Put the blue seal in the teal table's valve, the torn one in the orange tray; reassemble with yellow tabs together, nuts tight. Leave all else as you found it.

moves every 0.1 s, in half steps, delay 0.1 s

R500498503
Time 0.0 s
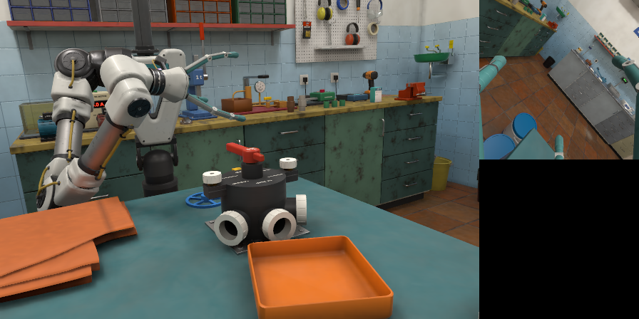C514 R487513490572517567569475432175t500404700i583548700m417548700e383571457

R499500499504500504500t500506500i495497500m505497500
R492500490510502509500t500512500i490494500m510494500
R483502474525502520500t500512500i490494500m510494500
R471502455543504533500t500511500i491495500m509495500
R460504434560506552500t500511500i490495500m510495500
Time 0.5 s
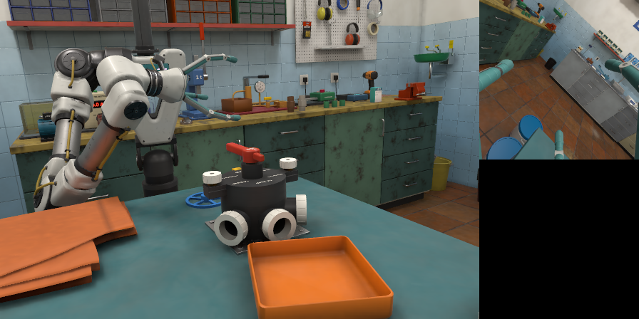C514 R485513488572516568570486430154t500417700i572542700m428542700e382571457

R454502417575510569500t500511500i491495500m509495500
R453500409586512584500t500511500i491495500m509495500
R456500409592514592500t500511500i491494500m509494500
R463496412592516598500t500511500i491494500m509494500
R471494419590520604500t500511500i490494500m510494500
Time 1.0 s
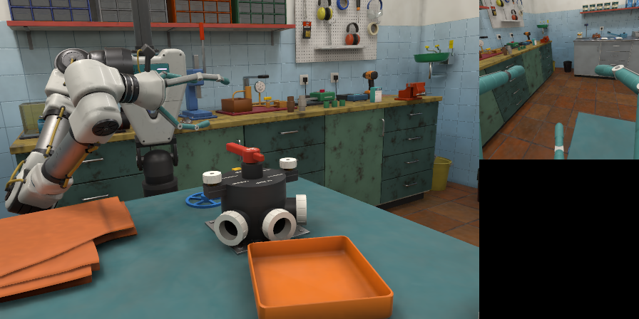C514 R475514469569514571550562440119t500435700i558533700m442533700e370565450

R478490426585522605500t500511500i490495500m510495500
R487488431583526608500t500511500i490495500m510495500
R493488437579532610500t500512500i490494500m510494500
R499486439576538610500t500512500i490494500m510494500
R502486445570546610500t500512500i490494500m510494500
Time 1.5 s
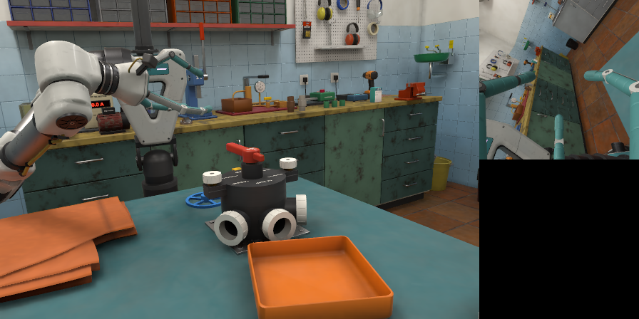C514 R471513453567524570474596492083t500454700i542524700m458524700e359549438

R505484447566552609500t500512500i490494500m510494500
R508484450561560608500t500512500i489494500m511494500
R509484449557568606500t500506500i489494500m511494500
R508486450550578603500t500505500i495497500m505497500
R505486447543586601500t500503499i498499499m502499499
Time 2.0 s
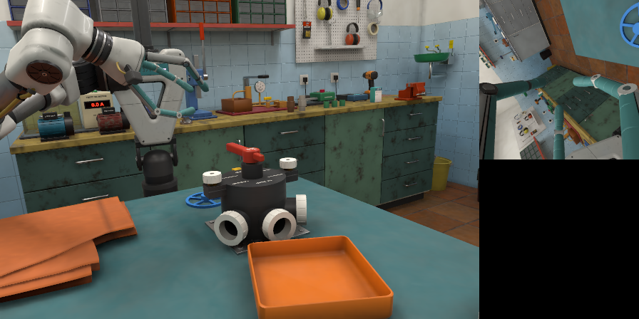C514 R472511440565548559424540552047t500470700i526515700m474515700e354526427

R500488446535594595500t500509498i492495498m508495498
R496492445527602589500t500501500i498499500m502499500
R490496440516612580500t500498501
R484500437505618572500t500496501i503502501m497502501
R476504432494622563500
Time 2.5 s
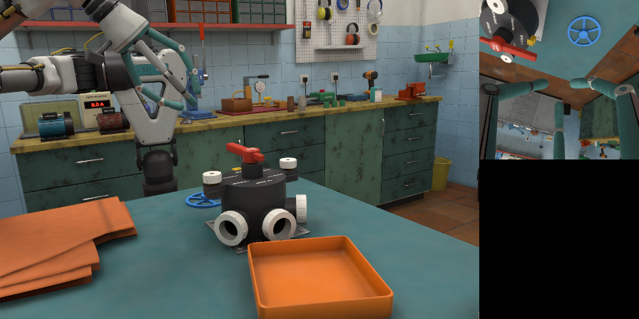C514 R470513426554580527475485596040t500473700i523513699m477513699e354498422

R467510426485622552500
R464514427481612539500
R463514431476598527500
R468512446478574518500
R476508461482550511500
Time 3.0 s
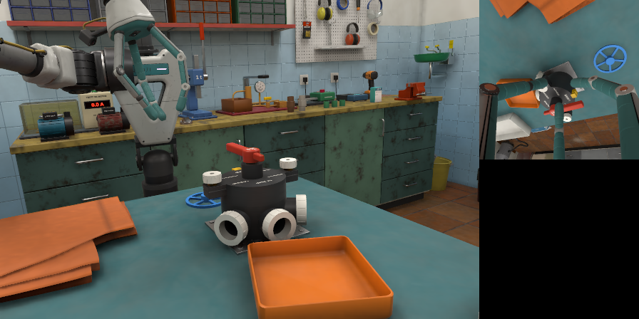C514 R461517407528594481557499582042t500473700i523514700m477514700e356476423

R486504479489528506500
hold
hold
hold
R502500504500500500500
hold
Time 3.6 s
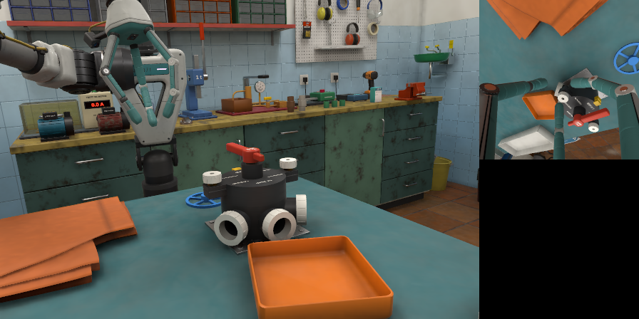C514 R458517402521593471570507571042t500473700i523514700m477514700e358472424

B500500501
R501498501 B502497509
B505492522
B509486537
B512481550
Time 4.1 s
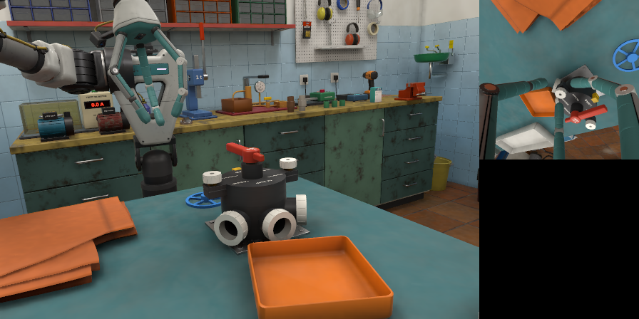C514 R463518402522593472567507574042t500473700i523514700m477514700e360472420

B515477561
B517475569
B519474574
B519474575
B518475573
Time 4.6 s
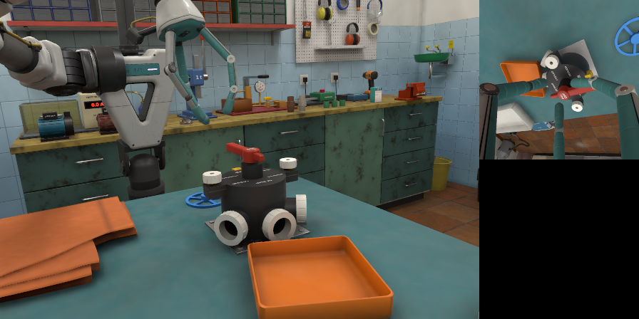C514 R486518402528593478547506588042t500473700i523514700m477514700e380472398

B516477567
R502496507 B514480558
B511483547
B508488533
B504493518
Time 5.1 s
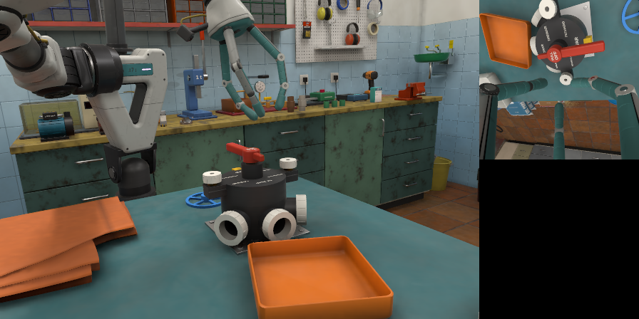C514 R508518408532593484527507596042t500473700i523514700m477514700e408472380

hold
hold
hold
hold
hold
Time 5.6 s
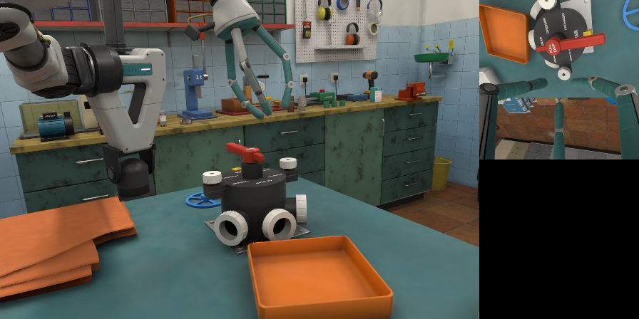C514 R510518410533593485526507596042t500473700i523514700m477514700e412472378

hold
hold
hold
R510512501507516504500t500501500i499499500m501499500
R521526498516536506500
R531538496528566514500
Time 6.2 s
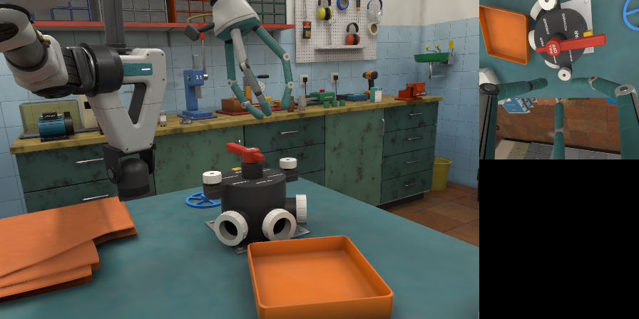C514 R510518409532594485527506596041t500473700i523514700m477514700e412472378

R535544494536590520500
R535546494537606525500
R532554494532612527500
R528560496522596526500
R518566498515574522500
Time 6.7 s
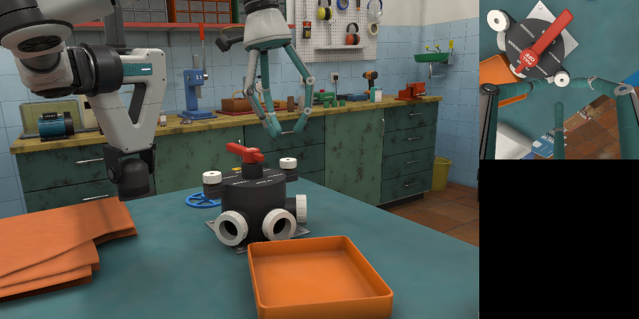C514 R515528408511599495579495561039t500474700i522513699m478513700e426476383

R511558499508544512500
R504546501503522506500
R500534503
R497526503
R499516501
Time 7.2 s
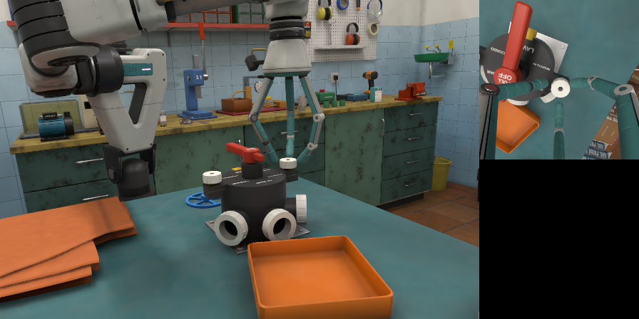C514 R517540408499600500596500529039t500474700i522513699m478513700e432481385

hold
R500500503
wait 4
R500496506
R499494507
hold
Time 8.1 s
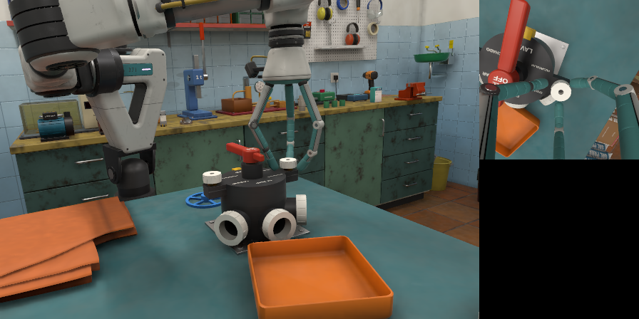C514 R517543408500600500596500529039t500474700i522513699m478513700e432483385

hold
R500498503
hold
Rt500503500i498499500m502499500
Rt500509500i493496500m507496500
R500500503t500501500i498499500m502499500e496496499
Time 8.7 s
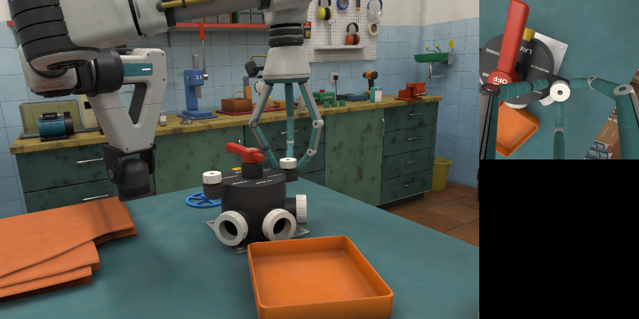C514 R517542408500600500596500530036t500475700i521512699m479512699e432482385

Rt500506498i491495497m509495497
Rt500512496i484490494m516491494
Rt500520493i475486490m523487490
R500498503500496500500t500512497i482490494m515491495
R500498503500478500500
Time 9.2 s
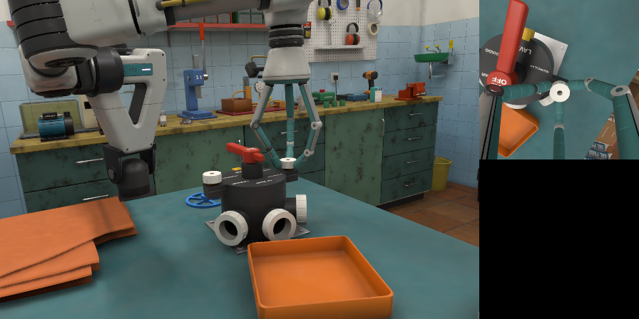C514 R517543408500600500596500530024t500482698i517510699m485508698e432481385

R500498503500458500500t500511497m515492495
R500498503500438500500i483489494
R500498503500426500500
R500498503500418500500
R500498503499418499500
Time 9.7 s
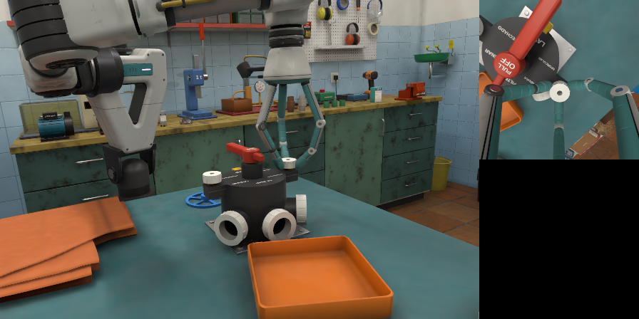C514 R517543408500600500578500563024t500481698i517510699m485508698e432482385

R499498501499442499500
hold
R499498501500490500500
Rt500512496i482488493m518491493
Rt500514495i479487491m520490492
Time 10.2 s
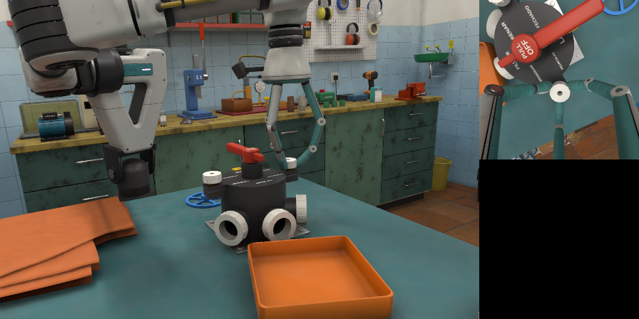C514 R517543408500600500554500584024t500482698i517510699m485509698e432482385

Rt500510497i483489494m516492494
R500498503499496501500
R500498503499466501500i484489494
R500498503500432500500t500509497m515493495
R497498503500396500500
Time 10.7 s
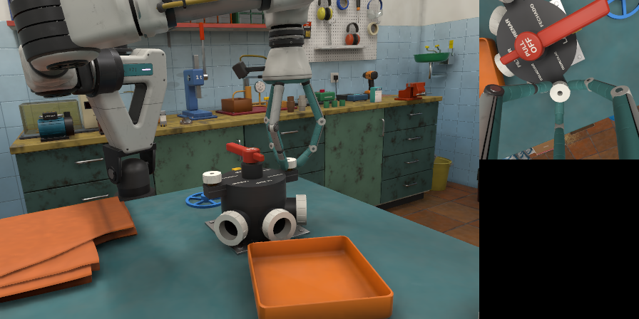C514 R517543408500600500545500589024t500482698i517510699m485509698e432482385

R497498503500374500500i485490494m514493495
R499498501499362499500i484489494m516492494
R499498501499358499500t500511497i482488493m518491493
R499498501499356499500t500513496i480487492m520490492
R499498501499356501500i479486492m522489492
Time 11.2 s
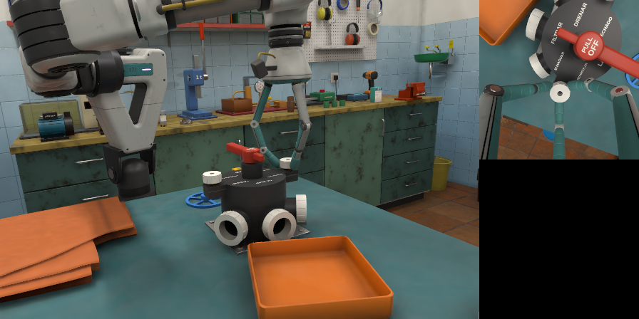C514 R517543408500600500454500589024t500482698i517511699m484509698e432484385

R499498501499356501500t500513496
R499498501500356500500
R499498499500356500500
R499498499499356499500
R500498500499356499500
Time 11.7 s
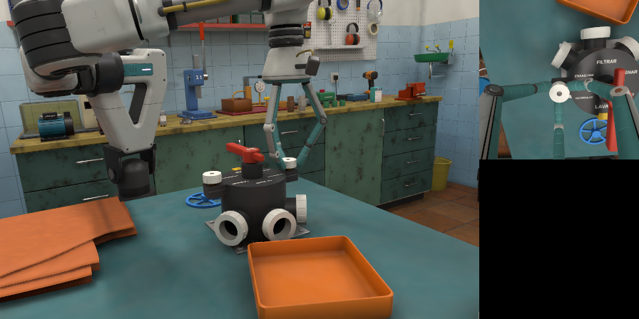C514 R517542408500600501400500503024t500482698i515510699m484508699e433484385

R500498500499356499500i481487492m523491491
R500498500500356500500
R500498500500356500500
R500498500500358500500
R500498500500358500500
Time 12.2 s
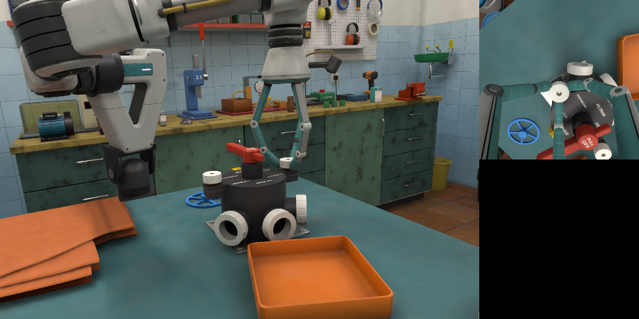C514 R517542408500600500450500414024t500481698i516510699m484508698e433485385

R501498501500356500500
R501498501500356500500
R501496501500356500500e501496501
R501496501500356500500
R501496501500356500500t500515495m521492492
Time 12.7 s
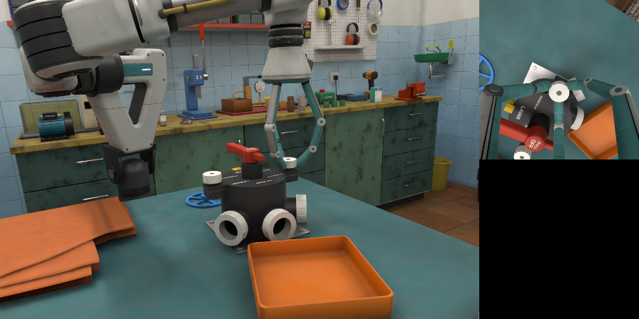C514 R517542408499600500551500414024t500481698i517509699m485508698e433486385

R500498503500358500500
R500498503500370500500
R500498503500388500500
R500498503500426500500
R500498503500462500500t500508498i485492495m513494496
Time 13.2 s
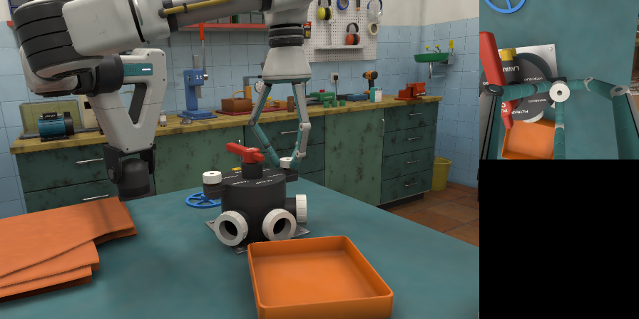C514 R517542408500600500600500492024t500482698i517509699m486509698e433485385

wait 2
Rt500509498i484492495
Rt500507498i488494496m510496496
R500498503500502500500t500502499i496498499m504498499
R502498504500510500500t500499500i501500500m499500500
R502498504500538500500t500499500m499501500
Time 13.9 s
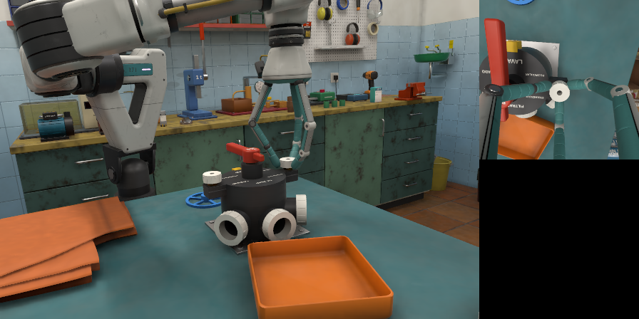C514 R517542408500600500600500501026t500480698i518510699m485509698e433485385

R502498504500574500500t500498500i501501500m498501500
R500498503500608500500t500498500i502502500m498501500
R500498503499632499500t500498500m498501500
R499498504500642500500t500498500
R499496504500648500500t500499500i501501500m498501500
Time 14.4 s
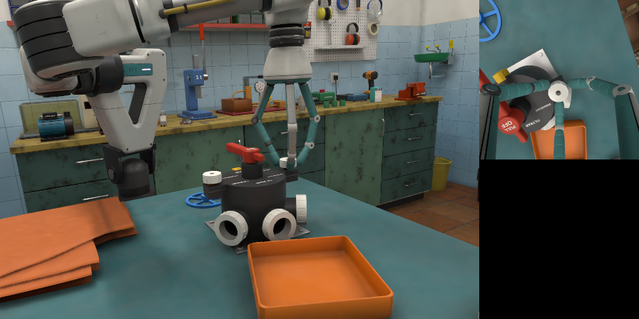C514 R517542408500600500579500439032t500477699i521511699m482511698e433486385

R500496503500648500500t500499500i501501500m497502500
R500498503500650500500t500499501i501501500m497502501
R500498503500650500500t500498501m497501501
R500498503500650500500i501501500e496494499
R499498501500648500500
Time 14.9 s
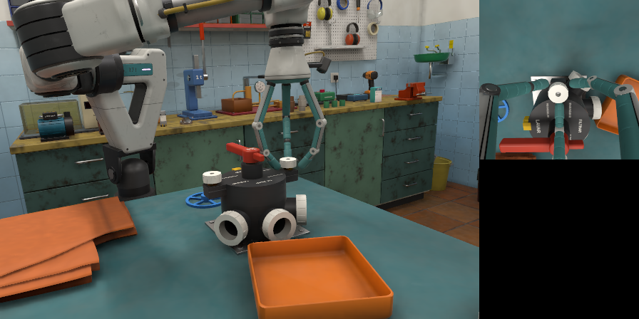C514 R517542408500600501482501402038t500475699i522512699m478513699e433485385

R499496501500648500500
R499498504500648500500
R500498503500650500500
R500498503499650501500
R500498503499650501500
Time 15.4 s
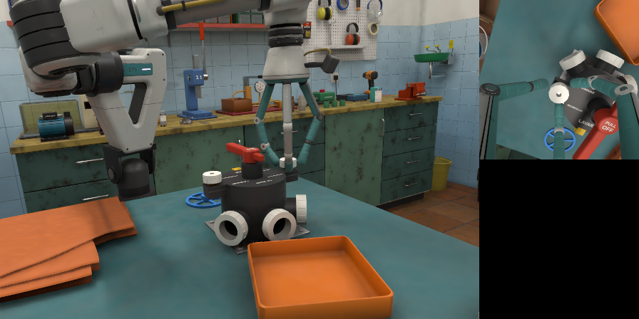C514 R517542408500600500404501472039t500474700i523513699m478513699e432484385

R500498503500648500500
R499498504500648500500
R499498504500650500500
R500498503500650500500
R500498503500650500500
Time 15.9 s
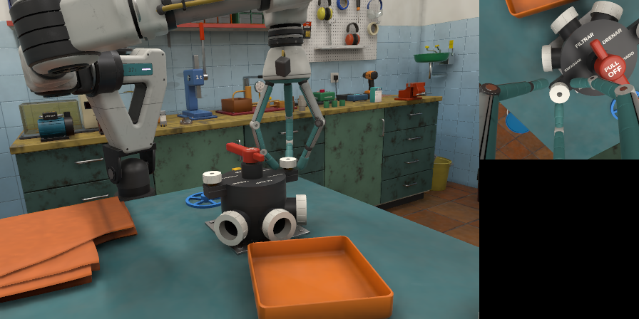C514 R517542408500600500432500573039t500474700i523513699m478513699e432484385

R500498503500648500500
R500498503500648500500e497490500
R500498503500648500500
R500496503500650500500
R500496503500648500500
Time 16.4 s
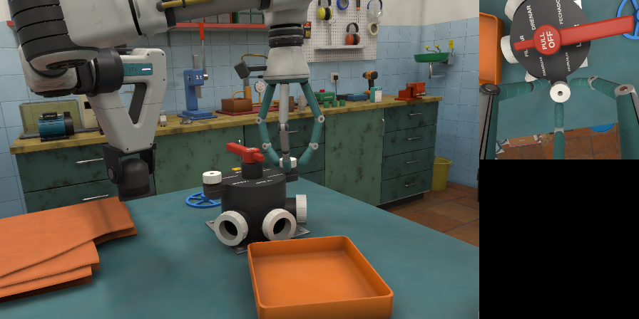C514 R517542408500600500534500594039t500474700i523513699m478513699e432482385

R500498503500636500500
R499498504500616500500
R499498504500576500500
R500498503500538500500
R500498503
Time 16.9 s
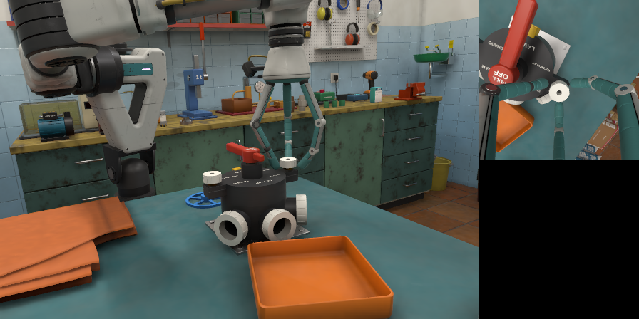C514 R517542408500600500593500536039t500474700i523513699m478513699e432481385

R500498503
hold
R497498503500500500500t500503500i498499500m502499500
Rt500508500i493496500m507496500
R497498503500498500500t500501500i499499500m501499500
Rt500506498i492496498m508496498
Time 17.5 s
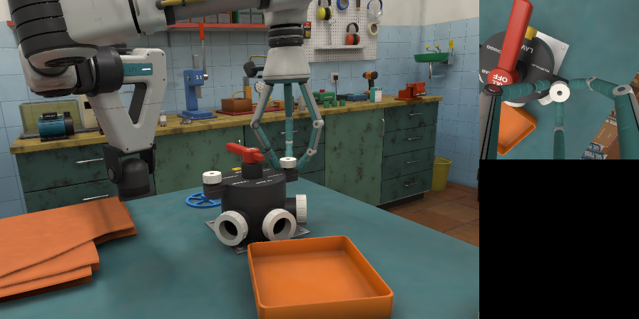C514 R517542408500600500594500534030t500479700i519511699m482511699e432481385

R500496503500492500500t500511496i485492495m514492495
R500498503500464500500t500519494i478487492m522487492
R500496503500428500500t500511497i485491495m514492495
R500496503500390500500t500511497i485491495m515492495
R500496503500368500500i485490495
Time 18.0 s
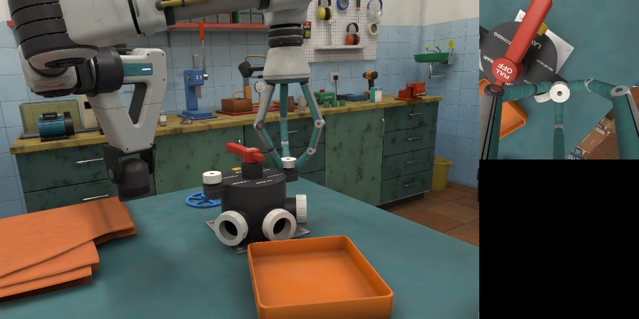C514 R517542408500600500586500551024t500482698i517510699m484509698e432482385

R499496504500356500500
R499496504499352499500t500513496i482489493m518491493
R499498504499352499500t500515495i481487492m521490492
R499496501499352499500t500516495i480486491m522489491
R499496501499350501500
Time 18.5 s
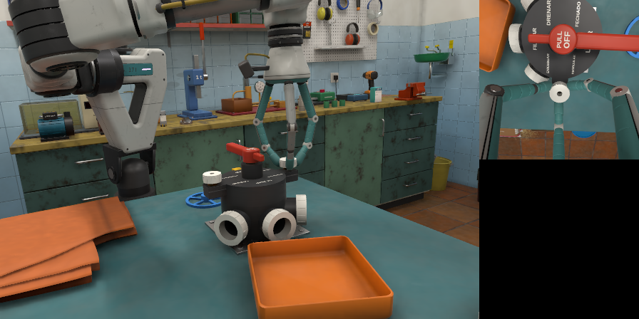C514 R517542408500600500490500600024t500482698i516510699m484509699e432483385

R499496501499350501500
R499496501499350501500i480486492m523489491
R499496501500352500500
R499496501500352500500
R499496501500352500500
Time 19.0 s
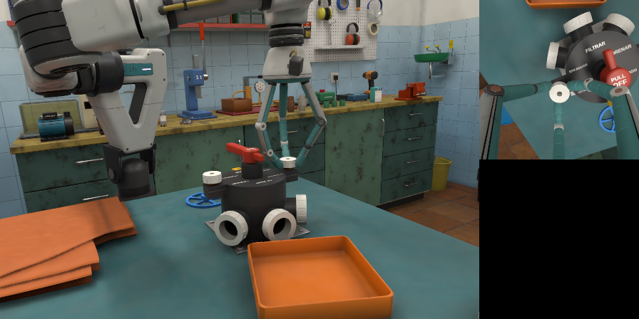C514 R517542408500600500407500536024t500482698i516510699m484509699e433484385

R499496501499350499500
R499496501499350499500
R499496501500350500500
R500498500500352500500
R500498500500352500500i481486492m523491491
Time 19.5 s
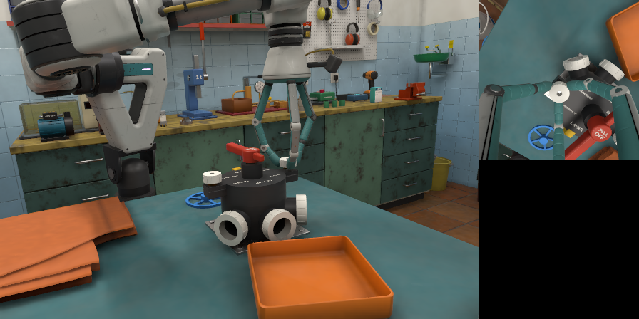C514 R517542409500600500426500432024t500482698i516510699m484509699e433485385

R500496500500350500500
R500496500500350500500
R500496500500350500500
R500496500500352500500
R501494501500352500500
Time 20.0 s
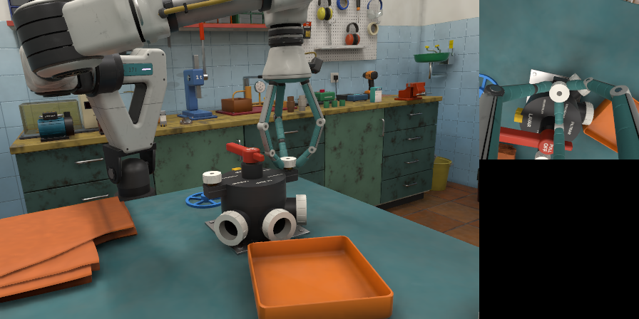C514 R517542408499600500527500404024t500482698i517509699m485509698e433485385

R501492501500352500500
R501492501501352499500i479488492m521490492
R500490503501364499500
R500490503499382499500
R500490503499422499500
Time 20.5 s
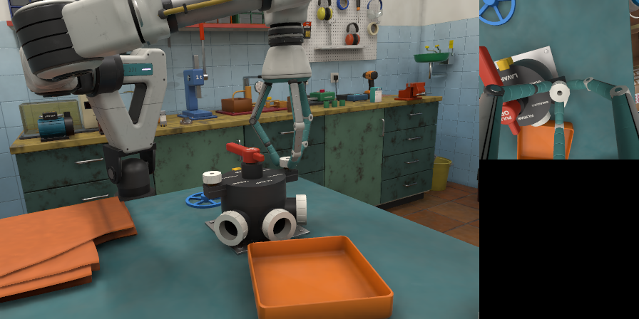C514 R517542408500600501597500477024t500482698i517509699m485509698e433486385

hold
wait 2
Ri478487491
Rt500512496i483490493m516492494
R502496504500502500500t500504499i494497498m505497498
R502498504500510500500t500499500i501500500m499500500
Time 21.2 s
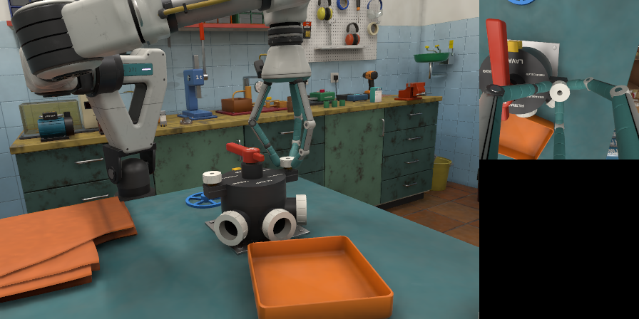C514 R517542408500600500600500502024t500482698i517509699m485509698e433486385

R502500504500538500500t500499500i501501500m499501500
R502500504500574500500t500499500i502501500m499501500e500494500
R499500504499608501500t500499500i502502500m498501500
R499498504499630501500t500498500i503502500m497502500
R499498504500642500500t500498499
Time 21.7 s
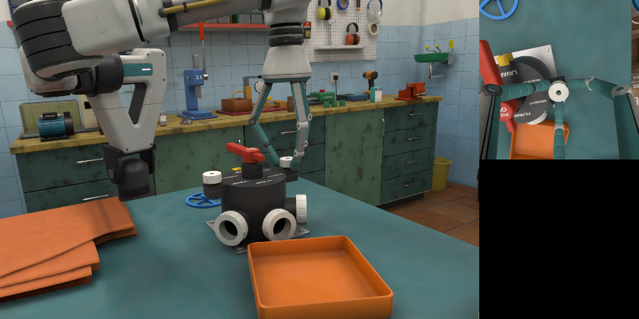C514 R517542408500600500594500467030t500478699i520511699m483510699e433485385

R500500503500648500500m498502500
R499500501500650500500t500498500i501501500m498501500
R499498501500650500500t500498501m498501500
R499498504500650500500
R500498503500648500500t500499501m499500501
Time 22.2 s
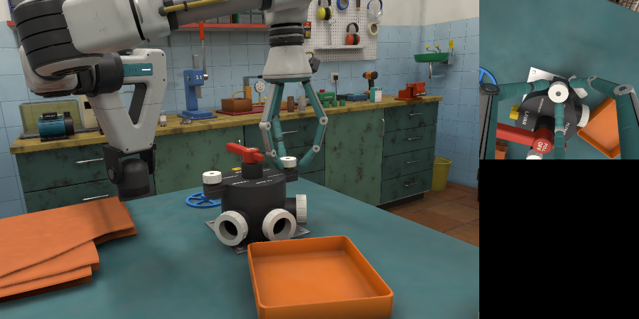C514 R517542408500600500515500401037t500475699i523513699m479513699e433485385

R500498503500648500500
R500498503500648500500
R499498504500650500500
R499498504500650500500
R500498503500650500500
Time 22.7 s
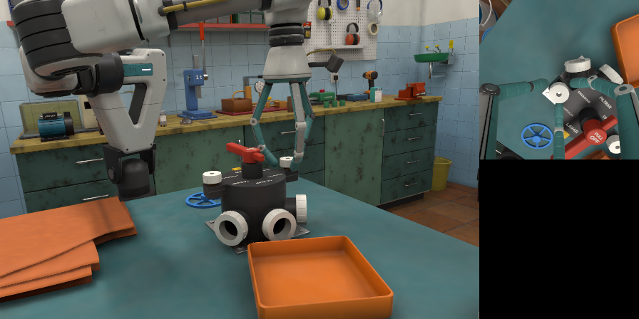C514 R517542408500600501419500442039t500474700i523513699m478513700e433484385

R500496503499648501500
R500496503499648501500
R500496503499648501500
R500498503500650500500
R500498503500650500500e497492500
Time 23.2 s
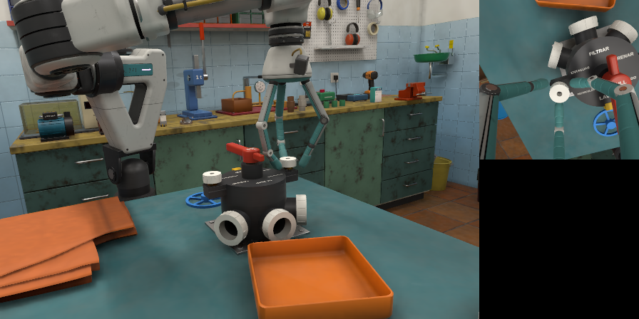C514 R517542408500600500411500546039t500474700i523513699m478513700e433484385

R500498503500650500500
R499496504500648500500
R499498504500648500500
R499498501500648500500
R500498503499650501500
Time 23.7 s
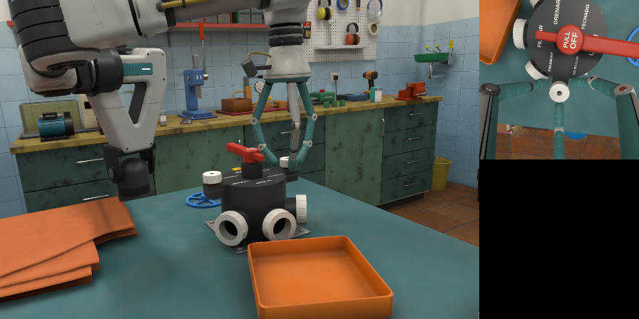C514 R517542408500600500502500600039t500474700i523513699m478513700e432482385

R500496503499648501500
R500498503500636500500
R500498503500616500500
R499498501500576500500
R500498503500540500500
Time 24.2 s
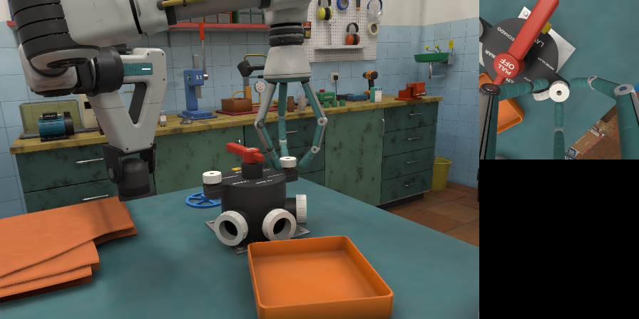C514 R517542408500600500587500550039t500474700i523513699m478513700e432482385

hold
hold
hold
R497498503500498500500t500503500i498499500m503498500
Rt500508500i493496500m505497500
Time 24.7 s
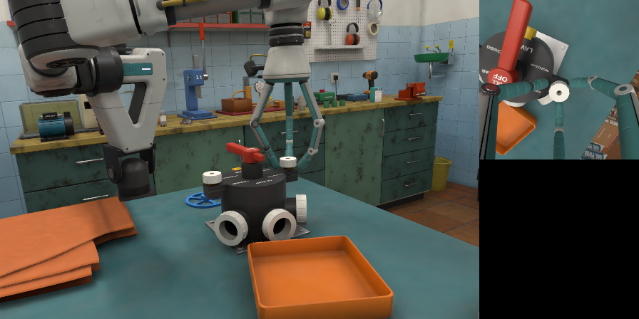C514 R517542408500600500594500534039t500474700i523513699m478513700e432482385

R497498503500496500500t500510500i490495500m505497500
R500496503500490500500t500505500i496498500m505497500
R500496503500462500500t500500499i500501500m505497500
R500498503500428500500t500507498i491494497m509495497
R500498503500392500500t500514495i482489493m516492493
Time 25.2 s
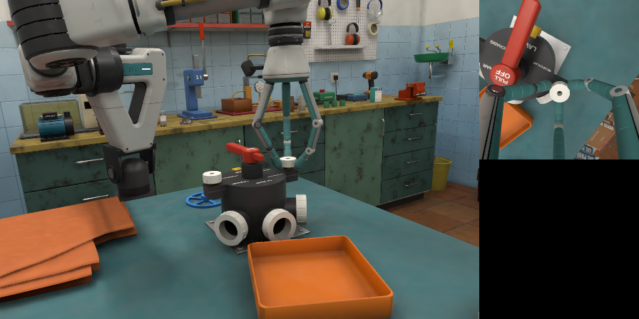C514 R517542408500600500589500546027t500481699i518511700m483509700e432482385

R499498504499368499500i483488493
R500496503499356499500m516492494
R500496503499352499500t500513496i483488493m517492494
R500496503500352500500t500515495i481486492m520491492
R499496504499352501500t500517494i479485491m522489491
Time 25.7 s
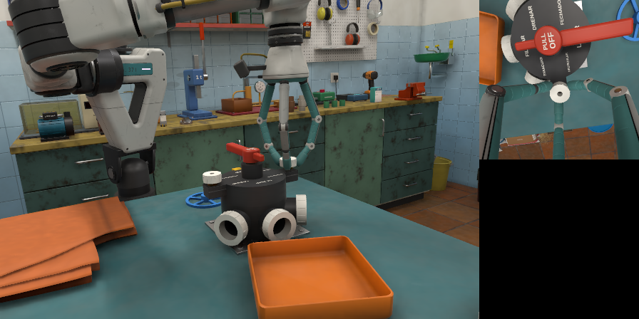C514 R517542408500600500511500599024t500483699i516510699m484509699e432483385

R499496504499350501500i478484490m523489491
R499496504500350500500
R497496503500350500500
R497496503500350500500
R497496503499350499500
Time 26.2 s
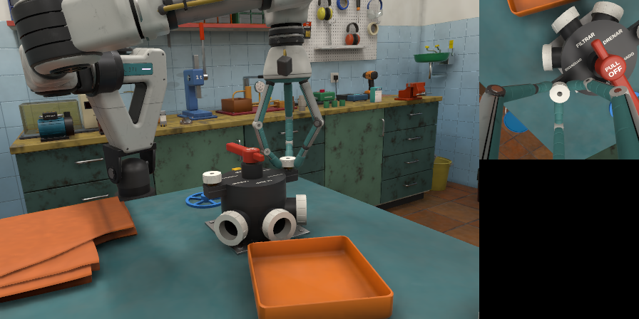C514 R517542408500600500416500555024t500483699i516510699m484509699e433484385

R499496501499352499500
R499496501500352500500
R499496501500352500500
R499496501500350500500
R497496500500350500500i479484491m524490491
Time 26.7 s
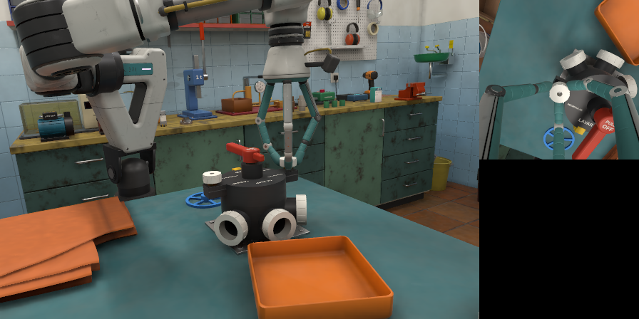C514 R517542409500600500413500450024t500483699i516510699m484509699e433485385

R499496501500350500500
R500496500500352500500
R500496500500352500500
R500496500500350500500
R500494500500350500500
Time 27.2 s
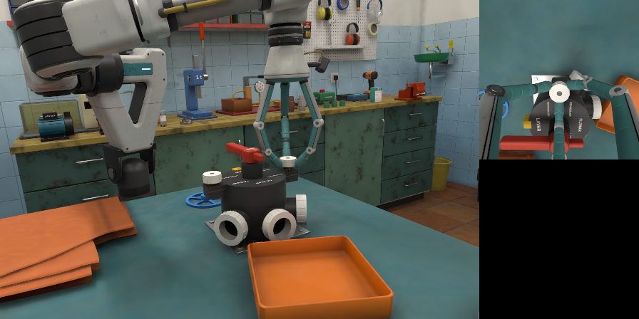C514 R517542408500600500506500400024t500482699i517509699m485509699e433485385

R501494501500350500500
R501492501500352500500m521489491
R500492503500354500500
R500490503500364500500
R500490503500382500500
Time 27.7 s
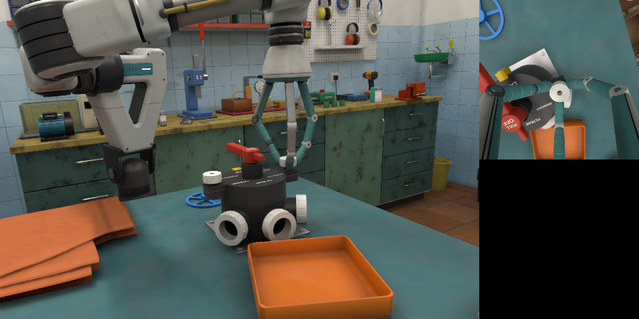C514 R517542408499600500591501460024t500482699i517508699m485509699e433486385

R500490503500422500500
hold
Ri476486490m521488491
hold
hold
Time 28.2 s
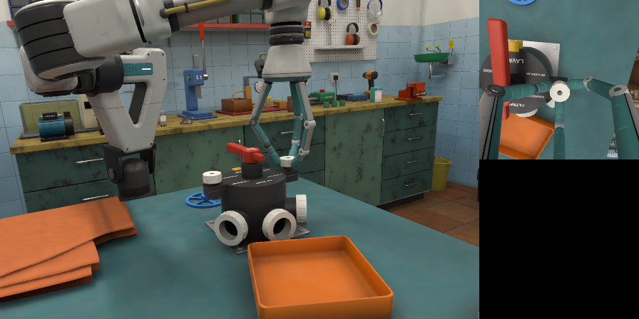C514 R517542408499600500600501503024t500482699i518509700m485509699e433486385

R500494506499502499500t500513496i482489493m516491494
R500498506499508499500t500505499i494496498m505497498
R502498504500538500500t500499500i501500500m500501500
R502498504500574500500t500499500i501501500m499501500e500496500
R502498504500610500500t500499500i501501500m499501500
R500498503500632500500t500499500i502502500m498501500
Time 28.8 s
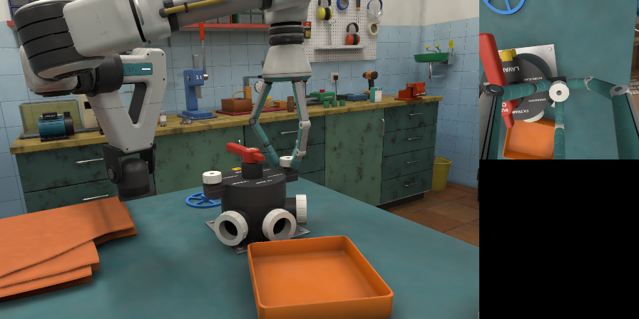C514 R517542408500600500597500476028t500479699i519509700m483510700e433486385

R499498504500642500500t500496500i504503500m495503500
R500500503500648500500t500495500m495502500
R499500504500648500500i502502500
R499498504500650500500
R497498503500650500500
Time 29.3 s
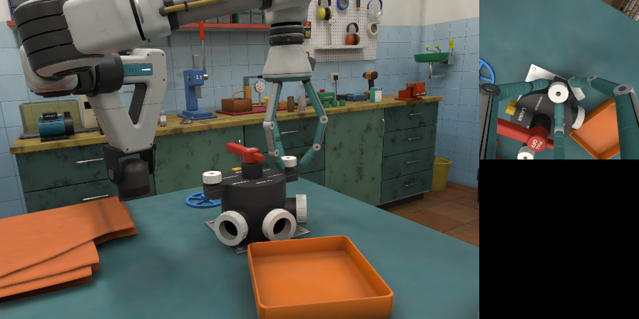C514 R517542408500600500527500404039t500474700i523512700m478513700e433485385

R499498501500650500500
R499498501500650500500
R500498503500648500500
R500498503500648500500
R500498503500648500500
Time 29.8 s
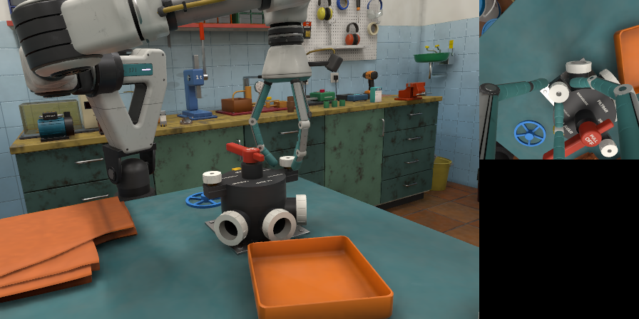C514 R517542408500600501426500433039t500474700i523513700m478513700e433485385

R500496503499650501500e497492500
R500496503499650501500
R500496503499650501500
R500498503500650500500
R500498503500650500500
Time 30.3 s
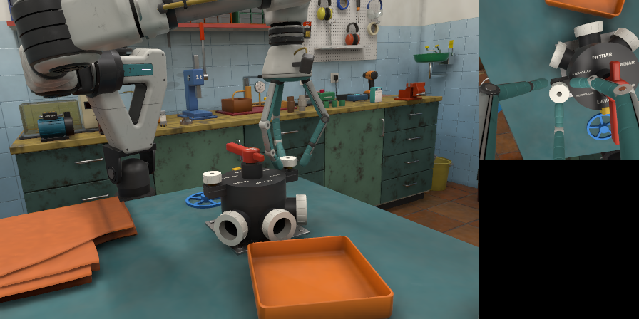C514 R517542408500600500407500536039t500474700i523513700m478513700e433483385

R499498504500648500500
R499498504500648500500
R499498504500648500500
R500498503500650500500
R500498503499650501500
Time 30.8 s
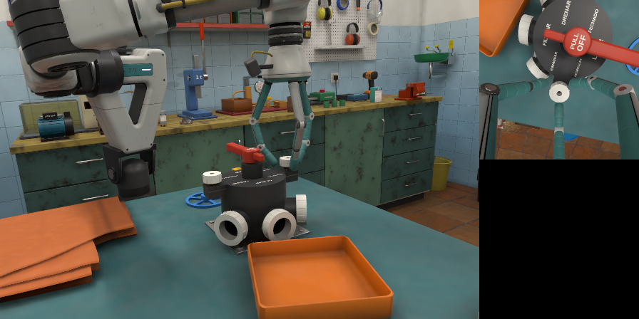C514 R517542408500600500490500600039t500474700i523513700m478513700e432483385

R500496503499650501500
R500496503500648500500
R500498503500636500500
R499498501500616500500e497492500
R500498503500576500500
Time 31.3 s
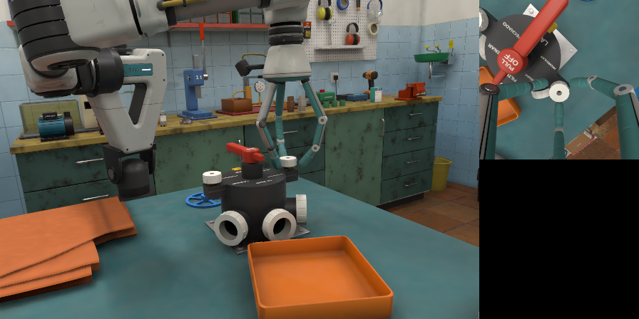C514 R517542408500600500583500556039t500474700i523513700m478513700e432482385

R500496503500538500500
hold
hold
hold
R499498504t500503500i497499500m503498500
Rt500508500i492496500m508496500
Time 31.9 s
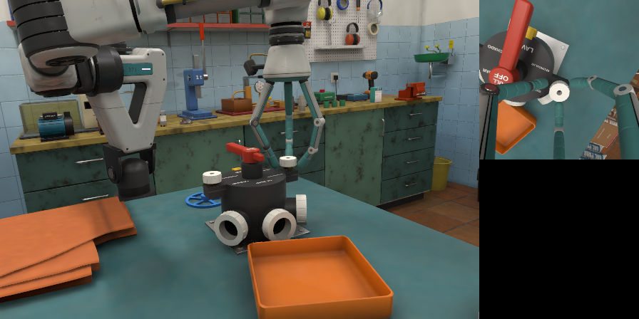C514 R517542408500600500594500534039t500474700i523513700m478513700e432481385

R497498503500498500500t500501499i497499499m502499499
R497498503500492500500t500506498i491495497m508495497
R499498504500462500500t500512496i484491494m515491494
R500498503500426500500t500519494i477486491m523487491
R500496503500392500500t500516495
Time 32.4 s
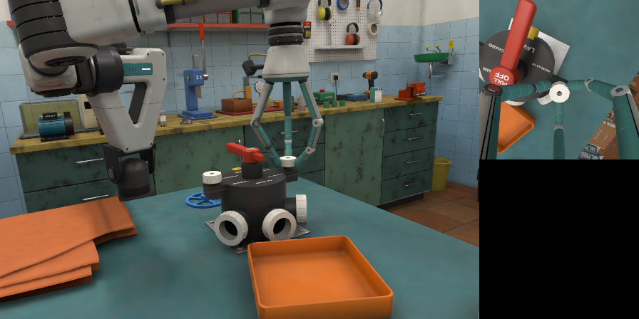C514 R517542408500600500592500540026t500481698i517510699m483509698e432481385

R500496503500370500500
R500496503499358499500
R499496504499352499500
R497496503499350499500
R499496501500350500500
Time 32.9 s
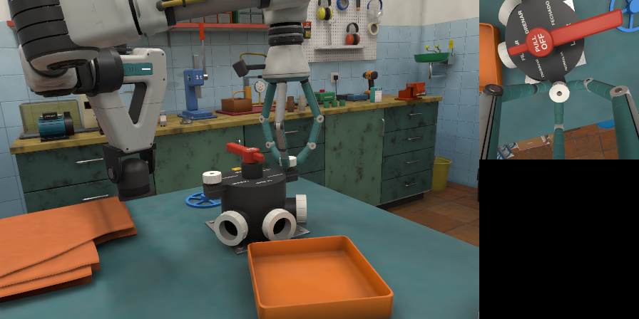C514 R517542408500600500523500597024t500482698i516510699m484509698e432482385

R499496501500350500500
R500496503500352500500
R500496503499352499500
R499496501499352499500
R499496501499350499500
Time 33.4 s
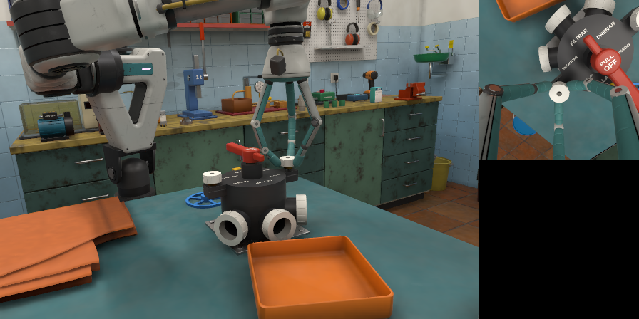C514 R517542408500600501423500564024t500482698i516510699m484509698e432484385

R499496501500350500500
R500496503500350500500m523489492
R500498503500352500500
R499496501499352499500
R499496501499350499500
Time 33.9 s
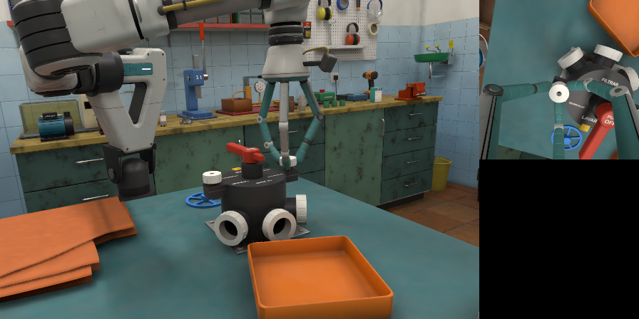C514 R517542408500600501408500460024t500482698i516510699m484509699e433484385

R499496501499350499500
R500498503500350500500
R500496503500352500500
R500496503500352500500
R500496503500350500500
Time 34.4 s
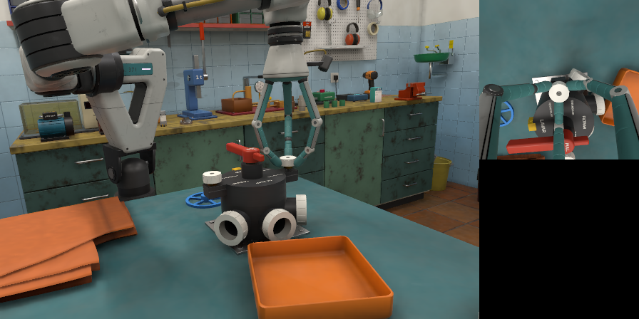C514 R517542408500600500494500400024t500481698i516509699m484509699e433485385

R500494503500350500500
R500494503500350500500
R500494503500354500500i478489491m522489491
R500494503500364500500
R500494503500384500500
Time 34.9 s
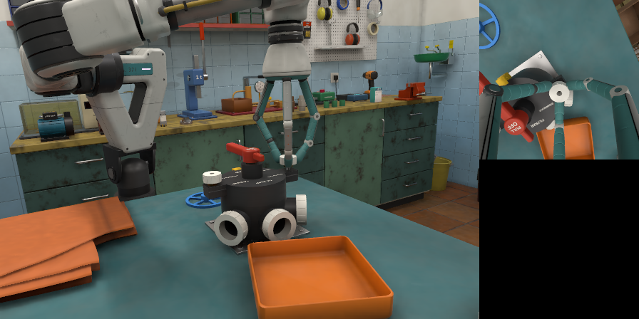C514 R517541408500600500586500450024t500482698i516509699m485509699e433485385

R499494504500422500500
hold
hold
hold
hold
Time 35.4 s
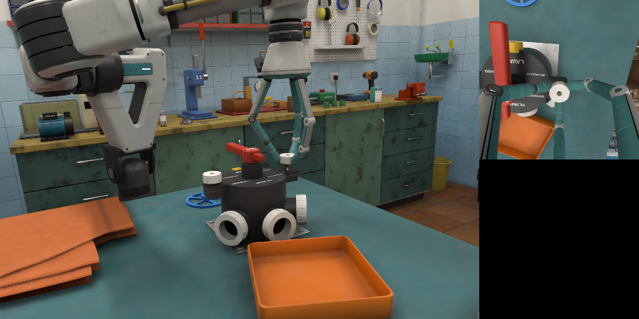C514 R517540408500600500600500502024t500482698i516510699m485509699e433485385

R500480503499504499500t500514496i479489492m521489492
R502464504497512497500t500513497i480491493m519489493
R509462508495544490500t500512497i481491493m518490493
R516476512496580483500t500511497i482492494
R526492513499608483500i483491494m517491494e496492499
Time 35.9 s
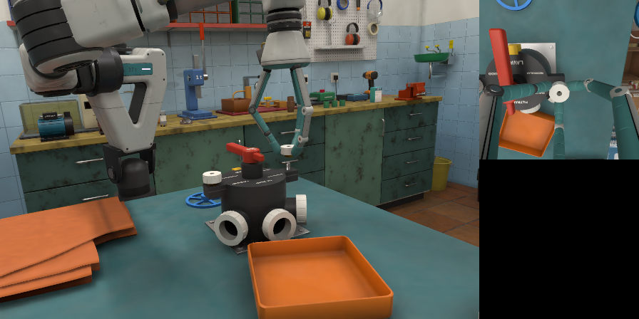C514 R518536409503600499599497488024t500482698i516510699m484509699e433483386

R530502511504622484500i484491494m517492494
R533510514509628487500t500510497
R533518514511630488500
R533524514512630490500i484492495m516492494
R533526514512630492500i485492495
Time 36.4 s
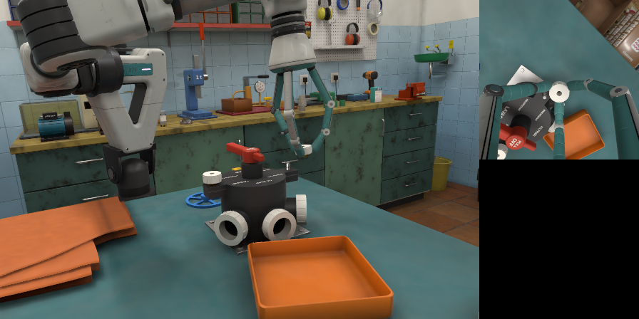C514 R525538411511599496550491414024t500481698i516510699m484509699e434482386

R533530514514630494500
R533534514515630495500
R533542514515630495500
R535548513514628499500
R535560513514626505500
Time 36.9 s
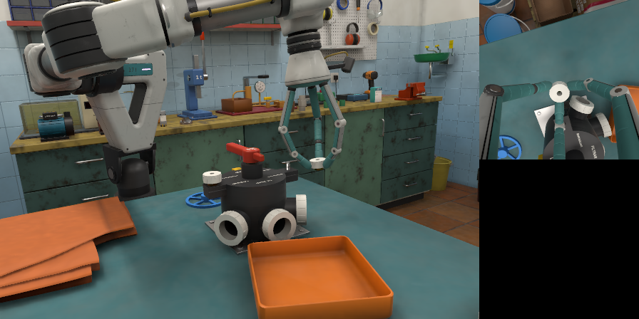C514 R532545413510599496458501409024t500482698i516510699m484509699e440486390

R533572511513620509500
R527580509510596512500
R517578508506568511500
R510562507502538507500
R503546506
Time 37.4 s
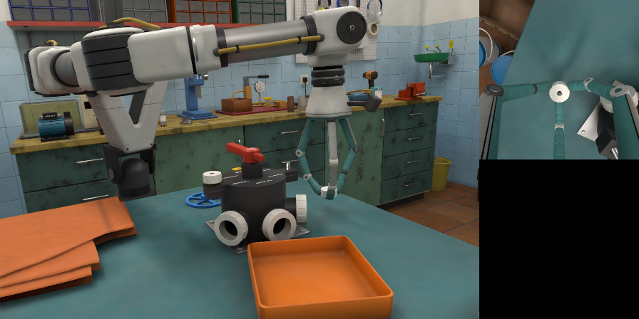C514 R538561415501600500408501461024t500482698i516510699m484509699e449494397

R500532503
R499526501500500500500
R499516501
hold
hold
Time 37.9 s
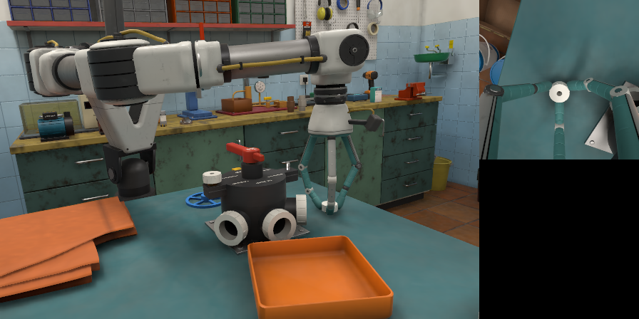C514 R538568415500600500406500465024t500482698i516510699m485509699e450498398

Rt500507498i488494496m512494496
Rt500502500i496498499m504498499
R499502501500498500500t500499500i501500500m499500500
Rt500499500i501501500m499501500
Rt500498500i501501500m499501500
R500496503500498500500t500498500i502501500m498501500
R500476503t500496500i503502500m497502500
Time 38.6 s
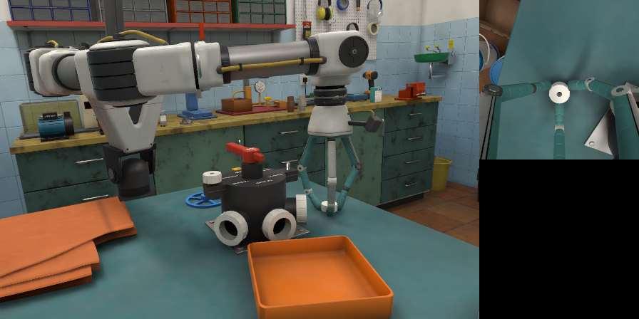C514 R538568415500600500407500464029t500479699i518511699m483511699e450498398

R500454503t500497500i504502500m496502500
R497432503499502499500t500497500
R493420502497508494500m498501500
R480408498496524483500t500498500
R469402493493542472500t500499501i501500500m499500500
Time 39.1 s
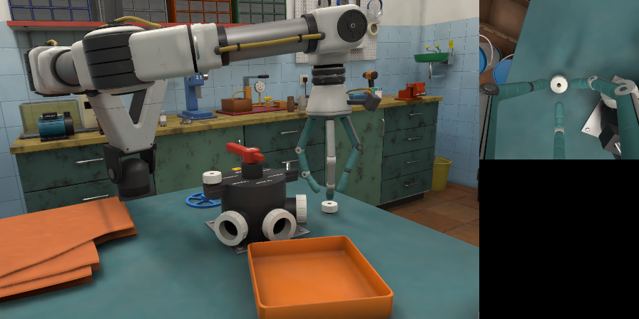C514 R538557415502600499406502466038t500475699i522513699m478513699e450493397

R453406489494562462500
R443412486498578458500
R430420479508598459500
R421424474517616461500
R415434471527628468500
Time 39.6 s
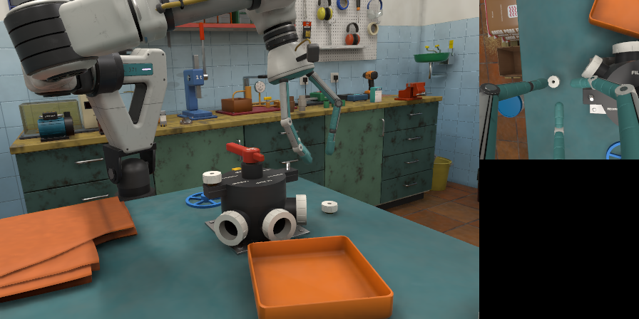C514 R528538410527596490406529519040t500474700i523513699m478513699e431486384

R415442471534632474500
R417454470540634480500
R416462467542634484500
R416470467542634484500
R415478468540636485500e430498482
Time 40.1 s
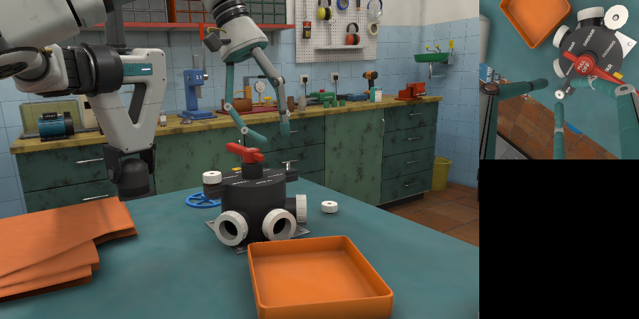C514 R510527403532594484471525592040t500474700i523513699m478513699e413484376

R416486467541636488500
R419492467541634494500
R425504467540628504500
R433514469540620515500e471496496
R445526471538604524500e482480499
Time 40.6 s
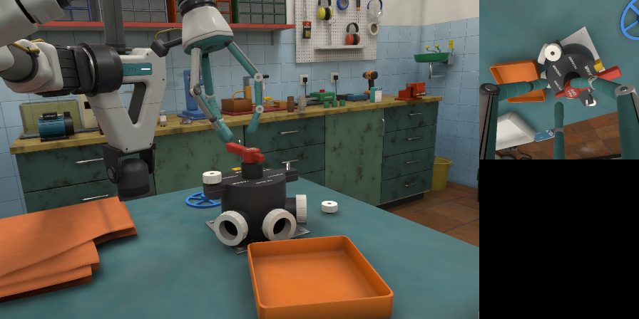C514 R492526395521597486564497577040t500474700i523513699m478513699e400484373

R456534476532588527500e486476501
R470548483522560523500e494492500
R481558491513536515500
R491556498506516508500
R497544500
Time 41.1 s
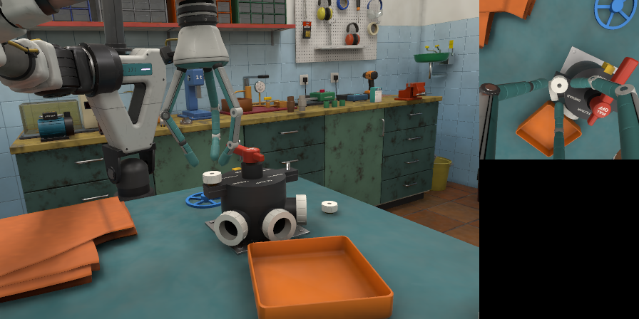C514 R483536391501600500594499535040t500474700i523513699m478513699e398482373

R500534503
R500526506
R499516504
R500506503
hold
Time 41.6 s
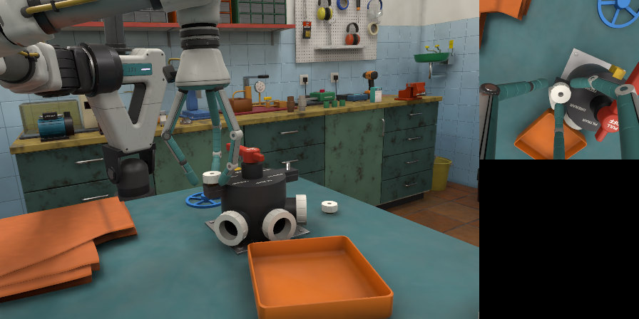C514 R483543391500600500594500533040t500474700i523513699m478513699e397486373

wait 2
R502496504t500506500i496497500m504498500
R503494506t500511500i491495500m509495500
Rt500502500i499499500m501500500
Rt500505498i493496498m507496498
Rt500512495i484491494m516491494
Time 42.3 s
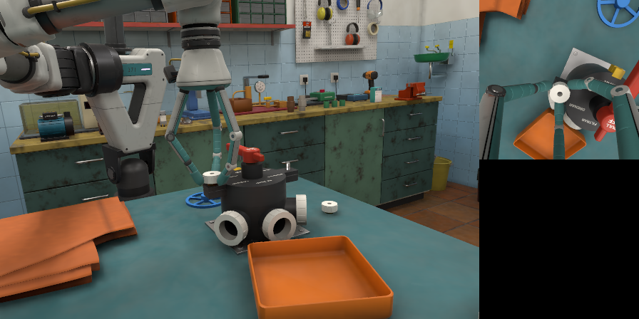C514 R483543391500600500594500533028t500481700i518510700m482510699e398486373

R500498503500496500500t500522493i474485490m526485490
R500496503500480500500i475485490
R500496503500458500500m525486490
R500496503500438500500
R499496504500426500500
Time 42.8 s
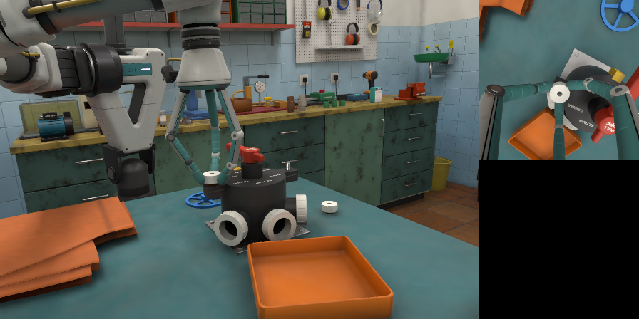C514 R483543391500600500590500543024t500483698i516509699m484509698e398486373

R499496504500418500500i475486490
R499496504500418500500
R499496504500442500500
hold
R499496504500490500500
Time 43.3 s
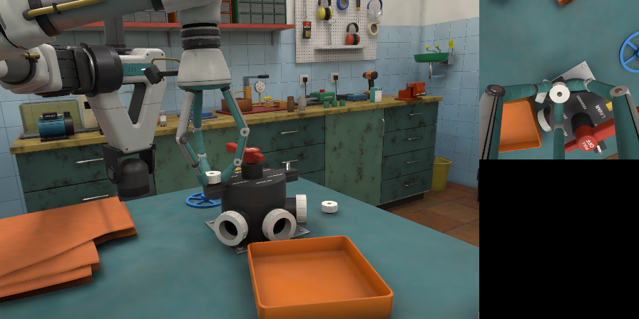C514 R483543391500600500554499584024t500483698i516510699m483509699e398487373

hold
hold
R499496504497466500500t500518494i477485490m525487490
R499496504497432500500
R499496504500394500500t500517495i478486491m524488491
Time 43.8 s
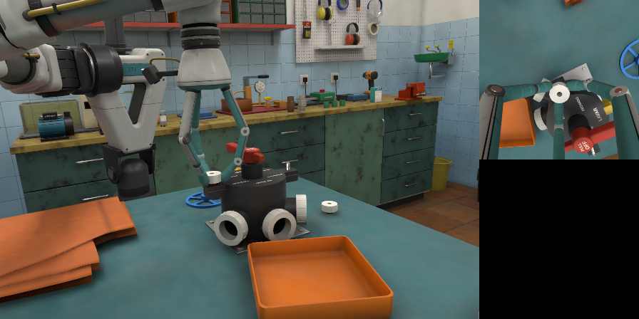C514 R483543391500600500547500588024t500483698i516510699m483509699e398487373

R500496503500376500500e500500500
R499496504500364500500i479487492m523488491
R499496504500360500500t500517495
R499496504500358500500
R499498504500358500500t500517494
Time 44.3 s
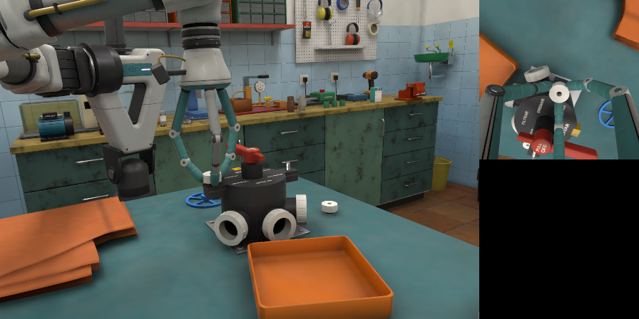C514 R483542391500600500462500592024t500482699i516509699m483509699e398487373

R499498504500358500500
R499496504500358500500
R497496503500360500500e497498500
R497496503499360499500
R497496503499360499500
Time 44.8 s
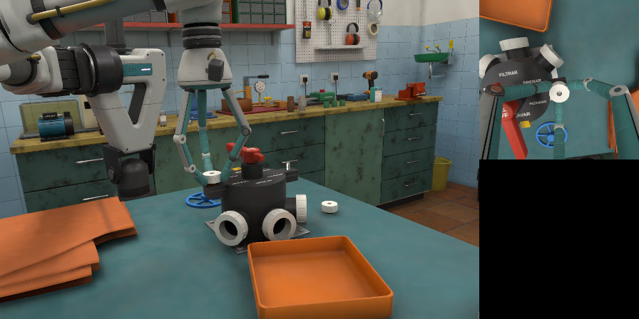C514 R483542391500600501401500512024t500482699i517509699m484509699e399488373

R497498503500358500500
R499498501500358500500
R499498501500358500500
R499496501500358500500
R499496501500358500500
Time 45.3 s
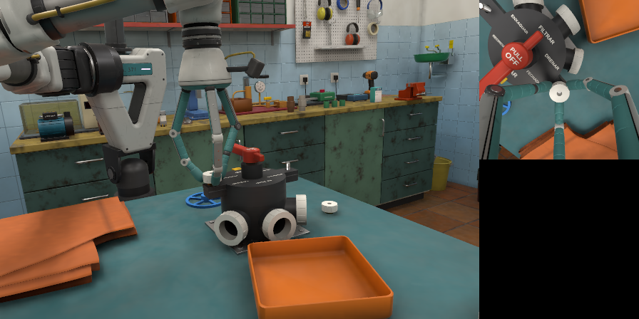C514 R483542391500600500440500420024t500482699i517509699m484509699e399489373

R499496501500360500500
R499498501499360499500e496502499
R499498501499360499500
R500496503500358500500
R500496503500358500500t500516495m521488492
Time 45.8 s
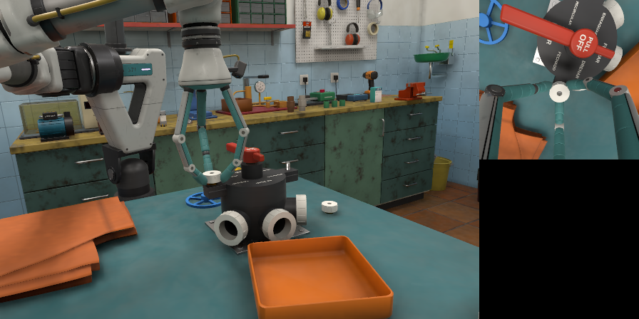C514 R483542391500600500539500408024t500482699i517509699m485509699e398490373

R500498503500360500500
R500498503500372500500e497498500
R500498503499390501500
R500496503499426501500
hold
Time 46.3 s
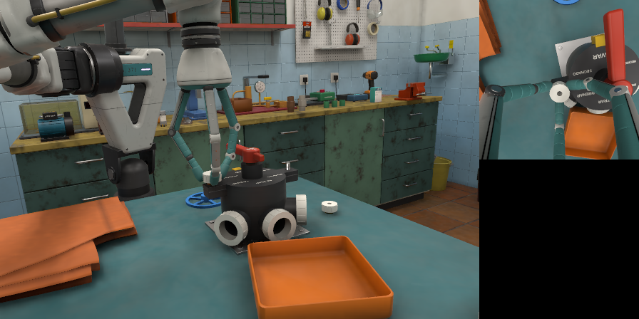C514 R483542391500600500598500481024t500482699i517509699m484510699e399490373

Ri477488491m521487491
hold
hold
R497498503500502500500t500512497i483491494m516490494
R497498503500510500500t500504499i494497498m505497498
R497498503500538500500t500499500i501500500m499500500
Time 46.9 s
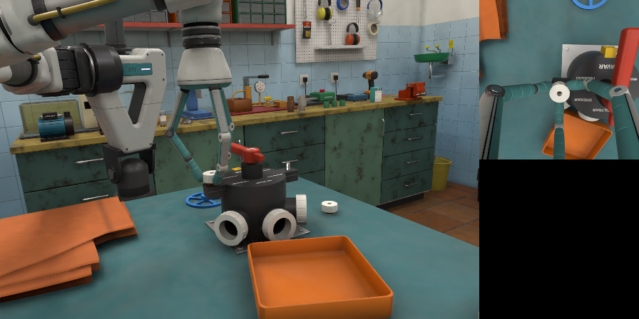C514 R483542391500600500600500497024t500482699i517509699m484509699e399489373

R500498503500574500500t500498500i501500500m499500500
R500498503500608500500t500498500i501501500m499500500
R500498503500632500500t500498500i501501500m498500500
R500498503500644500500t500496500i503503500m496502500
R500498503500648500500t500495500i503503500m496502500
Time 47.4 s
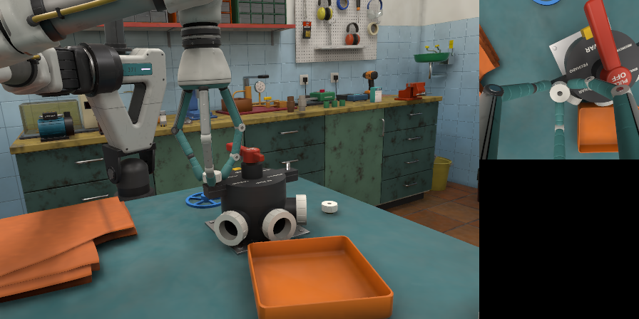C514 R483542391500600500583500444030t500479699i520510699m482511699e399490373

R500498503500648500500e493496499
R499496504500648500500
R499496504500650500500
R500496503500650500500m499500500
R500498503499650501500
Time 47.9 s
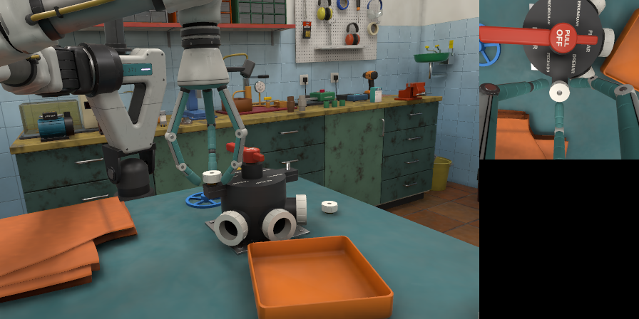C514 R483542391500600501488501401039t500475699i523513699m478513699e398489373

R500498503499648501500
R500498503499648501500e497494500
R500496503499648499500
R499496501499650499500
R499498504500650500500
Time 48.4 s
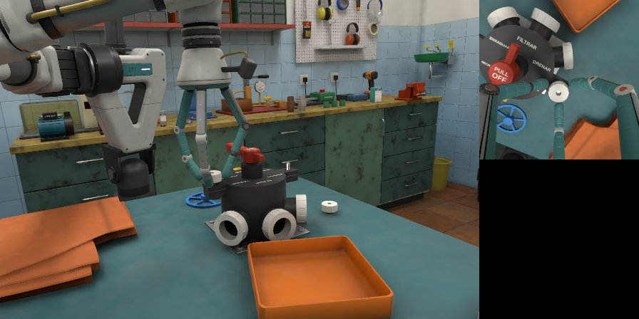C514 R483542391500600500406500466039t500475699i523513699m477513699e398488373

R500498503500650500500
R500498503500648500500
R500498503500648500500e497492500
R499498504500650500500
R500498503500650500500
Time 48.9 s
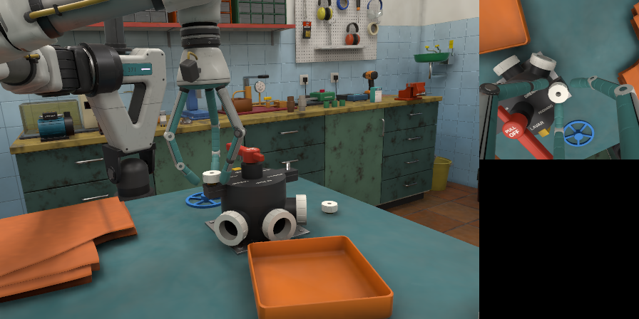C514 R483542391500600500427500569039t500475699i523513700m477513699e398488373

R500496503500650500500
R500496503500648500500
R500496503500648500500
R499498504500648500500
R500498503500648500500e497494500
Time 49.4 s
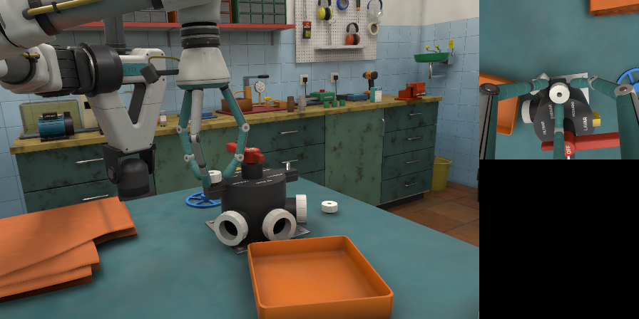C514 R483542391500600500529500596039t500475699i523513699m477513699e398487373

R500498503500636500500
R500496503500616500500
R499498504500576500500
R500498503500540500500
hold
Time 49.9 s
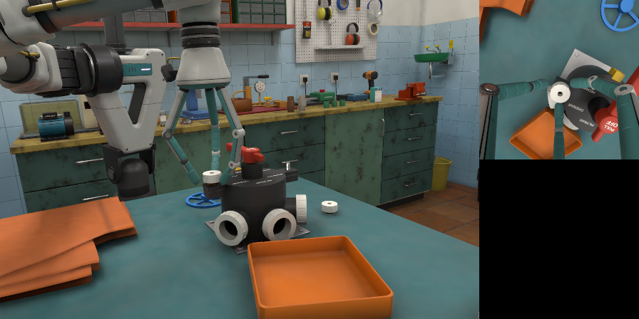C514 R483542391500600500594500535039t500475699i523513699m477513699e398486373

R500498503
hold
Rt500501500i498498500m502499500
R502498504500498500500t500507500i493496500m507496500
Rt500500501i499499500m501500500
R502498504500496500500t500505499i493496498m507496498
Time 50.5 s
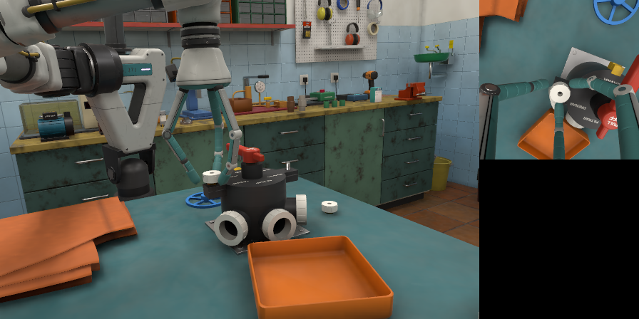C514 R483542391500600500596500529034t500477699i520512700m480512699e398486373

R500496503500492500500t500512497i485491495m515492495
R500496503500462500500t500519494i477487491m523487492
R499496504500428500500
R499496504500392500500i479488492
R499496504500368500500
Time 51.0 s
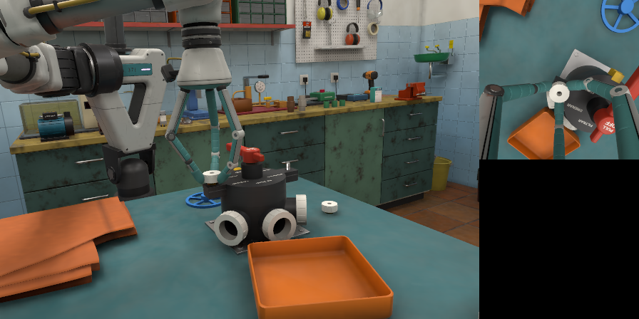C514 R483542391500600500588500547024t500482698i516509699m484509698e398486373

R500496503499356499500m521488492
R500496503499352499500e500502500
R500496503499352499500
R500496503500350500500
R500496503500350500500
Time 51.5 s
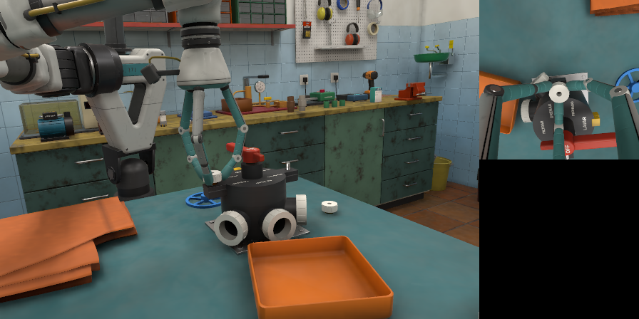C514 R483542391500600500506500600024t500482698i516509699m484509698e398487373

R499496504500350500500
R499496504499352499500e500502500
R499496504499352499500m522489492
R499496504499350499500
R499496504500350500500
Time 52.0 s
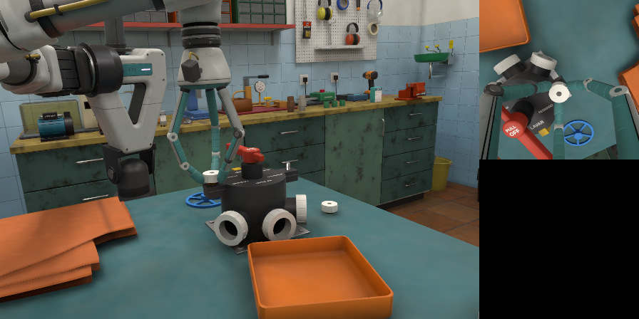C514 R483542391500600500414500550024t500482698i516509699m484509698e398488373

R499496504500350500500
R500496503500350500500e500502500
R500496503499350499500
R500496503499350499500
R499496504499352499500
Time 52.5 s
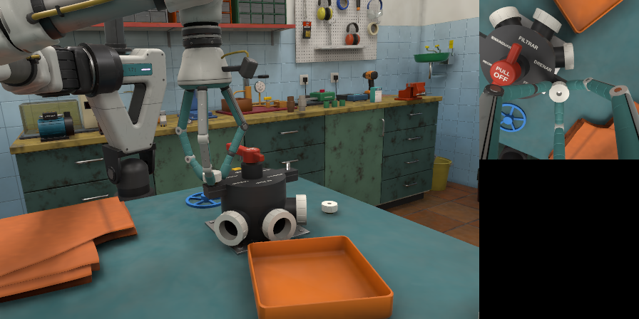C514 R483542391500600501417500445024t500482698i516509699m484509698e399488373

R499496501500352500500
R500496503500352500500
R500496503500350500500e500500500
R500496503500350500500
R500494503500350500500
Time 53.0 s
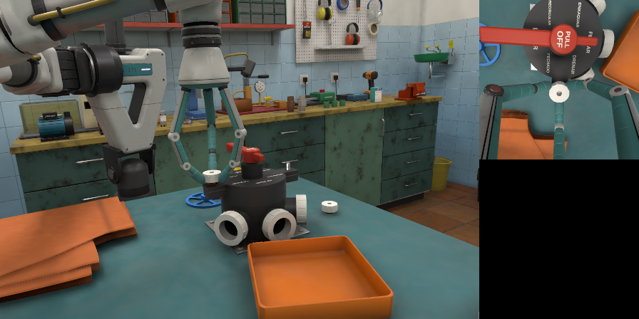C514 R483542391500600500512500401024t500482698i516509699m484509698e399489373

R500492503500350500500
R499492504500352500500
R499490504500364500500
R499490504500384500500
R499490504500424500500
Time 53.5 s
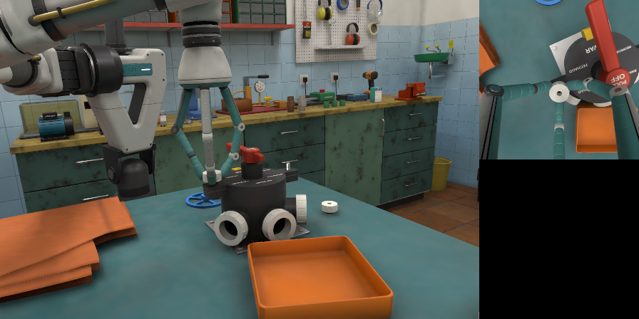C514 R483542391500600500593500464024t500482698i516509699m484509699e399490373

hold
R499490504500488500500
hold
Rt500514496i478489491m522489491
R499492504t500511497i483491494m516491494
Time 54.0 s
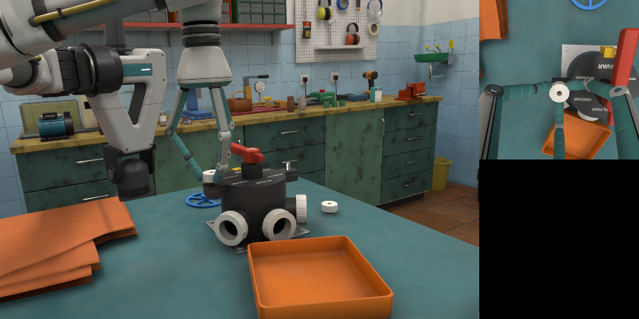C514 R483542391500600500600500497024t500482698i516509699m484510699e399490373

R499494504t500504499i494497498m506497498
R497498503499508499500t500499500i501500500m499500500
R497500503500538500500t500499500m499501500e493498499
R499500501500574500500t500498500i501501500m499501500
R500500503500610500500t500498500i501501500m498500500
R500500503499632501500t500497500i502502500m497500500
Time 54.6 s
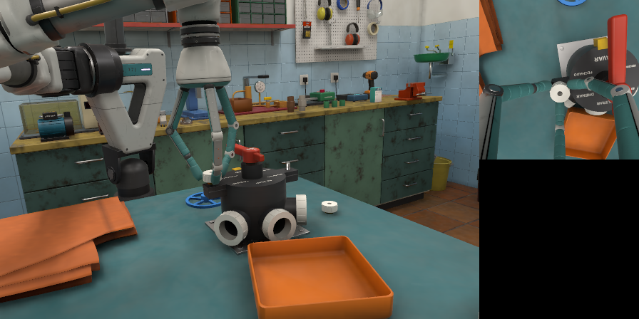C514 R483542391500600500596500471029t500480699i519510699m482512699e399490373

R500498503500644500500i502502500
R500498503500648500500t500498500i503502500m498501500e497496500
R500498503500648500500t500498500m498501500
R500498503500648500500t500498501
R500498503500648500500t500498501m499501500
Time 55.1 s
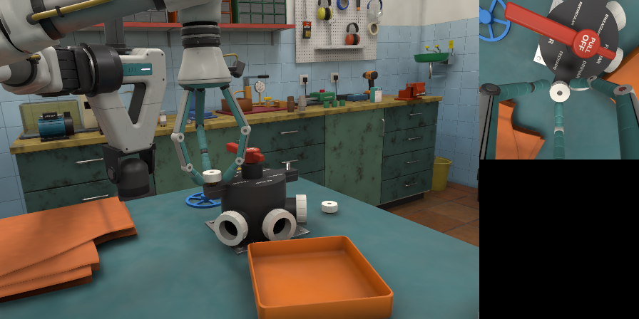C514 R483542391500600500522500402037t500476699i522513699m478512699e399489373

R500498503500650500500
R500496503500650500500
R500496503500650500500e493496499
R500496503500648500500
R499498501500648500500
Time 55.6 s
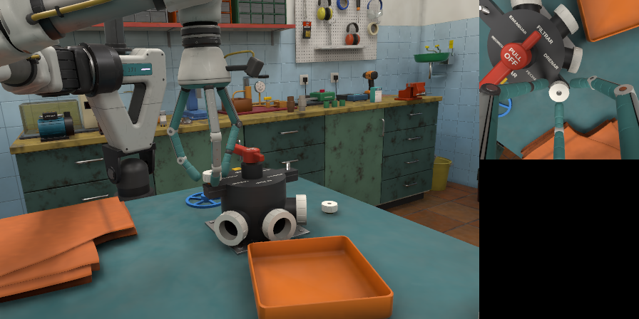C514 R483542391500600501422500437038t500475700i522513699m478513699e399489373

R499498504499648501500
R499498504499650501500
R499498504499650501500e497494500
R500498503500650500500
R500496503500648500500
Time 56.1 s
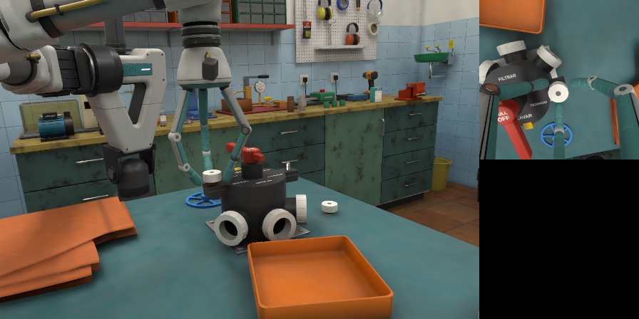C514 R483542391500600500409500541038t500475700i522513699m478513699e398488373

R500496503500648500500
R500498503500648500500
R500498503500650500500
R500498503500650500500e497494500
R500498503500650500500
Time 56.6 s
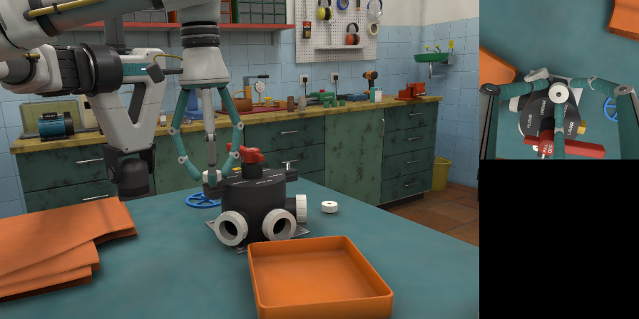C514 R483542391500600500495500600038t500475700i522513699m478513699e398487373

R500496503500648500500
R499496504500646500500
R500496503500636500500
R500498503500616500500
R500498503500578500500
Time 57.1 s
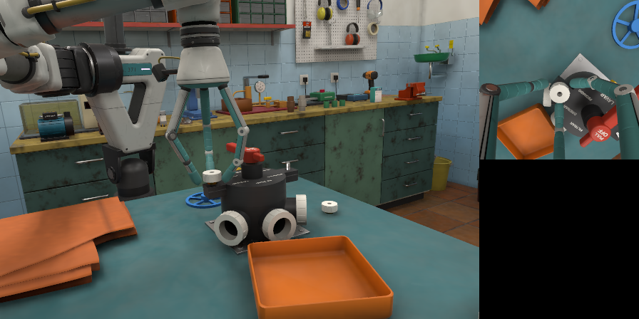C514 R483542391500600500580500560038t500475700i522513699m478513699e398486373

hold
hold
hold
hold
Rt500503500i498499500m502499500
R502498504500498500500t500509500i493496500m507496500
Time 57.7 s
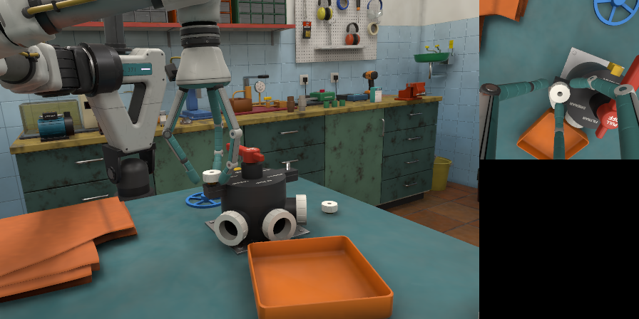C514 R483542391500600500595500530038t500475700i522513699m478513699e398486373

Rt500502500i498499500m502499500
R502498504500490500500t500507498i490494497m509494497
R500496503499462501500t500501500i497498500m499500500
R500496503499428501500t500500501i500500501m500500501e500498500
R500496503500392500500t500506498i493495498m509496498
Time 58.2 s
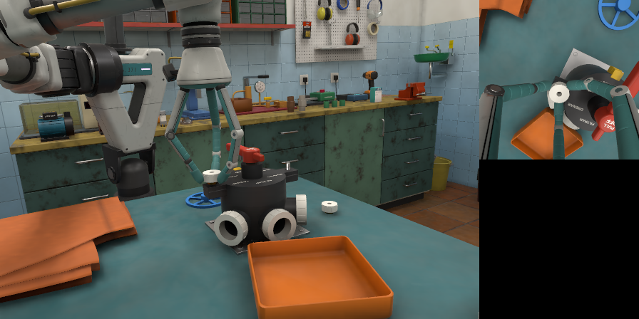C514 R483542391500600500591500541027t500480699i517510699m482510699e398486373

R500498503500370500500t500513495i484490493m517491494
R499498501500356500500i485491494m515492494
R500496503499352499500t500513496i484490494m516491494
R500496503500350500500t500514496i482489493m519489493e496504499
R499496504500352500500t500516495i480487492m521488492
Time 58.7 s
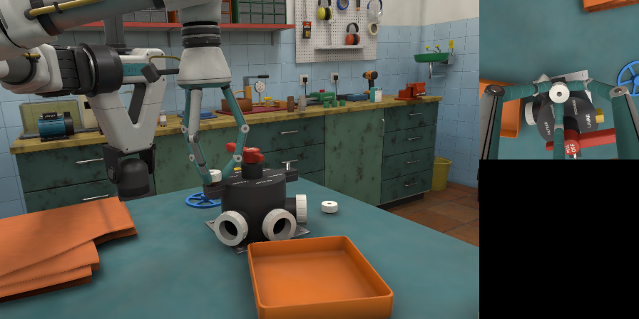C514 R483542391500600500516500599024t500482698i516510699m483509699e398487373

R499496504500352500500
R499496504500352500500
R499496504499350499500
R499496504499350499500e497502500
R499496504500350500500
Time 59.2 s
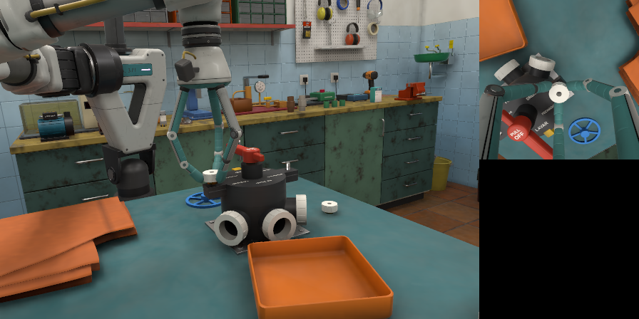C514 R483542391500600500419500559024t500482699i515509699m483509699e398488373

R499496504500350500500
R499496504500350500500
R499496504500352500500
R499496504500352500500
R499496504500352500500e496502499
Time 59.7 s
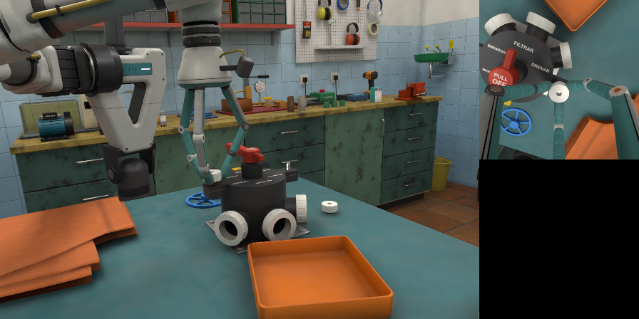C514 R483542391500600501407500464024t500482699i516509699m484509699e399489373

R499496501499350499500
R499496501499350499500
R499496501500350500500
R500496503500352500500
R500496503500352500500
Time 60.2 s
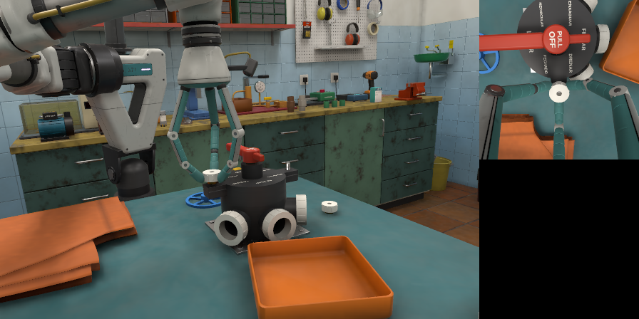C514 R483542391500600500501500400024t500482699i516509699m484509699e399489373

R499494501500352500500e493500499
R497492503500350500500
R500492503500352500500
R500490503500364500500
R500490503500384500500
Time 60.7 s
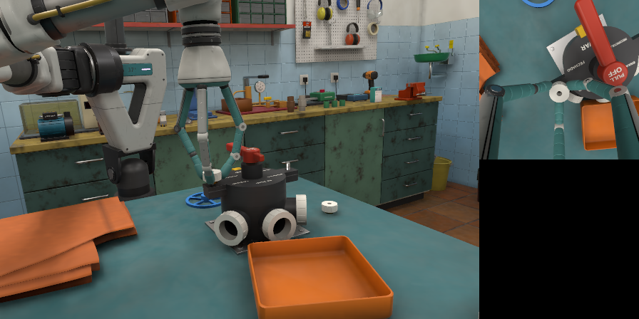C514 R483542391500600500589500455024t500482699i516509699m484509699e399489373

R499490504500424500500
hold
R499490504499488499500
hold
hold
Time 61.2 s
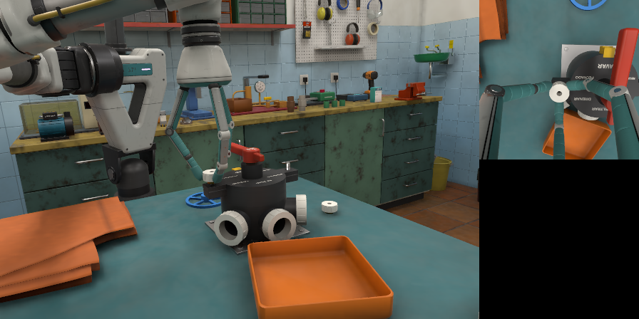C514 R483541391500600500600500497024t500482699i516509699m484509699e399490373

R500494503t500511497i484491494m515490494
R499498501500508500500t500504499i494497498m505497498
R499498501500538500500t500499500i501500500m500501500
R499498501499574501500i501501500m499501500
R500498503499610501500t500498500i501501500m498500500e500496500
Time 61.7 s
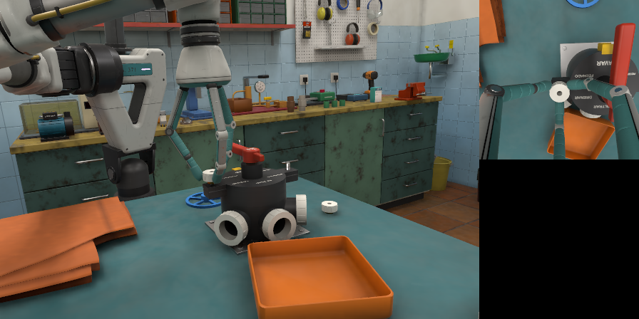C514 R483541391501600500599499485027t500480699i518510700m483511699e399490373

R499498504500632500500t500498500i501501500m497500500
R499500504500644500500t500495500i503503500m496502500
R499500501500648500500t500495500i503503500m496502500
R500500503500648500500t500497500
R500498503500648500500e493498499
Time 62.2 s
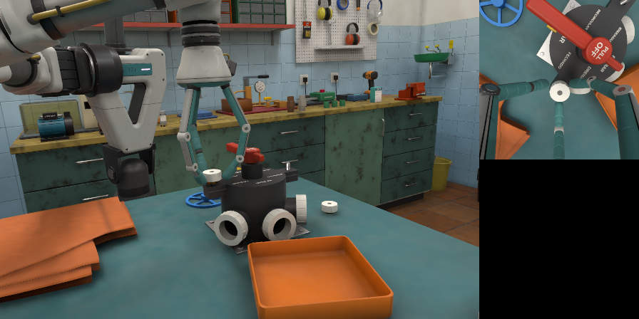C514 R483542391500600500542500409037t500475699i522513700m478512699e399489373

R499496504500648500500
R500496503500650500500
R500496503500650500500
R500498503500650500500
R500498503499648499500e490494499
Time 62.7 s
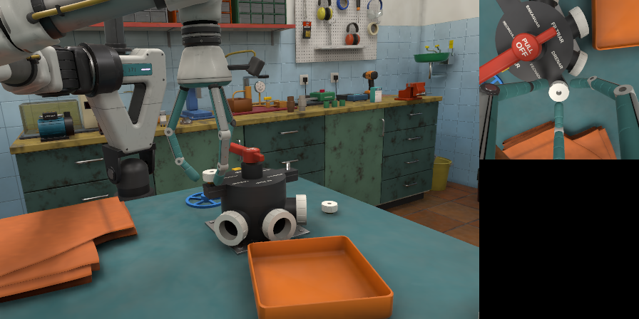C514 R483542391499600500438500422038t500474699i522513700m478512699e399489373

R500498503499648499500
R500496503500648500500
R499498504500650500500
R500498503500650500500
R500498503500650500500
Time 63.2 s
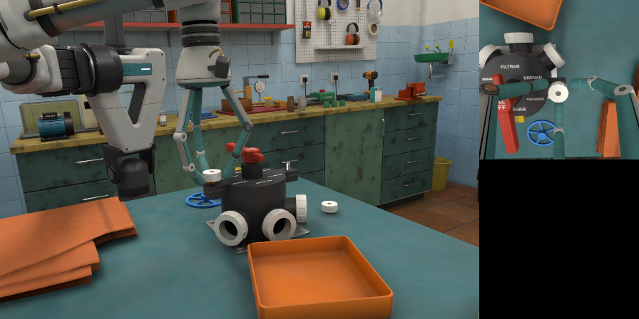C514 R483542391500600500402500520039t500474699i522513700m478512699e398488373

R500496503500648500500e493496499
R500498503500648500500
R499498504500648500500
R499498504500650500500
R500496503500650500500
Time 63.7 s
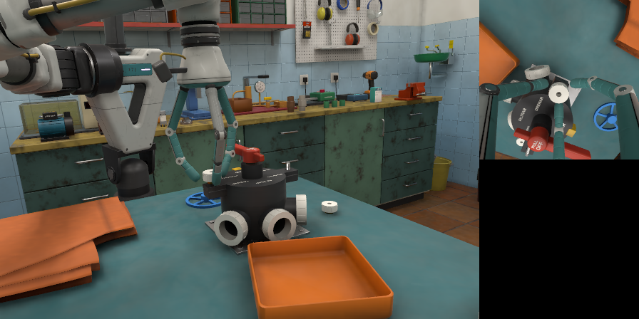C514 R483542391500600500474500596039t500474699i522513700m478512699e398487373

R500496503500650500500e497494500
R502496504500648500500
R502498504500646500500
R500498503500634500500
R500498503500616500500
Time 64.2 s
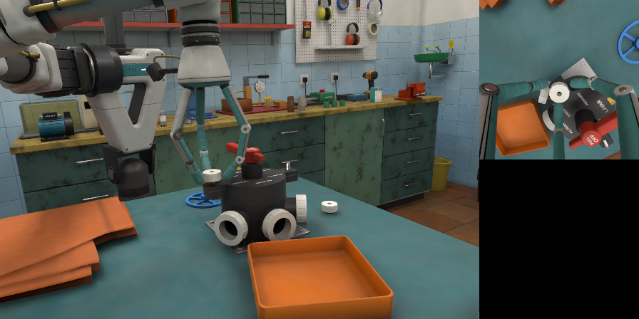C514 R483542391500600500574500567039t500474699i522513700m478512699e398486373

R499498501500578500500
hold
hold
hold
hold
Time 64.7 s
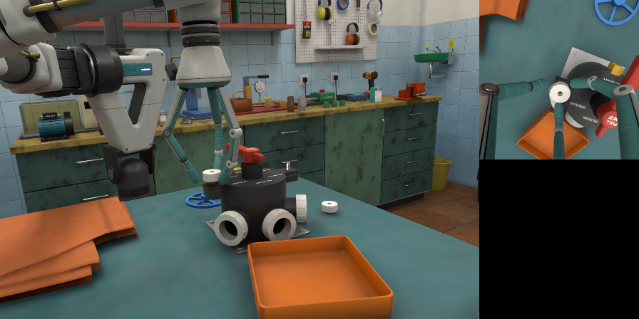C514 R483542391500600500596500530038t500474699i522513700m478512699e398486373

R500496506t500502500i497498499m502499500
R502496504500498500500t500507500i492495499m507496500
Rt500500501i498499500m501500500
R502498504500492500500t500505499i493496498m507496498
R500498503500468500500t500510497i486492495m514492495
R500498503500438500500t500519494i477487492m523487492
R500496503500406500500i479487492m522488492e493500499
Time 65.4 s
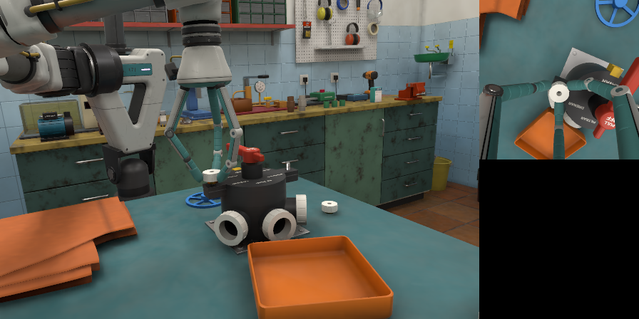C514 R483542391500600500594500535026t500481698i516510698m483509698e398486373

R500496503500388500500i479487492
R500496503500378500500m521489492
R499498504500374500500
R499496504500372500500
R500494503499372499500
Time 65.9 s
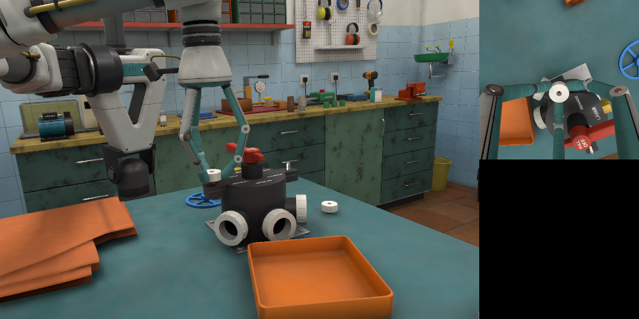C514 R483542391500600500540500591024t500482698i516509699m484509698e398486373

R500492503499372499500
R500492503499374499500e497498500
R500492503500384500500
R500490503500400500500
R499490504500434500500
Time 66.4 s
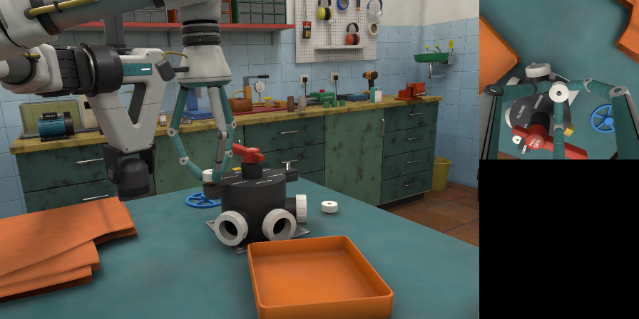C514 R483541391500600500451500587024t500482698i516509699m484509699e398487373

hold
hold
hold
Rt500515495m522490491
R499492504499494499500
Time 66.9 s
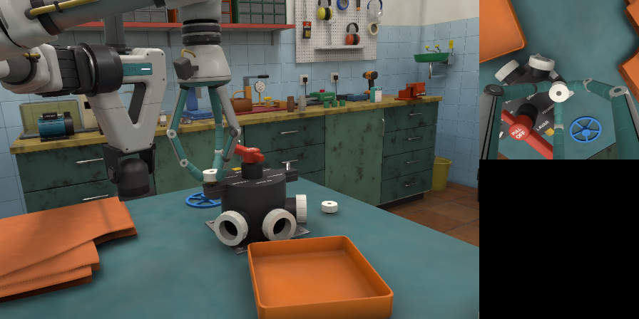C514 R483541391500600501428499569024t500481698i515509699m484509699e398487373

R499492504499464499500
R499492504500428500500
R500492503500390500500
R500492503500368500500
R499492504499356499500
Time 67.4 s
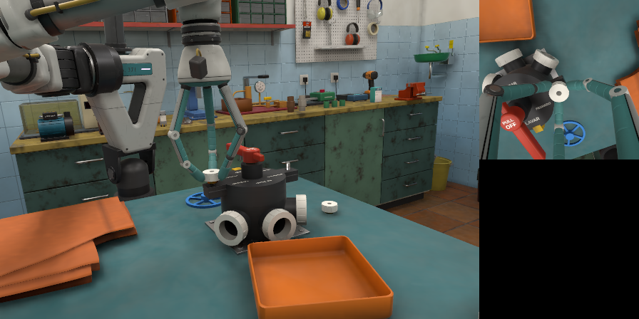C514 R483541391500600501409500541024t500482698i516509699m484509699e399488373

R499492504499350499500
R499492504500348500500e500498500
R500490503500350500500
R500490503500364500500i478488491m521490492
R499492504500382500500
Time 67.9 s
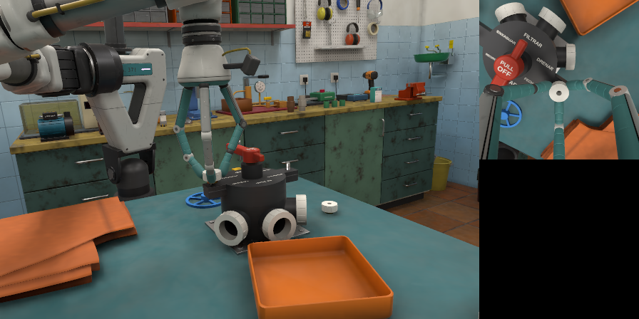C514 R483541391500600500422500438024t500481698i516509699m484509698e399488373

R499492504500422500500
hold
hold
hold
hold
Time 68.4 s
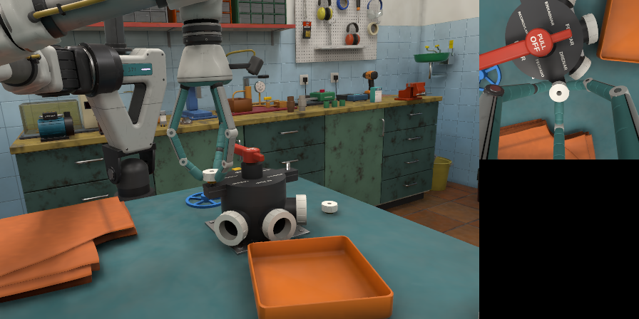C514 R483541391500600500466500406024t500482698i516509699m484509699e399489373

R499492504499466499500
R499492504499430499500
R499492504500392500500
R500492503500372500500
R500492503500362500500
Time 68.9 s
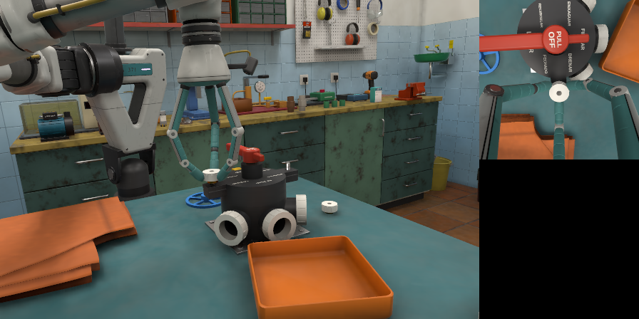C514 R483541391500600500498500400024t500482698i516509699m484509699e399489373

R499492504500358500500e500498500
R497492503500356500500e497496500
R500498503499358501500t500513496i477488490m521489491
R499498501500370500500
R500498503500388500500
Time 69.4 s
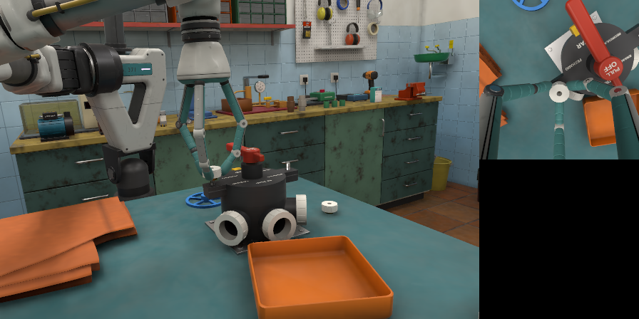C514 R483540391500600500585500448024t500482698i516509699m484509698e399489373

R500498503500426500500
R500498503499462501500
hold
hold
hold
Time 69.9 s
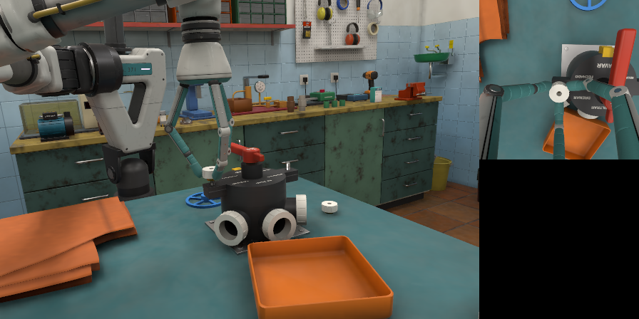C514 R483540391500600500600500497024t500482698i515509699m484509698e399489373

R497480503i479489491m521490492
R494464503498508496500t500511497i480490492m519491493
R480464498494534489500t500510498i481490493m518491494
R461480492491566483500i482491493m517491494
R444506484494596483500t500510497m516492494
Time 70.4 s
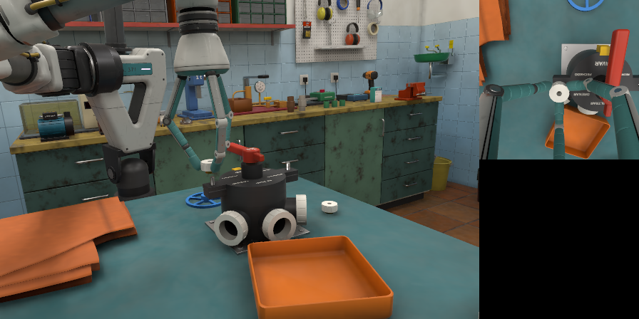C514 R482536391502600499600498491024t500481698i516509699m484509698e398488373

R435528482499614486500i483492493
R435550479505622491500t500509498i483492494m516493495e418522498
R435568479510622495500e421526501
R442586480511612502500i484492494
R451598482515596508500t500509497
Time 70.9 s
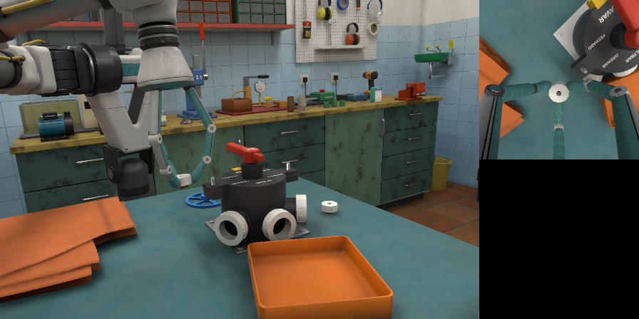C514 R470543386507600493563490423024t500481699i515510699m484509699e381491372

R467596489513568509500
R480586492509542508500
R491564498504520504500
R496544502
R500530503
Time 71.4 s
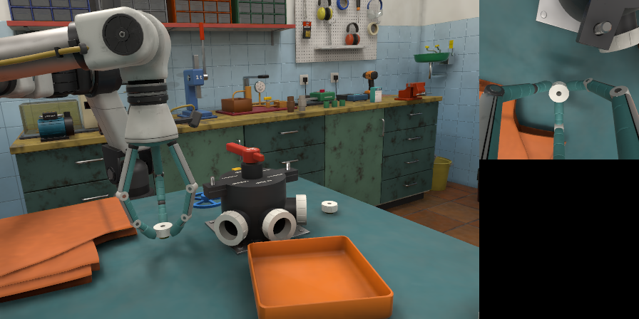C514 R462563383500600500519500402024t500481699i515510699m484509699e375498372

R500522503
R500514503
hold
hold
Rt500506498i488494496m512495496
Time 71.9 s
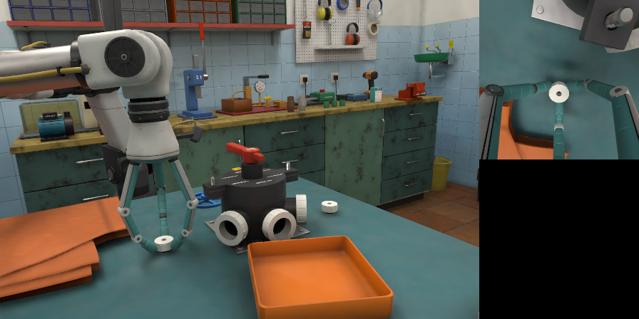C514 R462568383500600500518500402024t500481699i515510699m484509699e374500372

Rt500502500i496498499m504498499
R500500503500498500500t500499500i501500500m499500500
Rt500499500i501501500m499501500
Rt500498500i501501500m499501500
R500496503500498500500t500498500i502501500m498501500
R500478503t500494500i505503500m495503500
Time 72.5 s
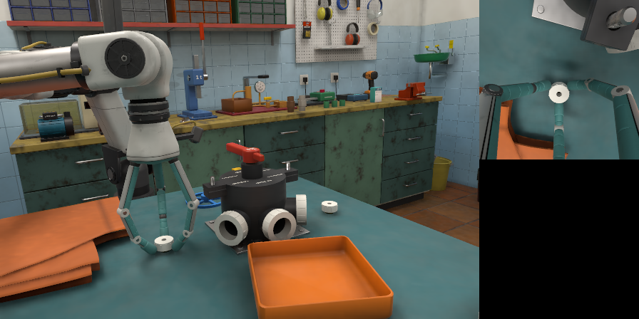C514 R462568383500600500519500402029t500479699i518511699m482510699e374501372

R500454503t500489500i510506500m490506500
R503426506496504496500t500484501i514508501m486508501
R508410510490510491500t500487501i512506501m489507501
R516400518482520481500m493504500
R527400524479530473500e486460501
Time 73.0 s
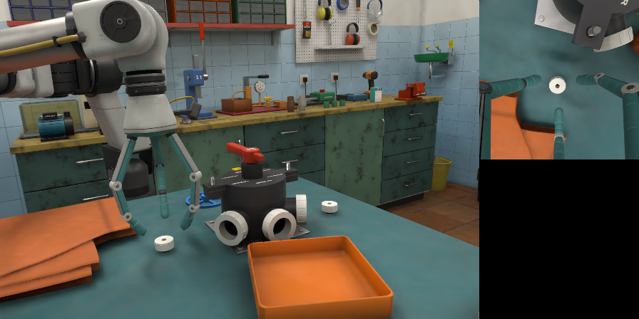C514 R463556384504600497516496401064t500461700i533519700m467519700e374497372

R545402531480546466500
R562402535487562464500
R583408543501578466500
R597416548514590470500
R608432550526598478500
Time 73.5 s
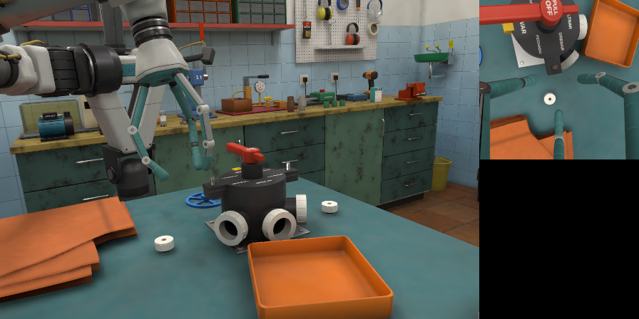C514 R477535389522596482472488405067t500460700i534520700m465520699e379489372

R610450549532598486500
R597472540533584503500
R578490530532566516500e607476522
R556506522530548527500e593470526
R542518514524536530500e575472525
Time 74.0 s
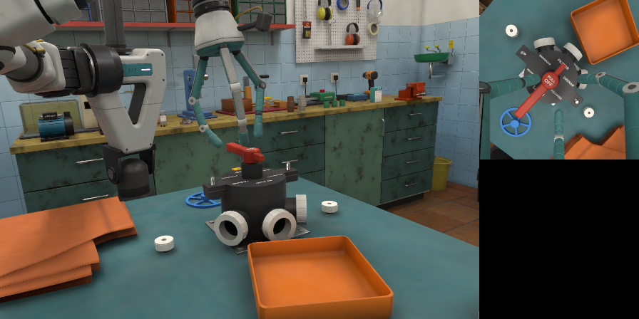C514 R497528398514599491421505439067t500460700i534520700m465520699e406484375

R524536509517522523500e549482518
R512552505e519500506
R503552503
R499544501
R499534501500500500500
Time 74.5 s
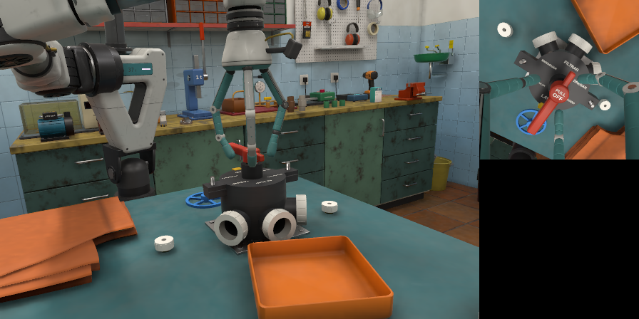C514 R500537400500600500414500450067t500460700i534520700m465520699e416480378

R500528503
hold
R499508504
hold
hold
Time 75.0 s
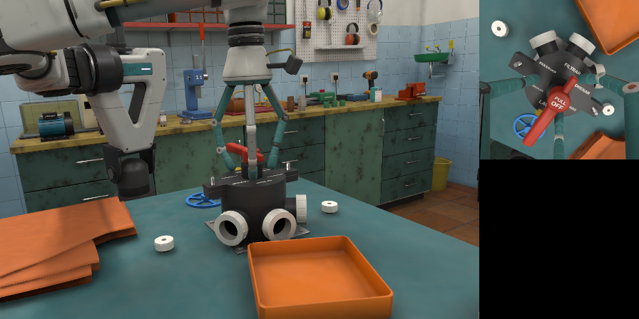C514 R500542400500600500414500450067t500460700i534520700m465520699e415483377

hold
Rt500503500i497498500m502499500
R503496503t500509500i492496500m507496500
Rt500512500i489494500m510494500
Rt500513499i489494499m510494500
R500498503t500513500i489493500m510494500
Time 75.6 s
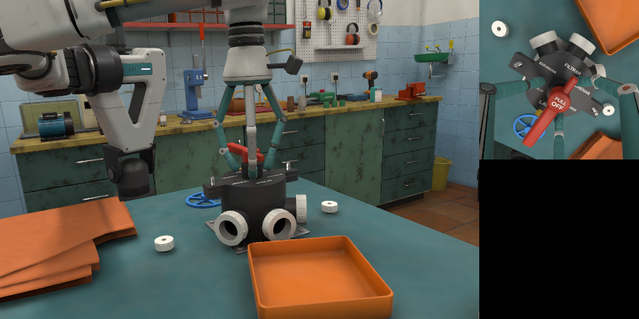C514 R500542400500600500414500450047t500470700i525515700m473515699e416483377

Rt500506500i495497500m510494500
Rt500499500i501500500m504498500
Rt500506498i492495497m507496498
Rt500517494i479488492m518490493
Rt500522493i473485490m523487491
Rm523487491
Rt500519494i475484490
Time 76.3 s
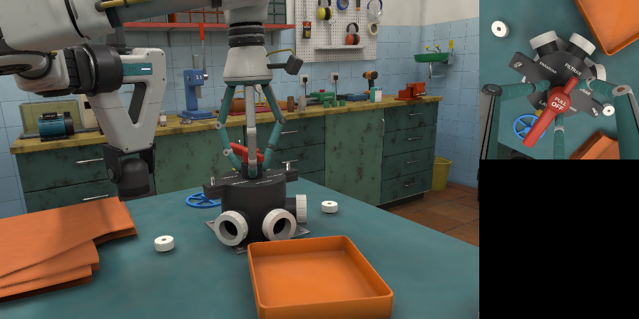C514 R500542400500600500414500450032t500479699i520512699m480511699e416483377

Rm523486491
Rt500520493i474483489m524486490
hold
Rt500521493i473482488m525485489
Ri472482488m526485489
Rt500522493i471481488
R500494503m527484489
R500484503t500523493i470480487m528484488
R500468503t500523492
R500458503t500524492i469479486m529483487
R499452504t500525491i467478485m531482486
R499448504t500526491i466478484m532481485
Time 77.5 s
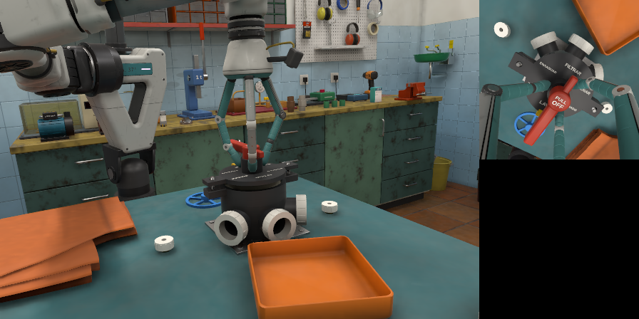C514 R500538400500600500414500450031t500479698i520512699m481511699e416482378

R502446507
R512444525
R523444548e531460520
R542458582e552452532
R554480607e565464538
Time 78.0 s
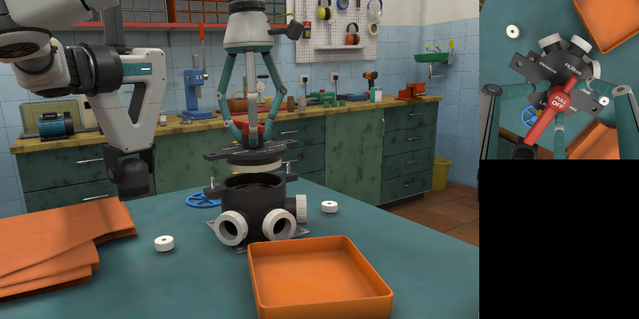C514 R502528403500600500414500450031t500479698i520512699m481511699e419476380

R561508620e580484543
R562528622
R559550616
R554564609
R550584597
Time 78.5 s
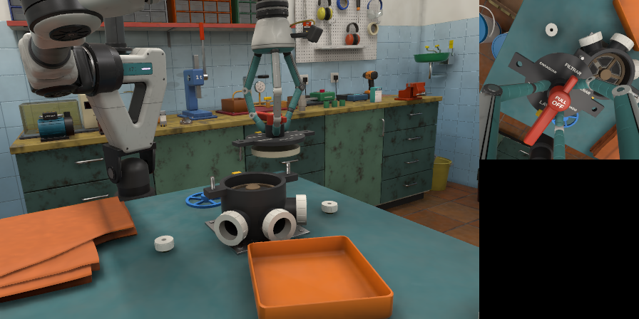C514 R514530426499600500414499450031t500479698i520512699m481511699e435472389

R541596583
R527602557
R516596536
R506578517
R502558507i466477484
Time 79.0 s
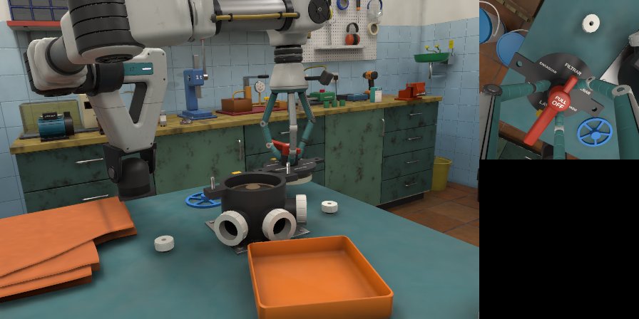C514 R522550442499600500413499450031t500479698i520512699m481511699e447482396

R500538503
R497526503
R497514503
R499506501
hold
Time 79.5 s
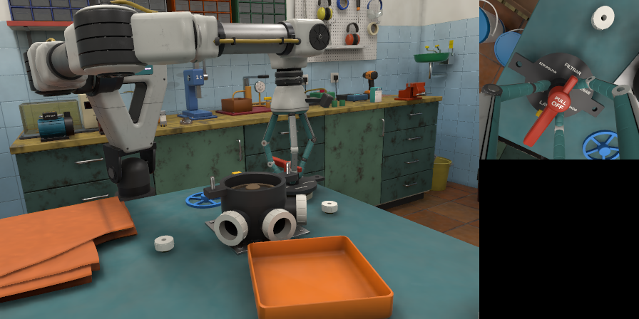C514 R523560443500600500414500450031t500479698i520511699m481511699e447487395

hold
hold
R500500503t500520494i474482489m524485490
Rt500507498i491494497m508495497
R500500503500498500500t500499500i501500500m499500500
Rt500499500i501501500m499501500
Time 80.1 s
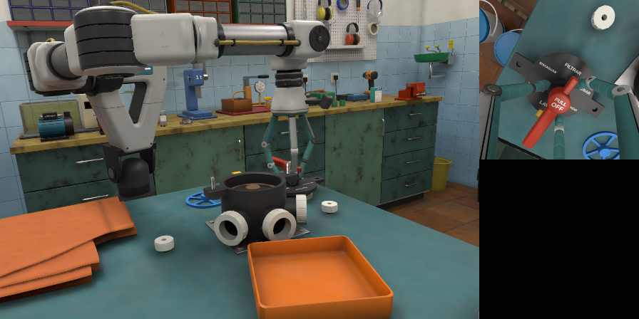C514 R523560442500600500414500450032t500478699i520511699m481511699e447487395

Rt500498500i501501500m499501500
R500496503500498500500t500498500i501501500m499501500
R500480503t500494500i505502500m495503500
R500460503t500489500i510505500m490505500
R499442504499500499500t500488501i510506500m490506500
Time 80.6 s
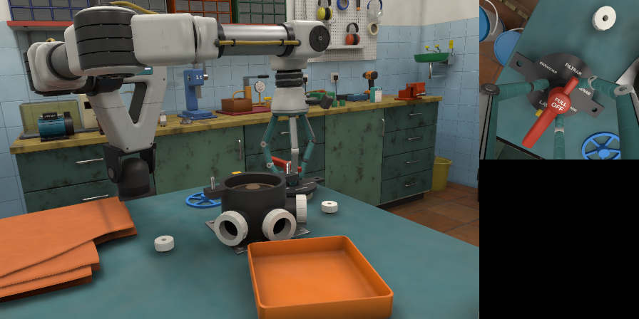C514 R523560442500600500414500448040t500474699i523514700m477514699e447487395

R497434503498500496500
R493434499497498486500
R485438492493498475500m499500500
R480446487490496466500
R474454481490494464500
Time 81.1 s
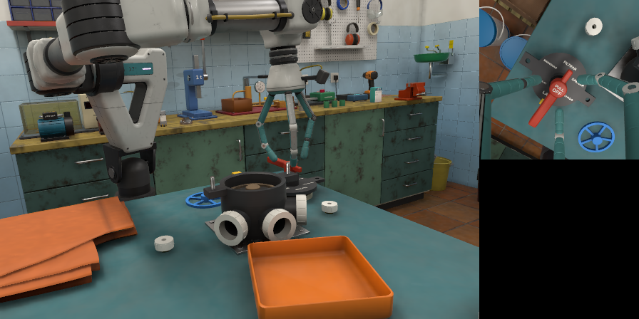C514 R522548442507600498415505448063t500462700i533519699m468519699e444480393

R465458470489492465500
R455460454487488469500e401478448
R442462433488484481500
R431466415487482494500
R426472403485482505500
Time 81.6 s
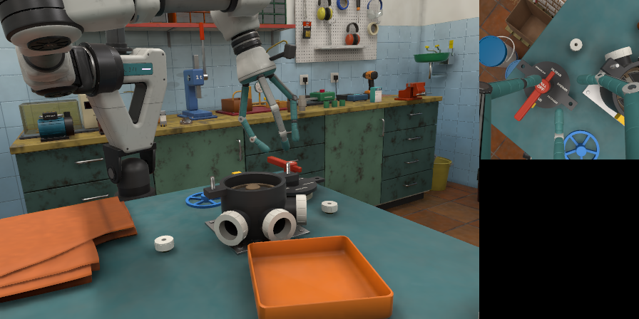C514 R516538433531595491422520441063t500462700i533519699m467519699e425475383

R425476399485484511500
R426478403485486511500
R429478411486490506500
R442478428489494503500
R457480447493496502500
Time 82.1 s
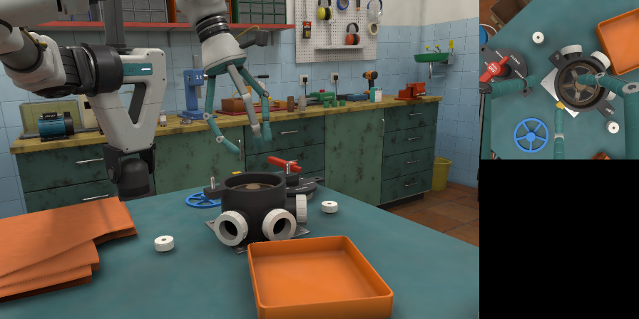C514 R500533411529595485429511430063t500462700i533519699m467519699e404474376

R476486470497498500500
hold
hold
hold
R508508500506518503500t500503500i498498500m502499500
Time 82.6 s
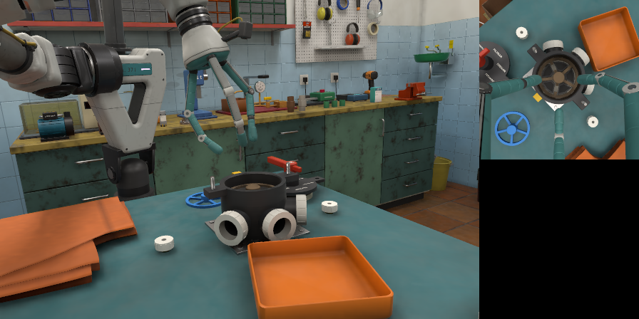C514 R494531403529594483430509429063t500462700i533519699m467519699e396475374

R515518495516538504500t500509500i493496500m507496500e520504502
R522524491526568507500t500511500i490494500m510494500
R525524488534592510500t500507498i491495498m508495498
R525522490535610513500t500502500i499499500m500500501
R522524491533616517500t500501500i499500500m500500501
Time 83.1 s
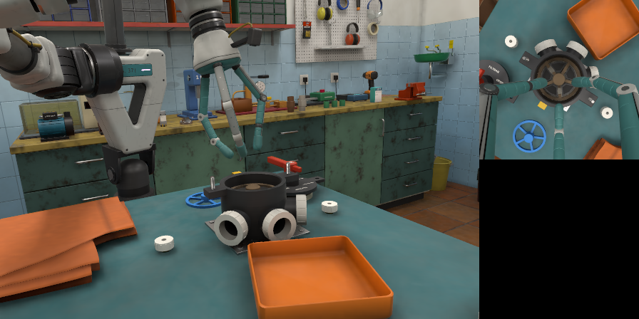C514 R497534402521597487411514457042t500473699i524514699m476513699e402475375

R522528491529616519500t500511498i488493497m512493497
R519534491523610519500t500501500i499499500m502499500e549510512
R513544495513582515500t500505499i494496499m507496498e536514508
R507548498508548510500t500495502i506503502m494503502
R501544501502520504500t500497501m497502501
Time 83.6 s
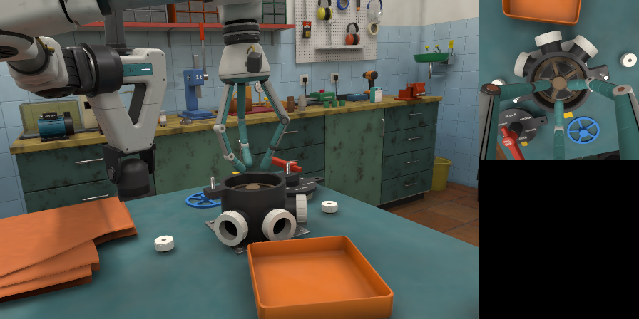C514 R500542400502600499407502538032t500477699i519511698m481511698e414477378

R501536501
R500528503
R499522504
R499514504
R500506503
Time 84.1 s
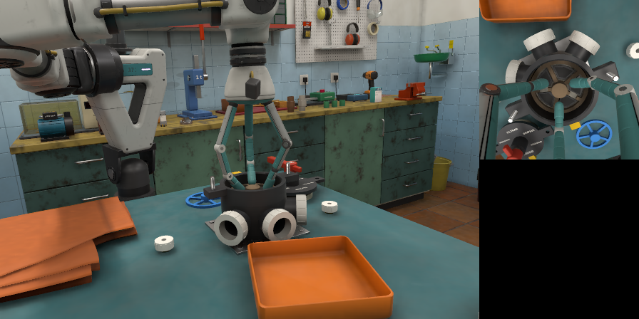C514 R500550400500600500411500546038t500474700i522512699m478513699e415481377

hold
hold
Rt500506500i496498501m504498501
R500500503t500511500i491495501m509495501
Rt500512500i490495500m510494500
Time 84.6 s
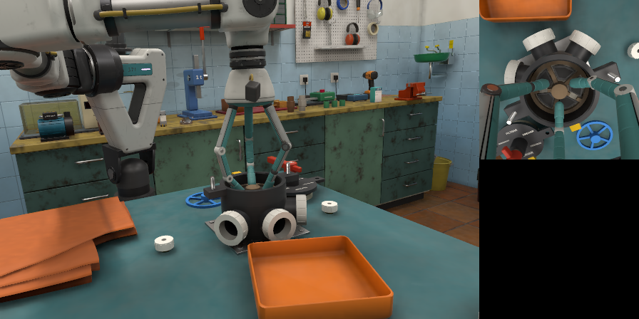C514 R500550400500600500411500546034t500478700i521512700m479512700e415482377

Rt500505500i489494500m510494500
Rt500506497i493496497m506496497
Rt500516493i480488491m519488491
R500502503t500527488i468482483m532482483
Rt500528488i466480482m534480482
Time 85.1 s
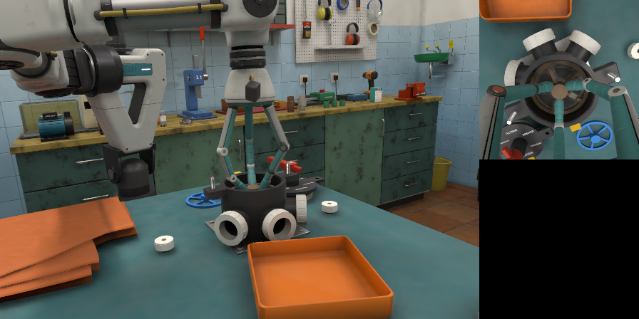C514 R500551400500600500411500546020t500484699i515509699m486508699e415482377

Rt500527489i467480483
Rm533480483
R499494501
R499488501
R499478501
R499470504
R499464504
R499462504
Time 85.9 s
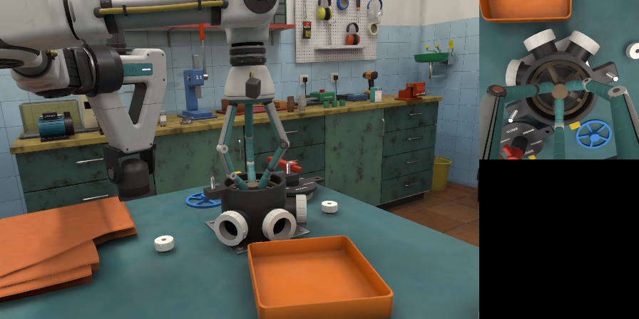C514 R500549400500600500411499546019t500485698i515508699m486508698e415481377

R500460503
R500456503
R500466503
hold
hold
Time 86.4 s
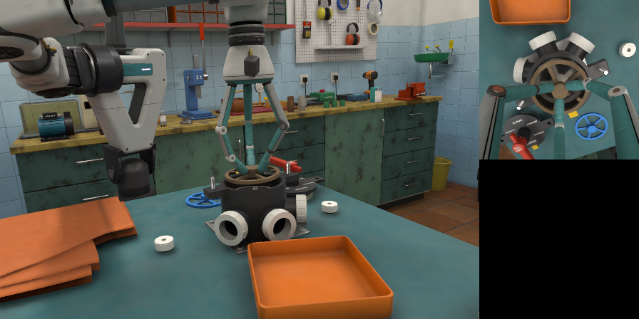C514 R500541400500600500411500546019t500485698i515509699m487509698e415477378

hold
Rt500526490i466480482m532480484
R500496503499500499500t500524491i468481484m529482486
R500484500495500493500t500520493i473484487m525484488
R501472493491500486500t500518494i476485489m522486490
R501470484486500477500t500516495i478487490m520487491
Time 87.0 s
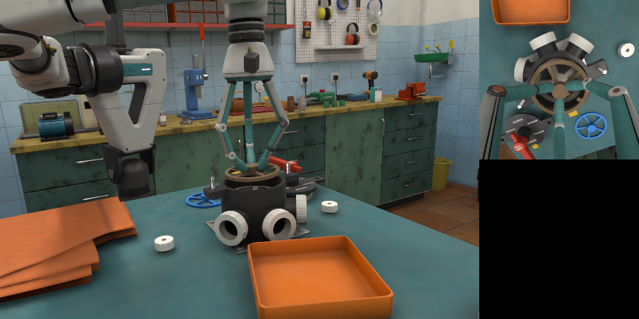C514 R501540400501600499411501546019t500485698i515509699m486509698e414477378

R505480474482500470500t500515495i479487491m519488492
R510490463479500467500t500514496i481488492m518489493
R515494448477500468500t500513496m517490493
R525500425480500474500i482489492m516490494
R534506404482502481500t500513496
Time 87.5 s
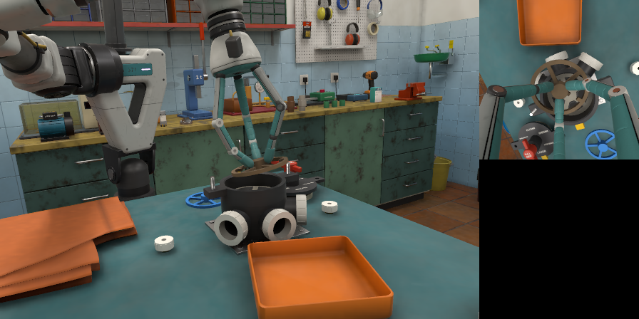C514 R503536392521597486414525544020t500484699i515508699m486508699e404476375

R542516386487502488500i483490493m515490494e493514496
R546526382490502496500t500512496
R544532386499500507500
R542538398508500515500
R536538416515500525500
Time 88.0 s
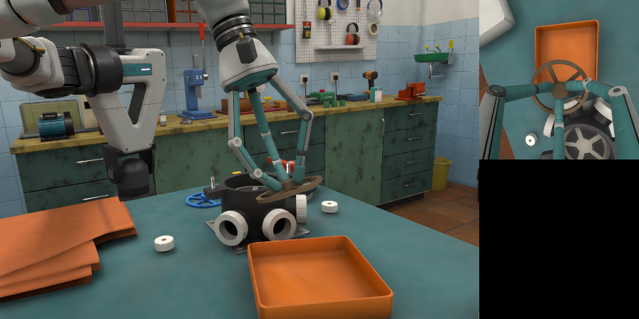C514 R512540368528594478416535542020t500484699i515509699m486508699e404479375

R528536436520500529500
R522534455523500532500i484489493m515492494
R517536467524500530500
R513542477519500523500
R508542485513502515500
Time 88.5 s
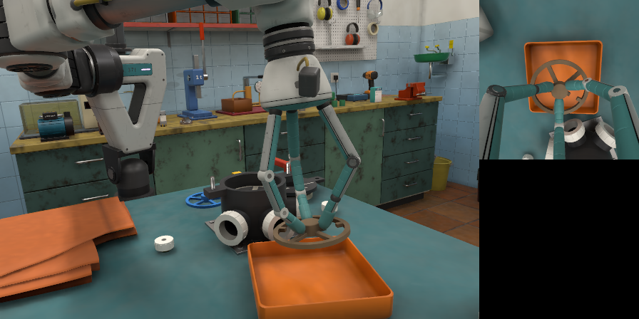C514 R517549354507600494411509545021t500484699i515508699m486508699e426483382

R503530494506502508500
hold
hold
hold
hold
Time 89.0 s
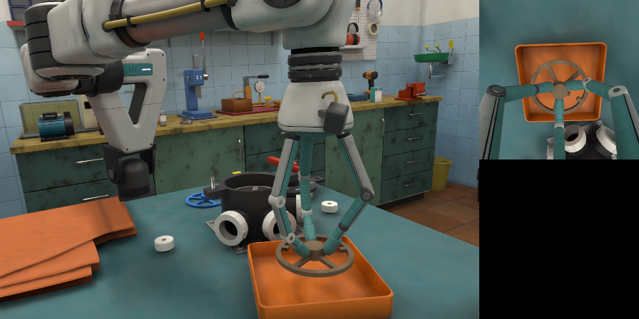C514 R518555353500600500411500546021t500484699i515508699m486508699e435487386

R499518504
R499538504
R497550503
R499544501
R500536503
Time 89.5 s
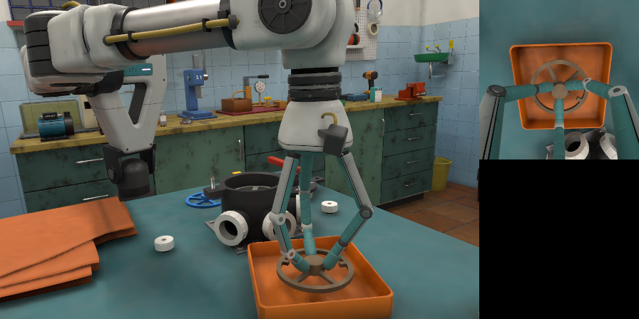C514 R518562353500600500411500546021t500484699i515508699m486508699e434489386

R500526503
R499516504
hold
hold
hold
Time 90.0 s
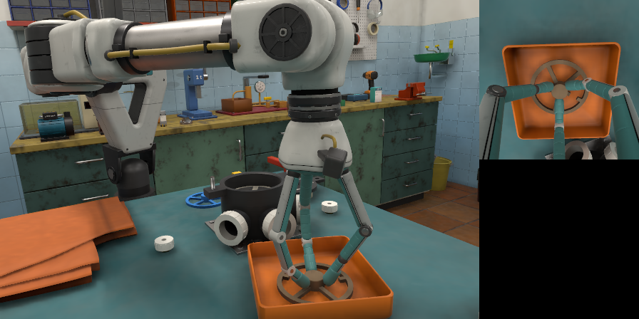C514 R518566353500600500411500546021t500484699i515508699m486508699e434492386

hold
R500500503500498500500t500506498i492495497m507495497
Rt500500501i500500501m500500501
Rt500499500i501500500m499501500
R499500504500498500500t500499500i501501500m499501500
Rt500498499i502501499m498501499
R497498503t500497500i503501500m498501500
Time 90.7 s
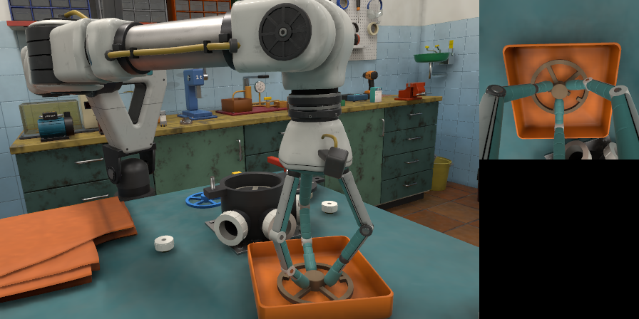C514 R518566353500600500411500545024t500482699i517509699m484509699e435492386

R497480503t500494500i506504501m494504501
R500460503i507504501m492504501
R499440504t500496501i504503501m495503501
R498430509497500497500i501501500
R492424515491498489500i499500500
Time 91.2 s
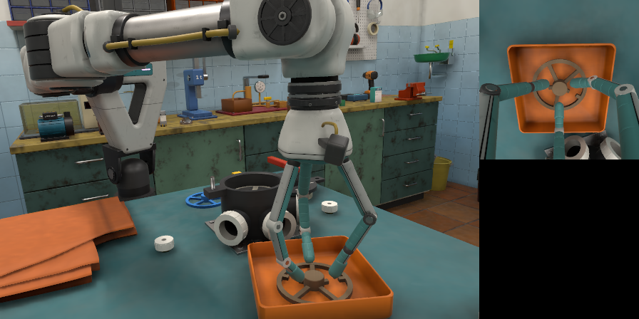C514 R518562353500600500411500545039t500475699i523513699m477513699e434490386

R486424525484498482500m501499500
R476432535478498474500
R470442548476498470500
R462452565477498468500
R456458581479498473500
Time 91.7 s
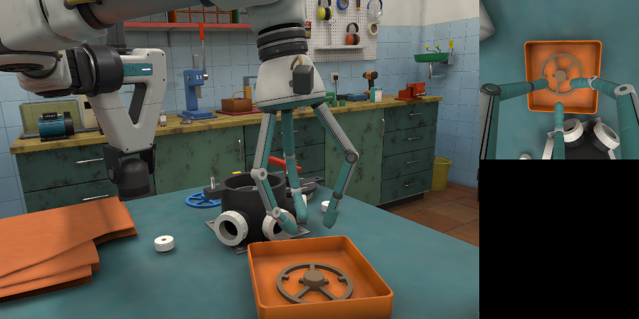C514 R516547357514598488411518543039t500474700i523513699m478513700e417482378

R445466602485496478500
R441474614491496486500e424484488
R438484622498494496500e442486493
R436492623504494501500e462486497
R436500623507494504500
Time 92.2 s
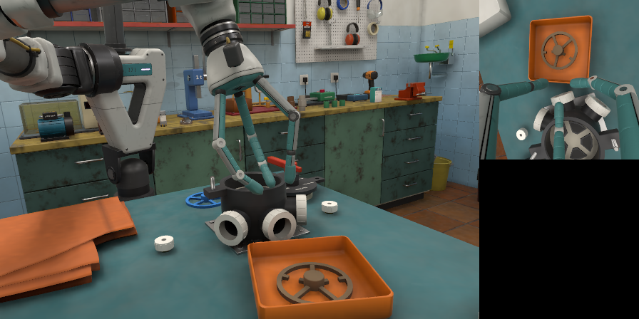C514 R505540376529593477415536538039t500475700i523513699m478513700e398478374

R436508620509496505500
R436510620509496505500
R436514620510496507500
R437518619510494507500
R437522619510494507500e500504500
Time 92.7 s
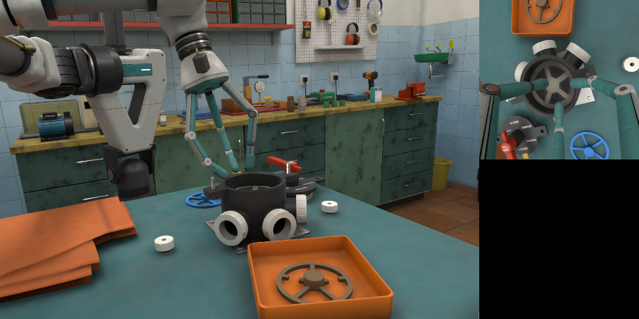C514 R491542402528595483413532537039t500475700i523513699m478513700e393477374

R439524617512496505500e504504501
R437526619510496504500e507500501
R439528615
R443528607506498500500
R453524590
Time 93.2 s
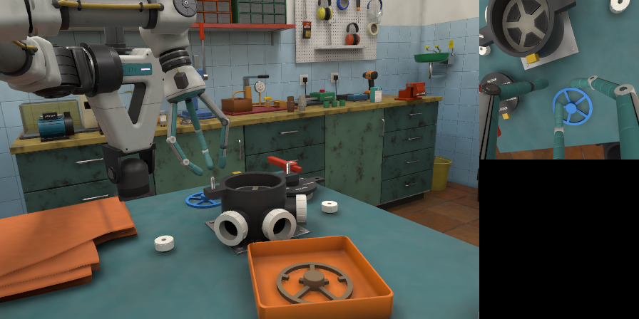C514 R478547427525596490411527536039t500475700i523513699m478513700e396477374

R465520568
R479512541
hold
hold
hold
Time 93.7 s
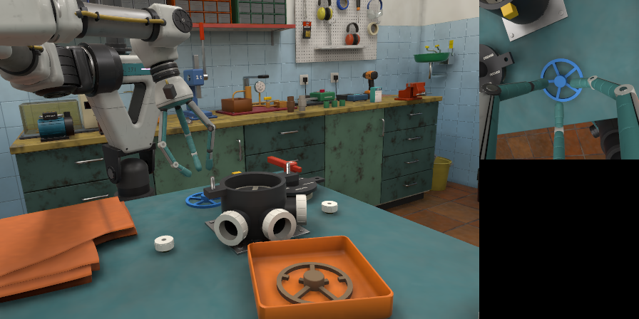C514 R471552440526596492411527536039t500475700i523513699m478513700e401477375

hold
R509510502502498507500t500499500m499500500
R518520501504498517500
R525528499507498528500
R528530499510498534500
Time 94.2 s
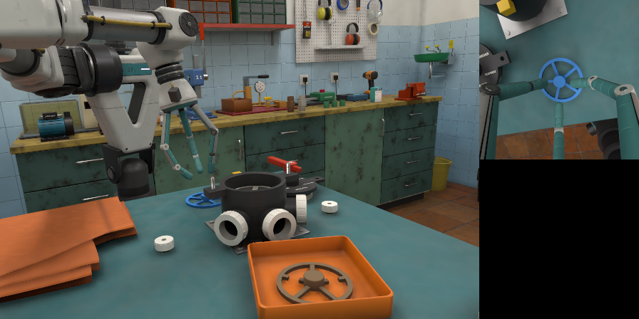C514 R472554440520598494409521535040t500474700i523513699m477513700e403479375

R523538499511498532500
R517546499508498527500
R508544500504500517500e520522502
R503538503
R500530503
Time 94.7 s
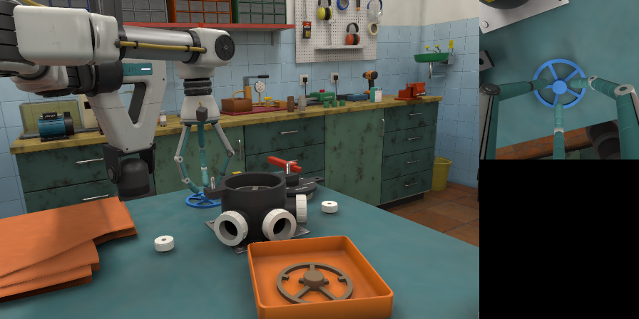C514 R475563440500600500406500535040t500474700i523513699m477513700e413484377

R500524503500500500500
R500516503
hold
hold
hold
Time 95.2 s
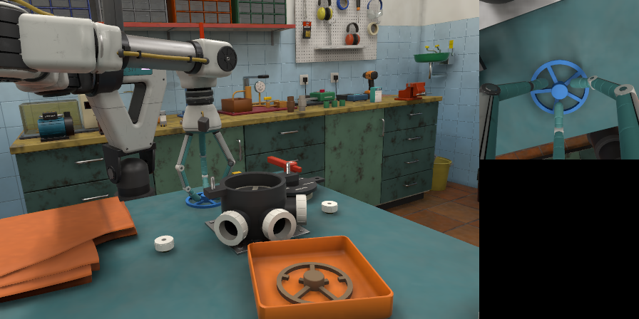C514 R475567440500600500406500535039t500474700i523513699m477513699e414486377

Rt500507499i495497500m505498500
Rt500512499i491495500m510495500
Rt500513500i490494500m510495500
Rt500509500i491495500m510495500
Rt500503498i495497498m504498498
Rt500508496i489493495m510494495
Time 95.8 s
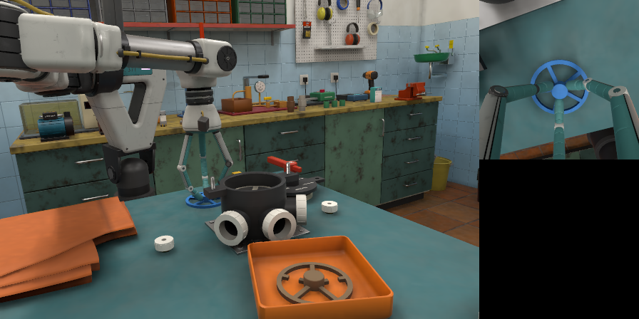C514 R475567440500600500406500535023t500483701i516509700m485509700e414486377

Rt500512494i484490492m515491492
Ri485491494m515491494
R500498503
Rm514492495
R501486501
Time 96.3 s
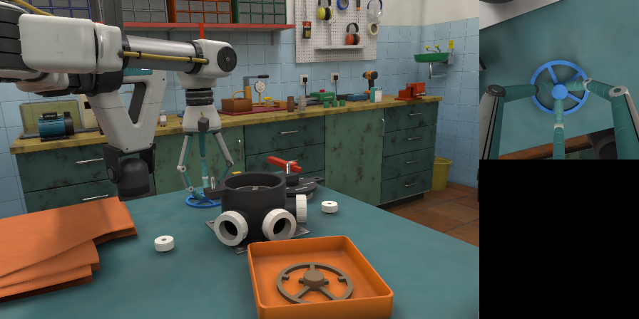C514 R475567440500600500406500535021t500484698i515509699m485508698e414486377

R500464500500498497500
R503440494497500489500
R506424484492502476500
R514420470489504468500
R525420455486504462500
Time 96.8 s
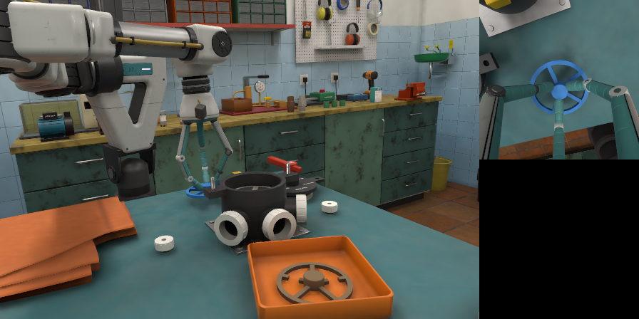C514 R476559439505600498407506535021t500484698i515509699m485508698e411482376

R537426436486506468500
R550430418488506475500e445472495
R562438402491508486500
R570448393493510493500t500511497i486490494
R570460393497510503500
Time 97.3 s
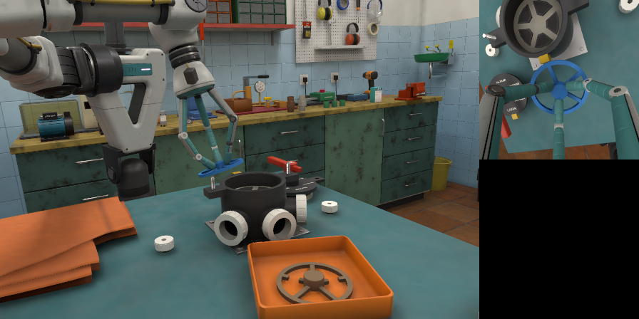C514 R485544423526596489412528537021t500484698i515509699m485508698e399475375

R566472404505508515500
R556486421511506526500
R545498438516506533500
R533508457517504532500
R524516473515502528500
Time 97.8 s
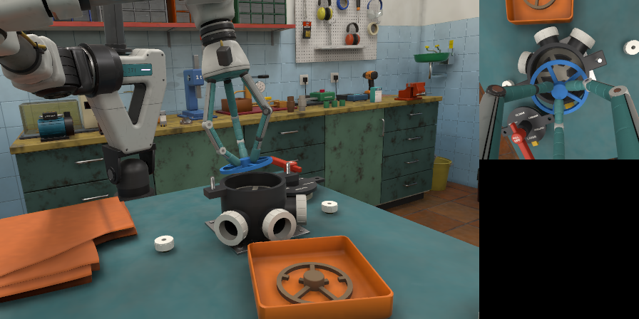C514 R498539403513599492411515544021t500484698i515509699m485508698e407475376

R513518485511502518500
R505514494
hold
hold
hold
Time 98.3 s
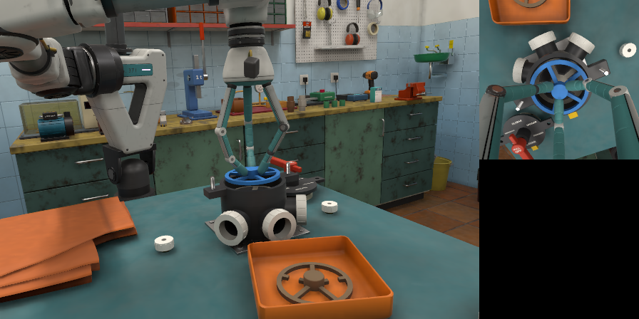C514 R500542400500600500411500546021t500484698i515509699m485508698e414478378

hold
R499500504500498500500
R499502504500496500500
R500508506
R502514504
R500518503
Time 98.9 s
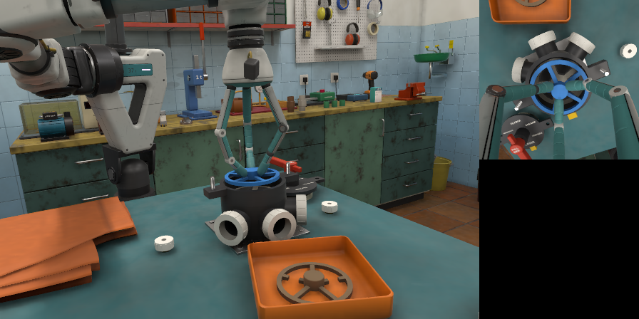C514 R500543400500600500410500544021t500484698i515509699m485508698e414478378

R500520503
R500520503
R500522503
R500522503
R500522503
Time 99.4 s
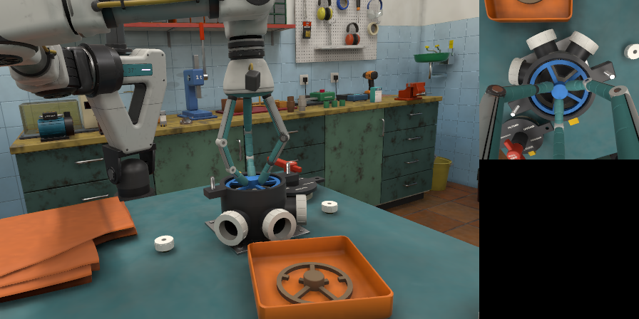C514 R500547400500600500410500544021t500484698i515509698m485508698e414480377

R500522503
R500522503e499506499
R500522503
R500522503
R499524501
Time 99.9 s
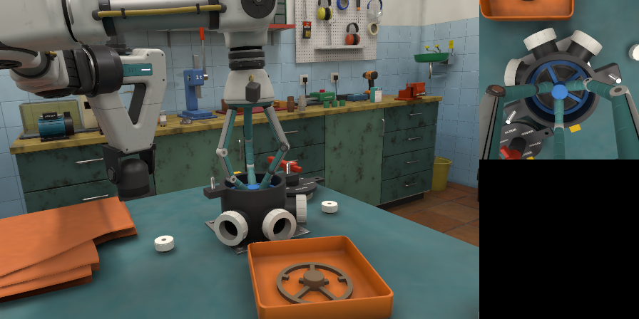C514 R500551400501600500410501544021t500484698i515508698m486508698e414481377

Ri484492495
hold
hold
R499518501t500506498i492496498m507496498
R500514503t500499500i500500501m501500500
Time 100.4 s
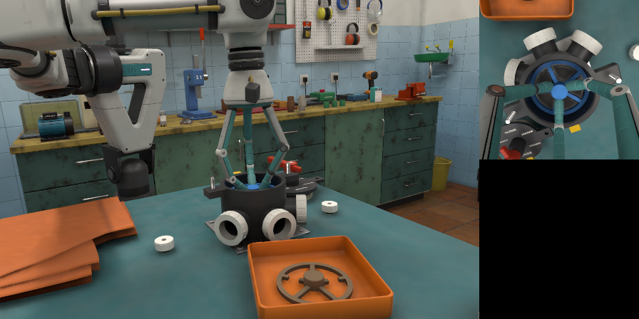C514 R500551400501600500410501544021t500484698i516508697m486508697e414481377

R500510503i501500500m499500500
R500506503t500499500i502501501m498501501
R499500501t500498500i502501501
R499494501t500497500i503502501m497502501
R499476501t500497500i504502501m496503501
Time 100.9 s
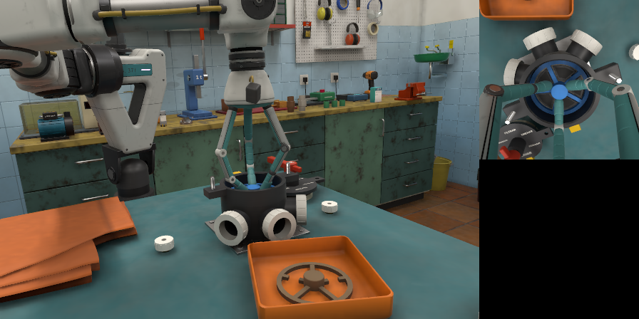C514 R500551400500600500410500544024t500480698i517509697m485508697e414481377

R499458504i504502501m496503501
R499442507495496493500t500497500m497502501
R499440513491492486500i501501501m498501501
R498450520486486477500t500497501i501501501m498501501
R500462527482482470500i501502501m498501501
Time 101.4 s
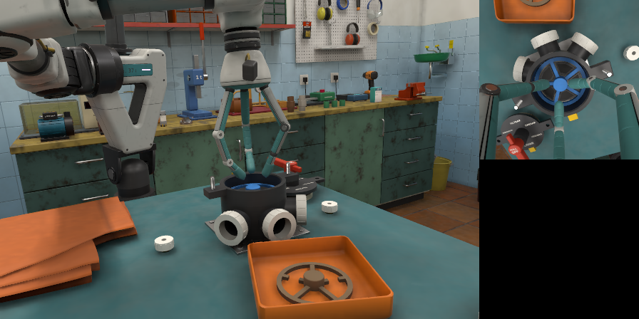C514 R501542401505600497409506541035t500476699i521511698m480512698e413478377

R503474538477472468500
R508480551476462470500
R521484578476442478500
R530490601477424490500e529488510
R539500620479414500500e560488520
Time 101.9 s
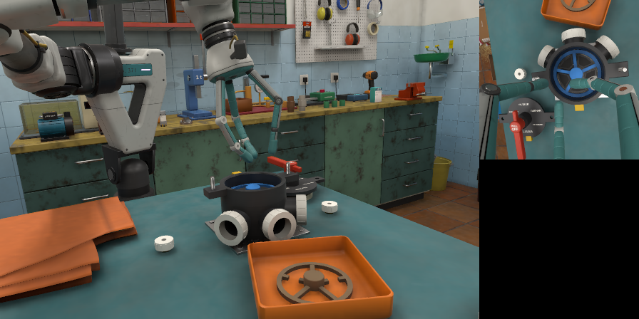C514 R503537408527595487406529518038t500474699i522513699m478512699e406475376

R545508628482414505500
R543514628486424506500
R541516618490436502500
R531512599493458499500
R523510575496476496500
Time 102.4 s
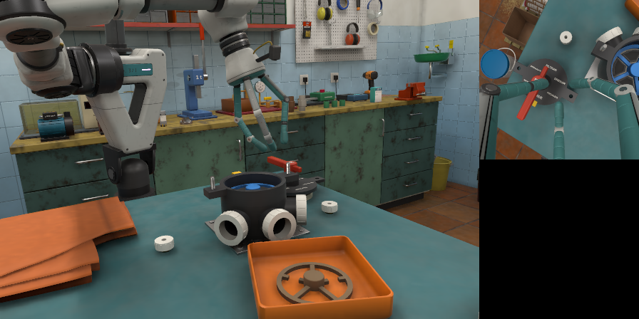C514 R513539436532594492414526455038t500474699i522513699m478512699e423473382

R512504546
hold
R502498507
hold
hold
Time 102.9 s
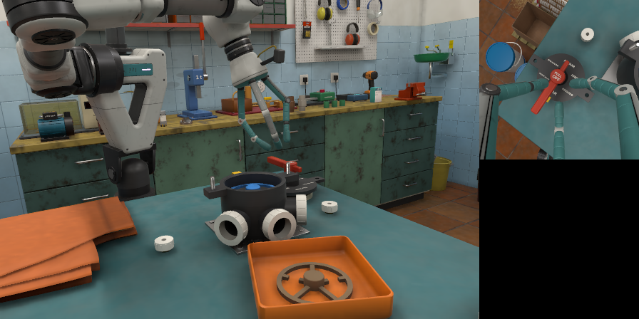C514 R516540444534594493418526449038t500474699i522513699m478512699e429473385

hold
R511510499502498510500t500497500i503502500m497502500
R524520498502498518500t500491500i508504500m492505500
R534528496506498529500t500486500i512507500m488507500
R537526496506500535500m490506500
R534528496507500539500
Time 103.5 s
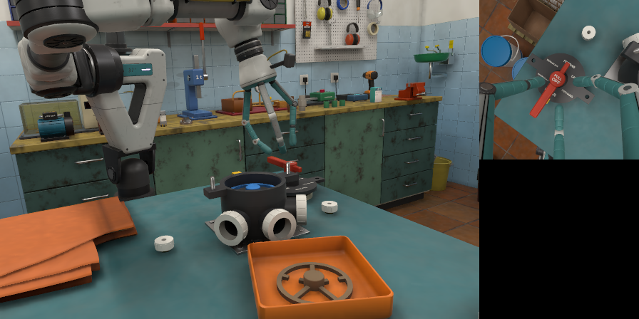C514 R518543443526596495416520449055t500465700i529517699m471517699e434475388

R532532497506498538500
R523546499506498529500
R513554501502500518500
R504552501500500508500
R501544501
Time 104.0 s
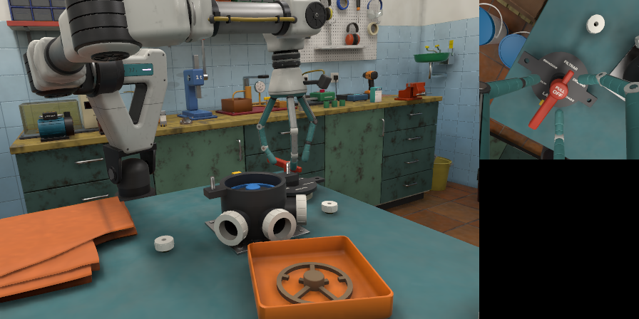C514 R523552442501600500414501449067t500460699i534520699m465520699e446480395

R500534503500500500500
R500528503
R499518501
hold
hold
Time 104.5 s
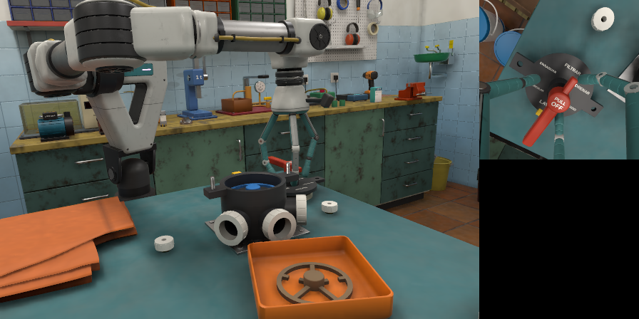C514 R523560442500600500414500449067t500460699i534520699m465520699e447485396

hold
Rt500503500i498499500m502499500
Rt500508500i494496500m507496500
Rt500512500i490494501m510494500
Rt500512500i490494500m510494500
Rt500512500i490494500m510494500
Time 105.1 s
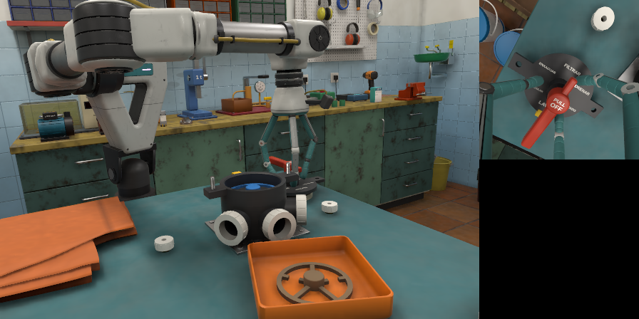C514 R523560442500600500414500449053t500468700i528516699m471517699e447485395

Rt500510500i490494500m510494500
Rt500504499i495497499m504497499
R500498503t500511496i486492495m514492495
Rt500520492i476486489m525485489
Rt500524491i472484487m529483487
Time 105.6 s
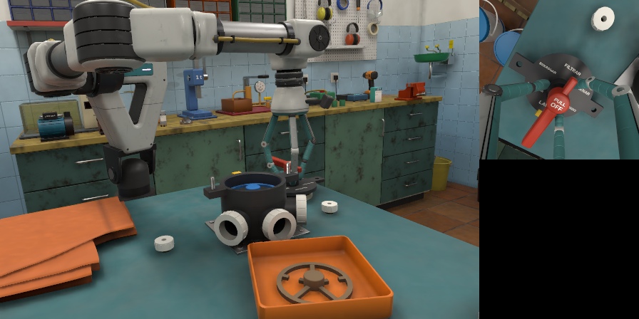C514 R523560442500600500414500449033t500477699i520511699m479512699e447485395

R500494503i472483487m529483487
R500478503i472482487m529483487
R499456501t500523492i471481487m530482487
R497430497m531482486
R491410489t500524492i470480486m532481486e484450496
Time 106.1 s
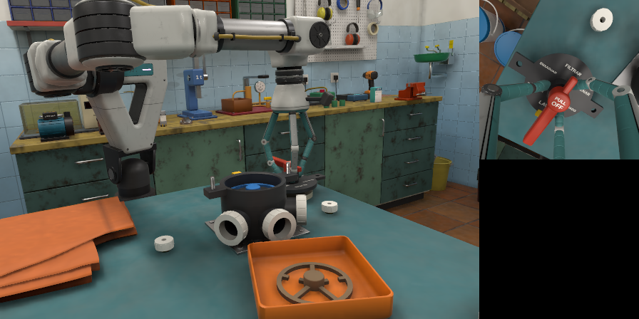C514 R523558442500600500414500449031t500479698i519512699m480512699e447484396

R482394473
R471388452
R460396431
R452408416
R446426402
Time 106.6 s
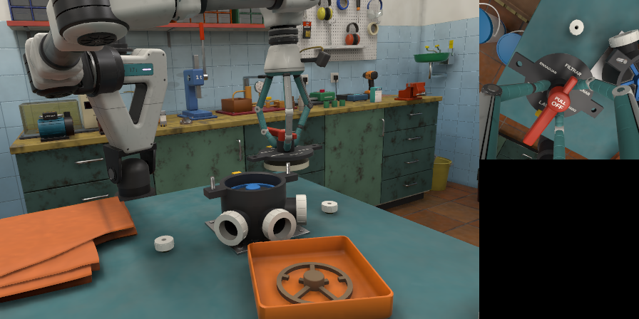C514 R520539436500600500414500449031t500479698i519512699m480512699e440473392

R441440395
R438460390
R438476390
R445504401499502501500
R454528417
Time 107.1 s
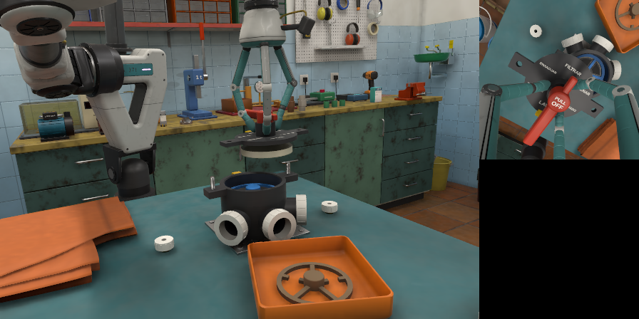C514 R506526411500600500414500449031t500479698i519512699m480512699e423470383

R471544449
R486544477
R496530499
Ri470479485
hold
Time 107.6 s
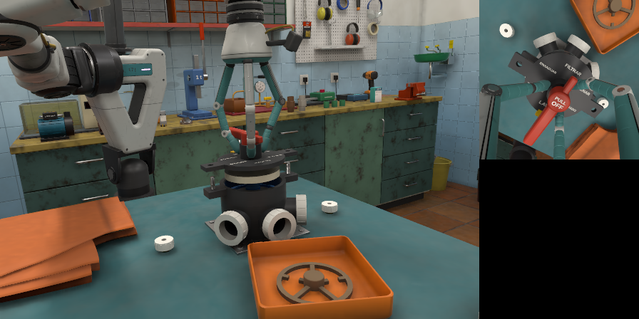C514 R500534400500600500414500450031t500479698i519512699m480512699e415475379

R500496503
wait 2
R502500504
R502502504499500501500
R502508504
R502510504
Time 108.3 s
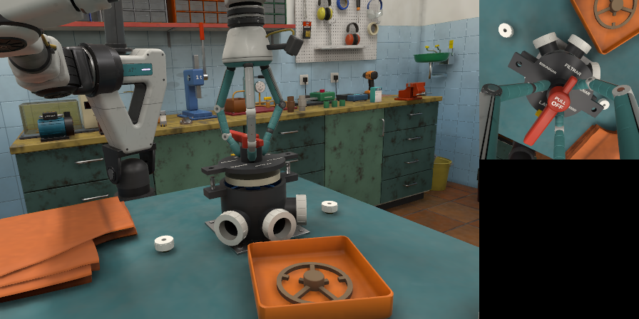C514 R500535400500600500414499450031t500479698i519511699m481512699e415475379

R500512503
R500510503
R500506503
hold
hold
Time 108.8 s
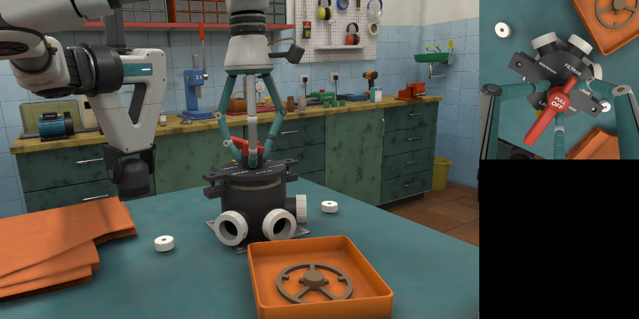C514 R501538400499600499414499450031t500479698i519511699m481512699e416476379

R499496504
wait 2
R500504503
R500512503
R500520503
R497520503
R499514504
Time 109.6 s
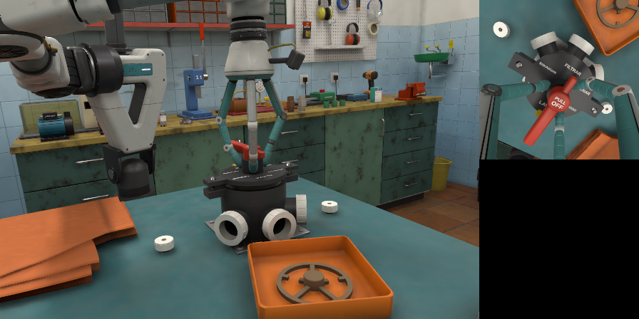C514 R501540400499600499414499450031t500479698i519511699m481512699e416478378

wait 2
R500500503t500523492i469479485m531480485
hold
R500502503t500518495i476484490m524485490
Rt500506499i492494498m508495498e496500499
R500502503500498500500t500499500i500501500m500501500
Ri501501500m499501500
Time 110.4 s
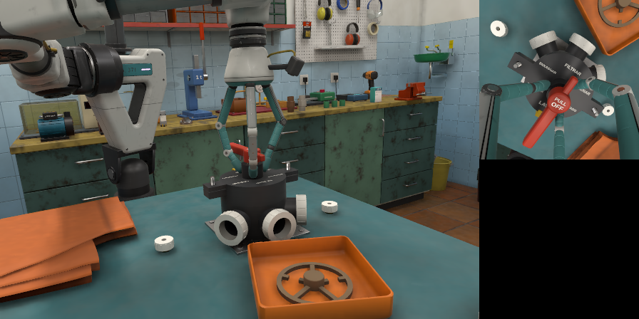C514 R500542400499600499414499450032t500478699i519511699m480512699e416478378

Rt500499500i501501500m499501500
R500500503500498500500t500498500i502500500m498501500
R500494503t500494500i505502500m495502500
R500476503t500487500i510505500m490505500
R500456503i510506500m490505500
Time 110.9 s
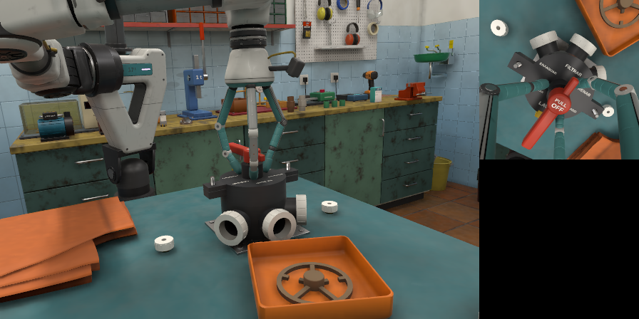C514 R501543400499600500414499448040t500474699i523513699m477514699e416478378

R499440504t500493500
R497432503499498499500t500497501
R492436503492494490500m499500501
R485446502486486479500
R475460501480478471500
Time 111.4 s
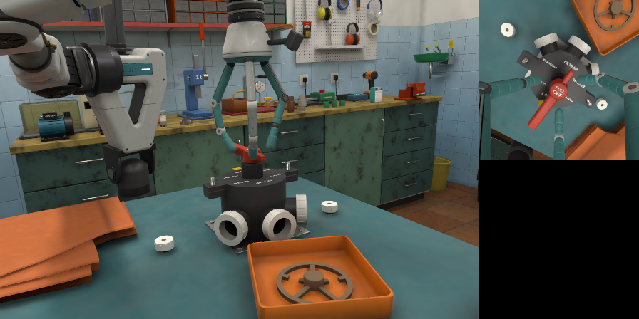C514 R500532400501600499415500447063t500462700i533519699m467519699e415473379

R465476500476468470500
R452492494472450474500e397502479
R436508490467432483500
R414530481466410499500
R398550475465396514500
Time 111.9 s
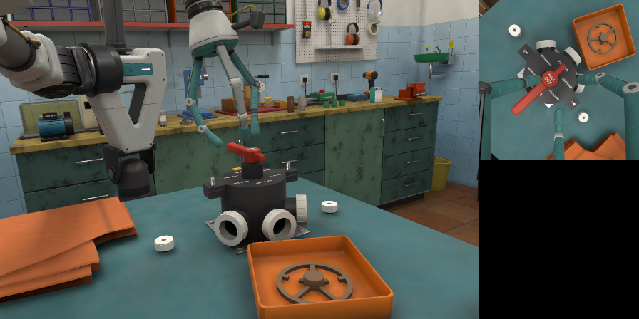C514 R494527397523596484434503425063t500462700i533519699m467519700e396472375

R391568468469396525500
R390576470473402530500
R395580472477420528500
R403580476480436522500
R423568481487458515500e414532511
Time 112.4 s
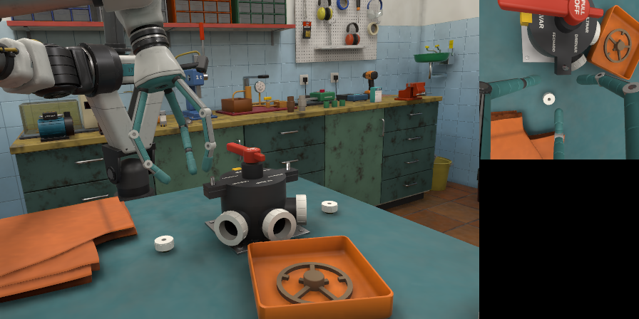C514 R471541390523595480502479402063t500462700i533519699m467519700e373481373

R441552487490476508500e431522513
R466530493
hold
hold
hold
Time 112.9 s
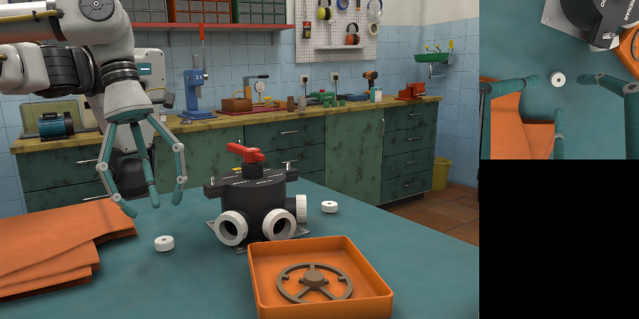C514 R459552387521595477522473406063t500462700i533519699m467519700e360485375

hold
R507508495507500507500t500503500i498499501m503499500
R515518487516500515500t500505500i496498501m505498500
R522526482524500522500t500505500m505497500
R523526481528500526500t500505500i495497500m505497500
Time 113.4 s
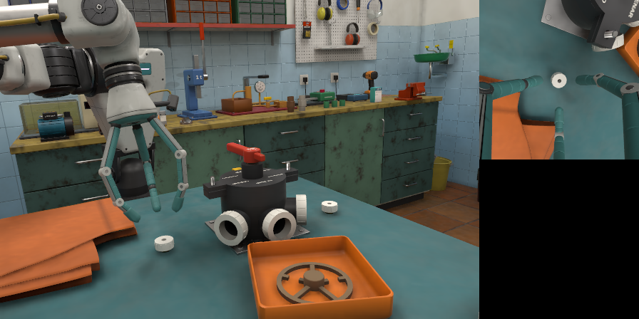C514 R460554386516597483523479405057t500465700i530518700m470518700e362486375

R518534484527500524500t500504499i495497499m505497499
R514542488524500522500t500513497i484490496m516491496
R508546494515500513500t500501500i499499500m501500500
R504540498507500507500
R500532503
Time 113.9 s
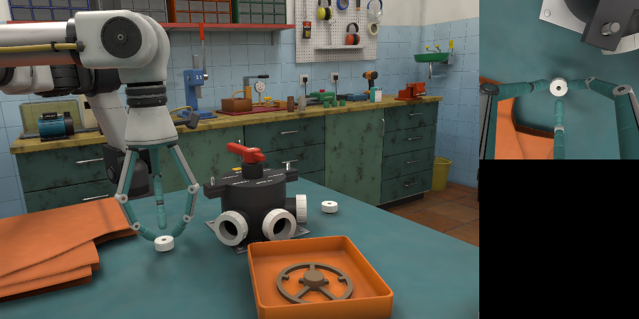C514 R462563383500600500525500403036t500474699i521512699m480512699e374489372

R497526503
R500516503m499500500
Rm499500500
R500500503
hold
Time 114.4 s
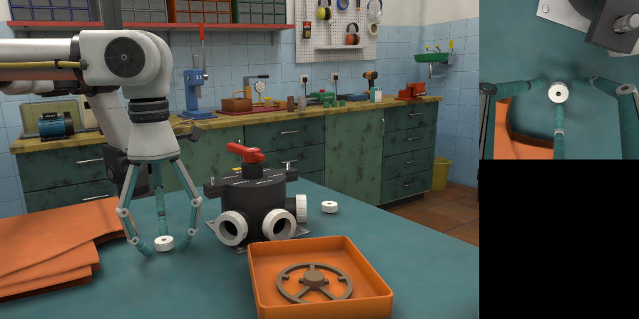C514 R462568383500600500525500403046t500470699i525514700m474515700e374491372

hold
Rt500505500i495497500m505497500
Rt500511500i490494500m510494500
Rt500512500i489494500m511494500
Rt500502499i497499499m503499499
Rt500505498i492496497m508495497
Rt500511496i486492494m514491494
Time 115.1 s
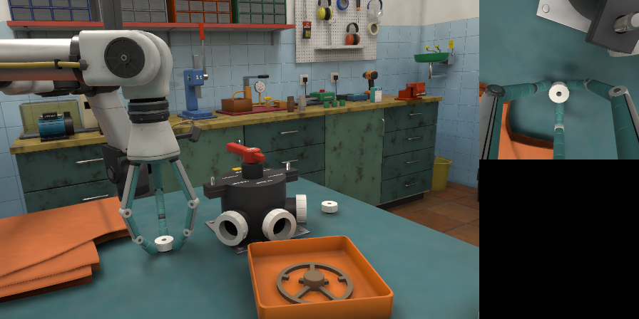C514 R462568383500600500525500403027t500480700i517510700m483510700e374491372

Rt500514496i483490494m517490494
hold
R500486503
R500466503
R504438504497492497500e496474502
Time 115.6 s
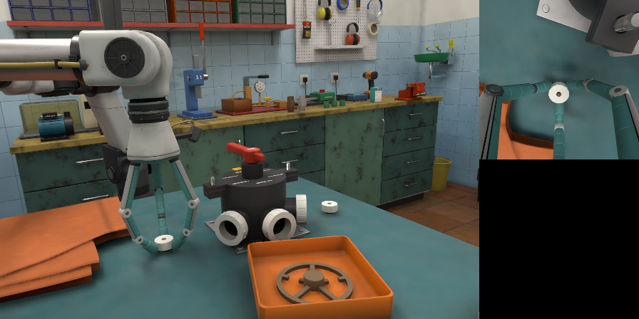C514 R462568383500600500525500403024t500481698i516509699m484510699e374491372

R510412509491480495500
R523396516488460492500
R539388522485436492500
R555392526487410494500
R568404530489392501500e558462502
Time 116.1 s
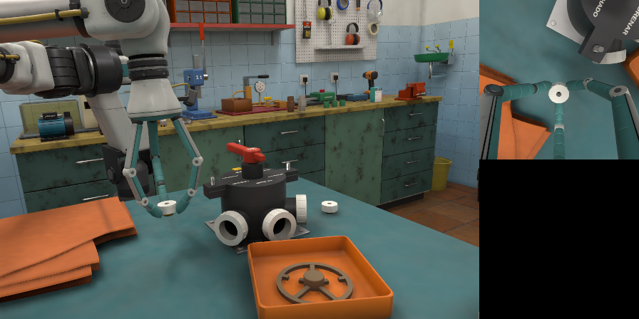C514 R466550385505600495544493410024t500481698i516509699m484510699e376484373

R574424529493384507500e575464504
R574446529501384514500
R562474524505404515500
R543502515509434514500
R522516509508464510500
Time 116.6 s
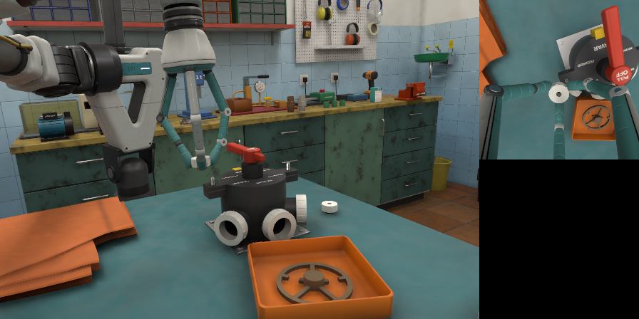C514 R481535390504600497595495469024t500481698i516509699m484510699e392477374

R509514505
hold
hold
R500496503499500499500
hold
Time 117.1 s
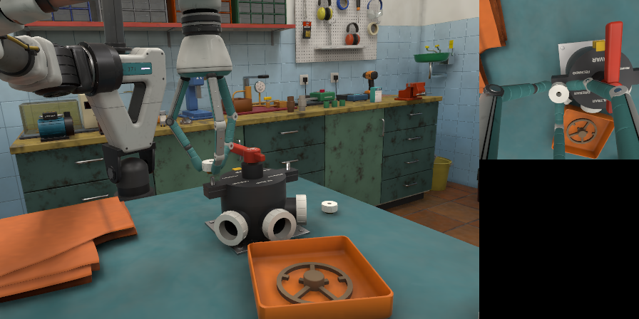C514 R483538391500600500599500485024t500481698i516509699m484510699e397478374

R500498503
R499500504
R499504504
R499508504
R500510503
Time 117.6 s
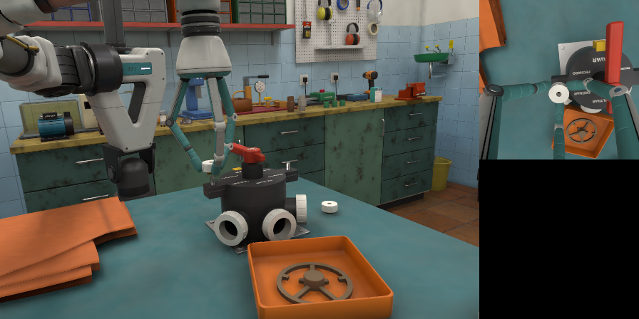C514 R483538391500600500599500485024t500481698i516509699m484510699e397478374

R500512503
R500512503i483492494m517491494
R500512503
R500510503
hold
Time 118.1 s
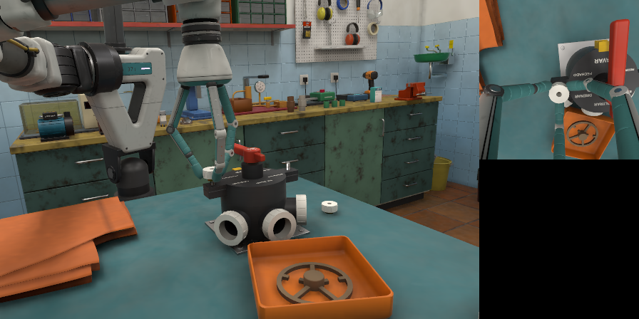C514 R483541391500600500599500485024t500481698i516510699m484510699e397480374

hold
hold
R500498503500534500500
R500498503500572500500
R500498503500610500500e497494500
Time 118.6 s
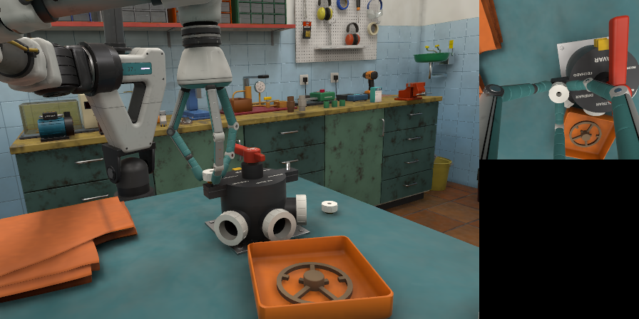C514 R483542391500600500597500475024t500481698i516509699m484510699e397480374

R500498503500630500500
R500498503500640500500
R500496503500644500500e499490501
R500496503500646500500
R500496503500648500500
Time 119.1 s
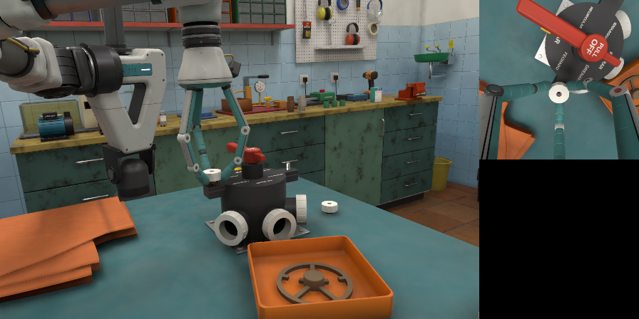C514 R483542391500600500534500406024t500481698i516509699m484510699e397479374

R500498503500648500500e494494500
R500498503500646500500
R500496503500646500500
R500496503500646500500e496488502
R500496503500648500500
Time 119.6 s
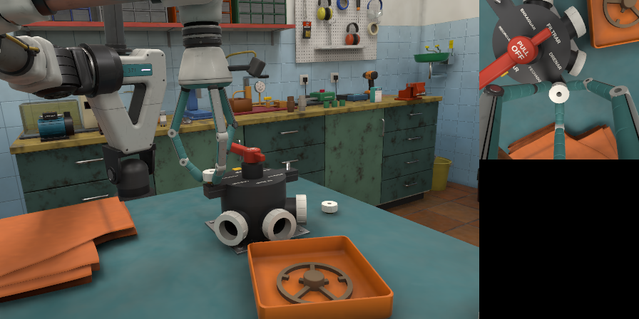C514 R483542391500600500433500426024t500482698i516509699m484510699e397476374

R500496503500648500500
R499496504500646500500
R499496504500646500500e496488502
R502496504500646500500
R502496504500648500500
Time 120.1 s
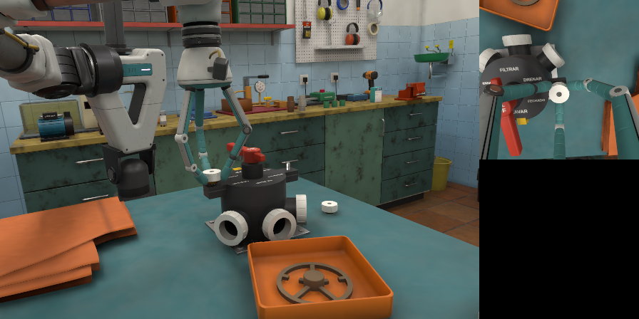C514 R483542391500600501403500525024t500482698i516509699m484510699e396474374

R500496503500648500500
R500496503500646500500e494488503
R500496503499646501500t500511497m516489494
R502496504499646501500
R502496504500648500500
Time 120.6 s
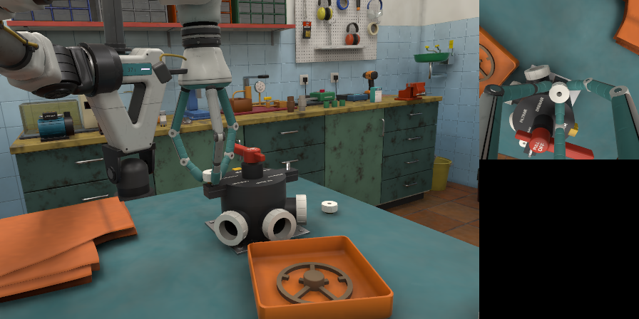C514 R483542391500600500477500597024t500482698i516509699m484510699e396471375

R500496503500648500500e494486503
R500496503500646500500
R500496503500644500500
R500496503500632500500
R500496503500614500500e494486503
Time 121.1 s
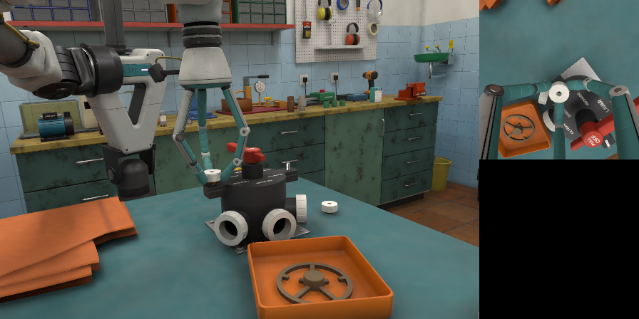C514 R483542391500600500575500566024t500481699i516509699m485510699e396468376

R500496503500576500500
hold
hold
hold
Ri482493494m515490494
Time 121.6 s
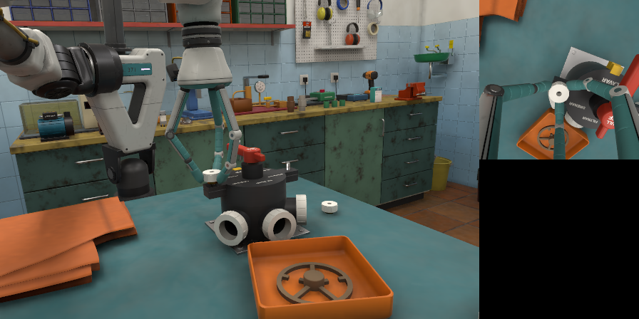C514 R483542391500600500596500529024t500481699i516509699m485510699e396465377

Rt500509498i486495496m512492496
Rt500503499i495498499m504497499
R499496504500492500500t500499500i501500500m500501500
R499496504500462500500t500499500i501500500m499501500
R499496504500428500500t500498500i502501500m499501500
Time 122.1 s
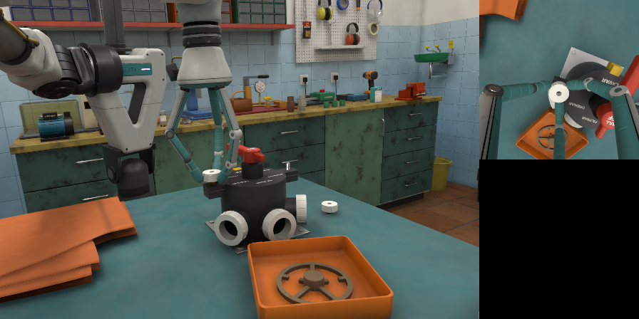C514 R483542391500600500595500531027t500480699i517510699m483510699e396465377

R500496503500392500500t500498500m499501500
R500498503500370500500t500497500i503502500m498502500
R499500501500358500500i503502500m497502500e497518494
R499498501499354499500t500498500i503502500m497501500
R500498503499352499500t500498500
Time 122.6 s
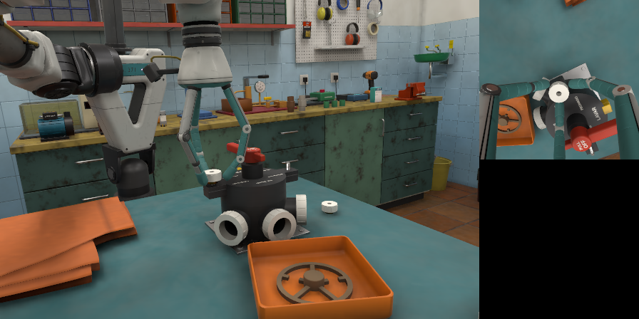C514 R483542391500600501539499592035t500476699i521512699m480513700e396469376

R500498503499352499500m498500500
R500498503499352501500e501516496
R500498503499352501500
R499496504500352500500
R500496503500352500500e497512497
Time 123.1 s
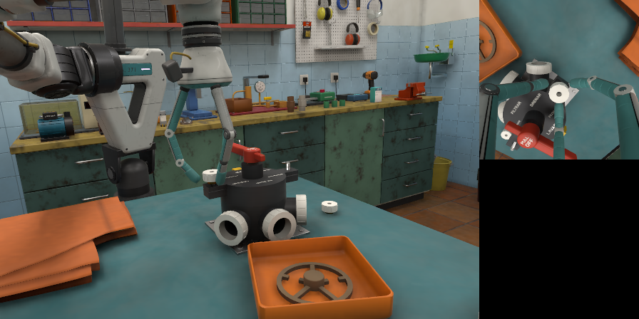C514 R483542391500600500436500577039t500474699i522513700m477513700e396472375

R499498501500352500500
R500498503499352499500
R500498506500352500500
R500498503500352500500
R500498503500352500500e497512497
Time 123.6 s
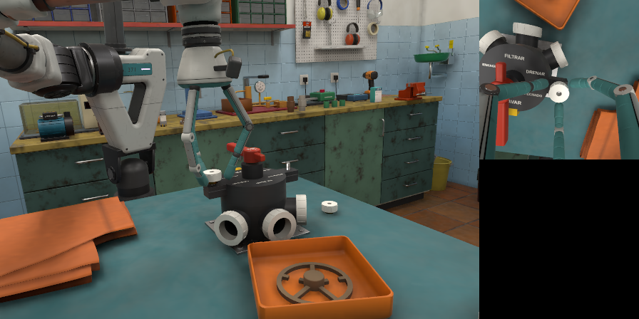C514 R483542391500600500402500478039t500474699i522513700m477513700e396474374

R500498503500352500500
R499496504500352500500
R499498504500352500500
R500498503500352500500e497512497
R500496503500352500500
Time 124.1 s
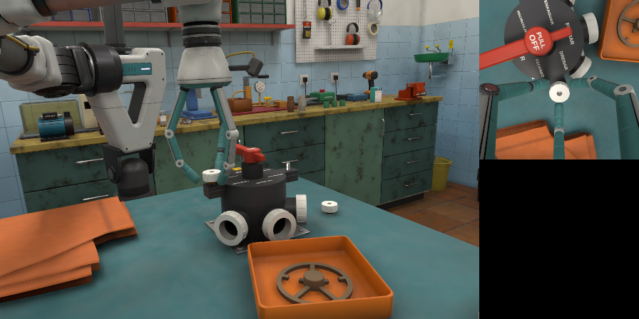C514 R483542391500600500475500403039t500474699i522513700m477513700e397477374

R500496503500352500500
R500498503500352500500e494510497
R500498503500352500500
R500498503500354500500
R500498503500366500500
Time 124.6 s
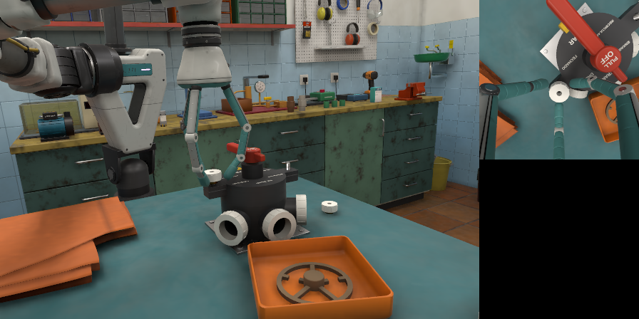C514 R483542391500600500575500433039t500474699i522513700m477513700e397479374

R500498503500384500500
R500496503500424500500
hold
R500498503500488500500
hold
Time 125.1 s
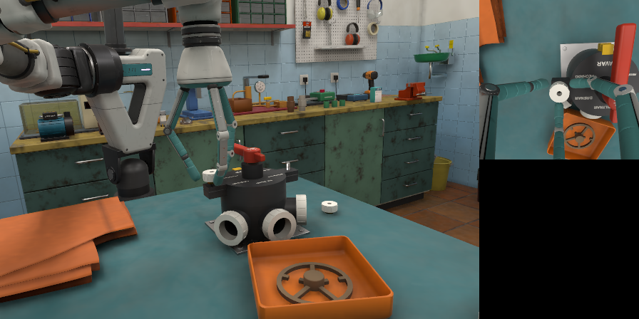C514 R483542391500600500600500491039t500474699i522513700m477513700e397481373

hold
Rt500502501i498499500m503499500
R500498503500502500500t500507501i493496500m508496500
Rt500503500i499499500m501499500
R500498503500510500500t500505498i493496498m507496498e494494500
R500496503497538500500t500510497i487492496m513492496
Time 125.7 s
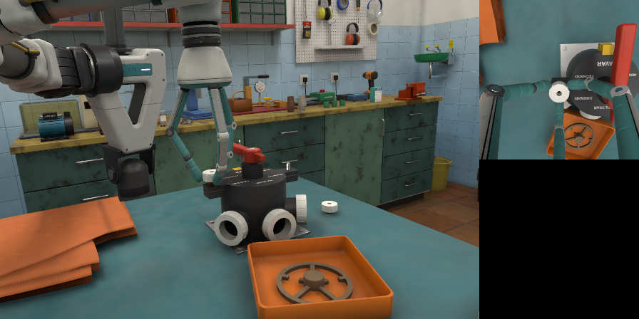C514 R483542391500600501600500491030t500479700i519511700m482511700e397481373

R500496503497572500500t500515495i481489493m519489493
R499496504500608500500t500514496m516490494
R500496503500630500500i482491494
R500496503500642500500e494494500
R500496503500646500500
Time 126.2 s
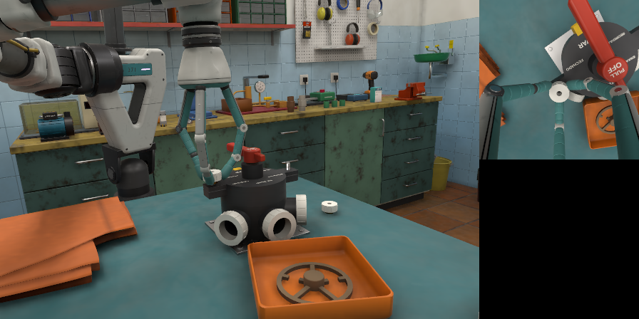C514 R483542391500600500574500432024t500481698i517509699m485509699e397479374

R500496503500648500500m516490494
R500498503500648500500e496488502
R500496503500648500500
R500496503500648500500
R500496503499648499500
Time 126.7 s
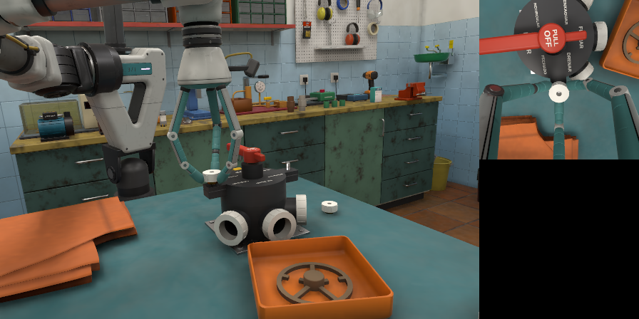C514 R483542391500600500474500404024t500481698i516509699m484509699e397477374

R500496503500648500500
R500496503500648500500e499488501
R500498503500648500500
R500496503500648500500
R500496503500648500500
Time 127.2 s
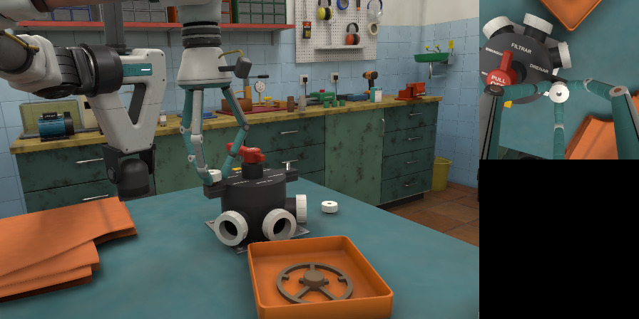C514 R483542391500600500402500479024t500481698i516509699m484509699e396475374

R500496503500650500500e497490500
R500498503500650500500
R500498503499648501500
R500498503500648500500e499486504
R500496503500648500500
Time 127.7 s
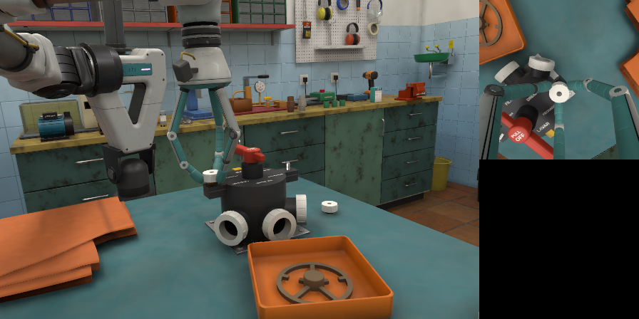C514 R483542391500600500437500578024t500482698i516510699m484509699e396473375

R500496503500648500500
R500498503500648500500
R500498503500648500500e497488503
R500496503500648500500
R500496503500646500500
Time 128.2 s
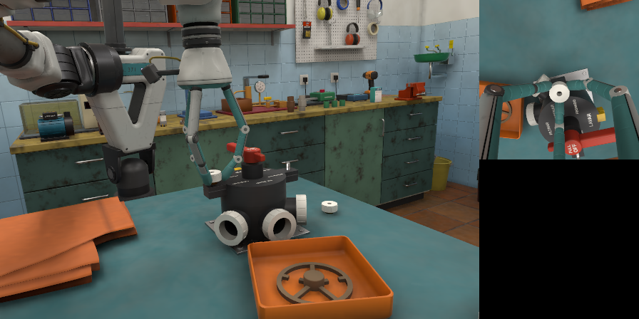C514 R483542391500600500541500591024t500482698i516509699m484509699e396470376

R500496503500634500500e499486504
R500498503500616500500
R500496503500578500500
hold
hold
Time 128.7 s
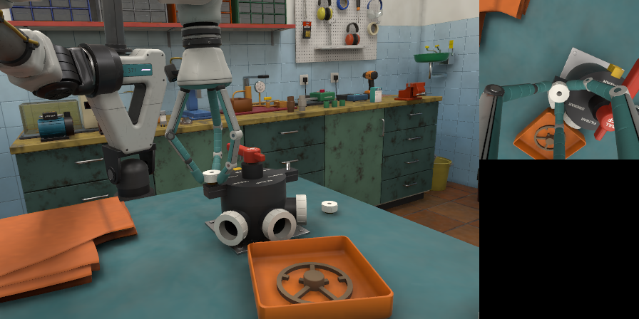C514 R483542391500600500595500530024t500482698i516509699m484509699e396466376

hold
hold
R500496503500498500500t500509497i486492495m512492495
R500496503500490500500t500503500i495497499m504497499
R499496501500462500500t500499500i501500500m499500500
R497498503500426500500t500499500i501501500m499501500
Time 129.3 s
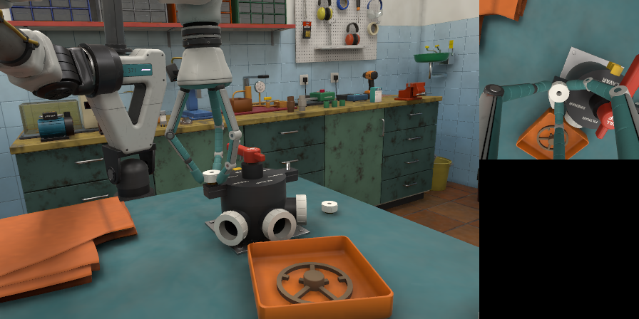C514 R483542391500600500595500531026t500480699i517510700m484509699e396466376

R497498503500392500500t500499500i501501500m499501500
R499498504499370501500t500498500i502501500m499501500e498512496
R500498503497358500500t500496500i504501500m497502500
R500498503499354499500t500497500m497503500
R500498503500352500500
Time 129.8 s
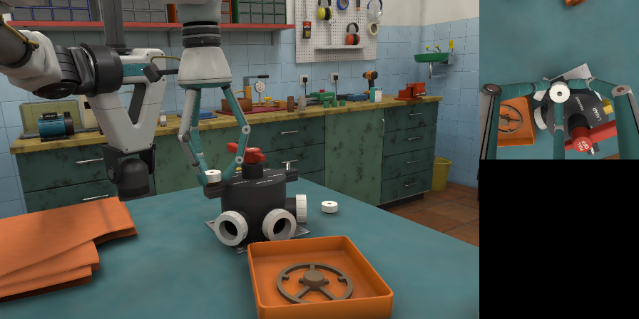C514 R483542391500600500539500592034t500477699i521512700m480511699e396468376

R500498503500352500500t500499500i501501500m498501500e498516496
R500498503500352500500
R499498504500352500500t500498501
R499498504500352500500
R500498503499352499500t500499500e498514496
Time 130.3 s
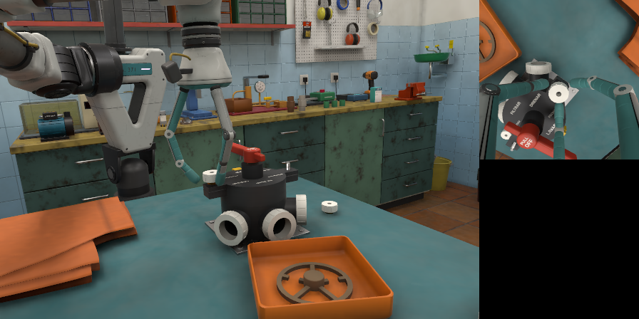C514 R483542391500600501436499577039t500474700i522513700m478513700e396472375

R500498503499352499500
R500496503499352499500
R500496503500352500500
R500498503500352500500e500514497
R500498503500350500500
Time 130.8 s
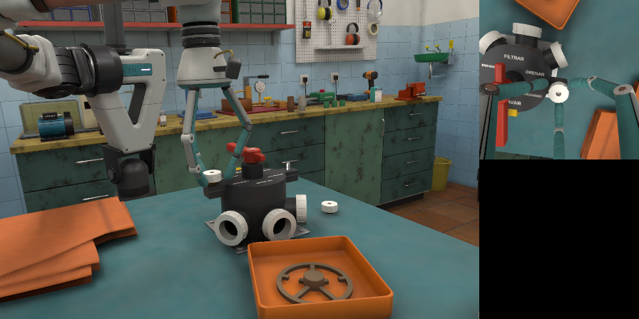C514 R483542391500600500402500479039t500474699i522513700m478513700e396475374

R500496503500350500500
R499496504500352500500e497512497
R500498503500352500500
R500498503499352499500
R500498503499352499500e499508499
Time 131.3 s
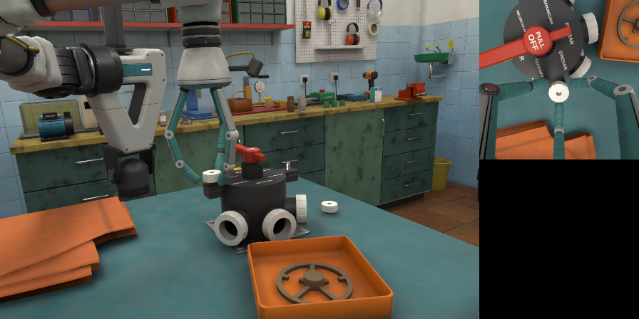C514 R483542391500600500465500406039t500474699i522513700m478513700e397477374

R500498503500352500500
R499498504500352500500
R499498504500352500500
R500498503500354500500
R500498503500366500500e499506499
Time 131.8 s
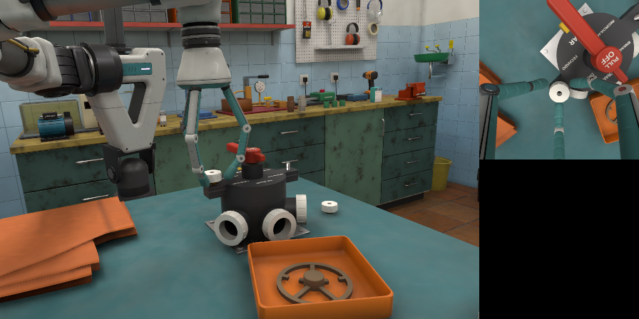C514 R483542391500600500575500434039t500474699i522513700m478513700e397479374

R500498503500384500500
R500498503500424500500
R500496503499460499500
hold
hold
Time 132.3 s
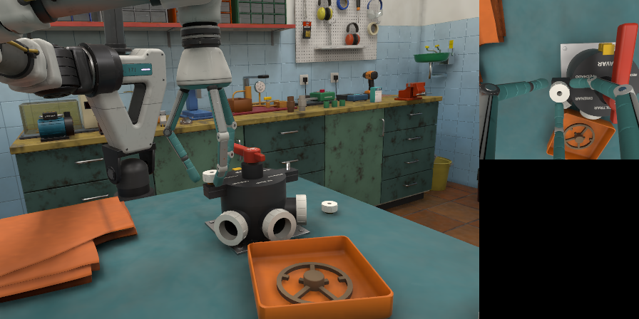C514 R483542391500600500600500492039t500474699i522513700m478513700e397480373

hold
R500498503499502501500t500502500i497498500m503499500
Rt500508500i492496500m507496500
R502498504500504500500t500503500i498499499m501499499
R500498503500510500500t500505499i493496498m507496498
R500498503500538500500t500507497i488493495m511494496
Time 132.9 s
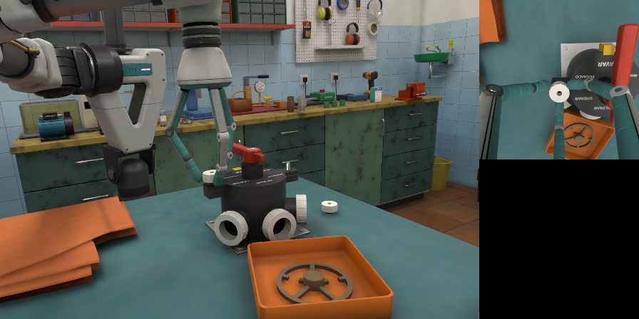C514 R483542391500600500600500492029t500479699i518510700m482510699e397480373

R500498503500572500500t500507498i489494497m510494498
R500498503500608500500t500507498i488494496m510494497
R500496503500630500500t500508498i488494496m510493497e494494500
R500496503500642500500
R500496503500646500500t500509498i486493496m512493496
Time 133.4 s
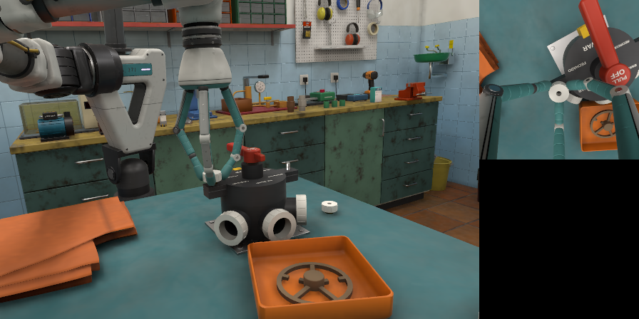C514 R483542391500600500581500441025t500480698i517509699m484509699e397480374

R499498504500648500500t500511497i485492495m514492495e492490500
R499498504500648500500t500512496i483491494m516491494
R500496503500648500500
R500496503500648500500i483490494
R500496503500650500500t500511497m517491494e496490502
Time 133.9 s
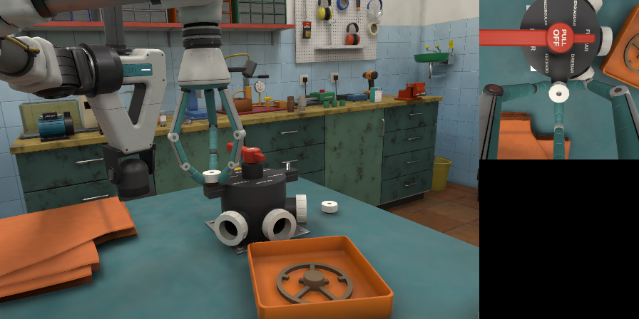C514 R483542391500600500485500401024t500481698i516509699m484509699e397477374

R500498503499650499500
R500498503499648499500
R500498503500648500500
R500498503500648500500
R500496503500648500500e499486501
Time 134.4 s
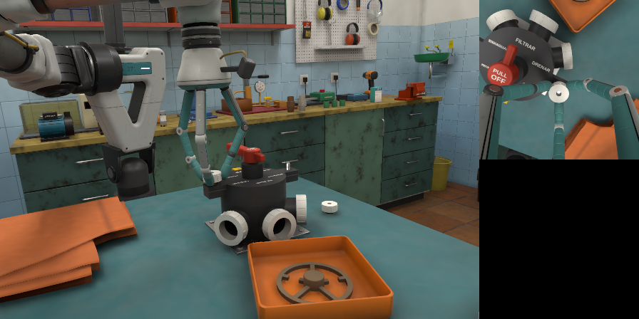C514 R483542391500600500405500469024t500481698i516509699m484509699e396475374

R500496503500648500500
R500496503500648500500
R500498503500650500500
R500498503500650500500e494486503
R500498503500648500500
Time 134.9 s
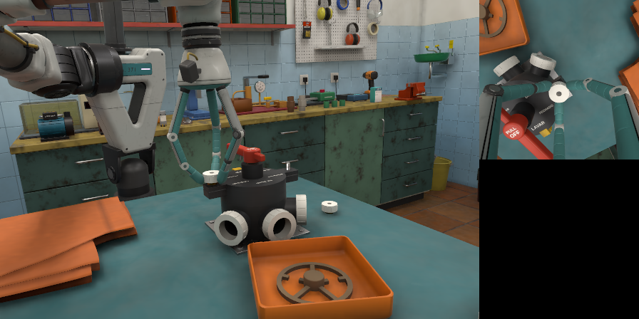C514 R483542391500600500429500570024t500481698i516509699m484509699e396473375

R500498503500648500500
R500498503500648500500
R500498503500648500500e497488503
R500496503500648500500
R500496503500646500500
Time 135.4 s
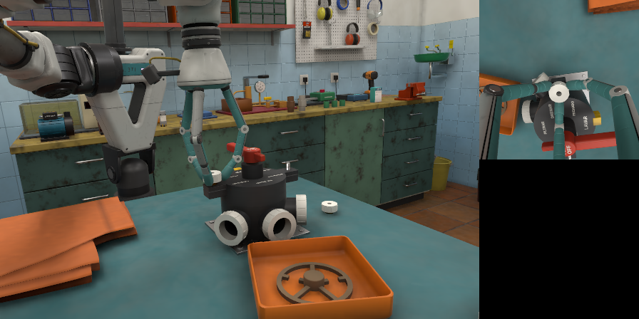C514 R483542391500600500531500595024t500481698i516509699m484509699e396470375

R499498501500636500500
R499498501500616500500e499486504
R500496503500576500500
R500496503500538500500
Rt500509498i485492495m513492495
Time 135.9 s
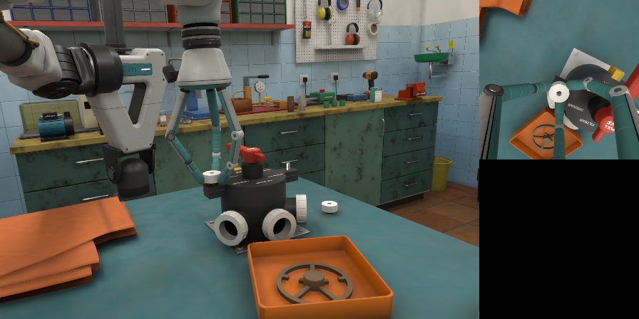C514 R483542391500600500594500533024t500481698i516509699m485509699e396466376

Rt500507499i488494496m511493496
hold
Rt500505499i491495497m508495497
Rt500502499i497498499m503498499
R497498503500492500500t500500499i501500500m500501500
R497498503500462500500t500499500i501501500m499501500
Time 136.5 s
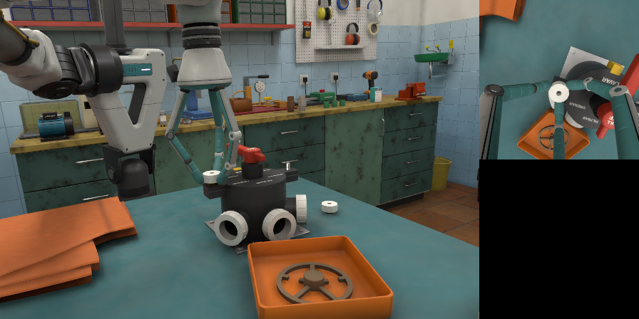C514 R483542391500600500596500528026t500480699i517509699m484509699e395466377

R499498501500426500500t500498500i501501500m499501500
R500498503499392501500t500497500i502501500m498501500
R500498503499370501500t500497500i503501500m498502500
R500498503500358500500e498514496
R500498503500352500500t500499500i502501500m498501500
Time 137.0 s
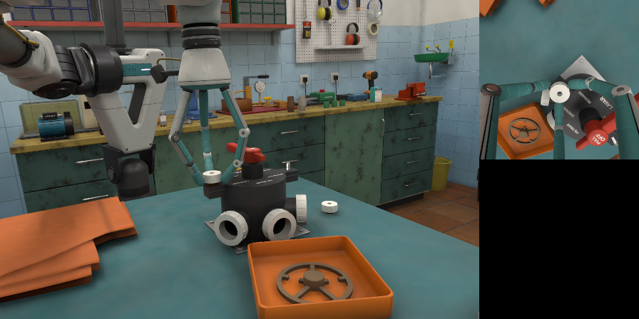C514 R483542391500600500567500574033t500477699i520511699m481511699e396468376

R500498503500352500500t500499500i502501500m498501500
R500498503500352500500t500498500m498501500
R500496503500352500500t500498501
R499496504500352500500e497514494
R500496503499352499500
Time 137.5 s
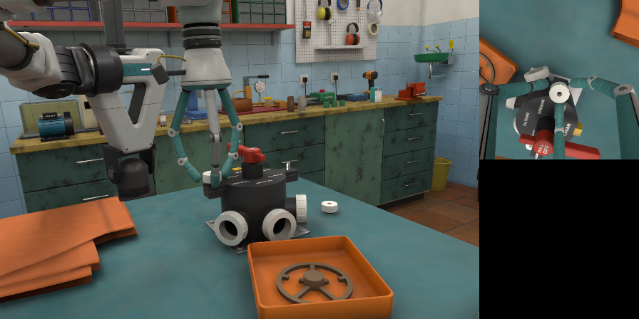C514 R483543391500600501465499594038t500474699i523513699m478513699e396472375

R499498504499352499500
R500500503500352500500
R500498503500352500500e500512497
R500498503500352500500
R500496503499352499500
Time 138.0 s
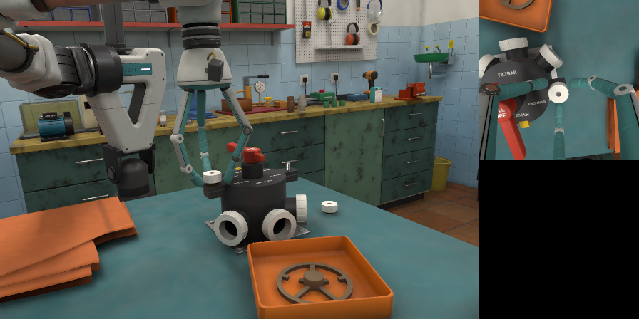C514 R483543391500600500401500511039t500474700i523513699m478513699e396475374

R499498504499352499500
R500498503500352500500e497512497
R500498503500350500500
R500498503500350500500
R500498503500352500500
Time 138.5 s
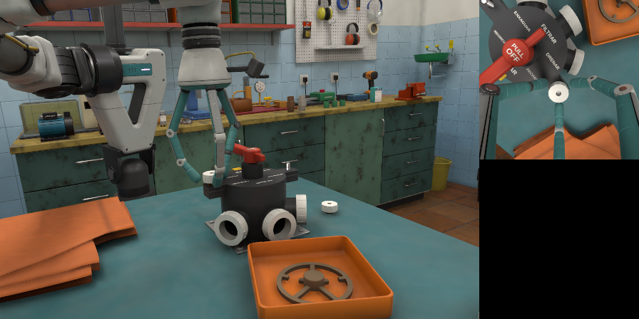C514 R483542391500600500445500417039t500474700i523513699m478513699e396477374

R500496503500352500500e501510499
R500496503500352500500
R499498504500352500500
R499498504500352500500
R500498503500354500500e499508499
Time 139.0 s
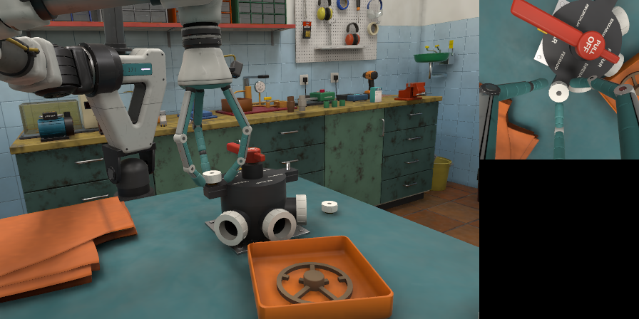C514 R483542391500600500549500413039t500474700i523513699m478513699e397479374

R500496503499366499500
R500498503499384499500
R500498503500424500500
R500498503499460501500
hold
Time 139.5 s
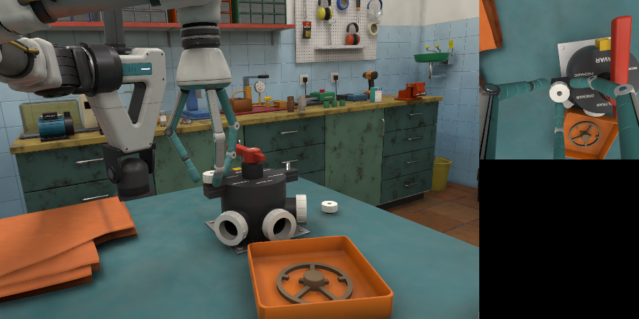C514 R483542391500600500599500487039t500474700i523513699m478513699e397480373

hold
hold
R500498503500502500500t500503500i497499500m502499500
Rt500509500i493496500m506496500
R500498503500504500500t500502500i498499500m501499500
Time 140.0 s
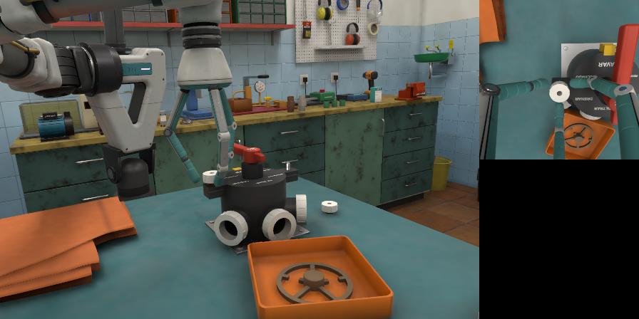C514 R483542391500600500600500492038t500474700i522512699m478513699e397480373

R500498503500510500500t500507498i492495498m508495498
R500498503500538500500t500512496i484491495m515491495
R500498503500572500500t500516495i481489493m519489494
R500498503500608500500t500513496i483491494m515491495e494492500
R500498503500630500500
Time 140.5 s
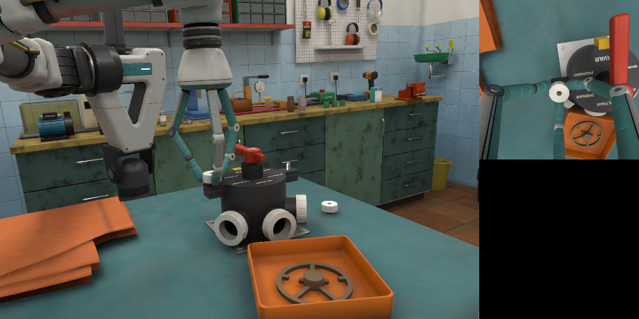C514 R483542391500600500596500473024t500481699i517509699m484509698e397480373

R500498503500642500500
R500498503500646500500t500515496i481490493m517490494
R500498503499648499500t500517495i478488492m520488493e494494500
R500498503499648499500t500518494i476487490m522487491
R500498503500648500500
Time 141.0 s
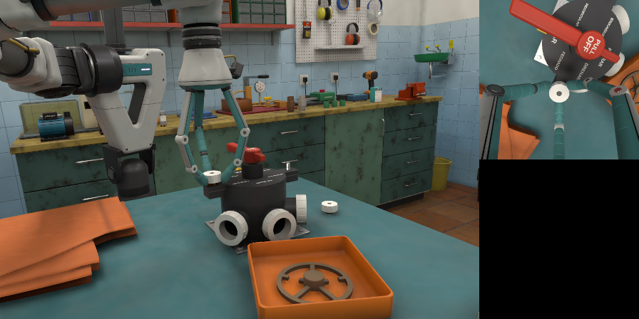C514 R483543391500600500528500404024t500482699i516509699m485509698e397479374

R500498503500648500500e499490501
R500498503500648500500
R500496503500648500500
R500498503500648500500
R500498503500650500500e496488502
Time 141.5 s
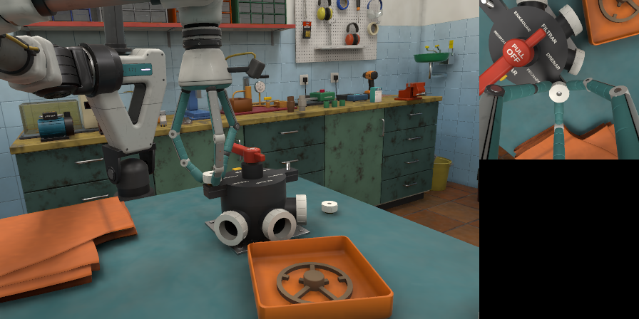C514 R483543391500600500427500431024t500482699i516509699m484509699e396476374

R500498503500650500500
R500496503500648500500
R499498501500648500500
R499498501500648500500
R500498503499648501500e496486502
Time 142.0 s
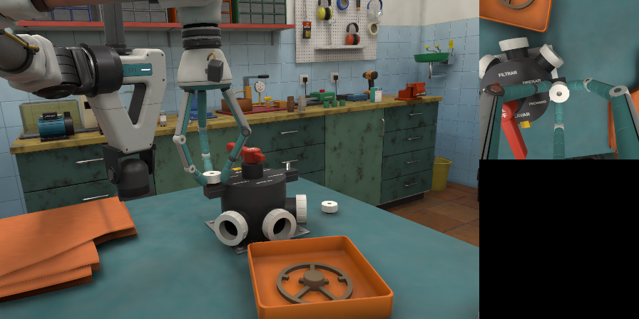C514 R483543391500600501406500534024t500482698i516509699m484509699e396474374

R500498503499648501500
R500496503499648501500
R500498503500648500500e497488503
R499498501500648500500
R499498501500648500500
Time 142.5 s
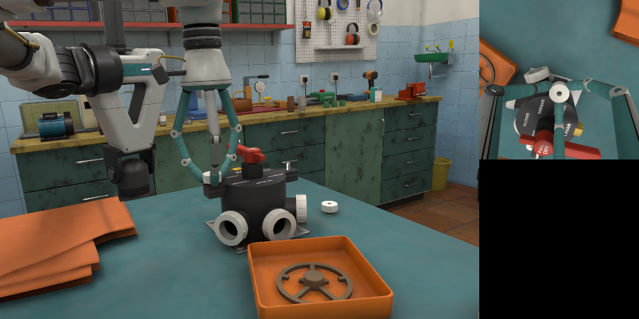C514 R483543391500600500487500599024t500482698i516509699m484509699e396471375

R500498503500650500500
R500496503500646500500e496482504
R500496503500636500500
R500498503500616500500
R500498503500576500500
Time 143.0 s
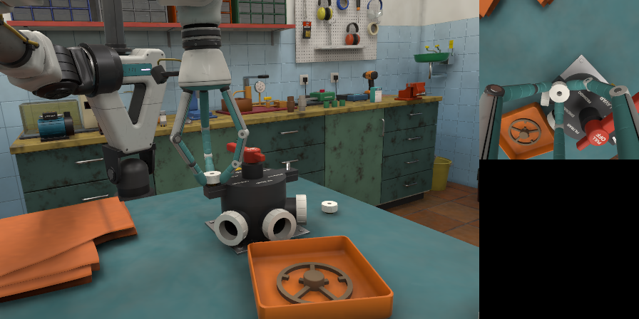C514 R483543391500600500581500558024t500482698i516509699m485509699e396467376

R500498503500538500500t500511497i484491494m515491494
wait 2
Ri483491494
Rt500509498i487494496m511493496
Rt500503499i496498499m504498499
R497498503500492500500t500499500i501500500m499500500
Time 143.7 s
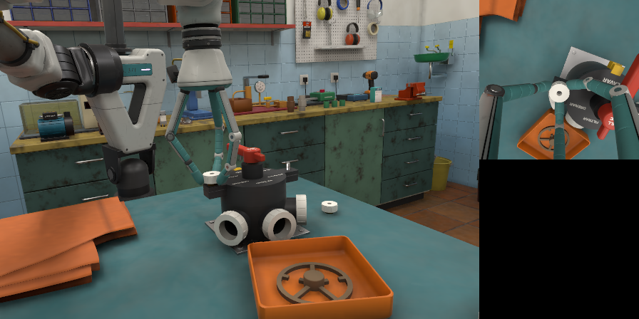C514 R483543391500600500596500528024t500481699i517509699m485510698e396467376

R497498503500464500500t500499500i501501500m499501500
R497498503500430500500t500498500i501501500m499501500
R499498504500396500500t500498500i502501500m499501500
R500498503500376500500t500496500i503501500m497502500e498514496
R500496503499364499500
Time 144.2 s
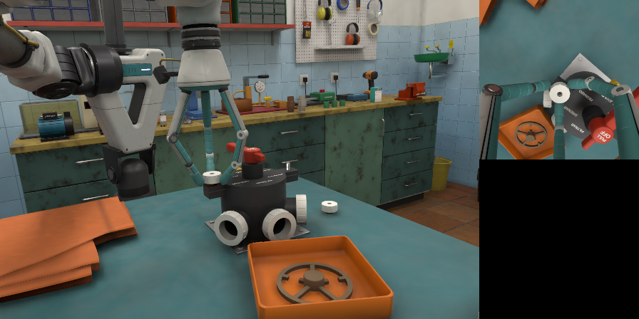C514 R483543391500600501575499566031t500478699i520511699m482511699e395468376

R500496503497360500500
R500498503497358500500t500499500i501501500m498501500
R500498503500358500500t500499500e498514496
R500498503500358500500i501501500
R500496503500360500500
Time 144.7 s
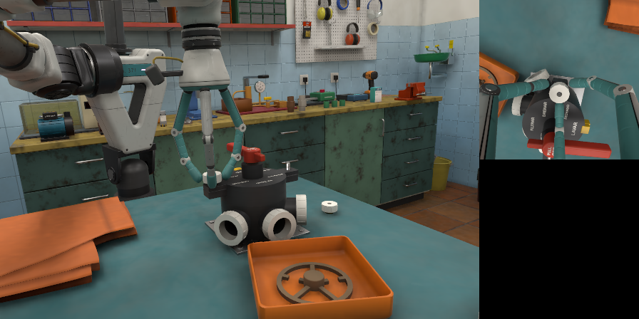C514 R483543391500600500482500598037t500475699i522512700m478513699e396471375

R499498504500360500500t500499501m499500501
R500498503500358500500
R500498503500358500500e497510497
R500496503499360499500
R500498503499372499500
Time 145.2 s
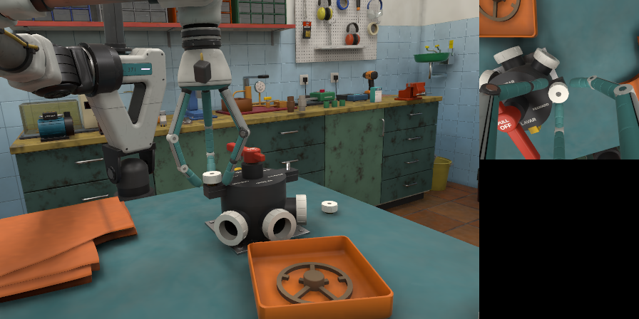C514 R483543391500600501406500533039t500474700i523512700m477513700e396474374

R500498503499390499500
R500498503500428500500
R500498503500462500500
hold
hold
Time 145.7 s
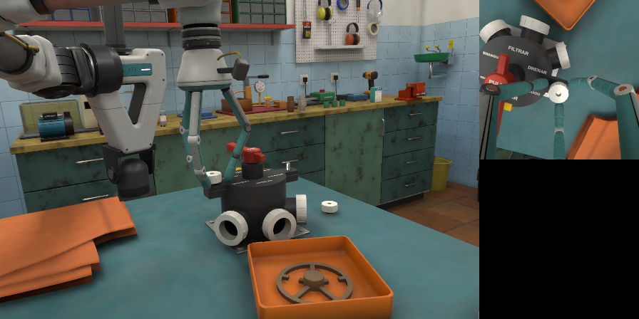C514 R483543391500600500404500473039t500474700i523512700m477513700e396475374

hold
R499496504500502500500t500504500i497499500m503498500
R500496506t500510500i492496500m508495500
R500496506500504500500t500503499i497499499m503498499
R502498504500508500500t500508497i490494497m511494496
R500498503500526500500t500514495i483490494m517490493
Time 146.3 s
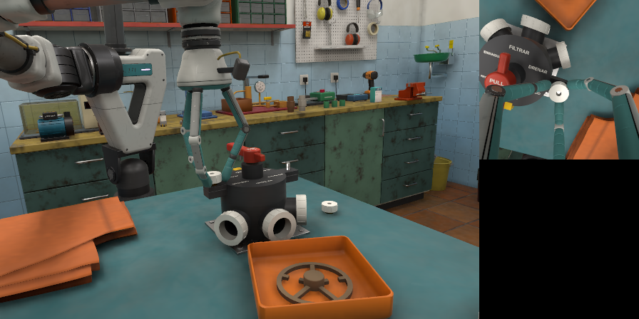C514 R483543391500600500404500473028t500480700i518510700m482510700e396475374

R500498503500548500500t500519494i477487491m523486491
R500496503500572500500
R500496503499586501500i477488491e499492501
R500496503499586501500i477489491
R499496501500576500500i476490491m520485491
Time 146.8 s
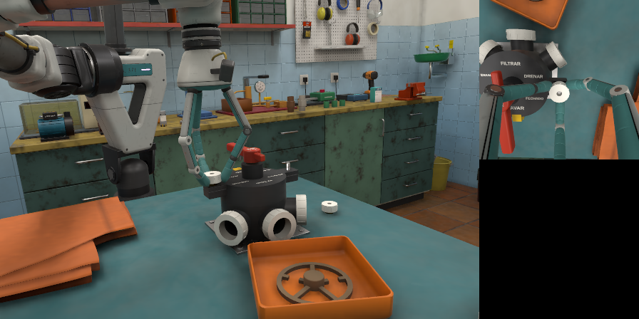C514 R483543391500600501400500510024t500482699i517508699m485510698e396475374

R499496501499552499500
Rm518483491
Ri475492490
hold
Ri474492490m517482491
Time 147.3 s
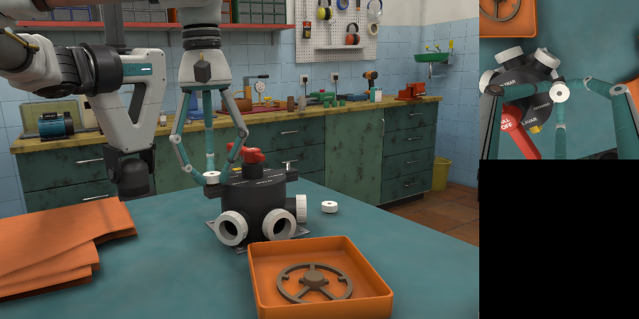C514 R483543392500600500410500544024t500482698i518507699m486511698e396474374

R499496501500504500500
R499496501500524500500i474493490m517481491
R499496501500548500500
R499496501500574500500e497492500
R499496501500588500500i473494490m517480491
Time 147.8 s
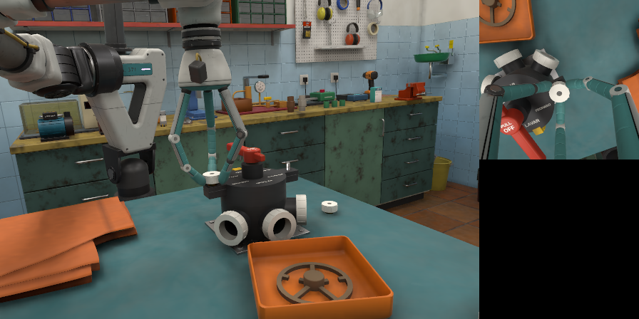C514 R483543391500600500416500554024t500482699i517508699m486511698e396474374

R499496501500590500500
R500496503500580500500i473499491m515476491
R500496503500554500500i472501491m513473491
Ri471502491m512471491
Ri470503491m512470490
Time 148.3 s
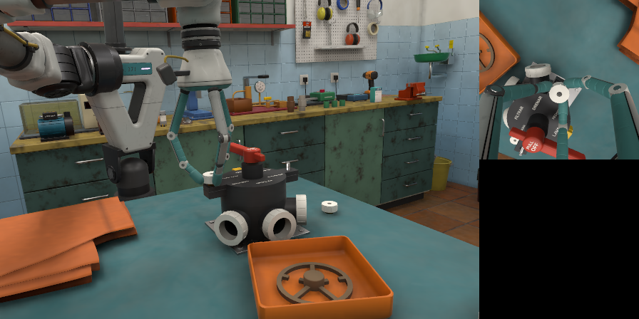C514 R483543391500600500458500591024t500482698i518504698m488515698e396472375

hold
Rt501517494i470504491
Rt501513496i480497494m514484494
Rt500504499i492501499m503493499
Rt500499500i501500500m499500500
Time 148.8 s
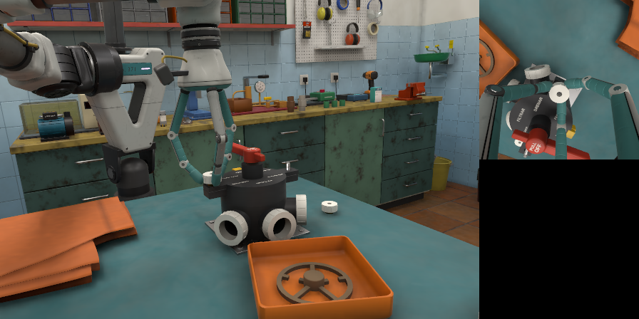C514 R483543391500600500461500592024t500482698i517505698m486513698e396472375

Rt500499500m498500500
R499494504500500500500t500498500i501501500
R499478504t500498500i501502500m498500500
R500460503t500494500i504504500m494501500
R500444503t500494500i504506500m494501500
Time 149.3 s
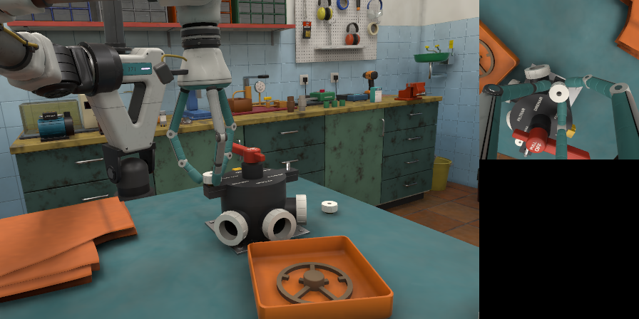C514 R483542391500600500462500592029t500479699i520506699m484514699e396472375

R500436503i503506500m494500500e503472508
R502430504499498499500t500498501i501504501
R502426507496496496500
R505424510490486488500m499499500
R509424514484476480500i500501500
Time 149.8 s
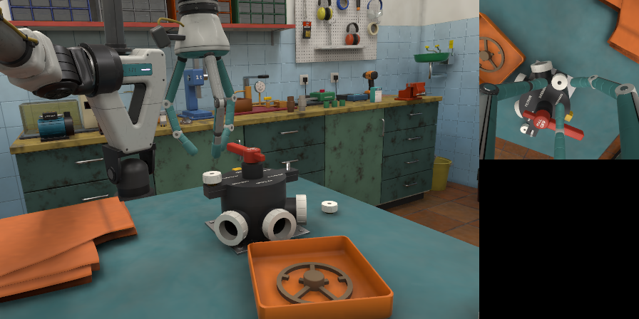C514 R483529391501600500461501592042t500473700i524513699m477515699e396466376

R515434519476462476500
R524448524472450474500
R541464532468428479500
R557478538465408487500e513492504
R573500545464390497500e538496505
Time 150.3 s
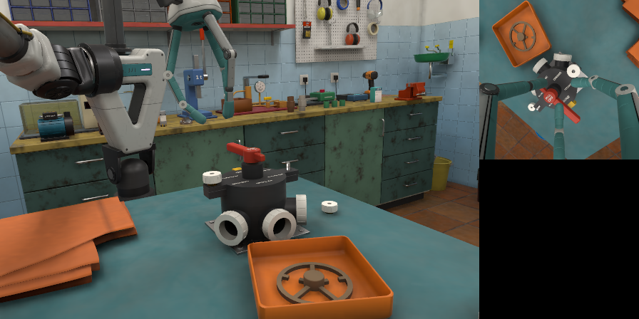C514 R489516394520597486437523574042t500473700i524514700m476514699e391461378

R583520549465382506500
R590542550465380511500
R593558550468382514500
R590574550469390513500
R587582550472400510500
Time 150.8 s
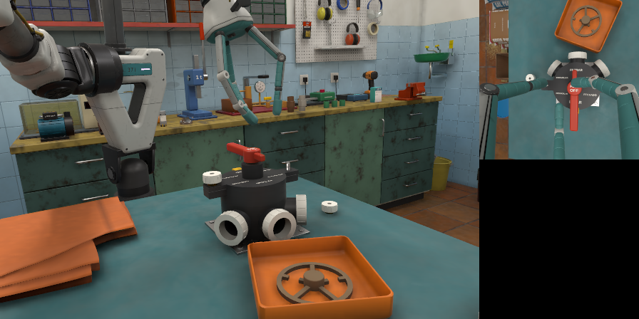C514 R507521403530594484405530495042t500473700i524514700m476514699e405462379

R583590546476416505500e571542508
R577594543479430502500e566544511
R570596539483446501500e561544513
R562592535486460498500e554546512
R548578530491476498500e544540511
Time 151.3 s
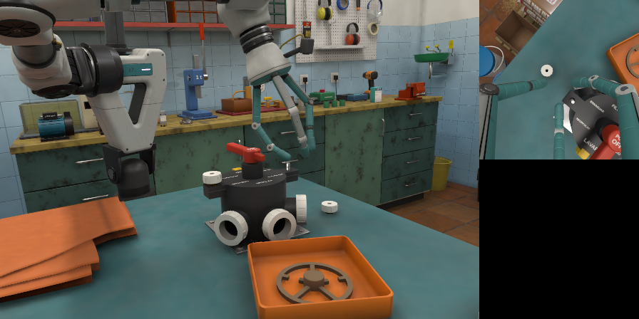C514 R525541413533593487425518437042t500473700i524514700m476514699e422471382

R535558524496488496500
R519534515
hold
R502502504
hold
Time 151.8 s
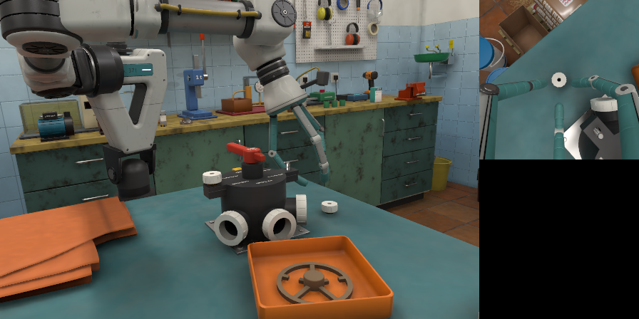C514 R532553417536592487432517428042t500473700i524514700m476514699e428477384

hold
R511504499503500508500t500498500i502501500m498501501
R521512495507500520500
R528518493508500529500m498501500
R529518492511500535500
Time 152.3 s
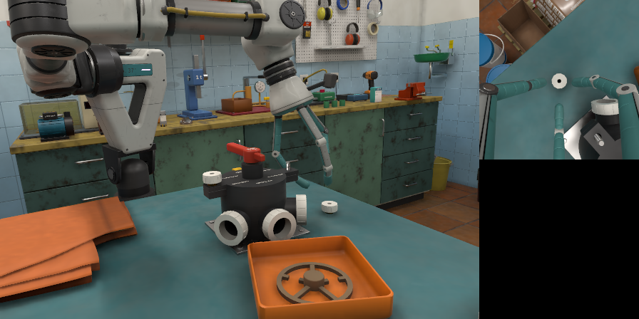C514 R534554416530595490432514428046t500471700i526515700m475515700e431478385

R525516493513498536500
R524516495513500536500
R520528496511500532500
R514538499508500527500
R508540500
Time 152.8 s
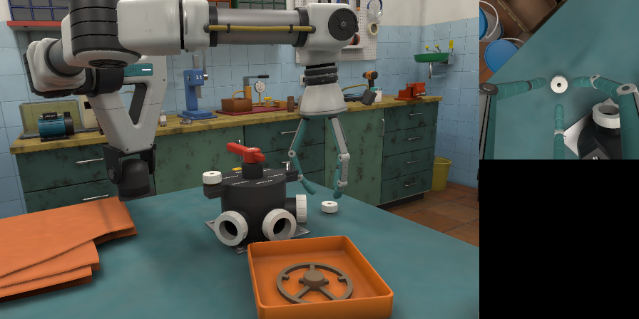C514 R538560415504600499430502429047t500471700i526515700m474515699e446483395

R504534501
R500528500
R499524501
R497516503
hold
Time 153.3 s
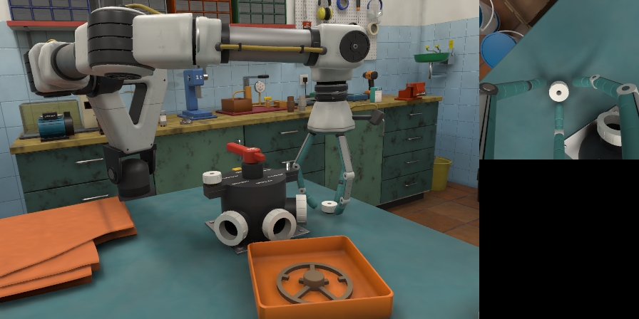C514 R538567415500600500430500429047t500471700i526515700m474515699e451487398

R500500503
R500498503
hold
Rt500503500i497499500m502499500
Rt500509500i493496500m507496500
Rt500513500i489494500m510494500
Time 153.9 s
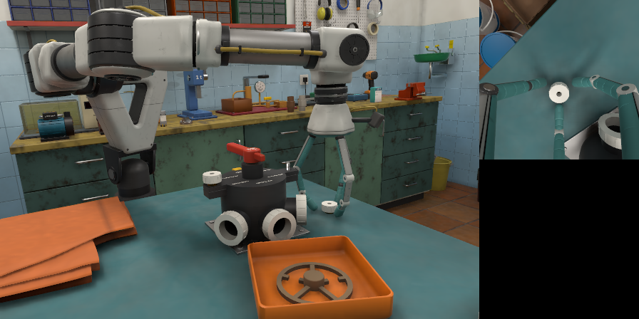C514 R538568415500600500430500429044t500472700i524514700m475515699e451488398

Rt500511500i490494500m510494500
Ri496497500m504498500
Rt500503498i496497498m504498498
Rt500508497i489494496m510494496
Rt500513495i483490493m517490494
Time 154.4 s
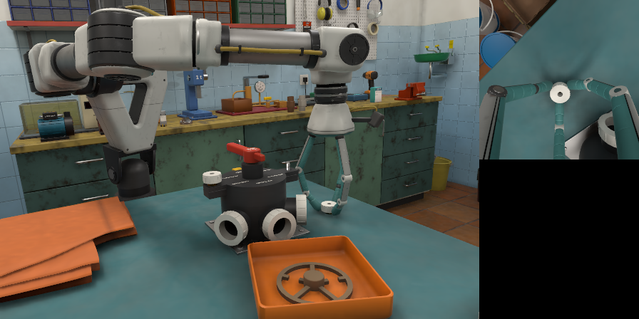C514 R538568415500600500430500429026t500482700i517510700m482511699e451488398

R500494503t500514495i482490493m517489494
R500478503
R500458503500498500500t500513496
R494432503498490496500i483489493m517490493
R489412501497476494500
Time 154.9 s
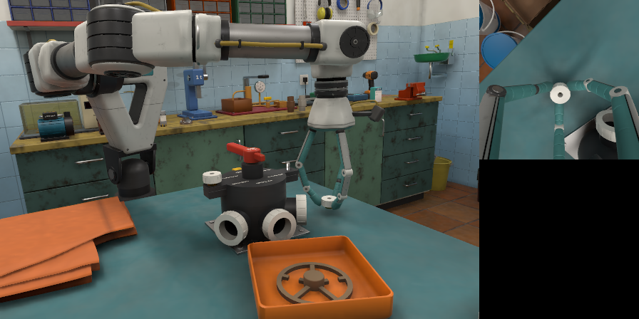C514 R538564415500600500430500428024t500484699i516510699m483510699e450487398

R477396498494446489500
R469390496489416485500
R460400493487394488500
R459412492486382495500
R457432491485376502500e455470478
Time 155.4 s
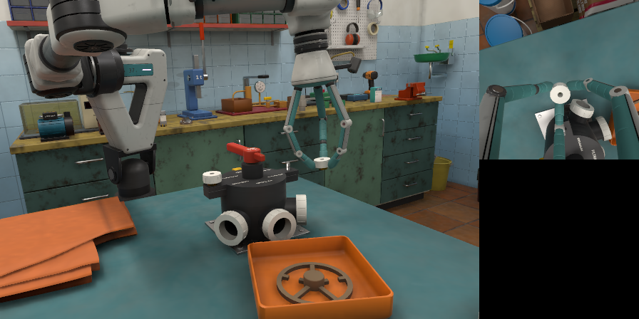C514 R533543413510599496475499403024t500484699i516510699m483510699e441476392

R459444492485372505500e462476482
R459456492486372506500
R457462491488372508500
R460474490489372512500
R461484489492372515500
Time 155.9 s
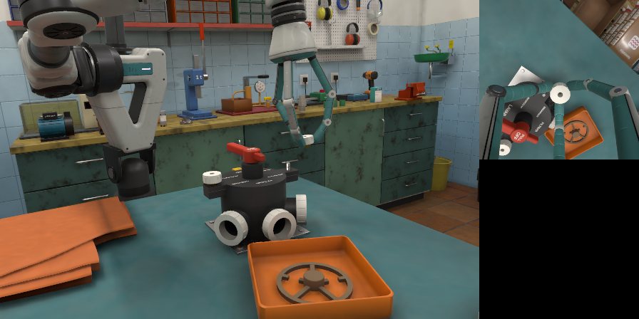C514 R524532410511599496563490423024t500484699i516510699m483510699e433471388

R466502490497382519500
R470518491501398520500
R481532497504432517500
R492536500
R497528503
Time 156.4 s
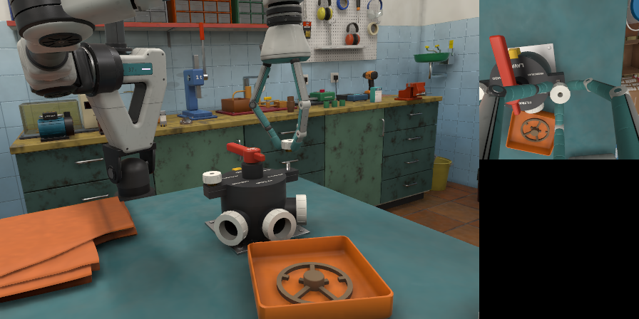C514 R517535408501600500599499487024t500484699i516510699m483510699e431474386

hold
hold
hold
R497500503
R496502504
R496506504
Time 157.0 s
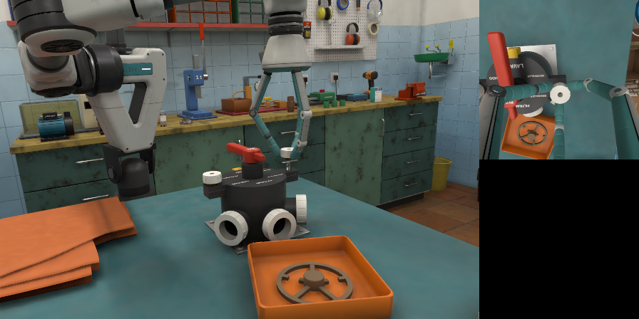C514 R517538408500600500599500489024t500484699i516510699m483510699e432476386

R497510503
R499512504500498500500
R500512503t500512497m518491494
R500512503
R500512503
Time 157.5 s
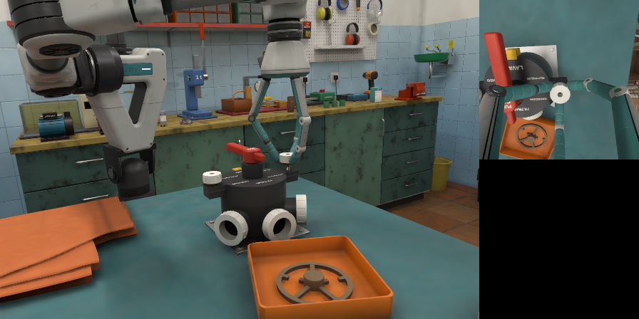C514 R517540409500600500599500489024t500483699i516510699m483510699e431477386

hold
hold
hold
R499500501499536499500e496492499
R499500501500572500500
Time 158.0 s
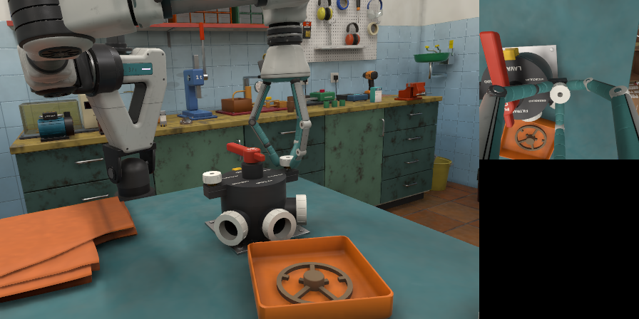C514 R517542409500600500599500489024t500483699i516510699m483511699e431478385

R499498501500610500500t500512496i481491493m516489494
R500500503500630500500
R500498503500642500500
R499498501500646500500
R499498501500646500500
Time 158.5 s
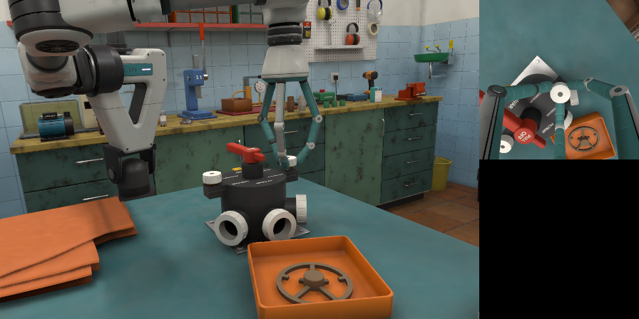C514 R517542409500600500557500418024t500483699i517509699m484511699e431476386

R499498501499646501500e500490503
R497498500499646501500
R497498500500646500500t500513496i480493493m514489494
R496498502500648500500e494488500
R496498502500648500500
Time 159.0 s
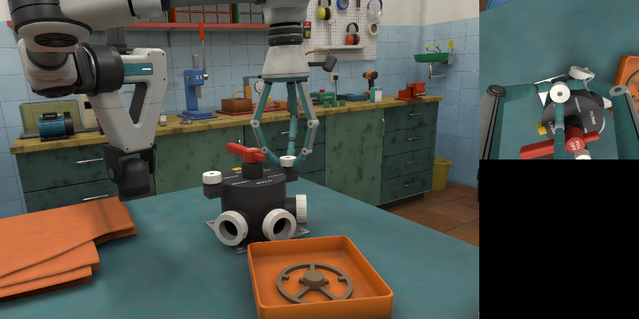C514 R517542409500600500455500411024t500483699i517509699m484510699e431474386

R496498502499648501500
R496498502499646501500
R496498502500646500500e500486503
R494498503500646500500
R494498503500646500500
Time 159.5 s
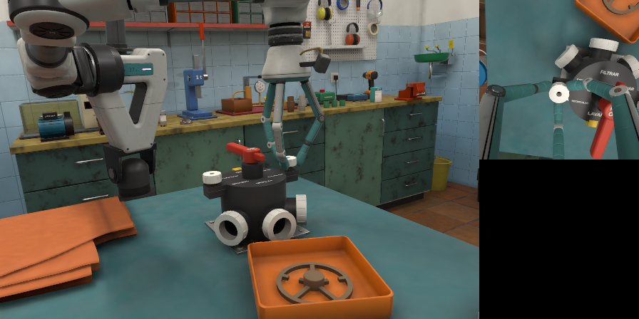C514 R517542408500600500400500499024t500482699i516509699m483508699e430471386

R496498504500646500500i483493494m517492494
R497496506501646501500
R497496506501646501500i485492494m518493494
R497496506501648501500
R497496506500648500500e499478507
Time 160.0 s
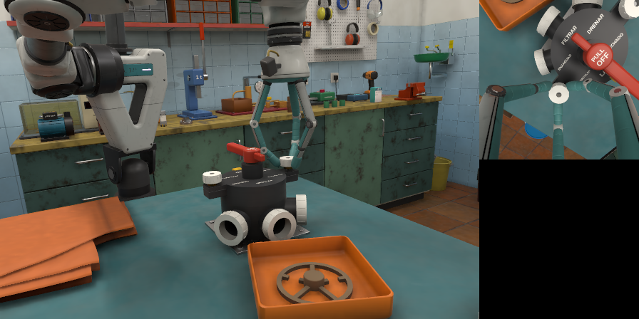C514 R517542408500600500452500588024t500482699i515510699m482509699e430468387

R497496506500646500500
R497496506500646500500
R499496504501646501500i484490494
R499496504500644500500e502478510
R499496504500632500500
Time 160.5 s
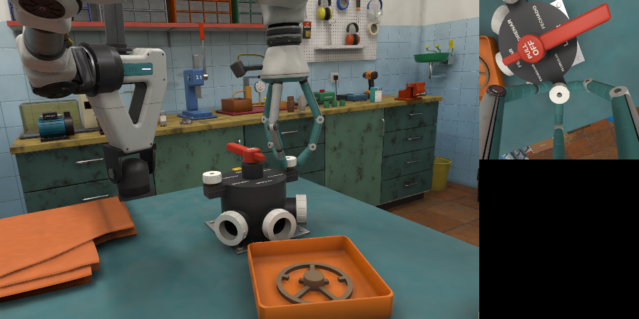C514 R517542408500600500556500583024t500483699i515510699m482510699e429463389

R499496504500614500500
R499496504500576500500
R500496503500540500500
hold
hold
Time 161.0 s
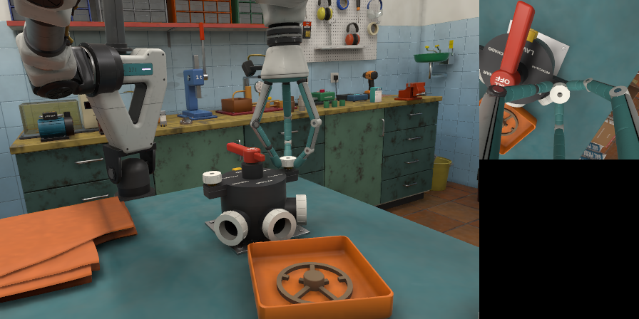C514 R517542408500600500594500534024t500483699i516510699m483510699e430459390

hold
R500496503500498500500t500510497i487492495m513492495
R500496503500490500500t500503499i496497499m505497499
R500496503500460500500t500499500i501500500m499500500
R500498503500426500500t500499500i501501500m499501500
R499498504500392500500t500499500i501501500m499502500
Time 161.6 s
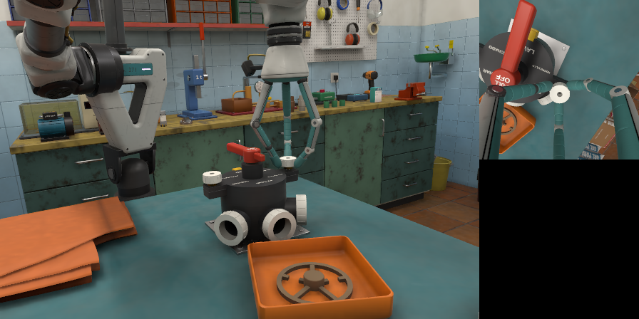C514 R517542408500600500593500536025t500482699i517510699m482510699e430460390

R499498504500370500500t500498500i502501500m499502500
R500498503500358500500t500493500i504502500m496503500e501520493
R500498503500354500500t500493500i504502500m495503500
R500498503499352499500i503501500m498501500
R500498503499352499500t500499500
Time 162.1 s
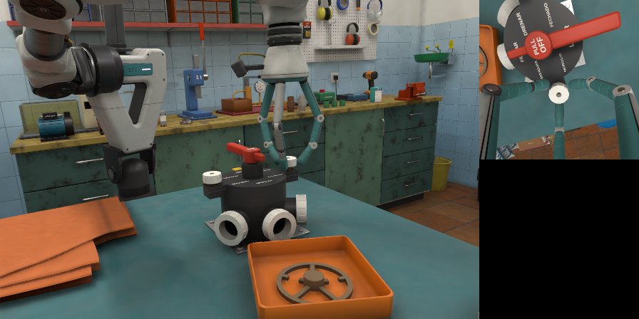C514 R517542408500600501524499597038t500475699i521513700m477513699e430464389

R500498503499352499500
R499498504499352501500
R500496503499352501500
R499498504500352500500e501516496
R500498503500352500500
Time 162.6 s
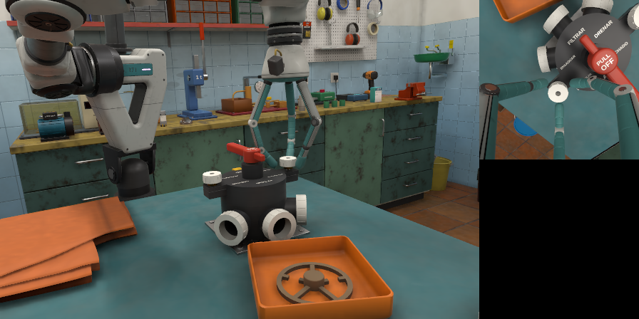C514 R517542409500600500424500566039t500474700i522513700m477513699e430469387

R500498503500352500500
R500496503499352499500
R500498503500352500500
R500498503500354500500
R500498503500354500500e501510499
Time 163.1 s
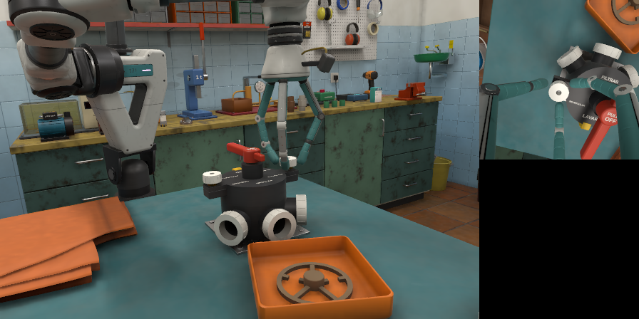C514 R517542409500600500404500473039t500474700i522513700m477513699e431472386

R500498503500352500500
R497498503500352500500
R497500503500352500500
R500498503500352500500
R500498503500352500500
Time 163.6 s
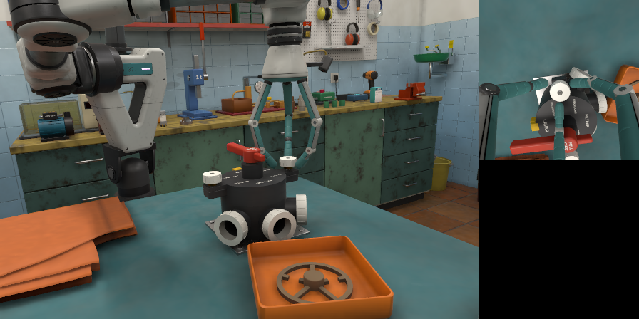C514 R517542409500600500490500400039t500474700i522513700m477513699e431474386

R499496504500352500500
R500498503500352500500
R500498503500354500500e497508497
R500498503500366500500
R500498503500384500500
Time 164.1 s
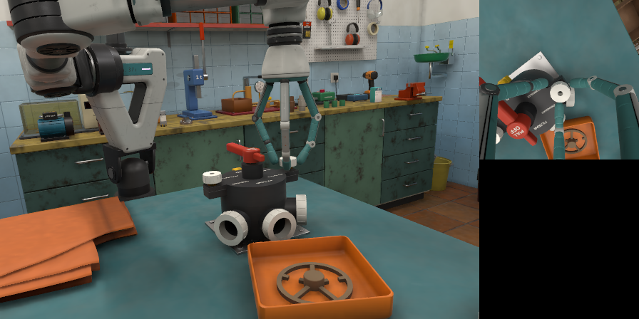C514 R517542408500600500584500446039t500474700i522513700m477513699e431477385

R500498503500424500500
R500498503500462500500
hold
hold
hold
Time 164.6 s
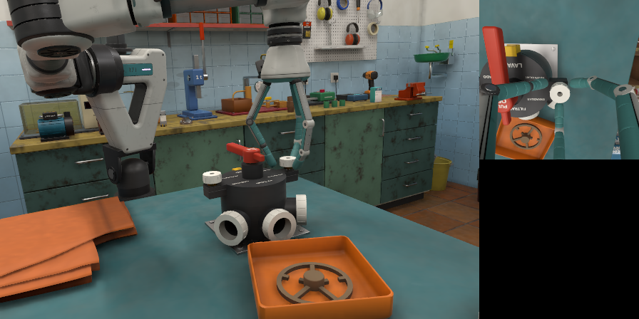C514 R517542408500600500600500496039t500474700i522513700m477513699e431478385

Rt500503500i498499500m502499500
R503498503t500508500i493496500m507496500
R503498503500502500500t500501500i498499500m501499500
R503498503500508500500t500505498i493496498m507496498
R500498503500538500500t500511497i486492496m513492496
R499498501500572500500t500516496i482489494m518489494
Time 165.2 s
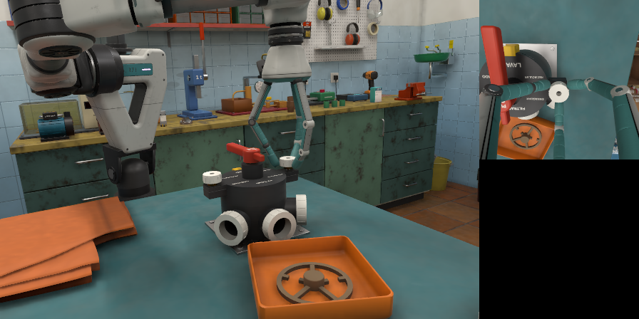C514 R517542408500600500600500495030t500478699i518510699m482511699e432478386

R499496501500608500500t500509498i488494496m511493497
R500498503499630501500i488493496
R500498503499642501500i487493495e500490503
R500498503500646500500t500510497i486493495m512492496
R500498503499648499500t500511497i484492495m514491495
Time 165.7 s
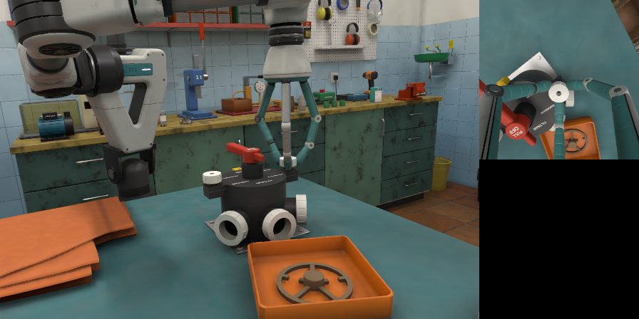C514 R517542408500600500570500428025t500481699i516509699m484510699e432477386

R500498503500648500500t500513496i483491494m516490494
R500498503500648500500e499490501
R500498503500648500500
R500498503500648500500i484490494
R500498503500648500500
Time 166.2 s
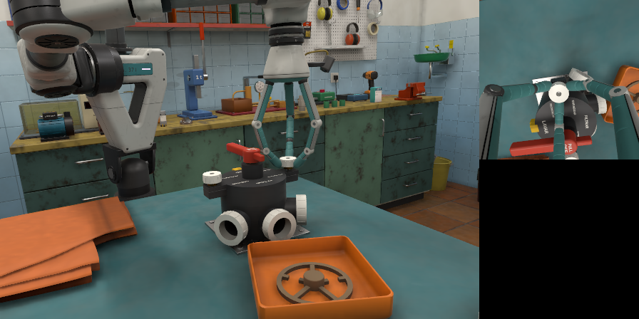C514 R517542408500600500468500405024t500481699i515510699m484509699e431474386

R500498503500648500500e500486503
R500498503500648500500
R500498503500648500500
R500498503500648500500
R500498503500648500500
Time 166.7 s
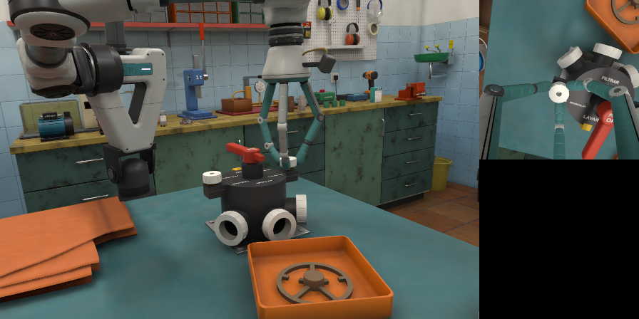C514 R517542408500600501401500485024t500482698i516509699m484510699e431471387

R500498503499648501500
R500498503499648501500e497482506
R500498503500648500500
R500498503500648500500
R500498503500648500500
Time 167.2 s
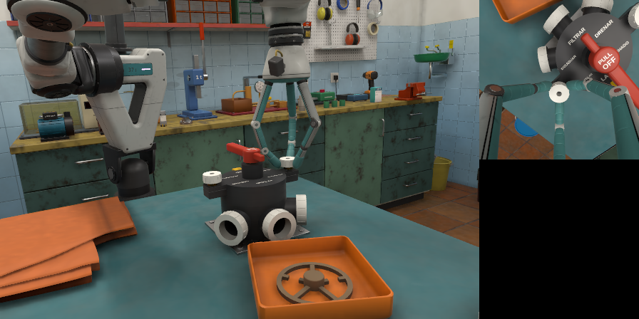C514 R517542408500600500442500581024t500482698i516509699m484510699e430468388

R500498503500648500500
R500498503500648500500e497480506
R500498503500648500500
R500498503500646500500t500511497i482491494
R500498503500634500500
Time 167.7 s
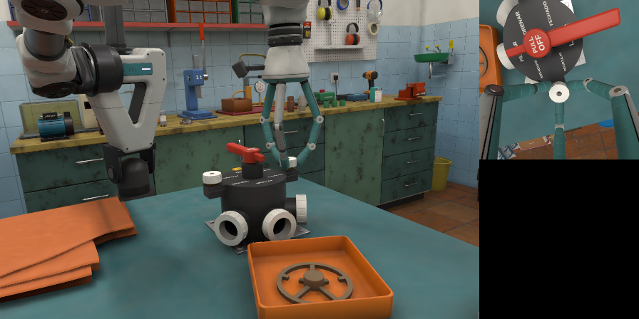C514 R517542408500600500545500589024t500482698i516509699m484510699e430463389

R500498503500616500500
R500498503500576500500
hold
R500498503500512500500
hold
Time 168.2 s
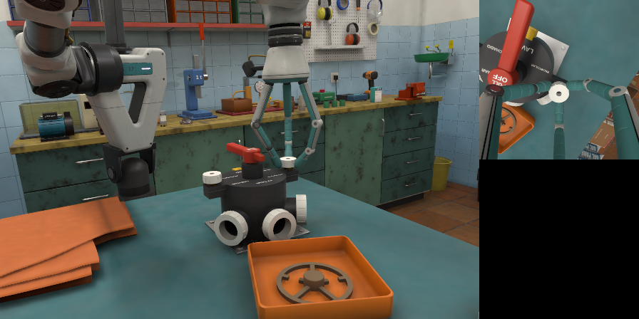C514 R517542408500600500594500535024t500481699i516509699m484509699e430460390

hold
R500498503499498501500t500509497i487493495m512493495
R501498501499490501500t500503500i496498499m504498499
R501498501500462500500t500499500i501500500m499500500
R500498503500428500500t500499500i501501500m499501500
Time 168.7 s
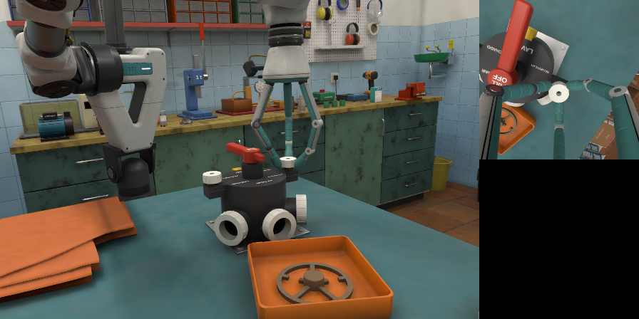C514 R517542408500600500593500537026t500480699i516510699m484509699e430460390

R500498503500392500500t500499500i501501500m498501500
R500498503500370500500t500498500i502501500m498502500
R500498503500358500500t500496500i503501500m497502500e500522492
R500498503500354500500i503501500
R500498503499352499500i503501500m498501500
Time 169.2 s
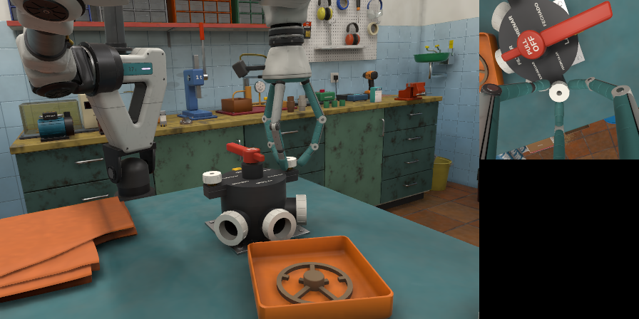C514 R517542408500600500534500594034t500476699i520512700m480512699e430464389

R500498503499352499500m498501500
R499496504500352500500t500499500
R499496504500354500500e504516496
R500498503500354500500i501500500
R500498503499352499500
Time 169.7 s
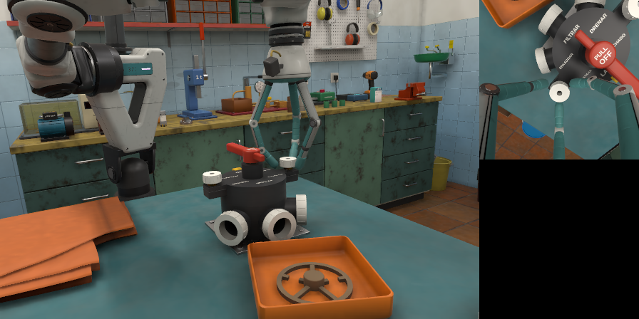C514 R517542409500600501432499574038t500474699i522513700m478513699e431468388

R499498501499352499500
R500498503500352500500
R500498503500352500500
R500498503500352500500e504512498
R499498504499352499500
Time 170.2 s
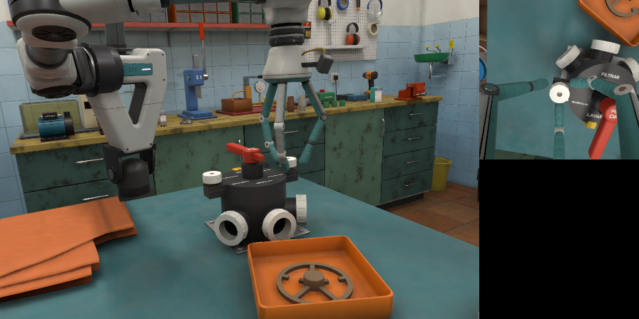C514 R518542408500600501404500473039t500474699i523513700m478513699e431472387

R499498504499354499500
R499498504500354500500
R500498503500352500500
R500498503500352500500
R500498503500352500500
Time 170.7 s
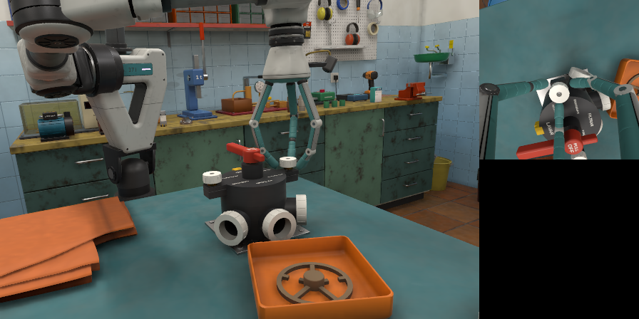C514 R517542408500600500479500402039t500474699i523513700m478513699e431474386

R500498503500352500500e501510499
R500496503500352500500
R500496503499352499500
R499498501499356499500
R500498503500366500500
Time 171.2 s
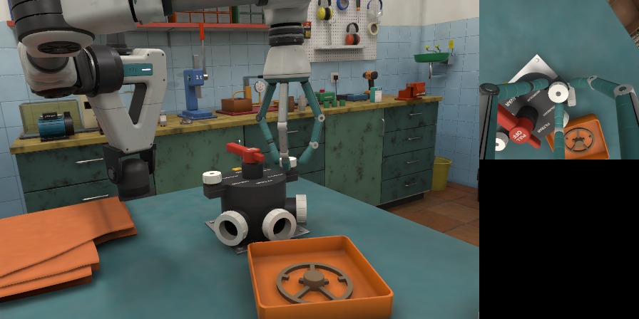C514 R517542408500600500577500437039t500474699i523513700m478513699e432476386

R500498503499386501500
R499498504499424501500
hold
R499498504500486500500
R500498503
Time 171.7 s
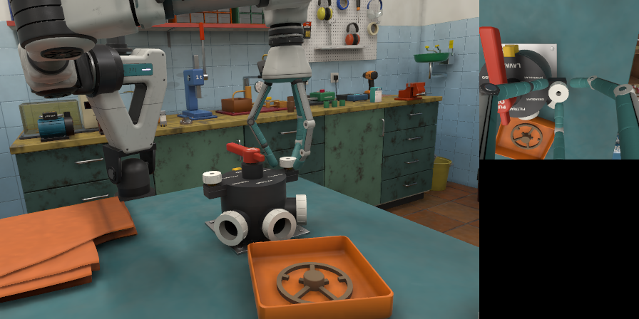C514 R517542408500600500600500495039t500474699i523513700m478513699e432478386

hold
hold
R499498501500502500500t500502501i497499500m502499501
Rt500507501i492496500m507496501
R499498501500504500500t500503500i498499500m501499500
R500498503500510500500t500506498i492496498m507496498
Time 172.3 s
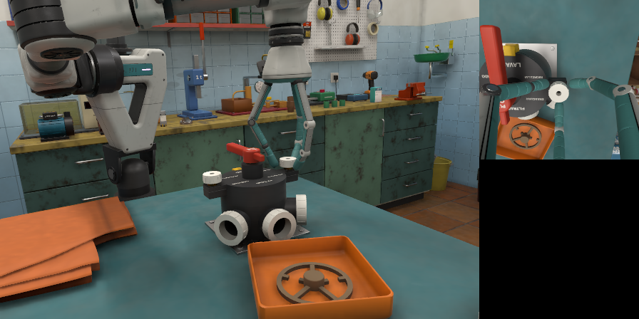C514 R517542408500600500600500496033t500477700i520511700m480512700e432478385

R500498503500538500500t500510496i487492495m513493495
R500498503500572500500t500509498i489493497m511494497e497494500
R500496503500606500500i489494497m509494497
R500496503500630500500t500509498i487494496m510493497
R499498504500642500500
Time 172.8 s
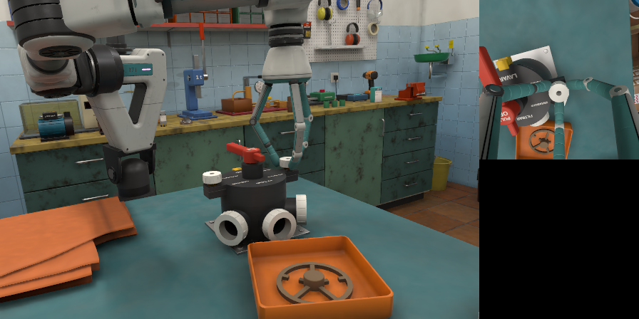C514 R517542408500600500592500461025t500480699i517509699m484509699e431477386

R500498503500646500500t500510497i486493495m511493496
R500498503500648500500t500512497i485492495m514492495e499488501
R500498503499648501500t500513496i484490494m516491494
R500496503499648501500i483490494m517491494
R500496503500648500500
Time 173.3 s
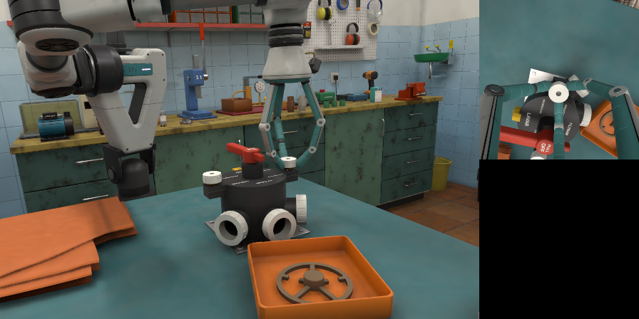C514 R517542408500600500510500401024t500481699i516509699m484509699e431475386

R500498503499648499500t500513496
R500498503499648499500i484490494m517490494
R500496503500648500500e500486503
R500496503500648500500
R500498503500648500500
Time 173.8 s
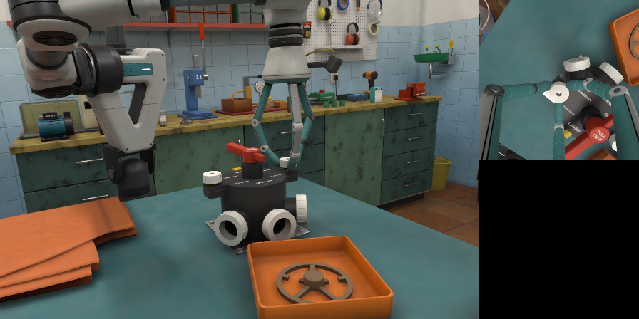C514 R517542408500600500416500445024t500481699i516509699m484509699e431473386

R500498503500648500500
R500498503500648500500
R500496503500648500500
R500498503500648500500
R500498503500648500500
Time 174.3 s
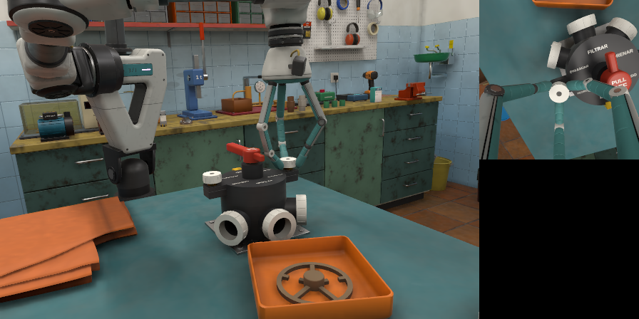C514 R517542408500600500413500549024t500482699i516510699m484509699e431470387

R500496503500648500500
R500496503500648500500
R500498503499648501500e498472509
R500498503500648500500
R500496503500648500500
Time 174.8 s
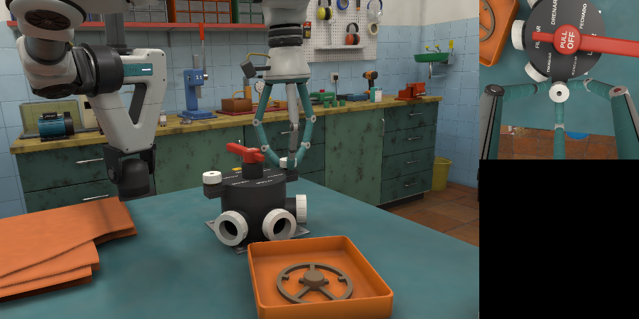C514 R517542408500600500504500600024t500481699i516509699m485509699e430467388

R500498503500646500500
R499498501500634500500
R500498503500616500500
R500496503500576500500
Rt500508498i487493496m510492496
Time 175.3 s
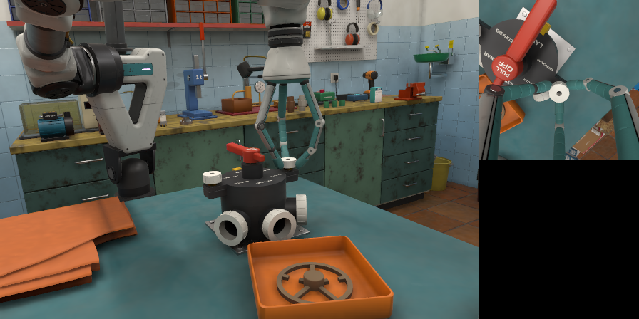C514 R517542408500600500588500548024t500481699i516509699m485509699e430462390

R500496503500512500500
hold
hold
R500498503500498500500t500507498i491495497m508495497
R500498503500490500500t500502499i497498499m503498499
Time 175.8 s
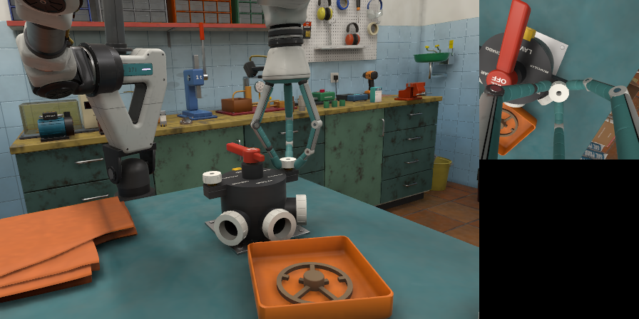C514 R517542408500600500594500533025t500481699i516509700m484509699e430461390

R500498503500462500500t500499500i501500500m499500500
R500498503500428500500t500499500i501501500m499501500e501506499
R500498503500392500500t500498500i502501500m499501500
R500498503499370499500t500498500i502501500m498502500
R500498503499358499500t500495500i505502500m496503500
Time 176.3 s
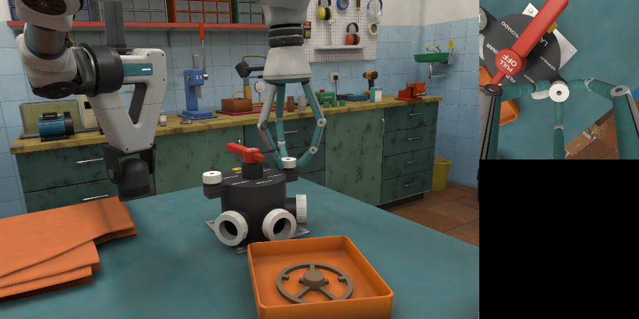C514 R517542408500600501570500571030t500478699i519511700m482510699e430462390

R500498503499354499500t500497500i504502500m496503500
R499498504499352501500
R500498503499352501500
R500498503499352501500
R500496503500352500500
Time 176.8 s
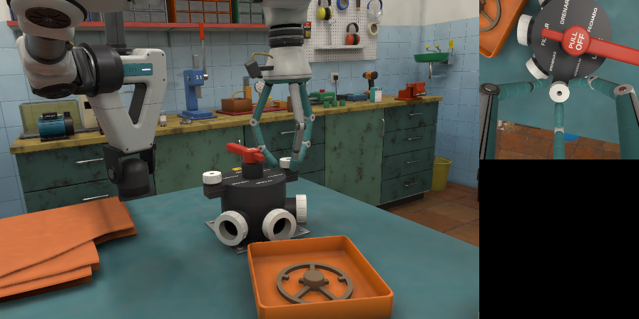C514 R517542408500600500470500595039t500474699i523513700m478513699e431467388

R499498504500352500500e501516496
R499498501499352499500
R500498503499352499500
R500498503500352500500
R500498503500352500500
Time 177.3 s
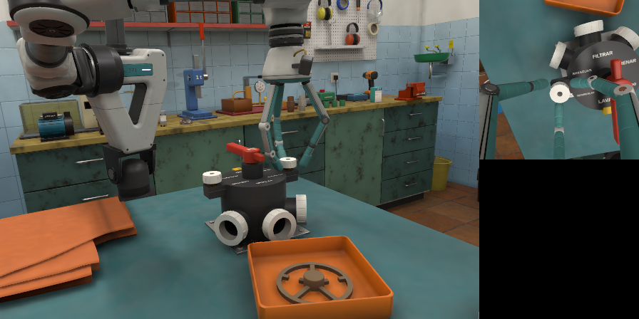C514 R517542408500600500401500517039t500474699i523513700m478513699e431470387

R500498503500352500500
R500496503500352500500e500514497
R499498504500352500500
R499498504500352500500
R499498504500352500500
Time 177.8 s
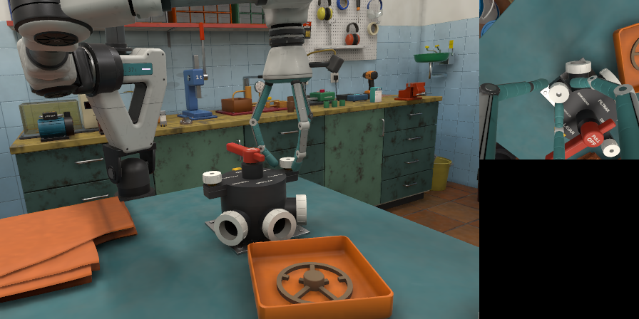C514 R517542408500600500440500420039t500474699i523513700m478513699e431473386

R499498501500352500500
R499498501500354500500e501508499
R500496503500354500500
R500498503499352499500
R500498503500352500500
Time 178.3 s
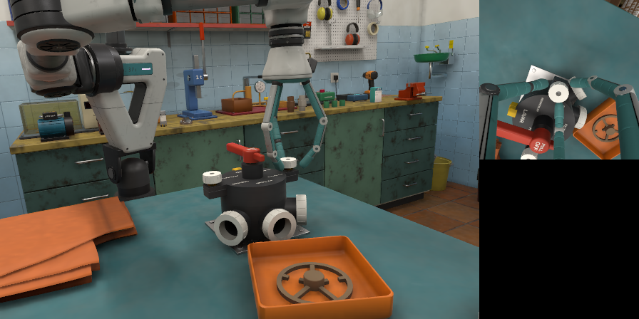C514 R517542408500600500543500410039t500474699i523513700m478513699e431476386

R500498503500354500500
R500498503500366500500
R500498503500384500500
R500498503500424500500
R500496503500462500500
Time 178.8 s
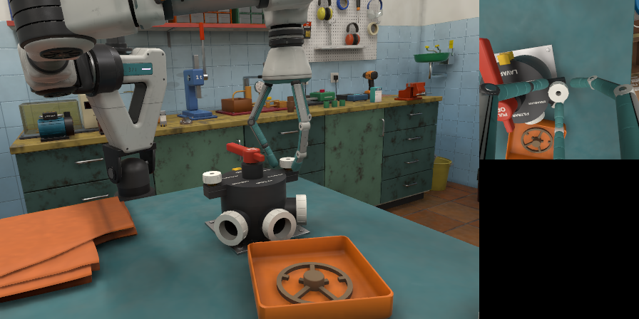C514 R517542408500600500599500486039t500474699i523513700m478513699e432478386

R499498504
hold
hold
Rt500502500i497498499m502499500
Rt500507500i492496499m507496500
R499498501500502500500t500501500i498499500m501499500
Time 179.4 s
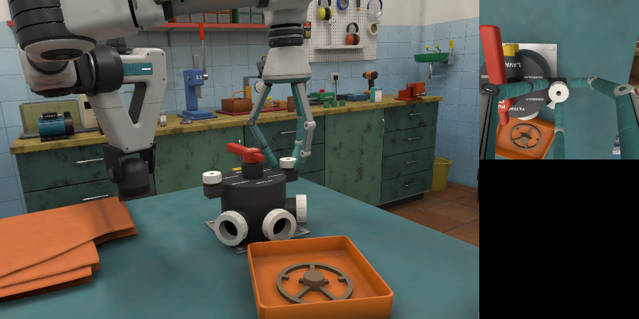C514 R517542408500600500600500496039t500474699i523513700m478513699e432479385

R499498501500508500500t500505499i492496498m507496498
R499498501500538500500t500513496i484491494m515491494
R500498503499572501500t500520493i475486490m524486490e499492501
R500498503499608501500t500512497i483491495m515491495
R500496503497630500500i484491494
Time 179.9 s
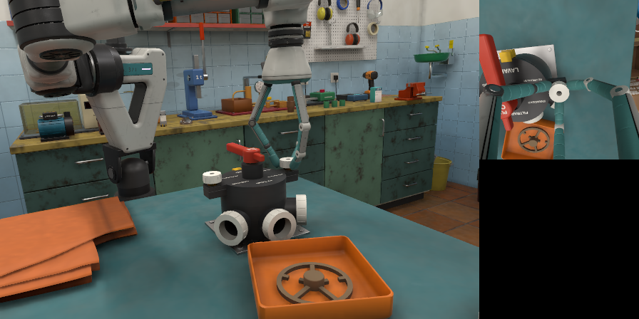C514 R517543408500600501597500477024t500481698i516509698m485509698e431478385

R500496503499642499500
R500498503500646500500t500512496i482491493m516491494
R500498503501648499500t500515495i480490492m518490493e497490500
R500498503500648500500t500516495i478488492m520488492
R500498503499648499500t500517494i477487491m522487491
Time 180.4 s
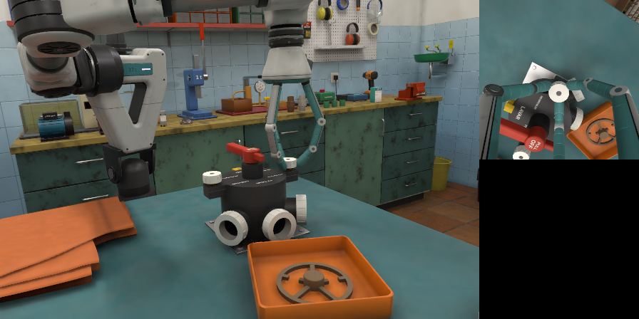C514 R517543408500600500532500405024t500481698i516509698m484509698e431476386

R500498503500648500500m522488491
R500498503500648500500
R500498503500648500500
R500496503500648500500e500486503
R500496503500648500500
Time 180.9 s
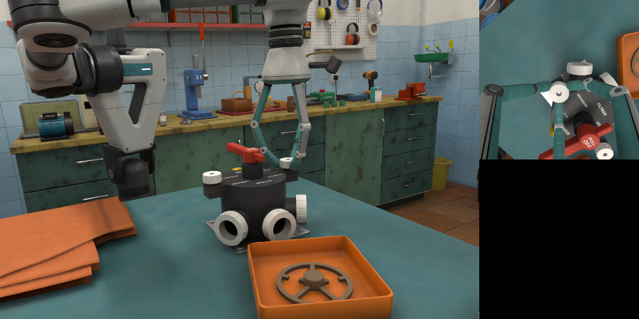C514 R517543408500600500431500428024t500482698i515509698m484509698e431474386

R500496503500648500500
R500498503500648500500
R500498503500648500500
R500496503500648500500e502482504
R500496503500648500500
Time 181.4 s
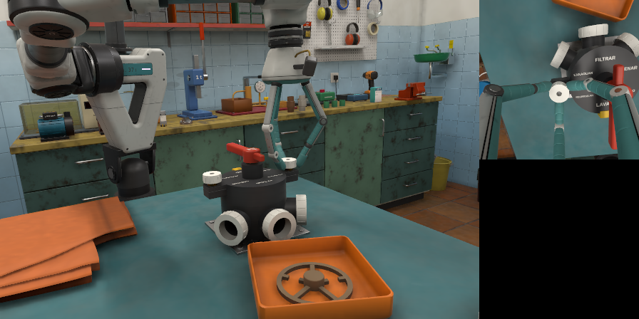C514 R517543408500600501404500529024t500482698i516510699m484509698e431471387

R500498503500648500500
R499498501500648500500
R500498503500648500500
R500498503500648500500
R500496503500648500500
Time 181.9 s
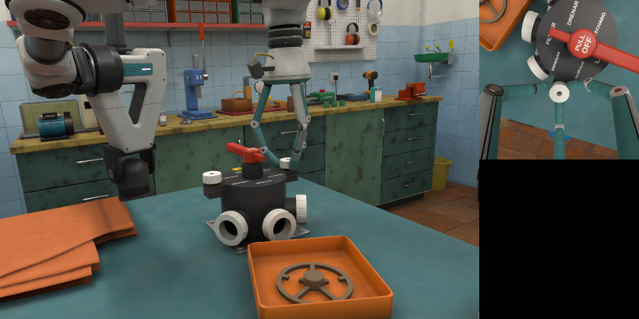C514 R517543408500600500482500598024t500482698i516510699m485509698e430467388

R500496503500648500500e502476510
R500496503500646500500
R500498503500634500500
R500498503500614500500t500516495i475489490m520485491
R499496504500576500500
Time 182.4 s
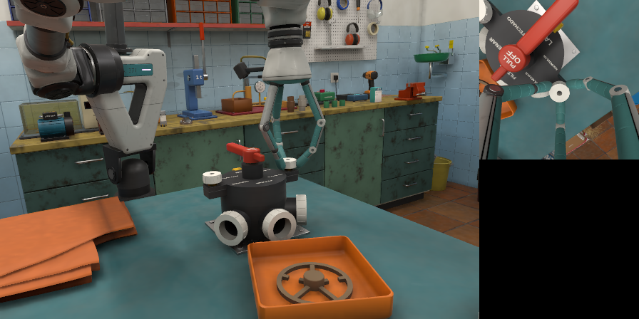C514 R517543408500600500578500563024t500482698i518508699m486511698e430462389

Ri473492490m518483491
R499498504500514500500i472493490
Ri472494490m517482491
hold
Rt500512496i479494493m513487494
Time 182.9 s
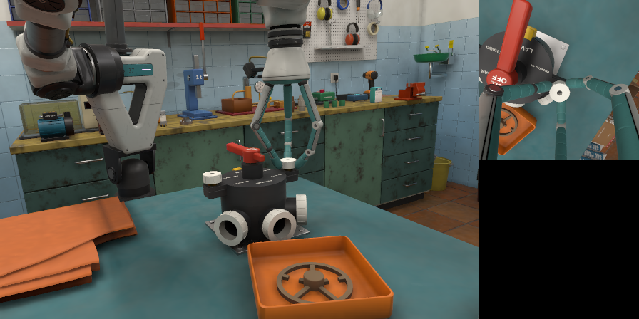C514 R517543408500600500594500534024t500482698i518507699m487511698e430461390

R500496506500498500500t500504499i493498498m505495498
R500496506500492500500t500499500i501500500m500501500
R500498506500464500500t500499500m499501500
R500498506499428501500t500499500i501501500m499501500
R500498503499394501500t500498500i502501500m498501500
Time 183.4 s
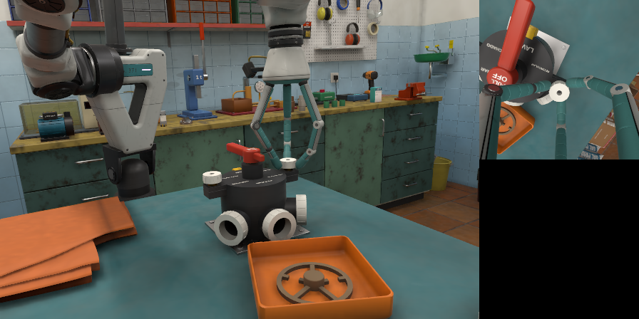C514 R517543408500600500592499540028t500479698i520508699m486512698e430461390

R500498503500372500500t500497500i503502500m498501500
R500498503500360500500t500498500
R499498501500356500500m498501500
R500498503499354499500t500499500i500502500m496500500e500516494
R500498503500354500500t500498501i500503501m496500501
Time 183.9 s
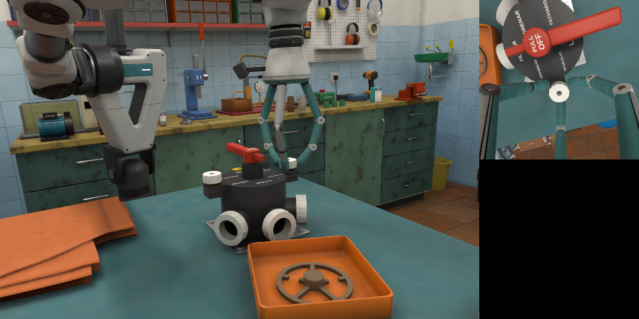C514 R517543408500600500525500597034t500477698i523509699m483514699e431466388

R500496503499354499500i500503500m496499501
R500498503500356500500
R500498503500368500500
R499498501500386500500
R499498501499426499500
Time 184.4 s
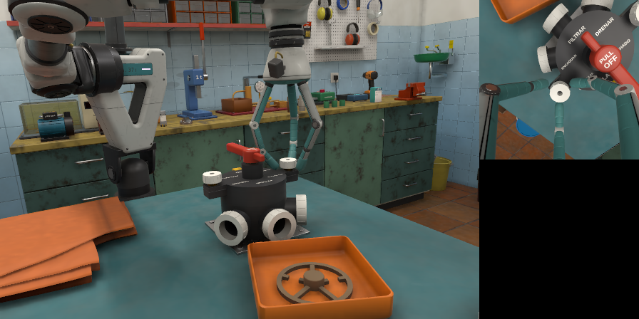C514 R517543408500600501428499569038t500475699i522513699m478513699e431469387

R500498503499462499500
R500498503t500499500
hold
hold
Rt500503500i498499500m502498500
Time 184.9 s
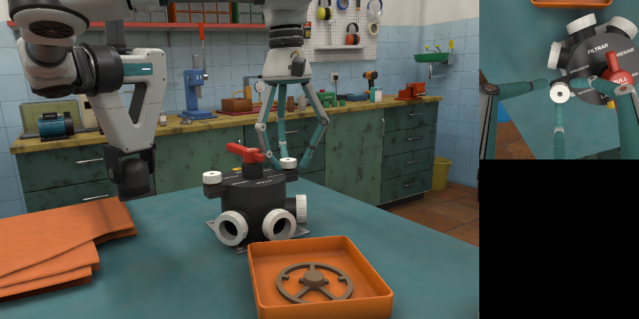C514 R517543408500600500409500541039t500474699i523513699m478513700e431470387

R497498503500502500500t500508500i493496500m507496500
Rt500501500i499500500m502499500
R497496503500508500500t500506498i492496498m508495497
R500496503500526500500t500512496i484491495m516491494
R500498503500548500500t500520494i476486491m525486490
R500498503500572500500t500512497i485492495m517490494
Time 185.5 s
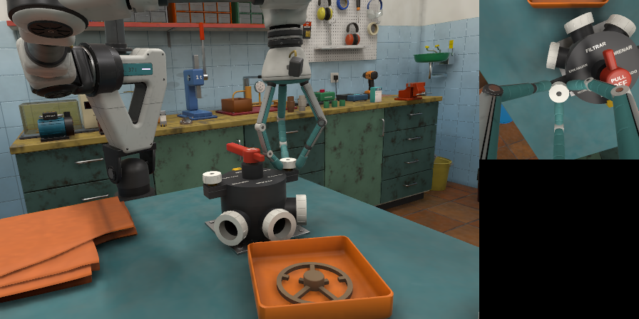C514 R517543408500600500411500546025t500481698i516509698m483510699e430470387

R499498501500586500500i482492494m516488494
R499496501500586500500t500513496i478493493m516484493e500486503
R499498501500578500500t500516495i474495491m516480492
R500496503500552500500t500516495i473498491m516476491
Ri472501491m514474491
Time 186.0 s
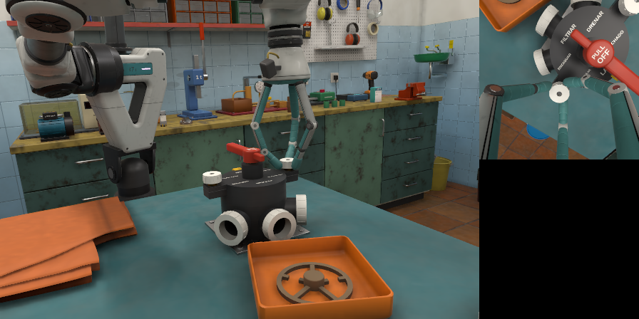C514 R517543408500600500450500586024t500482698i518503698m489515698e430468387

Ri471502491m513473490
Ri471503491m513471491
Ri470504491
Rt500512496i480497494m514483493
Rt500504499i493501498m504492498
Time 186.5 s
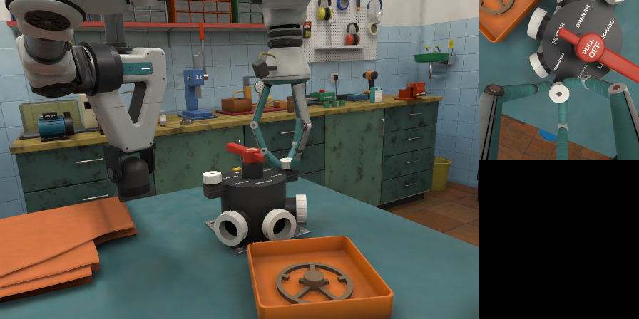C514 R517543408500600500459500591024t500482698i518504698m488514699e430468387

Rt500499500i501500500m500500499
Rt500499500i501501500m499500500
R500494503500500500500t500498500i501501500m498500500
R500480503t500498500i501502500m498500500
R499462504t500494500i505505500m493501500
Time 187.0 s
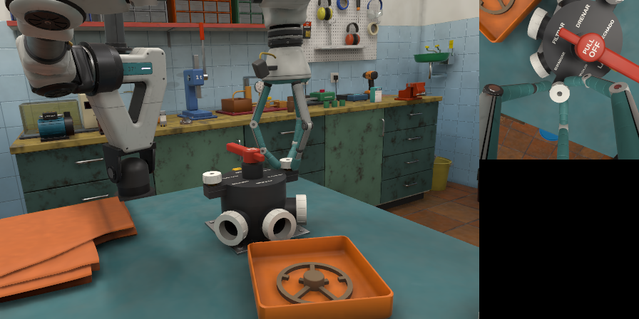C514 R517543408500600500460500592028t500480698i520504698m487517699e430468387

R497440503499496499500t500488500i509510500m486502500
R495424506496492496500t500483501i512512501m483504501
R489410509492482488500t500482501i514512501m482506501
R481406512488472478500t500484501i513510501m485506501
R474416514483464474500i509507500m490504500
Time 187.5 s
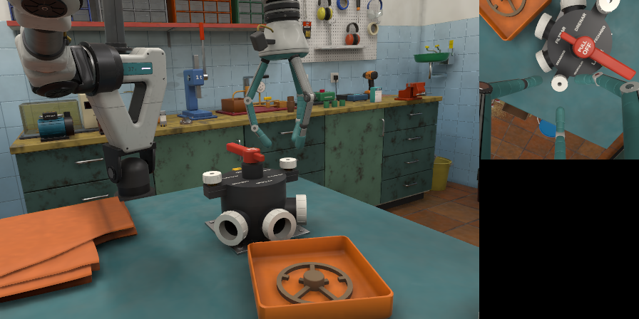C514 R517530408503600499456503590064t500461699i534517699m468520700e428462388

R471432514480458471500
R471442517477458471500
R471446517476460473500
R471448517481470480500
R477452514487480488500
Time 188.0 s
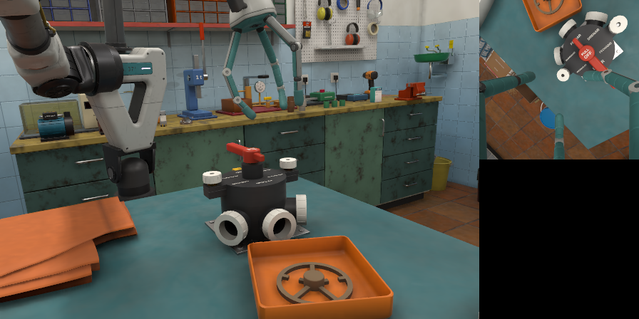C514 R513515410526596488435526571084t500451700i543524700m458524700e413455384

R489468509
hold
R499496504500500500500
hold
R499498504
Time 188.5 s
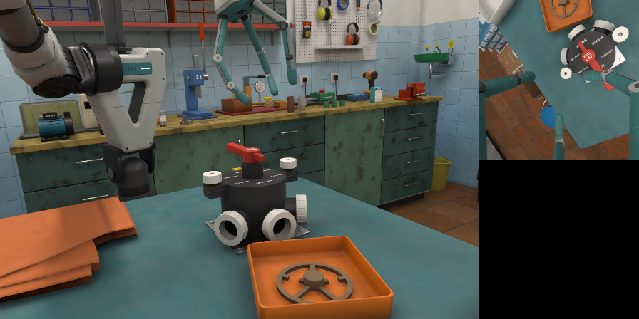C514 R510509411532594486431534564084t500451700i543524700m458524700e408453384

hold
hold
hold
hold
hold
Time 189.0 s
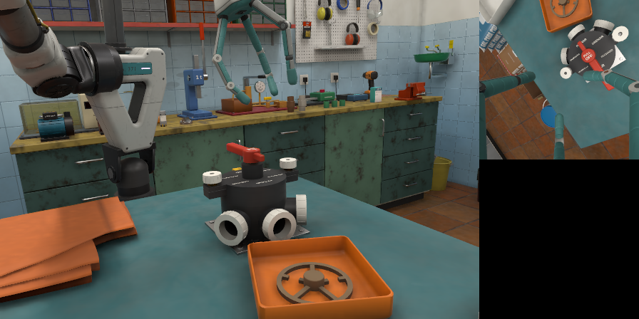C514 R510509411532594486431534564084t500451700i543524700m458524700e408453384

hold
hold
hold
hold
hold
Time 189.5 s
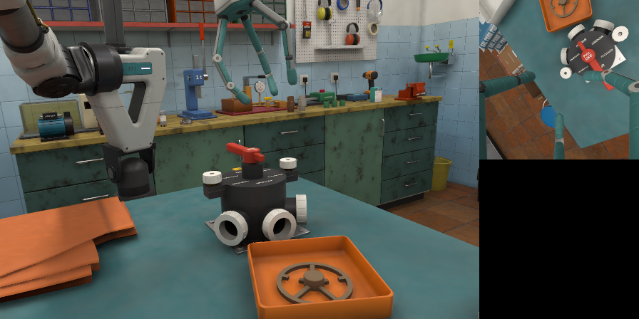C514 R510509411532594486431534564084t500451700i543524700m458524700e408453384

done
